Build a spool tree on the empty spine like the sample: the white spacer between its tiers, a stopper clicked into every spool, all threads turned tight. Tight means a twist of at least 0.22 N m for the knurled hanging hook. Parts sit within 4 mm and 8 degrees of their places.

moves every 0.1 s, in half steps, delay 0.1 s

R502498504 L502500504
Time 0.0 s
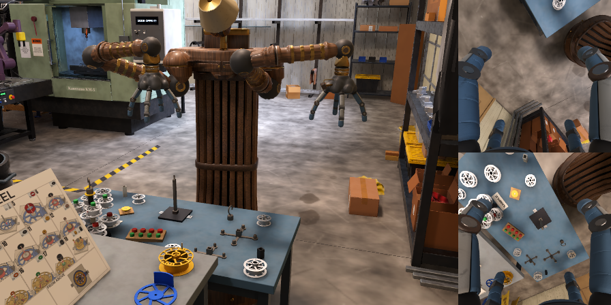C518 R421599707500600500599500487196t500390679i609500679m500609679r391500679e341544773 L618600697500600500401500513196t500610679i610500679m500390679r390500679e516543709

B502503498
B507511494
B514522488
L509504495 B520532483
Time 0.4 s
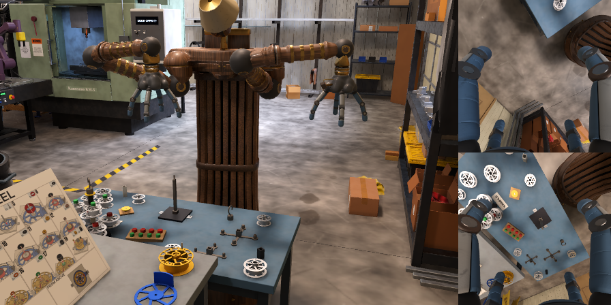C518 R421599707501600500599499486196t500390679i609500679m500609679r391500679e342544772 L618599694500600500401501514196t500610679i610500679m500390679r390500679e517543707

B526541478
B530548475
B533551472
B534552471
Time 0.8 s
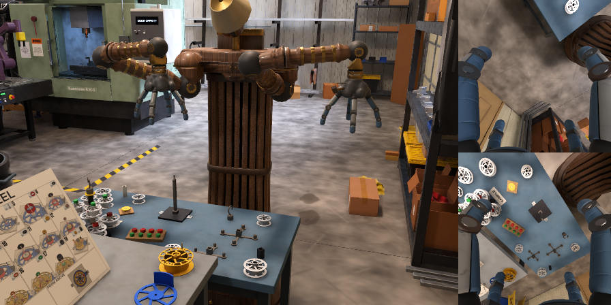C518 R430599697500600500598500479196t500390679i609500679m500609679r391500679e354544769 L626600670500600500402500521196t500610679i610500679m500390679r390500679e525544693

B533552472
B531549473
B528543476
B524536480
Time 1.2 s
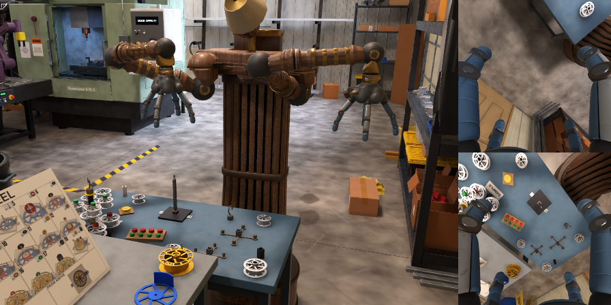C518 R439599686500600500596500471196t500390679i609500679m500609679r391500679e369544764 L632600642500600500404500529196t500610679i610500679m500390679r390500679e532543673

B518528485
B511518490
hold
R496498508
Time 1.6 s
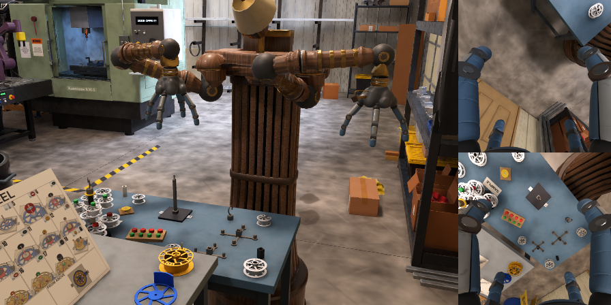C518 R443599679500600500594500467196t500390679i609500679m500609679r391500679e378544761 L634600628500600501406500533196t500610679i610500679m500390679r390500679e536543662

hold
hold
hold
hold
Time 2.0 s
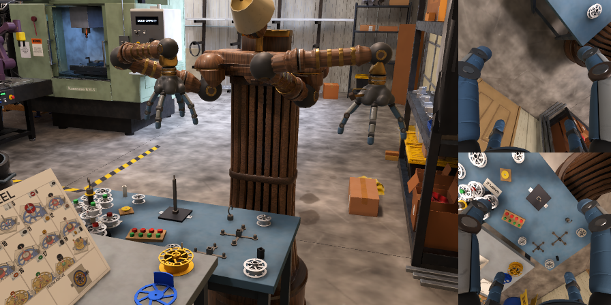C518 R442599681500600500594500467196t500390679i609500679m500609679r391500679e377544761 L632599630500600500406500533196t500610679i610500679m500390679r390500679e536543662

hold
hold
hold
hold
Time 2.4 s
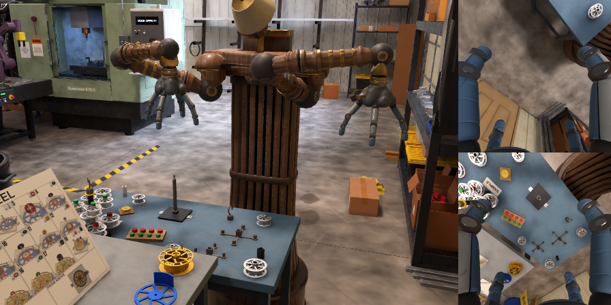C518 R442599680500600500594500467196t500390679i609500679m500609679r391500679e378544761 L633600629500600500406500533196t500610679i610500679m500390679r390500679e536543662

L501500502
R503506500e501510494 L503508500e499512498
R503520500e501524494 L503522500e499526498
R503534500e501538494 L503534503e499540498
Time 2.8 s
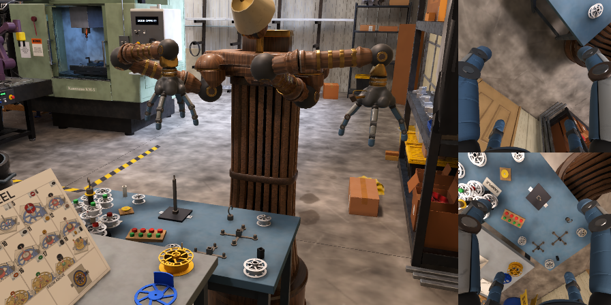C518 R442600680500600500594500467196t500390679i609500679m500609679r391500679e378545761 L633601629500600500406500533196t500610679i610500679m500390679r390500679e536544662

R501544502e499546493 L503544503e499548498
R503550503e498550494 L501552502e497550497
R503546503e498546494 L501546502e499548498
R501538502e501542494 L503538503e499544498
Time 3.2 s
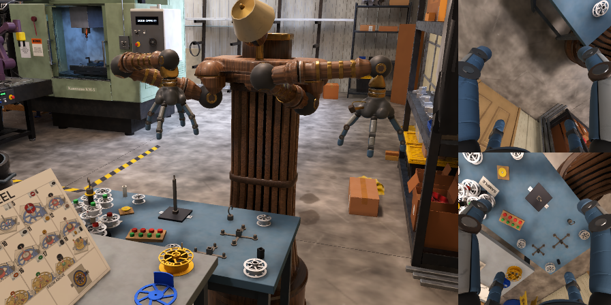C518 R442611680500600500594500467196t500390679i609500679m500609679r391500679e377554760 L633612629500600500406500533196t500610679i610500679m500390679r390500679e536553662

R501534502e501540494 L503536503e500542500
R503536503e501542494 L503538503e500542500
R503538503e501542494 L503540500e499544498
R503538500e501542494 L503540500e500544497
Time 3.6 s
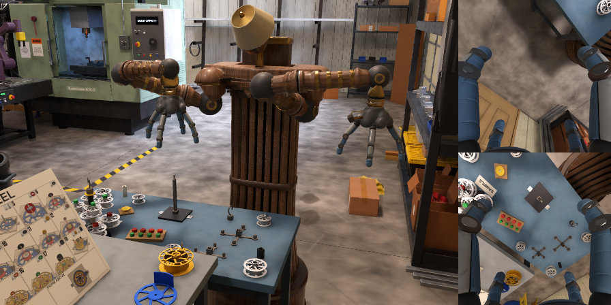C518 R442619680500600500594500467196t500390679i609500679m500609679r391500679e377563761 L633620629500600500406500533196t500610679i610500679m500390679r390500679e536562662

R503536500e502540493 L501538502e499544498
R503536503e501540494 L503536503e500542500
R503528503e502536496 L503530503e500538500
R501516502e503526495 L503516503e501526502
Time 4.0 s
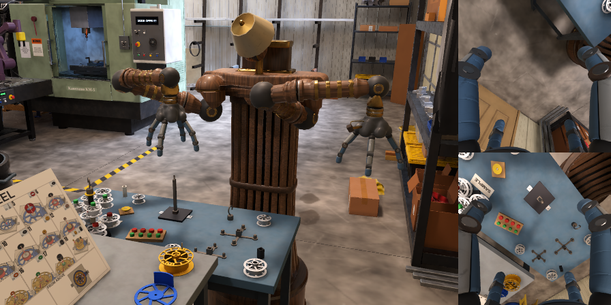C518 R442628680500600500594500467196t500390679i609500679m500609679r391500679e377571760 L633629629500600500406500533196t500610679i610500679m500390679r390500679e536570662

hold
hold
hold
hold
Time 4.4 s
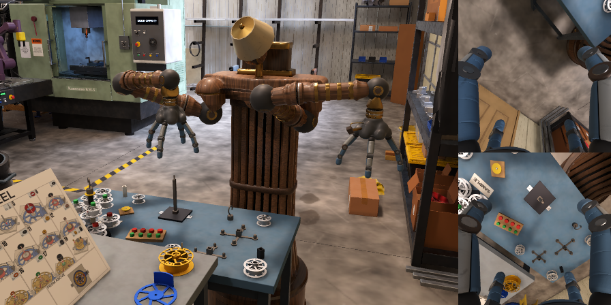C518 R442629680500600500594500467196t500390679i609500679m500609679r391500679e378574761 L633630629500600500406500533196t500610679i610500679m500390679r390500679e536573662

hold
L530500512500496500500
L563500524500492500500
L589502533500488500500
L601502539500486500500e579488467
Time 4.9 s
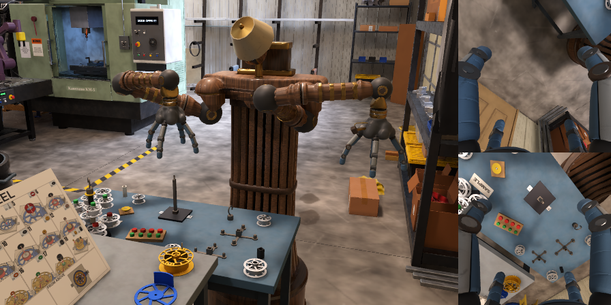C518 R442629680500600500594500467196t500390679i609500679m500609679r391500679e378574761 L639630632500600500405500530196t500610679i610500679m500390679r390500679e541573659

R504498502 L605500541500486500500
L600498540500486500500
L585500534500488500500
L563500526499490498500e554498484
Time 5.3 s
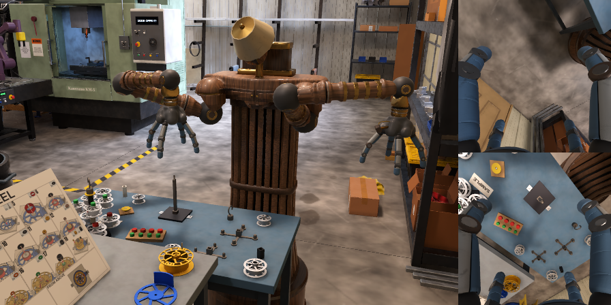C518 R442629680500600500594500467196t500390679i609500679m500609679r391500679e378574761 L661630640500600501402499520196t500610679i610500679m500390679r390500679e559571652

L533498515
L511498507
L500498503
hold
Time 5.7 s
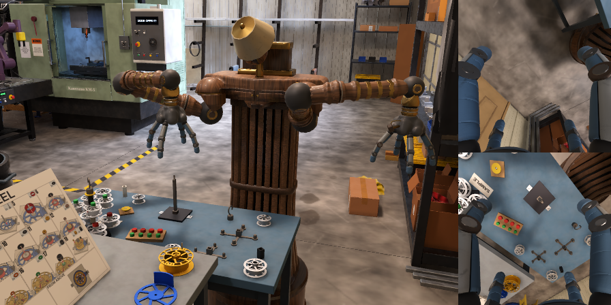C518 R443629680500600500594500467196t500390679i609500679m500609679r391500679e378574761 L670630643500600500401500515196t500610679i610500679m500390679r390500679e567570650

hold
hold
L503500503
L504498505
hold
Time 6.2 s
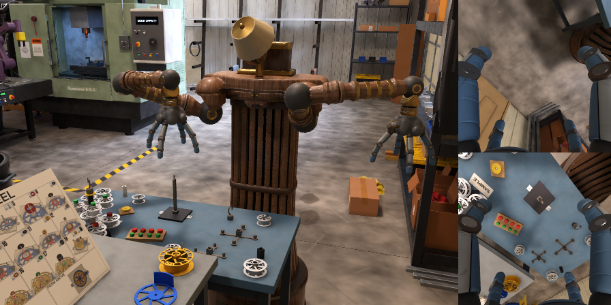C518 R442629680500600500594500467196t500390679i609500679m500609679r391500679e378574760 L670630643500600500401500515196t500610679i610500679m500390679r390500679e567570650

hold
hold
R512510498502500499500t500505500i495500500m500495500r505500500
R524522491502500496500t500511500i489500500m500489500r511500500
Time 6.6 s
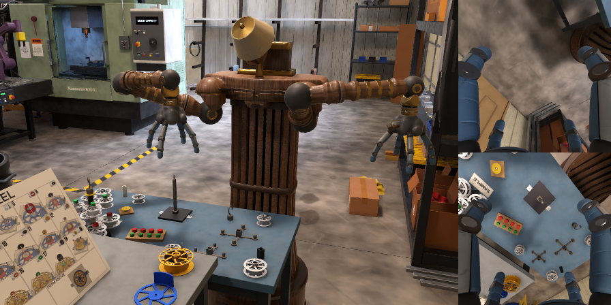C518 R443629680500600500594500467196t500391679i609500679m500609679r391500679e378574760 L670630643500600500401500515196t500610679i610500679m500390679r390500679e567570650

R534532485502500496500t500511500i489500500m500489500r511500500
R542536482502500496500t500509500i489500500m500489500r511500500
R547540482502498493500t500506500i489500500m500489500r511500500e511522453
R550542482502498493500t500505500i489500500m500489500r511500500e511524453
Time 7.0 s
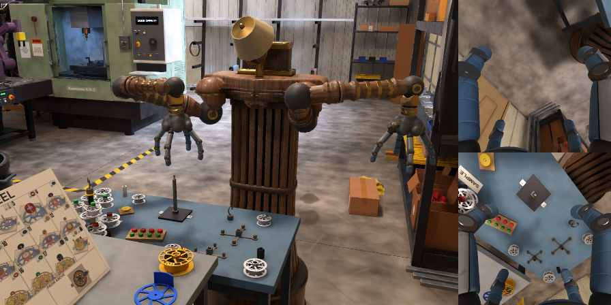C518 R451637676503600502594497467171t500404679i595500679m500595679r405500679e379578753 L670630643500600500401500515196t500610679i610500679m500390679r390500679e567570650

R550542480502500493500t500506500i489500500m500489500r511500500e514524450
R552542478502500493500t500507500i489500500m500489500r511500500e516528446
R552542478502500493500t500508500i489500500m500489500r511500500e515528449 L500500503
R552542478502500493500t500508500i489500500m500489500r511500500
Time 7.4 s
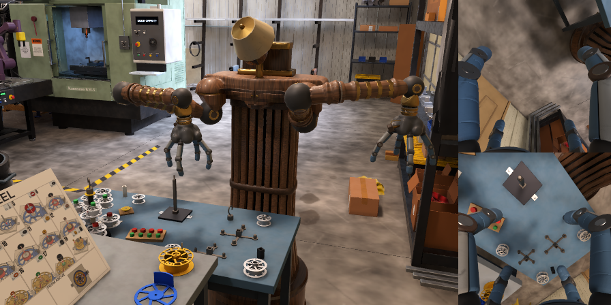C518 R462647671508600505594494468149t500412679i581500679m500581679r419500679e382583743 L670630643500600500401500515196t500610679i610500679m500390679r390500679e567570650

R552540478502500493500t500509500i489500500m500489500r511500500
R552540478502500493500t500509500i489500500m500489500r511500500
R550540480501498494500t500509500i488500500m500488500r512500500e522532451
R550540480501500494500t500509500i488500500m500488500r512500500e522526457
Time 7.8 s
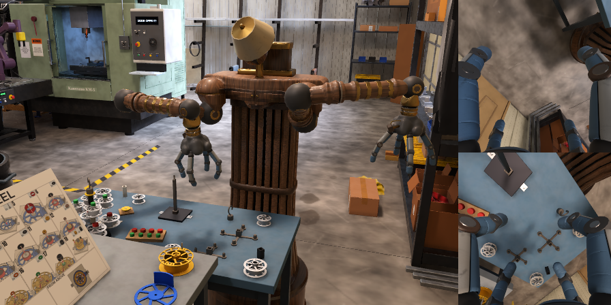C518 R474656666513599508594490468125t500424679i568500679m500568679r432500679e386589731 L670630643500600500401500515196t500610679i610500679m500390679r390500679e567570650

R552540478501500492500t500510500i488500500m500488500r512500500e525534454
R552540478501500492500t500511500i487500500m500487500r513500500e526534456
R550542480502500493500t500512500i487500500m500487500r513500500
R550540480502500493500t500512500i487500500m500487500r513500500
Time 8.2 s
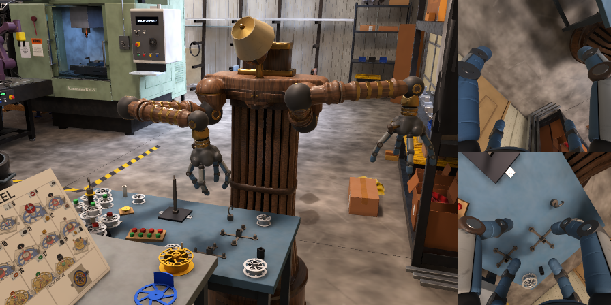C518 R485665661518598509594486468097t500437679i553500679m500553679r447500679e391595721 L670630643500600500401500515196t500610679i610500679m500390679r390500679e567570650

R550542480502500493500t500513500i487500500m500487500r513500500
R550542480502500493500t500513499i487500499m500487499r513500499e530538460
R548544479502498493500t500513499i486500499m500486499r514500499e531536462
R548544479502498493500t500513500i487500500m500487500r513500500e531538465
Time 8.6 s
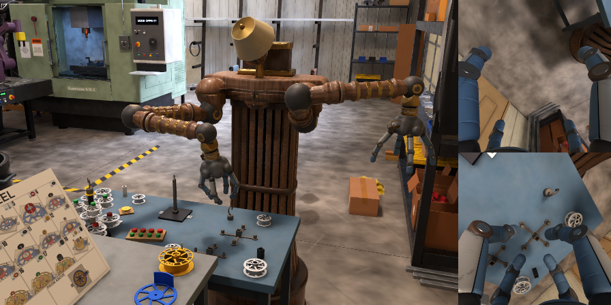C518 R497675656523597512593483468064t500453679i537500679m500537679r463500679e398603712 L670630643500600500401500515196t500610679i610500679m500390679r390500679e567570650

R546548481502500493500t500511500i495500500m500495500r505500500e532540466
R543548483501500494500t500512500i495500500m500495500r505500500
R539550484499500493500t500509500i499500500m500499500r501500500
R534552485502500493500t500506497i486500494m500486494r514500494
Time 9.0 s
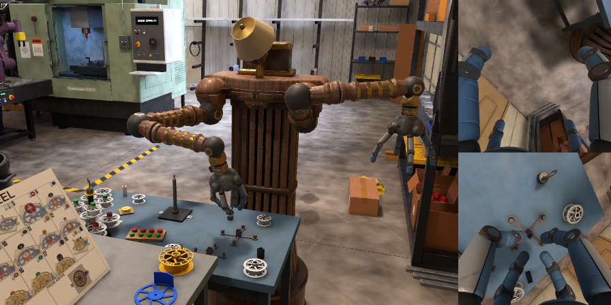C518 R507686651527595515592479468040t500468679i528500679m500528679r472500679e404611705 L670630643500600500401500515196t500610679i610500679m500390679r390500679e567570650

R526548491502500493500t500501500i498500500m500498500r502500500
R516542495t500502500i497500499m500497499r503500499e514532491
R509534498500500497500t500513495i486500492m500486492r514500492e506522495
R503524500t500500501i503500501m500503501r497500501
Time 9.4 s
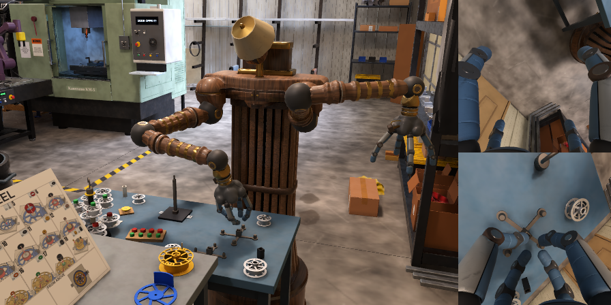C518 R512696649530594517592476468030t500473678i522500677m500522677r478500677e409620701 L670630643500600500401500515196t500610679i610500679m500390679r390500679e567569650

R500514503t500499500i501500501m500501501r499500501
R498500501499500498500t500504498i494500498m500494498r506500498
Rt500500501i502500501m500502501r498500501
Rt500504499i495500498m500495498r505500498
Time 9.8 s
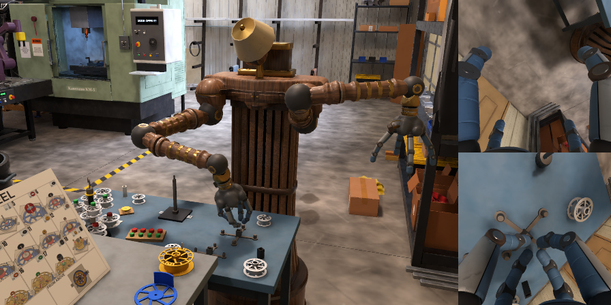C518 R513699648531593517591475468017t500479676i516500675m500516675r484500675e409622701 L670630643500600500401500515196t500610679i610500679m500390679r390500679e567570650

Rt500496503i510500504m500510504r490500504
Rt500497502
R498496504
hold
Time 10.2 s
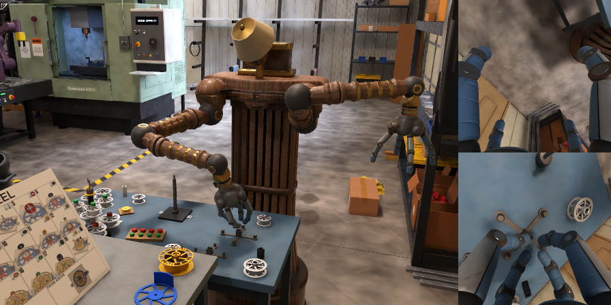C518 R513699648532593517591475468028t500476678i523500678m500523678r477500678e409622701 L670630643500600500401500515196t500610679i610500679m500390679r390500679e567570650

hold
hold
R497516503
R494532502
R495538504
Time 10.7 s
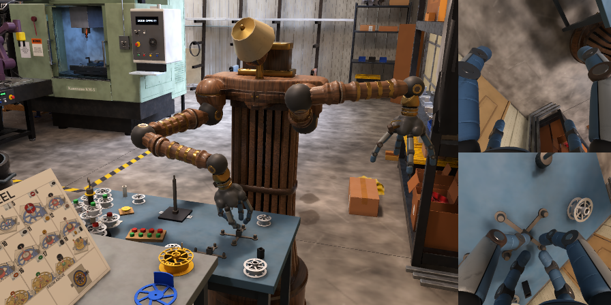C518 R512700649531593517591475468030t500475679i525500678m500525678r475500678e409623701 L670630643500600500401500515196t500610679i610500679m500390679r390500679e567570650

R497536503
R500528503e503518500
R500520503e502506499
R500510503e502504499
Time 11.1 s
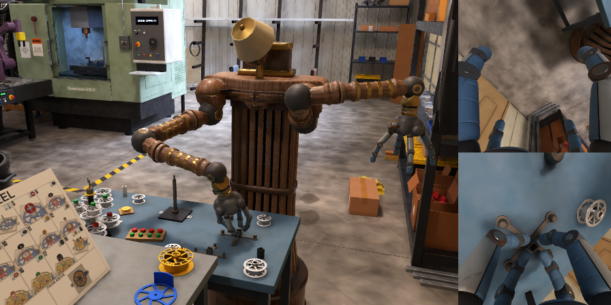C518 R512708649532593517591475468030t500475679i525500678m500525678r475500678e409628702 L670630643500600500401500515196t500610679i610500679m500390679r390500679e567570650

R498502501
hold
Rt500503500i498500501m500498501r502500501
Rt500505500i496500501m500496501r504500501
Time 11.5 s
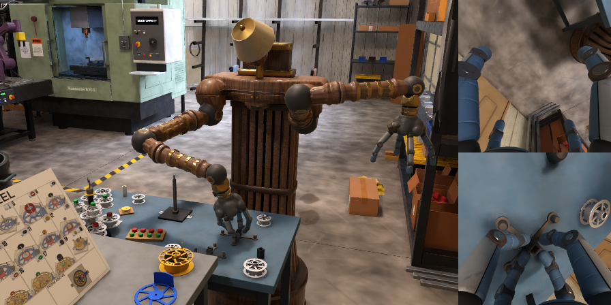C518 R512709649532593517591475468030t500475679i525500678m500525678r475500678e409628702 L670630643500600500401500515196t500610679i610500679m500390679r390500679e567571650

R500498503t500505500m500495500r505500500
Rt500505500i494500500m500494500r506500500
Rt500505500i494500500m500494500r506500500
Rt500501500i494500500m500494500r501500500
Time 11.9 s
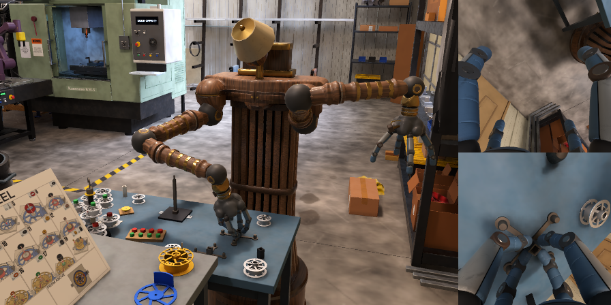C518 R512709649531593517591475468021t500480679i521500679m500520679r479500679e409628702 L670630643500600500401500515196t500610679i610500679m500390679r390500679e567571650

Ri496500499m500499499
Rt500510494i486500491m500485491r516500491
Rt500518489i476500484m500475484r527500484
Rt500519489i475500483m500473483r528500483
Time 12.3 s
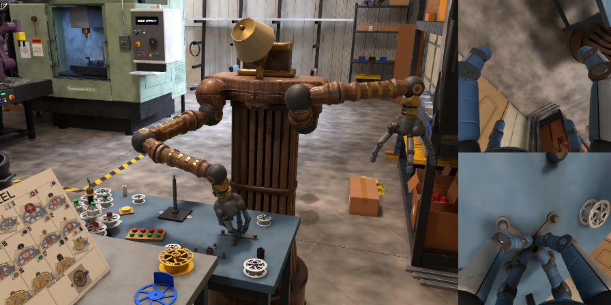C518 R512709649531593517591475468017t500482679i517500679m500518679r480500679e409628702 L670630643500600500401500515196t500610679i610500679m500390679r390500679e567571650

Rm500474484
hold
hold
R498484501
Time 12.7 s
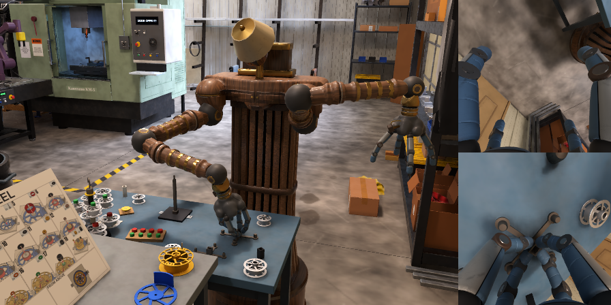C518 R512709649531594517591475468015t500483678i516500678m500517679r482501679e409628702 L670630643500600500401500515196t500610679i610500679m500390679r390500679e567571650

R497468503e497484503
R485450510499502498500e485468510
R470436520
R450430530t500520488i473500482m499471481r530499480
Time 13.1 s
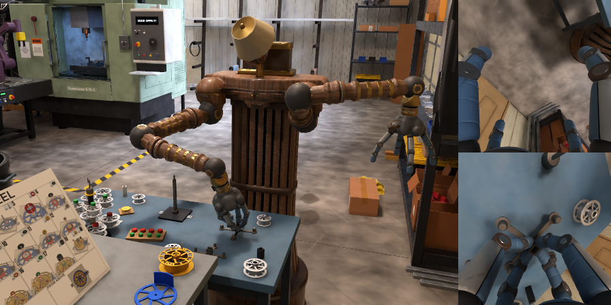C518 R510702650532594516591475467015t500483678i516500678m500517679r482500679e407624703 L670630643500600500401500515196t500610679i610500679m500390679r390500679e567570650

R433430539t500522486i470500479m499468478r533499477
R427436546t500524485i467500477m499465476r536499475e443468557 Le496504498
R425440548e443466559
R424442549503500500500m500466476e446468564
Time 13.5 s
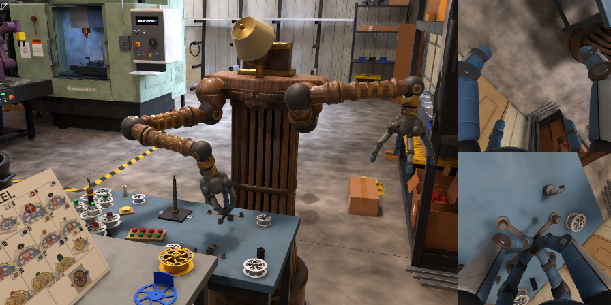C518 R496687658532593515591474467014t500483678i516500678m500517678r482500679e395616714 L670630643500600500401500515196t500610679i610500679m500390679r390500679e567570650

R424444549e447474568
R424442549e451476570
R423440547e456472572
R424440546e460476571
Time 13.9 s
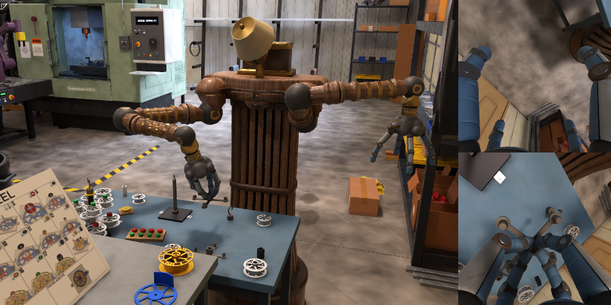C518 R479675669532593515591474467014t500483678i516500678m500517678r482500679e384610729 L670630643500600500401500515196t500610679i610500679m500390679r390500679e567570650

R424442546e462476574
R423444547501502502500e467476576
R422446550e469480579
R423454557502500499500e473488581
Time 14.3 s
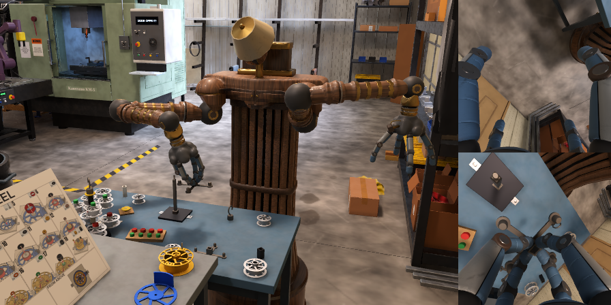C518 R462663679532594515590475466014t500483678i516500678m500517678r482500679e375603747 L670630643500600500401500515196t500610679i610500679m500390679r390500679e567570650

R425464563e474492588
R432480568e478500587
R440492569e483504584
R453502556
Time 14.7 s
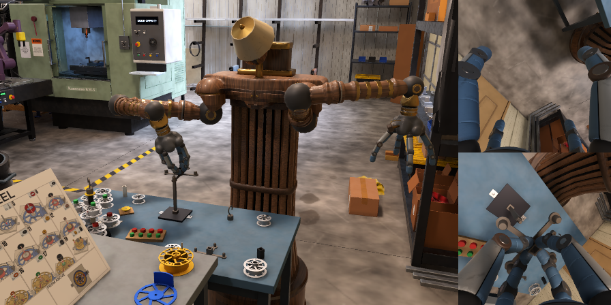C518 R447657693533593515590474466014t500483678i516500678m500517678r482500679e369601768 L670630643500600500401500515196t500610679i610500679m500390679r390500679e567570650

R466506538
R484504518i468501477m499466476r536498474
R497500505501500502500
hold
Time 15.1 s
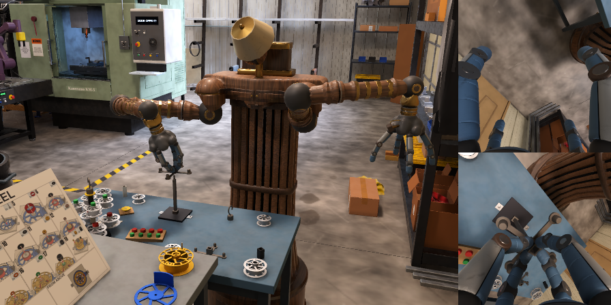C518 R440658700533593515590474466014t500483678i516500678m500516678r482500679e367604779 L670630643500600500401500515196t500610679i610500679m500390679r390500679e567570650

hold
hold
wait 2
R504498502
hold
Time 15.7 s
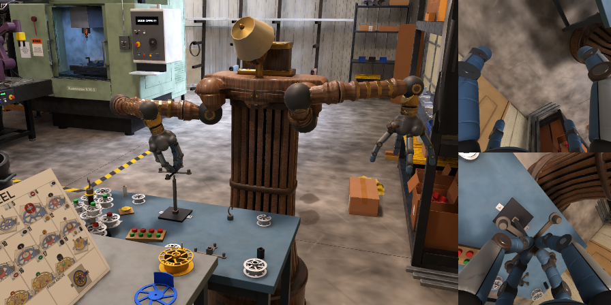C518 R441658699532593515590475465014t500483678i516500678m500516678r482500679e367603779 L670630643500600500401500515196t500610679i610500679m500390679r390500679e567570650

hold
hold
R500516500497500505500t499521488i473501483m499471481r531498480
R502534499493500511500t499518490i477501486m499475484r527498483
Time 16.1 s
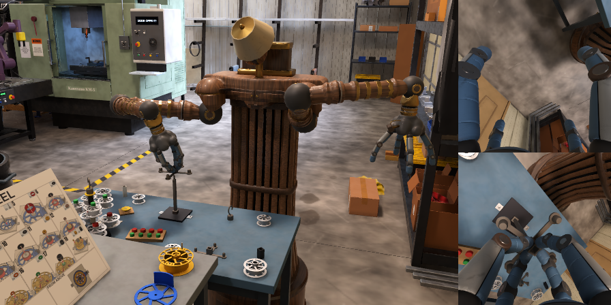C518 R441658699532594515590475465014t500483678i516500678m500517678r482500679e367603779 L670630643500600500401500515196t500610679i610500679m500390679r390500679e567570650

R502536499493498511500t499516491i480500488m499478487r524498485e499504496
R504532502495498507500t499515492i482500490m499480489r522498487e501504494
R501534502t499514492i483500490m499482489r521498488
R500544503502500499500t499513493i484501491m499483490r520498489
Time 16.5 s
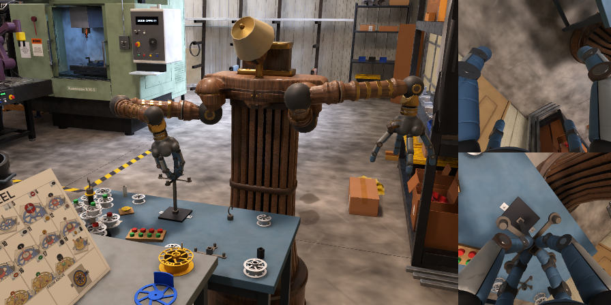C518 R441666699526596511592479467015t500483679i516500679m500517679r482500679e367604779 L670630643500600500401500515196t500610679i610500679m500390679r390500679e567570650

R500564503504500489500t499513493i485500491r519498489
R498580501508500481500t499512493i486500492m499484491e498574504
R498590501510502477500t499512493r518498489e503584500
R500592503511500478500t499512493i487500492m499484491r518498490e504586502
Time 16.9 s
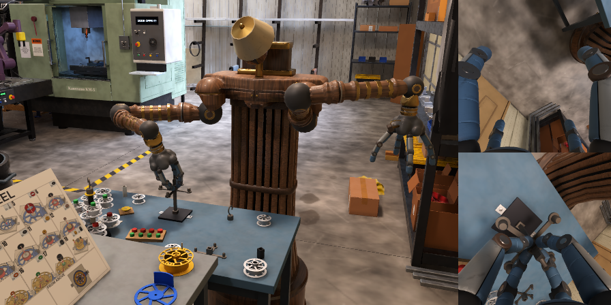C518 R440681698535593515590472466015t500483679i516500679m499517679r481500679e366615780 L670630643500600500401500515196t500610679i610500679m500390679r390500679e567570650

R503590503507500487500t499511494m499484491e506574501
R504582505e506554501
R505566503e504540499
R505546503e505528493
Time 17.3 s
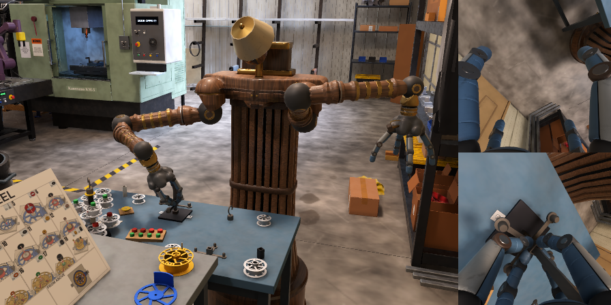C518 R440699698542589519587466465016t500483678i517501679m500518679r482500679e367630780 L670630643500600500401500515196t500610679i610500679m500390679r390500679e567570650

R505524503e502516499
R505510503e502512499
Rt499510495i486499493r517497492e502506499
hold
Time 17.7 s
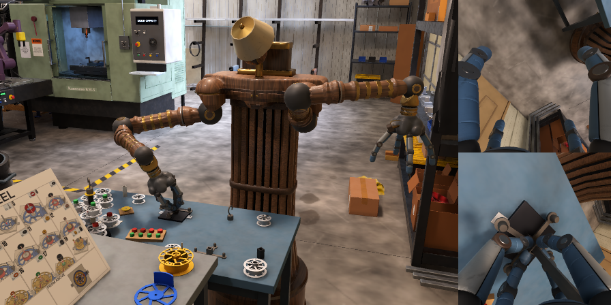C518 R440703698541589519588467465016t500483678i517501679m500518679r482500679e368633780 L670630643500600500401500515196t500610679i610500679m500390679r390500679e567570650

Rt499508496i490499495m499487493r513498494
Rt500503499i496500498m500496498r504499498
Rt500499500i501500500m500501500r499500500
R505500503t500499500m500501500r499500500
Rt500498499i502500499m500501499r498500499
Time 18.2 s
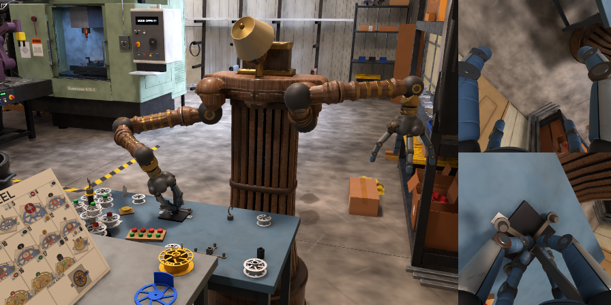C518 R440703698541589519588467465018t500482679i518501680m500520680r481501679e368633780 L670630643500600500401500515196t500610679i610500679m500390679r390500679e567570650

Rt500498499i502500499m500502499r498500499
R503496503t500494500i506500500m500506500r495500500
R503494503t500487500i511500500m500511500r489500500
R501494502t500483501i516500501m500515500r484500500
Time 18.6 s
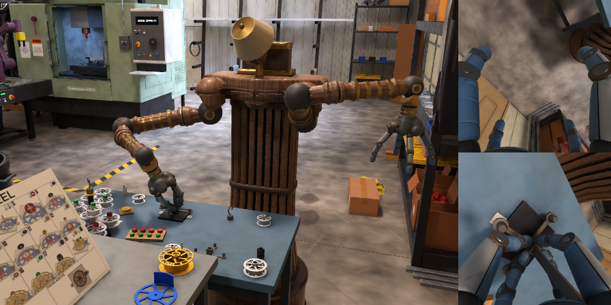C518 R440703699542589519587466465024t500478678i521500679m500522679r477500679e368634780 L670630643500600500401500515196t500610679i610500679m500390679r390500679e567570650

R501492502i515500500m500514500
R500488500t500491501m500509500
R490478498t500494500
R477466490t500499500e496478498
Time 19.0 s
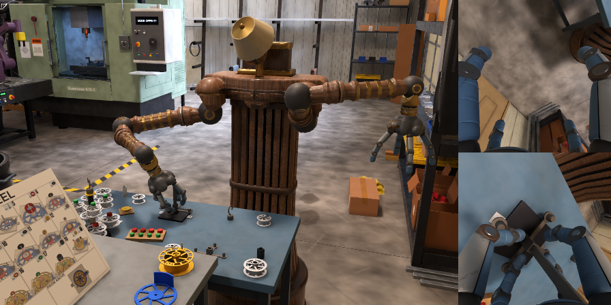C518 R440702699542589519587466465056t500462679i537500679m500537679r462500679e368633780 L670630643500600500401500515196t500610679i610500679m500390679r390500679e567570650

R452462479e497472493
R434466469500502500500t500502500i497500500m500497500r503500500e498478488
R429474460497508505500t500507500i492500500m500491500r508500500e498474488
R434480453494514515500t500512500i488500500m500487500r512500500
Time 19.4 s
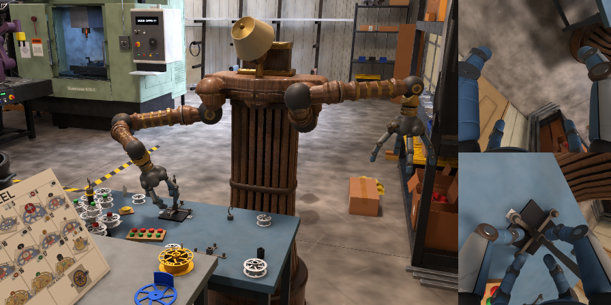C518 R431694694542589519587466464058t500461679i538500679m500538679r462500679e367628780 L670630643500600500401500515196t500610679i610500679m500390679r390500679e567570650

R447488445494522521500t500512500i489500500m500493500r511500500
R457496434493526523500t500505500i494500500m500494500r506500500
R463502429493526523500t500501499i498500499m500496499r502500499e505474455
R468504428493526523500t500504498i493500497m500491497r507500497e507468448
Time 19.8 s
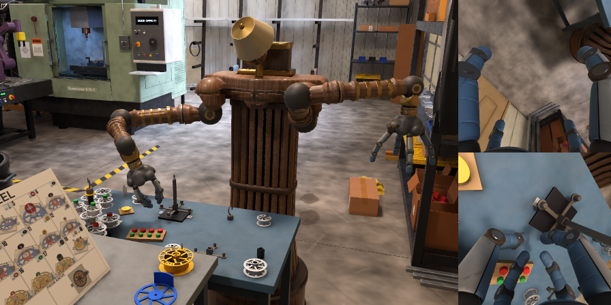C518 R417692682532594510585476453036t500473679i527500679m500528679r473500679e367622776 L670630643500600500401500515196t500610679i610500679m500390679r390500679e567570650

R468508428495526525500t500502500i497500499m500497499r503500499
R469512427496526527500t500505498i493500497m500494497r507500497
R472516427496526527500t500507497i490500495m500490495r510500495
R477524434497526525500t500499501i503500502m500504502r497500502e518484434
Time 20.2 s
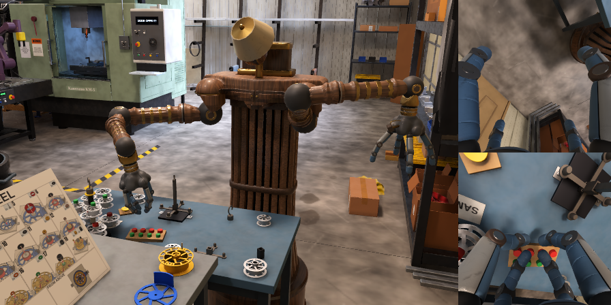C518 R409694665516599502577489437027t500476678i522500677m500522677r478500677e369616764 L670630643500600500401500515196t500610679i610500679m500390679r390500679e567570650

R484530451498522523500m500507503e517492442
R490530472498516517500e513500461
R496520488
R499506498498502504500
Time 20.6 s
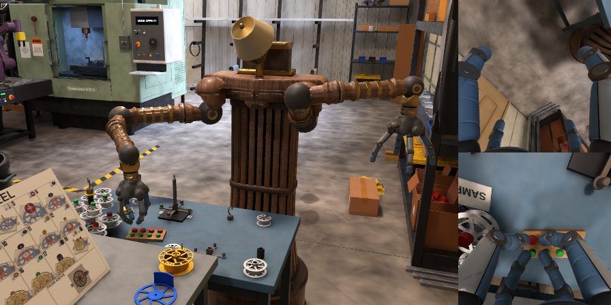C518 R404700654502600501567499426030t500475679i524500679m500524678r476500679e372614753 L670630643500600500401500515196t500610679i610500679m500390679r390500679e567570650

hold
hold
R500518497
R499536496
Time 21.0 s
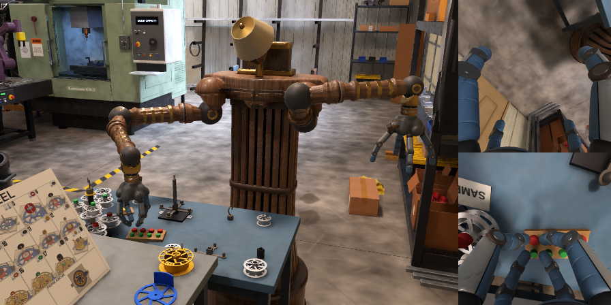C518 R404701654500600500566500425031t500475679i525500679m500525679r475500679e372614752 L670630643500600500401500515196t500610679i610500679m500390679r390500679e567570650

R500538497
R501526502
R501512502
hold
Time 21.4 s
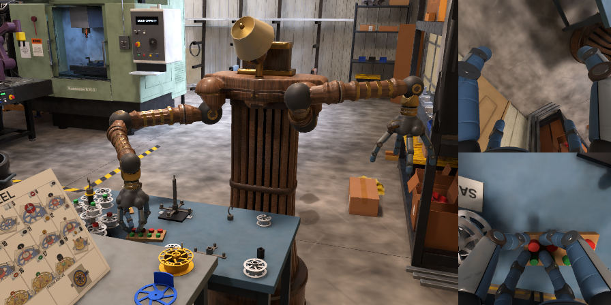C518 R404709653500600500566500425031t500475679i525500679m500525679r475500679e373619751 L670630643500600500401500515196t500610679i610500679m500390679r390500679e567570650

Rt500503500i497499500m500498500r503500500
Rt500505500i495500500m500495500r505500500
R501502502
Rt500505500i494500500m500495500r506500500
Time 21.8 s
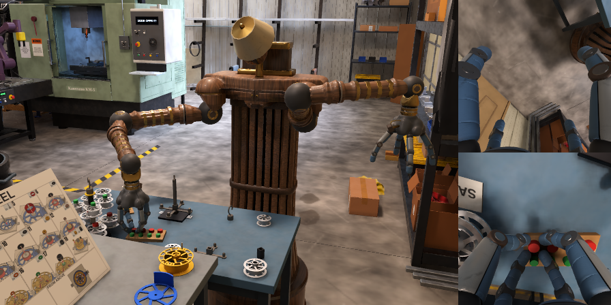C518 R404709653500600500566500425027t500477679i524500679m500524679r477500679e373619751 L670630643500600500401500515196t500610679i610500679m500390679r390500679e567570650

Rt500501500i494500499m500495500r501500499
Rt500499500i493500499m500495500
Ri492500499m500499500r500500499
Ri493500499
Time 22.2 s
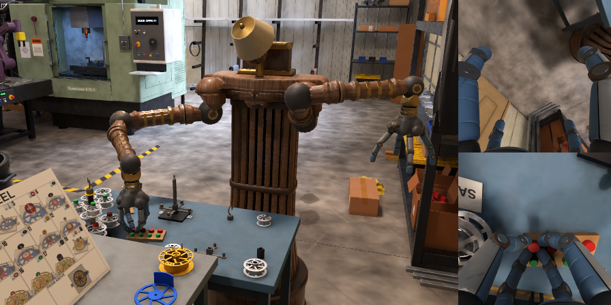C518 R404709653500600500566500425020t500479679i520500680m500519679r479500679e373619751 L670630643500600500401500515196t500610679i610500679m500390679r390500679e567570650

Ri492500499
Rt500503499i494500497m500495498r504500498
Rt500507497i489500493m500489495r510500495
Rt500510495i484500490m500484492r515500492
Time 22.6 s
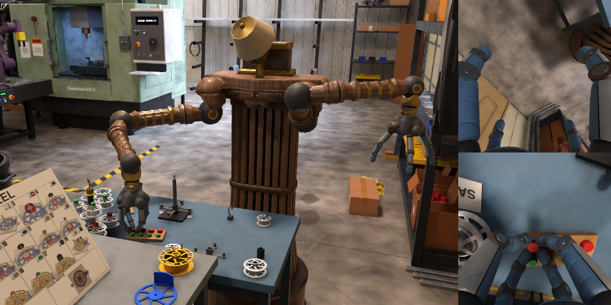C518 R404708653501600500567500425021t500479679i518500681m500519679r478500679e373619751 L670630643500600500401500515196t500610679i610500679m500390679r390500679e567570650

Rt500510495i483500491m500485492r516500492
Ri484501492
hold
hold
R498488501e502490493
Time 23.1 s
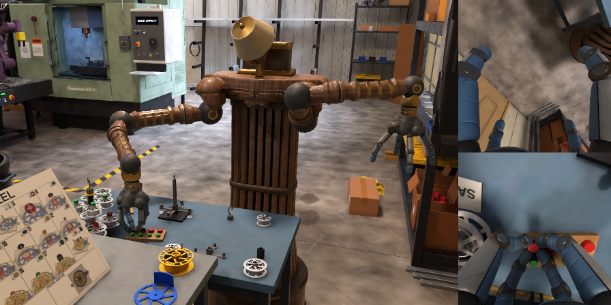C518 R404709653500600500566500425017t500480679i516500679m500517679r480500679e373619751 L670630643500600500401500515196t500610679i610500679m500390679r390500679e567570650

R500472503e500480497
R503450513e495472509
R507434531t500508496i487500493m500488493r513500493e492466522 Le497504500
R507432559500502500500e485462548
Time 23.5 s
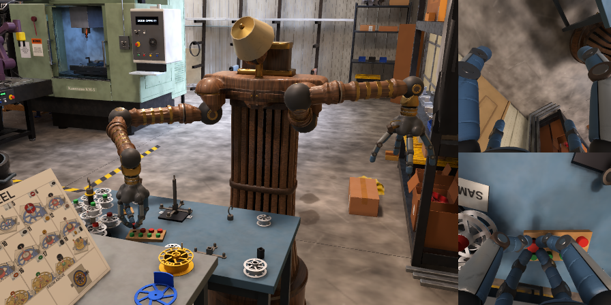C518 R404701654500600500566500425017t500480679i516500679m500517679r479500679e372615752 L670630643500600500401500515196t500610679i610500679m500390679r390500679e567570650

R503442580500504500500t500509495i486500492m500486492r515500492e482470566
R488458593500504500500t500510495i485500492m500485492e482472582
R474470595502504499500
R456478592502504499500
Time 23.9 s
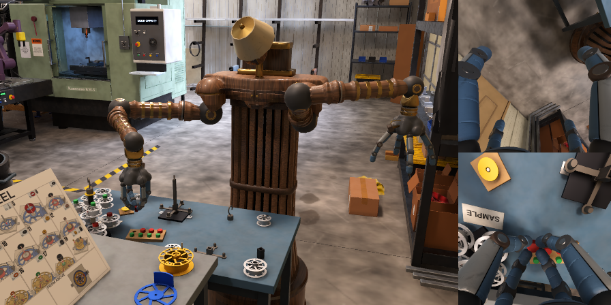C518 R403690672499600499564500424017t500480679i516500679m500517679r479500679e368607768 L670630643500600500401500515196t500610679i610500679m500390679r390500679e567570650

R441486586502504499500e492490592
R428492576502504499500e495496586
R419496566502504499500e499500575
R410500555e502500560
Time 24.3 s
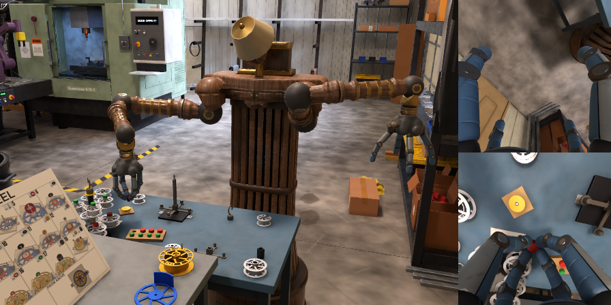C518 R389687689500600499562499422017t500480679i516500679m500517679r479500679e367605789 L670630643500600500401500515196t500610679i610500679m500390679r390500679e567570650

R406500546503504500500e502506547
R403500540501504502500e503506539
R405504536500504500500e503506536
R405506536500504500500e503508526
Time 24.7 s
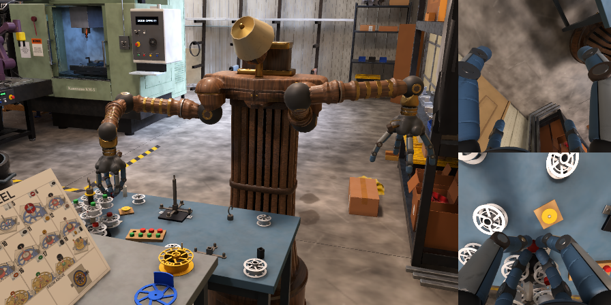C518 R368688699500600500560499420017t500480679i516500679m500517679r479500679e367605802 L670630643500600500401500515196t500610679i610500679m500390679r390500679e567570650

R405510536500504503500e502512522
R415520538500504503500e502516522
R427526536e501518514
R452532526501502502500i486500492r516500491e501518507
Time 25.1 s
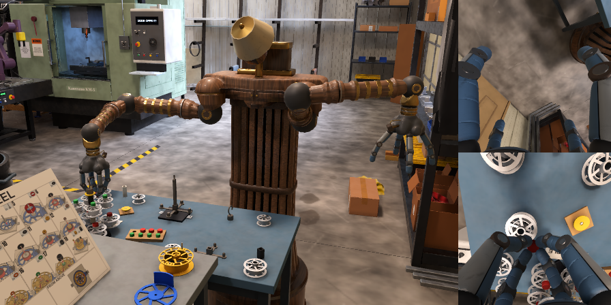C518 R348692707501600499558499418017t500480679i516500679m500517679r479500679e368608809 L670630643500600500401500515196t500610679i610500679m500390679r390500679e567570650

R479534515
R495520507
hold
hold
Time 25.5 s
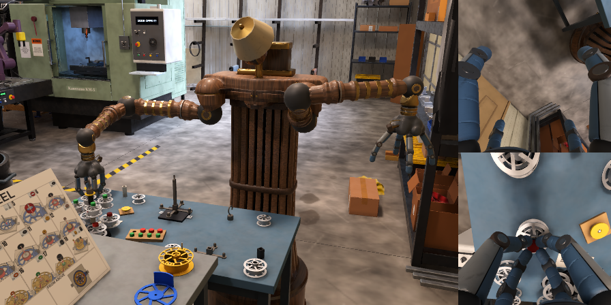C518 R343698710501600500557499418017t500480679i516500679m500517679r480500679e368612811 L670630643500600500401500515196t500610679i610500679m500390679r390500679e567570650

R501496502
hold
R502502499
R503512495
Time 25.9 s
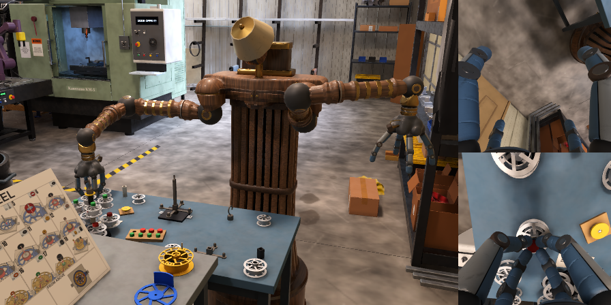C518 R343698710500600500557500418017t500480679i516500679m500517679r480500679e368612811 L670630643500600500401500515196t500610679i610500679m500390679r390500679e567570650

R503516495
R502516499i487499493
R503514500
R504514502
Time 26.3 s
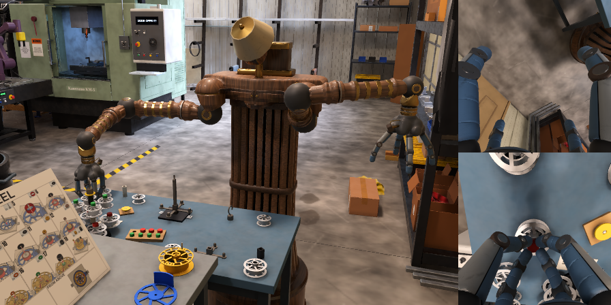C518 R343702709500600500557500418017t500480679i516499680m500517679r480500678e368614810 L670630643500600500401500515196t500610679i610500679m500390679r390500679e567570650

R504512502
R503514503
R501520502
R501524502
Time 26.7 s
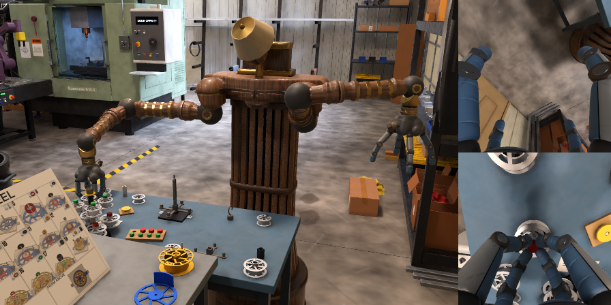C518 R343703709500600500557500418017t500480679i516499679m500517678r480500678e368615810 L670630644500600500401500515196t500610679i610500679m500390679r390500679e567570650

R501524502500500500500i484501491r514500493
hold
hold
R503494503e499492498
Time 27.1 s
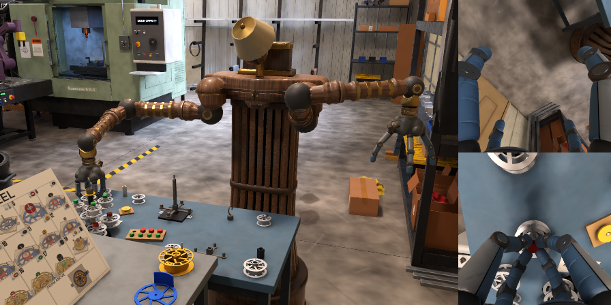C518 R343703709499600500557500418017t500480678i516499679m500516678r480500678e368616809 L670630643500600500401500515196t500610679i610500679m500390679r390500679e567570650

R508464501e500474500 Le500500500
R531442500500504500500t500508495i486500492m500487493r513500493e502462506
R561432502t500506497i489500494m500489495r511500495
R587440502500504500500t500507496i488500493m500489494r512500494
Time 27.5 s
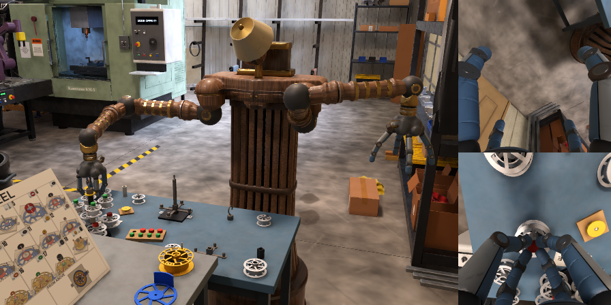C518 R347696709500600500556500417017t500480678i516500679m500517679r479500679e368611810 L669630643500600500401500515196t500610679i610500679m500390679r390500679e567570650

R601456500500506500500t500508496i486500492m500487493r513500493e502476506
R607472498t500509495i485500492m500486492r515500492e501478494
R608480497500504497500t500510495i484500491m501485492e500482490
R610486496500506497500e497490484
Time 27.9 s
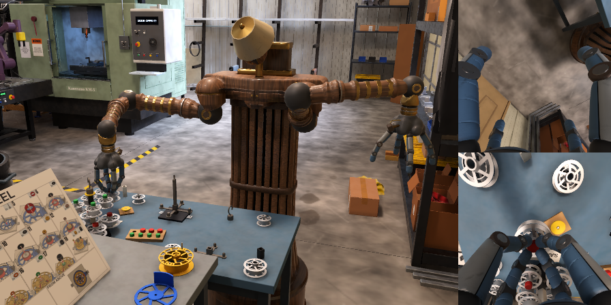C518 R369687709499600500553500415017t500480678i516499679m500517679r479500679e369604813 L670630644500600500401500515196t500610679i610500679m500390679r390500679e567570650

R610486496r515500492e496490480
R611490497500504497500e496490473
R611494497500506497500
R611496494
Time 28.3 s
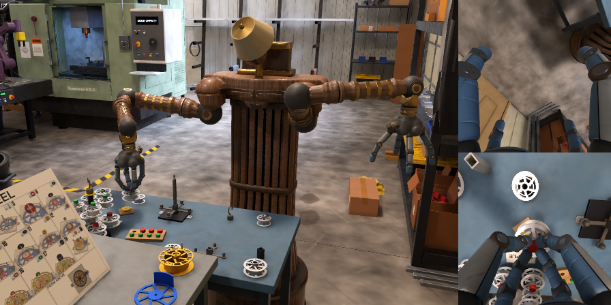C518 R392685708499600500550500413017t500480678i516499679m500516679r479500679e369601810 L670630643500600500401500515196t500610679i610500679m500390679r390500679e567570650

R610502493500504500500e493500441
R606508491500506500500e492498437
R596510489500504497500e494508433
R575512491500502497500e496512441
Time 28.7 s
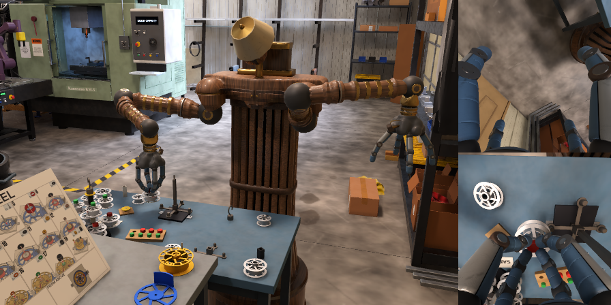C518 R416686706499600499546500411017t500480678i516499679m500516679r479500679e367600799 L670630643500600500401500515196t500610679i610500679m500390679r390500679e567570650

R552514491500502497500e498512453
R527508496
hold
hold
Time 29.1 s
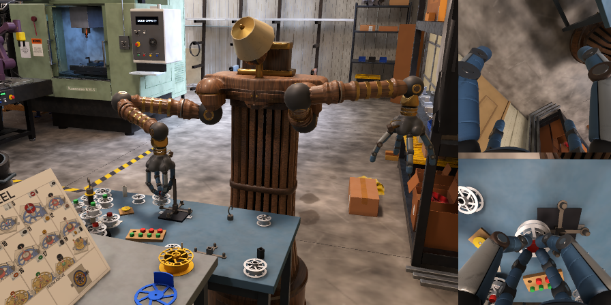C518 R425689704500600500545500411017t500480678i516499679m500516679r479500679e367602789 L670630643500600500401500515196t500610679i610500679m500390679r390500679e567570650

hold
hold
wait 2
R502498499
hold
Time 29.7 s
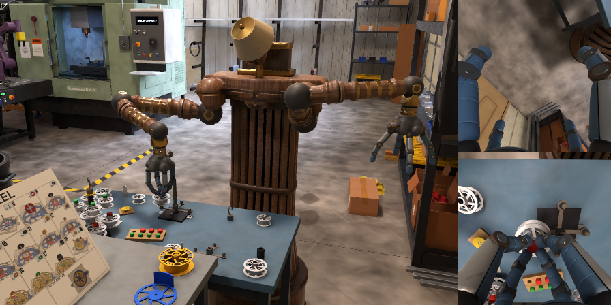C518 R425689704500600500545500411017t500480678i516499679m500516679r479500679e367602789 L670630643500600500401500515196t500610679i610500679m500390679r390500679e567570650

hold
hold
R500508503
R500518503
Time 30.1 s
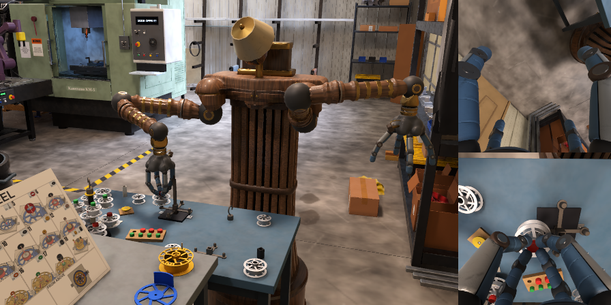C518 R425689704500600500545500411017t500480678i516499679m500516679r479500679e367602789 L670630643500600500401500515196t500610679i610500679m500390679r390500679e567570650

R500522503
R503520503
R501518502
R501516502
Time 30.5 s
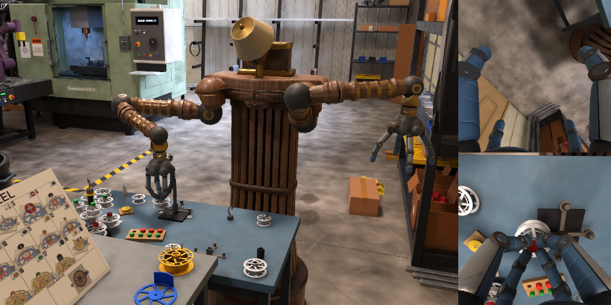C518 R425694704500600500545500411017t500480678i516499679m500516679r479500679e366606789 L670630643500600500401500515196t500610679i610500679m500390679r390500679e567570650

R501508502
hold
R501500502
hold
Rt500507497i488500494m500489494r512500494
Rt500502499i496500498m500496498r504500498
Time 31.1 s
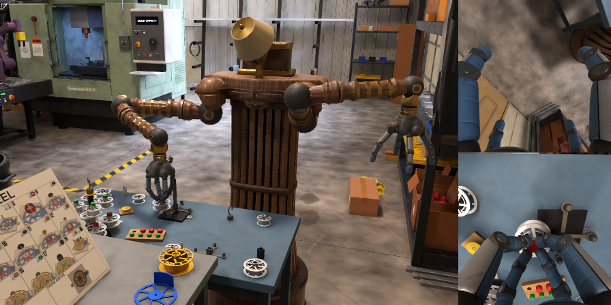C518 R425696704500600500545500411017t500480679i516499679m500516679r479500679e366607789 L670630643500600500401500515196t500610679i610500679m500390679r390500679e567570650

Rt500499500i501500500m500501500r499500500
Ri501500500m500501500r499500500
Rt500498500i502500500m500502500r498500500
Ri502500500m500502500r498500500
R501498502t500497500i503500500m500503500r497500500
Rt500498500r498500500
Rt500500499i504501500m500504500r500500499
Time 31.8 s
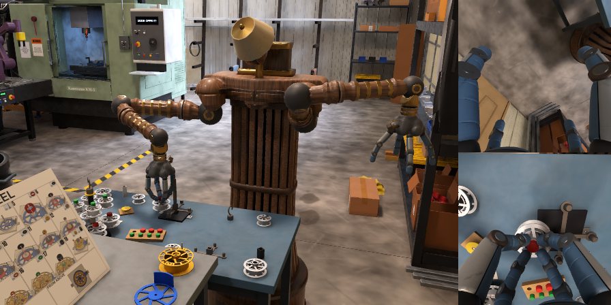C518 R425696704500600500545500411025t500476679i520499679m500520679r475500679e366607789 L670630643500600500401500515196t500610679i610500679m500390679r390500679e567570650

Rt500501500r501500500
hold
hold
R501496502
hold
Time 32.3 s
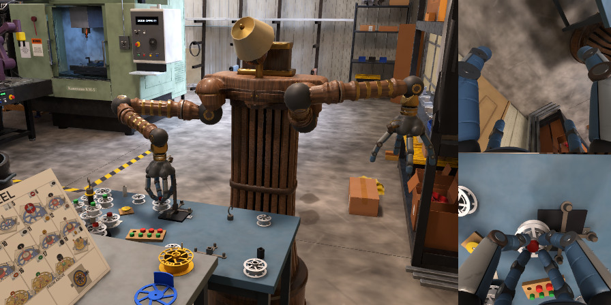C518 R425696704500600500545500411028t500476679i523500679m500523679r476500679e366607789 L670630643500600500401500515196t500610679i610500679m500390679r390500679e567570650

R501492502t500498500i502500499m500502500r499500500
R501476502
R499460498
R483450485500496500500e502470499
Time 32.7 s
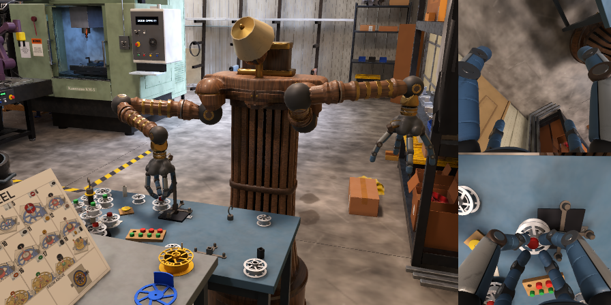C518 R425692704500600500545500411031t500475679i525500678m500525679r475500679e366606789 L670630643500600500401500515196t500610679i610500679m500390679r390500679e567570650

R465448467500492500500e504466489
R462460443500490500500
R471478423500490500500
R492496408500490500500
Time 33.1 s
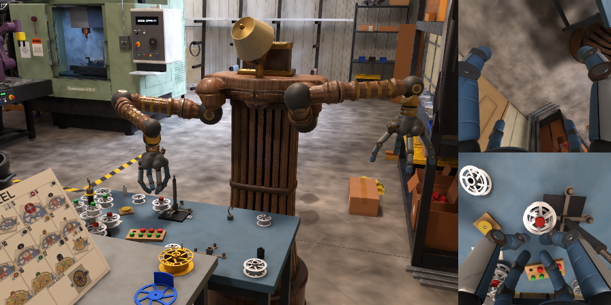C518 R418683694501600500551499414031t500474679i525500678m500525679r475500679e367600787 L670630644500600500401500515196t500610679i610500679m500390679r390500679e567570650

R514510403500490503500e511508396
R531520405500488503500e515512392
R541524410498488501500e521518396
R543532413498490501500
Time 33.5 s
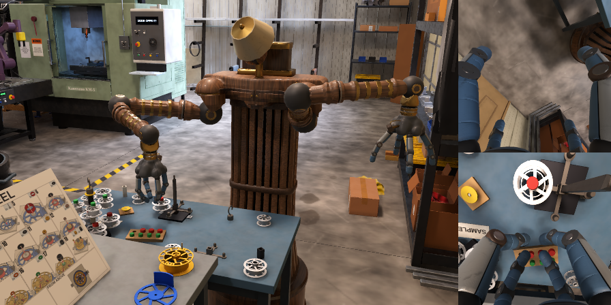C518 R421685673500600501558500418031t500474679i525500678m500525679r475500679e369602766 L670630643500600500401500515196t500610679i610500679m500390679r390500679e567570650

R541538418497490503500
R538546426497490500500
R529552438497490500500
R518548459498492501500e521526452
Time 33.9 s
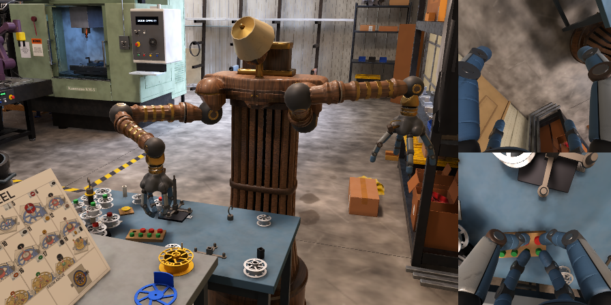C518 R429695655500600501564500423031t500474679i525500678m500525679r475500679e375609746 L670630643500600500401500515196t500610679i610500679m500390679r390500679e567570650

R509540482498494501500
R503522495
R501506502
hold
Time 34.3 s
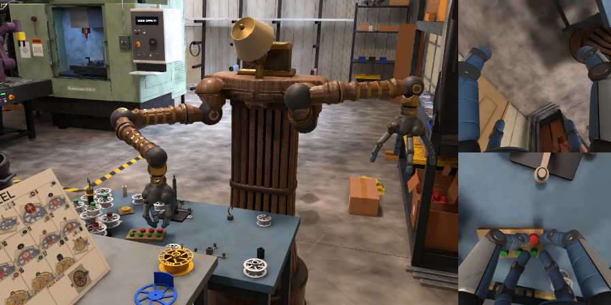C518 R431702651500600501567501425031t500474679i525500678m500525679r475500679e378613739 L670630643500600500401500515196t500610679i610500679m500390679r390500679e567570650

hold
hold
hold
R498518501498500501500
R497534503497498500500
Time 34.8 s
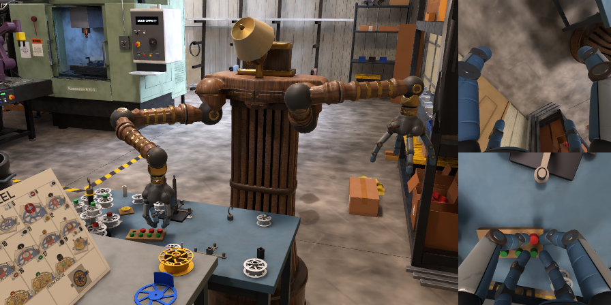C518 R431702651500600500566500425031t500474679i525500678m500525679r475500679e378613739 L670630643500600500401500515196t500610679i610500679m500390679r390500679e567570650

R498536501
R498524501
R501512502
hold
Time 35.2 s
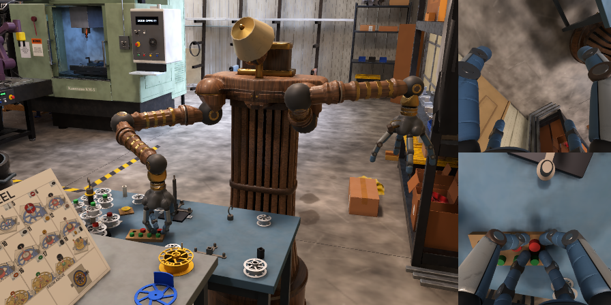C518 R430709651500600499567499426031t500475679i525500678m500525679r475500679e378618740 L670630643500600500401500515196t500610679i610500679m500390679r390500679e567570650

Rt500503500i498500500m500497500r503500500
R501502502t500505500i496500500m500495500r505500500
Rt500505500m500495500r505500500
Rt500506500i496500501m500495500r506500500
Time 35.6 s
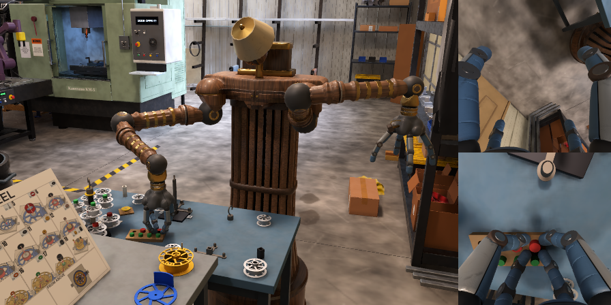C518 R430709651500600499567500426027t500476680i523500679m500522679r478500679e378618740 L670630643500600500401500515196t500610679i610500679m500390679r390500679e567570650

Rt500507499i496500500m500495500r506500500
Rt500508499i495500500m500499500r506500500
Rt500503499i497500499m500497499r503500499
Rt500506496i492500495m500492495r508500495
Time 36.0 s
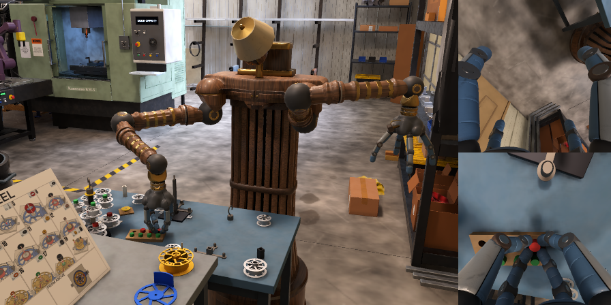C518 R430709651499600500567500426020t500480680i521500680m500520680r482500680e378618740 L670630643500600500401500515196t500610679i610500679m500390679r390500679e567570650

Rt500510494i487500492m500486492r514500491
Rt500512493i484500491m500484491r517501490
Rt500511494r516501491
hold
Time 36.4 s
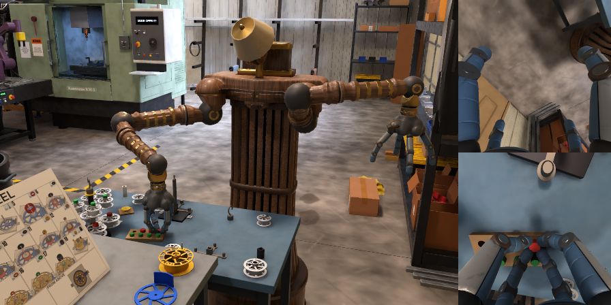C518 R430709651500600500567500426018t500481679i520500679m500518678r483500679e378618740 L670630643500600500401500515196t500610679i610500679m500390679r390500679e567570650

hold
R501486502
R504470499e502480493
R520450489
R539440476500502500500
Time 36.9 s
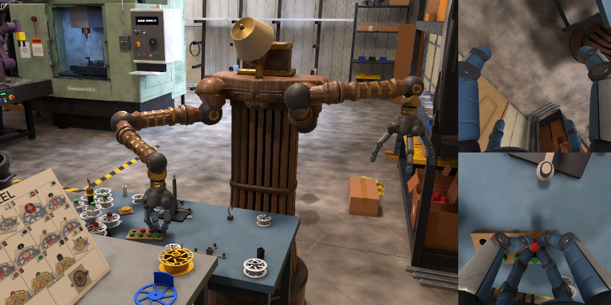C518 R430706651500600499567500426018t500481679i520500679m500518678r483500679e378616740 L670630643500600500401500515196t500610679i610500679m500390679r390500679e567570650

R564446461500504500500
R581456447e548480423
R589466441500502500500
R590472440500504500500
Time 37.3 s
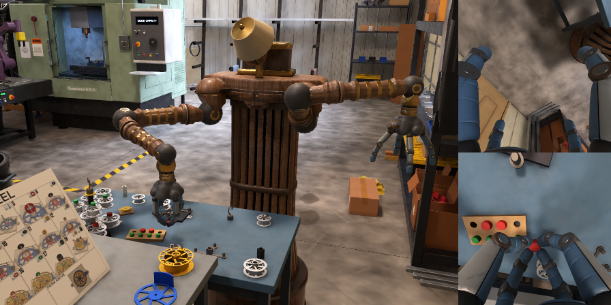C518 R443695642500600499566499425018t500481679i520500679m500518678r483500679e384610728 L670630643500600500401500515196t500610679i610500679m500390679r390500679e567570650

R591480441e568500416
R591482441498502501500e574494419
R591484441497504500500e576496425
R593488440e582506426
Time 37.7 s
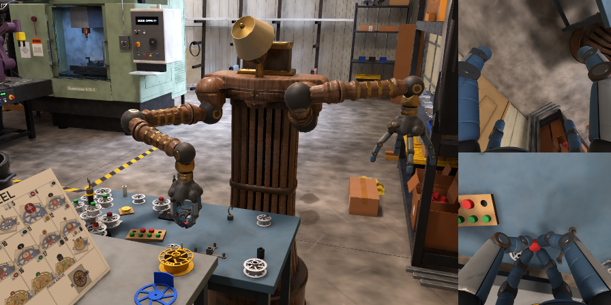C518 R463690629499600500564500423018t500481679i520500679m500518678r483500679e399608710 L670630643500600500401500515196t500610679i610500679m500390679r390500679e567569650

R592488438497502500500e587506429
R591492441497504500500e591508434
R591496441e596510437
R590494440499502498500e601506444
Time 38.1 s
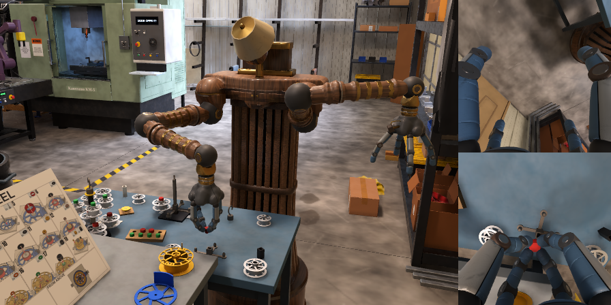C518 R483688615500600500562500421018t500481679i520500679m500518678r483500679e417609695 L670630643500600500401500515196t500610679i610500679m500390679r390500679e567570650

R590498440497504500500e606514447
R590500440497504500500e611514453
R590504440e621514456
R589512441497502500500i485501492e630522464 Le499506496
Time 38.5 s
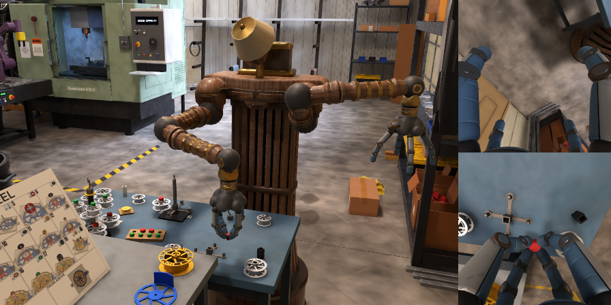C518 R504688601500600500560500420018t500481679i520500679m500518678r483500679e440610684 L670630643500600500401500515196t500610679i610500679m500390679r390500679e567570650

R584520445496504501500e631526471
R575532452e630534479
R549534465497502500500e599526492
R526536481
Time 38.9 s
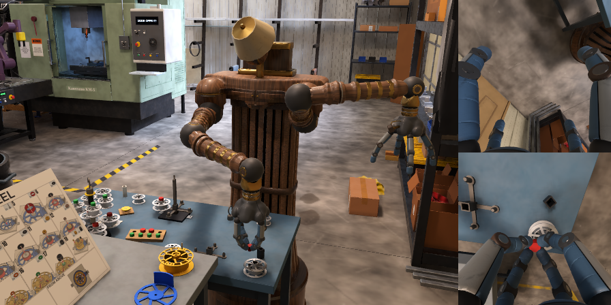C518 R522692588500600501558501419018t500481679i520500679m500518678r483500679e468615677 L670630643500600500401500515196t500610679i610500679m500390679r390500679e567570650

R505522493
R498504501
hold
hold
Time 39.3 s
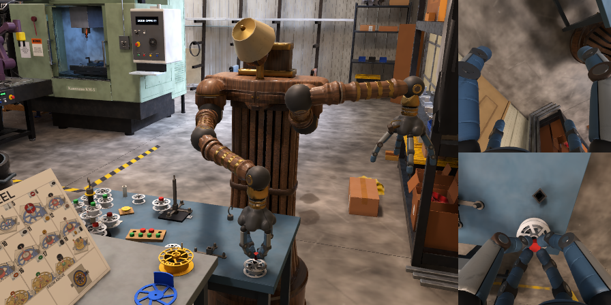C518 R526697585500600500558500418018t500481679i520500679m500518678r483500679e475618677 L670630643500600500401500516196t500610679i610500679m500390679r390500679e567571650

hold
hold
hold
R497496505
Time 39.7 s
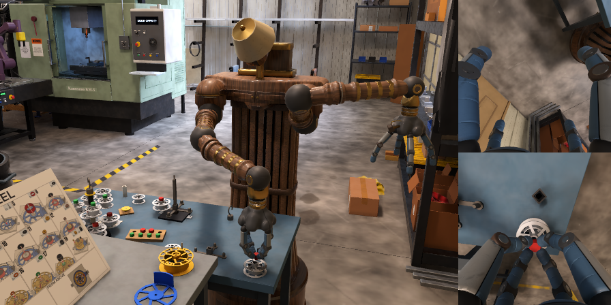C518 R526698585500600500558500418018t500481679i520500679m500518678r483500679e475618677 L670630643500600500401500515196t500610679i610500679m500390679r390500679e567571650

hold
hold
hold
R496508501
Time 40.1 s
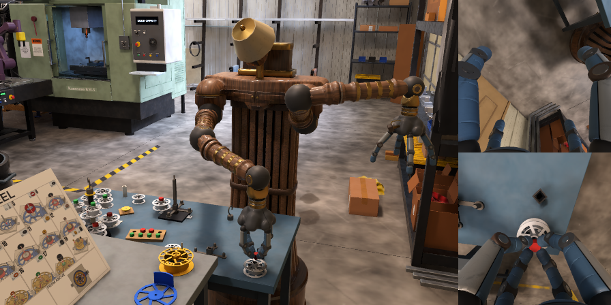C518 R526697585500600499558500418018t500481679i520500679m500518678r483500679e474618677 L670630643500600500401500515196t500610679i610500679m500390679r390500679e567571650

R493516498
R494518499
R497514503
R498514504
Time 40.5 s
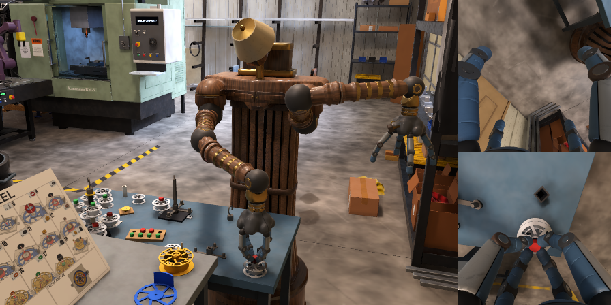C518 R525701584500600500558500418018t500481679i520500679m500518678r483500679e475620677 L670630643500600500401500515196t500610679i610500679m500390679r390500679e567571650

R498512504e520504499
R500512503e518506503
R500516503m499486493r516500491
R498520504
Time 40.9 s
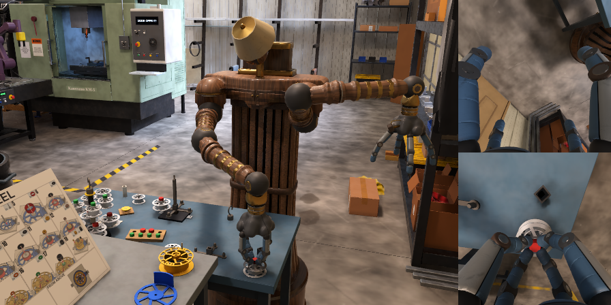C518 R525703584500600499558500418017t500481679i520500678m500518678r483500679e476620677 L670630643500600500401500515196t500610679i610500679m500390679r390500679e567570650

R498524504
R498524504i485500492m500485492r515500492
hold
hold
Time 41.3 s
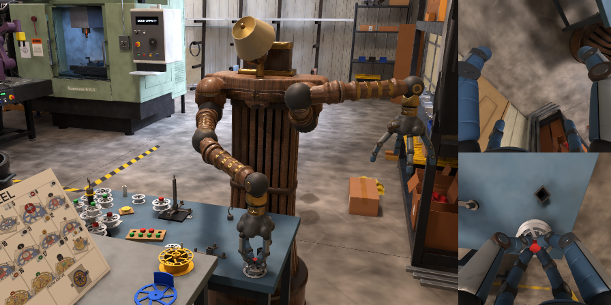C518 R525703584500600499558499418017t500482679i520500678m500518678r483500678e477621677 L670630644500600500401500515196t500610679i610500679m500390679r390500679e567570650

R498494504
R493466508
R478444523500502500500
R460434546e410458506
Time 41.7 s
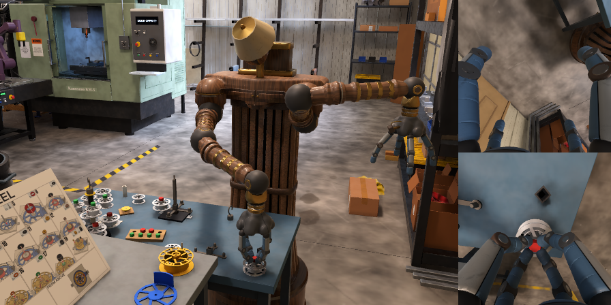C518 R524700585500600500558500418018t500481679i520500678m500518678r483500679e475620677 L670631643500600500401500515196t500610679i610500679m500390679r390500679e567570650

R442446565499504498500e388460514 Le499502498
R435460576e382472523
R432472581502504499500e389480528
R434476584503504500500e398480534
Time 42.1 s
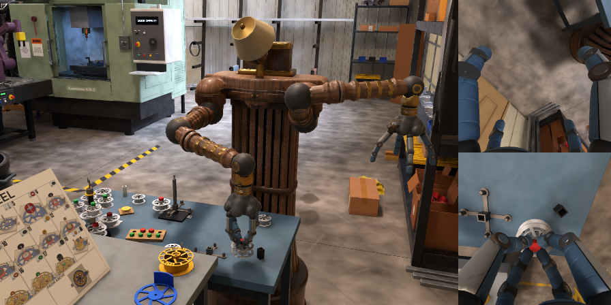C518 R512690599500600498556498417018t500481679i520500678m500518678r483500679e450611681 L670630643500600500401500515196t500610679i610500679m500390679r390500679e567570650

R435480589503504500500e403480540
R436484593e407484544
R436484593503504500500e413486548
R439486593e417490550
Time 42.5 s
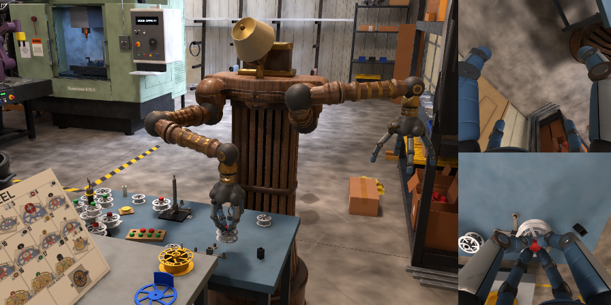C518 R498686618499600498554498416018t500481679i520500678m500518678r483500679e426606690 L670630643500600500401500515196t500610679i610500679m500390679r390500679e567570650

R443490595504504499500e422488553
R444492597
R446494598503504500500
R449494598
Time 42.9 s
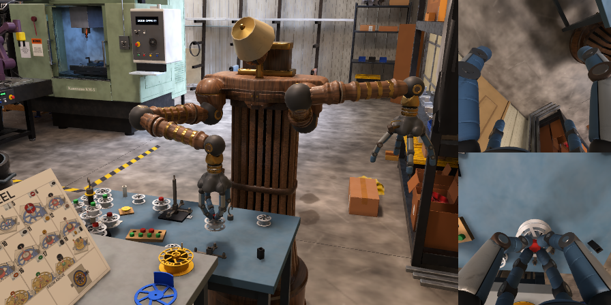C518 R486685638500600498551499414018t500481679i520500678m500518678r483500679e408602703 L670630643500600500401500515196t500610679i610500679m500390679r390500679e567570650

R450496600502504499500e436492565
R450496600e440486569
R451498602503504500500
R453500600
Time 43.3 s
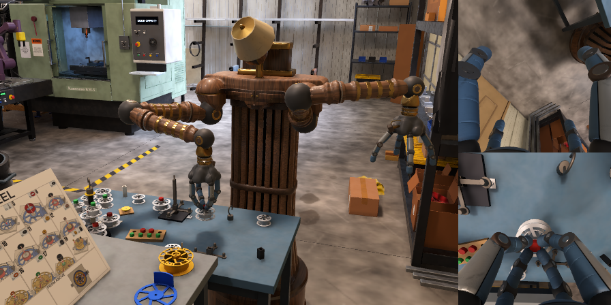C518 R476684660500600498549498413018t500481679i520500678m500518678r483500679e393599718 L670630643500600500401500515196t500610679i610500679m500390679r390500679e567570650

R453502600503502500500
R454506602503504500500e451498579
R454510596e456498579
R454514586503504500500e461502578
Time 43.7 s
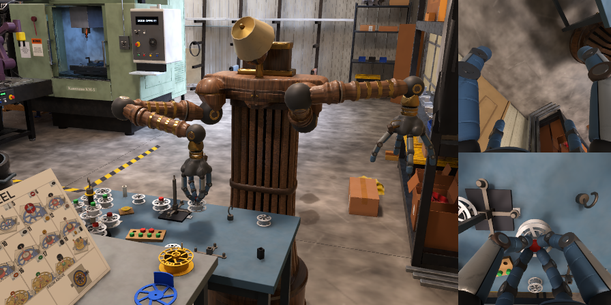C518 R466685681500600498547499412018t500481679i520500678m500518678r483500679e381599736 L670630643500600500401500515196t500610679i610500679m500390679r390500679e567570650

R458516562e471506565
R465514539e481506546
R480510519e490506523
hold
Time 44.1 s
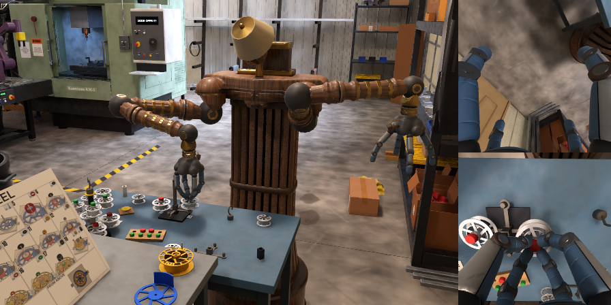C518 R457689693500600499545499411018t500481679i520500678m500518678r483500679e374599751 L670630643500600500401500515196t500610679i610500679m500390679r390500679e567570650

R501498502
hold
hold
hold
R500508500
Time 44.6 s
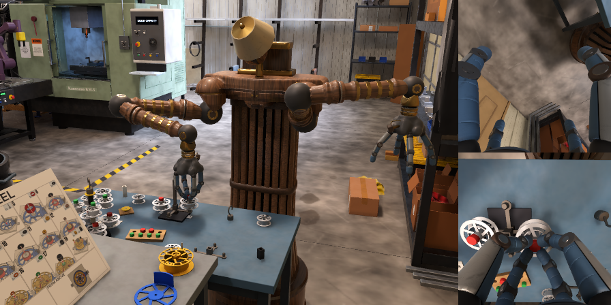C518 R457689694500600500545500411018t500481679i520500678m500518678r483500679e373599752 L670630643500600500401500515196t500610679i610500679m500390679r390500679e567570650

R500516497
R502520496
R502520499
R501518502
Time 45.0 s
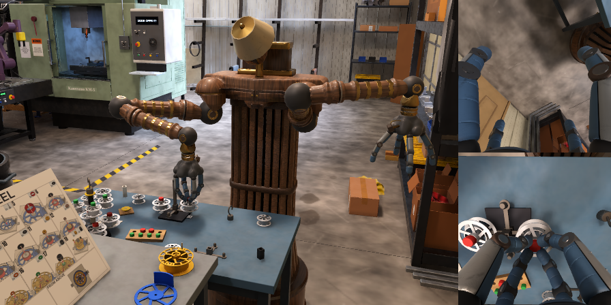C518 R457692693500600500545500411018t500481679i520500678m500518678r483500679e374601751 L670630643500600500401500515196t500610679i610500679m500390679r390500679e567570650

R501514504
R500508503
hold
R501500502
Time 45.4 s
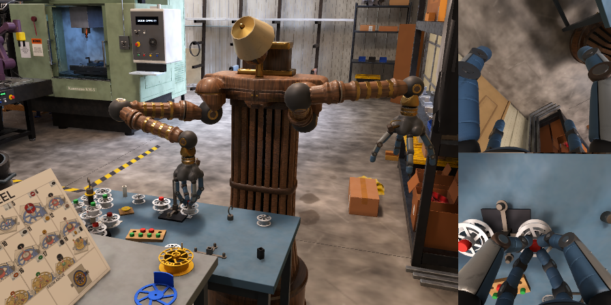C518 R457695693500600500545500411018t500481679i520500678m500518678r483500679e373604751 L670630643500600500401500515196t500610679i610500679m500390679r390500679e567570650

hold
Rt500508496i488500494m500488494r512500494
Rt500503499i496500498m500496498r504500498
R500498503t500499500i501500500m500501500r499500500
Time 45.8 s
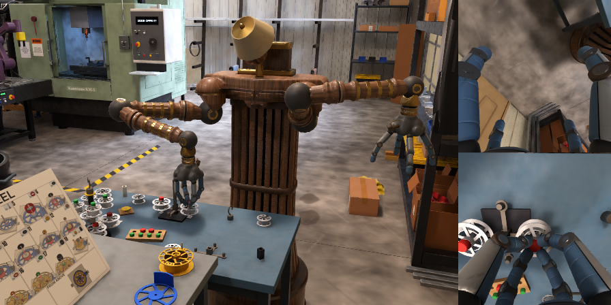C518 R457696693499600500545500411018t500481679i520500678m500518678r482500679e373604751 L670630643500600500401500515196t500610679i610500679m500390679r390500679e567570650

Rt500499500i501500500m500501500r499500500
Rt500498500i502500500m500502500r498500500
Rt500498499i502500499m500502499r498500499
Rt500497499i503500499m500503499r497500499
Rt500498500i501500500m500502500r498500500
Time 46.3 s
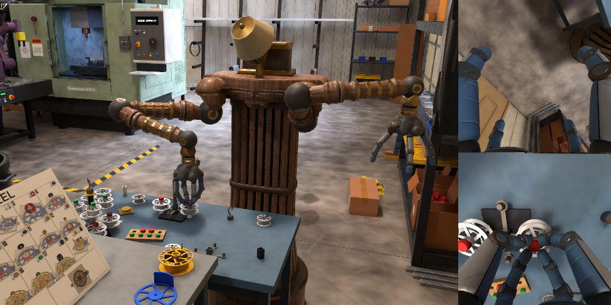C518 R457695693500600500545500411024t500478679i523500678m500521678r480500679e373604751 L670630643500600500401500515196t500610679i610500679m500390679r390500679e567570650

Rr497500500
R501498502m500501501
R501496502r498500500
hold
R500492500t500498500i502500501m500502500r498500501
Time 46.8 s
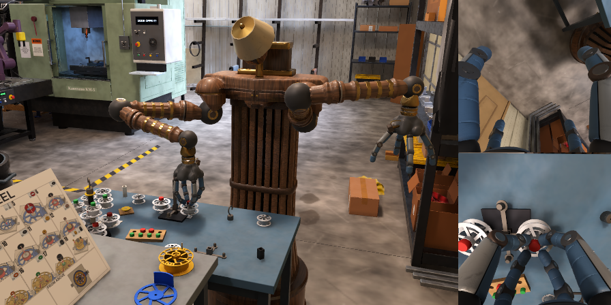C518 R457695693500600500545500411028t500476679i523500678m500523679r476500678e373604751 L670630643500600500401500515196t500610679i610500679m500390679r390500679e567570650

R501476502i502500500
R502460499r499500500e503474500
R512450480499496498500e511466486
R517448458500494500500e516472466
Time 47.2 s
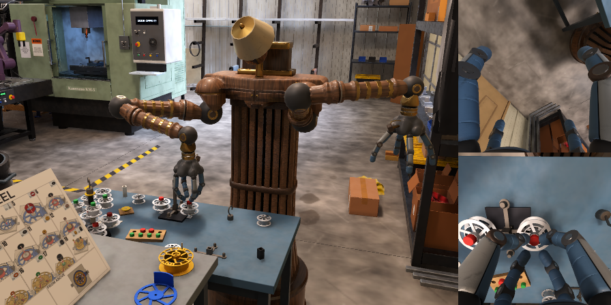C518 R458689692500600499546500411031t500474679i525500679m500525679r475500679e374601751 L670630643500600500401500515196t500610679i610500679m500390679r390500679e567570650

R506458438500492500500e520488458
R484470426500492500500e515496467
R454486427500490500500e504504489
R431498435500490500500e497512503
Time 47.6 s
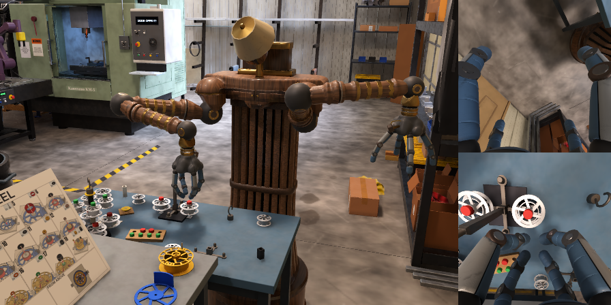C518 R457681678500600500551500414031t500474679i525500678m500525679r475500679e377596744 L670630643500600500401500515196t500610679i610500679m500390679r390500679e567570650

R417508446500490500500e488516517
R412516455497490500500e490520519
R410524459498492501500e486524521
R410528459498492501500e492526512
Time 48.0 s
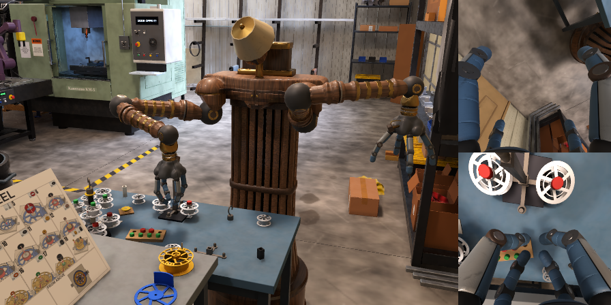C518 R439683666501600500558500418032t500474679i525500678m500525679r475500679e375599747 L670630643500600500401500515196t500610679i610500679m500390679r390500679e567570650

R415536458498490501500e494532505
R419542460498490501500e496532501
R428548466498492501500
R440550471497492503500
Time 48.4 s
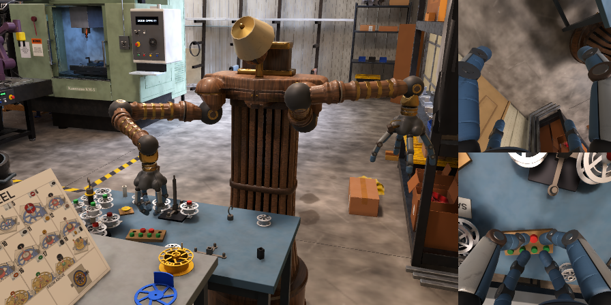C518 R420692656501600500563500423032t500474679i525500678m500525679r475500679e374605749 L670630643500600500401500515196t500610679i610500679m500390679r390500679e567570650

R461548480498494504500
R480540491500496503500
R493522498
R498506501498498501500
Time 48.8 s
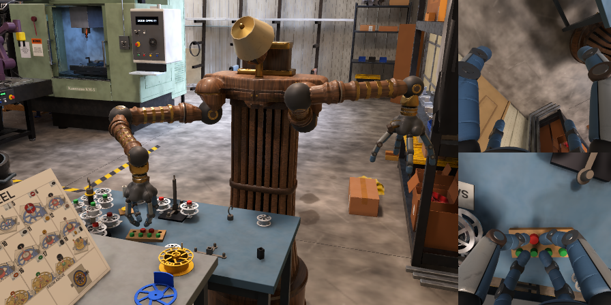C518 R412702652501600501567500425032t500474679i525500678m500525679r475500679e374612748 L670630643500600500401500515196t500610679i610500679m500390679r390500679e567570650

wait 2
R501498502
hold
R503498500
hold
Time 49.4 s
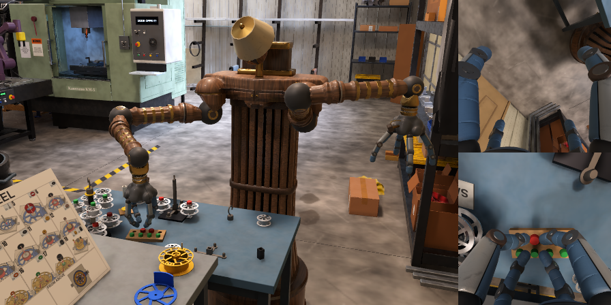C518 R412702652500600500567500426032t500474679i525500678m500525679r475500679e374613748 L670630643500600500401500515196t500610679i610500679m500390679r390500679e567570650

hold
hold
R500516500e502510493
R502534499e503518487
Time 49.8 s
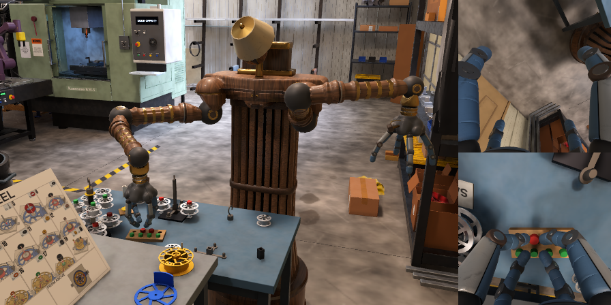C518 R412702652500600500567500426032t500474679i525500678m500525679r475500679e374613748 L670630643500600500401500515196t500610679i610500679m500390679r390500679e567570650

R502534499e504520492
R500524500e502516496
R501510502498502501500
R503502503
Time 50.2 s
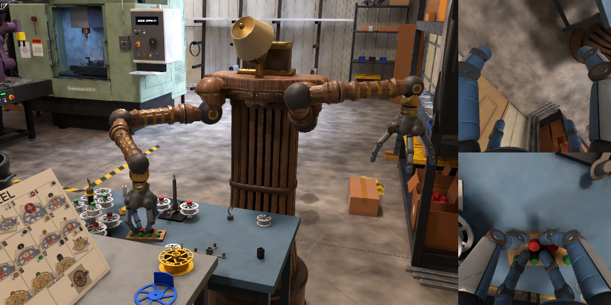C518 R412709652500600500567500426031t500475679i525500678m500525679r475500679e374616747 L670630643500600500401500515196t500610679i610500679m500390679r390500679e567570650

hold
Rt500503500i498500500m500497500r502500500
R501500502t500505500i496500500m500495500r505500500
Rt500505500m500495500
Rt500506499i496500500m500495500r505500500
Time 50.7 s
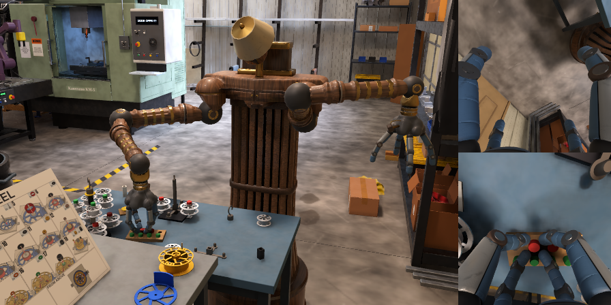C518 R412709652500600500567500425028t500476679i524500679m500523679r477500679e374616747 L670630643500600500401500515196t500610679i610500679m500390679r390500679e567570650

Rt500506500i496500500m500495500r505500500
R500502500t500503500i495500500m500494500r505500500
Rt500502499i499500500m500498499r502500499
Rt500506496i494500496m500493495r507500495
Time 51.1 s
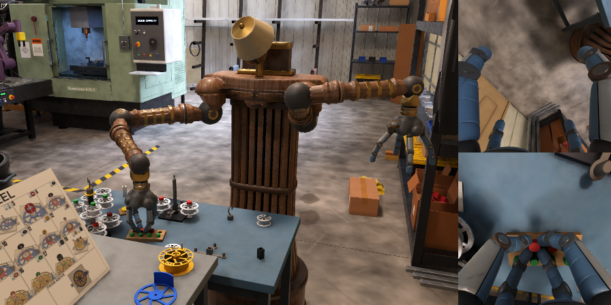C518 R412709652500600500567500425020t500480680i520500679m500519680r481500680e374616747 L670630643500600500401500515196t500610679i610500679m500390679r390500679e567570650

R501504502t500510494i488501493m500488492r512500492
Rt500512494i485500492m500485492r515500492
hold
hold
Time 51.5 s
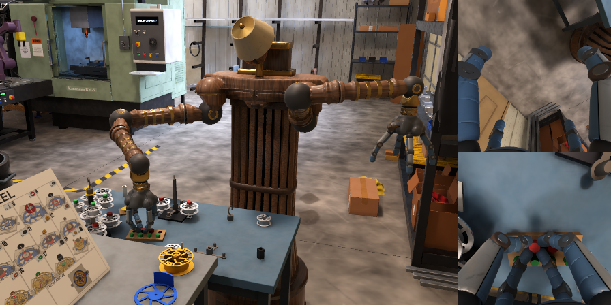C518 R412709652499600500566500425018t500481679i519500678m500518678r482500678e374616747 L670630643500600500401500515196t500610679i610500679m500390679r390500679e567570650

R503486500
R503470503499498498500
R495448519499496498500
R486436540500492500500e488462536
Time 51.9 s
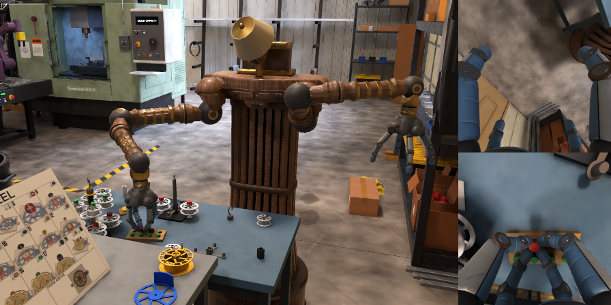C518 R413706652500600500567500426018t500481679i519500678m500518679r482500678e374615747 L670630643500600500401500515196t500610679i610500679m500390679r390500679e567570650

R474436563500488500500e481460559
R465444580500486500500e477466580
R454454589500486500500e479472589
R447466590502488499500e483478594
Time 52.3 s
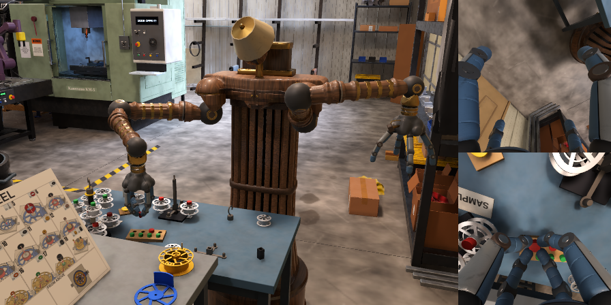C518 R407693664500600499573499431018t500481679i519500678m500518679r482500678e370606762 L670630643500600500401500515196t500610679i610500679m500390679r390500679e567570650

R437472584502488499500e488484593
R431474580502486499500e492488589
R424478575502486499500e497490582
R416480565503486500500
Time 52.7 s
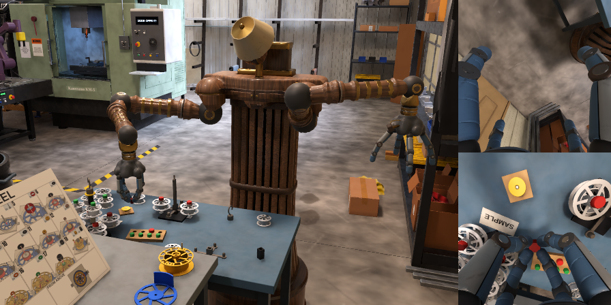C518 R394686683500600499579499439018t500481679i519500678m500518679r482500678e367602784 L670630643500600500401500515196t500610679i610500679m500390679r390500679e567570650

R409484553501486502500
R404488544501488502500e502500547
R399492531501488502500e501502527
R396494518500486500500e500506510
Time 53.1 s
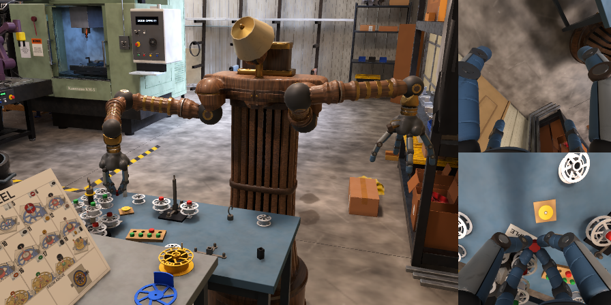C518 R374683695500600499585499448018t500481679i519500678m500518679r482500678e367601799 L670630643500600500401500515196t500610679i610500679m500390679r390500679e567570650

R396498505500486500500e498512491
R394502493500488503500e496514473
R397506481500488503500e496514460
R399512471500486503500e495520443
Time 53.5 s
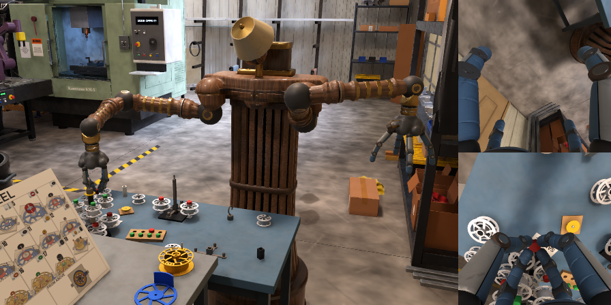C518 R350683696502600499590498457018t500481679i519500678m500518679r482500678e367603800 L670630643500600500401500515196t500610679i610500679m500390679r390500679e567570650

R404516462500486503500e495526427
R411524454498488504500e497524417
R420536452499488506500
R435542455499488506500
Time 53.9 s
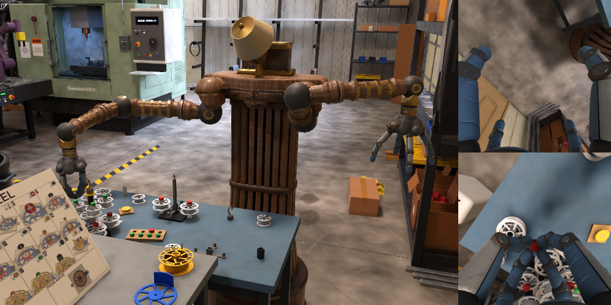C518 R329687689502600499594498466018t500481679i519500678m500518679r482500678e366608786 L670630643500600500401500515196t500610679i610500679m500390679r390500679e567570650

R459544466498490504500
R481538482498494504500
R495522494
hold
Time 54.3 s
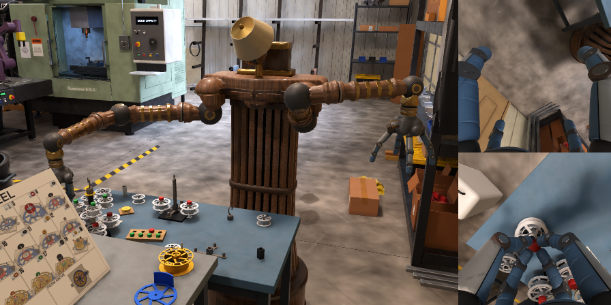C518 R318697682501600499596498473018t500481679i519500678m500518679r482500678e367615774 L670630643500600500401500516196t500610679i610500679m500390679r390500679e567570650

hold
hold
hold
hold
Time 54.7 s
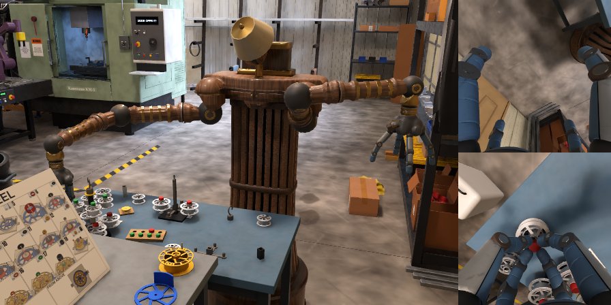C518 R318698682500600499596500473018t500481679i519500678m500518679r482500678e367616774 L670630643500600500401500515196t500610679i610500679m500390679r390500679e567570650

hold
R504496499
hold
hold
hold
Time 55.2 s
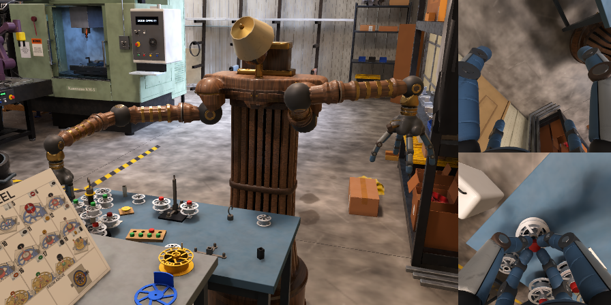C518 R318698681500600499596500473018t500481679i519500678m500518679r482500678e367616774 L670630643500600500401500515196t500610679i610500679m500390679r390500679e567570650

R500506497i486499492m499485492r513499493
R499514496
R500518497
R501514502
R501512502
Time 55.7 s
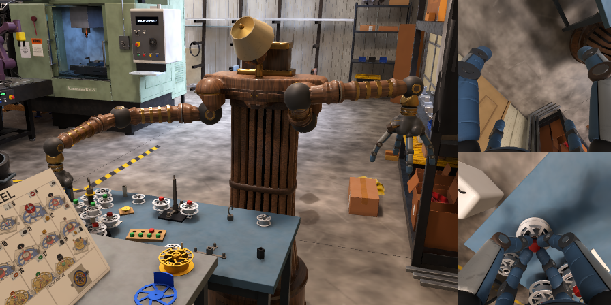C518 R317701680500600499596499474018t500481679i519500678m500518679r482500678e367618773 L670630643500600500401500515196t500610679i610500679m500390679r390500679e567570650

R501512502e501502486
R504512502e501506489
R504516502e501510489
R501520502
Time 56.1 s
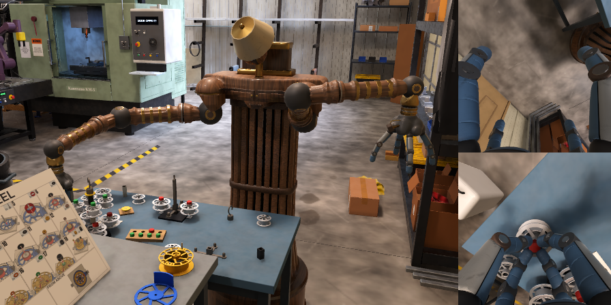C518 R317703680500600499596500473018t500481679i519500678m500518679r482499678e367618772 L670630644500600500401500515196t500610679i610500679m500390679r390500679e567570650

R501524502
R503524503i487500493m500485492r514501492
hold
hold
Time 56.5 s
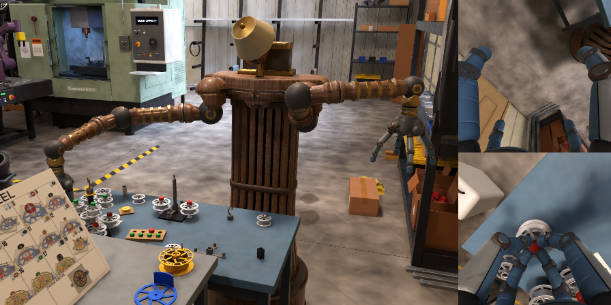C518 R317703680499600499596500473017t500481679i519500678m500518678r482500678e367619772 L670630643500600500401500515196t500610679i610500679m500390679r390500679e567570650

R503492503502498499500
R505460503502496499500
R520426512500492500500
R541406526500486500500e496444539
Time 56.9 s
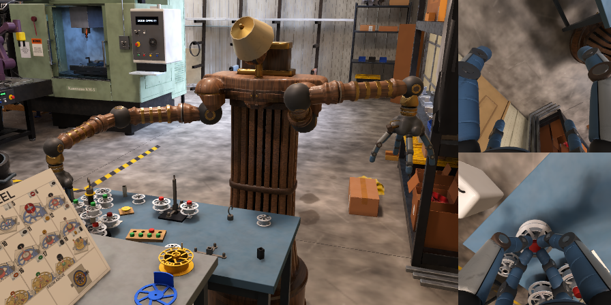C518 R318699681500600500597500476018t500481679i519500678m500518679r482500678e367617772 L669630643500600500401500515196t500610679i610500679m500390679r390500679e567570650

R566412537500484500500
R583430538500484500500
R593448535500482497500
R599462533500482497500e501474546
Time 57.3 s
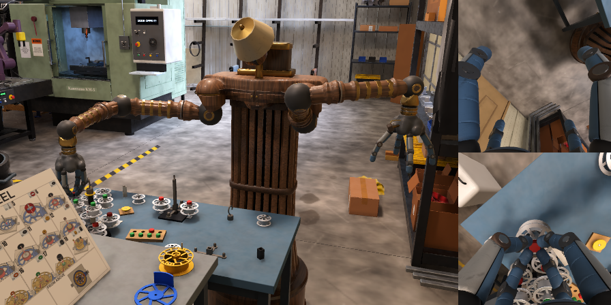C518 R332682688499600499599501487018t500481679i519500678m500518679r482500678e367606786 L670630644500600500401500515196t500610679i610500679m500390679r390500679e568570650

R605470528500484497500e503474542
R609472523500484497500e503482529
R611478516500482497500e503488516
R613484512500482497500e502488506
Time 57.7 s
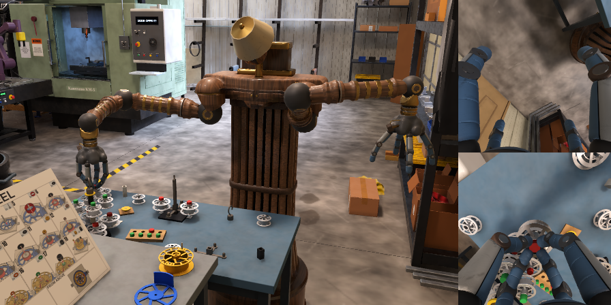C518 R355676693499600499600501500018t500481679i519500678m500518679r482500678e367601797 L670630643500600500401500515196t500610679i610500679m500390679r390500679e567570650

R613488506502484499500e501492494 L503500500
R612492499502484499500e500490484
R615496492502482496500e499496470
R614498488502482496500e498496460
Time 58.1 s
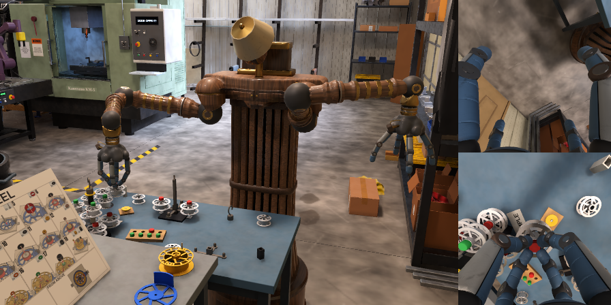C518 R378674694499600499599501513018t500481679i519500678m500518679r482500678e368597799 L670630643500600500401500515196t500610679i610500679m500390679r390500679e567570650

R613500483500482497500e498500453
R612504479499484498500e499502442
R609508476499484498500e502506429
R607510473502484499500e503508421
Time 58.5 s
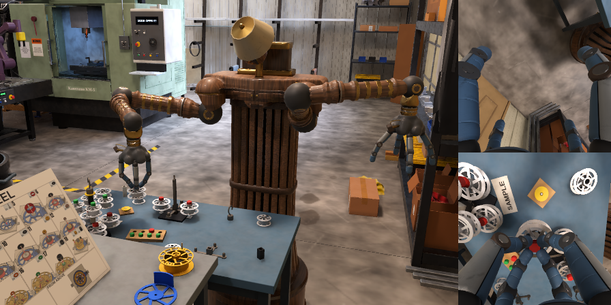C518 R403675689500600499597501525018t500481679i519500678m500518679r482500678e368596790 L670630643500600500401500515196t500610679i610500679m500390679r390500679e567570650

R604516470502482499500e504510417
R603522468500482497500e507514414
R595532474499484498500e512522416
R584538483499486498500e510526430
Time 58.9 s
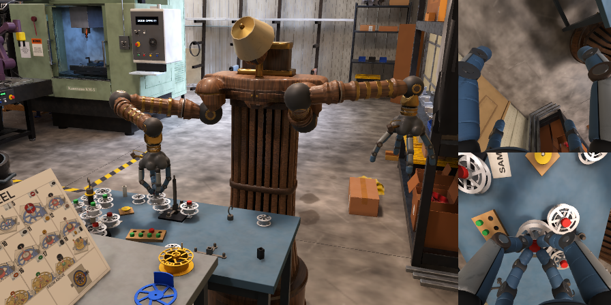C518 R425680682500600500593500538018t500481679i519500678m500518679r482500678e369598772 L670630643500600500401500515196t500610679i610500679m500390679r390500679e567570650

R558540499499488498500
R530534509499492498500
R512520511
R504504505
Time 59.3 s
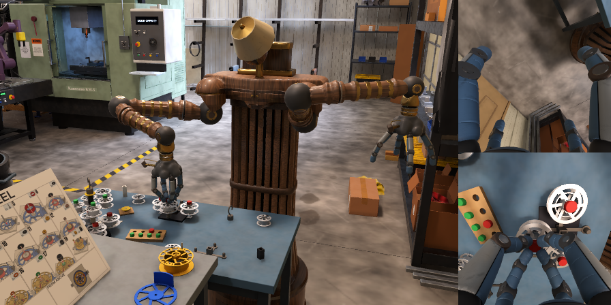C518 R436688682501600500589500545018t500481679i519500678m500518679r482500678e370603762 L670630643500600500401500515196t500610679i610500679m500390679r390500679e567570650

R501498502500500500500
hold
hold
hold
R498498504
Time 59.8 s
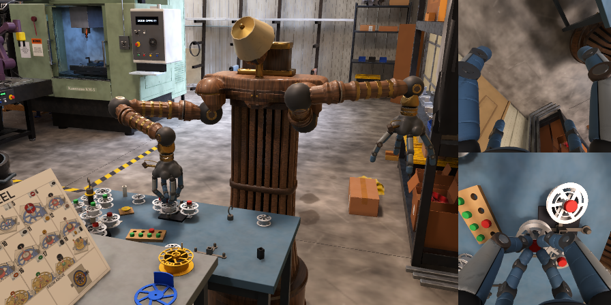C518 R436689682501600500589500545018t500481679i519500678m500518679r482500678e370604762 L670630643500600500401500515196t500610679i610500679m500390679r390500679e567570650

hold
hold
Ri486500493r514499493
hold
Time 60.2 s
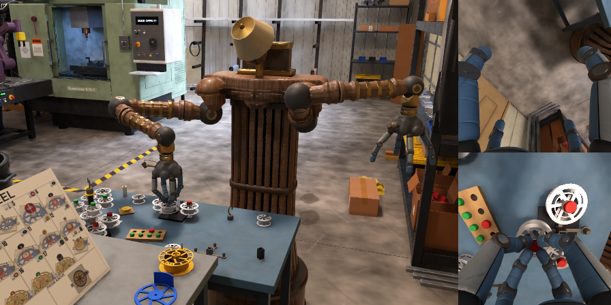C518 R436689682501600500589500545018t500481679i519500678m500518679r482500678e370604762 L670630643500600500401500515196t500610679i610500679m500390679r390500679e567570650

hold
hold
R498508501
R496520501
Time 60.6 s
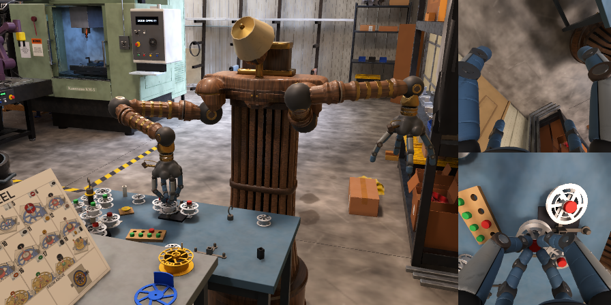C518 R436689682501600500589500545018t500481679i519500678m500518679r482499678e370604762 L670630643500600500401500515196t500610679i610500679m500390679r390500679e567570650

R497524500
R500524500
R501520502
R501516502e501506494
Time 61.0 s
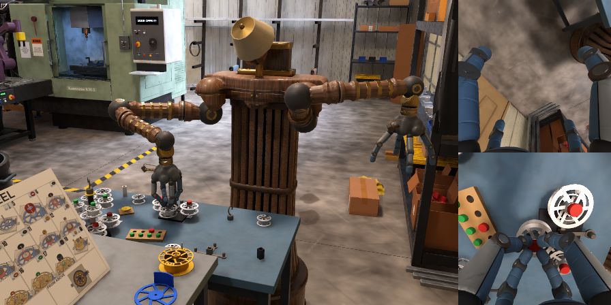C518 R435694682501600500589499545018t500481679i519500678m500518679r482499678e370607762 L670630643500600500401500515196t500610679i610500679m500390679r390500679e567570650

R501510502
hold
hold
R501498502
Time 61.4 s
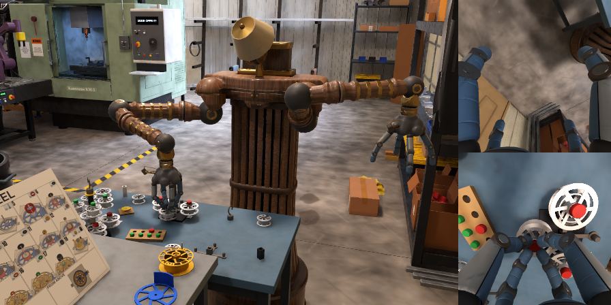C518 R435696682501600500589500545018t500481679i519500678m500518679r482499678e370608762 L670630643500600500401500515196t500610679i610500679m500390679r390500679e567570650

hold
Rm500485492r514501492
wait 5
Rm500486493r513500493
Rt500505498i493500497m500493497r507500497
Rt500499500i501500500m500499500r499500500
R500500503m500501500
Rt500499500i502500500m500502500r499500500
Rt500498499m500502499r498500499
Rt500497500i503500500m500503500r497500500
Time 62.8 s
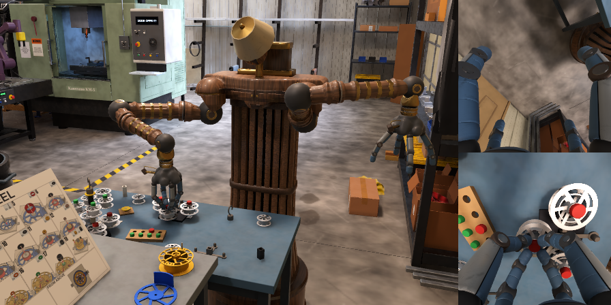C518 R435696682501600500589500545021t500479680i521500678m500520679r480500679e370608762 L670630643500600500401500515196t500610679i610500679m500390679r390500679e567570650

Rt500497500m500502500r497500500
Ri501500500m500502500
hold
R501496502m500501500
hold
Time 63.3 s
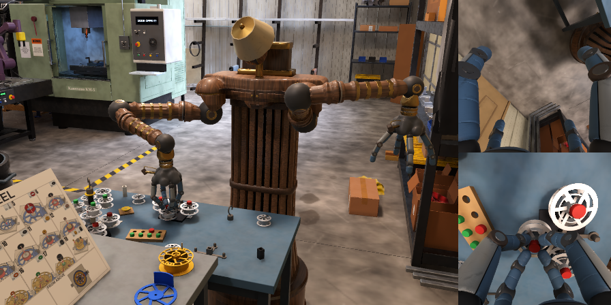C518 R435696682501600500589500545027t500476679i523500678m500523679r477500679e370608762 L670630643500600500401500515196t500610679i610500679m500390679r390500679e567570650

R501496502i501500500m500501500r499500500
R500484500t500499499i502500500m500502500r498500500
R499466498500498500500
R491464479500494500500t500499500
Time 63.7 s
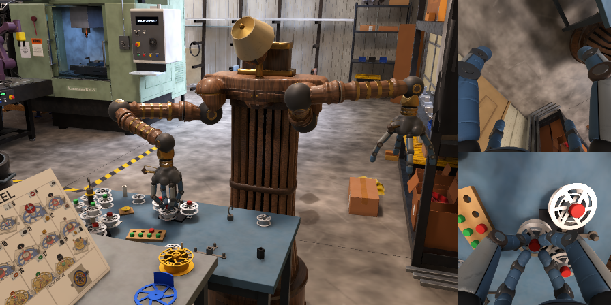C518 R435694682501600500589500545029t500476679i524500678m500524679r476500679e370607762 L670630643500600500401500515196t500610679i610500679m500390679r390500679e567570650

R481472448500488500500
R471492423500484500500e515502449
R461512411500480500500e519508441
R459528412498478501500
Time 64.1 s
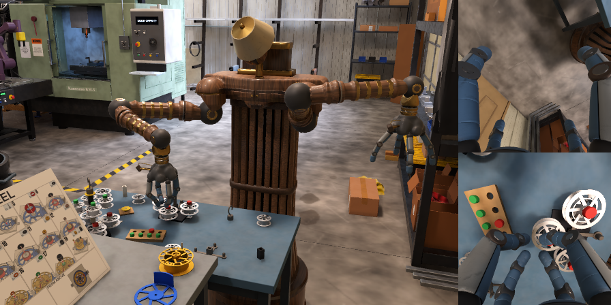C518 R431689671501600500586499552031t500475679i525500678m500525679r475500679e371605756 L670630643500600500401500515196t500610679i610500679m500390679r390500679e567570650

R461542421498478501500
R469546440498482501500
R481544464497488503500
R492532484497492503500e506518485
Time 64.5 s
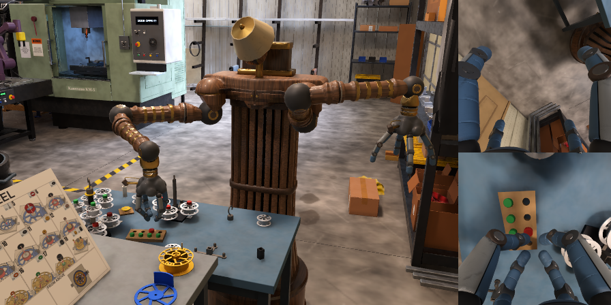C518 R423697654501600501576498565031t500475679i525500678m500525679r475500679e375611746 L670630643500600500401500515196t500610679i610500679m500390679r390500679e567570650

Re504504492
hold
hold
R500502503
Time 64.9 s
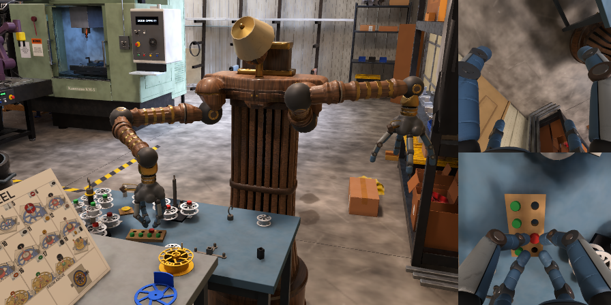C518 R422702652500600500574500567031t500475679i525500678m500525679r475500679e376613744 L670630643500600500401500515196t500610679i610500679m500390679r390500679e567570650

R500518503498502501500
R501532502
R501532502
R501524502
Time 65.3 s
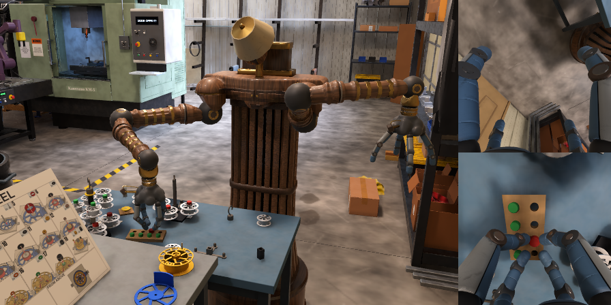C518 R421705652500600500575500567031t500475679i525500678m500525679r475500679e376616744 L670630643500600500401500515196t500610679i610500679m500390679r390500679e567570650

R501512502
hold
hold
R500500503t500505500i496500500m500495500r505500500
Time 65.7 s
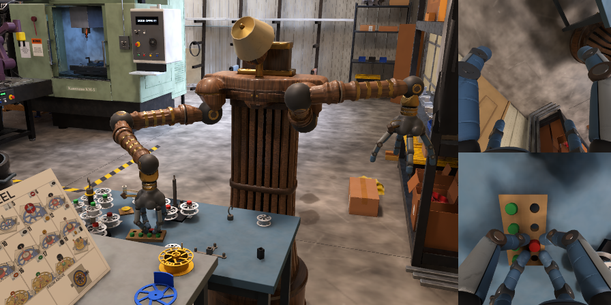C518 R422709652500600499575501567031t500475679i525500678m500525679r475500679e376618744 L670630643500600500401500515196t500610679i610500679m500390679r390500679e567570650

hold
Rt500506500m500495500
Rt500506500i496500501m500494500r505500500
Rt500501500i496500501m500494500r505500500
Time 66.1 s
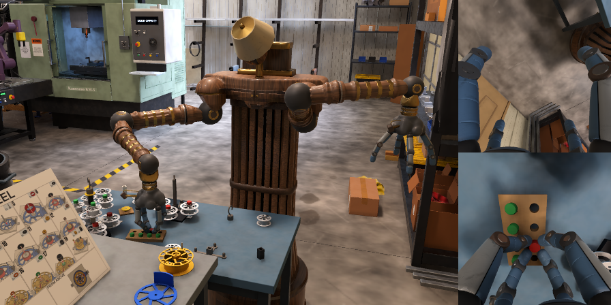C518 R422709652500600499575500567022t500480679i521500678m500521679r479500679e376618744 L670630643500600500401500515196t500610679i610500679m500390679r390500679e567570650

Ri495500500m500493499r502500500
Rt500505498i496500498m500495497r504500498
Rt500510495i491500494m500491494r509501494
Rt500513493i486500491m500486491r515501491
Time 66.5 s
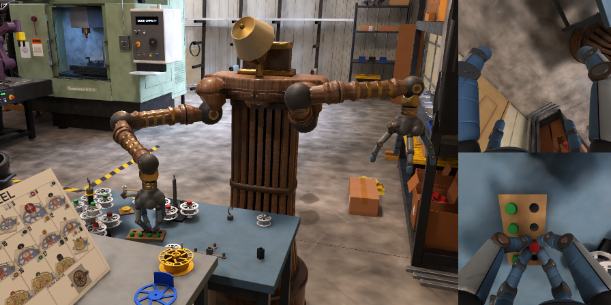C518 R422709652500600500575500567019t500481680i519500680m500519680r481499680e376618744 L670630643500600500401500515196t500610679i610500679m500390679r390500679e567570650

Ri485500491m500484491r516500491
Rr515499492
hold
hold
R501486502
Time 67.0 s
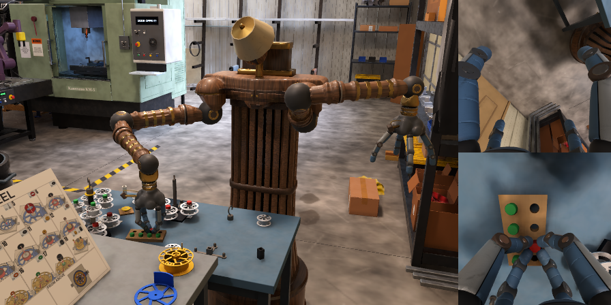C518 R421709652500600500575500567018t500482679i519500678m500519679r482500678e376618744 L670630643500600500401500515196t500610679i610500679m500390679r390500679e567570650

R498468504e500480497
R487450519500502500500e493470516
R473442537500504500500e485468538
R457448561500506500500e476468566
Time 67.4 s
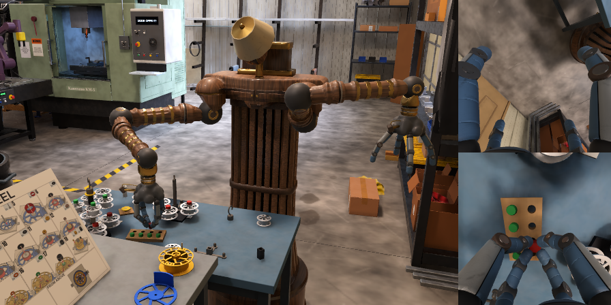C518 R419701654500600499575501566018t500482679i519500678m499519679r482500678e375614746 L670630643500600500401500515196t500610679i610500679m500390679r390500679e567570650

R441460579500506500500e473474587
R433466585500506500500e474478595
R433474588502504499500e479486597
R434480587502504499500e484490595
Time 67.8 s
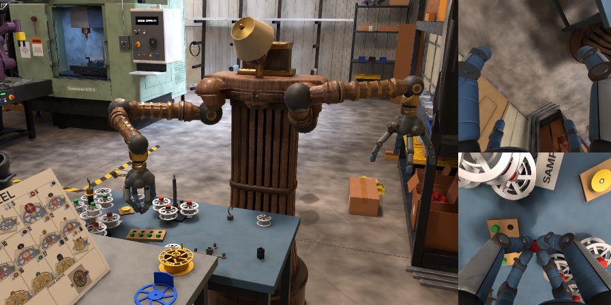C518 R407693671499600499578501562018t500482679i519500678m499519679r482500678e369607765 L670630643500600500401500515196t500610679i610500679m500390679r390500679e567570650

R434482587502506499500e490488596
R435486589501506502500e494492597
R434486590501506502500e500490595
R433488588502506499500e504492594
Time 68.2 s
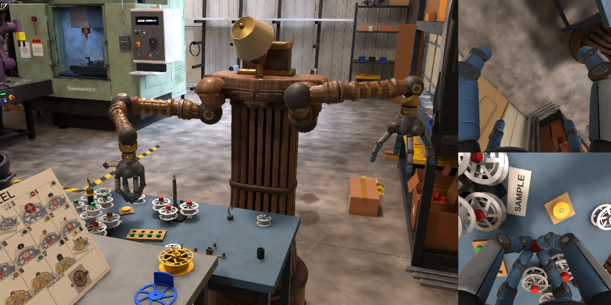C518 R392690690499600499580501559018t500482679i519500678m499519679r482500678e367604788 L670630643500600500401500515196t500610679i610500679m500390679r390500679e567570650

R433490588502506499500e509496591
R433492588501506502500e513496590
R434494590501506502500e518494586
R435496589e521494583
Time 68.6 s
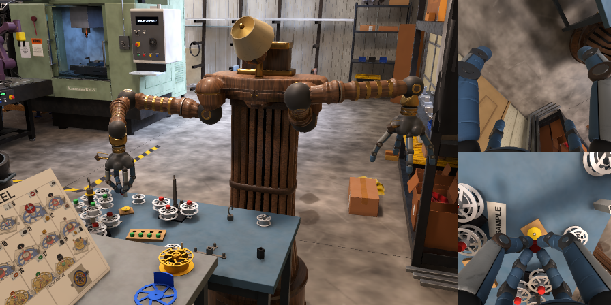C518 R377688710500600499583501556018t500482679i519500678m499519679r482500678e369603811 L670630643500600500401500515196t500610679i610500679m500390679r390500679e567570650

R434498587500504500500e523500579
R434500587500506500500e525500572
R434502590501506502500e527500568
R435506589501506502500t500511495i486498493m501484492e526506561
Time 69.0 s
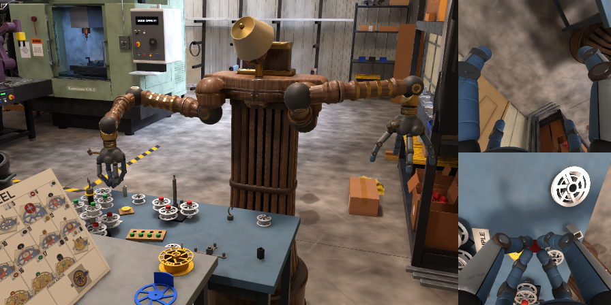C518 R362688729500600499585501553018t500482679i519500678m499519679r482500678e375602830 L670630643500600500401500515196t500610679i610500679m500390679r390500679e567570650

R437510584500506500500e527510558
R447516571500506500500e520512540
R459518557501504502500e514508527
R465520549i485500492m499485492e513470516
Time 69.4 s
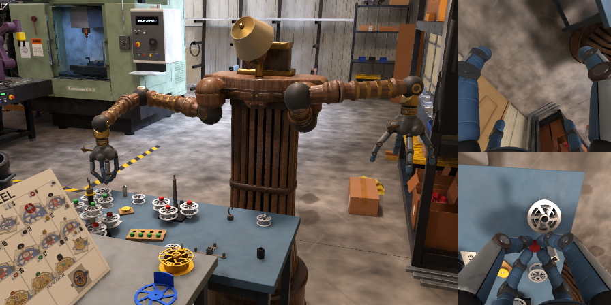C518 R349691746501600499587500549018t500482679i519499679m500519679r482500678e381604844 L670629644500600500401500515196t500610679i610500679m500390679r390500679e567570650

R473526537501502502500e507458502
R483528524501504502500e500466490
R494520512e498482491
hold
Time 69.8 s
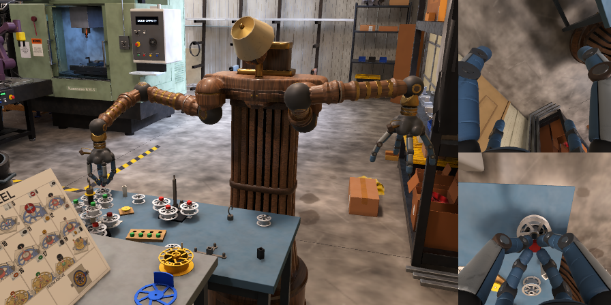C518 R343698753500600500588500547018t500482679i519500679m500519679r482500678e383598846 L670630643500600500401500515196t500610679i610500679m500390679r390500679e567570650

hold
hold
hold
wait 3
Rr514498493
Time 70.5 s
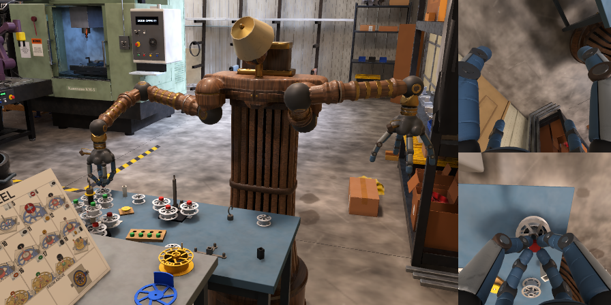C518 R343698753500600500588500547018t500482679i519500679m500519679r482500678e383597846 L670630643500600500401500515196t500610679i610500679m500390679r390500679e567570650

hold
hold
R499506498
R495514497
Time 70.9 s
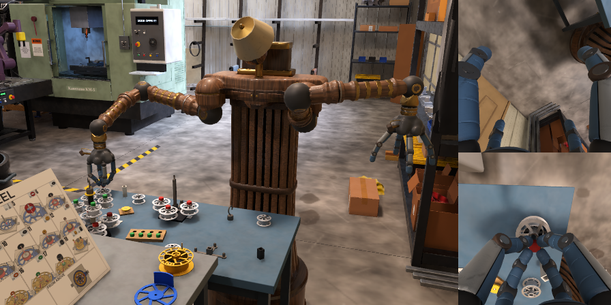C518 R343698753500600500588500547018t500482680i519500679m500519679r482499679e383597846 L670630643500600500401500515196t500610679i610500679m500390679r390500679e567570650

R497518497
R502516499
R503514500
R503512503
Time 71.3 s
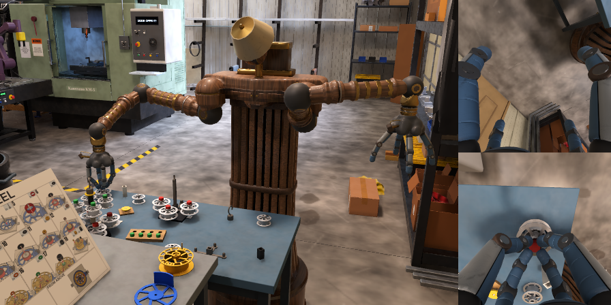C518 R342702752500600500588500547018t500482680i519500679m500519679r482499679e382600845 L670630643500600500401500515196t500610679i610500679m500390679r390500679e567570650

R501512502
R501516502
R501520502
R501524502t500512494m500484492r515501492
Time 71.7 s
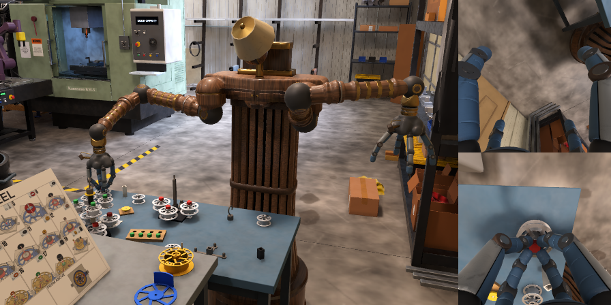C518 R343703752499600500588501547017t500482679i519500679m500519679r482499679e382602844 L670630643500600500401500515196t500610679i610500679m500390679r390500679e567570650

R501524502
hold
hold
R503494503e500488497
R504464499e503470497
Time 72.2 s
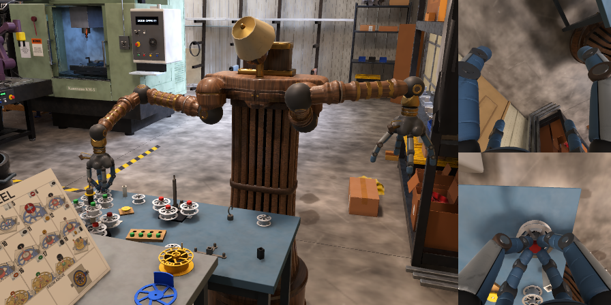C518 R343703752499600500588501547017t500482679i519500679m500519679r482500678e381602844 L670630643500600500401500515196t500610679i610500679m500390679r390500679e567570650

R514432486e503460495
R530416470e500454484
R538436458e493466475
R540470454e486484467
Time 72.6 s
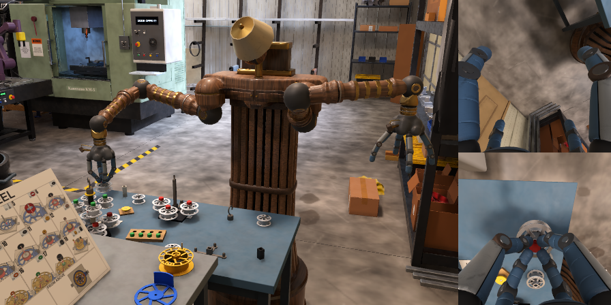C518 R346690748499600500588501547018t500482679i519500679m500519679r482500679e382594843 L670630643500600500401500515196t500610679i610500679m500390679r390500679e567570650

R528506467e484504471
R515528483e486518480
R506520495e492514491
R504504499e496506495
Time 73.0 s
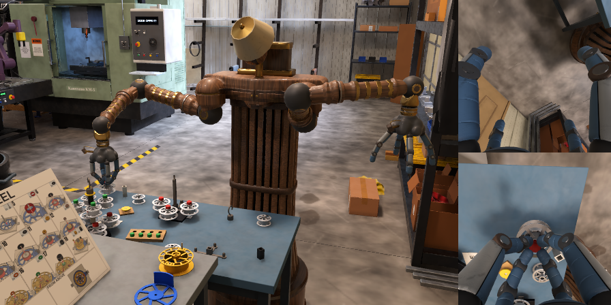C518 R351692741500600500588500547018t500482679i519500679m500519679r482500679e380593838 L670630643500600500401500515196t500610679i610500679m500390679r390500679e567570650

Re497502497
hold
R501498502
B494494500
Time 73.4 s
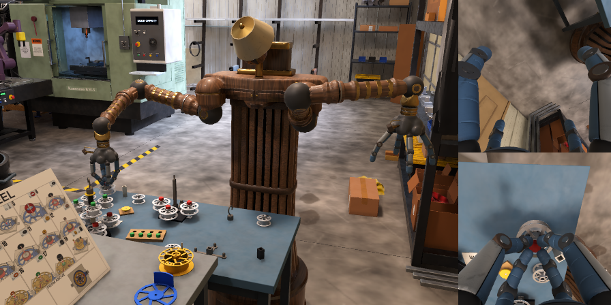C518 R351692741500600500588500547018t500482679i519500679m500519679r482500679e380594838 L670630643500600500401500515196t500610679i610500679m500390679r390500679e567570650

B484484500
B475476500
B473475500
B479481500
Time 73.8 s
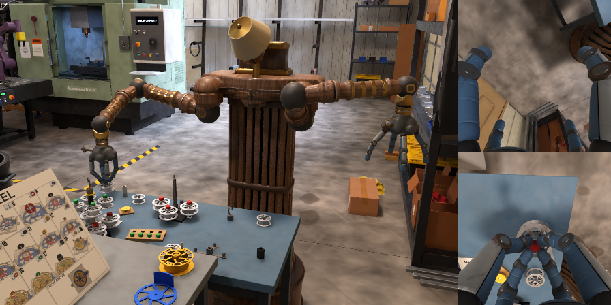C518 R347692751499600500588500547018t500482679i519500679m500519679r482500679e376594846 L666630653500600500401500515196t500610679i610500679m500390679r390500679e564570657

hold
hold
Ri485501492m500483491r515499492
hold
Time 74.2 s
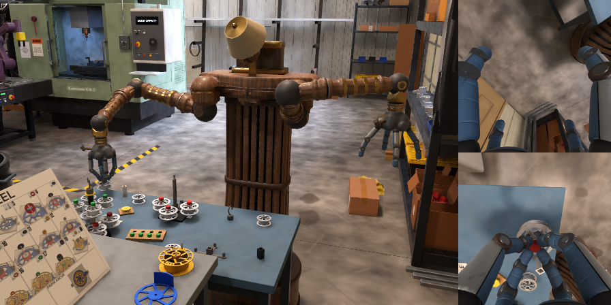C518 R345692755500600500588500547018t500482679i519500679m500519679r482500679e373594853 L663630657500600500401500515196t500610679i610500679m500390679r390500679e561570664

hold
hold
hold
hold
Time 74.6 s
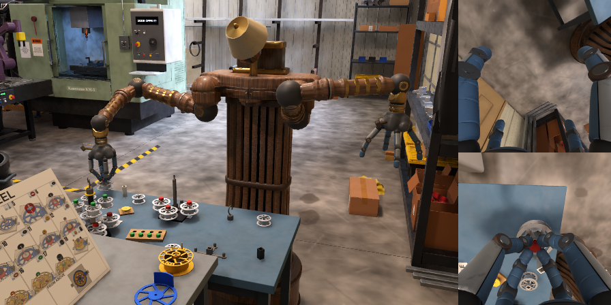C518 R345692756500600500588500547018t500482679i519500679m500519679r482500679e374594852 L663629658500600500401500515196t500610679i610500679m500390679r390500679e561570664

hold
hold
hold
hold
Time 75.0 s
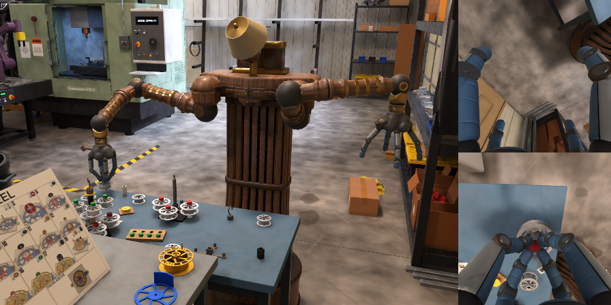C518 R345692755500600500588500547018t500482679i519500679m500519679r482500679e373594852 L664630657500600500401500515196t500610679i610500679m500390679r390500679e561570664

hold
hold
hold
R519474498
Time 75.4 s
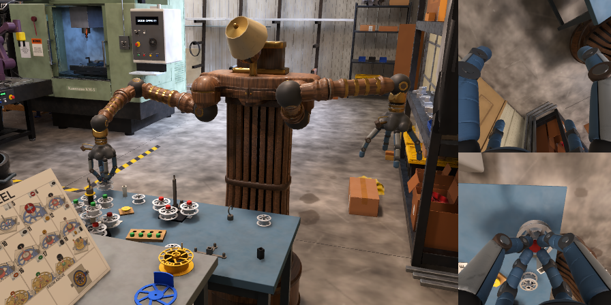C518 R345692755500600500588500547018t500482679i519500679m500519679r482500679e373594852 L663630657500600500401500515196t500610679i610500679m500390679r390500679e561570664

R538454493
R565452485e505466493
R590464478e502468490
R601474475e499474483
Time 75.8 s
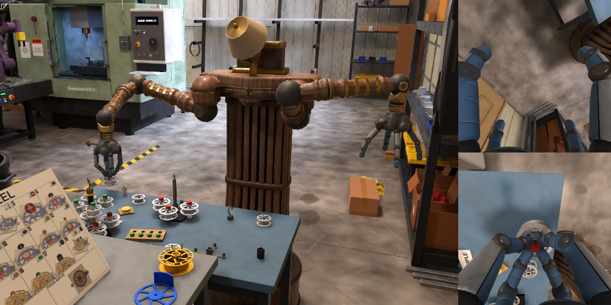C518 R355684753499600500588501547018t500482679i519500679m500519679r482500679e375589853 L664630657500600500401500515196t500610679i610500679m500390679r390500679e561570664

R602482474e494480477
R604486472499502498500e492482471
R607490473e488486460
R607494473e485488453
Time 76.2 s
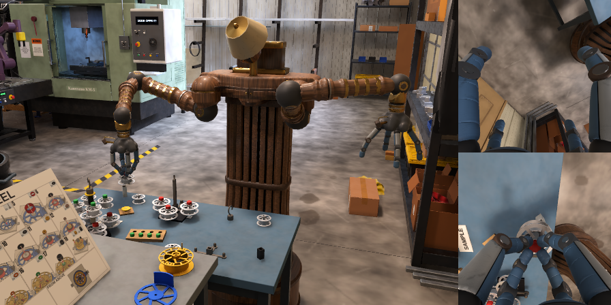C518 R377681746499600499589501546018t500482679i519500679m500519679r482500679e374584849 L663630657500600500401500515196t500610679i610500679m500390679r390500679e561570664

R605496471e482490445
R605498471e480492434
R605500471e478496425
R604502470t500511494i486499492m499483490r515500492e478498415
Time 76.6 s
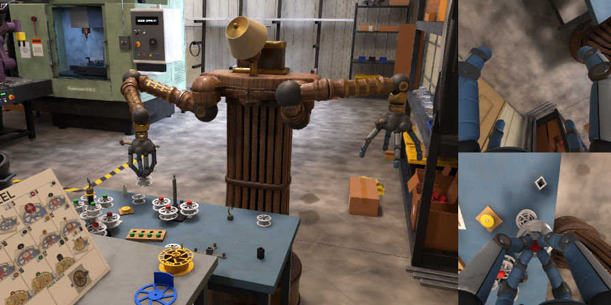C518 R400681740499600499589501546018t500482679i519500679m500519679r482500679e371580837 L664630657500600500401500515196t500610679i610500679m500390679r390500679e561570664

R603502468500502497500e479500404
R602504467e483500390
R602506464e485502383
R599508461e492508373
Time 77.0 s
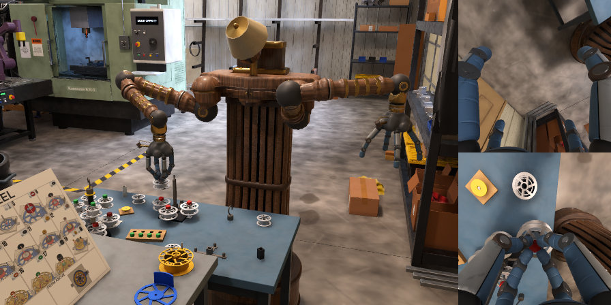C518 R423682732499600500589501545017t500482679i519500679m500519679r482500679e366579817 L664630657500600500401500515196t500610679i610500679m500390679r390500679e561570664

R597512457e500514364
R589516454e507518366
R573518451e514520378
R545518453e514524409
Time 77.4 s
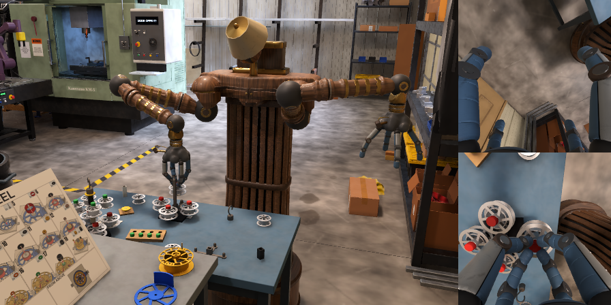C518 R443685722499600500589501546017t500482679i519500679m500519679r482500679e366581788 L664630657500600500401500515196t500610679i610500679m500390679r390500679e561570664

R521518462
R505510481
R500502497
hold
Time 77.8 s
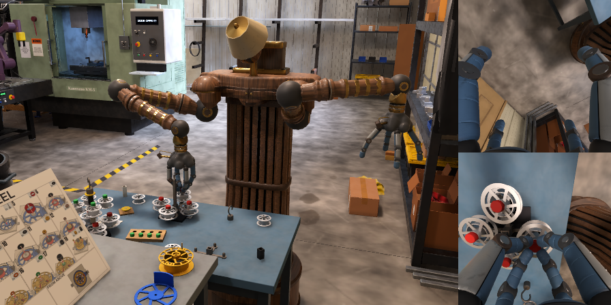C518 R447689715500600500589500546017t500482679i519500679m500519679r482500679e368585774 L664630657500600500401500515196t500610679i610500679m500390679r390500679e561570664

hold
hold
hold
hold
R498498504
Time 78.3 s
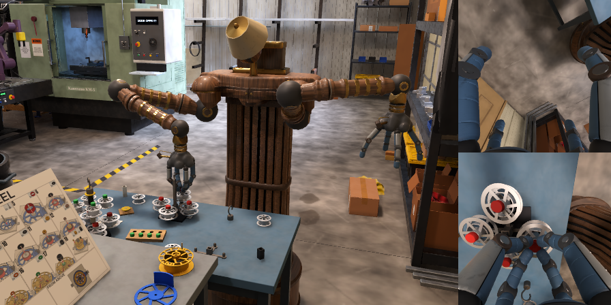C518 R447689715500600500589500546017t500482679i519500679m500519679r482500679e368585774 L664630657500600500401500515196t500610679i610500679m500390679r390500679e561570664

hold
hold
hold
R500508500498500504500
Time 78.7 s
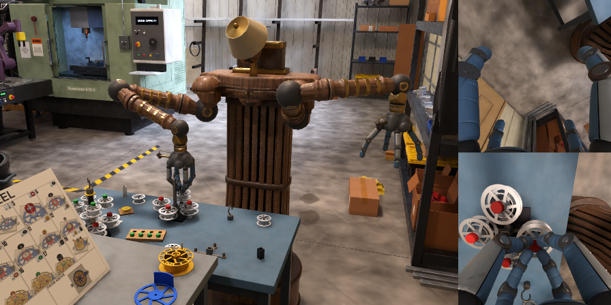C518 R447689715500600500589500546017t500482679i519500679m500519679r482500679e368585775 L664630657500600500401500515196t500610679i610500679m500390679r390500679e561570664

R499518498498500507500
R500522500
R500520503
R500518503 L500498503
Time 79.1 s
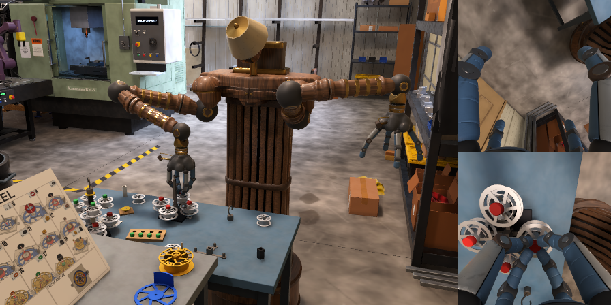C518 R446693715497600499589503546017t500482679i519500679m500519679r482500679e368586772 L664630657500600500401500515196t500610679i610500679m500390679r390500679e561570664

R500516503
hold
R501500502
R501500502
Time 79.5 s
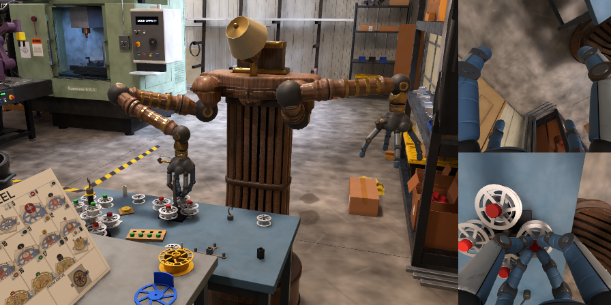C518 R446695715497600499589503546017t500482679i519500679m500519679r482500679e368589771 L664630657500600500401500515196t500610679i610500679m500390679r390500679e561570664

Ri486501493m500484491r515500491
hold
Rt500510495i488501494m500486493r513500493
Rt500504498i495500497m500494497r505500497
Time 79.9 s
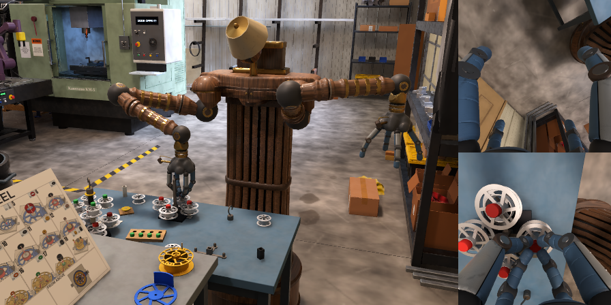C518 R446696715497600499589503546018t500482679i519500679m500519679r482500678e368589771 L664630657500600500401500515196t500610679i610500679m500390679r390500679e561570664

R501498502t500499500i500499500m499500500r499500500
Rt500499500i501500500m500501500r499500500
Rt500498500i501500500m500501500r498500500
Rt500498500i502500500m500502500r498500500
Rt500495499i504500499m500504499r496500499
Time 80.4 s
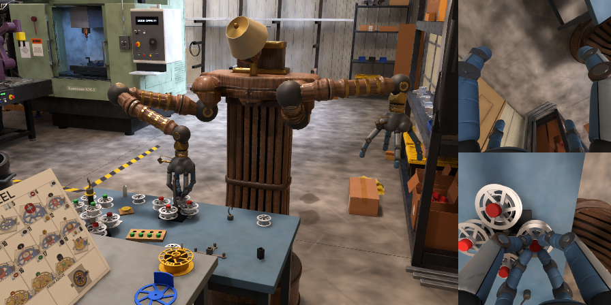C518 R446695715497600499589503546022t500480680i521500679m500521680r480500679e368589771 L664630657500600500401500515196t500610679i610500679m500390679r390500679e561570664

Ri504500499r496500500
Ri502500500m500502500r498500501
Rt500499500i500500501r499500501
Rt500501500
Ri499500500m500499500
R500496500
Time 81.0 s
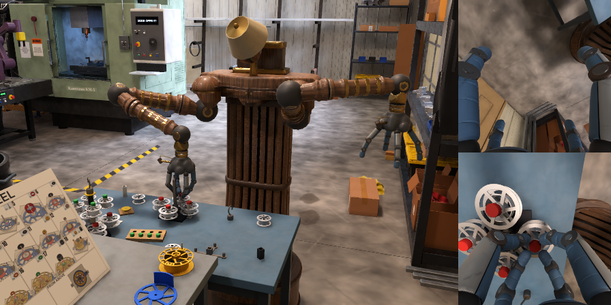C518 R446695715497600499589503546030t500475679i524500679m500524679r476500679e368589771 L664630657500600500401500515196t500610679i610500679m500390679r390500679e561570664

hold
R500494503t500498500i501500500m500501500r499500500
R501482504t500497500i502500500m500503500r498500500e504482502
R501466507
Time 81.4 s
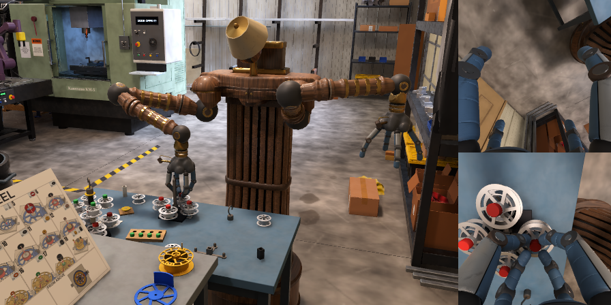C518 R446695715497600499589503546029t500476679i524500679m500524679r476500679e368588771 L664630657500600500401500515196t500610679i610500679m500390679r390500679e561570664

R493458523500502500500t500499500r498500500
R483462545500504500500i501500500
R453468551500504500500
R423476545e480498622
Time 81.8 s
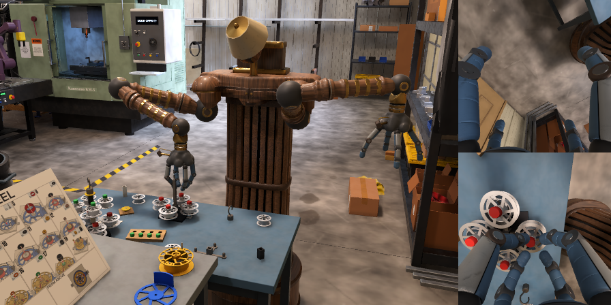C518 R444687720497600499590504544034t500474679i526500679m500527679r474500679e367582779 L664630657500600500401500515196t500610679i610500679m500390679r390500679e561570664

R405482536502504499500e477536630
R400488532502506499500e484538626
R397494529e498516612
R397498529500504500500e510506598
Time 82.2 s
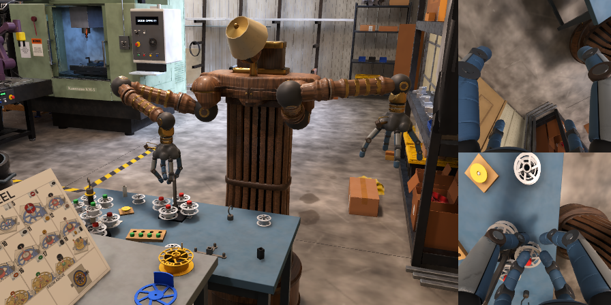C518 R425683728498600499591502542034t500474679i526500679m500527679r474500679e364585808 L664630657500600500401500515196t500610679i610500679m500390679r390500679e561570664

R400500532500506500500e513506592
R401500534e516506583
R402504538501504502500e516508574
R405508541501504502500e517510566
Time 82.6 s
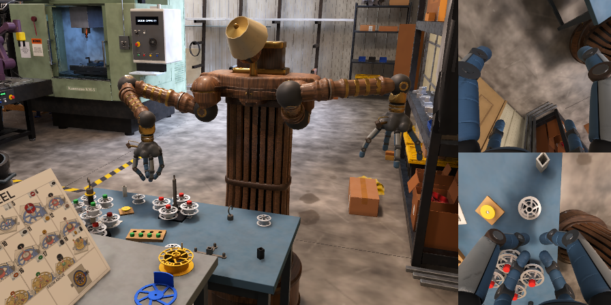C518 R403683735499600499592501539034t500474679i526500679m500527679r474500679e367587830 L664630657500600500401500515196t500610679i610500679m500390679r390500679e561570664

R407514544501504502500e516514561
R410518547500506500500e520502553
R418526551e521496545
R429534550501504502500e515506537
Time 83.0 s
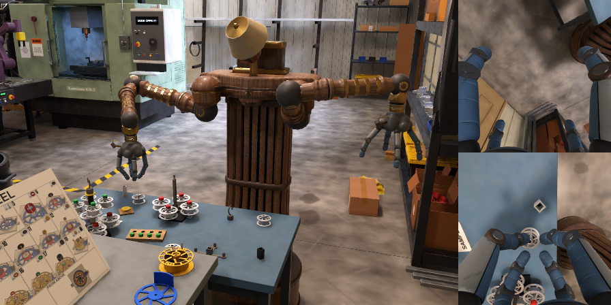C518 R382686745500600500593500536034t500474679i526500679m500527679r474500679e371589845 L663630657500600500401500515196t500610679i610500679m500390679r390500679e561570664

R452538536e506520526
R475536520500502503500e499524508
R492524509e497514500
hold
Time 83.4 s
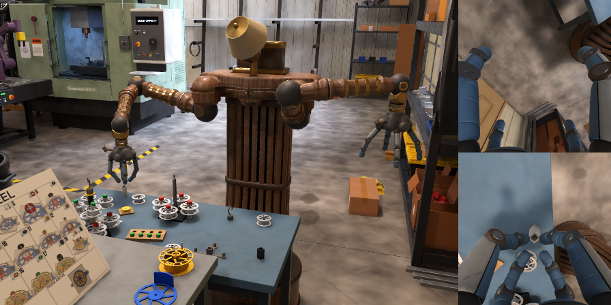C518 R370694753500600500594500534034t500474679i526500679m500527679r474500679e374592852 L663630657500600500401500515196t500610679i610500679m500390679r390500679e561570664

R506498501500500500500
hold
hold
R503510500
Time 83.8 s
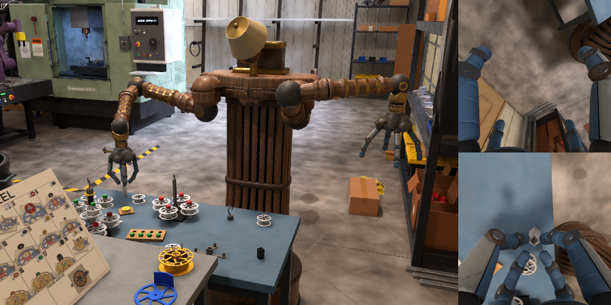C518 R370695753500600500594500534034t500474679i526500679m500527679r474500679e374593852 L663630657500600500401500515196t500610679i610500679m500390679r390500679e561570664

R504524499
R504532499500502500500
R501530502t500502500i498500500m500498500r502500500
R501524502t500505500i495500500m500494500r506500500
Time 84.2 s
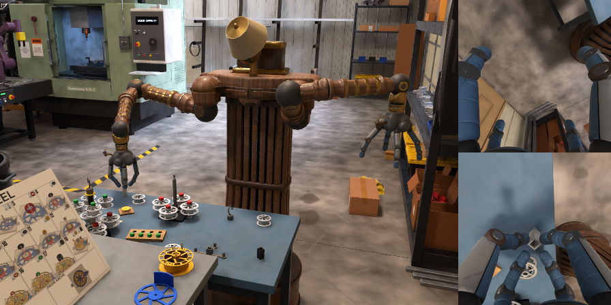C518 R371700752500600500594500533034t500474679i526500679m500527679r474500679e373596851 L663630657500600500401500515196t500610679i610500679m500390679r390500679e561570664

R501516502t500505500i495500500
R504510502t500505500i495500500m500494500r506500500
Rt500505500i494500500m500494500r506500500
Rt500505500i494500500m500494500r506500500
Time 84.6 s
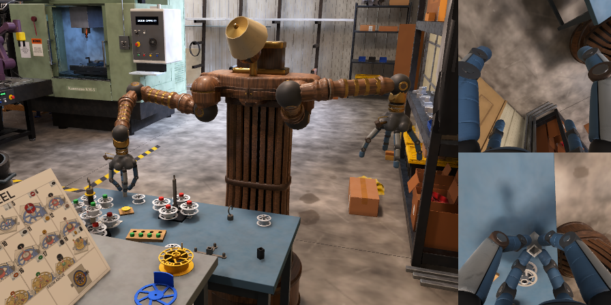C518 R371705753500600500594500533023t500479679i521500679m500521679r479500679e372599851 L663630657500600500401500515196t500610679i610500679m500390679r390500679e561570664

R500498500t500505499i494500499m500494499r506500499
Rt500503498i495500497m500495497r505500497
Rt500508495i487500492m500487492r513500492
R501498502t500513492i480500487m500479487r521500487
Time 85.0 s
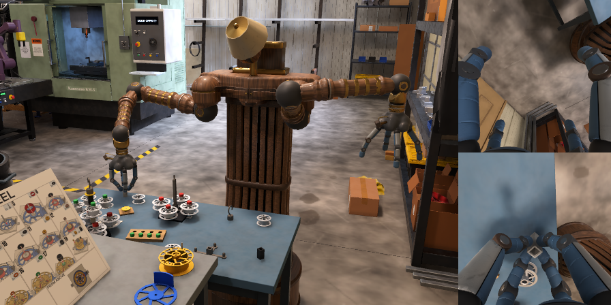C518 R371705753500600500594500533016t500482679i518500680m500518680r483500680e372599851 L663630657500600500401500515196t500610679i610500679m500390679r390500679e561570664

R503486500t500515491i478500486m500477486r523500486
R503472500e502478496
R512454493500506500500e501468492
R526438481500512500500i479500487e499464483
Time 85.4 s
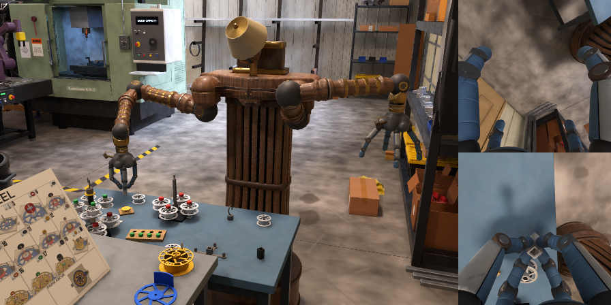C518 R371701752500600500595500532014t500483678i517500678m500517679r484500679e372597851 L663630657500600500401500515196t500610679i610500679m500390679r390500679e561570664

R543432468500516500500e495462468
R557434456500518500500e490460456
R568438450500518500500e487460443
R572444446500518500500e484468433
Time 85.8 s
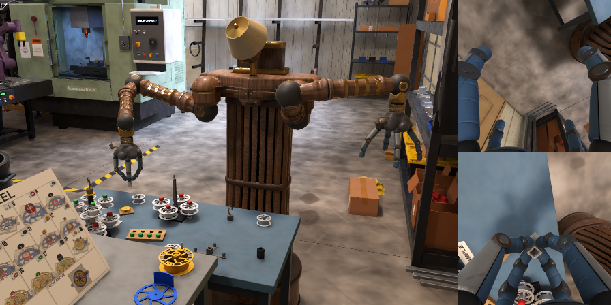C518 R381687744499600500598501520014t500483678i517500678m500517679r484500679e372588846 L663630657500600500401500515196t500610679i610500679m500390679r390500679e561570664

R575448447500518497500e486468429
R575450447500518497500e488466425
R577450445500518500500e485482422
R577452445499518498500e481510423
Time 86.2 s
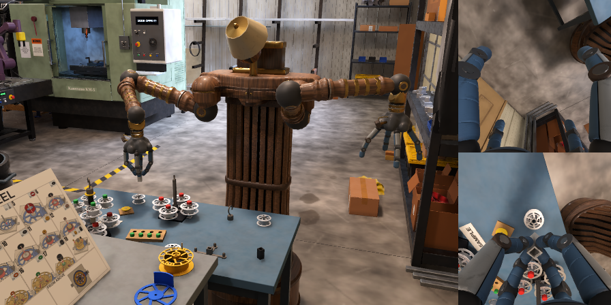C518 R397676732499600500600501506014t500483678i517500678m500517679r484500679e369580831 L663630657500600500401500515196t500610679i610500679m500390679r390500679e561570664

R575452447499518498500e486502419
R574450445499518498500e491496412
R574450445500518500500e488508406
R575450447502518499500
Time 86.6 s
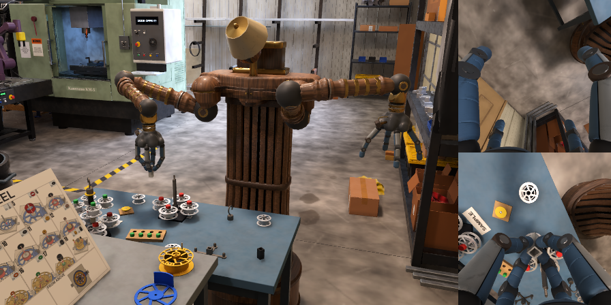C518 R413665720499600500600501492014t500483678i517500678m500517679r484500679e366579814 L663630657500600500401500515196t500610679i610500679m500390679r390500679e561570664

R575452447499518498500e505494401
R577454445499518498500e503506402
R574464448499518498500e510502402
R572476452500516500500e516498402
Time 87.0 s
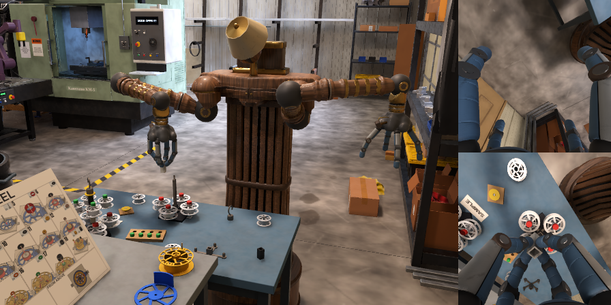C518 R429655707500600500598500478014t500483678i517500678m500517679r484500679e366578793 L664630657500600500401500515196t500610679i610500679m500390679r390500679e561570664

R561488461499514498500e510522414
R546500471499510498500e505532434
R524504485e505518462
hold
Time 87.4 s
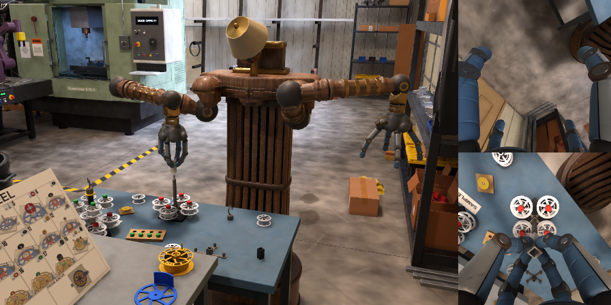C518 R441653699500600500595500469014t500483678i517500678m500517679r484500679e369581775 L664630657500600500401500515196t500610679i610500679m500390679r390500679e561570664

R500498503
hold
R500502503
R498516501499502498500
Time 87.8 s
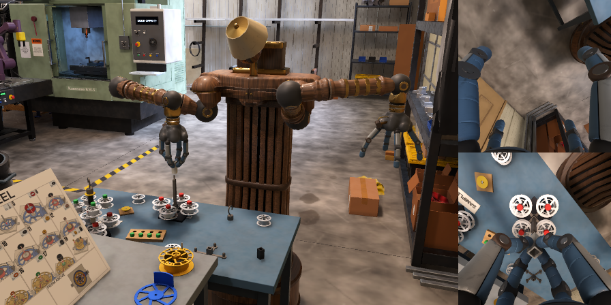C518 R441653699500600500595500469014t500483678i517500678m500517679r484500679e369581774 L664630657500600500401500515196t500610679i610500679m500390679r390500679e561570664

R497534500
R496538501
R498532501497500500500
R501536502e498516494
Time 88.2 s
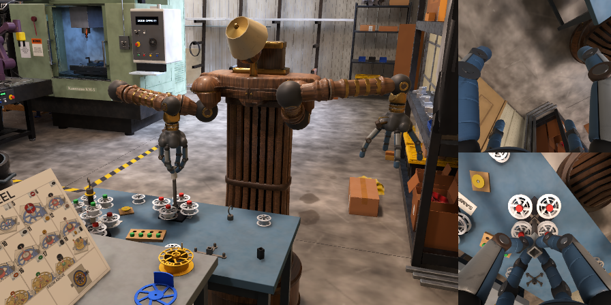C518 R441660698501600499595499468014t500483678i517500678m500517679r484500679e368585774 L664630657500600500401500515196t500610679i610500679m500390679r390500679e561570664

R503548503e498522488
R501566502e497534484
R500582503e496548483
R500586503500500500500e495552484
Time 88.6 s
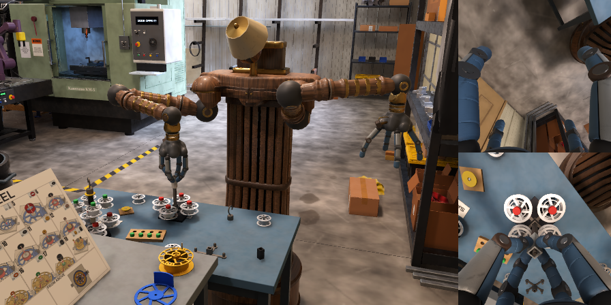C518 R441673698501600499595499468014t500483678i517500678m500517679r484500679e367590773 L664630657500600500401500515196t500610679i610500679m500390679r390500679e561570664

R500582503e496550485
R501566502e499540486
R500548503e500532490
R500524503e501514494
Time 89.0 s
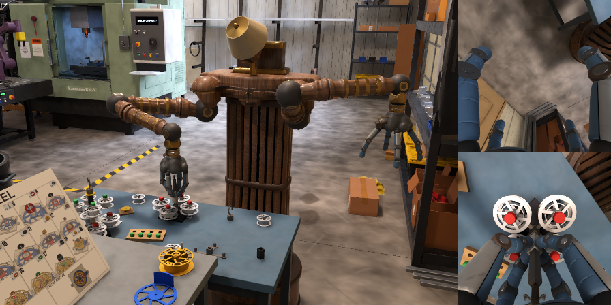C518 R441690698501600499595499468014t500483678i517500678m500517679r484500679e366600770 L664630657500600500401500515196t500610679i610500679m500390679r390500679e561570664

Re500506497
R500502503
hold
Rt500512494i482500490m500481489r519500489
Rt500505498i492500497m500492496r508500496
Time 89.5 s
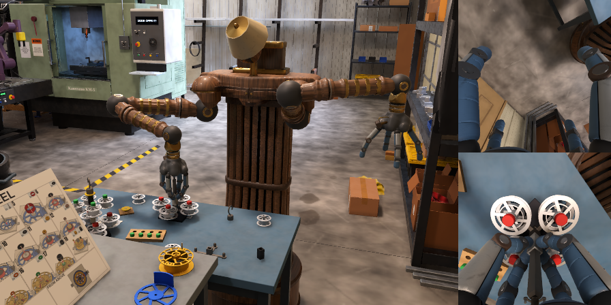C518 R441691698500600499595499468015t500483679i518500679m500517679r483500679e366602770 L664630657500600500401500515196t500610679i610500679m500390679r390500679e561570664

R501500502t500499500i501500500m500501500r499500500
hold
R500500503t500498499i501500499m500501499r499500499
R500498503i502500500m500502500r498500500
R500494503i501500500m500501500r499500500
R501476502t500494500i507500500m500507500r492500500
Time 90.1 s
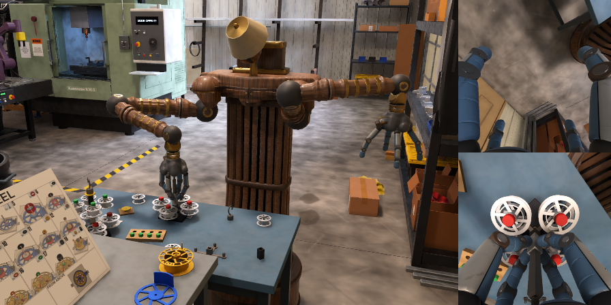C518 R441691698501600499595499468020t500480678i520500679m500520679r481500679e366602770 L664630657500600500401500515196t500610679i610500679m500390679r390500679e561570664

R503456503t500494501i506500500r493500500
R501430502
R500408503e506446511
R501400502t500499500e507440512
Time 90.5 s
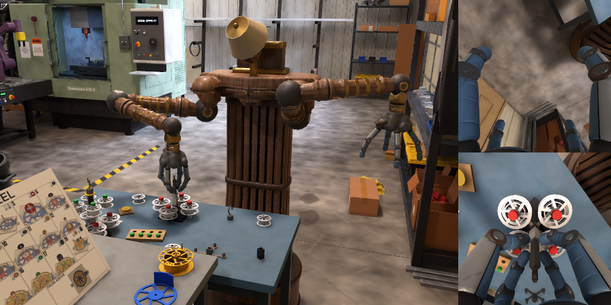C518 R441680698500600498595499468032t500475679i526500679m500526679r474500679e366598771 L664630657500600500401500515196t500610679i610500679m500390679r390500679e561570664

R503402500e511446507
R510422484
R521446460
R534476434
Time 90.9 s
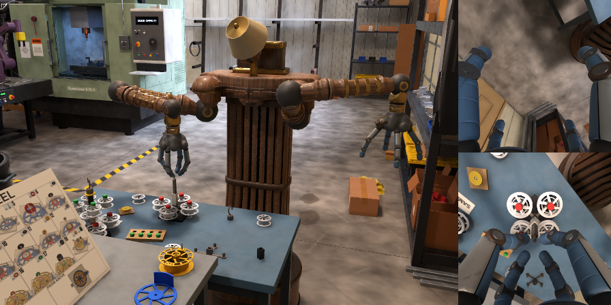C518 R442661696500600498595499468033t500474679i526500679m500526679r474500679e368586773 L664630658500600500401500515196t500610679i610500679m500390679r390500679e561570664

R545498412e539502402
R550512406e546506395
R550520406e551516397
R551526407e553522403
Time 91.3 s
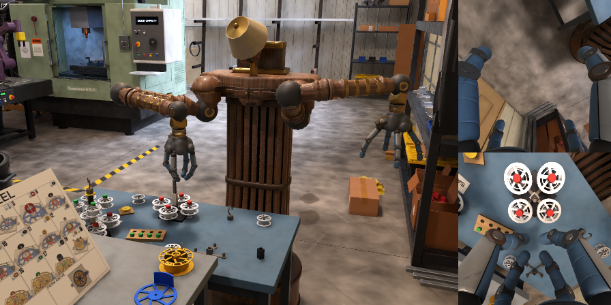C518 R451662677500600500595499468033t500474679i526500679m500526679r474500679e376585753 L664630657500600500401500515196t500610679i610500679m500390679r390500679e561570664

R549530408e557524408
R547534408498500501500e557530412
R547536408e560532418
R547540408e563534423
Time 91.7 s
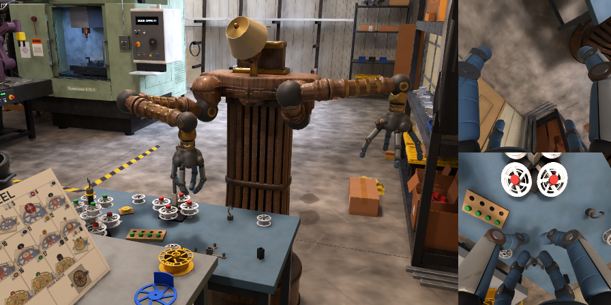C518 R462669656500600501595500468033t500474679i526500679m500526679r474500679e388590733 L664630657500600500401500515196t500610679i610500679m500390679r390500679e561570664

R546542411e568540425
R546542411e570540430
R545546412e574538435
R543550413
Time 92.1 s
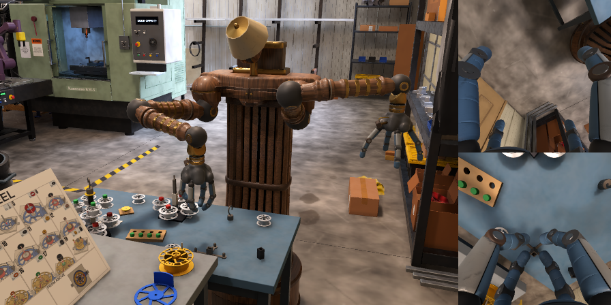C518 R472678636500600501595500468033t500474679i526500679m500526679r474500679e403597717 L664630657500600500401500515196t500610679i610500679m500390679r390500679e561570664

R541556418
R539560424497500500500
R532564435e576546457
R522560454
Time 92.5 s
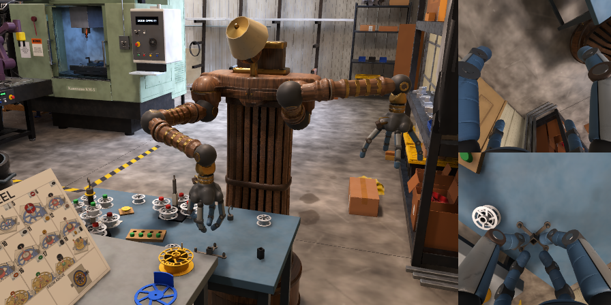C518 R481691618500600501595500468033t500474679i526500679m500526679r474500679e420607704 L664630657500600500401500515196t500610679i610500679m500390679r390500679e561570664

R511548476
R502530493
R497510500
hold
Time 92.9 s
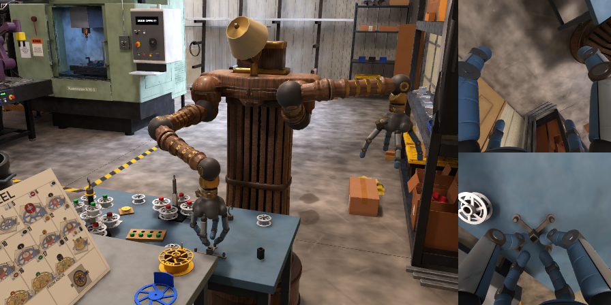C518 R484699613500600500595500468033t500474679i526500679m500526679r474500679e428614700 L664630657500600500401500515196t500610679i610500679m500390679r390500679e561569664

hold
R498514501
R497530500
R497536503
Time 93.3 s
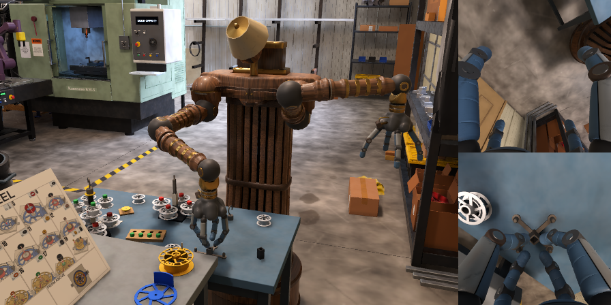C518 R484702612500600500595500468033t500474679i526500679m500526679r474500679e428614700 L664630657500600500401500515196t500610679i610500679m500390679r390500679e561570664

R497532503t500502500i497500500m500497500r503500500
R500526503t500504500i495500500m500495500r505500500e510516497
R500518503t500504500i495500500m500495500r505500500e510506497
R500508503t500504500i495500500m500495500r506500500e511506494
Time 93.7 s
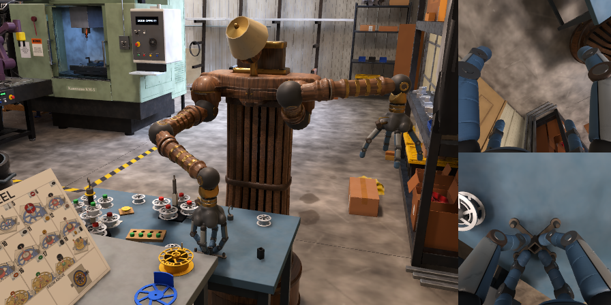C518 R483709612500600500595500468027t500477679i523500679m500523679r477500679e428619700 L664630657500600500401500515196t500610679i610500679m500390679r390500679e561570664

Rt500504501i495500500m500495500r506500500e509508495
Rt500504501i495500500m500495500r506500500
Rt500505500i494500500m500494500r506500500
Rt500502499i499500499m500497499r502500499
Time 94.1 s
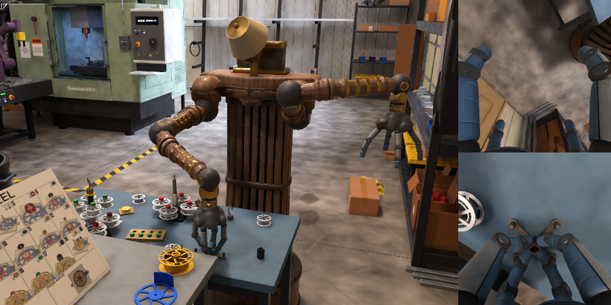C518 R483709612500600500595500468018t500481680i519500680m500518680r482500680e429619700 L664630657500600500401500515196t500610679i610500679m500390679r390500679e561569664

Rt500506496i491500495m500491495r511500494
Rt500512493i482500489m500483489r519500488
R500484503t500516491i476500486m500477486r524500485
R498466504i477500486m500478486
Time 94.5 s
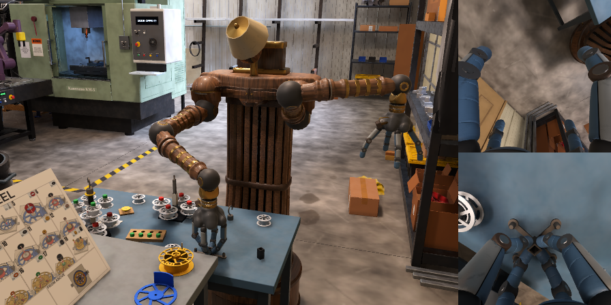C518 R483710612500600500595500468015t500482679i518500679m500517679r483500679e429619700 L664630657500600500401500515196t500610679i610500679m500390679r390500679e561570664

R498442507m500479487
R494422512
R488406523e479446512
R481402536
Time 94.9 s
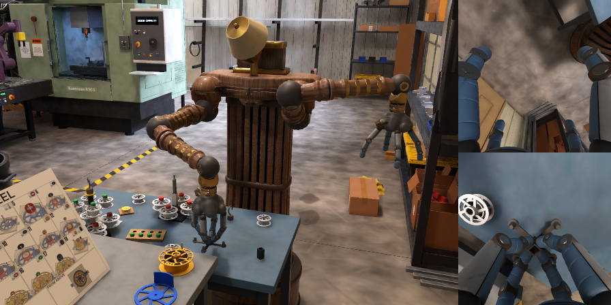C518 R483696614500600499595500468014t500483679i517500679m500516679r484500679e426613701 L664630657500600500401500515196t500610679i610500679m500390679r390500679e561569664

R475406551
R469416564
R464428573e442456539
R459436580e438456548
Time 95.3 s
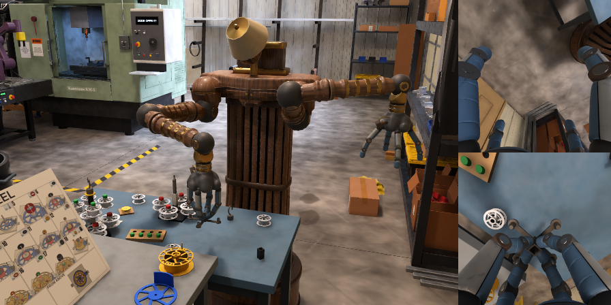C518 R477677625500600499595500468014t500483679i517500679m500516679r484500679e415601708 L664630657500600500401500515196t500610679i610500679m500390679r390500679e561570664

R457446587e436460554
R455454591
R455460593
R453466595503500500500
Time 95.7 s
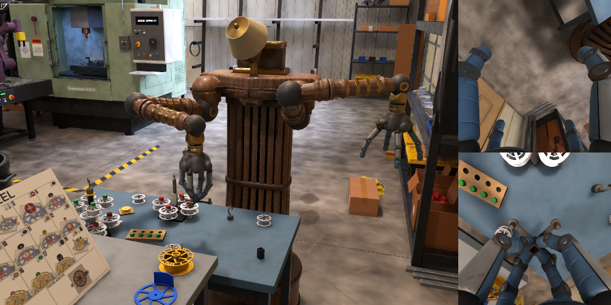C518 R468666644500600498595500468014t500483679i517500679m500516679r484500679e400591721 L664630657500600500401500515196t500610679i610500679m500390679r390500679e561570664

R452472596e442480568
R452474596e444478574
R451478599e445484578
R451484599e447490581
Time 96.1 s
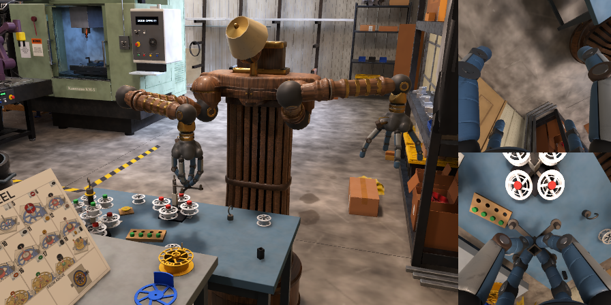C518 R458660664500600499595500468014t500483679i517500679m500516679r484500679e386586737 L664630657500600500401500515196t500610679i610500679m500390679r390500679e561570664

R451486599e450494584
R451490599e454496586
R455494593e460500584
R458498585e465506580
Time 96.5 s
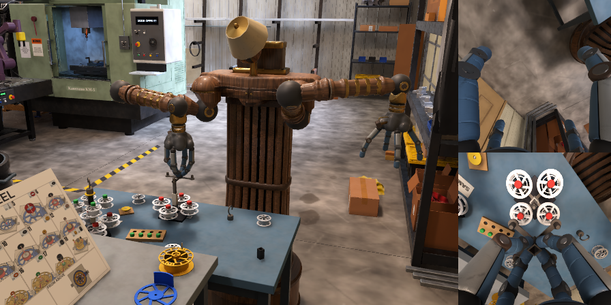C518 R448657685500600499595500468014t500483679i517500679m500516679r484500679e375583757 L664630657500600500401500515196t500610679i610500679m500390679r390500679e561570664

R466502569e473508565
R476502550e484504547
R490502526
hold
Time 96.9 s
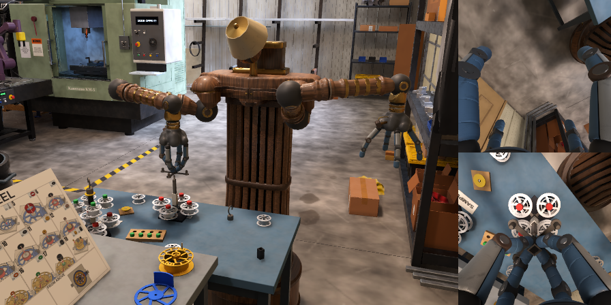C518 R441658699500600499595500468014t500483679i517500679m500516679r484500679e369583773 L664630657500600500401500515196t500610679i610500679m500390679r390500679e561570664

R501498502
hold
hold
R500498503
hold
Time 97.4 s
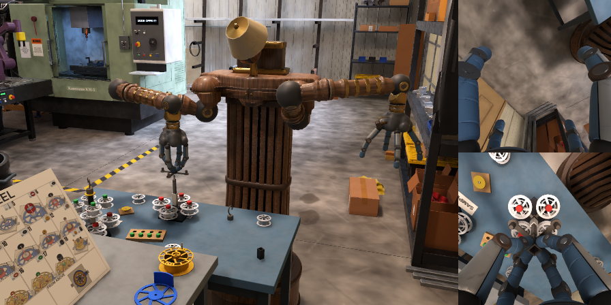C518 R441658699500600500595500468014t500483679i517500679m500516679r484500679e368583774 L664630657500600500401500515196t500610679i610500679m500390679r390500679e561570664

R500498503
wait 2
R500518500
R500536500
R500536500
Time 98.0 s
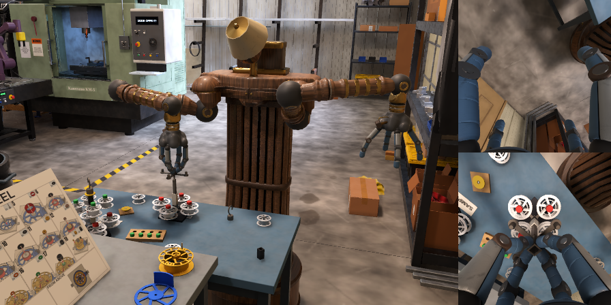C518 R441661699500600500595500468014t500483679i517500679m500516679r484500679e368585773 L664630657500600500401500515196t500610679i610500679m500390679r390500679e561570664

R498530501e500514490
R501532502e500514490
R503540503e500522487
R501554504e499534486
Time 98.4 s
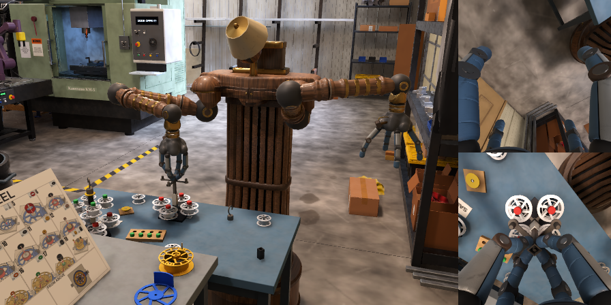C518 R441669698500600500595500468014t500483679i517500679m500516679r484500679e367588772 L664630657500600500401500515196t500610679i610500679m500390679r390500679e561570664

R500562503e497536487
R500554503
R500536503
R501518502
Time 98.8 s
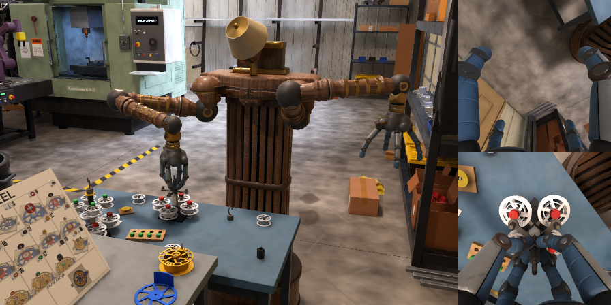C518 R441681698500600500595500468014t500483679i517500679m500517679r484500679e367595770 L664630657500600500401500515196t500610679i610500679m500390679r390500679e561570664

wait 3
Rt500507496i488500494m500489494r512500494
Rt500499500i499500500m500499500r501500500
R500498503i501500500m500501500r499500500
R500498503t500499500i501500500m500502500r499500500
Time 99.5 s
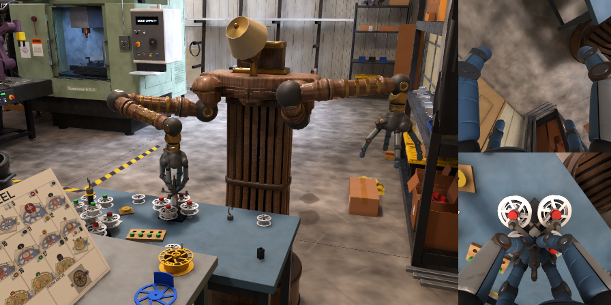C518 R441682698500600500595500468016t500482679i518500679m500517679r483500680e366597770 L664630657500600500401500515196t500610679i610500679m500390679r390500679e561570664

R500498503t500499499i502500499m500502499r498500499
R501492502t500501499i499500499m500499499r501500499
R501476502t500496500i504500500m500504500r495500500
R501454502r495500499
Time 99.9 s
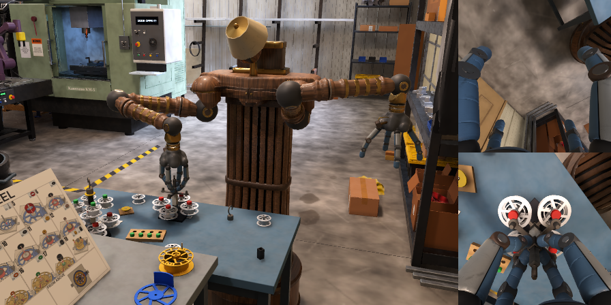C518 R441681698500600500595500468019t500481678i520500679m500519679r481500679e366596770 L664630657500600500401500515196t500610679i610500679m500390679r390500679e561570664

R500432503r496500500e508462504
R501416502e509454505
R496418495500504500500e511456504
R489432486500508500500e510466500
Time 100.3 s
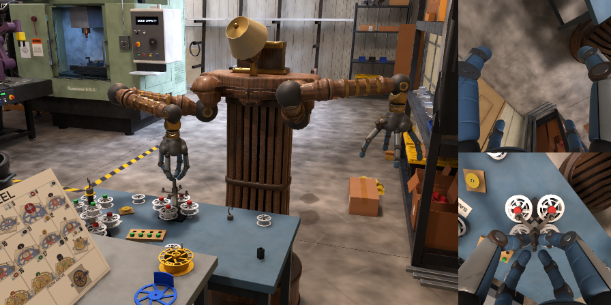C518 R441666698500600499595500468027t500477679i523500679m500523679r476500679e367589772 L664630657500600500401500515196t500610679i610500679m500390679r390500679e561570664

R475460463500510500500e508484488
R461488442500512500500e508502475
R450516429502516499500e506518467
R448532424500518500500e505526462
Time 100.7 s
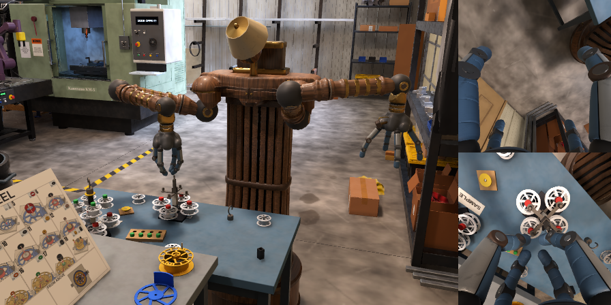C518 R434659689500600500592500460027t500477679i523500679m500523679r476500679e369584771 L664630657500600500401500515196t500610679i610500679m500390679r390500679e561570664

R447542425498518501500e506532459
R449548428498518501500e507536458
R452552428498518501500e509536457
R452556428497518503500e510540456
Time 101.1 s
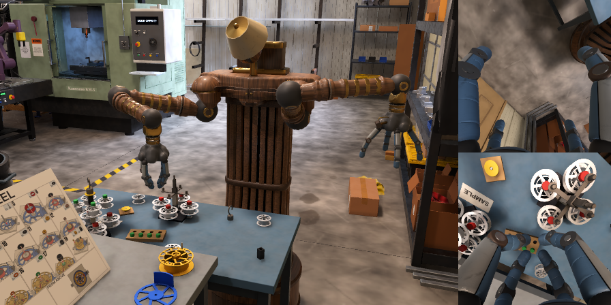C518 R422669672501600501585500448027t500477679i523500679m500523679r476500679e370590763 L664630657500600500401500515196t500610679i610500679m500390679r390500679e561570664

R452558431497518503500e512544454
R453562433498518501500e515542455
R454564434497518500500e518542452
R460568437497518503500
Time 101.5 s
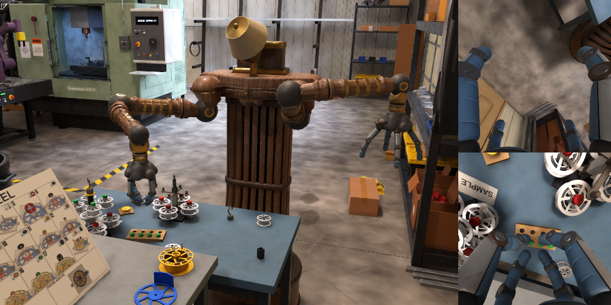C518 R412682656501600501577500436027t500477679i523500679m500523679r476500679e373599754 L664630657500600500401500515196t500610679i610500679m500390679r390500679e561570664

R463568445497516503500
R469568456497514503500
R479558471497512503500
R490544485497508503500e510526481
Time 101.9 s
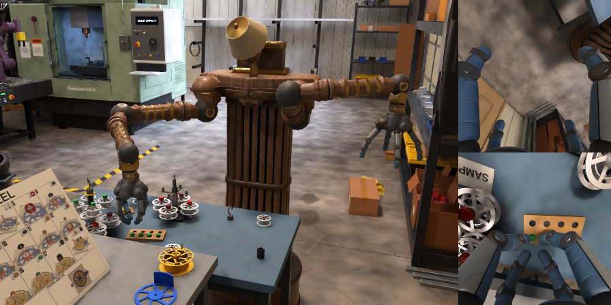C518 R404697645500600501569500428027t500477679i523500679m500523679r476500679e376609745 L664630657500600500401500515196t500610679i610500679m500390679r390500679e561570664

R497524497
R501506502497502500500
hold
hold
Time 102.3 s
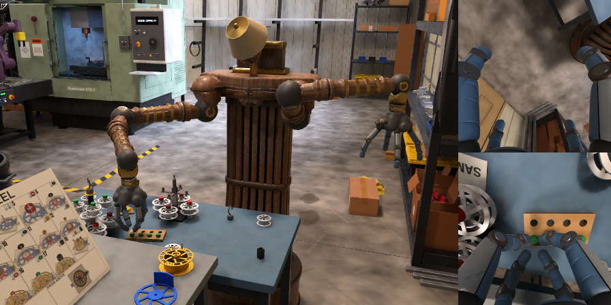C518 R403701644500600500567500426027t500477679i523500679m500523679r476500679e377612744 L664630657500600500401500515196t500610679i610500679m500390679r390500679e561570664

hold
hold
R500516500
R499534498501500502500
R499536498
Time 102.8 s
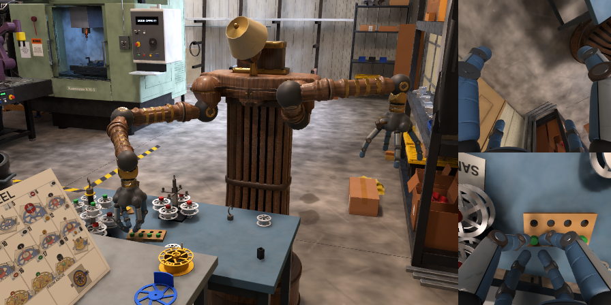C518 R403704643500600500567500426027t500477679i523500679m500523679r476500679e377613744 L664630657500600500401500515196t500610679i610500679m500390679r390500679e561570664

R500526500
R501512502
hold
R500500503t500503500i497500500m500497500r503500500
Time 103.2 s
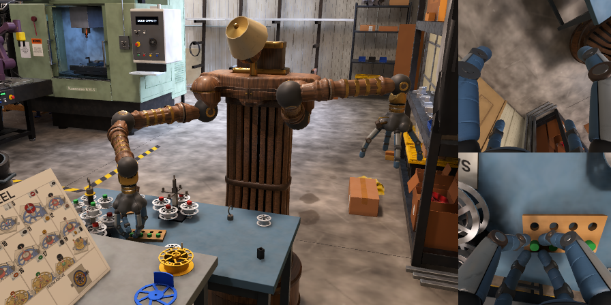C518 R403709643500600500567500426027t500477679i523500679m500523679r476500679e378617742 L664630657500600500401500515196t500610679i610500679m500390679r390500679e561570664

Rt500505500i494500500m500495500r506500500
R500502503t500505500m500495500
Rt500505500i493500499m500494500r506500499
Rt500505500i492500499m500494500r506500500
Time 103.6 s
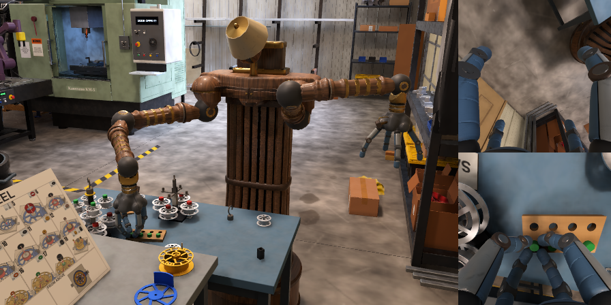C518 R403709643500600500567500426018t500481679i521500680m500519679r481500679e378617742 L664630657500600500401500515196t500610679i610500679m500390679r390500679e561570664

Rt500500499i493500499m500499500r501500500
Rt500502498i497500498m500497498r503500498
Rt500506497i491500495m500491495r508500495
Rt500510495i486500492m500485492r514500492
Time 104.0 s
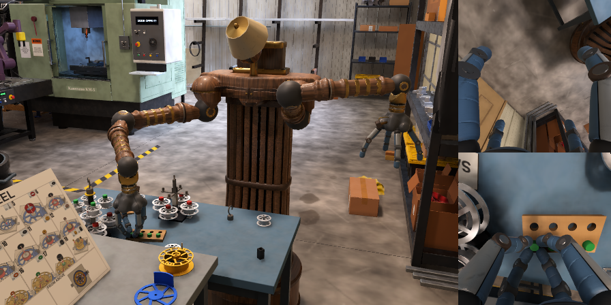C518 R403709643500600500567500426016t500482679i518500680m500517680r482500680e378617742 L664630657500600500401500515196t500610679i610500679m500390679r390500679e561570664

Rt500512494i483500490m500483491r516500491
Ri484500491
hold
hold
R501486502e503492495
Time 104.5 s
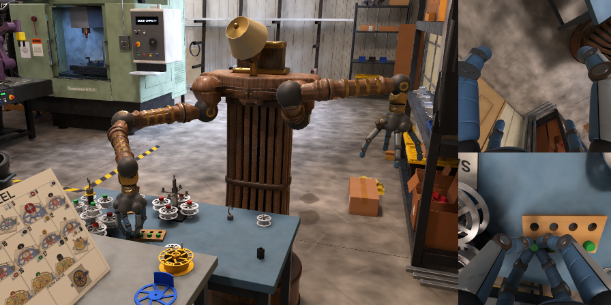C518 R403709643500600500567500426013t500484679i517500679m500516679r484500679e378617742 L664630657500600500401500515196t500610679i610500679m500390679r390500679e561570664

R501468502e502480496
R504444502e502472499
R510428502e503464497
R526442500e508472491
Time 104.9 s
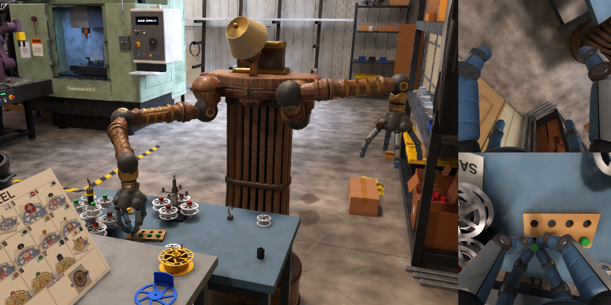C518 R403702643500600500567500426013t500484679i517500679m500516679r484500679e377613743 L664630657500600500401500515196t500610679i610500679m500390679r390500679e561569664

R540464496e513488481
R542496494e515504477
R535518495e515510477
R520518499e510512484
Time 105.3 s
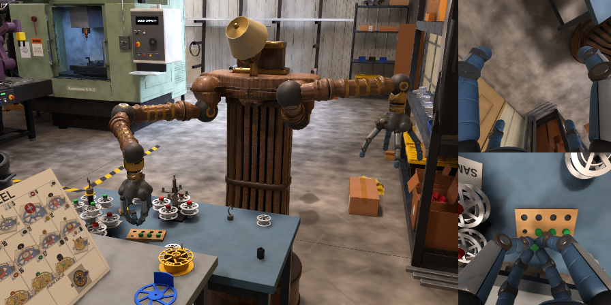C518 R410695642499600500567500426013t500484679i517500679m500516679r484500679e379608741 L664630657500600500401500515196t500610679i610500679m500390679r390500679e561570664

hold
hold
hold
hold
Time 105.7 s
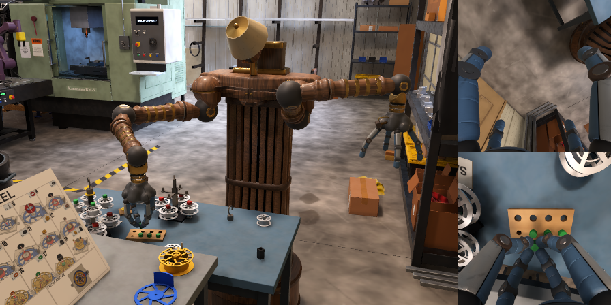C518 R413697642499600500567501426013t500484679i517500679m500516679r484500679e380609740 L664630657500600500401500515196t500610679i610500679m500390679r390500679e561570664

B506496500
B516490500
R497502500 B526484500
B531481500
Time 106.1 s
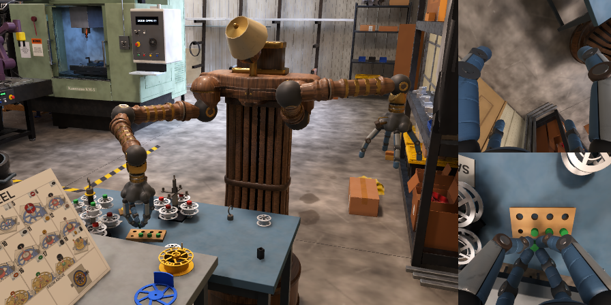C518 R411696640499600500567501426013t500484679i517500679m500516679r484500679e377609737 L662630656500600500401500515196t500610679i610500679m500390679r390500679e558570662

B530482500
B523486500
B512493500
hold
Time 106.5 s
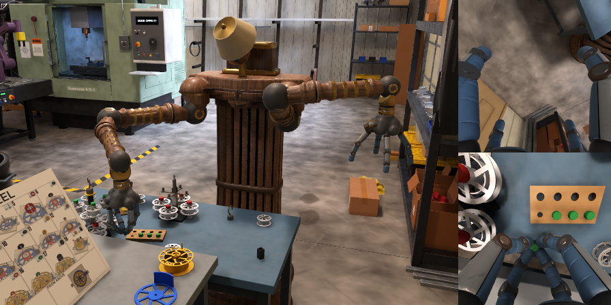C518 R398698630500600501567501426013t500484679i517500679m500516679r484500679e366609728 L649630645501600501401501516196t500610679i610500679m500390679r390500679e547570652

hold
hold
hold
hold
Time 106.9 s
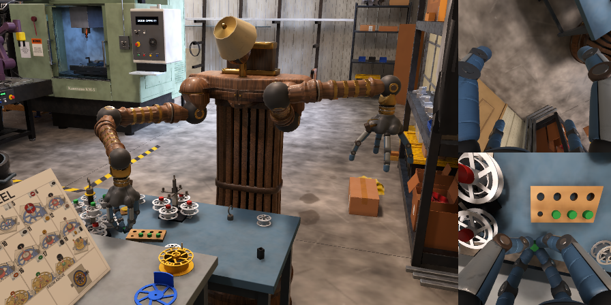C518 R399696630499600500567500426013t500484679i517500679m500516679r484500679e365609728 L650630647500600500401500515196t500610679i610500679m500390679r390500679e547569652

hold
hold
hold
hold
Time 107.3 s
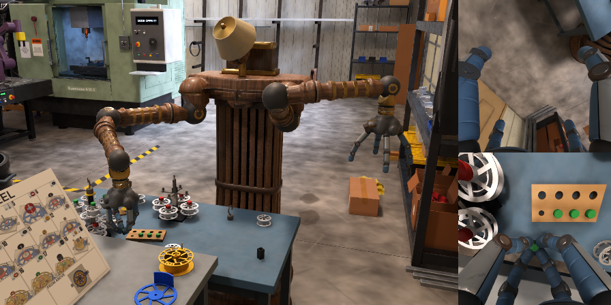C518 R398697630500600500567501426013t500484679i517500679m500516679r484500679e365609728 L649630645500600500401500515196t500610679i610500679m500390679r390500679e547570652

R498494501
R493470498500502500500
R485442494500504500500
R466424486500506500500e508466494
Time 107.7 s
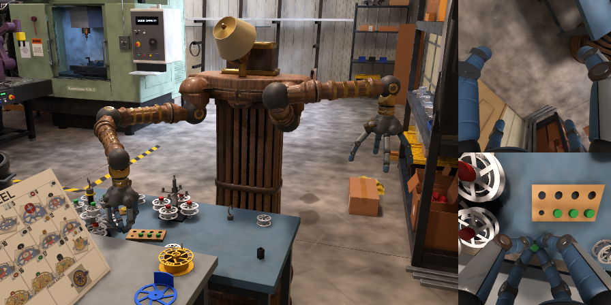C518 R398695630500600500567501425013t500484679i517500679m500516679r484500679e365608728 L649630645500600500401500515196t500610679i610500679m500390679r390500679e547570652

R445418480500508500500e509466492
R427426480500508500500e510474490
R414440482500508500500t500510495i485498491m499483490e508482494
R403454491500508500500e505486496
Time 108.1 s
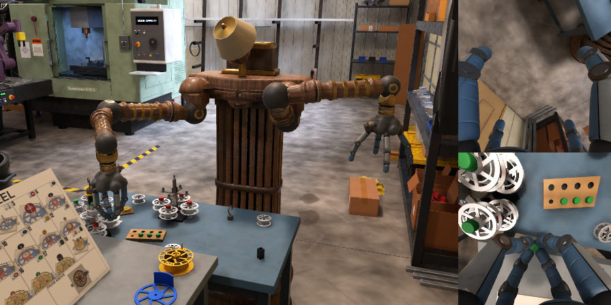C518 R387678625500600500562500422013t500484679i517500679m500516679r484500679e366601728 L649630645500600500401500515196t500610679i610500679m500390679r390500679e547570652

R396464499498508501500e500494500
R394474512498508501500e495500504
R395484520498508501500e492506509
R395490529498510501500i485499492m500484491r515502491e490504513
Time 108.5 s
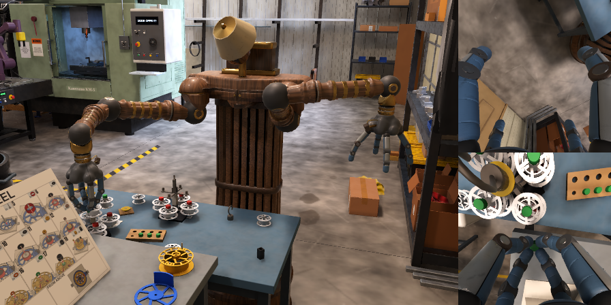C518 R364670625500600500558500418013t500483679i516499679m499516679r483500679e365598730 L649630645500600500401500515196t500610679i610500679m500390679r390500679e547570652

R397498535498510501500e489508514
R399506541500508503500e488512517
R403516548501508502500e487520519
R409526553500508500500e484522521
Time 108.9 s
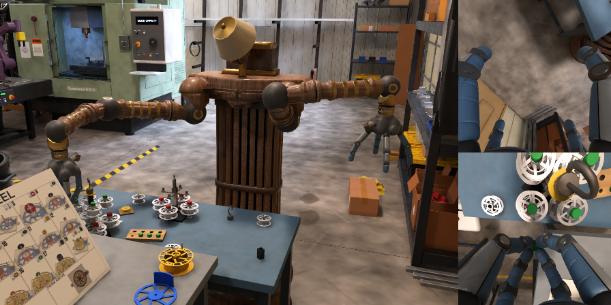C518 R341670632500600500552500415013t500483679i517499679m500516679r484500679e362599735 L649630645500600500401500515196t500610679i610500679m500390679r390500679e547570652

R413536555498508501500e482526525
R423548557500508503500e482534525
R434560556501508502500e486536527
R449570549500508500500e488542523
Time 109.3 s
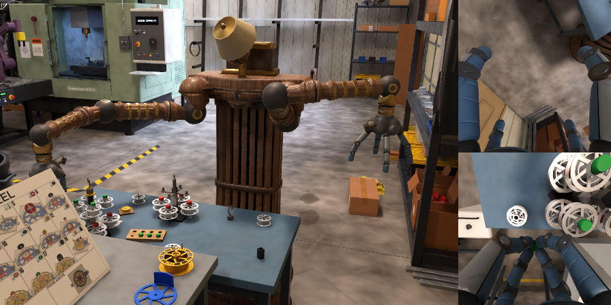C518 R322678644500600500547500412013t500483679i516499679m500516679r484500679e357605743 L649630646500600500401500515196t500610679i610500679m500390679r390500679e547570652

R465576539498508501500e490542519
R482566525
R494548512500504503500
R502524506
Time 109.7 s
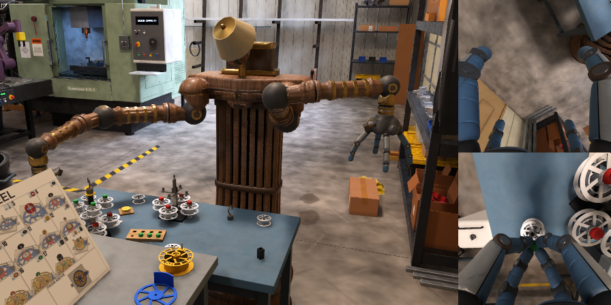C518 R313694652500600500542500409013t500483679i516499679m500516679r484500679e354613748 L649630646500600500401500515196t500610679i610500679m500390679r390500679e547570652

R504506502500500500500
hold
hold
hold
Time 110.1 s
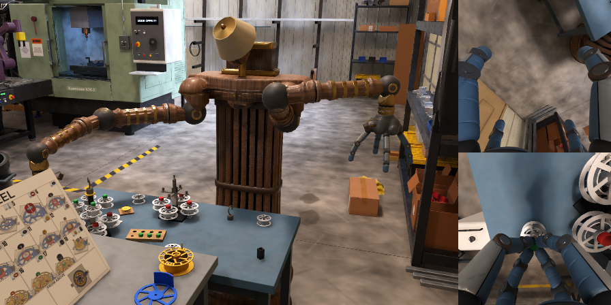C518 R313698652500600500542500409013t500483679i516499679m500516679r484500679e354615749 L649630645500600500401500515196t500610679i610500679m500390679r390500679e547570652

hold
R504496502m500485492r515501492
R506494501
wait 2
R501498502
Rt499511494
R501502502
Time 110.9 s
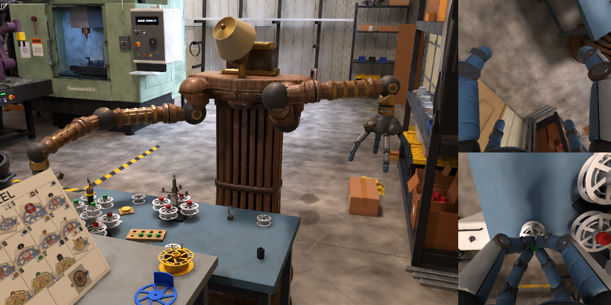C518 R313697652500600500542500409013t500483679i516500679m500516679r483500679e354614749 L649630645500600500401500515196t500610679i610500679m500390679r390500679e547570652

R500510503
R498518501
R500518503
R501516502
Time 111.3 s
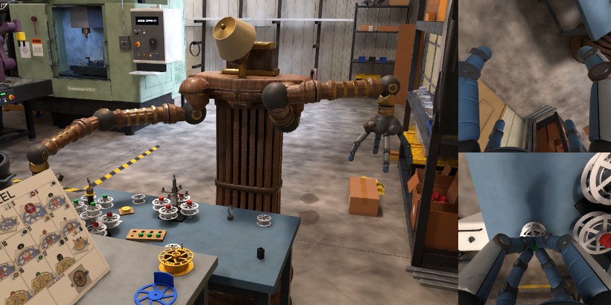C518 R313700652500600500542500409013t500483679i516500679m500516679r483500679e354616748 L649630646500600500401500515196t500610679i610500679m500390679r390500679e547570652

R503514503
R503512503
R503514503
R501520502
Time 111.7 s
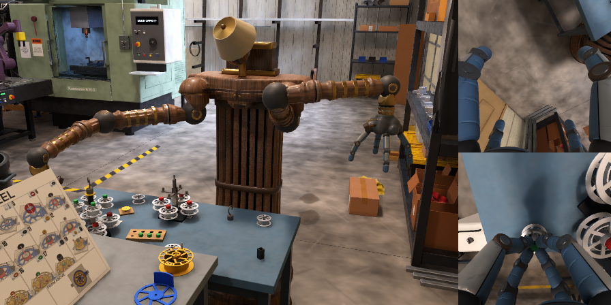C518 R313703652500600500542500409013t500484679i516500679m500516679r483500679e354618748 L649630646500600500401500515196t500610679i610500679m500390679r390500679e547570652

R501524502
R501526502i485500491m500484491r515500491
R501526502
R503524503
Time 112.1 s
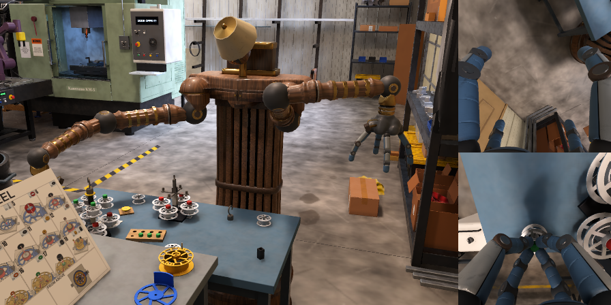C518 R313703652500600500541500409013t500484679i516500679m500516679r484500678e354619747 L650630646500600500401500515196t500610679i610500679m500390679r390500679e547570652

hold
hold
R503494503e502492493
R503464507e498476504
R513434526e487462531
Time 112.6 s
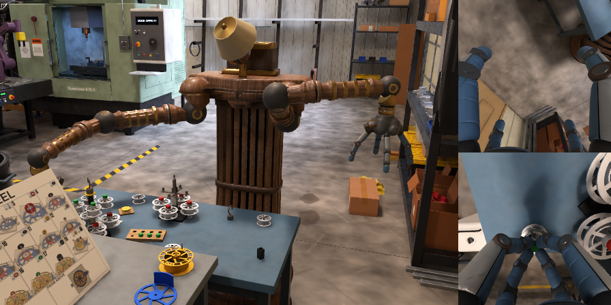C518 R313703652500600500542500409013t500484679i516500678m499516679r483500678e354618747 L649630645500600500401500515196t500610679i610500679m500390679r390500679e547570652

R526416551e478450562
R540420568e476450579
R550436578e478460584
R559448579e484460585
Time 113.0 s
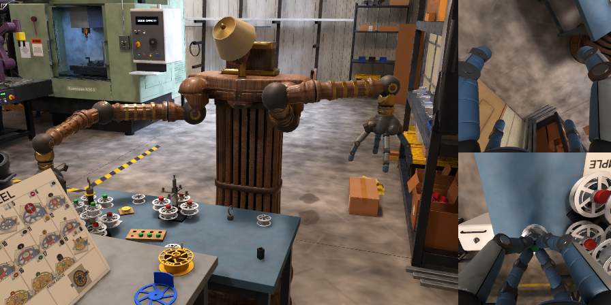C518 R318689661499600500541500409013t500484679i516500678m499516679r483500678e350607761 L649629646500600500401500515196t500610679i610500679m500390679r390500679e547570652

R563454578
R569458575502498499500
R575462576e498470574
R579464572e502468566
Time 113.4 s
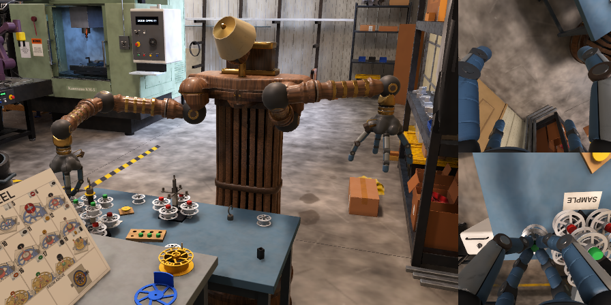C518 R331679678499600499542500409013t500484679i516500678m499516679r483500678e347599782 L649630646500600500401500515196t500610679i610500679m500390679r390500679e547570652

R584466568502498496500e504472559
R589468562e506474552
R591472558e507476543
R596472551e508476535
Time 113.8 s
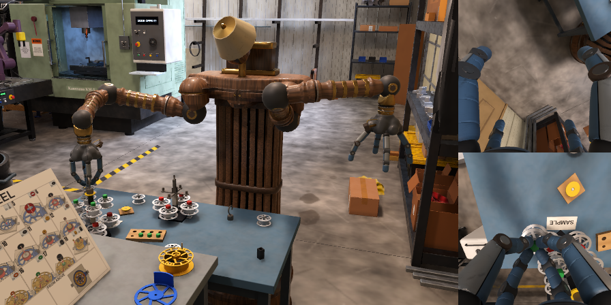C518 R349672693499600499543500410013t500484679i516500678m499516679r483500678e348592797 L649630646500600500401500515196t500610679i610500679m500390679r390500679e547570652

R599474546e507478525
R601478539e507478515
R605480534502498499500e505480503
R608482526e504478492
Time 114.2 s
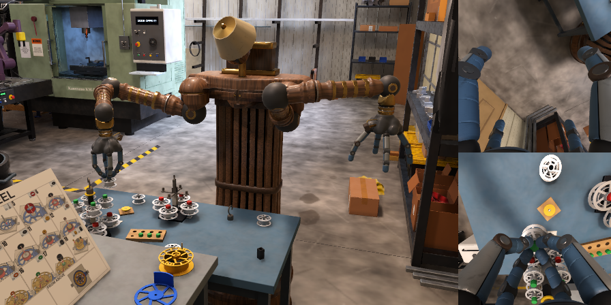C518 R369667703499600500543500410013t500484679i516500678m499516679r483500678e350586805 L649630646500600500401500515196t500610679i610500679m500390679r390500679e547570652

R609484520e502480477
R609486514500498497500e502482465
R612490507e502482452
R611494500e503482433
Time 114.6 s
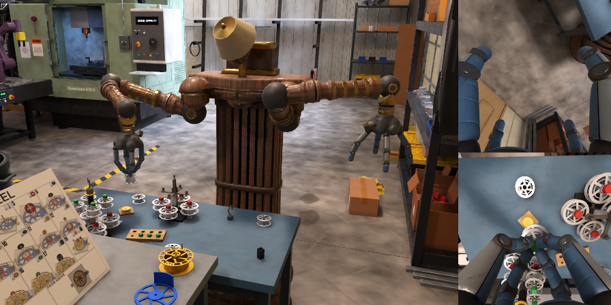C518 R393664707499600500544500410013t500484679i516500678m499516679r483500678e351581802 L649630645500600500401500515196t500610679i610500679m500390679r390500679e546570652

R610500493e504484419
R606506488e497514407
R595510484e493542403
R573512485
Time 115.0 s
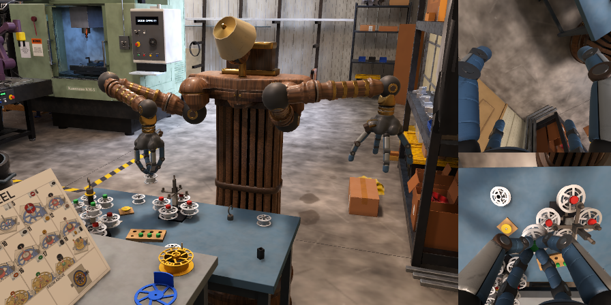C518 R416665706499600500544500410013t500484679i516500678m499516679r483500678e352579786 L649630645500600500401500515196t500610679i610500679m500390679r390500679e546570652

R551514490
R527508496499498498500
hold
R501498502
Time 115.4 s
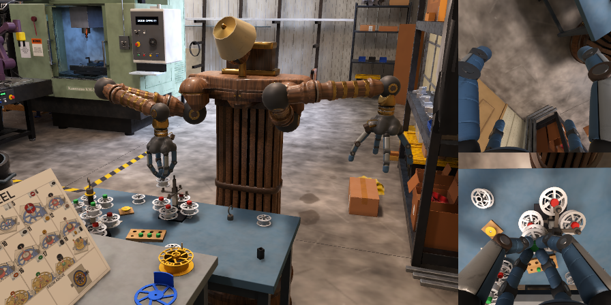C518 R427667703499600500544500410013t500484679i516500678m499516679r483500678e352582773 L649630645500600500401500515196t500610679i610500679m500390679r390500679e546570652

hold
hold
hold
R500500503i485499492m502484491r516501492
R498500501
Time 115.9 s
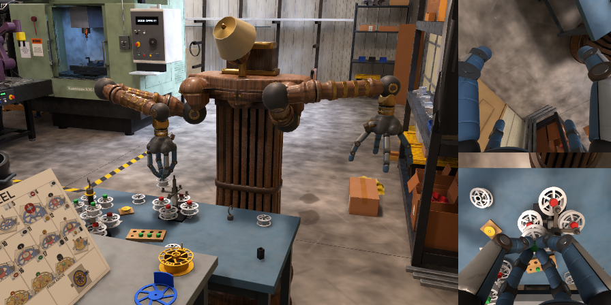C518 R428667703500600500545500411013t500484679i516500678m499516679r483500678e352583773 L649630645500600500401500515196t500610679i610500679m500390679r390500679e547570652

hold
R501500502
hold
hold
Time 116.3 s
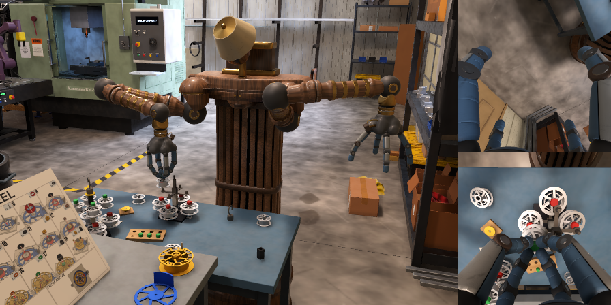C518 R427668703500600500545500411013t500484679i517500679m500516679r484500679e352583773 L649630645500600500401500515196t500610679i610500679m500390679r390500679e547570652

R501506504501500504500
R502516506502500509500
R503522503
R503522503
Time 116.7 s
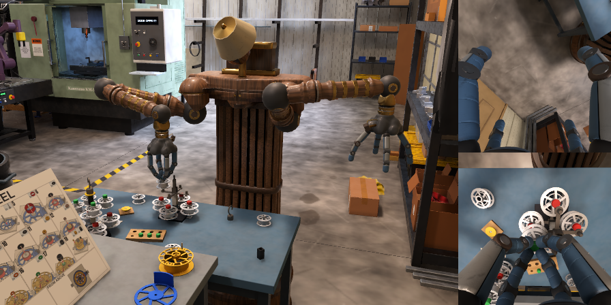C518 R427670703497600500545502411013t500484679i517500679m500516679r484500679e352582771 L649630646500600500401500515196t500610679i610500679m500390679r390500679e547570652

R500518503
R500514503
R501508502
R501502502i484499491m500484492
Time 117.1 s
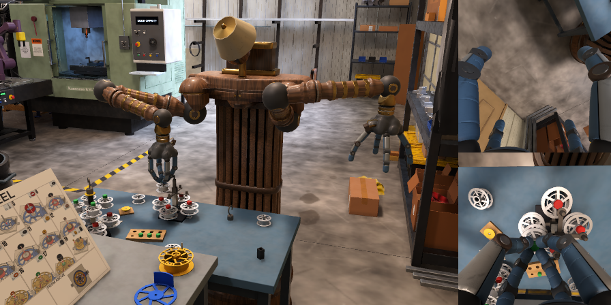C518 R427674703496600501545502411013t500484679i517500679m500516679r484500679e352585769 L649630645500600500401500515196t500610679i610500679m500390679r390500679e547570652

hold
hold
R501498502
hold
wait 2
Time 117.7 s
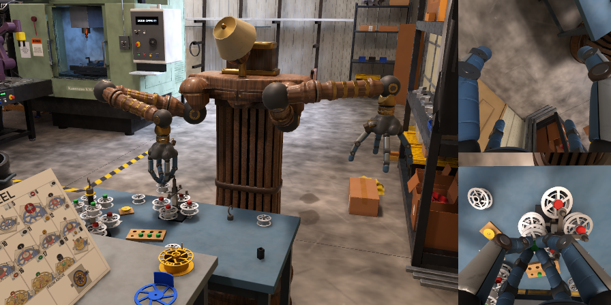C518 R427674703496600501545502411014t500483679i517500679m500516679r483500679e352585769 L649630645500600500401500515196t500610679i610500679m500390679r390500679e547570652

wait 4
Rt500508496i489500494m500489494r511500494
Rt500502499i497500498m500497498r503500498
Rt500499500i501500500m500501500r499500500
Rt500499500i501500500m500501500r499500500
Rt500498500i502500500m500502500r499500500
Rt500498500i502500500m500502500r498500500
Rt500496500i503500500m500504500r497500500
Rt500498500m500503500
hold
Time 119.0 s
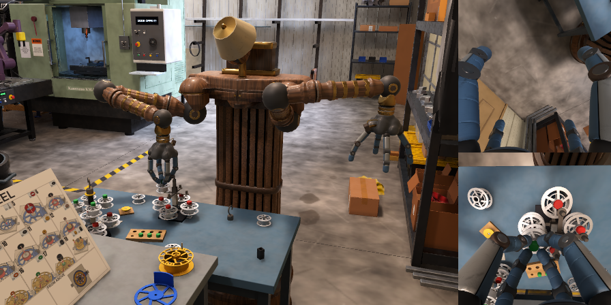C518 R427674703496600501545502411022t500479679i520500679m500520679r479500679e352585769 L649630645500600500401500515196t500610679i610500679m500390679r390500679e547570652

Rm500501500
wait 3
R501496502
R501490502t500498500i502500500m500501500r498500500
R500474503
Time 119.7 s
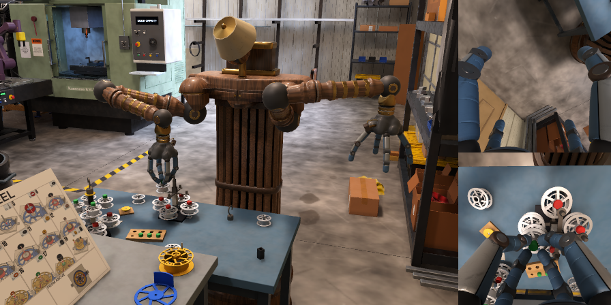C518 R428674703496600501545502411024t500478679i521500679m500522679r479500679e352585769 L649630645500600500401500515196t500610679i610500679m500390679r390500679e547570652

R499458498
R492450484500496500500
R483458463500494500500
R477482436500492500500e506500469
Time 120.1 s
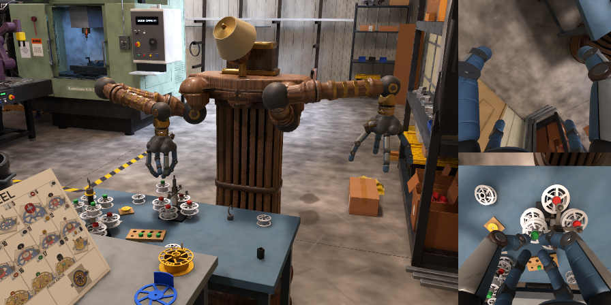C518 R426665700496600500546502411027t500476679i523500679m500523679r477500679e353582770 L649630646500600500401500515196t500610679i610500679m500390679r390500679e547570652

R475508415499490498500e507516451
R478528407499490498500e508530437
R486540406500490500500e510536427
R495548409500490500500e515542421
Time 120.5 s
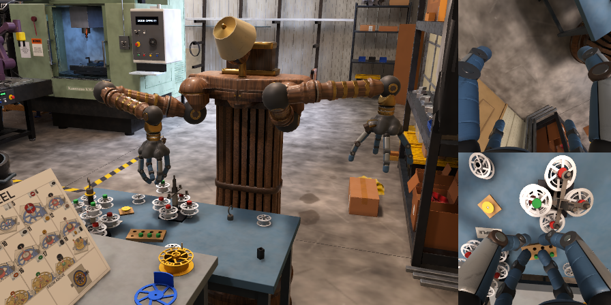C518 R421668682498600501553502415027t500476679i523500679m500523679r477500679e354584761 L649630645500600500401500515196t500610679i610500679m500390679r390500679e547570652

R504552409497490500500e520548420
R511556412497490500500e522548423
R516560415497490500500e530548419
R524562419497490500500e532550422
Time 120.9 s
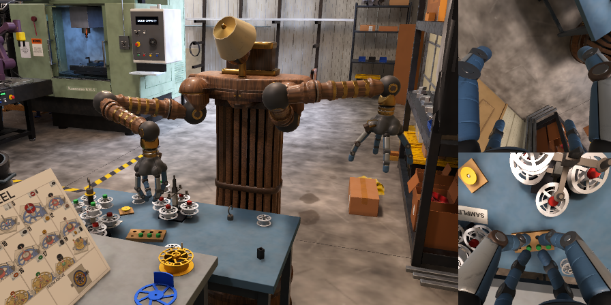C518 R422680662499600501559502419027t500476679i523500679m500523679r477500679e358594744 L649630645500600500401500515196t500610679i610500679m500390679r390500679e547570652

R529564425497490500500e536552424
R531568434497492500500e537552431
R531566446497492500500e533544445
R524556465497492500500
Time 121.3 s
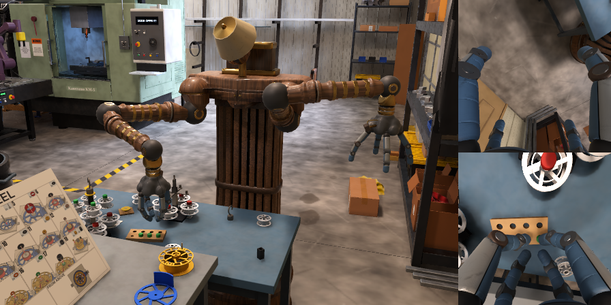C518 R428694645500600502564502424027t500476679i523500679m500523679r477500679e365604728 L649630645500600500401500515196t500610679i610500679m500390679r390500679e547570652

R513540484
R506522495
R501506502497500500500
hold
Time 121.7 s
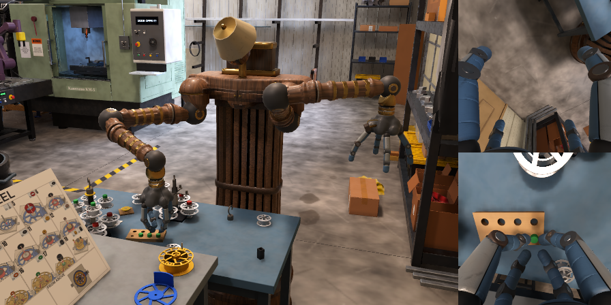C518 R430702641499600501567501425027t500476679i523500679m500523679r477500679e369610723 L649630645500600500401500515196t500610679i610500679m500390679r390500679e547570652

hold
R498518501499500498500
R498534501499498498500
R497536503
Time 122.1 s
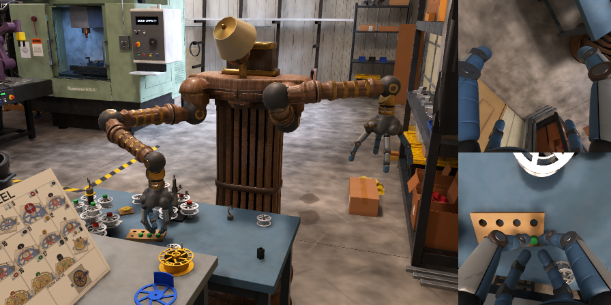C518 R430704642500600500567500426027t500476679i523500679m500523679r477500679e368611723 L650630645500600500401500515196t500610679i610500679m500390679r390500679e547570652

R500524503e503514495
R501512502e503506495
Re502504496
R500502503
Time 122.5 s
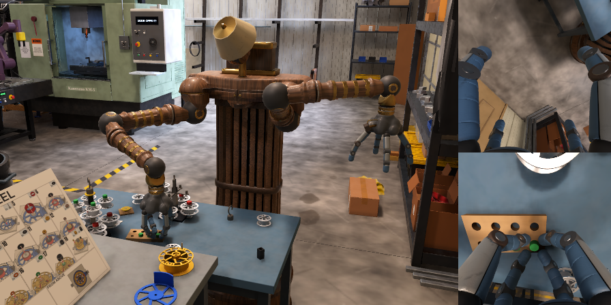C518 R430709642500600500567500426027t500476679i523500679m500523679r477500679e368614723 L649630645500600500401500515196t500610679i610500679m500390679r390500679e547570652

Rt500504500i496500500m500496500r504500500
Rt500506500i494500500m500494500r506500500
Rt500506499r506500499
R501504502t500507499i494500499m500493499r507500499
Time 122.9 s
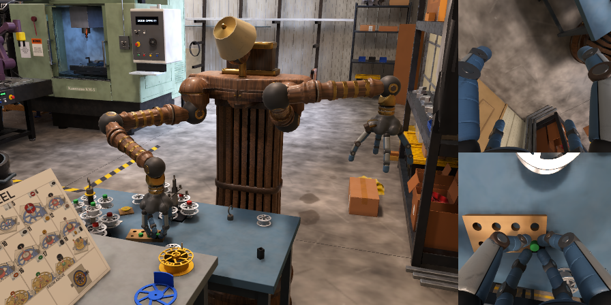C518 R430709642500600500567500426021t500479680i520500679m500519680r480500680e368614723 L649630645500600500401500515196t500610679i610500679m500390679r390500679e547570652

Rt500506499i494500499m500493499r506500499
Rt500503498i496501498m501496498r504500498
Rt500507495i490500494m501491494r509500494
Rt500510494i485501491m500486491r514500491
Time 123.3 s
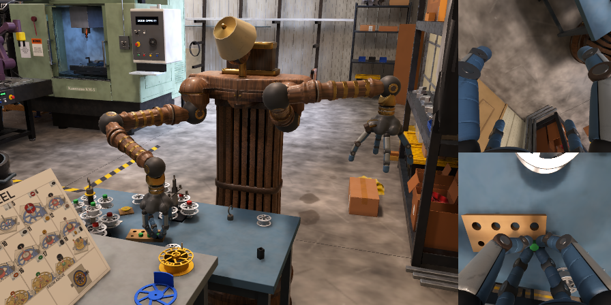C518 R430709641500600500567500426016t500482680i518500680m500517680r483500680e369614723 L649630645500600500401500515196t500610679i610500679m500390679r390500679e547570652

Rt500510494i485501491m501485491r515500491
Rr514500492
Ri485500492
hold
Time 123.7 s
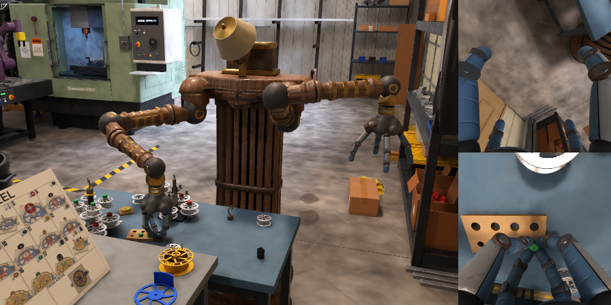C518 R430709642500600500567500426014t500483678i517500679m500516679r484500678e368615723 L649630645500600500401500515196t500610679i610500679m500390679r390500679e547570652

hold
R500486503
R503468503
R520450509498502501500e503470497
R545440518e510464490
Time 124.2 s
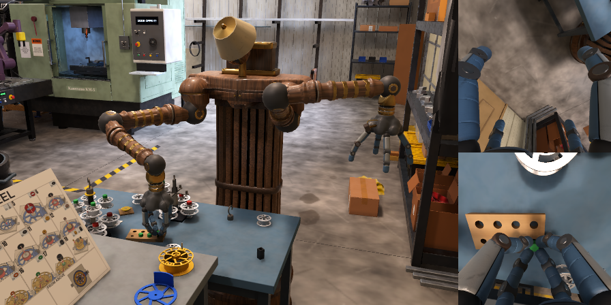C518 R431705642500600500567500426014t500483678i517500679m500516679r484500678e368613723 L649630645500600500401500515196t500610679i610500679m500390679r390500679e547570652

R573444526500502500500e521472475
R592456531502504499500e529480466
R601468536502504499500e535484461
R603474538500504500500e538490459
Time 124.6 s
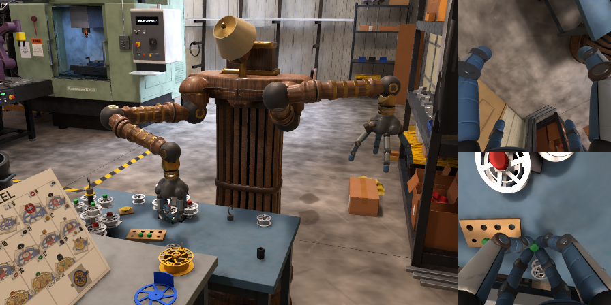C518 R447694647500600499565499424014t500483678i517500679m500516679r484500678e372606719 L649630646500600500401500515196t500610679i610500679m500390679r390500679e547569652

R606478538500504500500e543492455
R606482538502504499500e549492453
R606486538e553496452
R606488538500502500500e558498451
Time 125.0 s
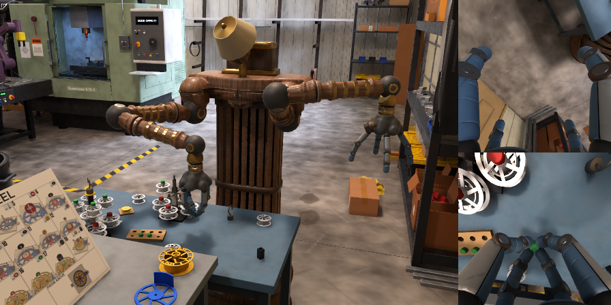C518 R471690655500600499563500422014t500483678i517500679m500516679r484500678e381602710 L649630645500600500401500515196t500610679i610500679m500390679r390500679e547570652

R606488538500504500500e561500451
R606490538500504497500e566504451
R607494540500504497500e572502452
R604496539e580502453
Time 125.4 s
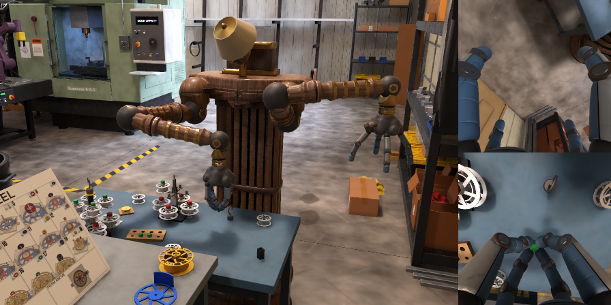C518 R494688663500600499561500421014t500483678i517500679m500516679r484500678e395601699 L650630645500600500401500515196t500610679i610500679m500390679r390500679e547570652

R606498538500502500500e586506454
R606502538500504497500e585506459
R606506538500504497500
R603510538500504500500
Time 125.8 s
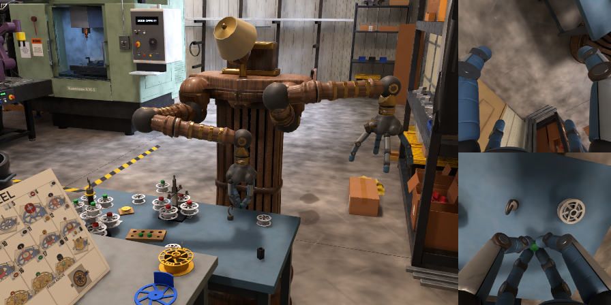C518 R518688671500600499558500419014t500483678i517500679m500516679r484500678e414601689 L650630645500600500401500515196t500610679i610500679m500390679r390500679e546570652

R597518537
R586530533499502498500e579524477
R560536523e553524486
R533536515500502497500e532526492
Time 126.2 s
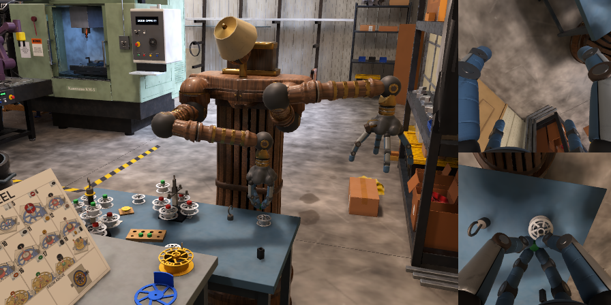C518 R539693678499600499557500418014t500483678i517500679m500516679r484500678e435605682 L650630645500600500401500515196t500610679i610500679m500390679r390500679e546570652

R511522507
hold
hold
hold
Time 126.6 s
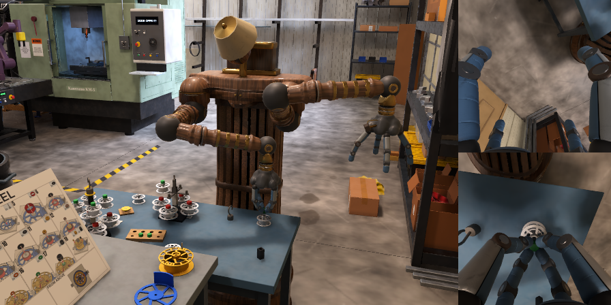C518 R541697679500600500556500417014t500483678i517500679m500516679r484500678e439608681 L649630645500600500401500515196t500610679i610500679m500390679r390500679e546569652

hold
hold
hold
R497498503
hold
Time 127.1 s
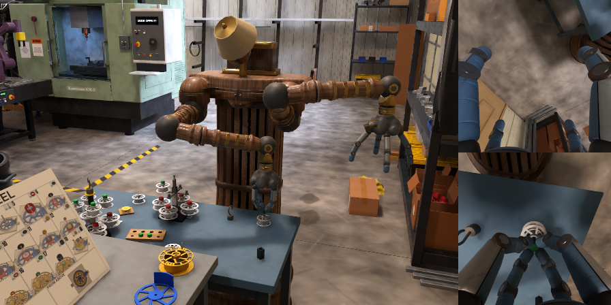C518 R541697679500600500556500417014t500483678i517500679m500516679r484500678e439608681 L650630645500600500401500515196t500610679i610500679m500390679r390500679e546569652

hold
hold
R498508501
R498518501
R498520501
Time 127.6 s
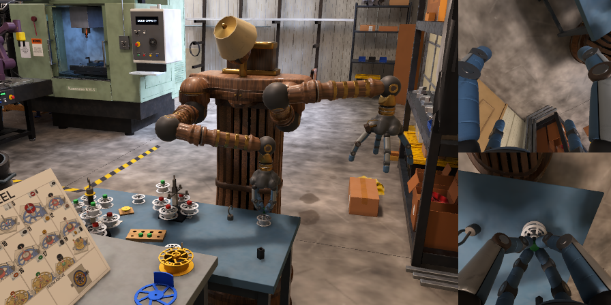C518 R541698679500600500556500417014t500483678i517500679m500516679r484500678e438608681 L650630645500600500401500515196t500610679i610500679m500390679r390500679e546569652

R498518501
R498516501
R500514503
R500512503
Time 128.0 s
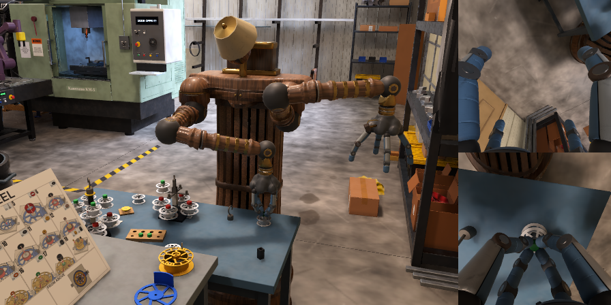C518 R541703678500600500556500417014t500483678i517500679m500516679r484500678e439611681 L650630645500600500401500515196t500610679i610500679m500390679r390500679e546569652

R498516504
R497520503
R497524503
hold
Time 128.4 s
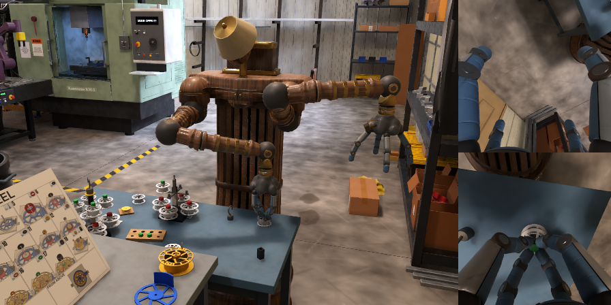C518 R541703678501600500556499417013t500483678i517500678m500515678r484500678e439612681 L649630646500600500401500515196t500610679i610500679m500390679r390500679e546569652

hold
R495494504e503490500
R490462503e494474502
R472432507500502500500e468460508
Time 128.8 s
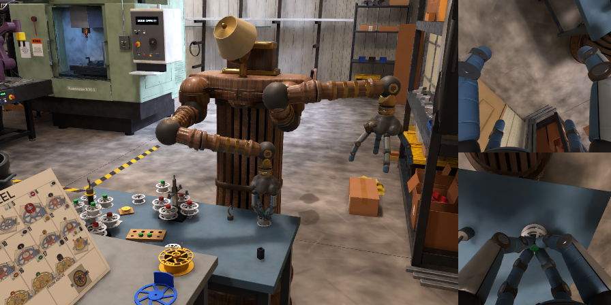C518 R541703678500600500556500417014t500482678i517500679m500516678r484500678e439611681 L650630645500600500401500515196t500610679i610500679m500390679r390500679e546570652

R449418510499504498500e446448516
R427424515500504500500
R415434515501504502500
R407444516501504502500
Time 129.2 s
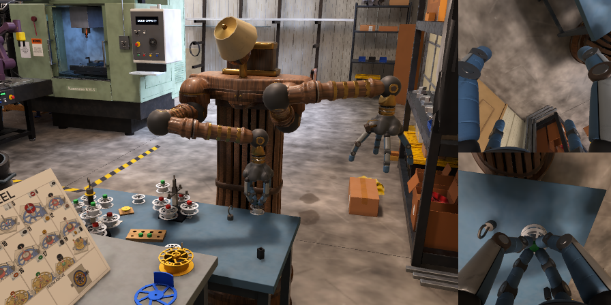C518 R531688680501600499554499416014t500482678i517500679m500516678r484500678e428601684 L650630645500600500401500515196t500610679i610500679m500390679r390500679e546570652

R405452516500504500500e408470542
R401456518501504502500e407470547
R399458518501504502500e405476554
R399462518501504502500e404482560
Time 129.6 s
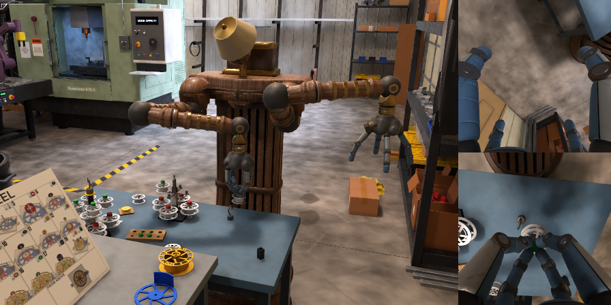C518 R510677683501600499552499414014t500482678i517500679m500516678r484500678e407594693 L649630645500600500401500515196t500610679i610500679m500390679r390500679e546570652

R399466518501504502500e406484566
R397470519501504502500e411486572
R397472519501504502500e414490578
R395476520501504502500e414496585
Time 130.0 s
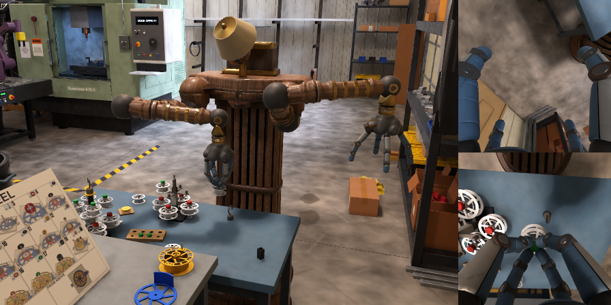C518 R488670687501600499549499413014t500482678i517500679m500516678r484500678e386590708 L649630645500600500401500515196t500610679i610500679m500390679r390500679e547570652

R395482520501504502500e418500590
R400490522501504502500e425508589
R408498523501504502500e436510586
R428506520501504502500
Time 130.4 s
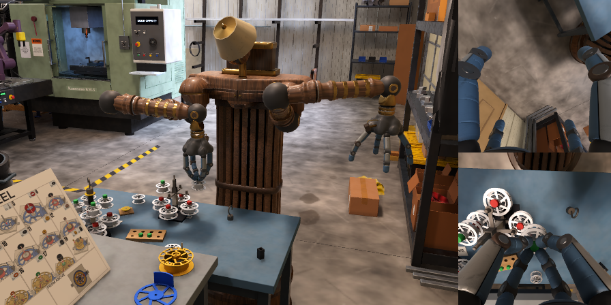C518 R466666691501600499547499412014t500482678i517500679m500516678r484500678e368590728 L649630645500600500401500515196t500610679i610500679m500390679r390500679e547570652

R452510513
R475506507
hold
hold
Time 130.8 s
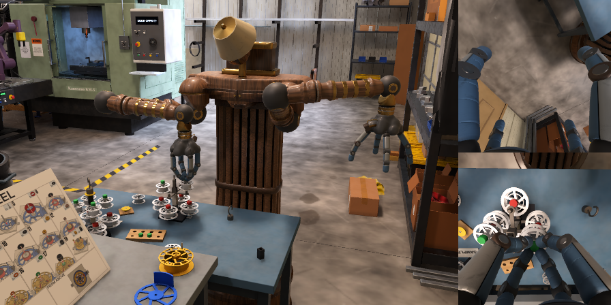C518 R454667694501600500545499411014t500482678i517500679m500516678r484500678e360593740 L649630645500600500401500515196t500610679i610500679m500390679r390500679e547570652

hold
hold
hold
R503510503
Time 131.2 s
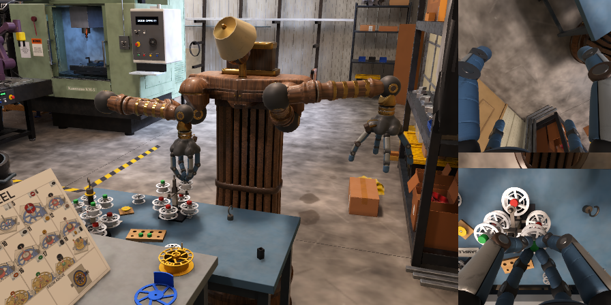C518 R454667694500600500545500411014t500482678i517500679m500516678r484500678e361592740 L649630645500600500401500515196t500610679i610500679m500390679r390500679e547570652

R504520502
R504522502
R501520502
R500520503
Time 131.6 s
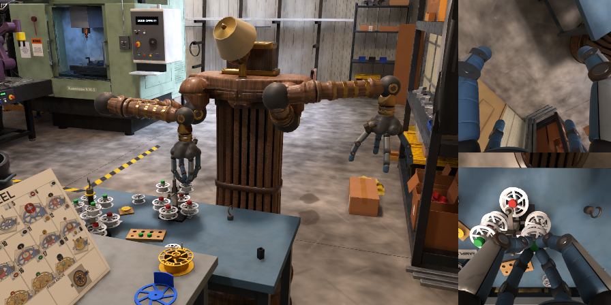C518 R455671694500600500545500411014t500482678i517500679m500516678r484500678e361594738 L649630645500600500401500515196t500610679i610500679m500390679r390500679e547570652

R500516503
R500508503
hold
hold
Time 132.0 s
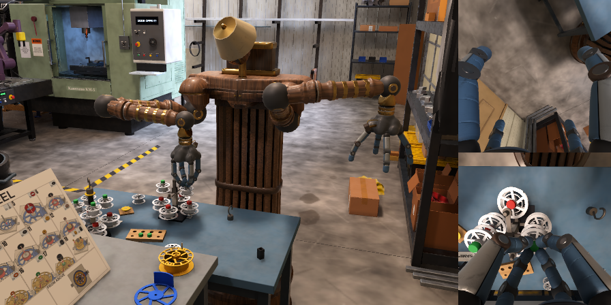C518 R455674694500600500545500411014t500482678i517500679m500516678r484500678e361597738 L649630645500600500401500515196t500610679i610500679m500390679r390500679e547570652

R501500502
hold
hold
R501502502
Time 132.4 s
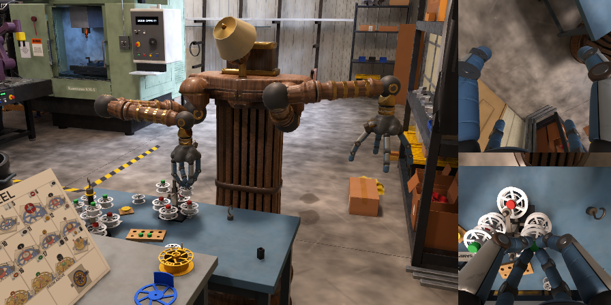C518 R455674694500600500545500411014t500482678i517500679m500516678r484500678e361597738 L649630645500600500401500515196t500610679i610500679m500390679r390500679e547570652

hold
hold
Rt500507496i488500493m500489494r511500494
R501500502t500502499i496500498m500496498r504500498
R501498502t500499500i501500500m500501500r499500500
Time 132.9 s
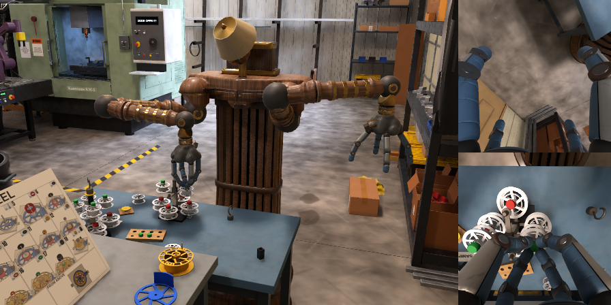C518 R455675694500600500545500411014t500482678i517499679m500516678r483500678e361597738 L649630645500600500401500515196t500610679i610500679m500390679r390500679e547570652

Rt500499500i501500500m500501500r499500500
Rt500498500i502500500m500502500r498500500
hold
R500500503t500498500i502500500r498500500
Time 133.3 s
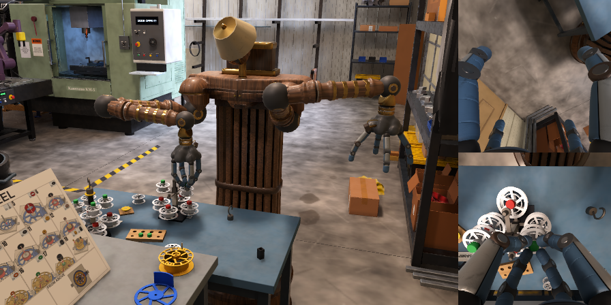C518 R455674694500600500545500411019t500480679i519499679m500518679r481500678e361597737 L649630645500600500401500515196t500610679i610500679m500390679r390500679e547570652

Rt500499500i501500500m500501500
Rt500501500
hold
R500496503
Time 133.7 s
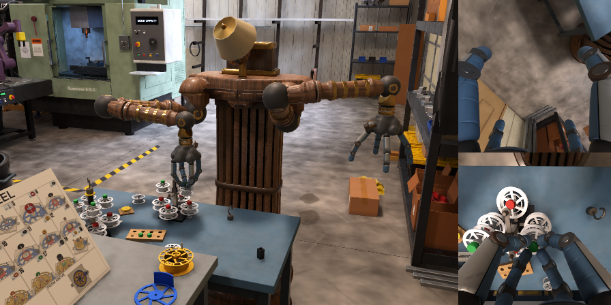C518 R455675694500600500545500411020t500479679i520499679m500519679r480500678e361597737 L649630645500600500401500515196t500610679i610500679m500390679r390500679e547570652

Rr501500500
R501492502t500498500i502500500m500502500r499500500e500492500
R501476502e501484502
R499458498e504474505
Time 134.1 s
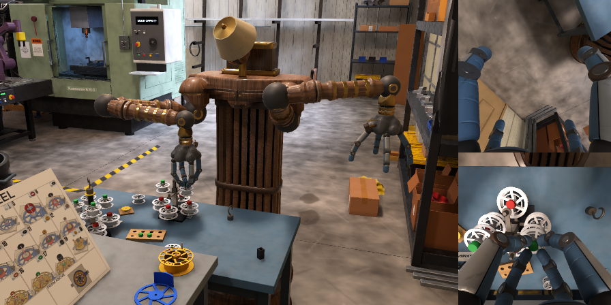C518 R455673694500600500545500411021t500479679i521499679m500520679r479500679e361596738 L649630645500600500401500515196t500610679i610500679m500390679r390500679e547570652

R490448488500498500500i502500500m500502500r499500500
R479450471500494500500t500499500m500502500r498500500
R463474448500492500500
R450500429500490500500
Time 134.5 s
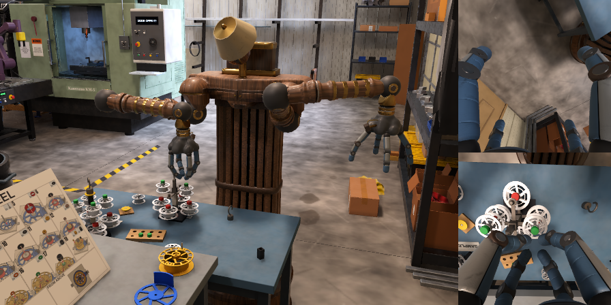C518 R452663689500600499548499412025t500478679i523499679m500522678r478500678e361591740 L649630645500600500401500515196t500610679i610500679m500390679r390500679e547570652

R446522420500490500500m500501500e498530491
R446536418498490501500e500530487
R446544420498490501500e501530486
R448548424498490501500
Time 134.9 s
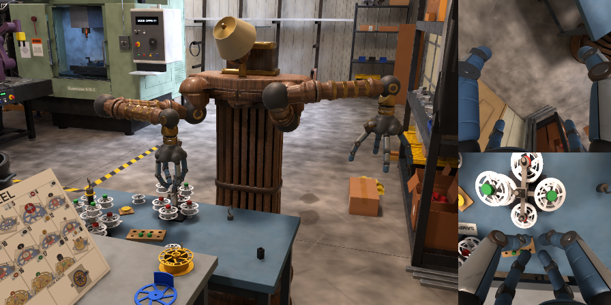C518 R440669671501600501554500416026t500477679i523499679m500523679r477500678e360596739 L649630645500600500401500515196t500610679i610500679m500390679r390500679e547570652

R450554425497490503500
R452560428497490503500
R455566431498492501500e510540477
R457570434497492500500e513542474
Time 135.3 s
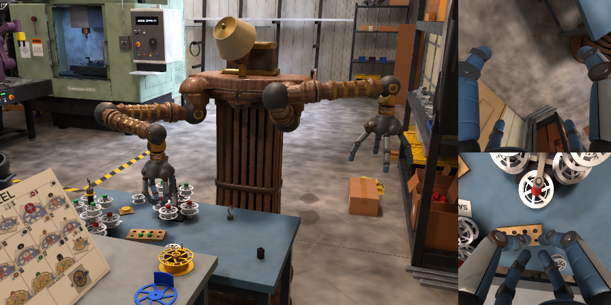C518 R429681655501600501561500420026t500477679i523499679m500523679r477500679e361605735 L649630645500600500401500515196t500610679i610500679m500390679r390500679e547570652

R465574444496490501500e511546478
R472576459497490503500e514544476
R483566475e510536484
R494548489498496501500
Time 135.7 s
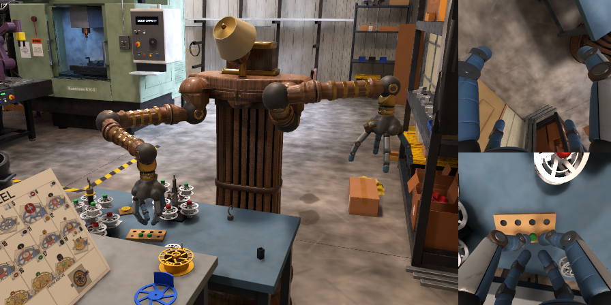C518 R422697643500600501566500425027t500477679i523499679m500523679r477500679e364614730 L649630645500600500401500515196t500610679i610500679m500390679r390500679e547570652

R499524498
R501506502
R500500503497500500500
R500500503
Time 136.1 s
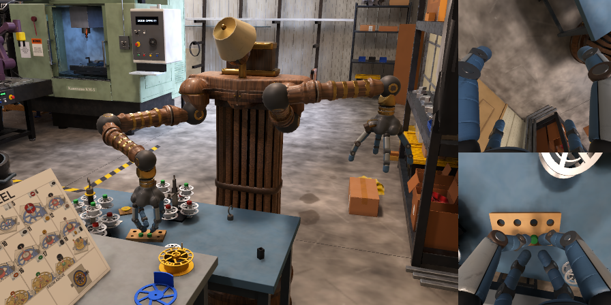C518 R421702642500600500567500425027t500477679i523499679m500523679r477500679e364617729 L649630645500600500401500515196t500610679i610500679m500390679r390500679e547570652

R501502502
R500518500
R498532501498498501500
R498534501
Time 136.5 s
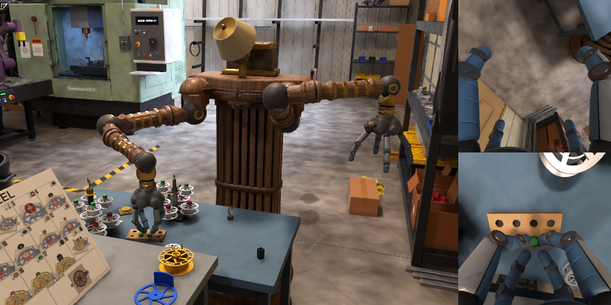C518 R421705642500600500567500426027t500477679i523499679m500523679r477500679e364619729 L649630645500600500401500515196t500610679i610500679m500390679r390500679e547570652

R498524501
R501512502
hold
Rt500502500i498501500m500498500r502500500
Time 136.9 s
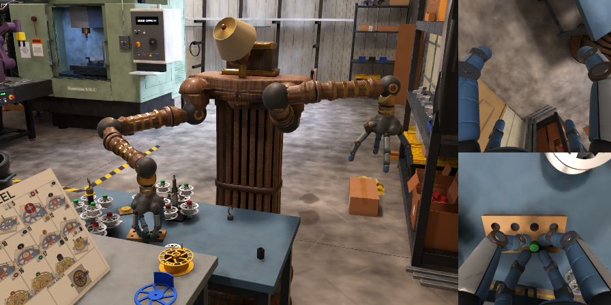C518 R421709642500600499567500426026t500477678i523499679m500523679r477500679e364622729 L649630645500600500401500515196t500610679i610500679m500390679r390500679e547570652

Rt500504500i496501500m500496500r504500500
R500502500t500504500m500496500r504500500
Rt500505500i495501500m500495500r505500500
Rt500504500i495501500m500495500r505500500
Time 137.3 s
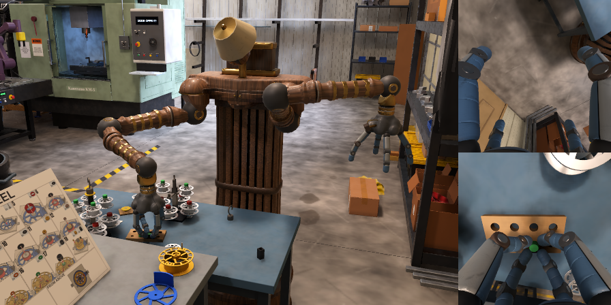C518 R421709642500600499567500426019t500481679i521499679m500520679r480500679e364622729 L649630646500600500401500515196t500610679i610500679m500390679r390500679e547570652

R497504500t500499500i494501500m500495500r500501500
Ri493501499m500499500
Ri492501498m500500499r499500499
Ri491501498
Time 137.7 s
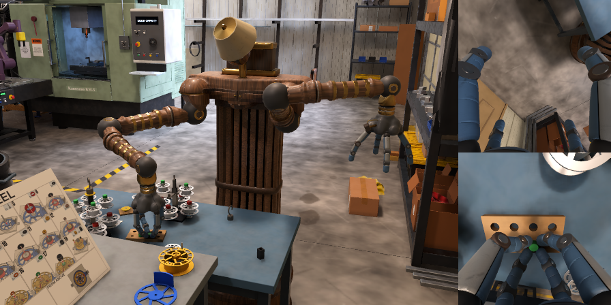C518 R422709642500600500568499426018t500480679i519499681m500517680r480500679e365622729 L650630646500600500401500515196t500610679i610500679m500390679r390500679e547570652

hold
Ri491502498
Ri490502498
Ri490502497
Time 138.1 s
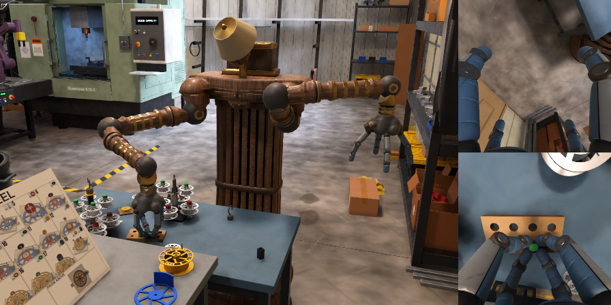C518 R422708642501600500568499426018t500480679i518498682m500518679r480500679e365622729 L650630646500600500401500515196t500610679i610500679m500390679r390500679e547570652

Ri489502497
Rt500504499i488502494m500495498r505500498
Rt500507496i483502490m500490495r511500495
Rt500510494i480501487m500486492r516500491
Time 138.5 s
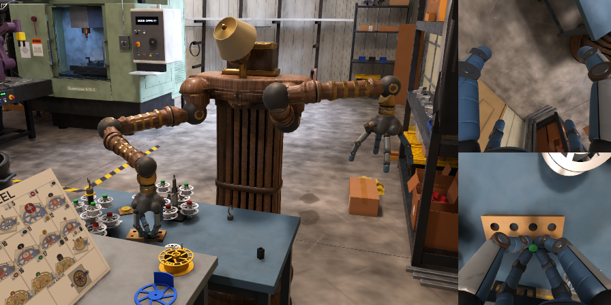C518 R422708642501600500568499426015t500482679i514499681m500516678r480500679e365622729 L650630645500600500401500515196t500610679i610500679m500390679r390500679e547570652

Rt500508495r515500492
Ri481501489
hold
hold
R496492501
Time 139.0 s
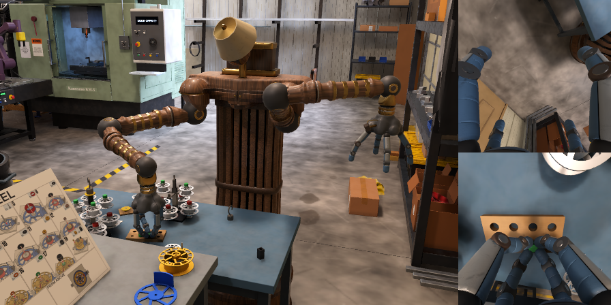C518 R422709642501600500567499426012t500483677i514499680m500515677r481500678e365622729 L650630645500600500401500515196t500610679i610500679m500390679r390500679e547570652

R497474500e502480496
R508450491498492501500
R520436481500482500500
R543442460500476500500
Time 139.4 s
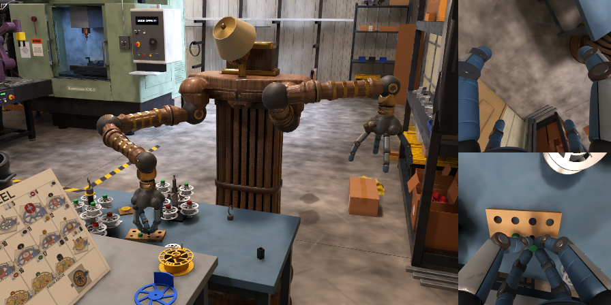C518 R422702640500600499570499429012t500483677i514499680m499515677r481500678e365618728 L649630645500600500401500515196t500610679i610500679m500390679r390500679e547570652

R562454440500474500500e553482432
R571474429501472502500e568488419
R572486426498472501500e574498422
R570498431497472500500e573508428
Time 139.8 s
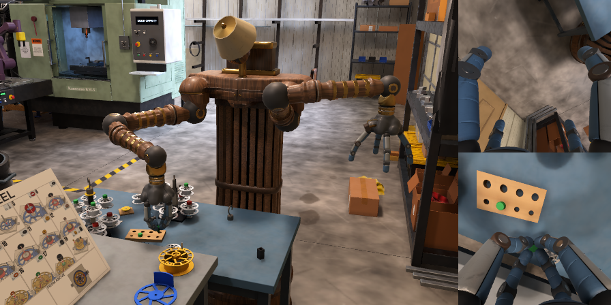C518 R435693627500600500583500445012t500483677i514499680m499515677r481500678e375614715 L649630645500600500401500515196t500610679i610500679m500390679r390500679e547569652

R563506438497474500500e570510438
R544516456498480501500
R525524474498486501500
R510518490
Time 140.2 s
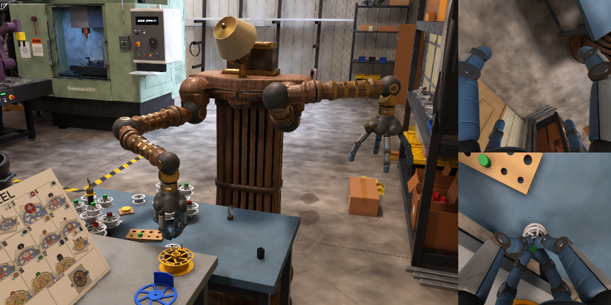C518 R447696615500600500592501460012t500483677i514499680m499515677r481500678e389615702 L650630645500600500401500515196t500610679i610500679m500390679r390500679e547570652

Ri482501490m501488493r515499491
hold
hold
hold
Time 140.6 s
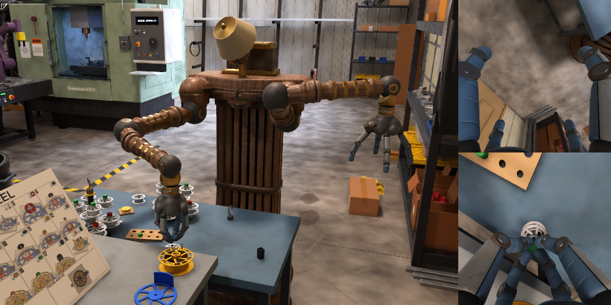C518 R448697614500600499592500462012t500483677i514499680m500515677r481500678e391617701 L649630645500600500401500515196t500610679i610500679m500390679r390500679e547570652

hold
hold
R497496503
hold
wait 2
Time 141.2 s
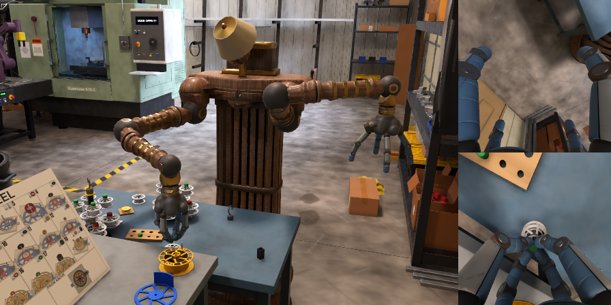C518 R448697614500600499592500462012t500483677i514499680m500515677r481500678e391617701 L650630645500600500401500515196t500610679i610500679m500390679r390500679e547570652

R498510501
R500520500
R501522502
R500516503
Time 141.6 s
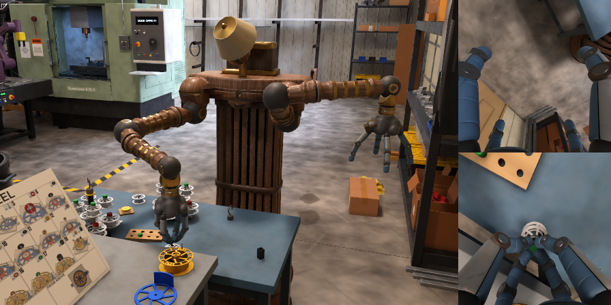C518 R448700613500600499592500462012t500483677i514499680m500515677r481500678e391618701 L650630645500600500401500515196t500610679i610500679m500390679r390500679e547570652

R500516503
R498522501
R497528503
R497532503t500508496i481501489r513500494
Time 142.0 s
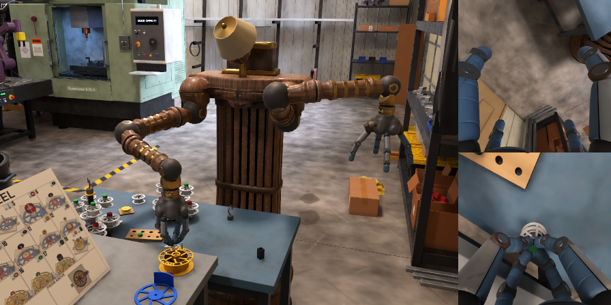C518 R448701613500600499592500462012t500483677i514499680m500514677r482500677e391619701 L650630646500600500401500515196t500610679i610500679m500390679r390500679e547570652

R497536500
R497540500e506518498
R497540500e504514499
hold
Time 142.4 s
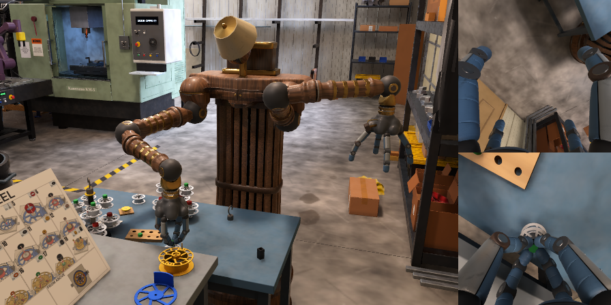C518 R448702614499600498592500462012t500483677i515498681m502514676r483500676e391620701 L650630646500600500401500515196t500610679i610500679m500390679r390500679e546570652

hold
hold
R496540498t500511494i475502485m497485491r515499493
R496544498t500512494i474502484m497484491r516499492
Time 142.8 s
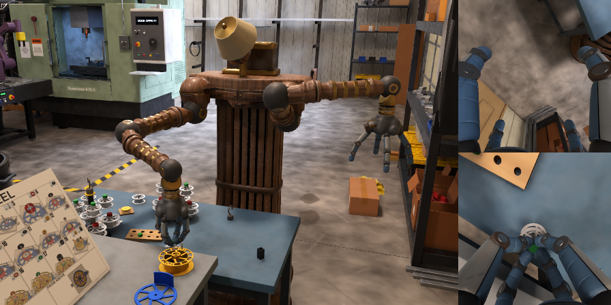C518 R449702614499600498592500461012t500482677i515498681m503514676r483501675e391619701 L650630646500600500401500515196t500610679i610500679m500390679r390500679e546570652

R496546498
R496548498
hold
hold
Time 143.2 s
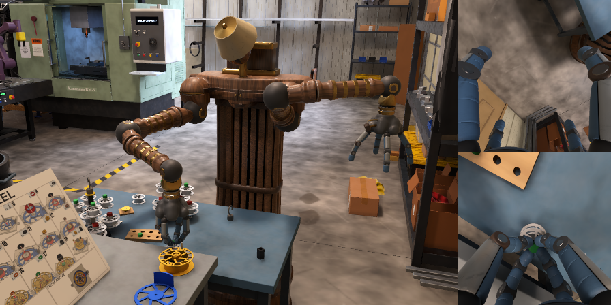C518 R449702614499600498592500461012t500482677i516498681m504514676r484501674e392620701 L650630646500600500401500515196t500610679i610500679m500390679r390500679e546570652

hold
hold
R498526507
R497526505r508491499
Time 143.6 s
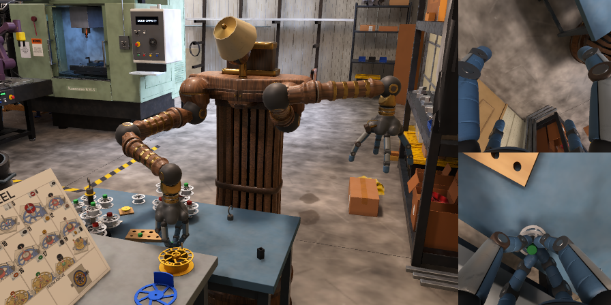C518 R448705613500600499592500462012t500480679i513498679m504511675r491509670e392621700 L650630645500600500401500515196t500610679i610500679m500390679r390500679e547570652

R497530505
R498532504
R498532504
hold
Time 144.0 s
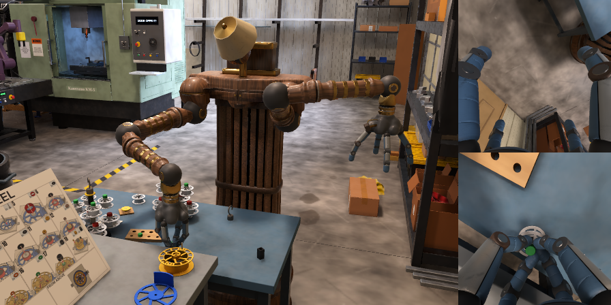C518 R448705613499600499592500461010t500480679i511498679m506510674r492510669e392621700 L650630646500600500401500515196t500610679i610500679m500390679r390500679e547570652

hold
R498534504
R498538504
R499540506
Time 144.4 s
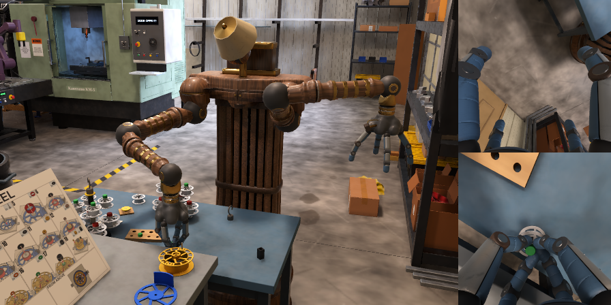C518 R448706613499600499592500461010t500480679i511499679m506510674r492510669e392621700 L650630646500600500401500515196t500610679i610500679m500390679r390500679e546570652

R498542507
R497544505
hold
R499544506
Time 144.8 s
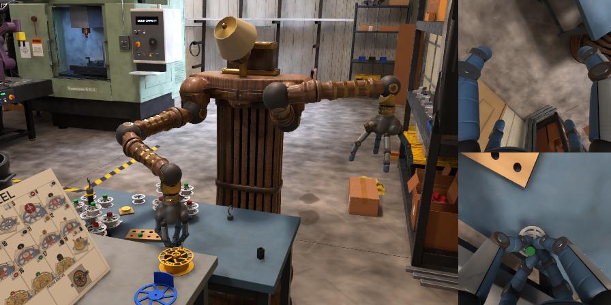C518 R448706613499600498592500461010t500481679i511498678m506510674r492510669e392622700 L650630646500600500401500515196t500610679i610500679m500390679r390500679e546570652

hold
hold
hold
hold
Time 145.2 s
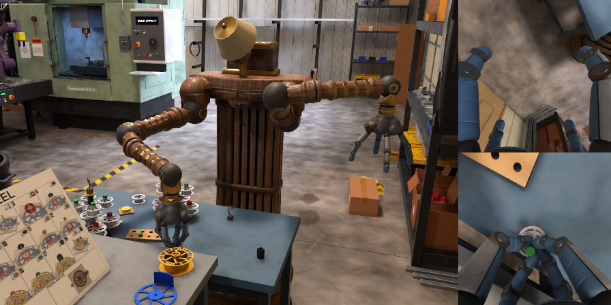C518 R448706613499600498592500461010t500481678i511498678m506510674r492511669e392622700 L650630646500600500401500515196t500610679i610500679m500390679r390500679e546570652

hold
R499536506t500511494i483502490m496490495r505495500
R499528506t500504498i493501497m498496498r502497500
R498520504t500499500i500501500m500500499r500500501
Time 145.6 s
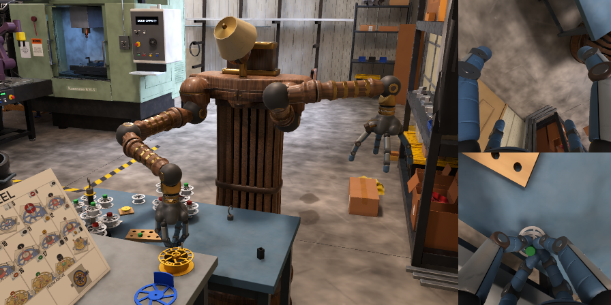C518 R448706613499600499592500461011t500480678i511497678m506510675r493510669e392622700 L650630646500600500401500515196t500610679i610500679m500390679r390500679e546570652

R498512504t500499500i501500500m500501500r499500500
R501508504t500498500i501499499m498502500r497499501
R501504504t500497501i501499499m498502500r497498501
R500500503t500493501i505500499m498506500r493497502
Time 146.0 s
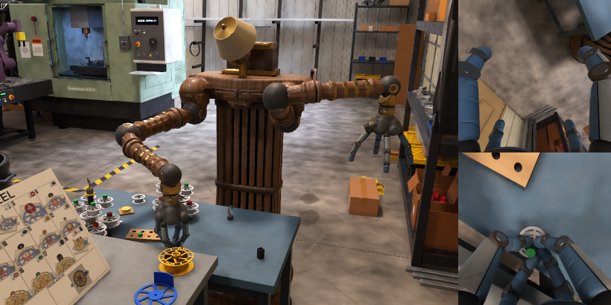C518 R448706613499600499592501461013t500480677i514497679m507513675r490513669e392622700 L649630645500600500401500515196t500610679i610500679m500390679r390500679e547570652

R498498504t500491501i512502500m496509502r485496506
R497496503t500491501m495510503r480494508
R498494501t500494501m496508503r483489507
R497494500t500500501i504501501m497505502r494492504
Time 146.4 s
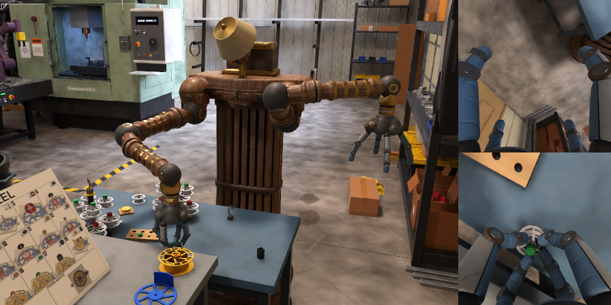C518 R448705613500600499592500462032t500470679i524499678m503522677r474507676e392622701 L650630645500600500401500515196t500610679i610500679m500390679r390500679e547570652

R497494500t500504500i502501500r501495501
R496492498m499502501r505499501
R494488499
R496486501e505492496
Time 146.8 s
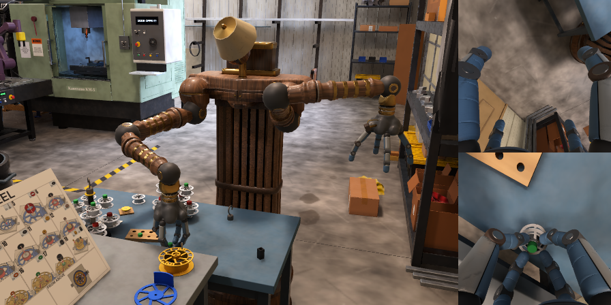C518 R447704612500600499592500462033t500473679i526500679m501525678r472500679e392621701 L650630645500600500401500515196t500610679i610500679m500390679r390500679e547570652

R498486501e506492495
Re506496495
R500498503
hold
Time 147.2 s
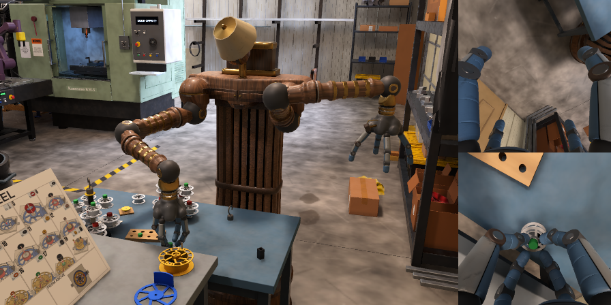C518 R447702612500600499592500462033t500474679i526500679m501526679r474500679e392619700 L650630645500600500401500515196t500610679i610500679m500390679r390500679e547570652

hold
R497502503t500502500i498500500m499498500r503500500
R495504504t500502499i497500499m499498499r504500498
R495504504t500506497i491500496m500491496r510500495
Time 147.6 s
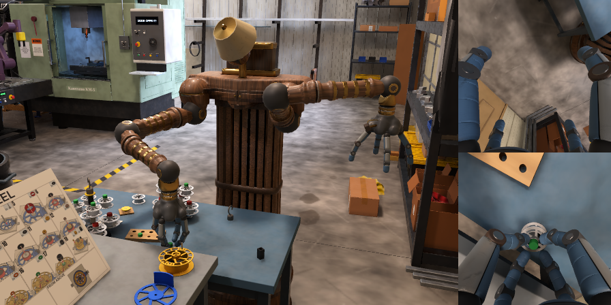C518 R447702612500600499592500462031t500475679i526500679m500525679r475500679e392619700 L650630645500600500401500515196t500610679i610500679m500390679r390500679e547570652

R495502504t500501500i499500500m500499500r501500500
R497502503t500504499i495500498m500495498r506500498
Rt500498502i503500503m500503503r497500503
Rt500502501i499500502m500499502r502500502
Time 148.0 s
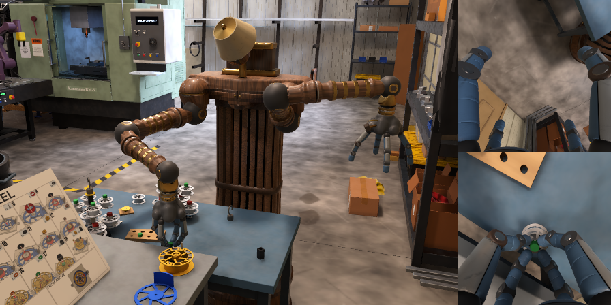C518 R446703612500600499592500462023t500479677i521500677m500520677r481500677e391619701 L650630645500600500401500515196t500610679i610500679m500390679r390500679e547570652

Rt500502502i499500502m500499502r501500502
Rt500504500i495500500m500495500r505500500
Rt500505500i494500500m500494500r506500500
Rt500505500i494500500m500494500r506500500
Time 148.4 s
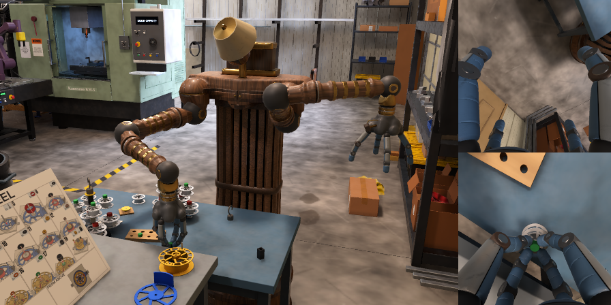C518 R446703612500600499592500462019t500481679i519500679m500519679r483500679e391620701 L650630645500600500401500515196t500610679i610500679m500390679r390500679e547570652

Rt500501500i499500500m500497500r500500499
Rt500505497i491500495m500492495r509500495
Rt500510493i484500490m500485490r516500490
Rt500513492i479500487m500481488r521500488
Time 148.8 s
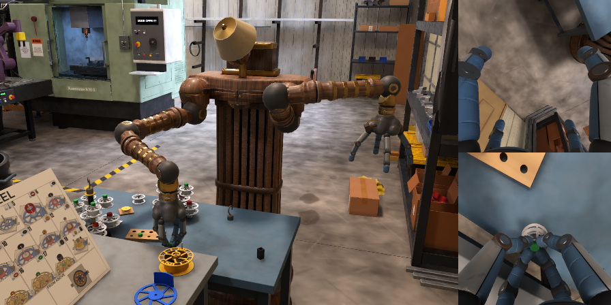C518 R446703612500600499592500462015t500482679i518500680m500516679r484500679e391619701 L650630645500600500401500515196t500610679i610500679m500390679r390500679e547570652

hold
hold
R500502503
R498508501
R498512501
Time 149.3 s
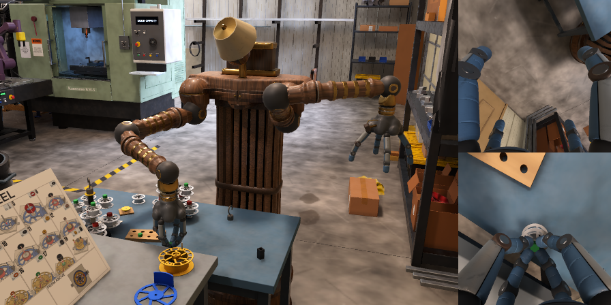C518 R446703612500600499592500462013t500483678i517500679m500516678r485500679e391620701 L650630645500600500401500515196t500610679i610500679m500390679r390500679e547570652

R500518503
R500522503
R500524503
hold
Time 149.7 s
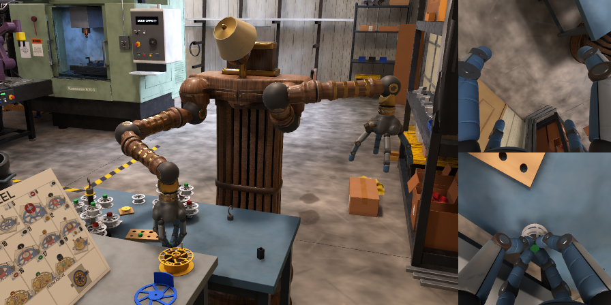C518 R446703612500600499592500462013t500483678i517499678m500516678r485500679e392620701 L650630646500600500401500515196t500610679i610500679m500390679r390500679e547570652

hold
R498494504502498499500i481501490m500483490r518500489
R496462508502494499500t500511494i482501490m500484491r517500490e495482504
R493430526499486498500t500510494i483500490m500484491e479462515 Le499496498
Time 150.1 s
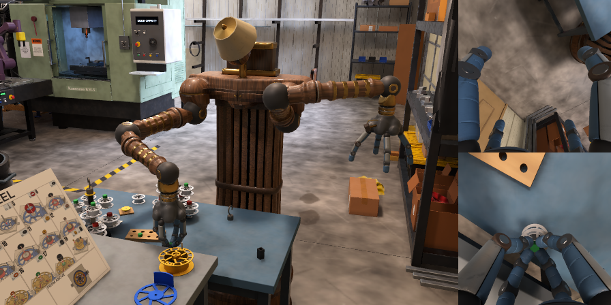C518 R446703612500600500593500462013t500483678i517499679m500516678r485500679e392621701 L650630645500600500401500515196t500610679i610500679m500390679r390500679e547570652

R486412550498476501500m500485491r516500490e461452529 Le497502500
R480418570500470500500t500510495i483500491r516500491e452458542
R479428582502470499500i484501491e450462546
R477436589502470499500m499486492
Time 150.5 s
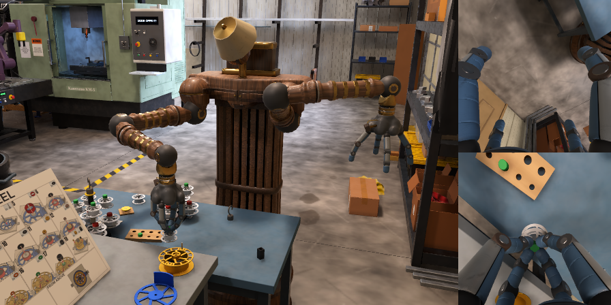C518 R444688621500600498597500477013t500483678i517499679m500516678r485500679e383611707 L650630645500600500401500515196t500610679i610500679m500390679r390500679e547570652

R476440591502468499500t500510495r515500491
R476450594503468500500e453476556
R477452596503470500500e454474561
R480456599503470500500e457480561
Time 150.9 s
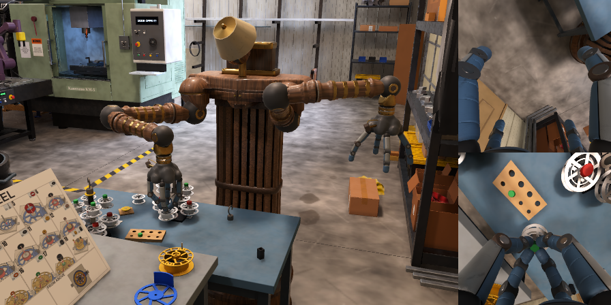C518 R439675640500600498600500501014t500483679i517500679m500516678r485500679e371604721 L649630645500600500401500515196t500610679i610500679m500390679r390500679e547570652

R481460603503470500500e458484565
R485466605502470499500e460488568
R489476607502470499500e461496570
R495488602503470500500e468502559
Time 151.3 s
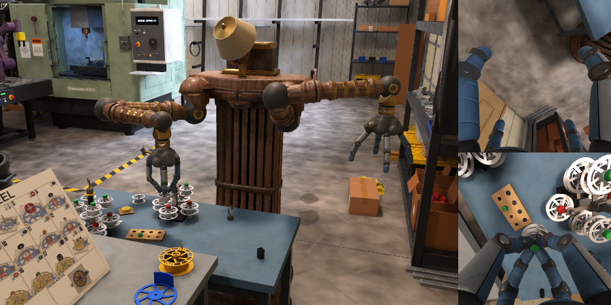C518 R435667662500600498597500523014t500483679i517500679m500516678r485500679e361600737 L649630645500600500401500515196t500610679i610500679m500390679r390500679e547570652

R502500594503472500500e477510547
R506510575503478500500e482512535
R509514552504484499500e490514519
R506508526e497508505
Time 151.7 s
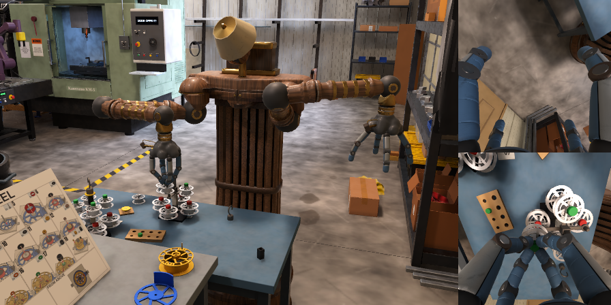C518 R435666681500600498591501542014t500483679i517500679m500516678r485500679e355600749 L649630646500600500401500515196t500610679i610500679m500390679r390500679e547570652

hold
R500498503500500500500
hold
hold
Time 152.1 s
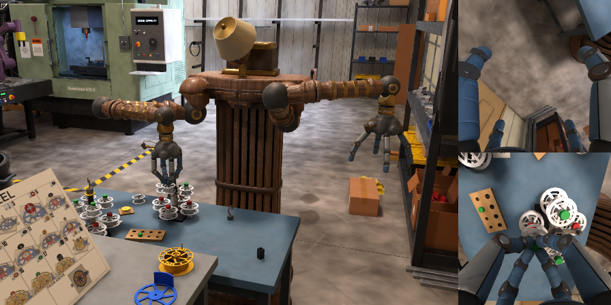C518 R436668685501600499589500545014t500483679i517500679m500516678r485500679e354601750 L649630645500600500401500515196t500610679i610500679m500390679r390500679e547570652

R501508502
R504518502
R503524503
R500522503
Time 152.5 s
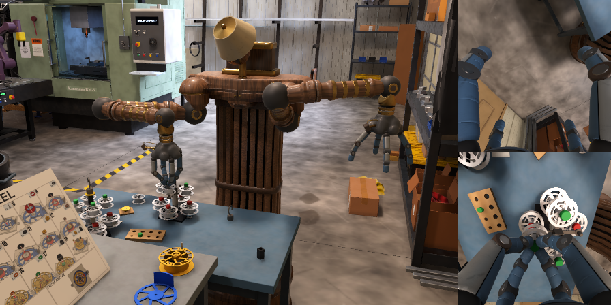C518 R436670685501600499589500545014t500483679i517500679m500516678r485500679e354602750 L649630645500600500401500515196t500610679i610500679m500390679r390500679e547570652

R501520502
R501516502
R500510503
R500502503
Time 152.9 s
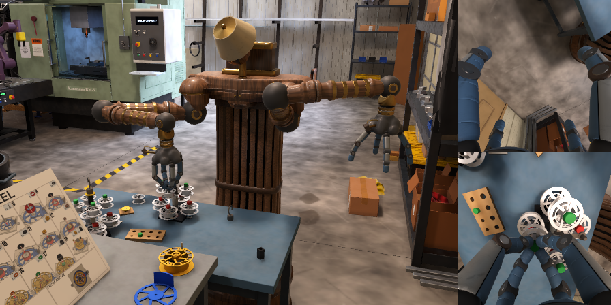C518 R436674685501600499589500545014t500483679i517500679m500516678r485500679e354606750 L649630645500600500401500515196t500610679i610500679m500390679r390500679e547570652

Ri484500491m500486492r515500492
hold
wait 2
Rt500505497i492500496m500493496r508500496
R501498502t500501500i499500500m500499500r501500500
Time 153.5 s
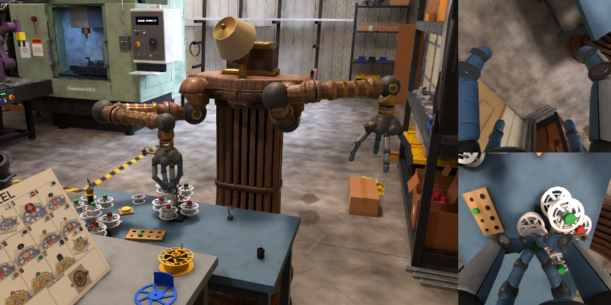C518 R436675685501600499589500545014t500483679i517500679m500516678r484500679e354606750 L649630645500600500401500515196t500610679i610500679m500390679r390500679e547570652

R501496502t500499500i501500500m500501500r499500500
Rt500498500i501500500m500501500r498500500
R500496503t500498499i502500499m500502499r498500499
R500492503t500501499i499500499m500499499r501500499
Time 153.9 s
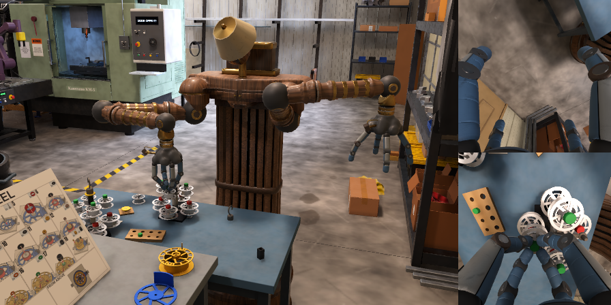C518 R436674685501600499589500545018t500481679i519500679m500518679r482500679e354606750 L649630645500600500401500515196t500610679i610500679m500390679r390500679e547570652

R500478500t500496500i504500500m500504500r496500500
R497464493500498500500t500497500r495500500e505474496
R485468466500494500500m500504500
R474484439500492500500t500499500
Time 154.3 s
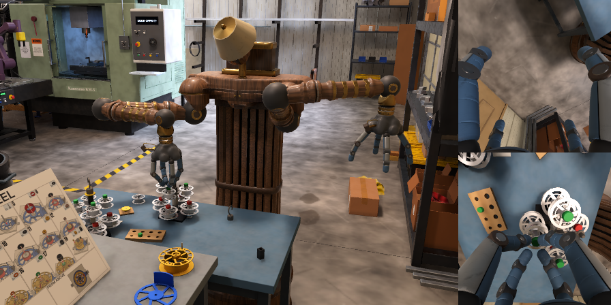C518 R435669683500600499589500546024t500478678i522500679m500521679r479500679e354603750 L649630645500600500401500515196t500610679i610500679m500390679r390500679e547570652

R463510419500490500500m500502500
R454530414500488500500e512526467
R452548415500486500500e514528466
R451560421498486501500e515536465
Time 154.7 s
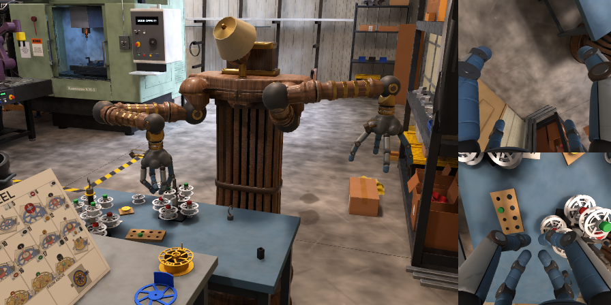C518 R426673665501600501585499553027t500477678i523500679m500523678r477500679e356605744 L649630645500600500401500515196t500610679i610500679m500390679r390500679e547570652

R454568427497486503500e515540467
R456574433497486503500
R461578442497488503500
R467576452497488503500
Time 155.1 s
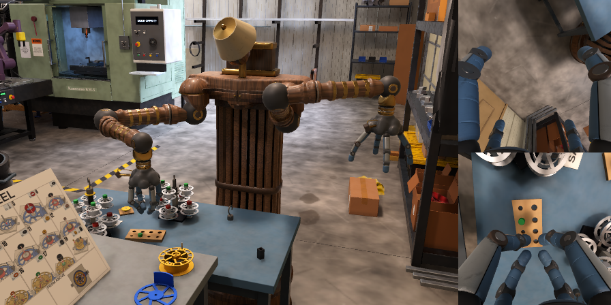C518 R416688649501600501578499562027t500477678i523500679m500523679r477500679e359613737 L649630645500600500401500515196t500610679i610500679m500390679r390500679e547570652

R478566469497490503500e512538483
R487550484498494501500e508522488
R496526495
hold
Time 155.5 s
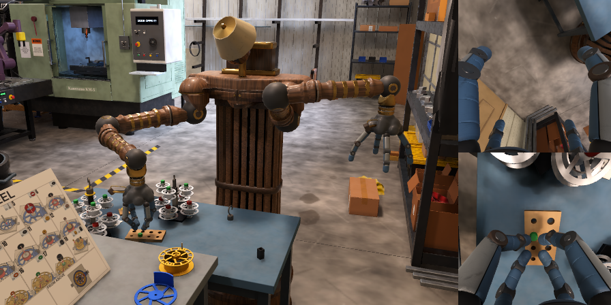C518 R412701643500600501574499567027t500477678i523500679m500523679r477500679e361621734 L649630645500600500401500515196t500610679i610500679m500390679r390500679e547569652

R501498502
hold
hold
hold
hold
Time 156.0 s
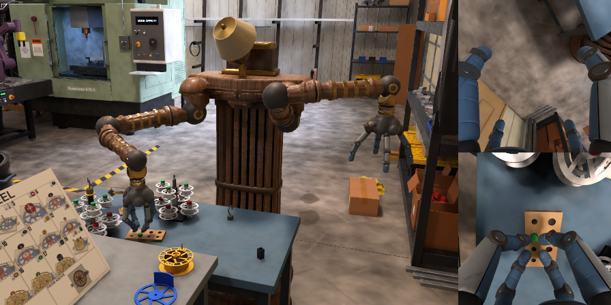C518 R412702643500600501574500567027t500477678i523500679m500523679r477500679e362621734 L649630645500600500401500515196t500610679i610500679m500390679r390500679e547570652

R503498503
hold
R501498502
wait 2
R496516501497502500500
R493532501497504500500
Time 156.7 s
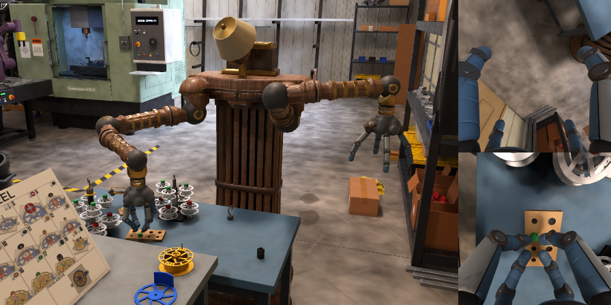C518 R412702643500600501574500567027t500477678i523500679m500523679r477500679e362621734 L649630645500600500401500515196t500610679i610500679m500390679r390500679e547570652

R496534501
R498524501
R501512502
hold
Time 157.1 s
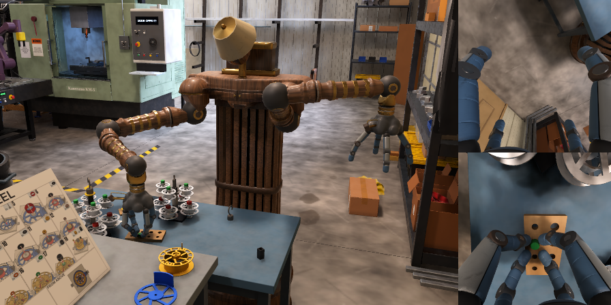C518 R411708642500600500576500566027t500477678i523500679m500523679r477500679e362626734 L649630645500600500401500515196t500610679i610500679m500390679r390500679e547570652

hold
Rt500502500i496500499m500498500r503500500
Rt500504500i494500499m500496500r505500500
R500500503t500504500i495500500m500496500
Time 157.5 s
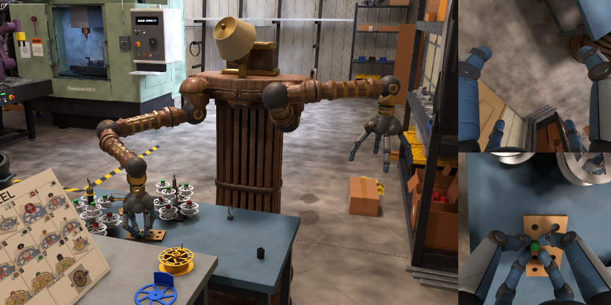C518 R411709642500600499576500566025t500478679i522500679m500523679r478500679e362626734 L649630645500600500401500515196t500610679i610500679m500390679r390500679e547570652

Rt500504500i495500500m500495500r505500500
Rt500504500i495500500m500495500r505500500
Rt500499500i500501500m500495500r501500500
Rt500501500i498500499m500499500r502500499
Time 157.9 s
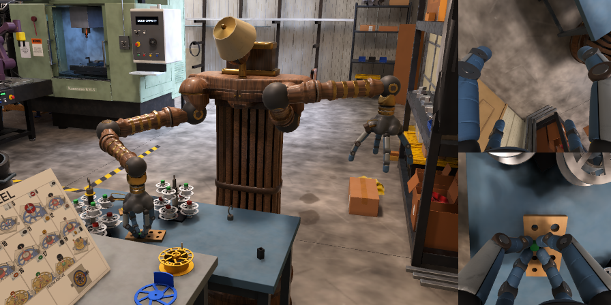C518 R411709643500600499576500565017t500482679i518500680m500518679r482500680e361626734 L649630645500600500401500515196t500610679i610500679m500390679r390500679e547570652

Rt500505498i492500496m500494497r508500496
Rt500509496i487500493m500490494r513500493
Rt500511494i483500491m500486491r517500491
Ri484500491
hold
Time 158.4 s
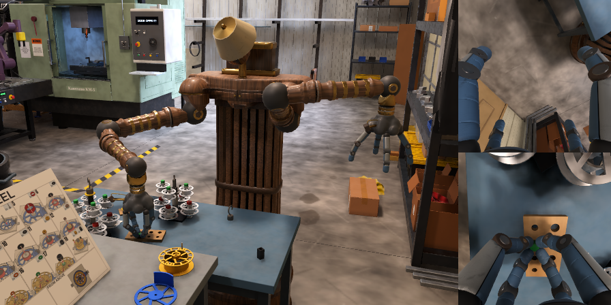C518 R411709643500600499576500565014t500483679i516500679m500516678r483501679e362626734 L649630645500600500401500515196t500610679i610500679m500390679r390500679e547570652

Rm500487493
hold
hold
R501484502
R500468503
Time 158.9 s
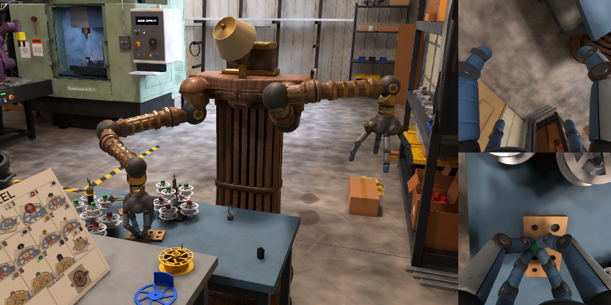C518 R411709643500600499576500565014t500483678i516500679m500516678r483501679e361626734 L649630645500600500401500515196t500610679i610500679m500390679r390500679e547570652

R497452518500502500500e492470509
R492442538
R485442564500504500500
R482452586r515498492
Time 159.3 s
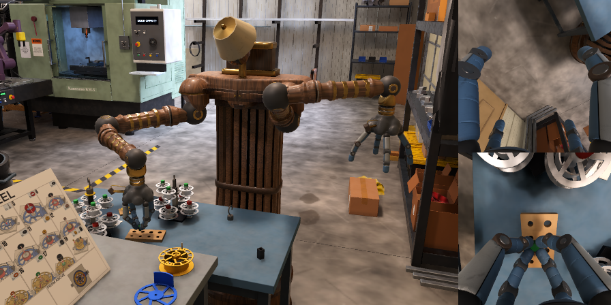C518 R411700646500600499576501565014t500483678i516500679m500516678r483501679e359620738 L649630645500600500401500515196t500610679i610500679m500390679r390500679e547570652

R477466599502504499500e463480581
R477472601502504499500
R478478603502504499500
R478484603502504499500
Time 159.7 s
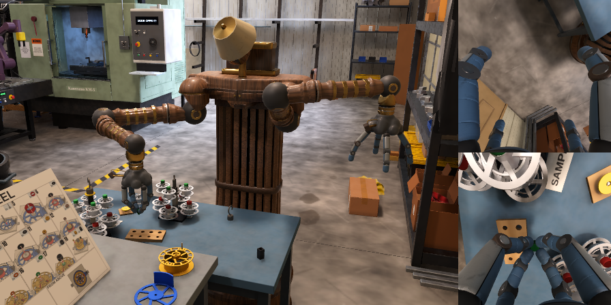C518 R406691666500600499578501562014t500483678i516500679m500516678r483500679e351615756 L649630646500600500401500515196t500610679i610500679m500390679r390500679e547570652

R476488604503504500500e477492596
R478490606503504500500e484488595
R478492606e488494600
R478494606502504499500e493498606 Le497500500
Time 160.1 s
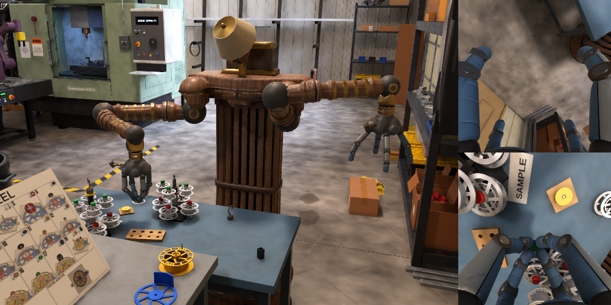C518 R401688689500600498580501560014t500483678i516500679m500516678r483500679e346613778 L649630646500600500401500515196t500610679i610500679m500390679r390500679e547569652

R478496606502504499500e500496611
R478502606503504500500e506502609
R478506603503504500500e511502612
R477512601502504499500e521504614 Le497506497
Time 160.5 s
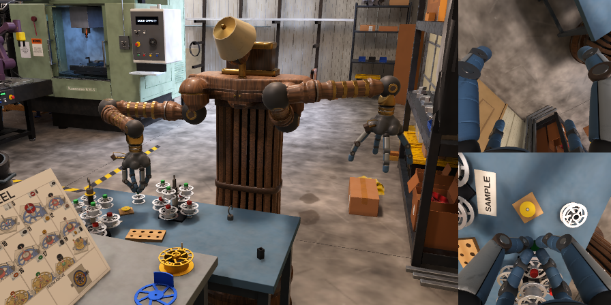C518 R396688712500600498582501558014t500483678i516500679m500516678r483500679e346613804 L649630646500600500401500515196t500610679i610500679m500390679r390500679e547570652

R480522596
R484530582503504500500
R489534556
R496536529
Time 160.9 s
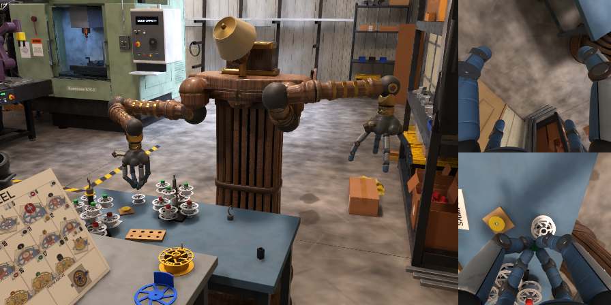C518 R392692732500600499583501555014t500483678i516500679m500516678r483500679e352616829 L649630646500600500401500515196t500610679i610500679m500390679r390500679e547570652

R499522511
hold
hold
hold
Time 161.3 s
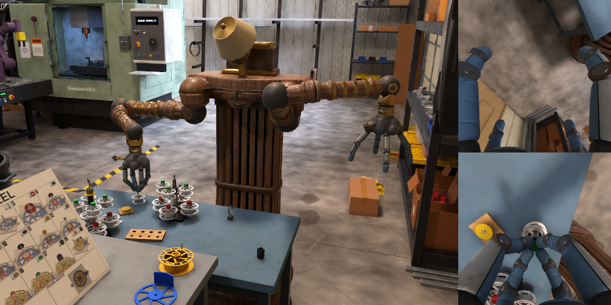C518 R391698736500600500583500555014t500483678i516500679m500516678r483500679e354619833 L649630645500600500401500515196t500610679i610500679m500390679r390500679e547570652

R504508502
R506518501
R504520502
R501518502
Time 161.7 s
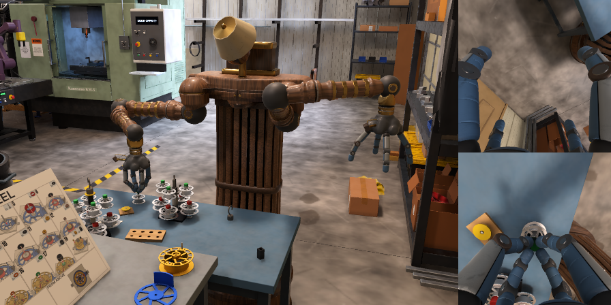C518 R391700736500600500583500555014t500483678i516500679m500516678r483500679e354620833 L649630646500600500401500515196t500610679i610500679m500390679r390500679e547570652

R501514502
R503512500
R503512500
R501518502
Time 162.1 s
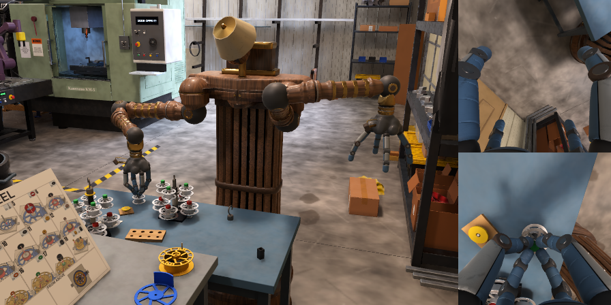C518 R391703736500600500583500555014t500483678i516500679m500516678r483500679e354622833 L649630646500600500401500515196t500610679i610500679m500390679r390500679e546570652

R501522502
R501524502r515500492
hold
hold
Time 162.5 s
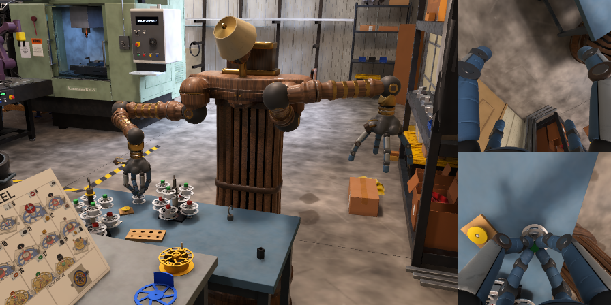C518 R391703736499600500583501555013t500484678i516500678m500516678r484501678e354623833 L650630646500600500401500515196t500610679i610500679m500390679r390500679e546570652

R502496499
R499470493
R497448471
R496432457e481458451 Le500498500
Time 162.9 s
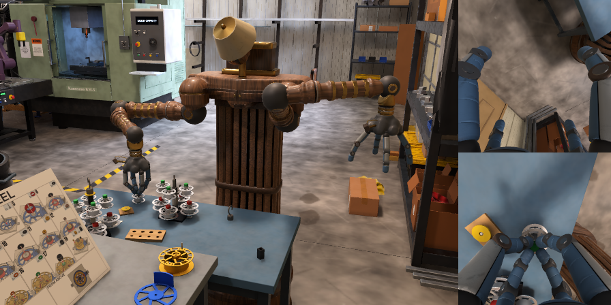C518 R391700734500600500584500555014t500483678i517500679m501517678r484501679e353621832 L649630645500600500401500515196t500610679i610500679m500390679r390500679e546570652

R500432469e487456464 Le500498500
R502438493e498462491 Le500500500
R505468525e506484523
R507500543e514502543 Le499504498
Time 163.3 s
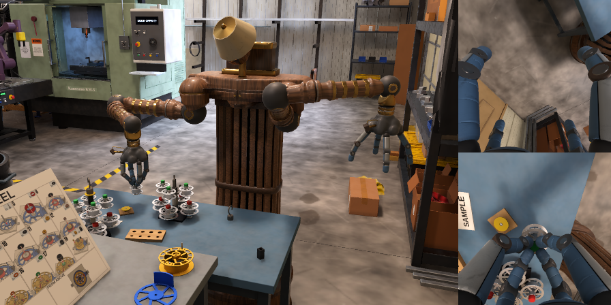C518 R390686729500600500583500555014t500483678i517500679m501517678r484501679e351612826 L649630645500600500401500515196t500610679i610500679m500390679r390500679e547570652

R506528536t500509495m499486492r516499491e513518536 Le497508500
R504538520e507526518 Le497508500
R502524506500500500500e499512506
R501508502e499504498
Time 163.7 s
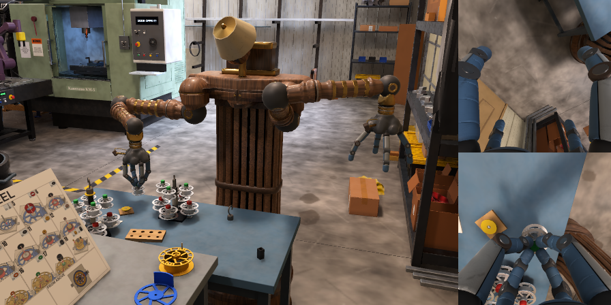C518 R391692736500600499583500555014t500483678i517500679m500516678r484501679e354615833 L649629646500600500401500515196t500610679i610500679m500390679r390500679e547570652

hold
hold
R503498503
B495506500
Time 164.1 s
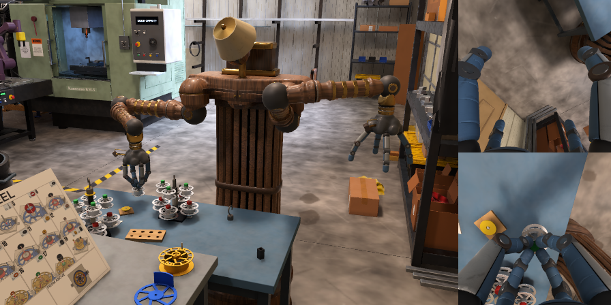C518 R391692736500600499583500555014t500483678i517500679m500516678r484501679e354616833 L649630646500600500401500515196t500610679i610500679m500390679r390500679e547570652

B485517500
B475529500
B470536500
B469536500
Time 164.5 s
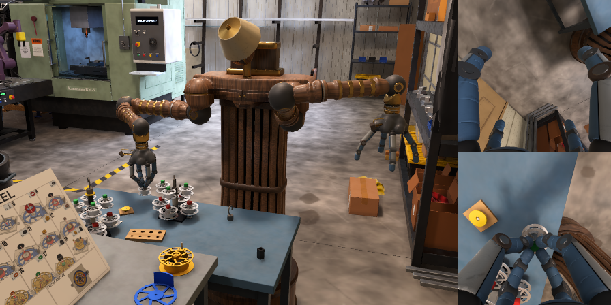C518 R401693740501600499583500555014t500483678i517500679m500516678r484501679e362615837 L659629650501600500401501515196t500610679i610500679m500390679r390500679e555570655

B474529500
B485518500
hold
hold
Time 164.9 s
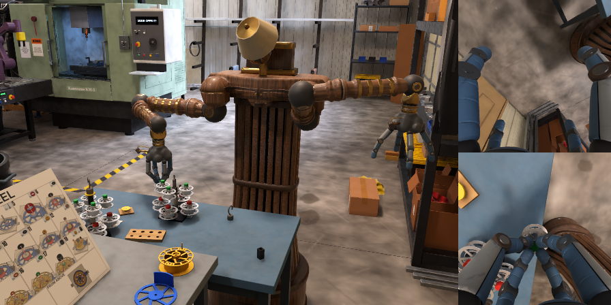C518 R417692746499600499584501555014t500483678i517500679m500516678r484501679e378616843 L675630656499600500401499515196t500610679i610500679m500390679r390500679e571570662

hold
hold
hold
hold
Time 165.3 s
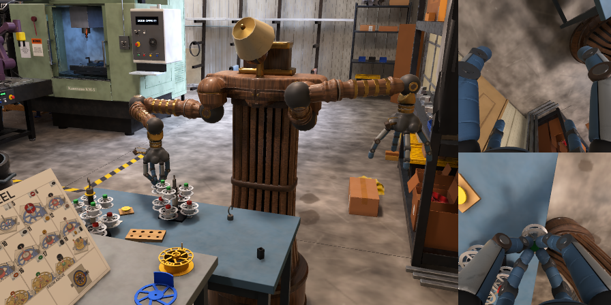C518 R414693745500600499584500555014t500483678i517500679m500516678r484501679e377616842 L672629654501600500401500516196t500610679i610500679m500390679r390500679e570570661

hold
hold
hold
hold
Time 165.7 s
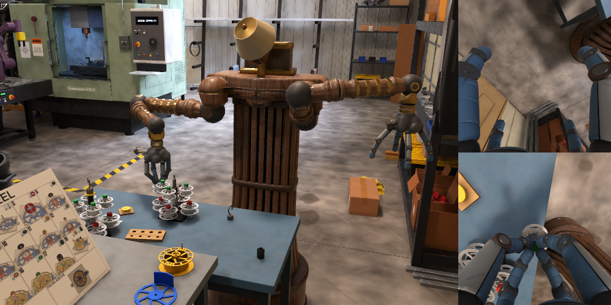C518 R415693745500600499583500555014t500483678i517500679m500516678r484501679e377616843 L673630655500600500401500515196t500610679i610500679m500390679r390500679e570570661

hold
R504494499
R518480488500502500500
R533464474500504500500
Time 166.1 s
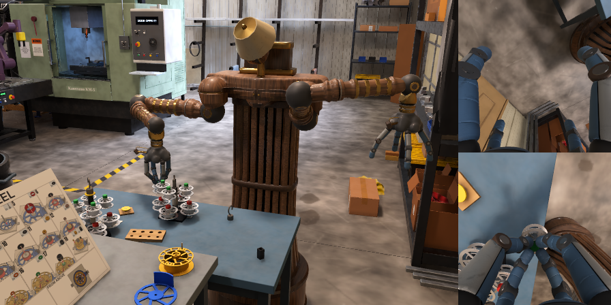C518 R415692745500600499584500555014t500483678i517500679m500516678r484501679e377615842 L673630655500600500401500515196t500610679i610500679m500390679r390500679e570570661

R544448462500504500500
R550434454500504500500
R555430450500506500500e481452400
R555432447500506500500e485446399
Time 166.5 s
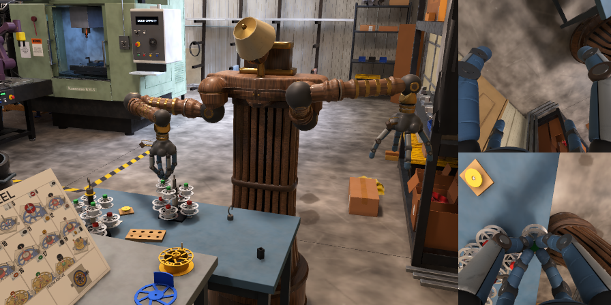C518 R425680735500600499585501552014t500483678i517500679m500516678r484501679e373610828 L673630655500600500401500515196t500610679i610500679m500390679r390500679e570570661

R557436443500506500500e490452392
R560446441500506497500e496460390
R559464439500506497500e501468391
R555482440e505480395
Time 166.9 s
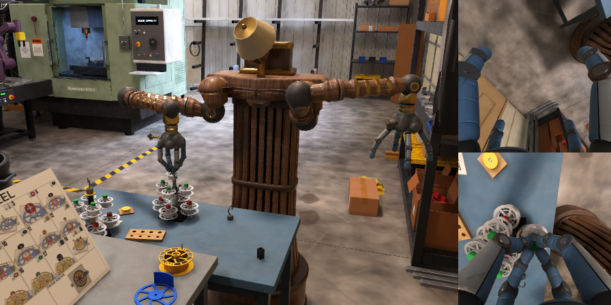C518 R437667723500600500588500548014t500483678i517500679m500516678r484501679e370598806 L673630655500600500401500515196t500610679i610500679m500390679r390500679e570570661

R543498452499504498500
R532506466
R516506485
hold
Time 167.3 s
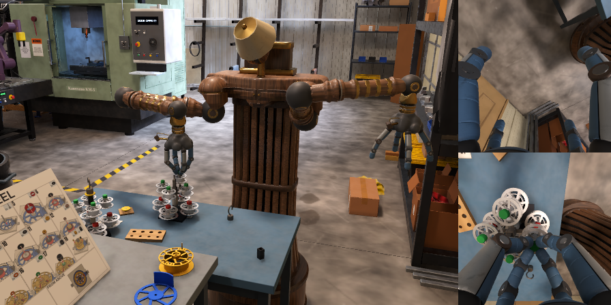C518 R446667713500600500589500545014t500483678i517500679m500516678r484501679e372595787 L673630654500600500401500515196t500610679i610500679m500390679r390500679e570570661

hold
hold
R500500500
R499508498
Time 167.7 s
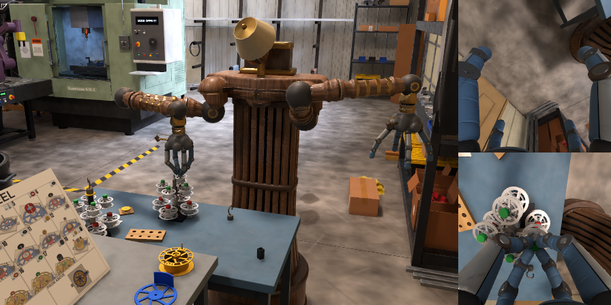C518 R446667713500600499589500545014t500483678i517500679m500516678r484501679e372596787 L673630655500600500401500515196t500610679i610500679m500390679r390500679e570570661

R497516500
R497520500
R500522500i484501491m500486492
R501520502
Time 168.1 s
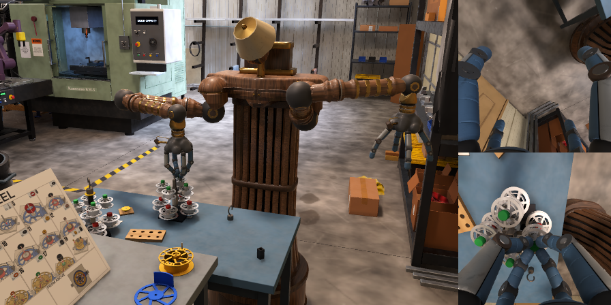C518 R445671712501600500589500545014t500483678i517500679m500516678r484501679e371598786 L673630655500600500401500515196t500610679i610500679m500390679r390500679e570570661

R503516503e502502493
R503508503e500498497
Re500500497
hold
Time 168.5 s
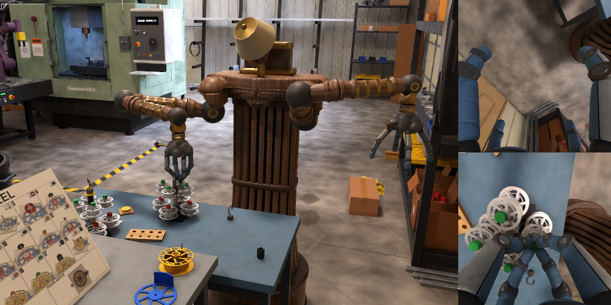C518 R445674712500600500589500546014t500483678i517500679m501516678r484501679e371599786 L673630655500600500401500515196t500610679i610500679m500390679r390500679e570570661

hold
Rt500504497i492501496m500493496r509499495
Rt500499500i499500500m500499500r501500500
Ri501500500m500501500r499500500
Rt500499500i501500500m500502500r498500500
Rt500498499i502500499m500502499r498500499
Rt500498500i502500500m500502500r498500500
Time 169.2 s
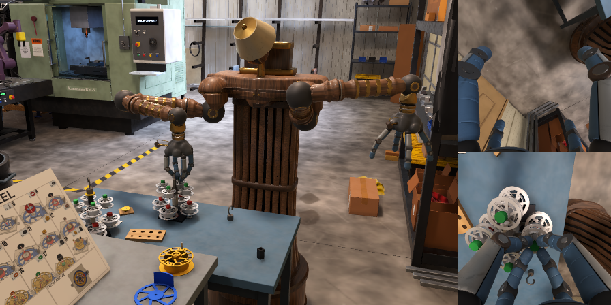C518 R445674712501600499589500545018t500481678i519500679m501519678r481501679e371599786 L673630655500600500401500515196t500610679i610500679m500390679r390500679e570570661

Rt500498500i503500500m500502500r498500500
Ri502500500r497500500
R501496502
hold
Rm499501500r500499500
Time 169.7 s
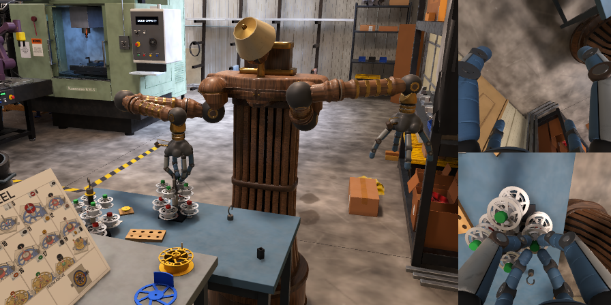C518 R445674712501600499589500545022t500479678i521500679m501520678r479501679e371599786 L673630655500600500401500515196t500610679i610500679m500390679r390500679e570570661

R500496503
R500484503t500495501i505500500m500505501r496499500
R501466502
R508448494r496500500
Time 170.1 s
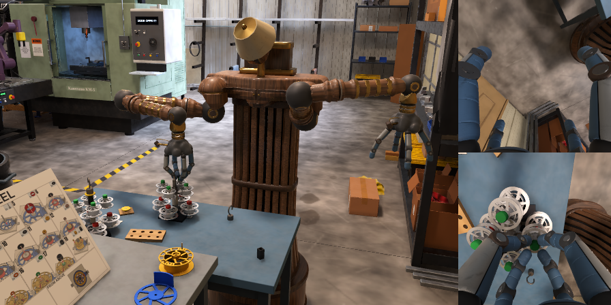C518 R445673712501600499589500545025t500478678i522500679m500522678r478500679e371599786 L673630655500600500401500515196t500610679i610500679m500390679r390500679e570570661

R517432483m500502500
R534436462e521456440
R552452440501498502500e528458408
R563472426e534472390
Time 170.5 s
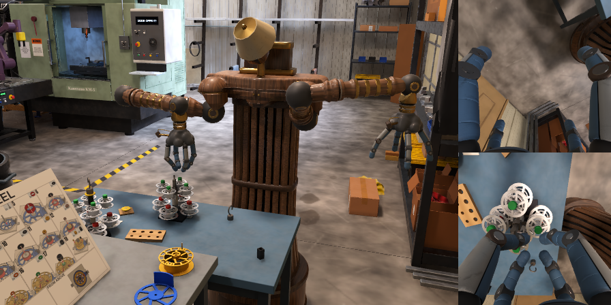C518 R449660708500600499589500545032t500474679i526500679m500526679r474500679e374591780 L673630655500600500401500515196t500610679i610500679m500390679r390500679e570570661

R568488422500498500500e540486388
R568500422e544498389
R568508422e548504394
R568514422497498500500e550508400
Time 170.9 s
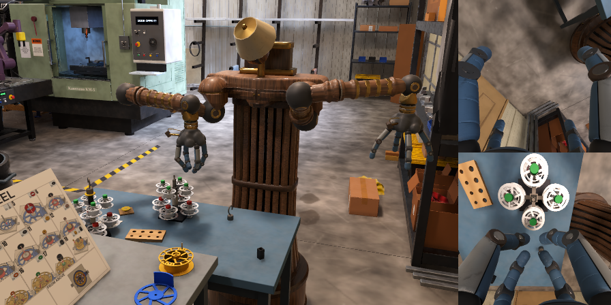C518 R463657690500600501588500547033t500474679i526500679m500526679r474500679e382586756 L673630654500600500401500515196t500610679i610500679m500390679r390500679e570570661

R566518423e554514405
R568520425499498498500e556516411
R566524423e560518415
R565526424497498500500e564518420
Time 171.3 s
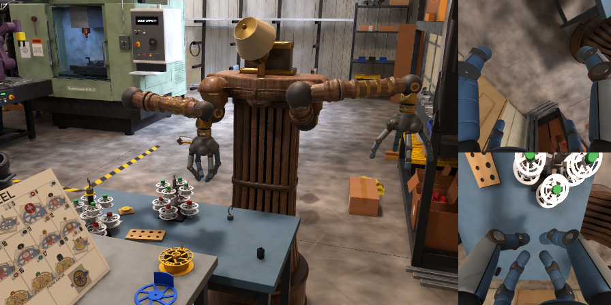C518 R478660673500600501588500548033t500474679i526500679m500526679r474500679e394588735 L673630654500600500401500515196t500610679i610500679m500390679r390500679e570570661

R565528424e565524424
R563528426497498500500e567528427
R563530426497496500500e571526432
R562534424e570532438
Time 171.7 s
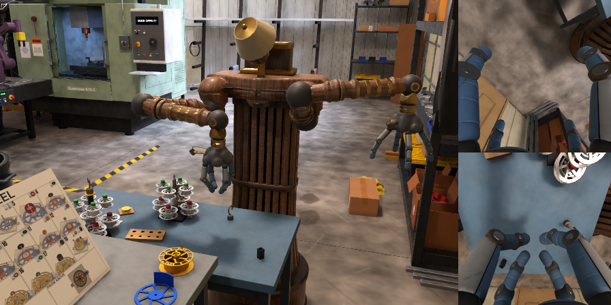C518 R492666656500600501587500549033t500474679i526500679m500526679r474500679e409592718 L673630654500600500401500515196t500610679i610500679m500390679r390500679e570570661

R560534425e577530440
R562536427e577534445
R562538427497498500500e578538450
R559540427e583536453
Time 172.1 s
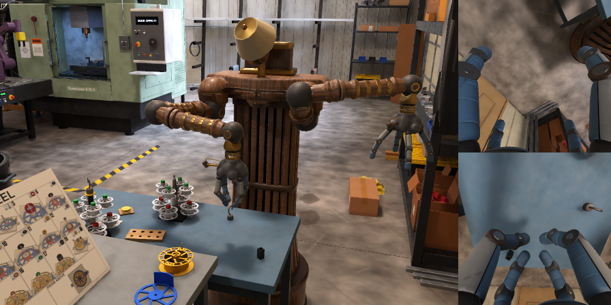C518 R507674639500600501586500550033t500474679i526500679m500526679r474500679e426598704 L673630654500600500401500515196t500610679i610500679m500390679r390500679e570570661

R557542428497498500500e587536458
R559546429e592538461
R559548429497498500500e594544467
R552552434e594546473
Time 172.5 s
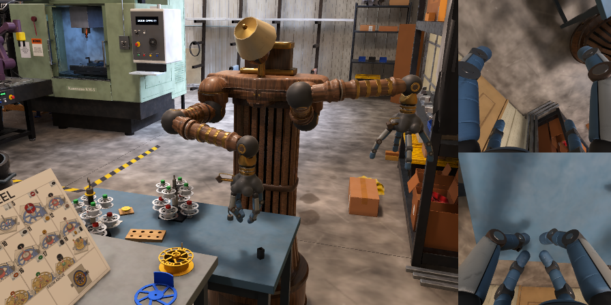C518 R520683622500600502586499552033t500474679i526500679m500526679r474500679e446605694 L673630654500600500401500515196t500610679i610500679m500390679r390500679e570570661

R546556442496498501500e593542478
R536556455e577540487
R521546472
R506530488
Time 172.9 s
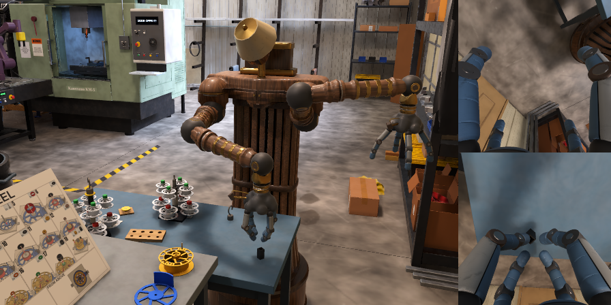C518 R531695609499600502585500553033t500474679i526500679m500526679r474500679e466614689 L673630654500600500401500515196t500610679i610500679m500390679r390500679e570570662

R497516500
R496502501
hold
hold
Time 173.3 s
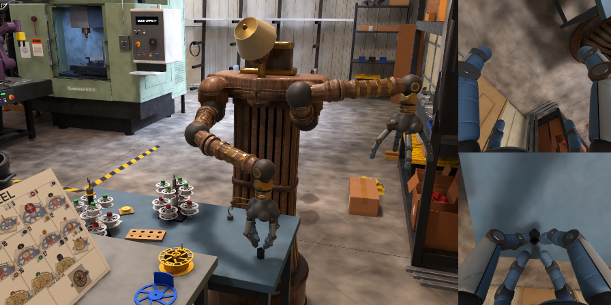C518 R532699607499600500585500553033t500474679i526500679m500526679r474500679e468616689 L673630654500600500401500515196t500610679i610500679m500390679r390500679e570570661

R497512503499498498500
R497526503
R497532503499498498500
R498528504t500504500i497500500m500497500r503500500
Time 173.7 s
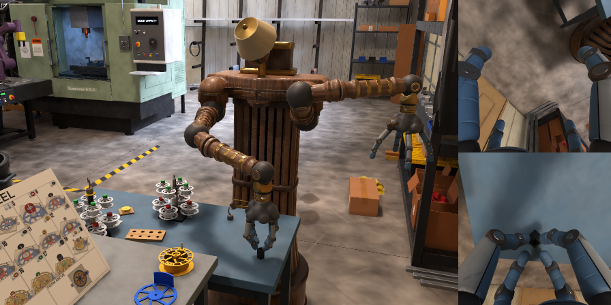C518 R532702607500600500584500554033t500474679i526500679m500526679r474500679e467618689 L673630655500600500401500515196t500610679i610500679m500390679r390500679e570570661

R498520504t500506500i495500500m500495500r505500500
R500514503t500506500m500495500r505500500
R498506501t500506500i495500500m500494500r505500500
R498502501t500506500i495500500m500494500r505500500
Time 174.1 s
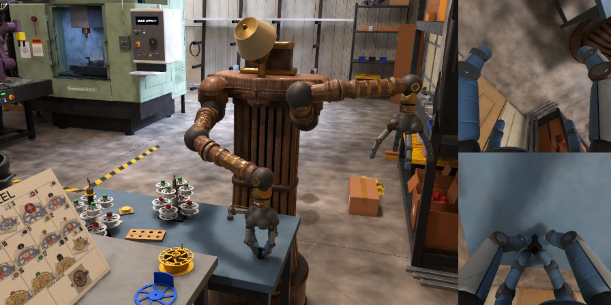C518 R532707607500600499584500554023t500480679i522500679m500522679r478500679e467622689 L673630654500600500401500515196t500610679i610500679m500390679r390500679e570570661

Rt500506500i495500500m500494500r505500500
Rt500501499i494500500m500499499r506500500
Ri500500499r506500500
Rt500509496i491500495m500489494r508500495
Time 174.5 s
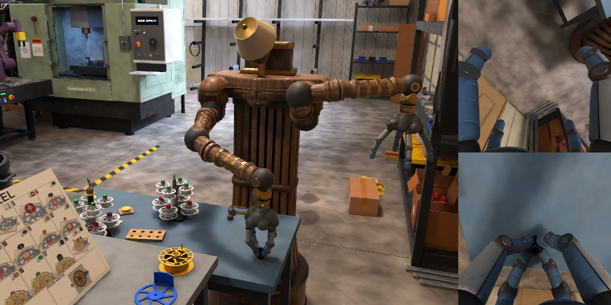C518 R532708607500600499584500554017t500483680i519500680m500519680r482500680e468622689 L673630655500600500401500515196t500610679i610500679m500390679r390500679e570570661

R498496504t500515493i483500490m500480490r516500490
R498484504i482500490e509490498
R495468507500498500500
R482454522500494500500r515500491
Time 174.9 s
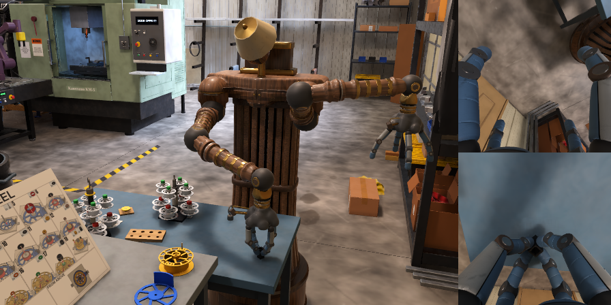C518 R532707607500600499584500554014t500485679i518500679m500519679r484500679e467621689 L673630654500600500401500515196t500610679i610500679m500390679r390500679e570569661

R466446538500490500500
R449438552500488500500t500513493i482500490m500480489r516500490e420464516 Le502506499
R439440565502486499500t500515492i480500489m500478488r518500489e411460523
R433446570502484499500t500516491i478500487m500476486r520500487e407466529
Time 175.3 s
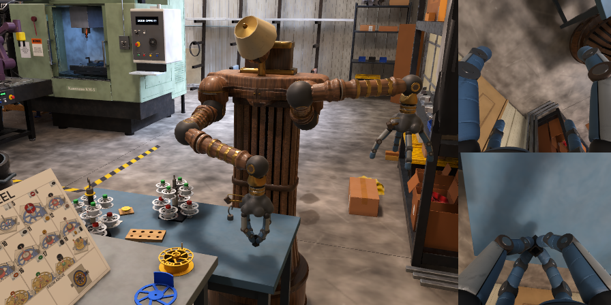C518 R526696614500600499580501560014t500485679i518500679m500519680r484500679e454613691 L673630654500600500401500515196t500610679i610500679m500390679r390500679e570569661

R431450571503484500500t500517490i477500486m500475485r521500486e411472533
R431452571503486500500m500476486e417468537
R428462574503486500500e416478542
R426464573503484500500e415482548
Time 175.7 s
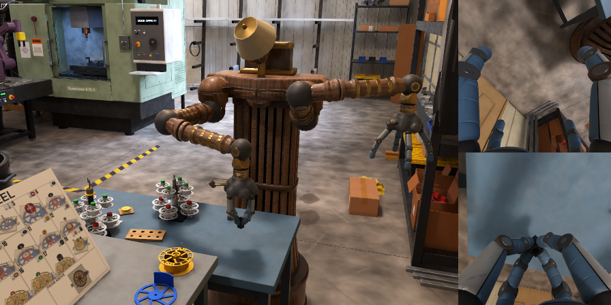C518 R511685629500600498573501568014t500485679i518500679m500518679r484500679e433605699 L673630655500600500401500515196t500610679i610500679m500390679r390500679e570570661

R426464573503484500500e421478551
R427466575503486500500e423482555
R425468576503486500500e424486559
R424468575503486500500e428482564
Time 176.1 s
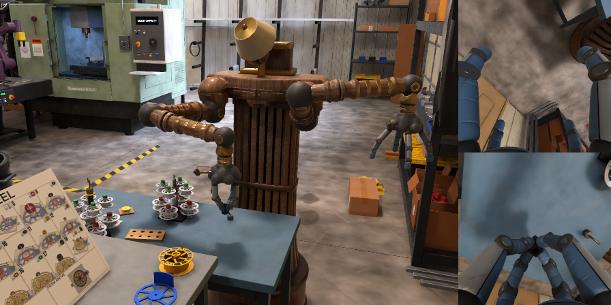C518 R496678645500600498565501576014t500485679i518500679m500519679r484500678e414600712 L673630654500600500401500515196t500610679i610500679m500390679r390500679e570570661

R426468573503486500500e430486567
R426466573503484500500e434484571
R426462573503484500500e438484573
R427458572503486500500e442482578
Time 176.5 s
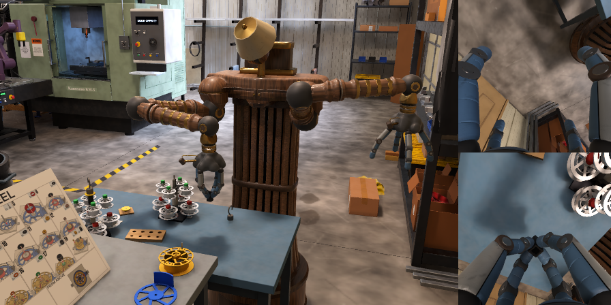C518 R480671660501600499556501583014t500485679i518500679m500519679r484500678e399595727 L673630654500600500401500515196t500610679i610500679m500390679r390500679e570570661

R429456571503486500500e446484580
R430456572503484500500e450486582
R429454571501484502500e456488582
R429458571503486500500e457490589
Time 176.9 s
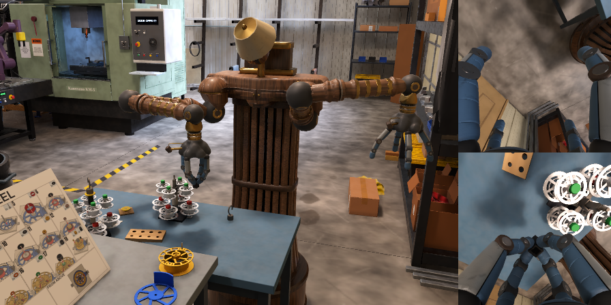C518 R465662675501600499546501589014t500485679i518500679m500519679r484500678e386591746 L673630655500600500401500515196t500610679i610500679m500390679r390500679e570570661

R427468572503486500500e461498591
R429482571503486500500e462506593
R435496566501488502500e467514586
R448504553501490502500e476516569
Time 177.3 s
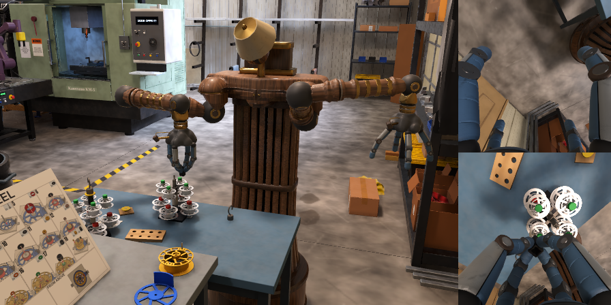C518 R449655691501600499536501593014t500485679i518500679m500519679r484500678e377590767 L673630655500600500401500515196t500610679i610500679m500390679r390500679e570570661

R463506537503492500500
R482504519
hold
hold
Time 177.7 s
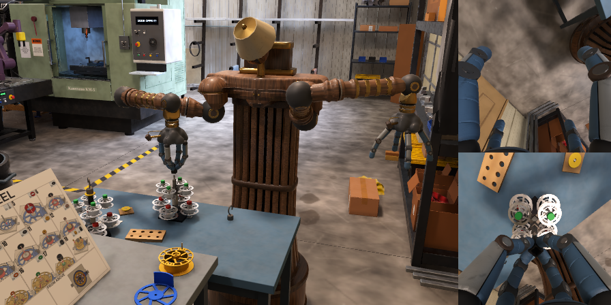C518 R441656699501600500531500595014t500485679i518500679m500519679r484500678e373593779 L673630655500600500401500515196t500610679i610500679m500390679r390500679e570570661

hold
R502518499501500504500
R501536494502502506500
R501536494
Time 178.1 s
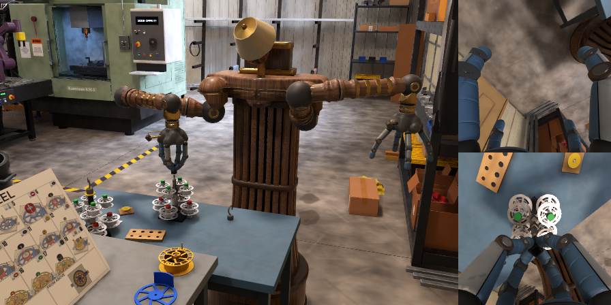C518 R441658699499600501531500595014t500485679i518500679m500519679r484500678e374594778 L673630655500600500401500515196t500610679i610500679m500390679r390500679e570570661

R502530499e498512494
R503534503e497514497
R503540503
R501540502t501516491m501475486r521499487
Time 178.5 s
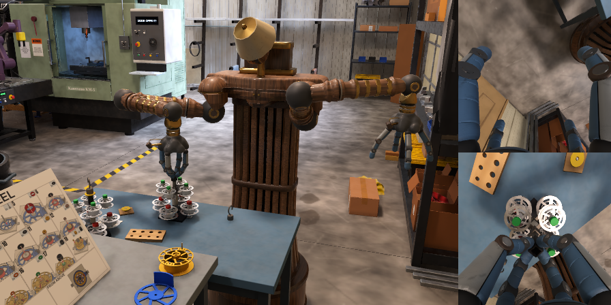C518 R441666698498600502532499595014t500485679i518500679m500519679r484500678e373597775 L673630654500600500401500515196t500610679i610500679m500390679r390500679e570570661

R500534500
R501518502
R501504502
hold
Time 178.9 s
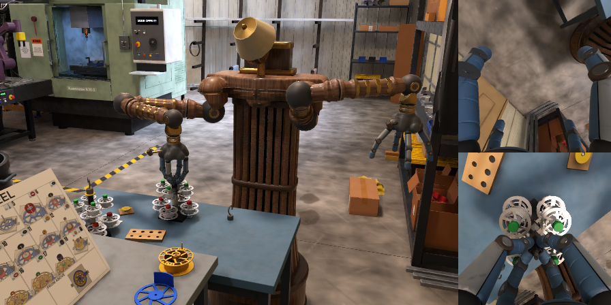C518 R441673698498600502532499595014t500485679i518500679m501518680r484500678e373601775 L673630655500600500401500515196t500610679i610500679m500390679r390500679e570570661

hold
R501500502
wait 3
Rt501513492i480500488m501479488r518499489
Rt500506497i491500496m500491496r508500496
Rt500499500i501500500m500501500r499500500
Rt500499500r499500500
Rt500498500i501500500m500501500r499500500
Rt500498500i502500500m500502500r498500500
Rt500495499i504500499m500504499r496500499
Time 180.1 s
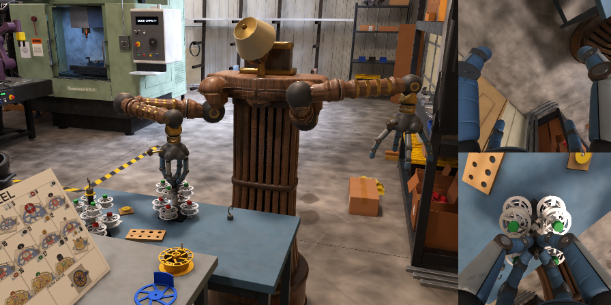C518 R441673698498600501532499595018t500483680i520500679m501521680r482500679e373601775 L673630655500600500401500515196t500610679i610500679m500390679r390500679e570570661

Rt500494500i506500499m500505499r494500500
Rt500496500i503500500m500502499r496500500
Ri500500501m500499500
Ri498500500
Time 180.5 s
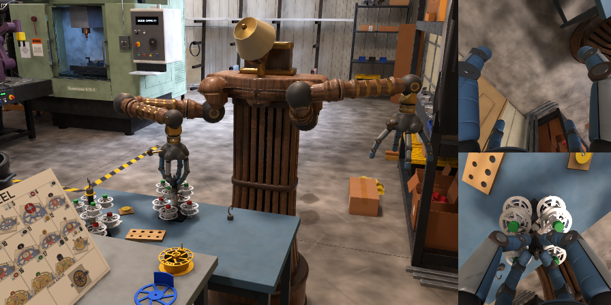C518 R441673698498600501532499595028t500477679i524500679m501525679r477500679e373601775 L673630655500600500401500515196t500610679i610500679m500390679r390500679e570570661

hold
R501496502
hold
R501494502t500499499i501500500m499501499r499500500
R501478502t500493499i507500500m499507499r493500500
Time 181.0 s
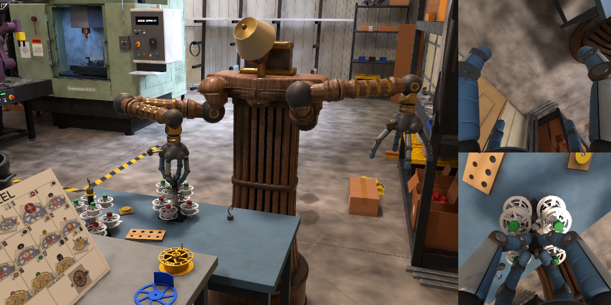C518 R441673698498600501532499595026t500477679i523500679m501523679r477500679e373601775 L673630655500600500401500515196t500610679i610500679m500390679r390500679e570570661

R501456502t500488500i512500500m500513500r488500500
R495442504500510500500t500488500i512500500m500513500r488500500
R488438504500522500500e503462513
R469454507500530500500t500497500m500504500e500468526
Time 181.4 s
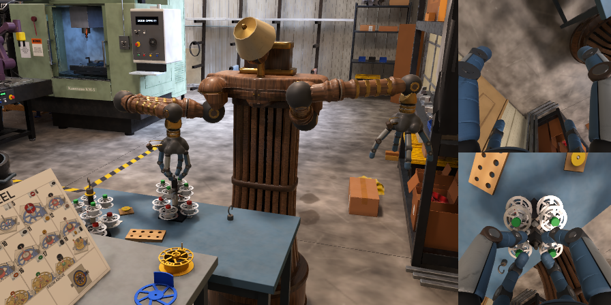C518 R441665698498600501535500594047t500466679i532500678m500533678r467500678e373597776 L673630655500600500401500515196t500610679i610500679m500390679r390500679e570570661

R449478508500536500500e495486538
R438500509499538498500e492500545
R436514510499538498500e493506545
R440522512500538500500
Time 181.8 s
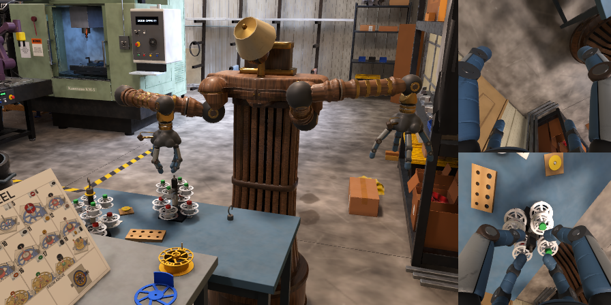C518 R431659699499600501558500582054t500463679i536500679m500537678r464500679e372593784 L673630655500600500401500515196t500610679i610500679m500390679r390500679e570570661

R444526510500538500500
R445528508498538501500
R445530508498538501500e497510528
R446532510500536500500
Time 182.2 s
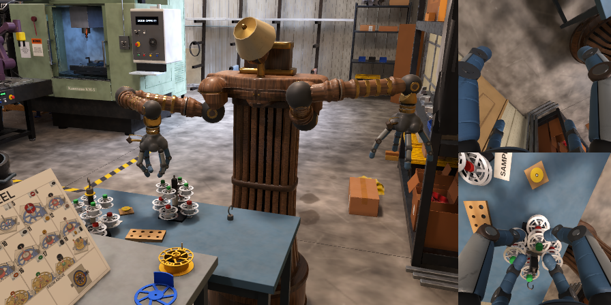C518 R418665701500600501579499562054t500463679i536500679m500537678r464500679e371596794 L673630655500600500401500515196t500610679i610500679m500390679r390500679e570570661

R446532510500536500500
R448536509498538501500
R449538508500538503500
R452538508500538503500e497516518
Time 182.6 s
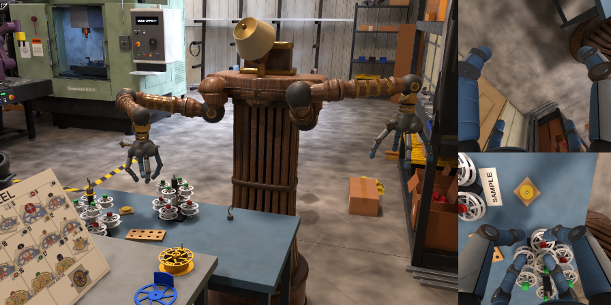C518 R406673703501600501593499537054t500463679i536500679m500537678r464500679e370600801 L673630655500600500401500515196t500610679i610500679m500390679r390500679e570570661

R454538509498538501500e498514520
R454540509498538501500e498520517
R455544508498538501500e499522511
R457546507498536501500
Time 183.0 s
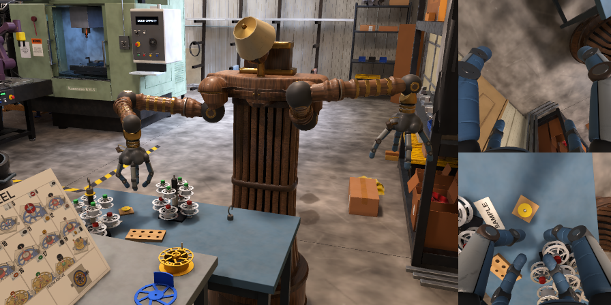C518 R395682704500600501600500508054t500463679i536500679m500537678r464500679e370604805 L673630655500600500401500515196t500610679i610500679m500390679r390500679e570570661

R462548507498536501500
R467550506500538500500
R471552506500538500500
R480552504498534501500e499528496
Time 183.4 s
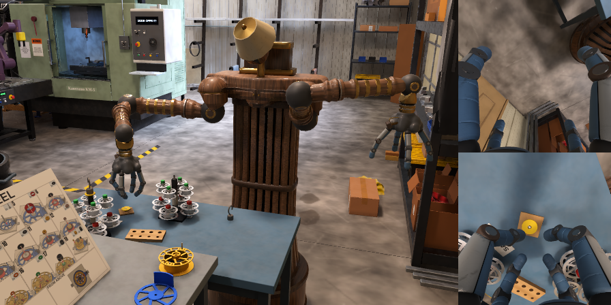C518 R386693706501600500598499479054t500463679i536500679m500537678r464500679e369610808 L673630655500600500401500515196t500610679i610500679m500390679r390500679e570570661

R490546503500530503500
R495530504500518503500
R501510502498506501500
hold
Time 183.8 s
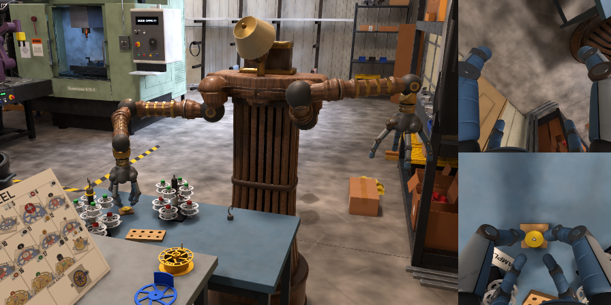C518 R382703706500600500591500459054t500463679i536500679m500537678r464500679e369615808 L673630655500600500401500515196t500610679i610500679m500390679r390500679e570570661

hold
hold
R501498502
R501504502
R501522502
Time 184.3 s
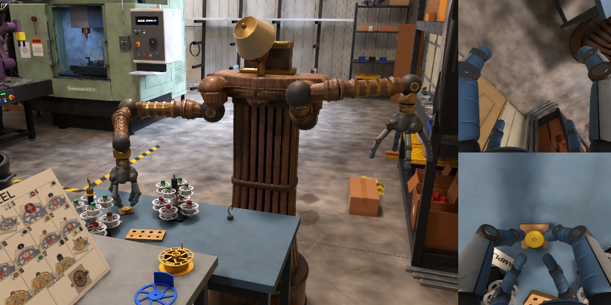C518 R382703706500600500591500459054t500463679i536500679m500537678r464500679e369616809 L673630655500600500401500515196t500610679i610500679m500390679r390500679e570570661

R501534502t500504500i496500500m500497500r504500500
R501532502t500505500
R501520502t500505500i495500500m500496500r504500500
R501510502t500505500i495500500m500496500r505500500
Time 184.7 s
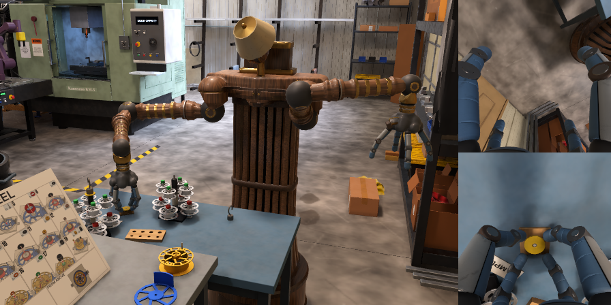C518 R382709706500600500591500459049t500466679i534500679m500535678r466500679e369620808 L673630655500600500401500515196t500610679i610500679m500390679r390500679e570570661

Rt500505500i495500500m500496500
Rt500505500i495500500m500496500r505500500
Rt500505500i495500500m500496500r505500500
Rt500506500i494499500m500496500r505500500
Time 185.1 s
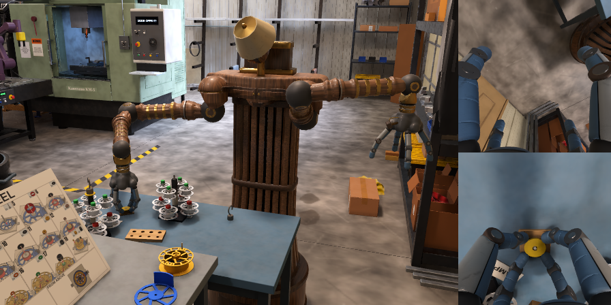C518 R382710706500600500591500459040t500471679i530501679m500531678r471500679e369620808 L673630655500600500401500515196t500610679i610500679m500390679r390500679e570570661

Rt500503498i496499498m500497499r503500498
Rt500505496i491499495m500493496r508500495
Rt500508495i487500493m500488494r512500494
R503496500
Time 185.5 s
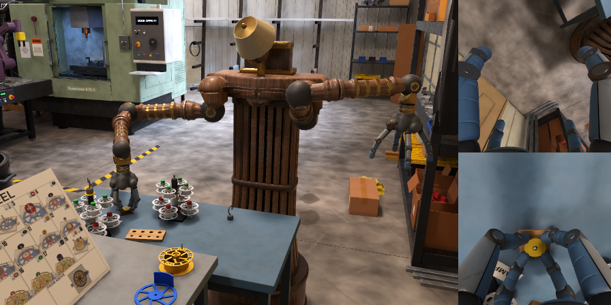C518 R382710706500600500591500459037t500473679i528500679m500529679r472500679e369620808 L673630655500600500401500515196t500610679i610500679m500390679r390500679e570570661

R503482500i489500495m500490495e499486496
R506462501500498500500t500507497
R516438500500490500500
R529422497500480500500
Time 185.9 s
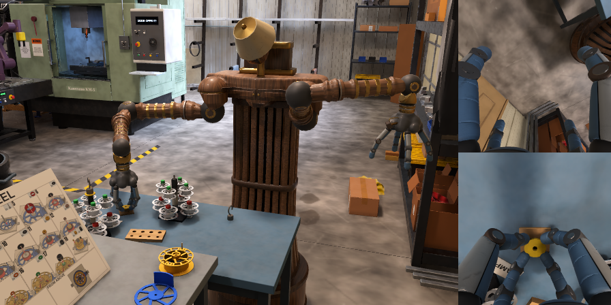C518 R382707706500600500591500459036t500474678i528500678m500529678r473500678e369617808 L673630655500600500401500515196t500610679i610500679m500390679r390500679e570570661

R546416493500476500500e500450484
R562416491500474500500
R571418492500472500500
R575422494500472500500
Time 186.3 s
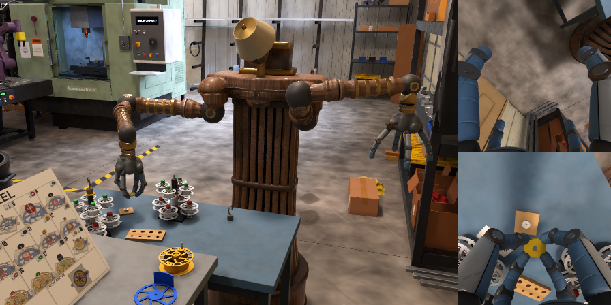C518 R391690705500600500597500475036t500473678i528500678m500529678r473500678e369607807 L673630655500600500401500515196t500610679i610500679m500390679r390500679e570570661

R577424497502474499500e503458469
R580426500502474499500e505456465
R582428503502474499500e505462468
R585434503502474499500e507466461
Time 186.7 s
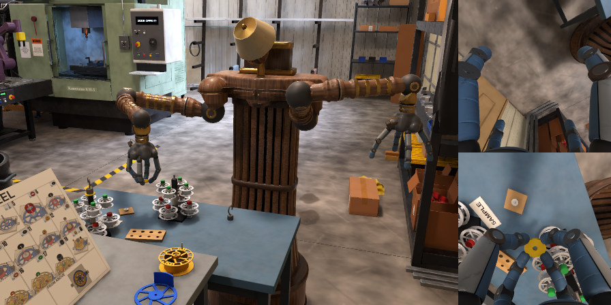C518 R408673704499600500600501496036t500473678i528500678m500529678r473500678e370598801 L673630655500600500401500515196t500610679i610500679m500390679r390500679e570570661

R589442502502472499500e508470452
R591458495500474497500e509476444
R589484482500476497500e509494426
R579506474502478499500e509506418
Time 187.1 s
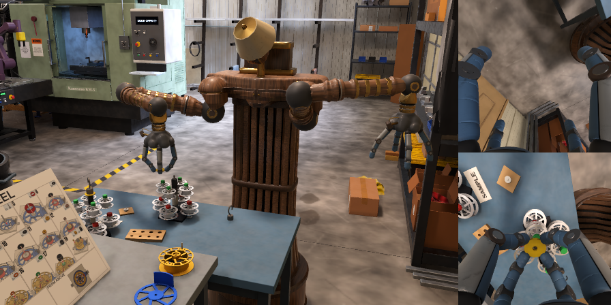C518 R427661703499600500599501516036t500473678i528500678m500529678r473500678e372590792 L673630655500600500401500515196t500610679i610500679m500390679r390500679e570570661

R561514476502482499500e507506435
R540512486499490498500i489501495m500490496r511499495
R517506496499496498500
R504500502
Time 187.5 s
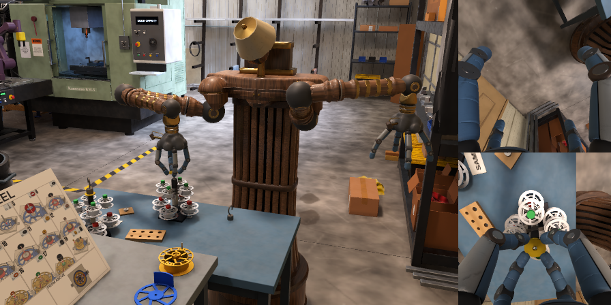C518 R440663698499600500596501528036t500473678i528500678m500529678r473500678e374590779 L673630654500600500401500515196t500610679i610500679m500390679r390500679e570570661

hold
hold
R498508501
R497518503
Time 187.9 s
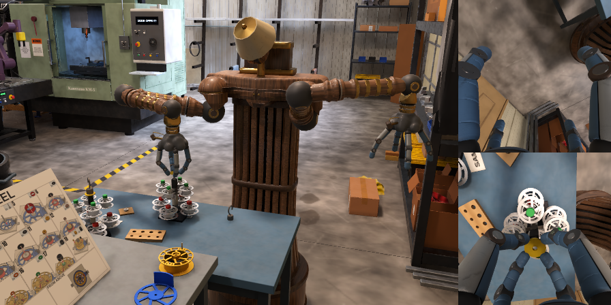C518 R441663698500600500596500529036t500473678i528501678m500529678r473500678e374591778 L673630655500600500401500515196t500610679i610500679m500390679r390500679e570570661

R498522504
R500520503
R501518502
R501516502
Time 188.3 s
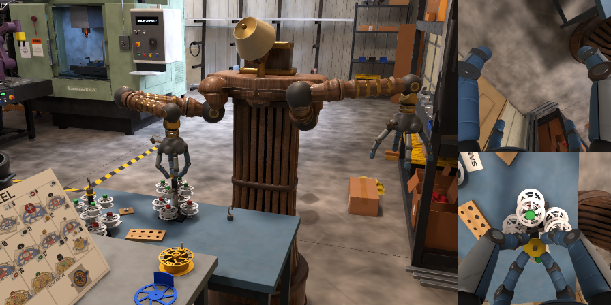C518 R440667698500600500596500529036t500473678i528501678m500529678r473500678e373594778 L673630655500600500401500515196t500610679i610500679m500390679r390500679e570570661

hold
hold
hold
R501500502
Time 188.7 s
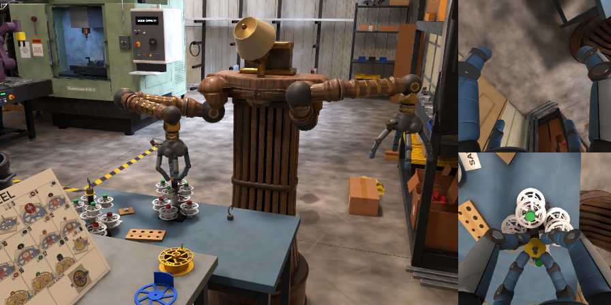C518 R440670698500600500596500529036t500474678i528501678m500529678r473500678e373595778 L673630655500600500401500515196t500610679i610500679m500390679r390500679e570570661

hold
Ri489500495r511501495
R501498502t500504499i494500498m500495498r506500498
Rt500499500i499500500m500499500r500499500
R501496502i501500500m500501500r499500500
Rt500498500i502500500m500502500r498500500
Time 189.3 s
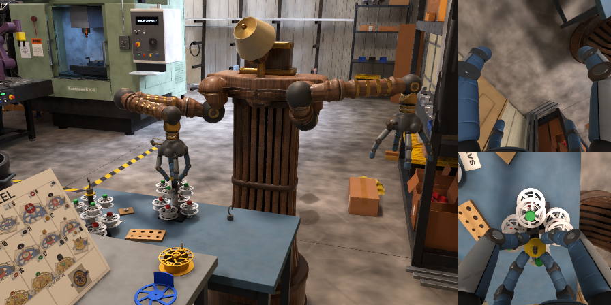C518 R440670698500600500596500529038t500472679i529501679m500530678r471500679e373595778 L673630655500600500401500515196t500610679i610500679m500390679r390500679e570570661

R500496503i502500499m500502499r498500499
Rt500497500i503500500m500503500r497500500
R501484502t500493500i506500500m500506500r494500500
R501464502t500493500m500505501e504478499
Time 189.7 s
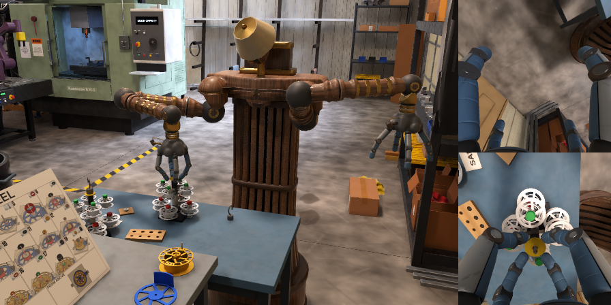C518 R440669698500600500596500529044t500470679i531501679m500532678r469500679e373595778 L673630655500600500401500515196t500610679i610500679m500390679r390500679e570570661

R510452502500496500500t500499500i500499500m500499501r499500500e508470494
R524452498500490500500r502500500e509474482
R549466494500486500500r502500500e514482457
R576490489500480500500i499500500e522494428
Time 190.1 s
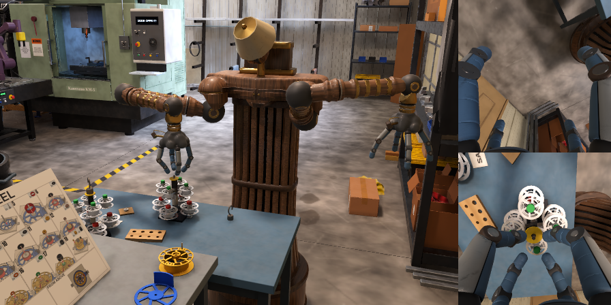C518 R444659698500600500594500534047t500467679i533500679m500533679r467500679e375590777 L673630655500600500401500515196t500610679i610500679m500390679r390500679e570570661

R595510487500476500500e528502410
R602522487500476500500e533510401
R602530487500474500500e537514400
R601538488499474498500e543520401
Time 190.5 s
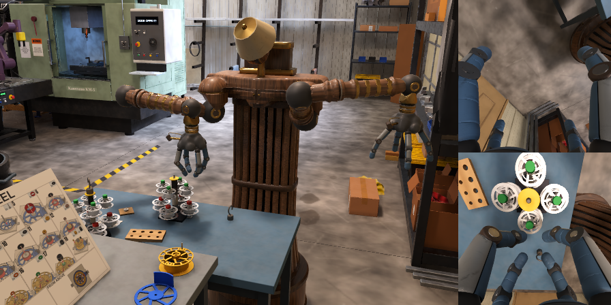C518 R464662694499600500587501550046t500467679i533500679m500533679r467500679e380589760 L673630654500600500401500515196t500610679i610500679m500390679r390500679e570570661

R598542487499474498500e546526404
R595546487499474498500e552528406
R592552490499474498500e555532412
R588558491499474498500e557538418
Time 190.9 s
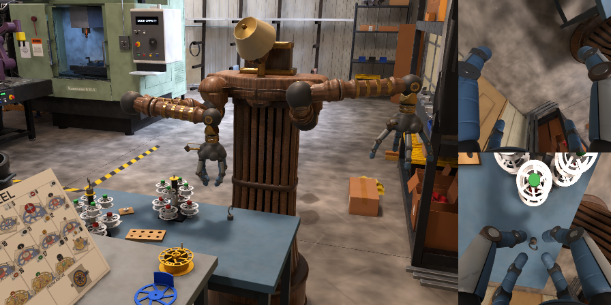C518 R486672691499600500575500566046t500467679i533500679m500533679r467500679e391593738 L673630655500600500401500515196t500610679i610500679m500390679r390500679e570570661

R579564490499476498500e552544427
R565570491499476498500e550550438
R546566496499480498500e531546459
R523556500499484498500e518538478
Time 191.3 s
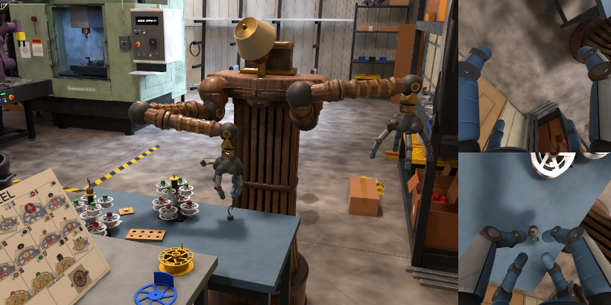C518 R502687689499600500561500579046t500467679i533500679m500533679r467500679e403601721 L673630654500600500401500515196t500610679i610500679m500390679r390500679e570570661

R507536502499490498500
hold
hold
hold
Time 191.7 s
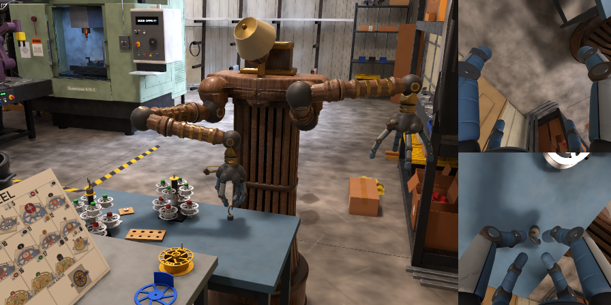C518 R504694689500600500556500583046t500467679i533500679m500533679r467500679e406607718 L673630654500600500401500515196t500610679i610500679m500390679r390500679e570570661

hold
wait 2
R497500503
hold
hold
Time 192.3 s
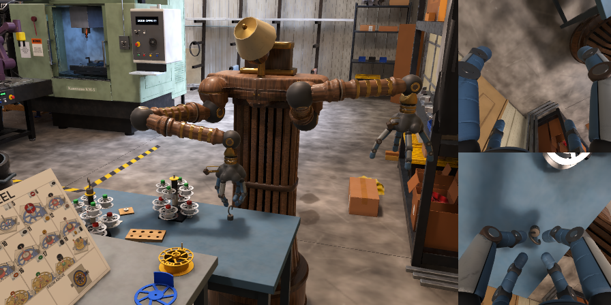C518 R504694688500600500557500582046t500467679i533500679m500533679r467500679e406607718 L673630654500600500401500515196t500610679i610500679m500390679r390500679e570570661

hold
R500516503
R497536503
R497548503
R498550501
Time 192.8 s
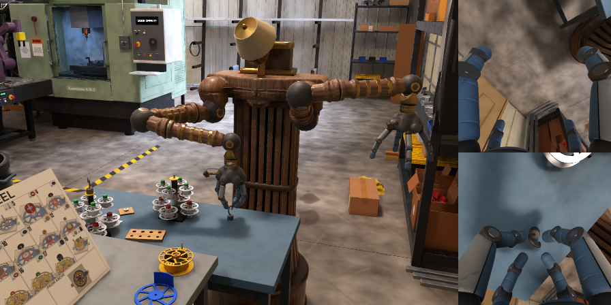C518 R504698689500600500557500582046t500467679i533500679m500533679r467500679e406609718 L673630655500600500401500515196t500610679i610500679m500390679r390500679e570570661

R500548503e500528497
R498542501t500503500i498500500m500497500r502500500e502520496
R500530503t500505500i495500500m500495500r504500500
R498520504t500505500m500494500r504500500
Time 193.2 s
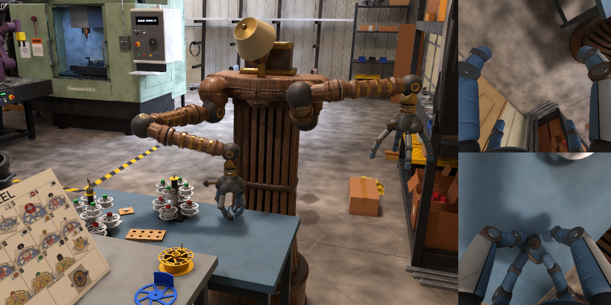C518 R504708688500600500557500582045t500468679i532500679m500532679r467500679e406615717 L673630654500600500401500515196t500610679i610500679m500390679r390500679e570570661

R498510501t500505500i495500500m500494500r505500500
R498504501t500505500i495500500m500494500r505500500
Rt500505500i495500500m500494500r505500500
Rt500505500i495500500m500494499r505500500
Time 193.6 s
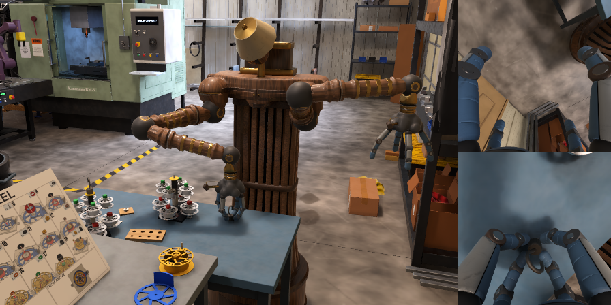C518 R504712688500600500557500582031t500475679i527500679m500525679r473500679e406617717 L673630654500600500401500515196t500610679i610500679m500390679r390500679e570570661

Rt500505500i495500500m500494499r505500500
Rt500500499i495500500m500499499r505500500
Rt500500499i497500500r505500500
Rt500505498i495500498m500493497r505500498
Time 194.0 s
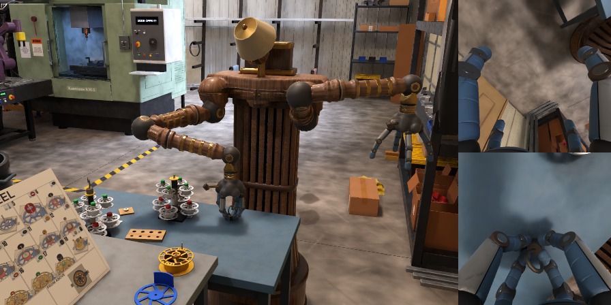C518 R504711688500600500557500582025t500478680i522500680m500522680r478500679e406617717 L673630654500600500401500515196t500610679i610500679m500390679r390500679e570570661

R500498503t500511496i488500493m500485493r512500493
R500486503t500516492i480500488m500478488r519500488
R497468503498496501500t500516492i479500488m500478488r520500488
R484446505498488501500t500515492i480501488r519499489
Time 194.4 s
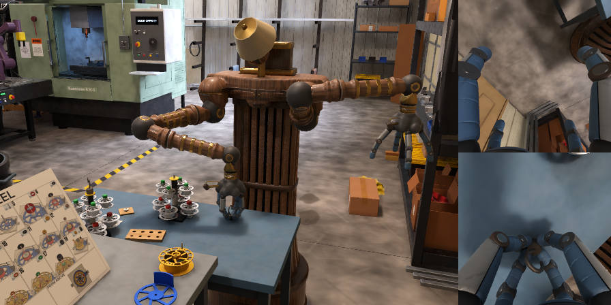C518 R504711689500600500557500582022t500479679i520499679m500521679r479501679e406617717 L673630654500600500401500515196t500610679i610500679m500390679r390500679e570570661

R469430507500482500500
R450422512502476499500m500478488r519498489e455448547
R436420516500474500500e450446559
R427420518500472500500e444450571
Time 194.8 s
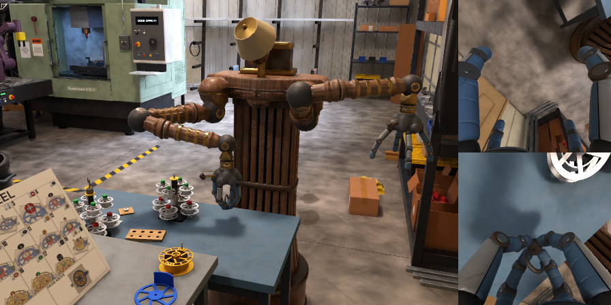C518 R498697690500600500545500589022t500480679i520499679m500521679r480501678e400607723 L673630654500600500401500515196t500610679i610500679m500390679r390500679e570570661

R424424518500472500500e448454576
R420428516500472500500
R417430516501472502500
R416434514503472500500
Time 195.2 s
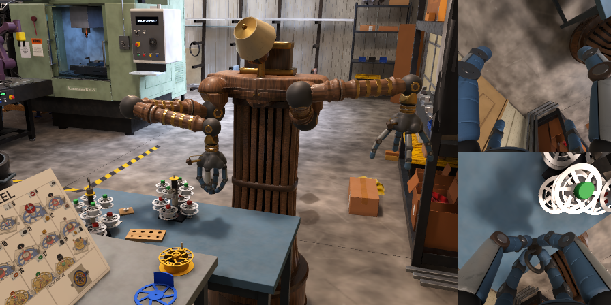C518 R481680693500600499525501597022t500480679i520499679m500521679r480501678e388597740 L673630655500600500401500515196t500610679i610500679m500390679r390500679e570570661

R416436511503472500500e462482580
R412440509501472502500e466480582
R411444511501472502500e469490579
R409458512500474500500e473500578
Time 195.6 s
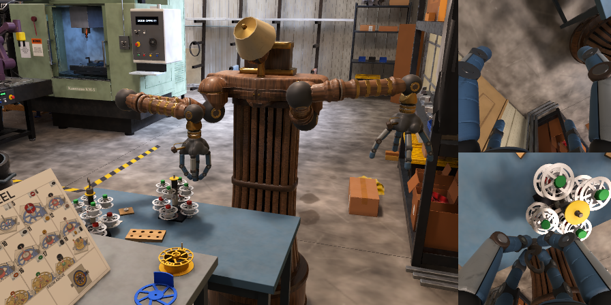C518 R462666696500600499504501600022t500480679i520499679m500521679r480501678e379592760 L673630655500600500401500515196t500610679i610500679m500390679r390500679e570570661

R412472512500476500500
R430490513501480502500i480502488r519497488
R452502511500486503500
R475504505
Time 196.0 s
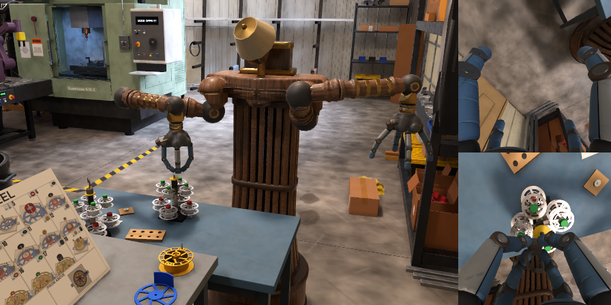C518 R444659698501600500486501599022t500480679i520500679m500521679r480501678e374594776 L673630655500600500401500515196t500610679i610500679m500390679r390500679e570570661

hold
R501498502
hold
hold
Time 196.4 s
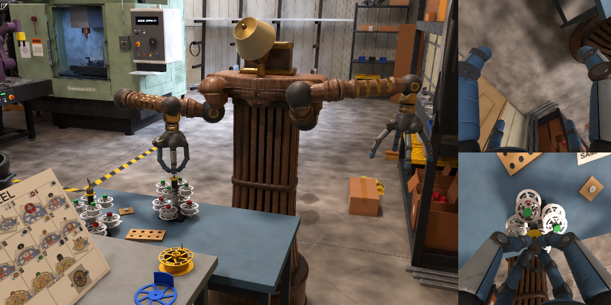C518 R440660699500600499483501599022t500480679i520500679m500521679r480500678e373596779 L673630655500600500401500515196t500610679i610500679m500390679r390500679e570570661

hold
R504500502
hold
hold
hold
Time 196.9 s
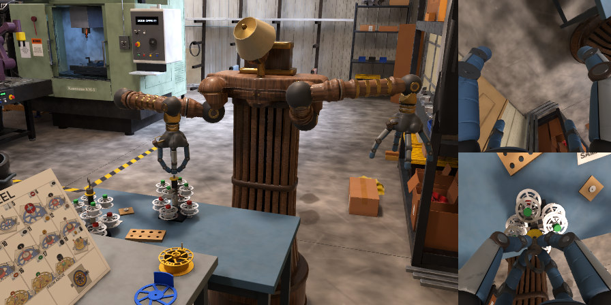C518 R441660699500600499483501599022t500480679i520500679m500521679r480500678e373595778 L673630655500600500401500515196t500610679i610500679m500390679r390500679e570570661

R501508502e502502493
R502516499e501506492
R502518499e499510493
R501516502e499512496
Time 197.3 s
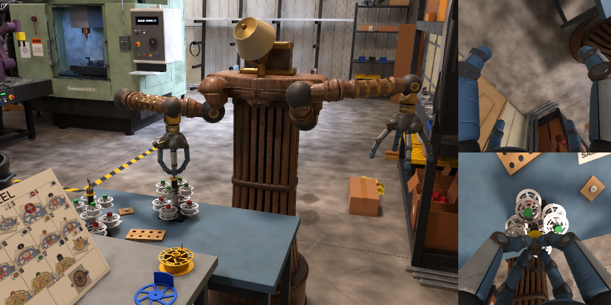C518 R441662698500600499483501599022t500480679i520500679m500521679r480500678e373596778 L673630655500600500401500515196t500610679i610500679m500390679r390500679e570570661

R503510503e499510496
R501504502e501506494
Re502502493
hold
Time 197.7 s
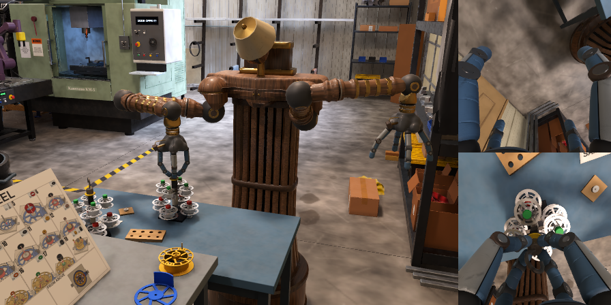C518 R441665698500600499483500599022t500480679i520500678m500521679r480500678e373597778 L673630655500600500401500515196t500610679i610500679m500390679r390500679e570570661

R501498502500506500500
R501498502500540500500
R503498500500576500500e503476500
R503498500499592498500
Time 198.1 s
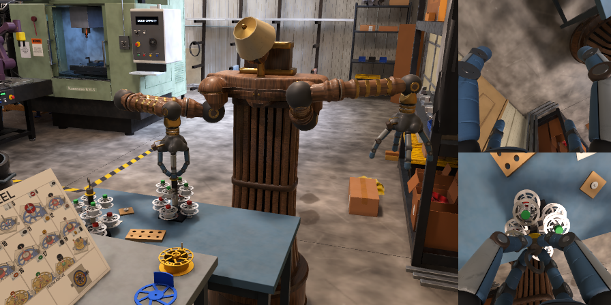C518 R441665698500600500496500600022t500480679i520500678m500521679r480500678e373597778 L673630655500600500401500515196t500610679i610500679m500390679r390500679e570570661

R501498502499596498500i479503488r518497490e507470502
R501498502500596500500
R503498500502596499500e507466499
R503498500499594498500
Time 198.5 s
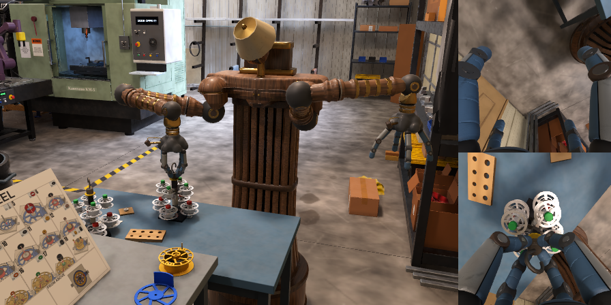C518 R441665698500600500562501578022t500480679i520500678m500521679r480501678e374590779 L673630655500600500401500515196t500610679i610500679m500390679r390500679e570570661

R504498502500594500500e509470498
R503498500500596500500
R503498500499596498500e512466498
R503498500499596498500
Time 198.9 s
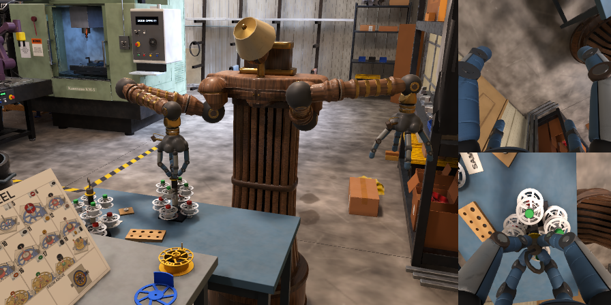C518 R441665698500600500599500517021t500480679i520500678m500521679r480500678e376582779 L673630655500600500401500515196t500610679i610500679m500390679r390500679e570570661

R503498500499596498500e514464499
R503498500500598500500
R503498500500600500500e517460496
R503498500499600498500e519458498
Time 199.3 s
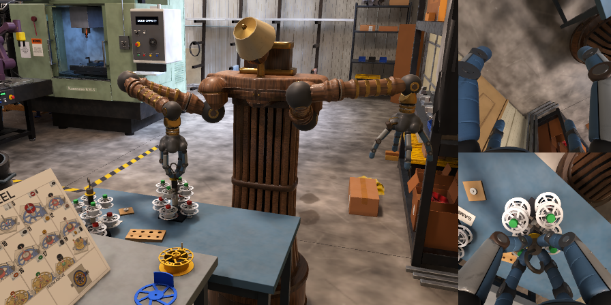C518 R441665698500600500584500446021t500480679i520500678m500520679r480500678e379574780 L673630655500600500401500515196t500610679i610500679m500390679r390500679e570570661

R503498500499600498500
R503498500499600498500e520460496
R503498500499598498500e526454497
R503498500499592498500
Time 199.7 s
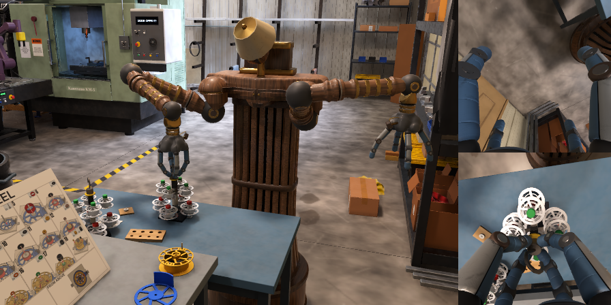C518 R441665698500600500524500403021t500480679i520500678m500520679r479500678e383564780 L673630655500600500401500515196t500610679i610500679m500390679r390500679e570570661

R503496500499588498500e506492495
R501498502499586498500m501479488r519497489e499502496
R501498502499584498500
R503498500500584500500e498506494
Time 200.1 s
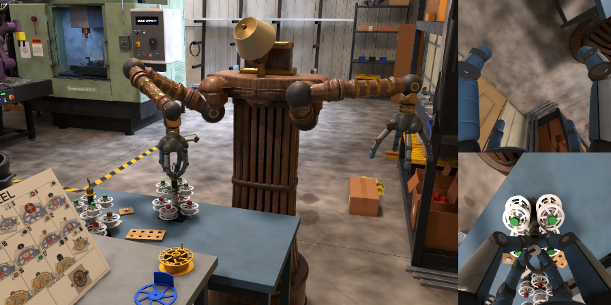C518 R441665698500600500457500410022t500480679i520500678m499520679r479500678e386559781 L673630655500600500401500515196t500610679i610500679m500390679r390500679e570570661

R503498500500584500500
R501496502499584498500e492518496
R501498502500584500500t500510495i486502492m501485492r514498492
R501498502500584500500t500503499i496501498m500495498r504499498e501500494
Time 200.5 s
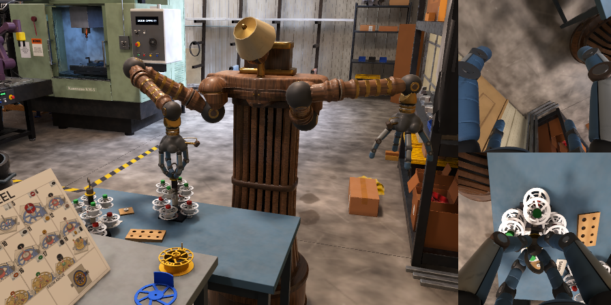C518 R441665698500600500411500453022t500480679i520500678m499521679r479500678e386560781 L673630655500600500401500515196t500610679i610500679m500390679r390500679e570570661

R503498500500584500500t500499500i501500500m500501500r499500500e496506495
R501498502499542498500t500499500m500501500r499500500
R501498502500468500500t500498499i501500499m500501499r498499499
R503498503500418500500t500498499i502500499m500502499r498499499
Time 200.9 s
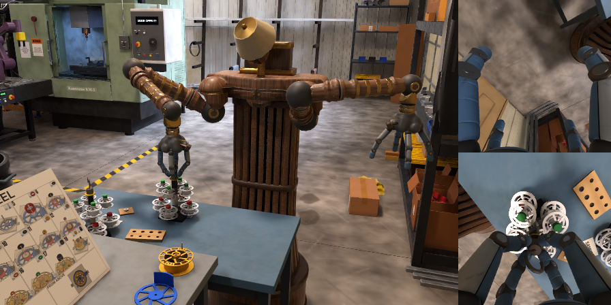C518 R441665698500600500400500503025t500478679i521500679m499523680r477501679e386560781 L673630655500600500401500515196t500610679i610500679m500390679r390500679e570570661

R501500502500402500500t500496500i504500500m500503500r497500500e475552495
R500500503498400501500t500497500i503500500m500503499r497500500
R501498502498400501500m500502500r498500500e481544492
R501500502500400500500i501500500m501501500r500500501
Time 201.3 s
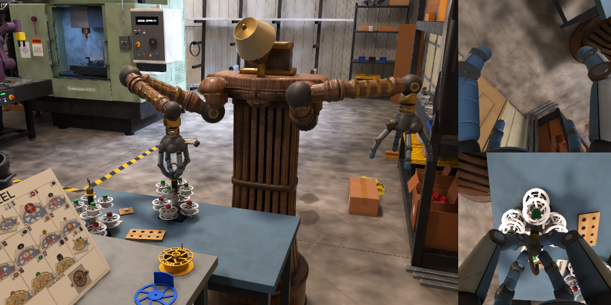C518 R441665698500600500420500439032t500474679i525500678m499526679r474500678e380570781 L673630655500600500401500515196t500610679i610500679m500390679r390500679e570570661

R501500502500402500500r501500500e487540490
R500500503501404502500r501500500
R500498503500404503500i501500501e490536490
R501498502498404501500
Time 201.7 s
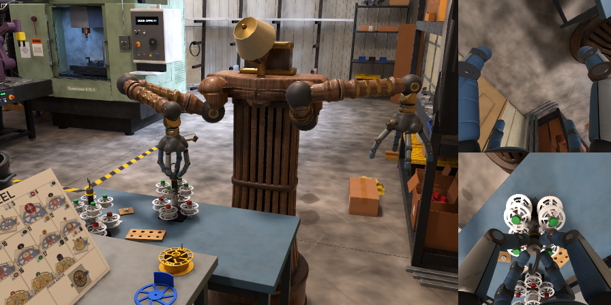C518 R441665698500600500483500401033t500474678i525500678m500527679r474500679e377579780 L673630655500600500401500515196t500610679i610500679m500390679r390500679e570570661

R501500502500406500500e491536492
R501500502501406502500
R501498502500404503500e492530491
R501498502500404500500
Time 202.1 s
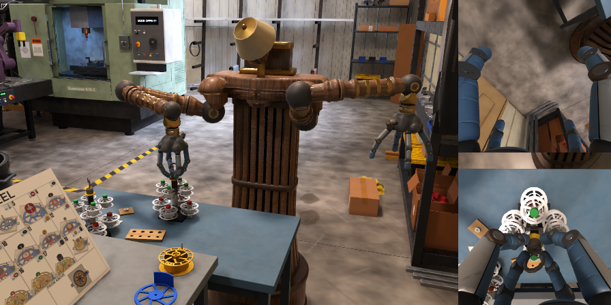C518 R441665698500600500553500415033t500474678i526500679m500527679r474500679e375587779 L673630655500600500401500515196t500610679i610500679m500390679r390500679e570570661

R501500502500406500500e494530492
R501500502498408501500
R503498503498410501500e501510492
R503500503501412502500e501504492
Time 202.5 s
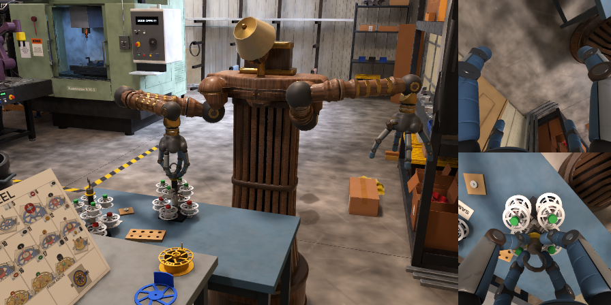C518 R441665698500600499596499471033t500474678i526500679m500527679r474500679e373594778 L673630655500600500401500515196t500610679i610500679m500390679r390500679e570570661

R501498502501408502500
R501498502500406500500e497526493
R500500503498406501500
R500500503498406501500e498528491
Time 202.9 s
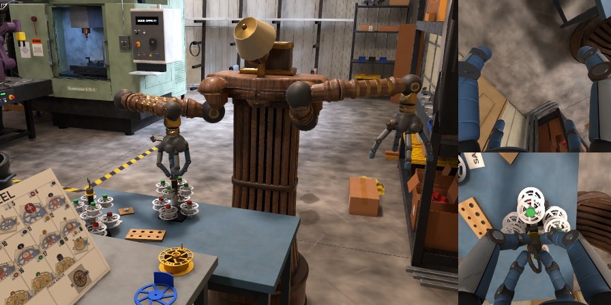C518 R441665698500600500592500540033t500474678i526500679m500527679r474500679e373597777 L673630655500600500401500515196t500610679i610500679m500390679r390500679e570570661

R501500502500404500500
R501498502500404500500e500526490
R501498502498406501500t500504500i495500500m500495500r504500500
R501498502498406501500i494500500r505500500e499522493
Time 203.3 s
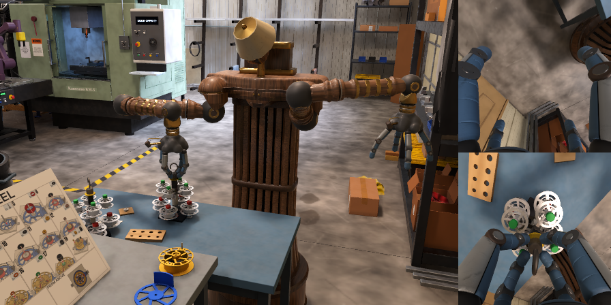C518 R441665698500600500542500591033t500474678i526500679m500527679r474500679e372603777 L673630655500600500401500515196t500610679i610500679m500390679r390500679e570570661

R500500503500410500500t500504500i494500499m500494499r505500500
R501500502500444500500t500504500i499500499m500494499r505500500
Rt500500499i497499499m500499499r501500499
R501498502t500504497i489498495m501492496r508501495
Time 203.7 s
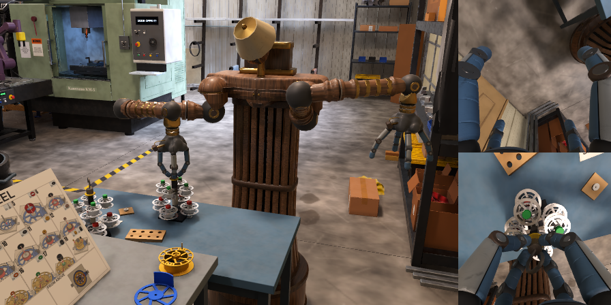C518 R441665698501600500484500599024t500478679i523501680m499522679r478500679e372608776 L673630655500600500401500515196t500610679i610500679m500390679r390500679e570570661

Rt500509494i481498490m501484491r516501491
R501498502500506500500t500509495i483499491m501485492r514501492
R501498502500540500500t500508497r514501493e502484499
R501496502500576500500m501487493
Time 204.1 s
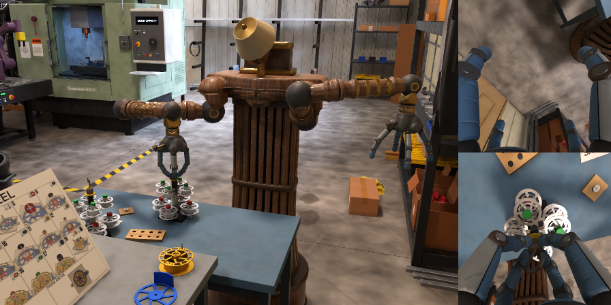C518 R441665698500600500485500599022t500480677i522501679m499521678r479500678e372608776 L673630655500600500401500515196t500610679i610500679m500390679r390500679e570570661

R501496502500592500500t500509496i482500491m500485492r515500492e503474500
R501498502500596500500t500510494i480500489m500483491r517500491
R501498502500596500500t500512493i478500487m500481489r519500489e503476500
R501496502500596500500
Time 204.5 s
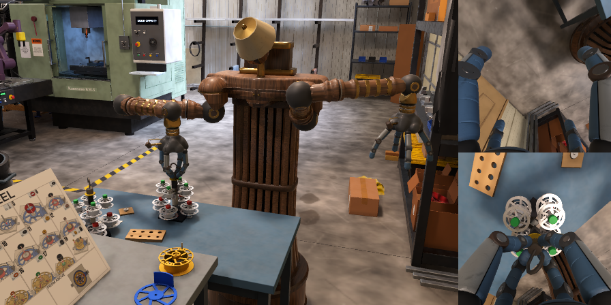C518 R441665698500600500547500588022t500480678i522500679m500521678r480500678e372602777 L673630655500600500401500515196t500610679i610500679m500390679r390500679e570570661

R501496502500596500500t500511494e503474500
R503496503499596498500i478501488
R503496503499596498500e504472505
R503496503500596500500
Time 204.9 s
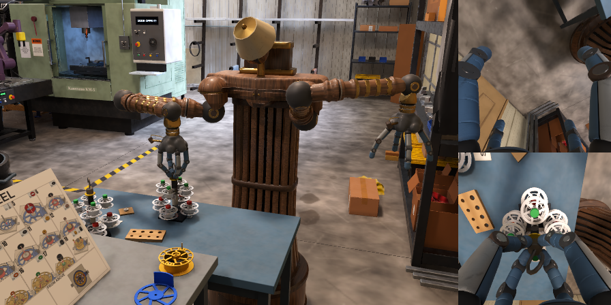C518 R441665698500600500594500534021t500480678i521500679m500520678r480500678e373597778 L673630655500600500401500515196t500610679i610500679m500390679r390500679e570570661

R503496503500594500500e506470501
R503496500499594498500
R504496502500596497500e507472499
R504496502502596499500
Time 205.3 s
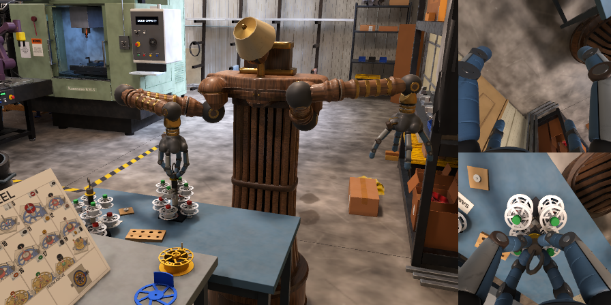C518 R441665698500600499593500464021t500480678i521500679m500520678r480500678e374590779 L673630655500600500401500515196t500610679i610500679m500390679r390500679e570570661

R503496500500596500500e509466498
R504496502499596498500
R504496502499594498500e511466501
R503496500500594500500
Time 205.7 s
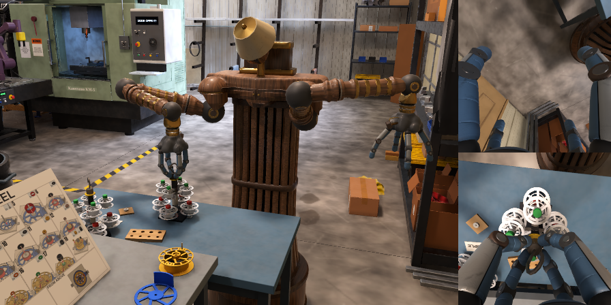C518 R441665698500600500545500411021t500480678i521500679m500520678r479499678e376583780 L673630655500600500401500515196t500610679i610500679m500390679r390500679e570570661

R503496500500596500500e513464497
R503496500499596498500
R503496500499596498500e516462500
R503496500499598498500
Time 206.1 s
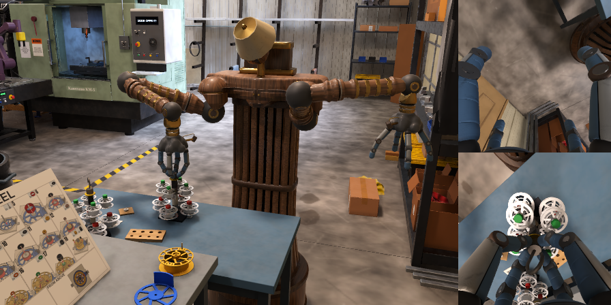C518 R441665698500600500474500403021t500480678i521500679m500520678r479499678e379575780 L673630655500600500401500515196t500610679i610500679m500390679r390500679e570570661

R503496500500600500500e519458498
R503496500500600500500
R503496500500598500500t500510495i483501491m501486493r516500492e523456494
R503496500499594498500t500504498i493501497m500494497r506500497
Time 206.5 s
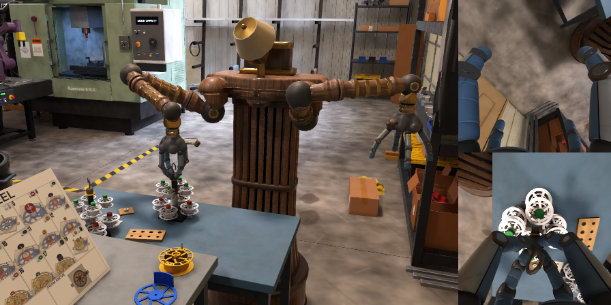C518 R441665698500600500415500447021t500480678i521500679m499520678r479500678e383565780 L673630655500600500401500515196t500610679i610500679m500390679r390500679e570570661

R503494500497588500500t500499500i501500500m500501500r499500500e516474497
R501496502498556501500t500499500e495512497
R501498502500484500500t500498499i502500499m500501499r499499499
R501498502500424500500t500497500i502500500m500501499r499499499
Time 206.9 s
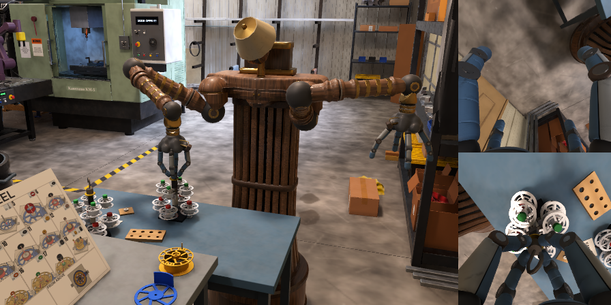C518 R441665698500600500400500504025t500479678i522501679m500523679r477500679e385561780 L673630655500600500401500515196t500610679i610500679m500390679r390500679e570570661

R500498503500402500500r499500499e477550493
R500500503500400500500t500499500
R501500502500400500500e482544491
R501500502500402500500i502500500r499500500
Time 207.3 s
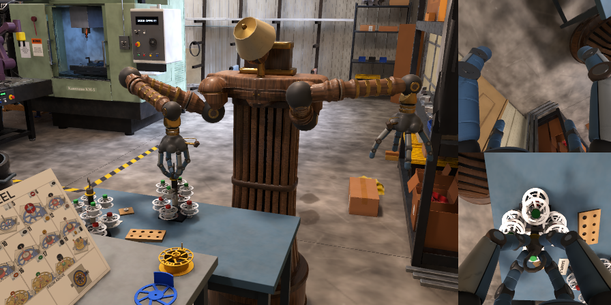C518 R441665698500600500418500443029t500476678i524501679m499524678r476499678e380572781 L673630655500600500401500515196t500610679i610500679m500390679r390500679e570570661

R501498502498404501500e488538492
R501500502498406501500
R501498502501406502500e490536488
R501500502501404502500
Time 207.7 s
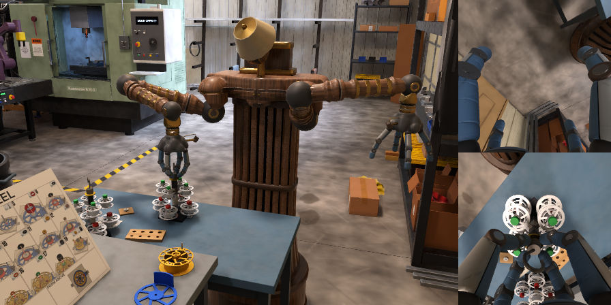C518 R441665698501600499478499402029t500476677i526501679m500524678r475499678e377580780 L673630655500600500401500515196t500610679i610500679m500390679r390500679e570570661

R501500502498404501500t500499501m500501501r500500501e492534491
R501500502498406501500
R500498503501406502500m500501500e494530489
R501500502501404502500
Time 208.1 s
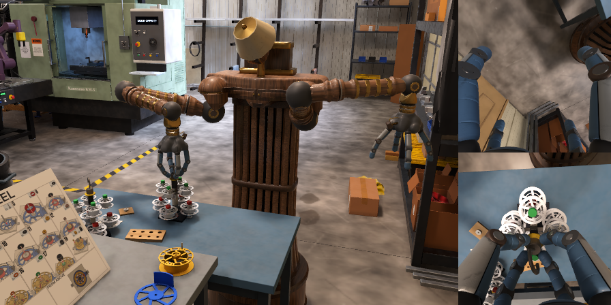C518 R441665698500600499548499412030t500475678i526501679m500525679r475499679e374588779 L673630655500600500401500515196t500610679i610500679m500390679r390500679e570570661

R501498502498404501500t500499500m500501500r499500500e497530490
R501498502498406501500e498518494
R501498504500410500500i500499500e501506494
R503500503500412500500e501510492
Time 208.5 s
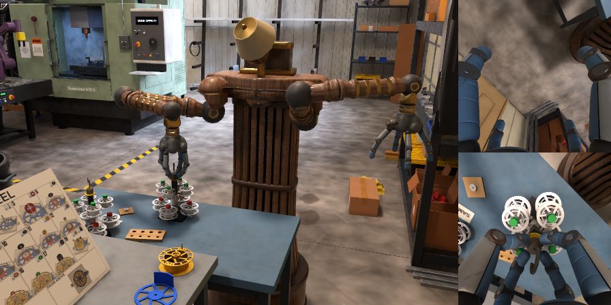C518 R441665698500600499594500467032t500474678i526501679m500525678r474499679e373594778 L673630655500600500401500515196t500610679i610500679m500390679r390500679e570570661

R501500502500410500500
R501500502498406501500e497528493
R500498500498406501500
R501498502498406501500e498526491
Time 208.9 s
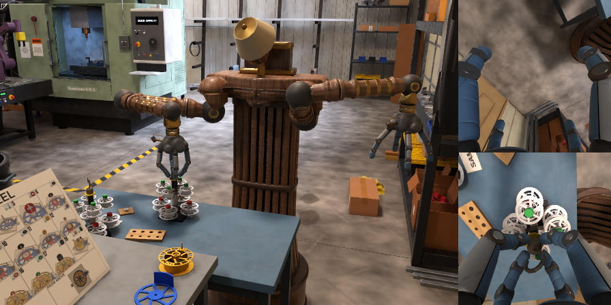C518 R441665698501600500594500535032t500474678i526500679m500526679r474499679e373598778 L673630655500600500401500515196t500610679i610500679m500390679r390500679e570570661

R501500504501404502500
R501500504501404502500e498524491
R501498502498406501500t500502500i497500500m500498500r503501500
R500498500498406501500t500504500i495500500m500496500r505501500e498526494
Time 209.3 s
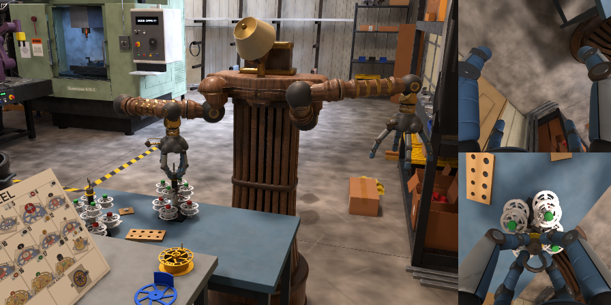C518 R441665698500600500547500588032t500474678i526500679m500526679r474499679e372603777 L673630655500600500401500515196t500610679i610500679m500390679r390500679e570570661

R501500502500406500500i494500500m500495500
R501500502500434500500t500504500i494500499m500495500r505500500e501518492
R501498502500472500500t500502500i499500499m501500500r505500500
Rt500501500i496499498m501497499r502500499
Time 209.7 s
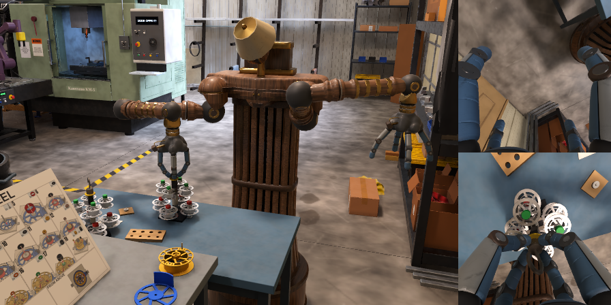C518 R441665698500600500485500599026t500478679i522501680m499523679r478500679e372608776 L673630655500600500401500515196t500610679i610500679m500390679r390500679e570570661

Rt500505497i489499495m501489495r509500495
Rt500509494i482499491m501483491r514500491
R501498502500530500500t500509495r515501492
R501498502500568500500t500509495i483499491m501484491r515501492e503482497
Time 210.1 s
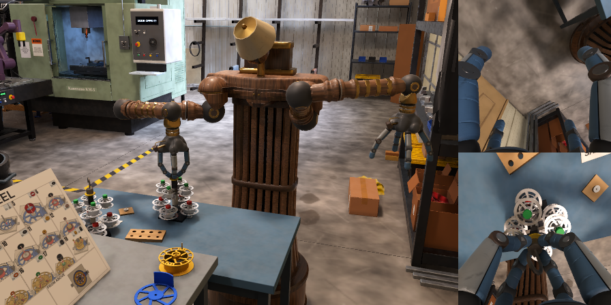C518 R441665698500600500485500599023t500479678i521501679m499521679r480500678e372608776 L673630655500600500401500515196t500610679i610500679m500390679r390500679e570570661

R501496502500590500500
R501496502500596500500t500510495i481500490m500483491r516501491e501478502
R501498502500596500500t500512494i479500488m500481489r518501490e501476502
R501496502500596500500i478500488m499480489r519501489
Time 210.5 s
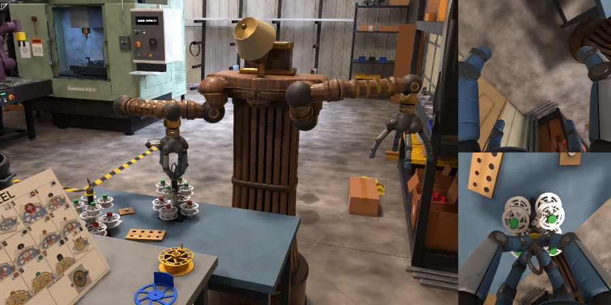C518 R441666698500600500550500586022t500479678i521500679m500521679r480500678e372604776 L673630655500600500401500515196t500610679i610500679m500390679r390500679e570570661

R501496502499596498500e504476502
R501496502500596500500t500512493
R501496502500596500500e504474499
R501496502500594500500e504470502
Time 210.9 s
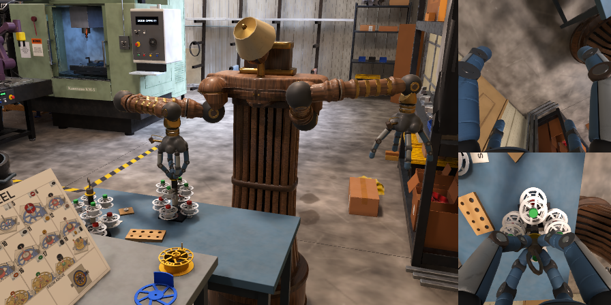C518 R441666698500600500595500531022t500479678i521500679m499521678r480500678e373598777 L673630655500600500401500515196t500610679i610500679m500390679r390500679e570570661

R503496503499594498500
R503496503499596498500e507470502
R501496502500596500500
R504496502500596500500
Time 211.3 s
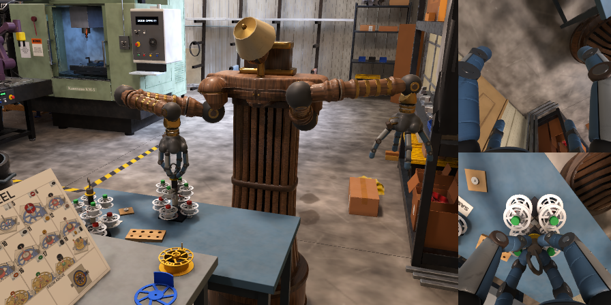C518 R441666698500600500592500460022t500479678i521500679m499521679r480500678e374592779 L673630655500600500401500515196t500610679i610500679m500390679r390500679e570570661

R504496502500596500500e507470499
R501496502499594498500
R503496503499594498500e511464501
R504496502500596500500
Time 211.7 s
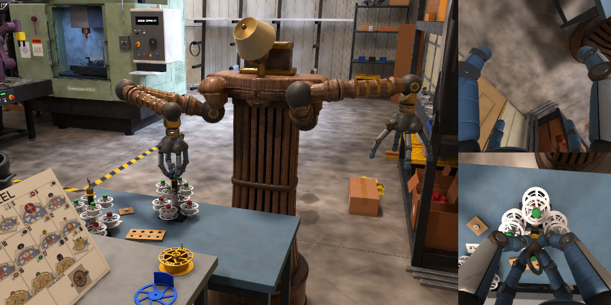C518 R441666698500600499542499409022t500479678i521500679m499520678r480499678e375585779 L673630655500600500401500515196t500610679i610500679m500390679r390500679e570570661

R503496500500596500500
R503496500499596498500e512470498
R503496500499596498500e514464499
R504496502500596500500e516460497
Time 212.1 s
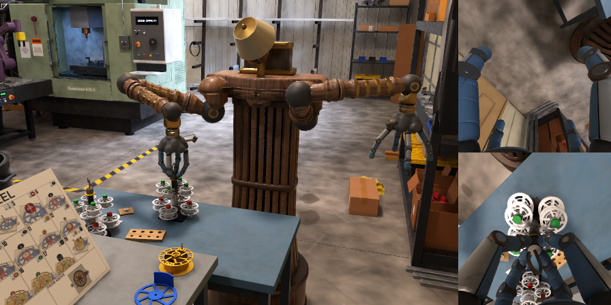C518 R441666698500600500470500404022t500479678i520500679m499521679r480499678e378577780 L673630655500600500401500515196t500610679i610500679m500390679r390500679e570570661

R503496500500598500500
R503496500499600498500e519460498
R503496500499600498500t500512494i480499489m501481490r519502489
R503496500499600498500t500506497i490499495m500491495r509501495e523456497
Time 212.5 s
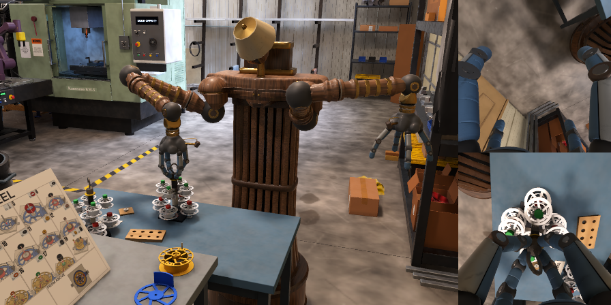C518 R441666698500600500413500450022t500479678i520500679m499521679r480499678e382568780 L673630655500600500401500515196t500610679i610500679m500390679r390500679e570570661

R503496500500600500500t500499500i500499500m500499500r500499500
R503496500500562500500i501500500m500501500r499500500
R503496500499482498500t500498500i501500500m500501500r499500500e495512497
R501498502499420498500t500498500i502500499m500501499r499499499
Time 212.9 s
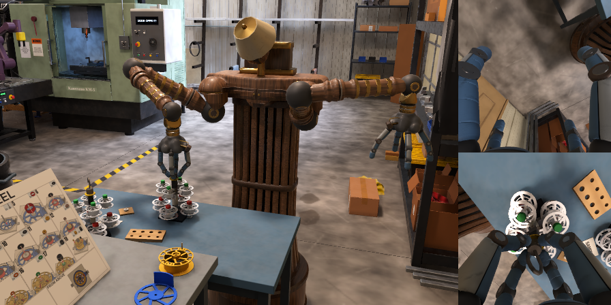C518 R441665698500600500400500501026t500478678i522500680m498523680r477500679e386559780 L673630655500600500401500515196t500610679i610500679m500390679r390500679e570570661

R500498503500400500500i503500500m500501499r499499499e475548497
R500500503498400501500
R501500502498400501500r500501499e481546492
R501498502501400502500r500501500
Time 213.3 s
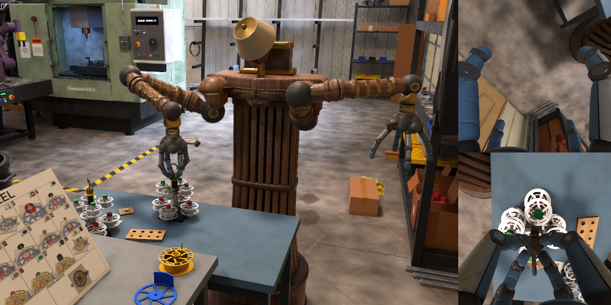C518 R441665698501600499425500434029t500476678i524500679m498524679r476499679e381568781 L673630655500600500401500515196t500610679i610500679m500390679r390500679e570570661

R501498502501402502500e484542490
R501500502500404500500m500501500r500501500
R500500503500404500500i501500500r499500500e488538492
R500500503498404501500
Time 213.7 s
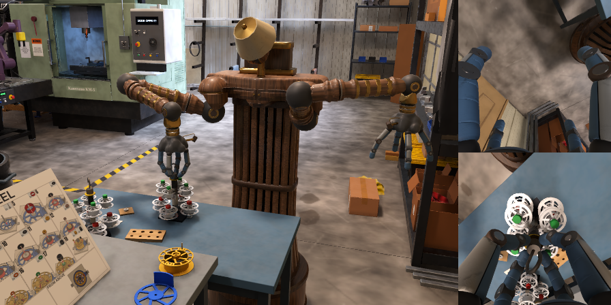C518 R441665698501600500490500400030t500476678i524500679m498525679r475500679e377578780 L673630655500600500401500515196t500610679i610500679m500390679r390500679e570570661

R501498502498406501500i502500500m501501500e492532491
R501500502501406502500t500499500
R501498502501404502500e493534488
R501500502498404501500
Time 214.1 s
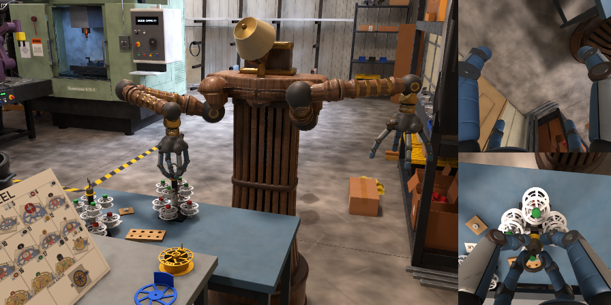C518 R441665698501600500559500419031t500475678i526500679m499526679r474499679e375585779 L673630655500600500401500515196t500610679i610500679m500390679r390500679e570570661

R501500502498406501500t500499501m501500500e494532492
R501498502498406501500
R503498503501404502500e496528488
R503500503501404502500r499501500
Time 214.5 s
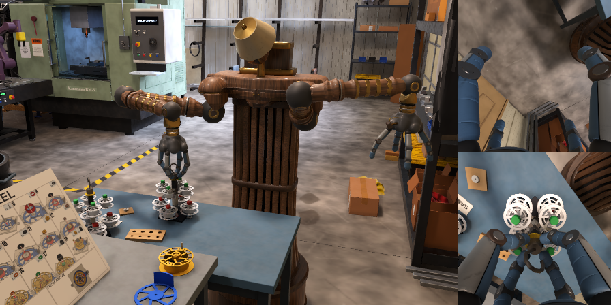C518 R441665698501600499598499479033t500474679i527500679m500526679r474499679e374593779 L673630655500600500401500515196t500610679i610500679m500390679r390500679e570570661

R501500502500406500500e498528488
R498498501498406501500
R500498503498404501500e496526495
R503500503500404500500
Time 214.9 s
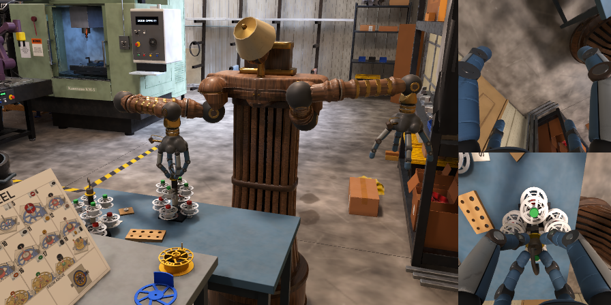C518 R441665698500600499587500549033t500474679i527500679m500526679r474500679e373599778 L673630655500600500401500515196t500610679i610500679m500390679r390500679e570570661

R501500502500406500500e500524490
R500498500498406501500
R501498502498404501500t500505500i494500500m500495500r505500500e498526494
R503500503498404501500
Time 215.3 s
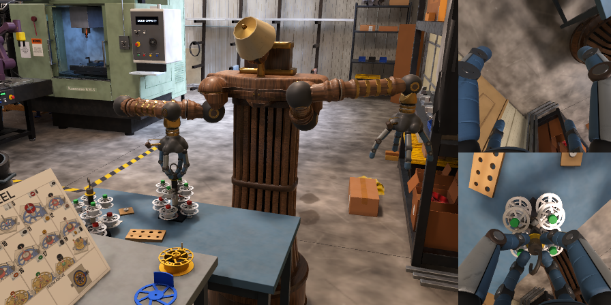C518 R441665698501600499532500595032t500474679i526500679m500526679r474500679e372604777 L673630655500600500401500515196t500610679i610500679m500390679r390500679e570570661

R500500503500414500500t500506500i494500499m500495500r505500500e502518490
R501498502500450500500t500506500i498499499m500495500r505500500
R501498502500484500500t500500499i499499499m501499499r502500500
Rt500506496i490499495m501490495r508500495
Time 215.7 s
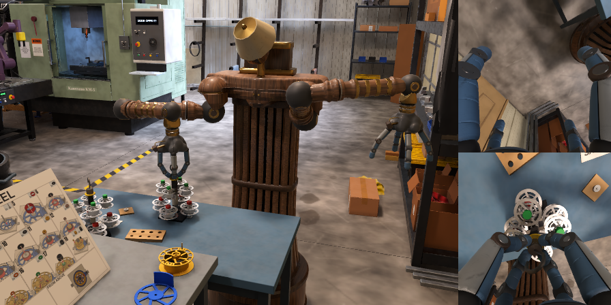C518 R441665698501600500483501599024t500479680i523501680m499523680r478500680e372608776 L673630655500600500401500515196t500610679i610500679m500390679r390500679e570570661

Rt500512493i482500491m501483490r515500491
R501498502498510501500t500516491i477500487m501478487r520500488
R501498502500544500500t500515492i479500488
R503498503500578500500i479501489r519499489e502482499
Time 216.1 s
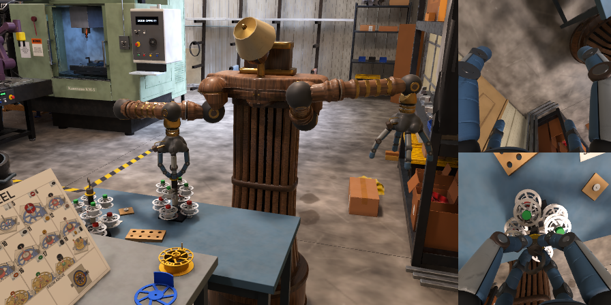C518 R441666698500600499490501599022t500480679i521500679m499521679r480501678e372608776 L673630655500600500401500515196t500610679i610500679m500390679r390500679e570570661

R501496502500594500500
R501496502500596500500r519498489e501474502
R503496503500596500500
R503496503500596500500e503476500
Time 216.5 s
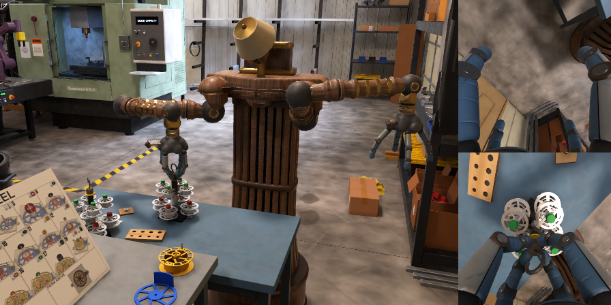C518 R441666698500600500556500583022t500480679i521499679m500521679r480501678e372604777 L673630655500600500401500515196t500610679i610500679m500390679r390500679e570570661

R503496503499596498500i479503488
R504496502499596498500e504476499
R504496502502594499500
R504496502502594499500e504470499
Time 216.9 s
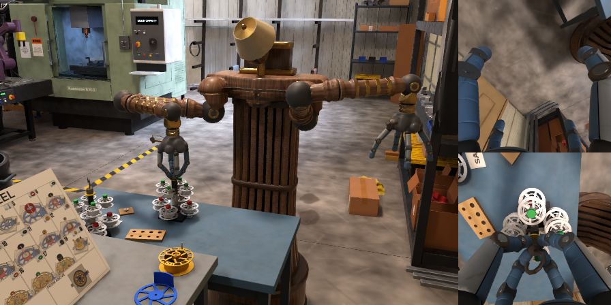C518 R441666698500600499597500524022t500480679i520499679m500521678r480501678e373598778 L673629655500600500401500515196t500610679i610500679m500390679r390500679e570570661

R504496502499596498500
R504496502499596498500i479504488r519498489e507474499
R503496500499596498500
R503496500499596498500e509470498
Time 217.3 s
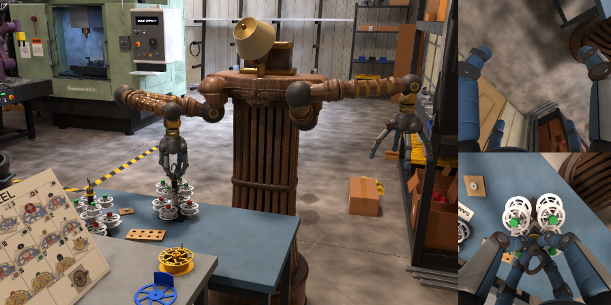C518 R441666698500600500588500453021t500480679i520500679m499521678r480501678e374592779 L673630655500600500401500515196t500610679i610500679m500390679r390500679e570570661

R503496500499594498500
R503496500500594500500e509468498
R503496500500596500500
R503496500499596498500e512466498
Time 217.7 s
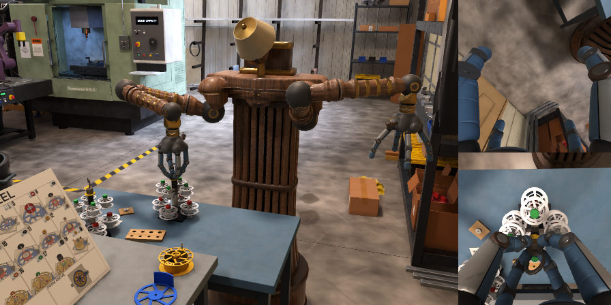C518 R441666699499600500535500406021t500480679i520500679m499521678r480501678e375585779 L673630655500600500401500515196t500610679i610500679m500390679r390500679e570570661

R503496500499596498500i480505489m501480489r519497489
R503496500499596498500e513464500
R503496500499596498500
R503496500500598500500e516462497
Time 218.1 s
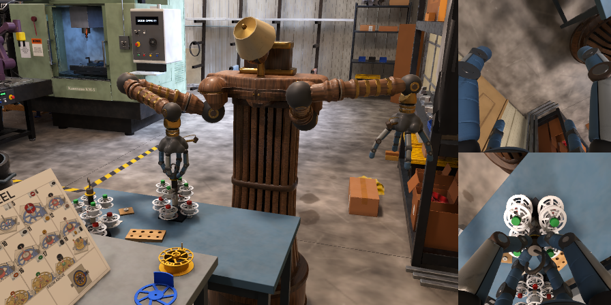C518 R441666699500600500464500407022t500480679i520500679m499521679r480500678e378577780 L673630655500600500401500515196t500610679i610500679m500390679r390500679e570570661

R502496499500598500500
R502496499499600498500e519460498
R501496502499600498500t500511494i485503492m502484492r515498492
R501496502498600501500t500504498i495501497m501494497r505499497e523456497
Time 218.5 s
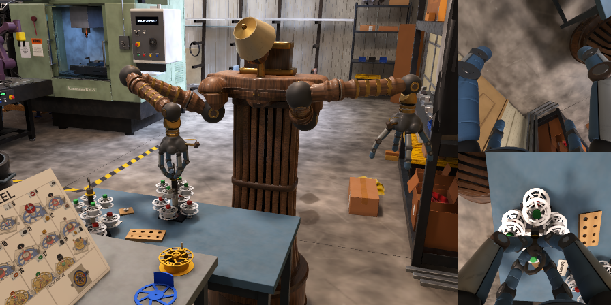C518 R441666698501600500410501457022t500480679i520501679m498521679r479500678e382568780 L673630655500600500401500515196t500610679i610500679m500390679r390500679e570570661

R501496502500594500500t500499500i501500500m500501500r499500500
R501496502500532500500t500499500i501500500r499500500e507486497
R501496502500452500500t500498500i501500500m500501500r499499500
R501498502500408500500t500498499i502500499m500501499r498499499e478544495
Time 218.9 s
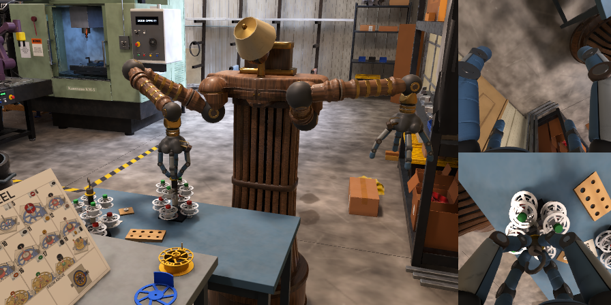C518 R441666698500600500400500495026t500478679i522501679m498524680r477500679e385561780 L673630655500600500401500515196t500610679i610500679m500390679r390500679e570570661

R498500501500400500500t500496500i504500500m501502499r497500500
R500500503498400501500t500497500i503500500r497501499e479546496
R501498502498400501500t500498500i503500500
R501498502500400500500t500499500m501501500r499500500e484542493
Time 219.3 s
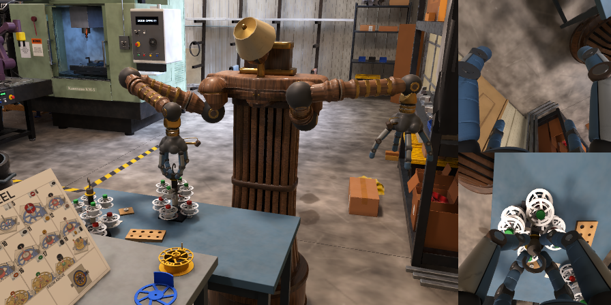C518 R441666698500600499431499428032t500475679i525501679m498526679r474500678e380571780 L673630654500600500401500515196t500610679i610500679m500390679r390500679e570570661

R501500502500402500500i501499500r500500501
R500500503501404502500m501500500e487538490
R500500503501406502500m501500500
R501498502498406501500e491534492
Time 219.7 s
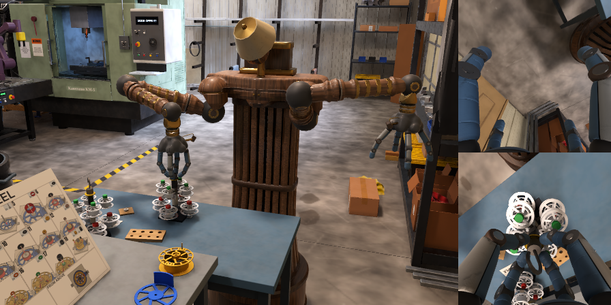C518 R441666698500600500498500400033t500474679i526500679m499526679r474500679e377580780 L673630655500600500401500515196t500610679i610500679m500390679r390500679e570570661

R501500502498404501500
R503500503500404500500e494532489
R501500502501406502500
R501498502500406503500e494530489
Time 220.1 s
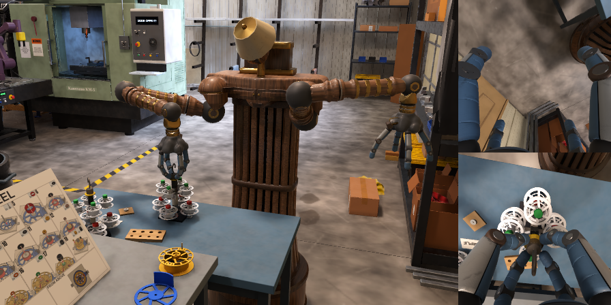C518 R441666698501600500565499424033t500474679i526500679m500526679r474500679e375587779 L673630655500600500401500515196t500610679i610500679m500390679r390500679e570570661

R501498502498404501500
R501498502500404500500e495530491
R501500502500406500500
R501500502498406501500e498526491
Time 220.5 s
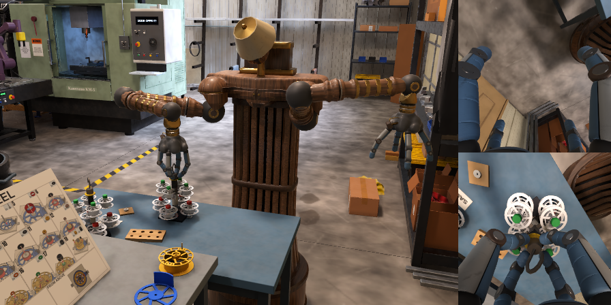C518 R441666698501600500599499486033t500474679i526500679m500526679r474500679e373594778 L673630655500600500401500515196t500610679i610500679m500390679r390500679e570570661

R501500502498404501500
R503498503501404502500e497526490
R501498502501406502500
R500498503498406501500e499524493
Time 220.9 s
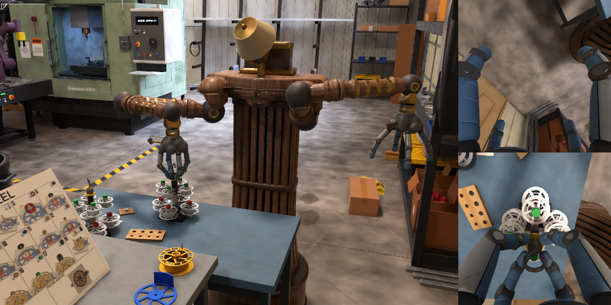C518 R441666698500600500583500556033t500474679i526500679m500526679r474500679e373600777 L673630655500600500401500515196t500610679i610500679m500390679r390500679e570570661

R500500503498404501500
R500500503498404501500t500501500i499500500m500499500r502500500e501522492
R501500502500406500500t500505500i495500500m500495500r505500500
R501498502500406500500
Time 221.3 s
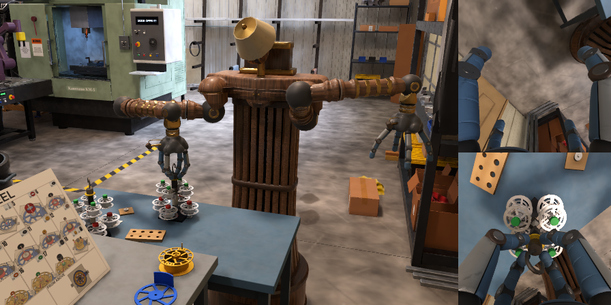C518 R441666698500600499525500597032t500475679i526500679m500526679r475500679e372605777 L673630655500600500401500515196t500610679i610500679m500390679r390500679e570570661

R501498502500426500500t500505500i495500500m500495500r505500500e501520492
R501498502500464500500t500505500i499500500m500498500r505500500
Rt500502499i495500498m501495498r505500498
Rt500507495i488500493m501488493r512501493
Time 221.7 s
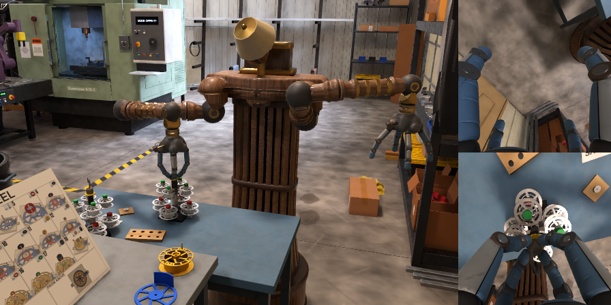C518 R441666698501600500482500598024t500480680i523500680m499523680r478500680e372609776 L673630655500600500401500515196t500610679i610500679m500390679r390500679e570570661

Rt500509494i484500491m501484491r515501491
R501498502498522501500i485500492
R501498502500560500500i486500493m501486493e502484499
R501498502500588500500t500509495i485501492m501484492r515500492
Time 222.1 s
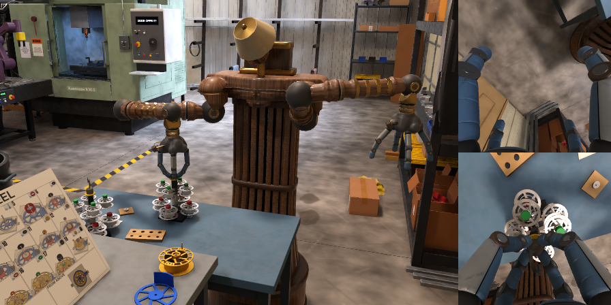C518 R441666698500600499495501600022t500480678i521499678m500521678r480500679e372609776 L673630655500600500401500515196t500610679i610500679m500390679r390500679e570570661

R501496502500596500500t500511494i482502490m500483490r517500490e501474502
R501496502500596500500t500512493i480502489m500480489r519500489
R503496503500596500500e501476502
R503496503500594500500
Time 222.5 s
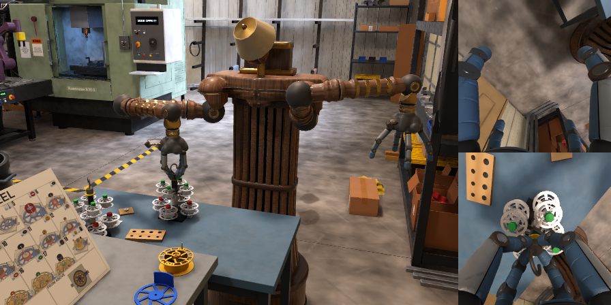C518 R441666698500600500562500578021t500480678i521499678m500521678r480500678e372604776 L673630655500600500401500515196t500610679i610500679m500390679r390500679e570570661

R503496503500594500500i480503489e503476500
R503496503499596498500
R503496503499596498500e504474502
R503496503500596500500
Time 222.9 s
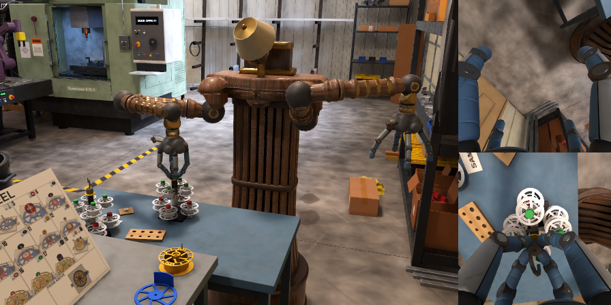C518 R441666698500600499599500517021t500480678i521499678m500521678r480500678e373599778 L673630655500600500401500515196t500610679i610500679m500390679r390500679e570570661

R504496502502596499500e504472499
R504496502500596497500
R504496502500594500500e506468501
R504496502500594500500
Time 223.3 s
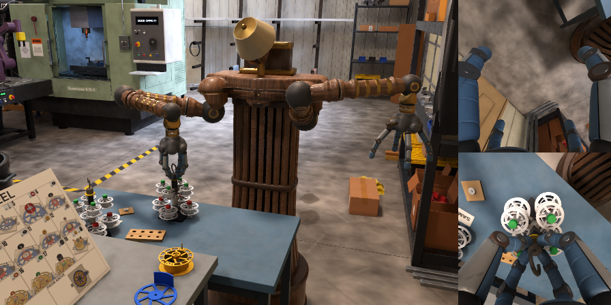C518 R441666698500600500585500447021t500480678i521499678m500520678r480500678e374592779 L673630655500600500401500515196t500610679i610500679m500390679r390500679e570570661

R504496502500596500500e507468499
R503496500499596498500
R503496500499596498500e510470500
R503496500499596498500i481504489m500482489
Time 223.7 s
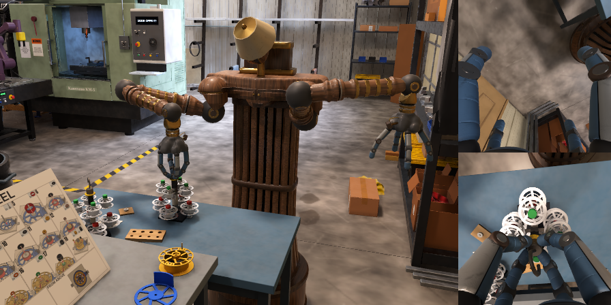C518 R441666698500600500528500404021t500480678i521499678m500520678r480500678e375585779 L673630655500600500401500515196t500610679i610500679m500390679r390500679e570570661

R503496500500594500500e510466497
R503496500500594500500
R503496500499596498500e514464499
R503494500499596498500
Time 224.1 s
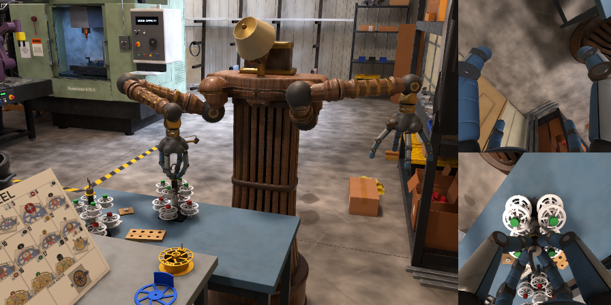C518 R441666699500600500457500410021t500480678i521500678m499521678r479500678e378577779 L673630655500600500401500515196t500610679i610500679m500390679r390500679e570570661

R503494500499596498500e517462499
R502496499499598498500
R502494499500600500500t500507496i488502494m501488494r513500493e520458496
R502494499500600500500t500501499i498500499m500498499r502500499
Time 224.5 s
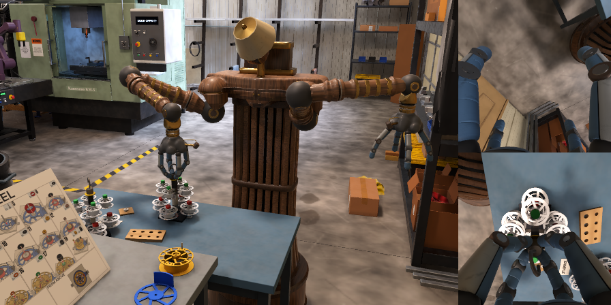C518 R441666699500600500407500462021t500480678i521500678m499521678r479500678e381569780 L673630655500600500401500515196t500610679i610500679m500390679r390500679e570570661

R503496500500580500500t500499500i501500500m500501500r499500500e519464495
R501496502497508500500t500499500i502500500m500501500r499500500
R500496503497436500500t500498500i502500500m500501500r499499500e484532500
R500498503500404500500t500497500i503500500m500501499r499499499
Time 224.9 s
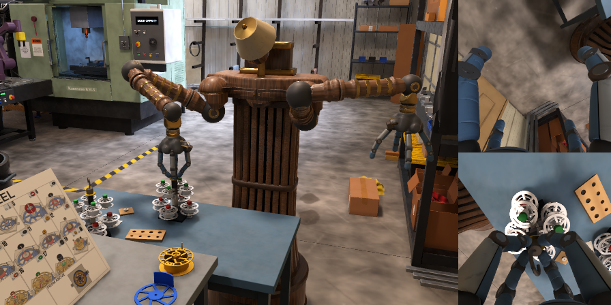C518 R441666698500600499400500490026t500479678i522500678m498524679r476500679e384562780 L673630655500600500401500515196t500610679i610500679m500390679r390500679e570570661

R500500500500398500500m501501499e480546491
R500500500500400500500m501501499
R501498502498402501500
R501500504500402503500r500501500e485542491
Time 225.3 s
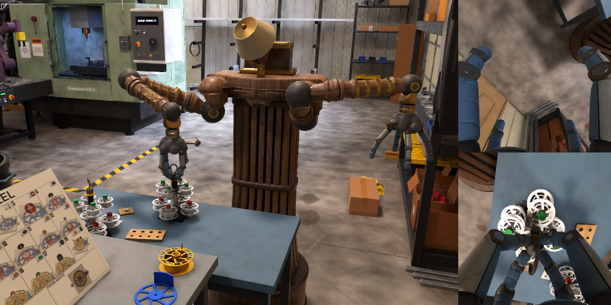C518 R441666698501600499435500424029t500476678i525500678m499525678r475499679e380572780 L673630655500600500401500515196t500610679i610500679m500390679r390500679e570570661

R501500504501402502500e490534490
R501500502500404500500r499500500
R501498502500406500500t500499500r499500500e491536489
R501498502500406503500t500498501i501500500m500501501
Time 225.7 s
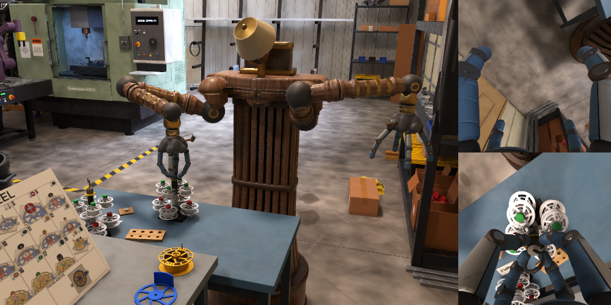C518 R441666698501600499503499400030t500476678i525500678m499525678r475500679e376581780 L673630655500600500401500515196t500610679i610500679m500390679r390500679e570570661

R501500502500404503500e493534488
R501500502500404500500e494536489
R501498502500406500500m501500500
R501500502500406500500e494530492
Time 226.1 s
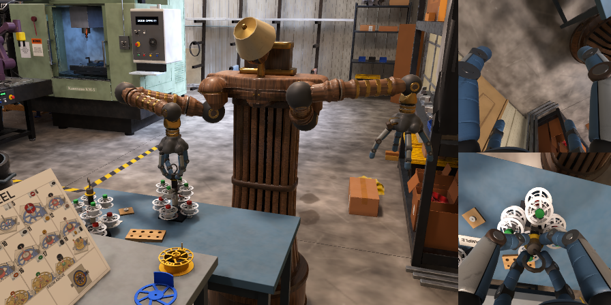C518 R441666698501600500568499427033t500474679i526500678m499526679r474500679e374588779 L673630655500600500401500515196t500610679i610500679m500390679r390500679e570570661

R501500502498406501500t500505500i496500500m501496500r504500500
R501498502498406501500m500495500e498528488
R503498503500412503500t500505500i496500500m500495500r505500500
R501498502501444502500t500500499i495500500m500495500r505500500
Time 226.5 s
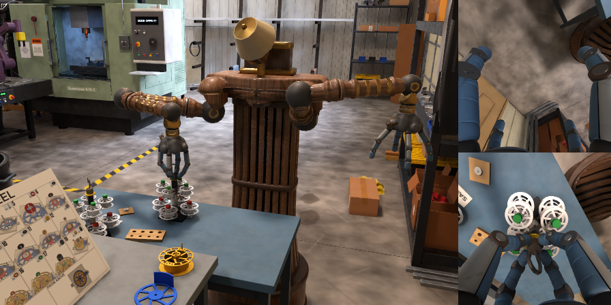C518 R441666698501600500599499490026t500477680i523500679m500523679r477500679e373595778 L673630655500600500401500515196t500610679i610500679m500390679r390500679e570570661

R501500502500480500500t500499499i501500500m500495500r500501500
Rt500504498i496500498m500497498r504500498
Rt500511496i489500494m500490494r511500494
R500498503500508500500t500515493i482500490m500484490r517500490
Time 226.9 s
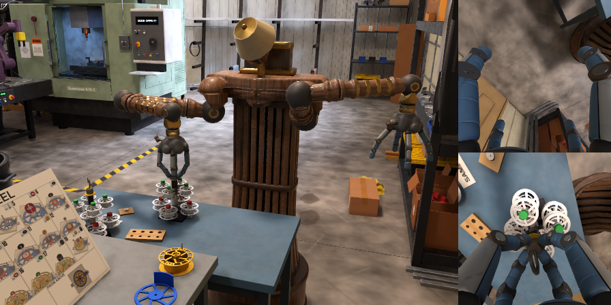C518 R441666698500600500600500507024t500477679i523500679m500520679r479500679e373598778 L673630655500600500401500515196t500610679i610500679m500390679r390500679e570570661

R501498502500538500500i482499490r517500490e503484497
R501498502500570500500m500483490
R501496502500584500500t500514493i481500490m500482490r517498491e506474498
R501496502500586500500i480500489m500481489r519498490
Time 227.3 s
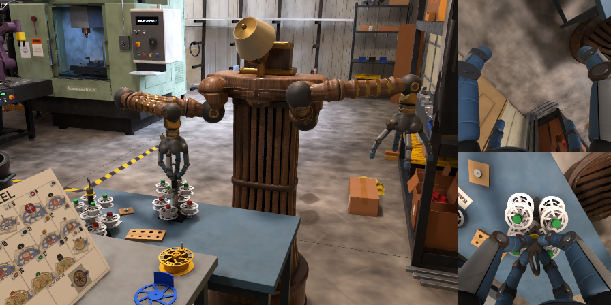C518 R441666698500600500596500471021t500479679i522500678m500520678r480501678e373595778 L673630655500600500401500515196t500610679i610500679m500390679r390500679e570570661

R501496502500586500500e504472502
R503496503499586498500r519497489
R503496503499586498500t500515492e509474498
R503496503500584500500
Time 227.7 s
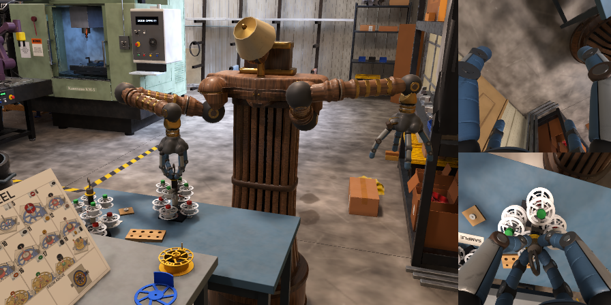C518 R441666698500600499558500419021t500479679i521500678m500520678r480501678e374589779 L673630655500600500401500515196t500610679i610500679m500390679r390500679e570570661

R503496503500576500500e507478497
R504496502499566498500e507478499
R504496502499560498500
R504496502499560498500
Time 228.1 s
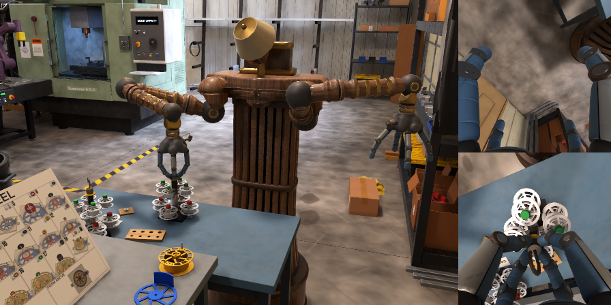C518 R441666698500600500507500400021t500479679i521499678m501520678r480502678e376583779 L673630655500600500401500515196t500610679i610500679m500390679r390500679e570570661

R504496502499560498500i480502489m498481489r519494489e509478498
R504496502499560498500e502500496
R504496502500562500500i480504489m495481489r518492490e494524492
R504496502499562498500i480505489m494481489r518490490
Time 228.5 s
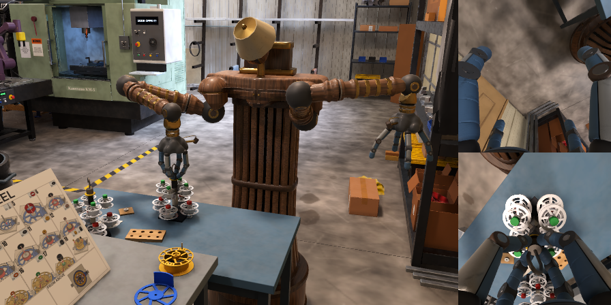C518 R440666698500600500462500407021t500479679i522497678m504520678r481504678e377580780 L673630655500600500401500515196t500610679i610500679m500390679r390500679e570570661

R506496501499562498500i479507489m492481489
R504496499500558500500i480508489m490480489r518490490
R503496500500536500500i482511490m488480489r519487489
Ri484513490m487481489r519485489
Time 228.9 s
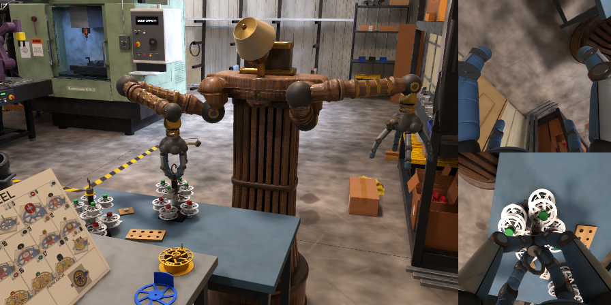C518 R441666698500600500428500431020t500480679i519494677m507519678r480506678e377580779 L673630655500600500401500515196t500610679i610500679m500390679r390500679e570570661

Ri484514490m486481488r520484488
Ri484515490m485481488
hold
Rt501514492i484515490m484481488
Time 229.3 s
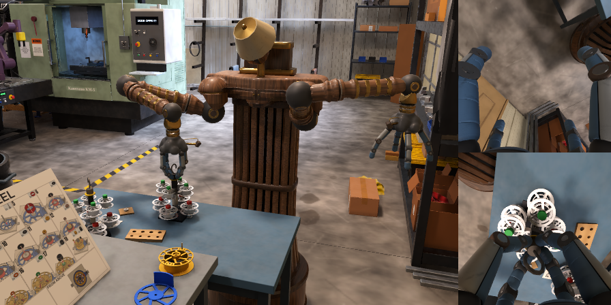C518 R441666698500600500427500432020t500480679i519497678m506519678r480505678e377580779 L673630655500600500401500515196t500610679i610500679m500390679r390500679e570570661

Rt500507497i492504496m496490495r511496495
Rt500500501i500499500m501500500r501500500
R501494502t500499500i501499500m500501500r499500500
Rt500499500i501500500m499501500r499499500
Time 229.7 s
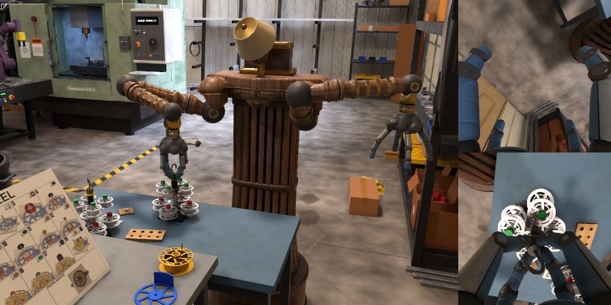C518 R441666698500600500427500432022t500479680i520496678m507520678r479507679e377580779 L673630655500600500401500515196t500610679i610500679m500390679r390500679e570570661

Rt500498499i502500499m499502499r498498499
R500498503500502500500t500498499i502500499m499502499r498499499
Rt500491499i509501500m497509500r492496499
Rt500491500i510502501m495510501r490496500
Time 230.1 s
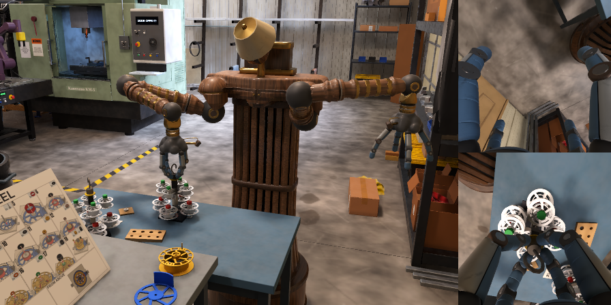C518 R441666698500600500426500433027t500476679i522496677m506523677r476505678e377579780 L673630655500600500401500515196t500610679i610500679m500390679r390500679e570570661

Ri509503501r492496500
Rm497505501r496498501
Rt500499500
Rm499501500
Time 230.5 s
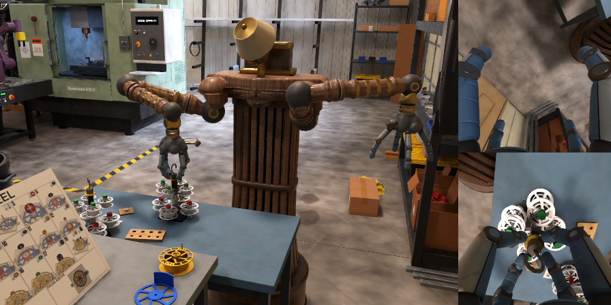C518 R441666698500600500426500433045t500468679i532499678m501532679r467501679e377579780 L673630655500600500401500515196t500610679i610500679m500390679r390500679e570570661

Rr500499500
R501498502m499500500
R501496502
hold
R501494502
R501494502e503490497
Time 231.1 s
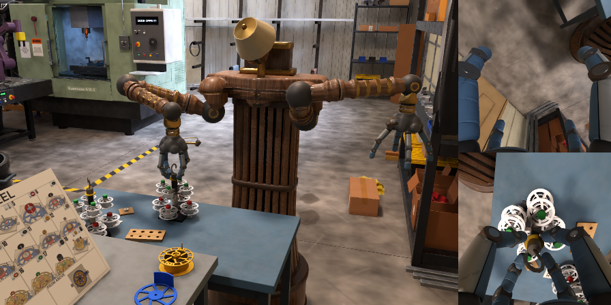C518 R441665698500600500426500433046t500467679i532499678m500533679r467500679e377579780 L673630655500600500401500515196t500610679i610500679m500390679r390500679e570570661

R501490502e500498497
R503484503e495514497
R501476504t500499500i501501500m500501500r499500500e496512498
R500468503e501494502
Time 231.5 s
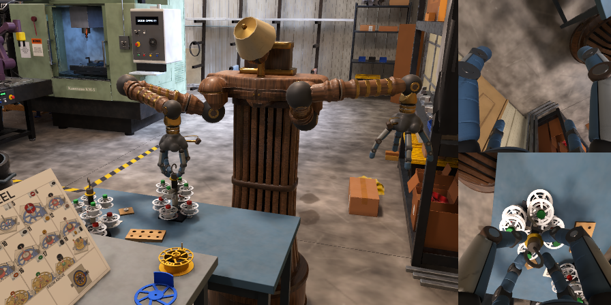C518 R441663698500600500426500433046t500467679i532499678m500533679r467500679e377579780 L673630655500600500401500515196t500610679i610500679m500390679r390500679e570570661

R501452502e505484503
R501432502e499502498
R493424503e494514502
R479432509
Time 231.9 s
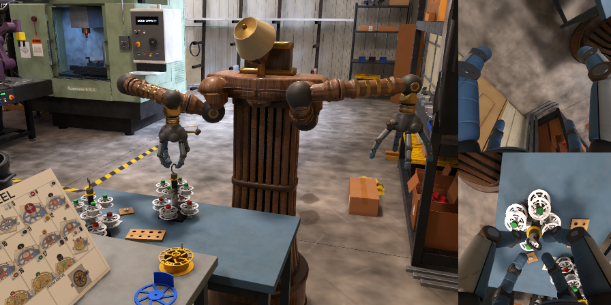C518 R441651698500600499426500433048t500466679i533500678m500533679r466500679e377578781 L673630655500600500401500515196t500610679i610500679m500390679r390500679e570570661

R460452517
R439474526
R421490533
R412498538e488520571
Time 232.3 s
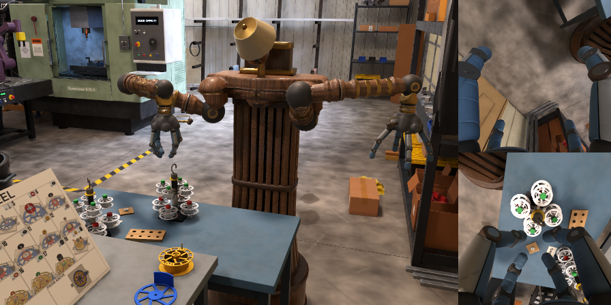C518 R430642702500600499426500433048t500466679i533500678m500533679r466500679e376579790 L673630655500600500401500515196t500610679i610500679m500390679r390500679e570570661

R412500538e493516568
R420498534e498508561
R433498526e503494549
R450498520e504492533
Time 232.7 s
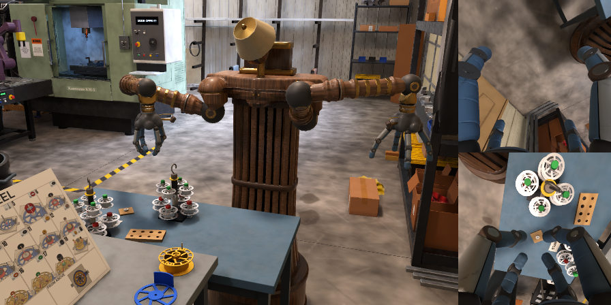C518 R412642710501600499426500433048t500466679i533500678m500533679r466500679e374583806 L673630655500600500401500515196t500610679i610500679m500390679r390500679e570570661

R470498514
hold
R500500503
hold
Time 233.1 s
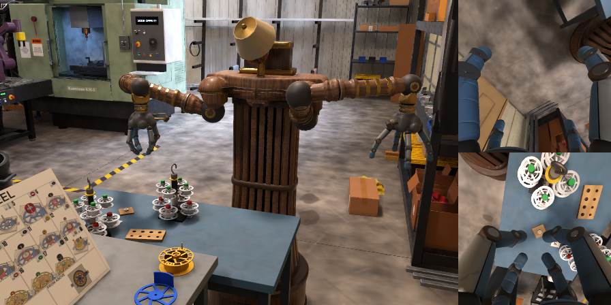C518 R406642712501600500426500433048t500466679i533500678m500533679r466500679e375582812 L673630655500600500401500515196t500610679i610500679m500390679r390500679e570570661

hold
hold
hold
hold
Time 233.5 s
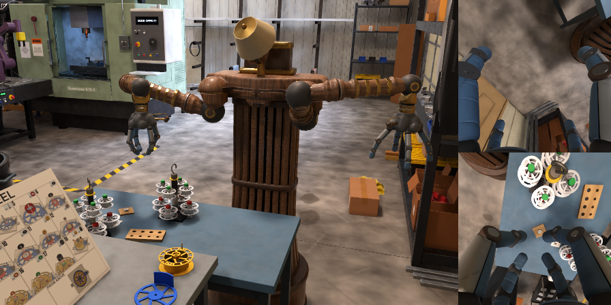C518 R406642712500600500426500433048t500466679i533500678m500533679r466500679e375582812 L673630655500600500401500515196t500610679i610500679m500390679r390500679e570570661

hold
hold
hold
hold
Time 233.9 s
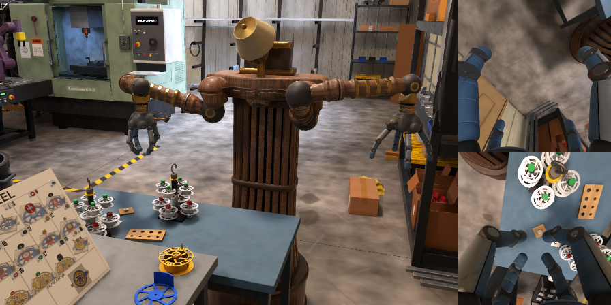C518 R406642712500600500426500433048t500466679i533500678m500533679r466500679e375582812 L673630655500600500401500515196t500610679i610500679m500390679r390500679e570570661

done
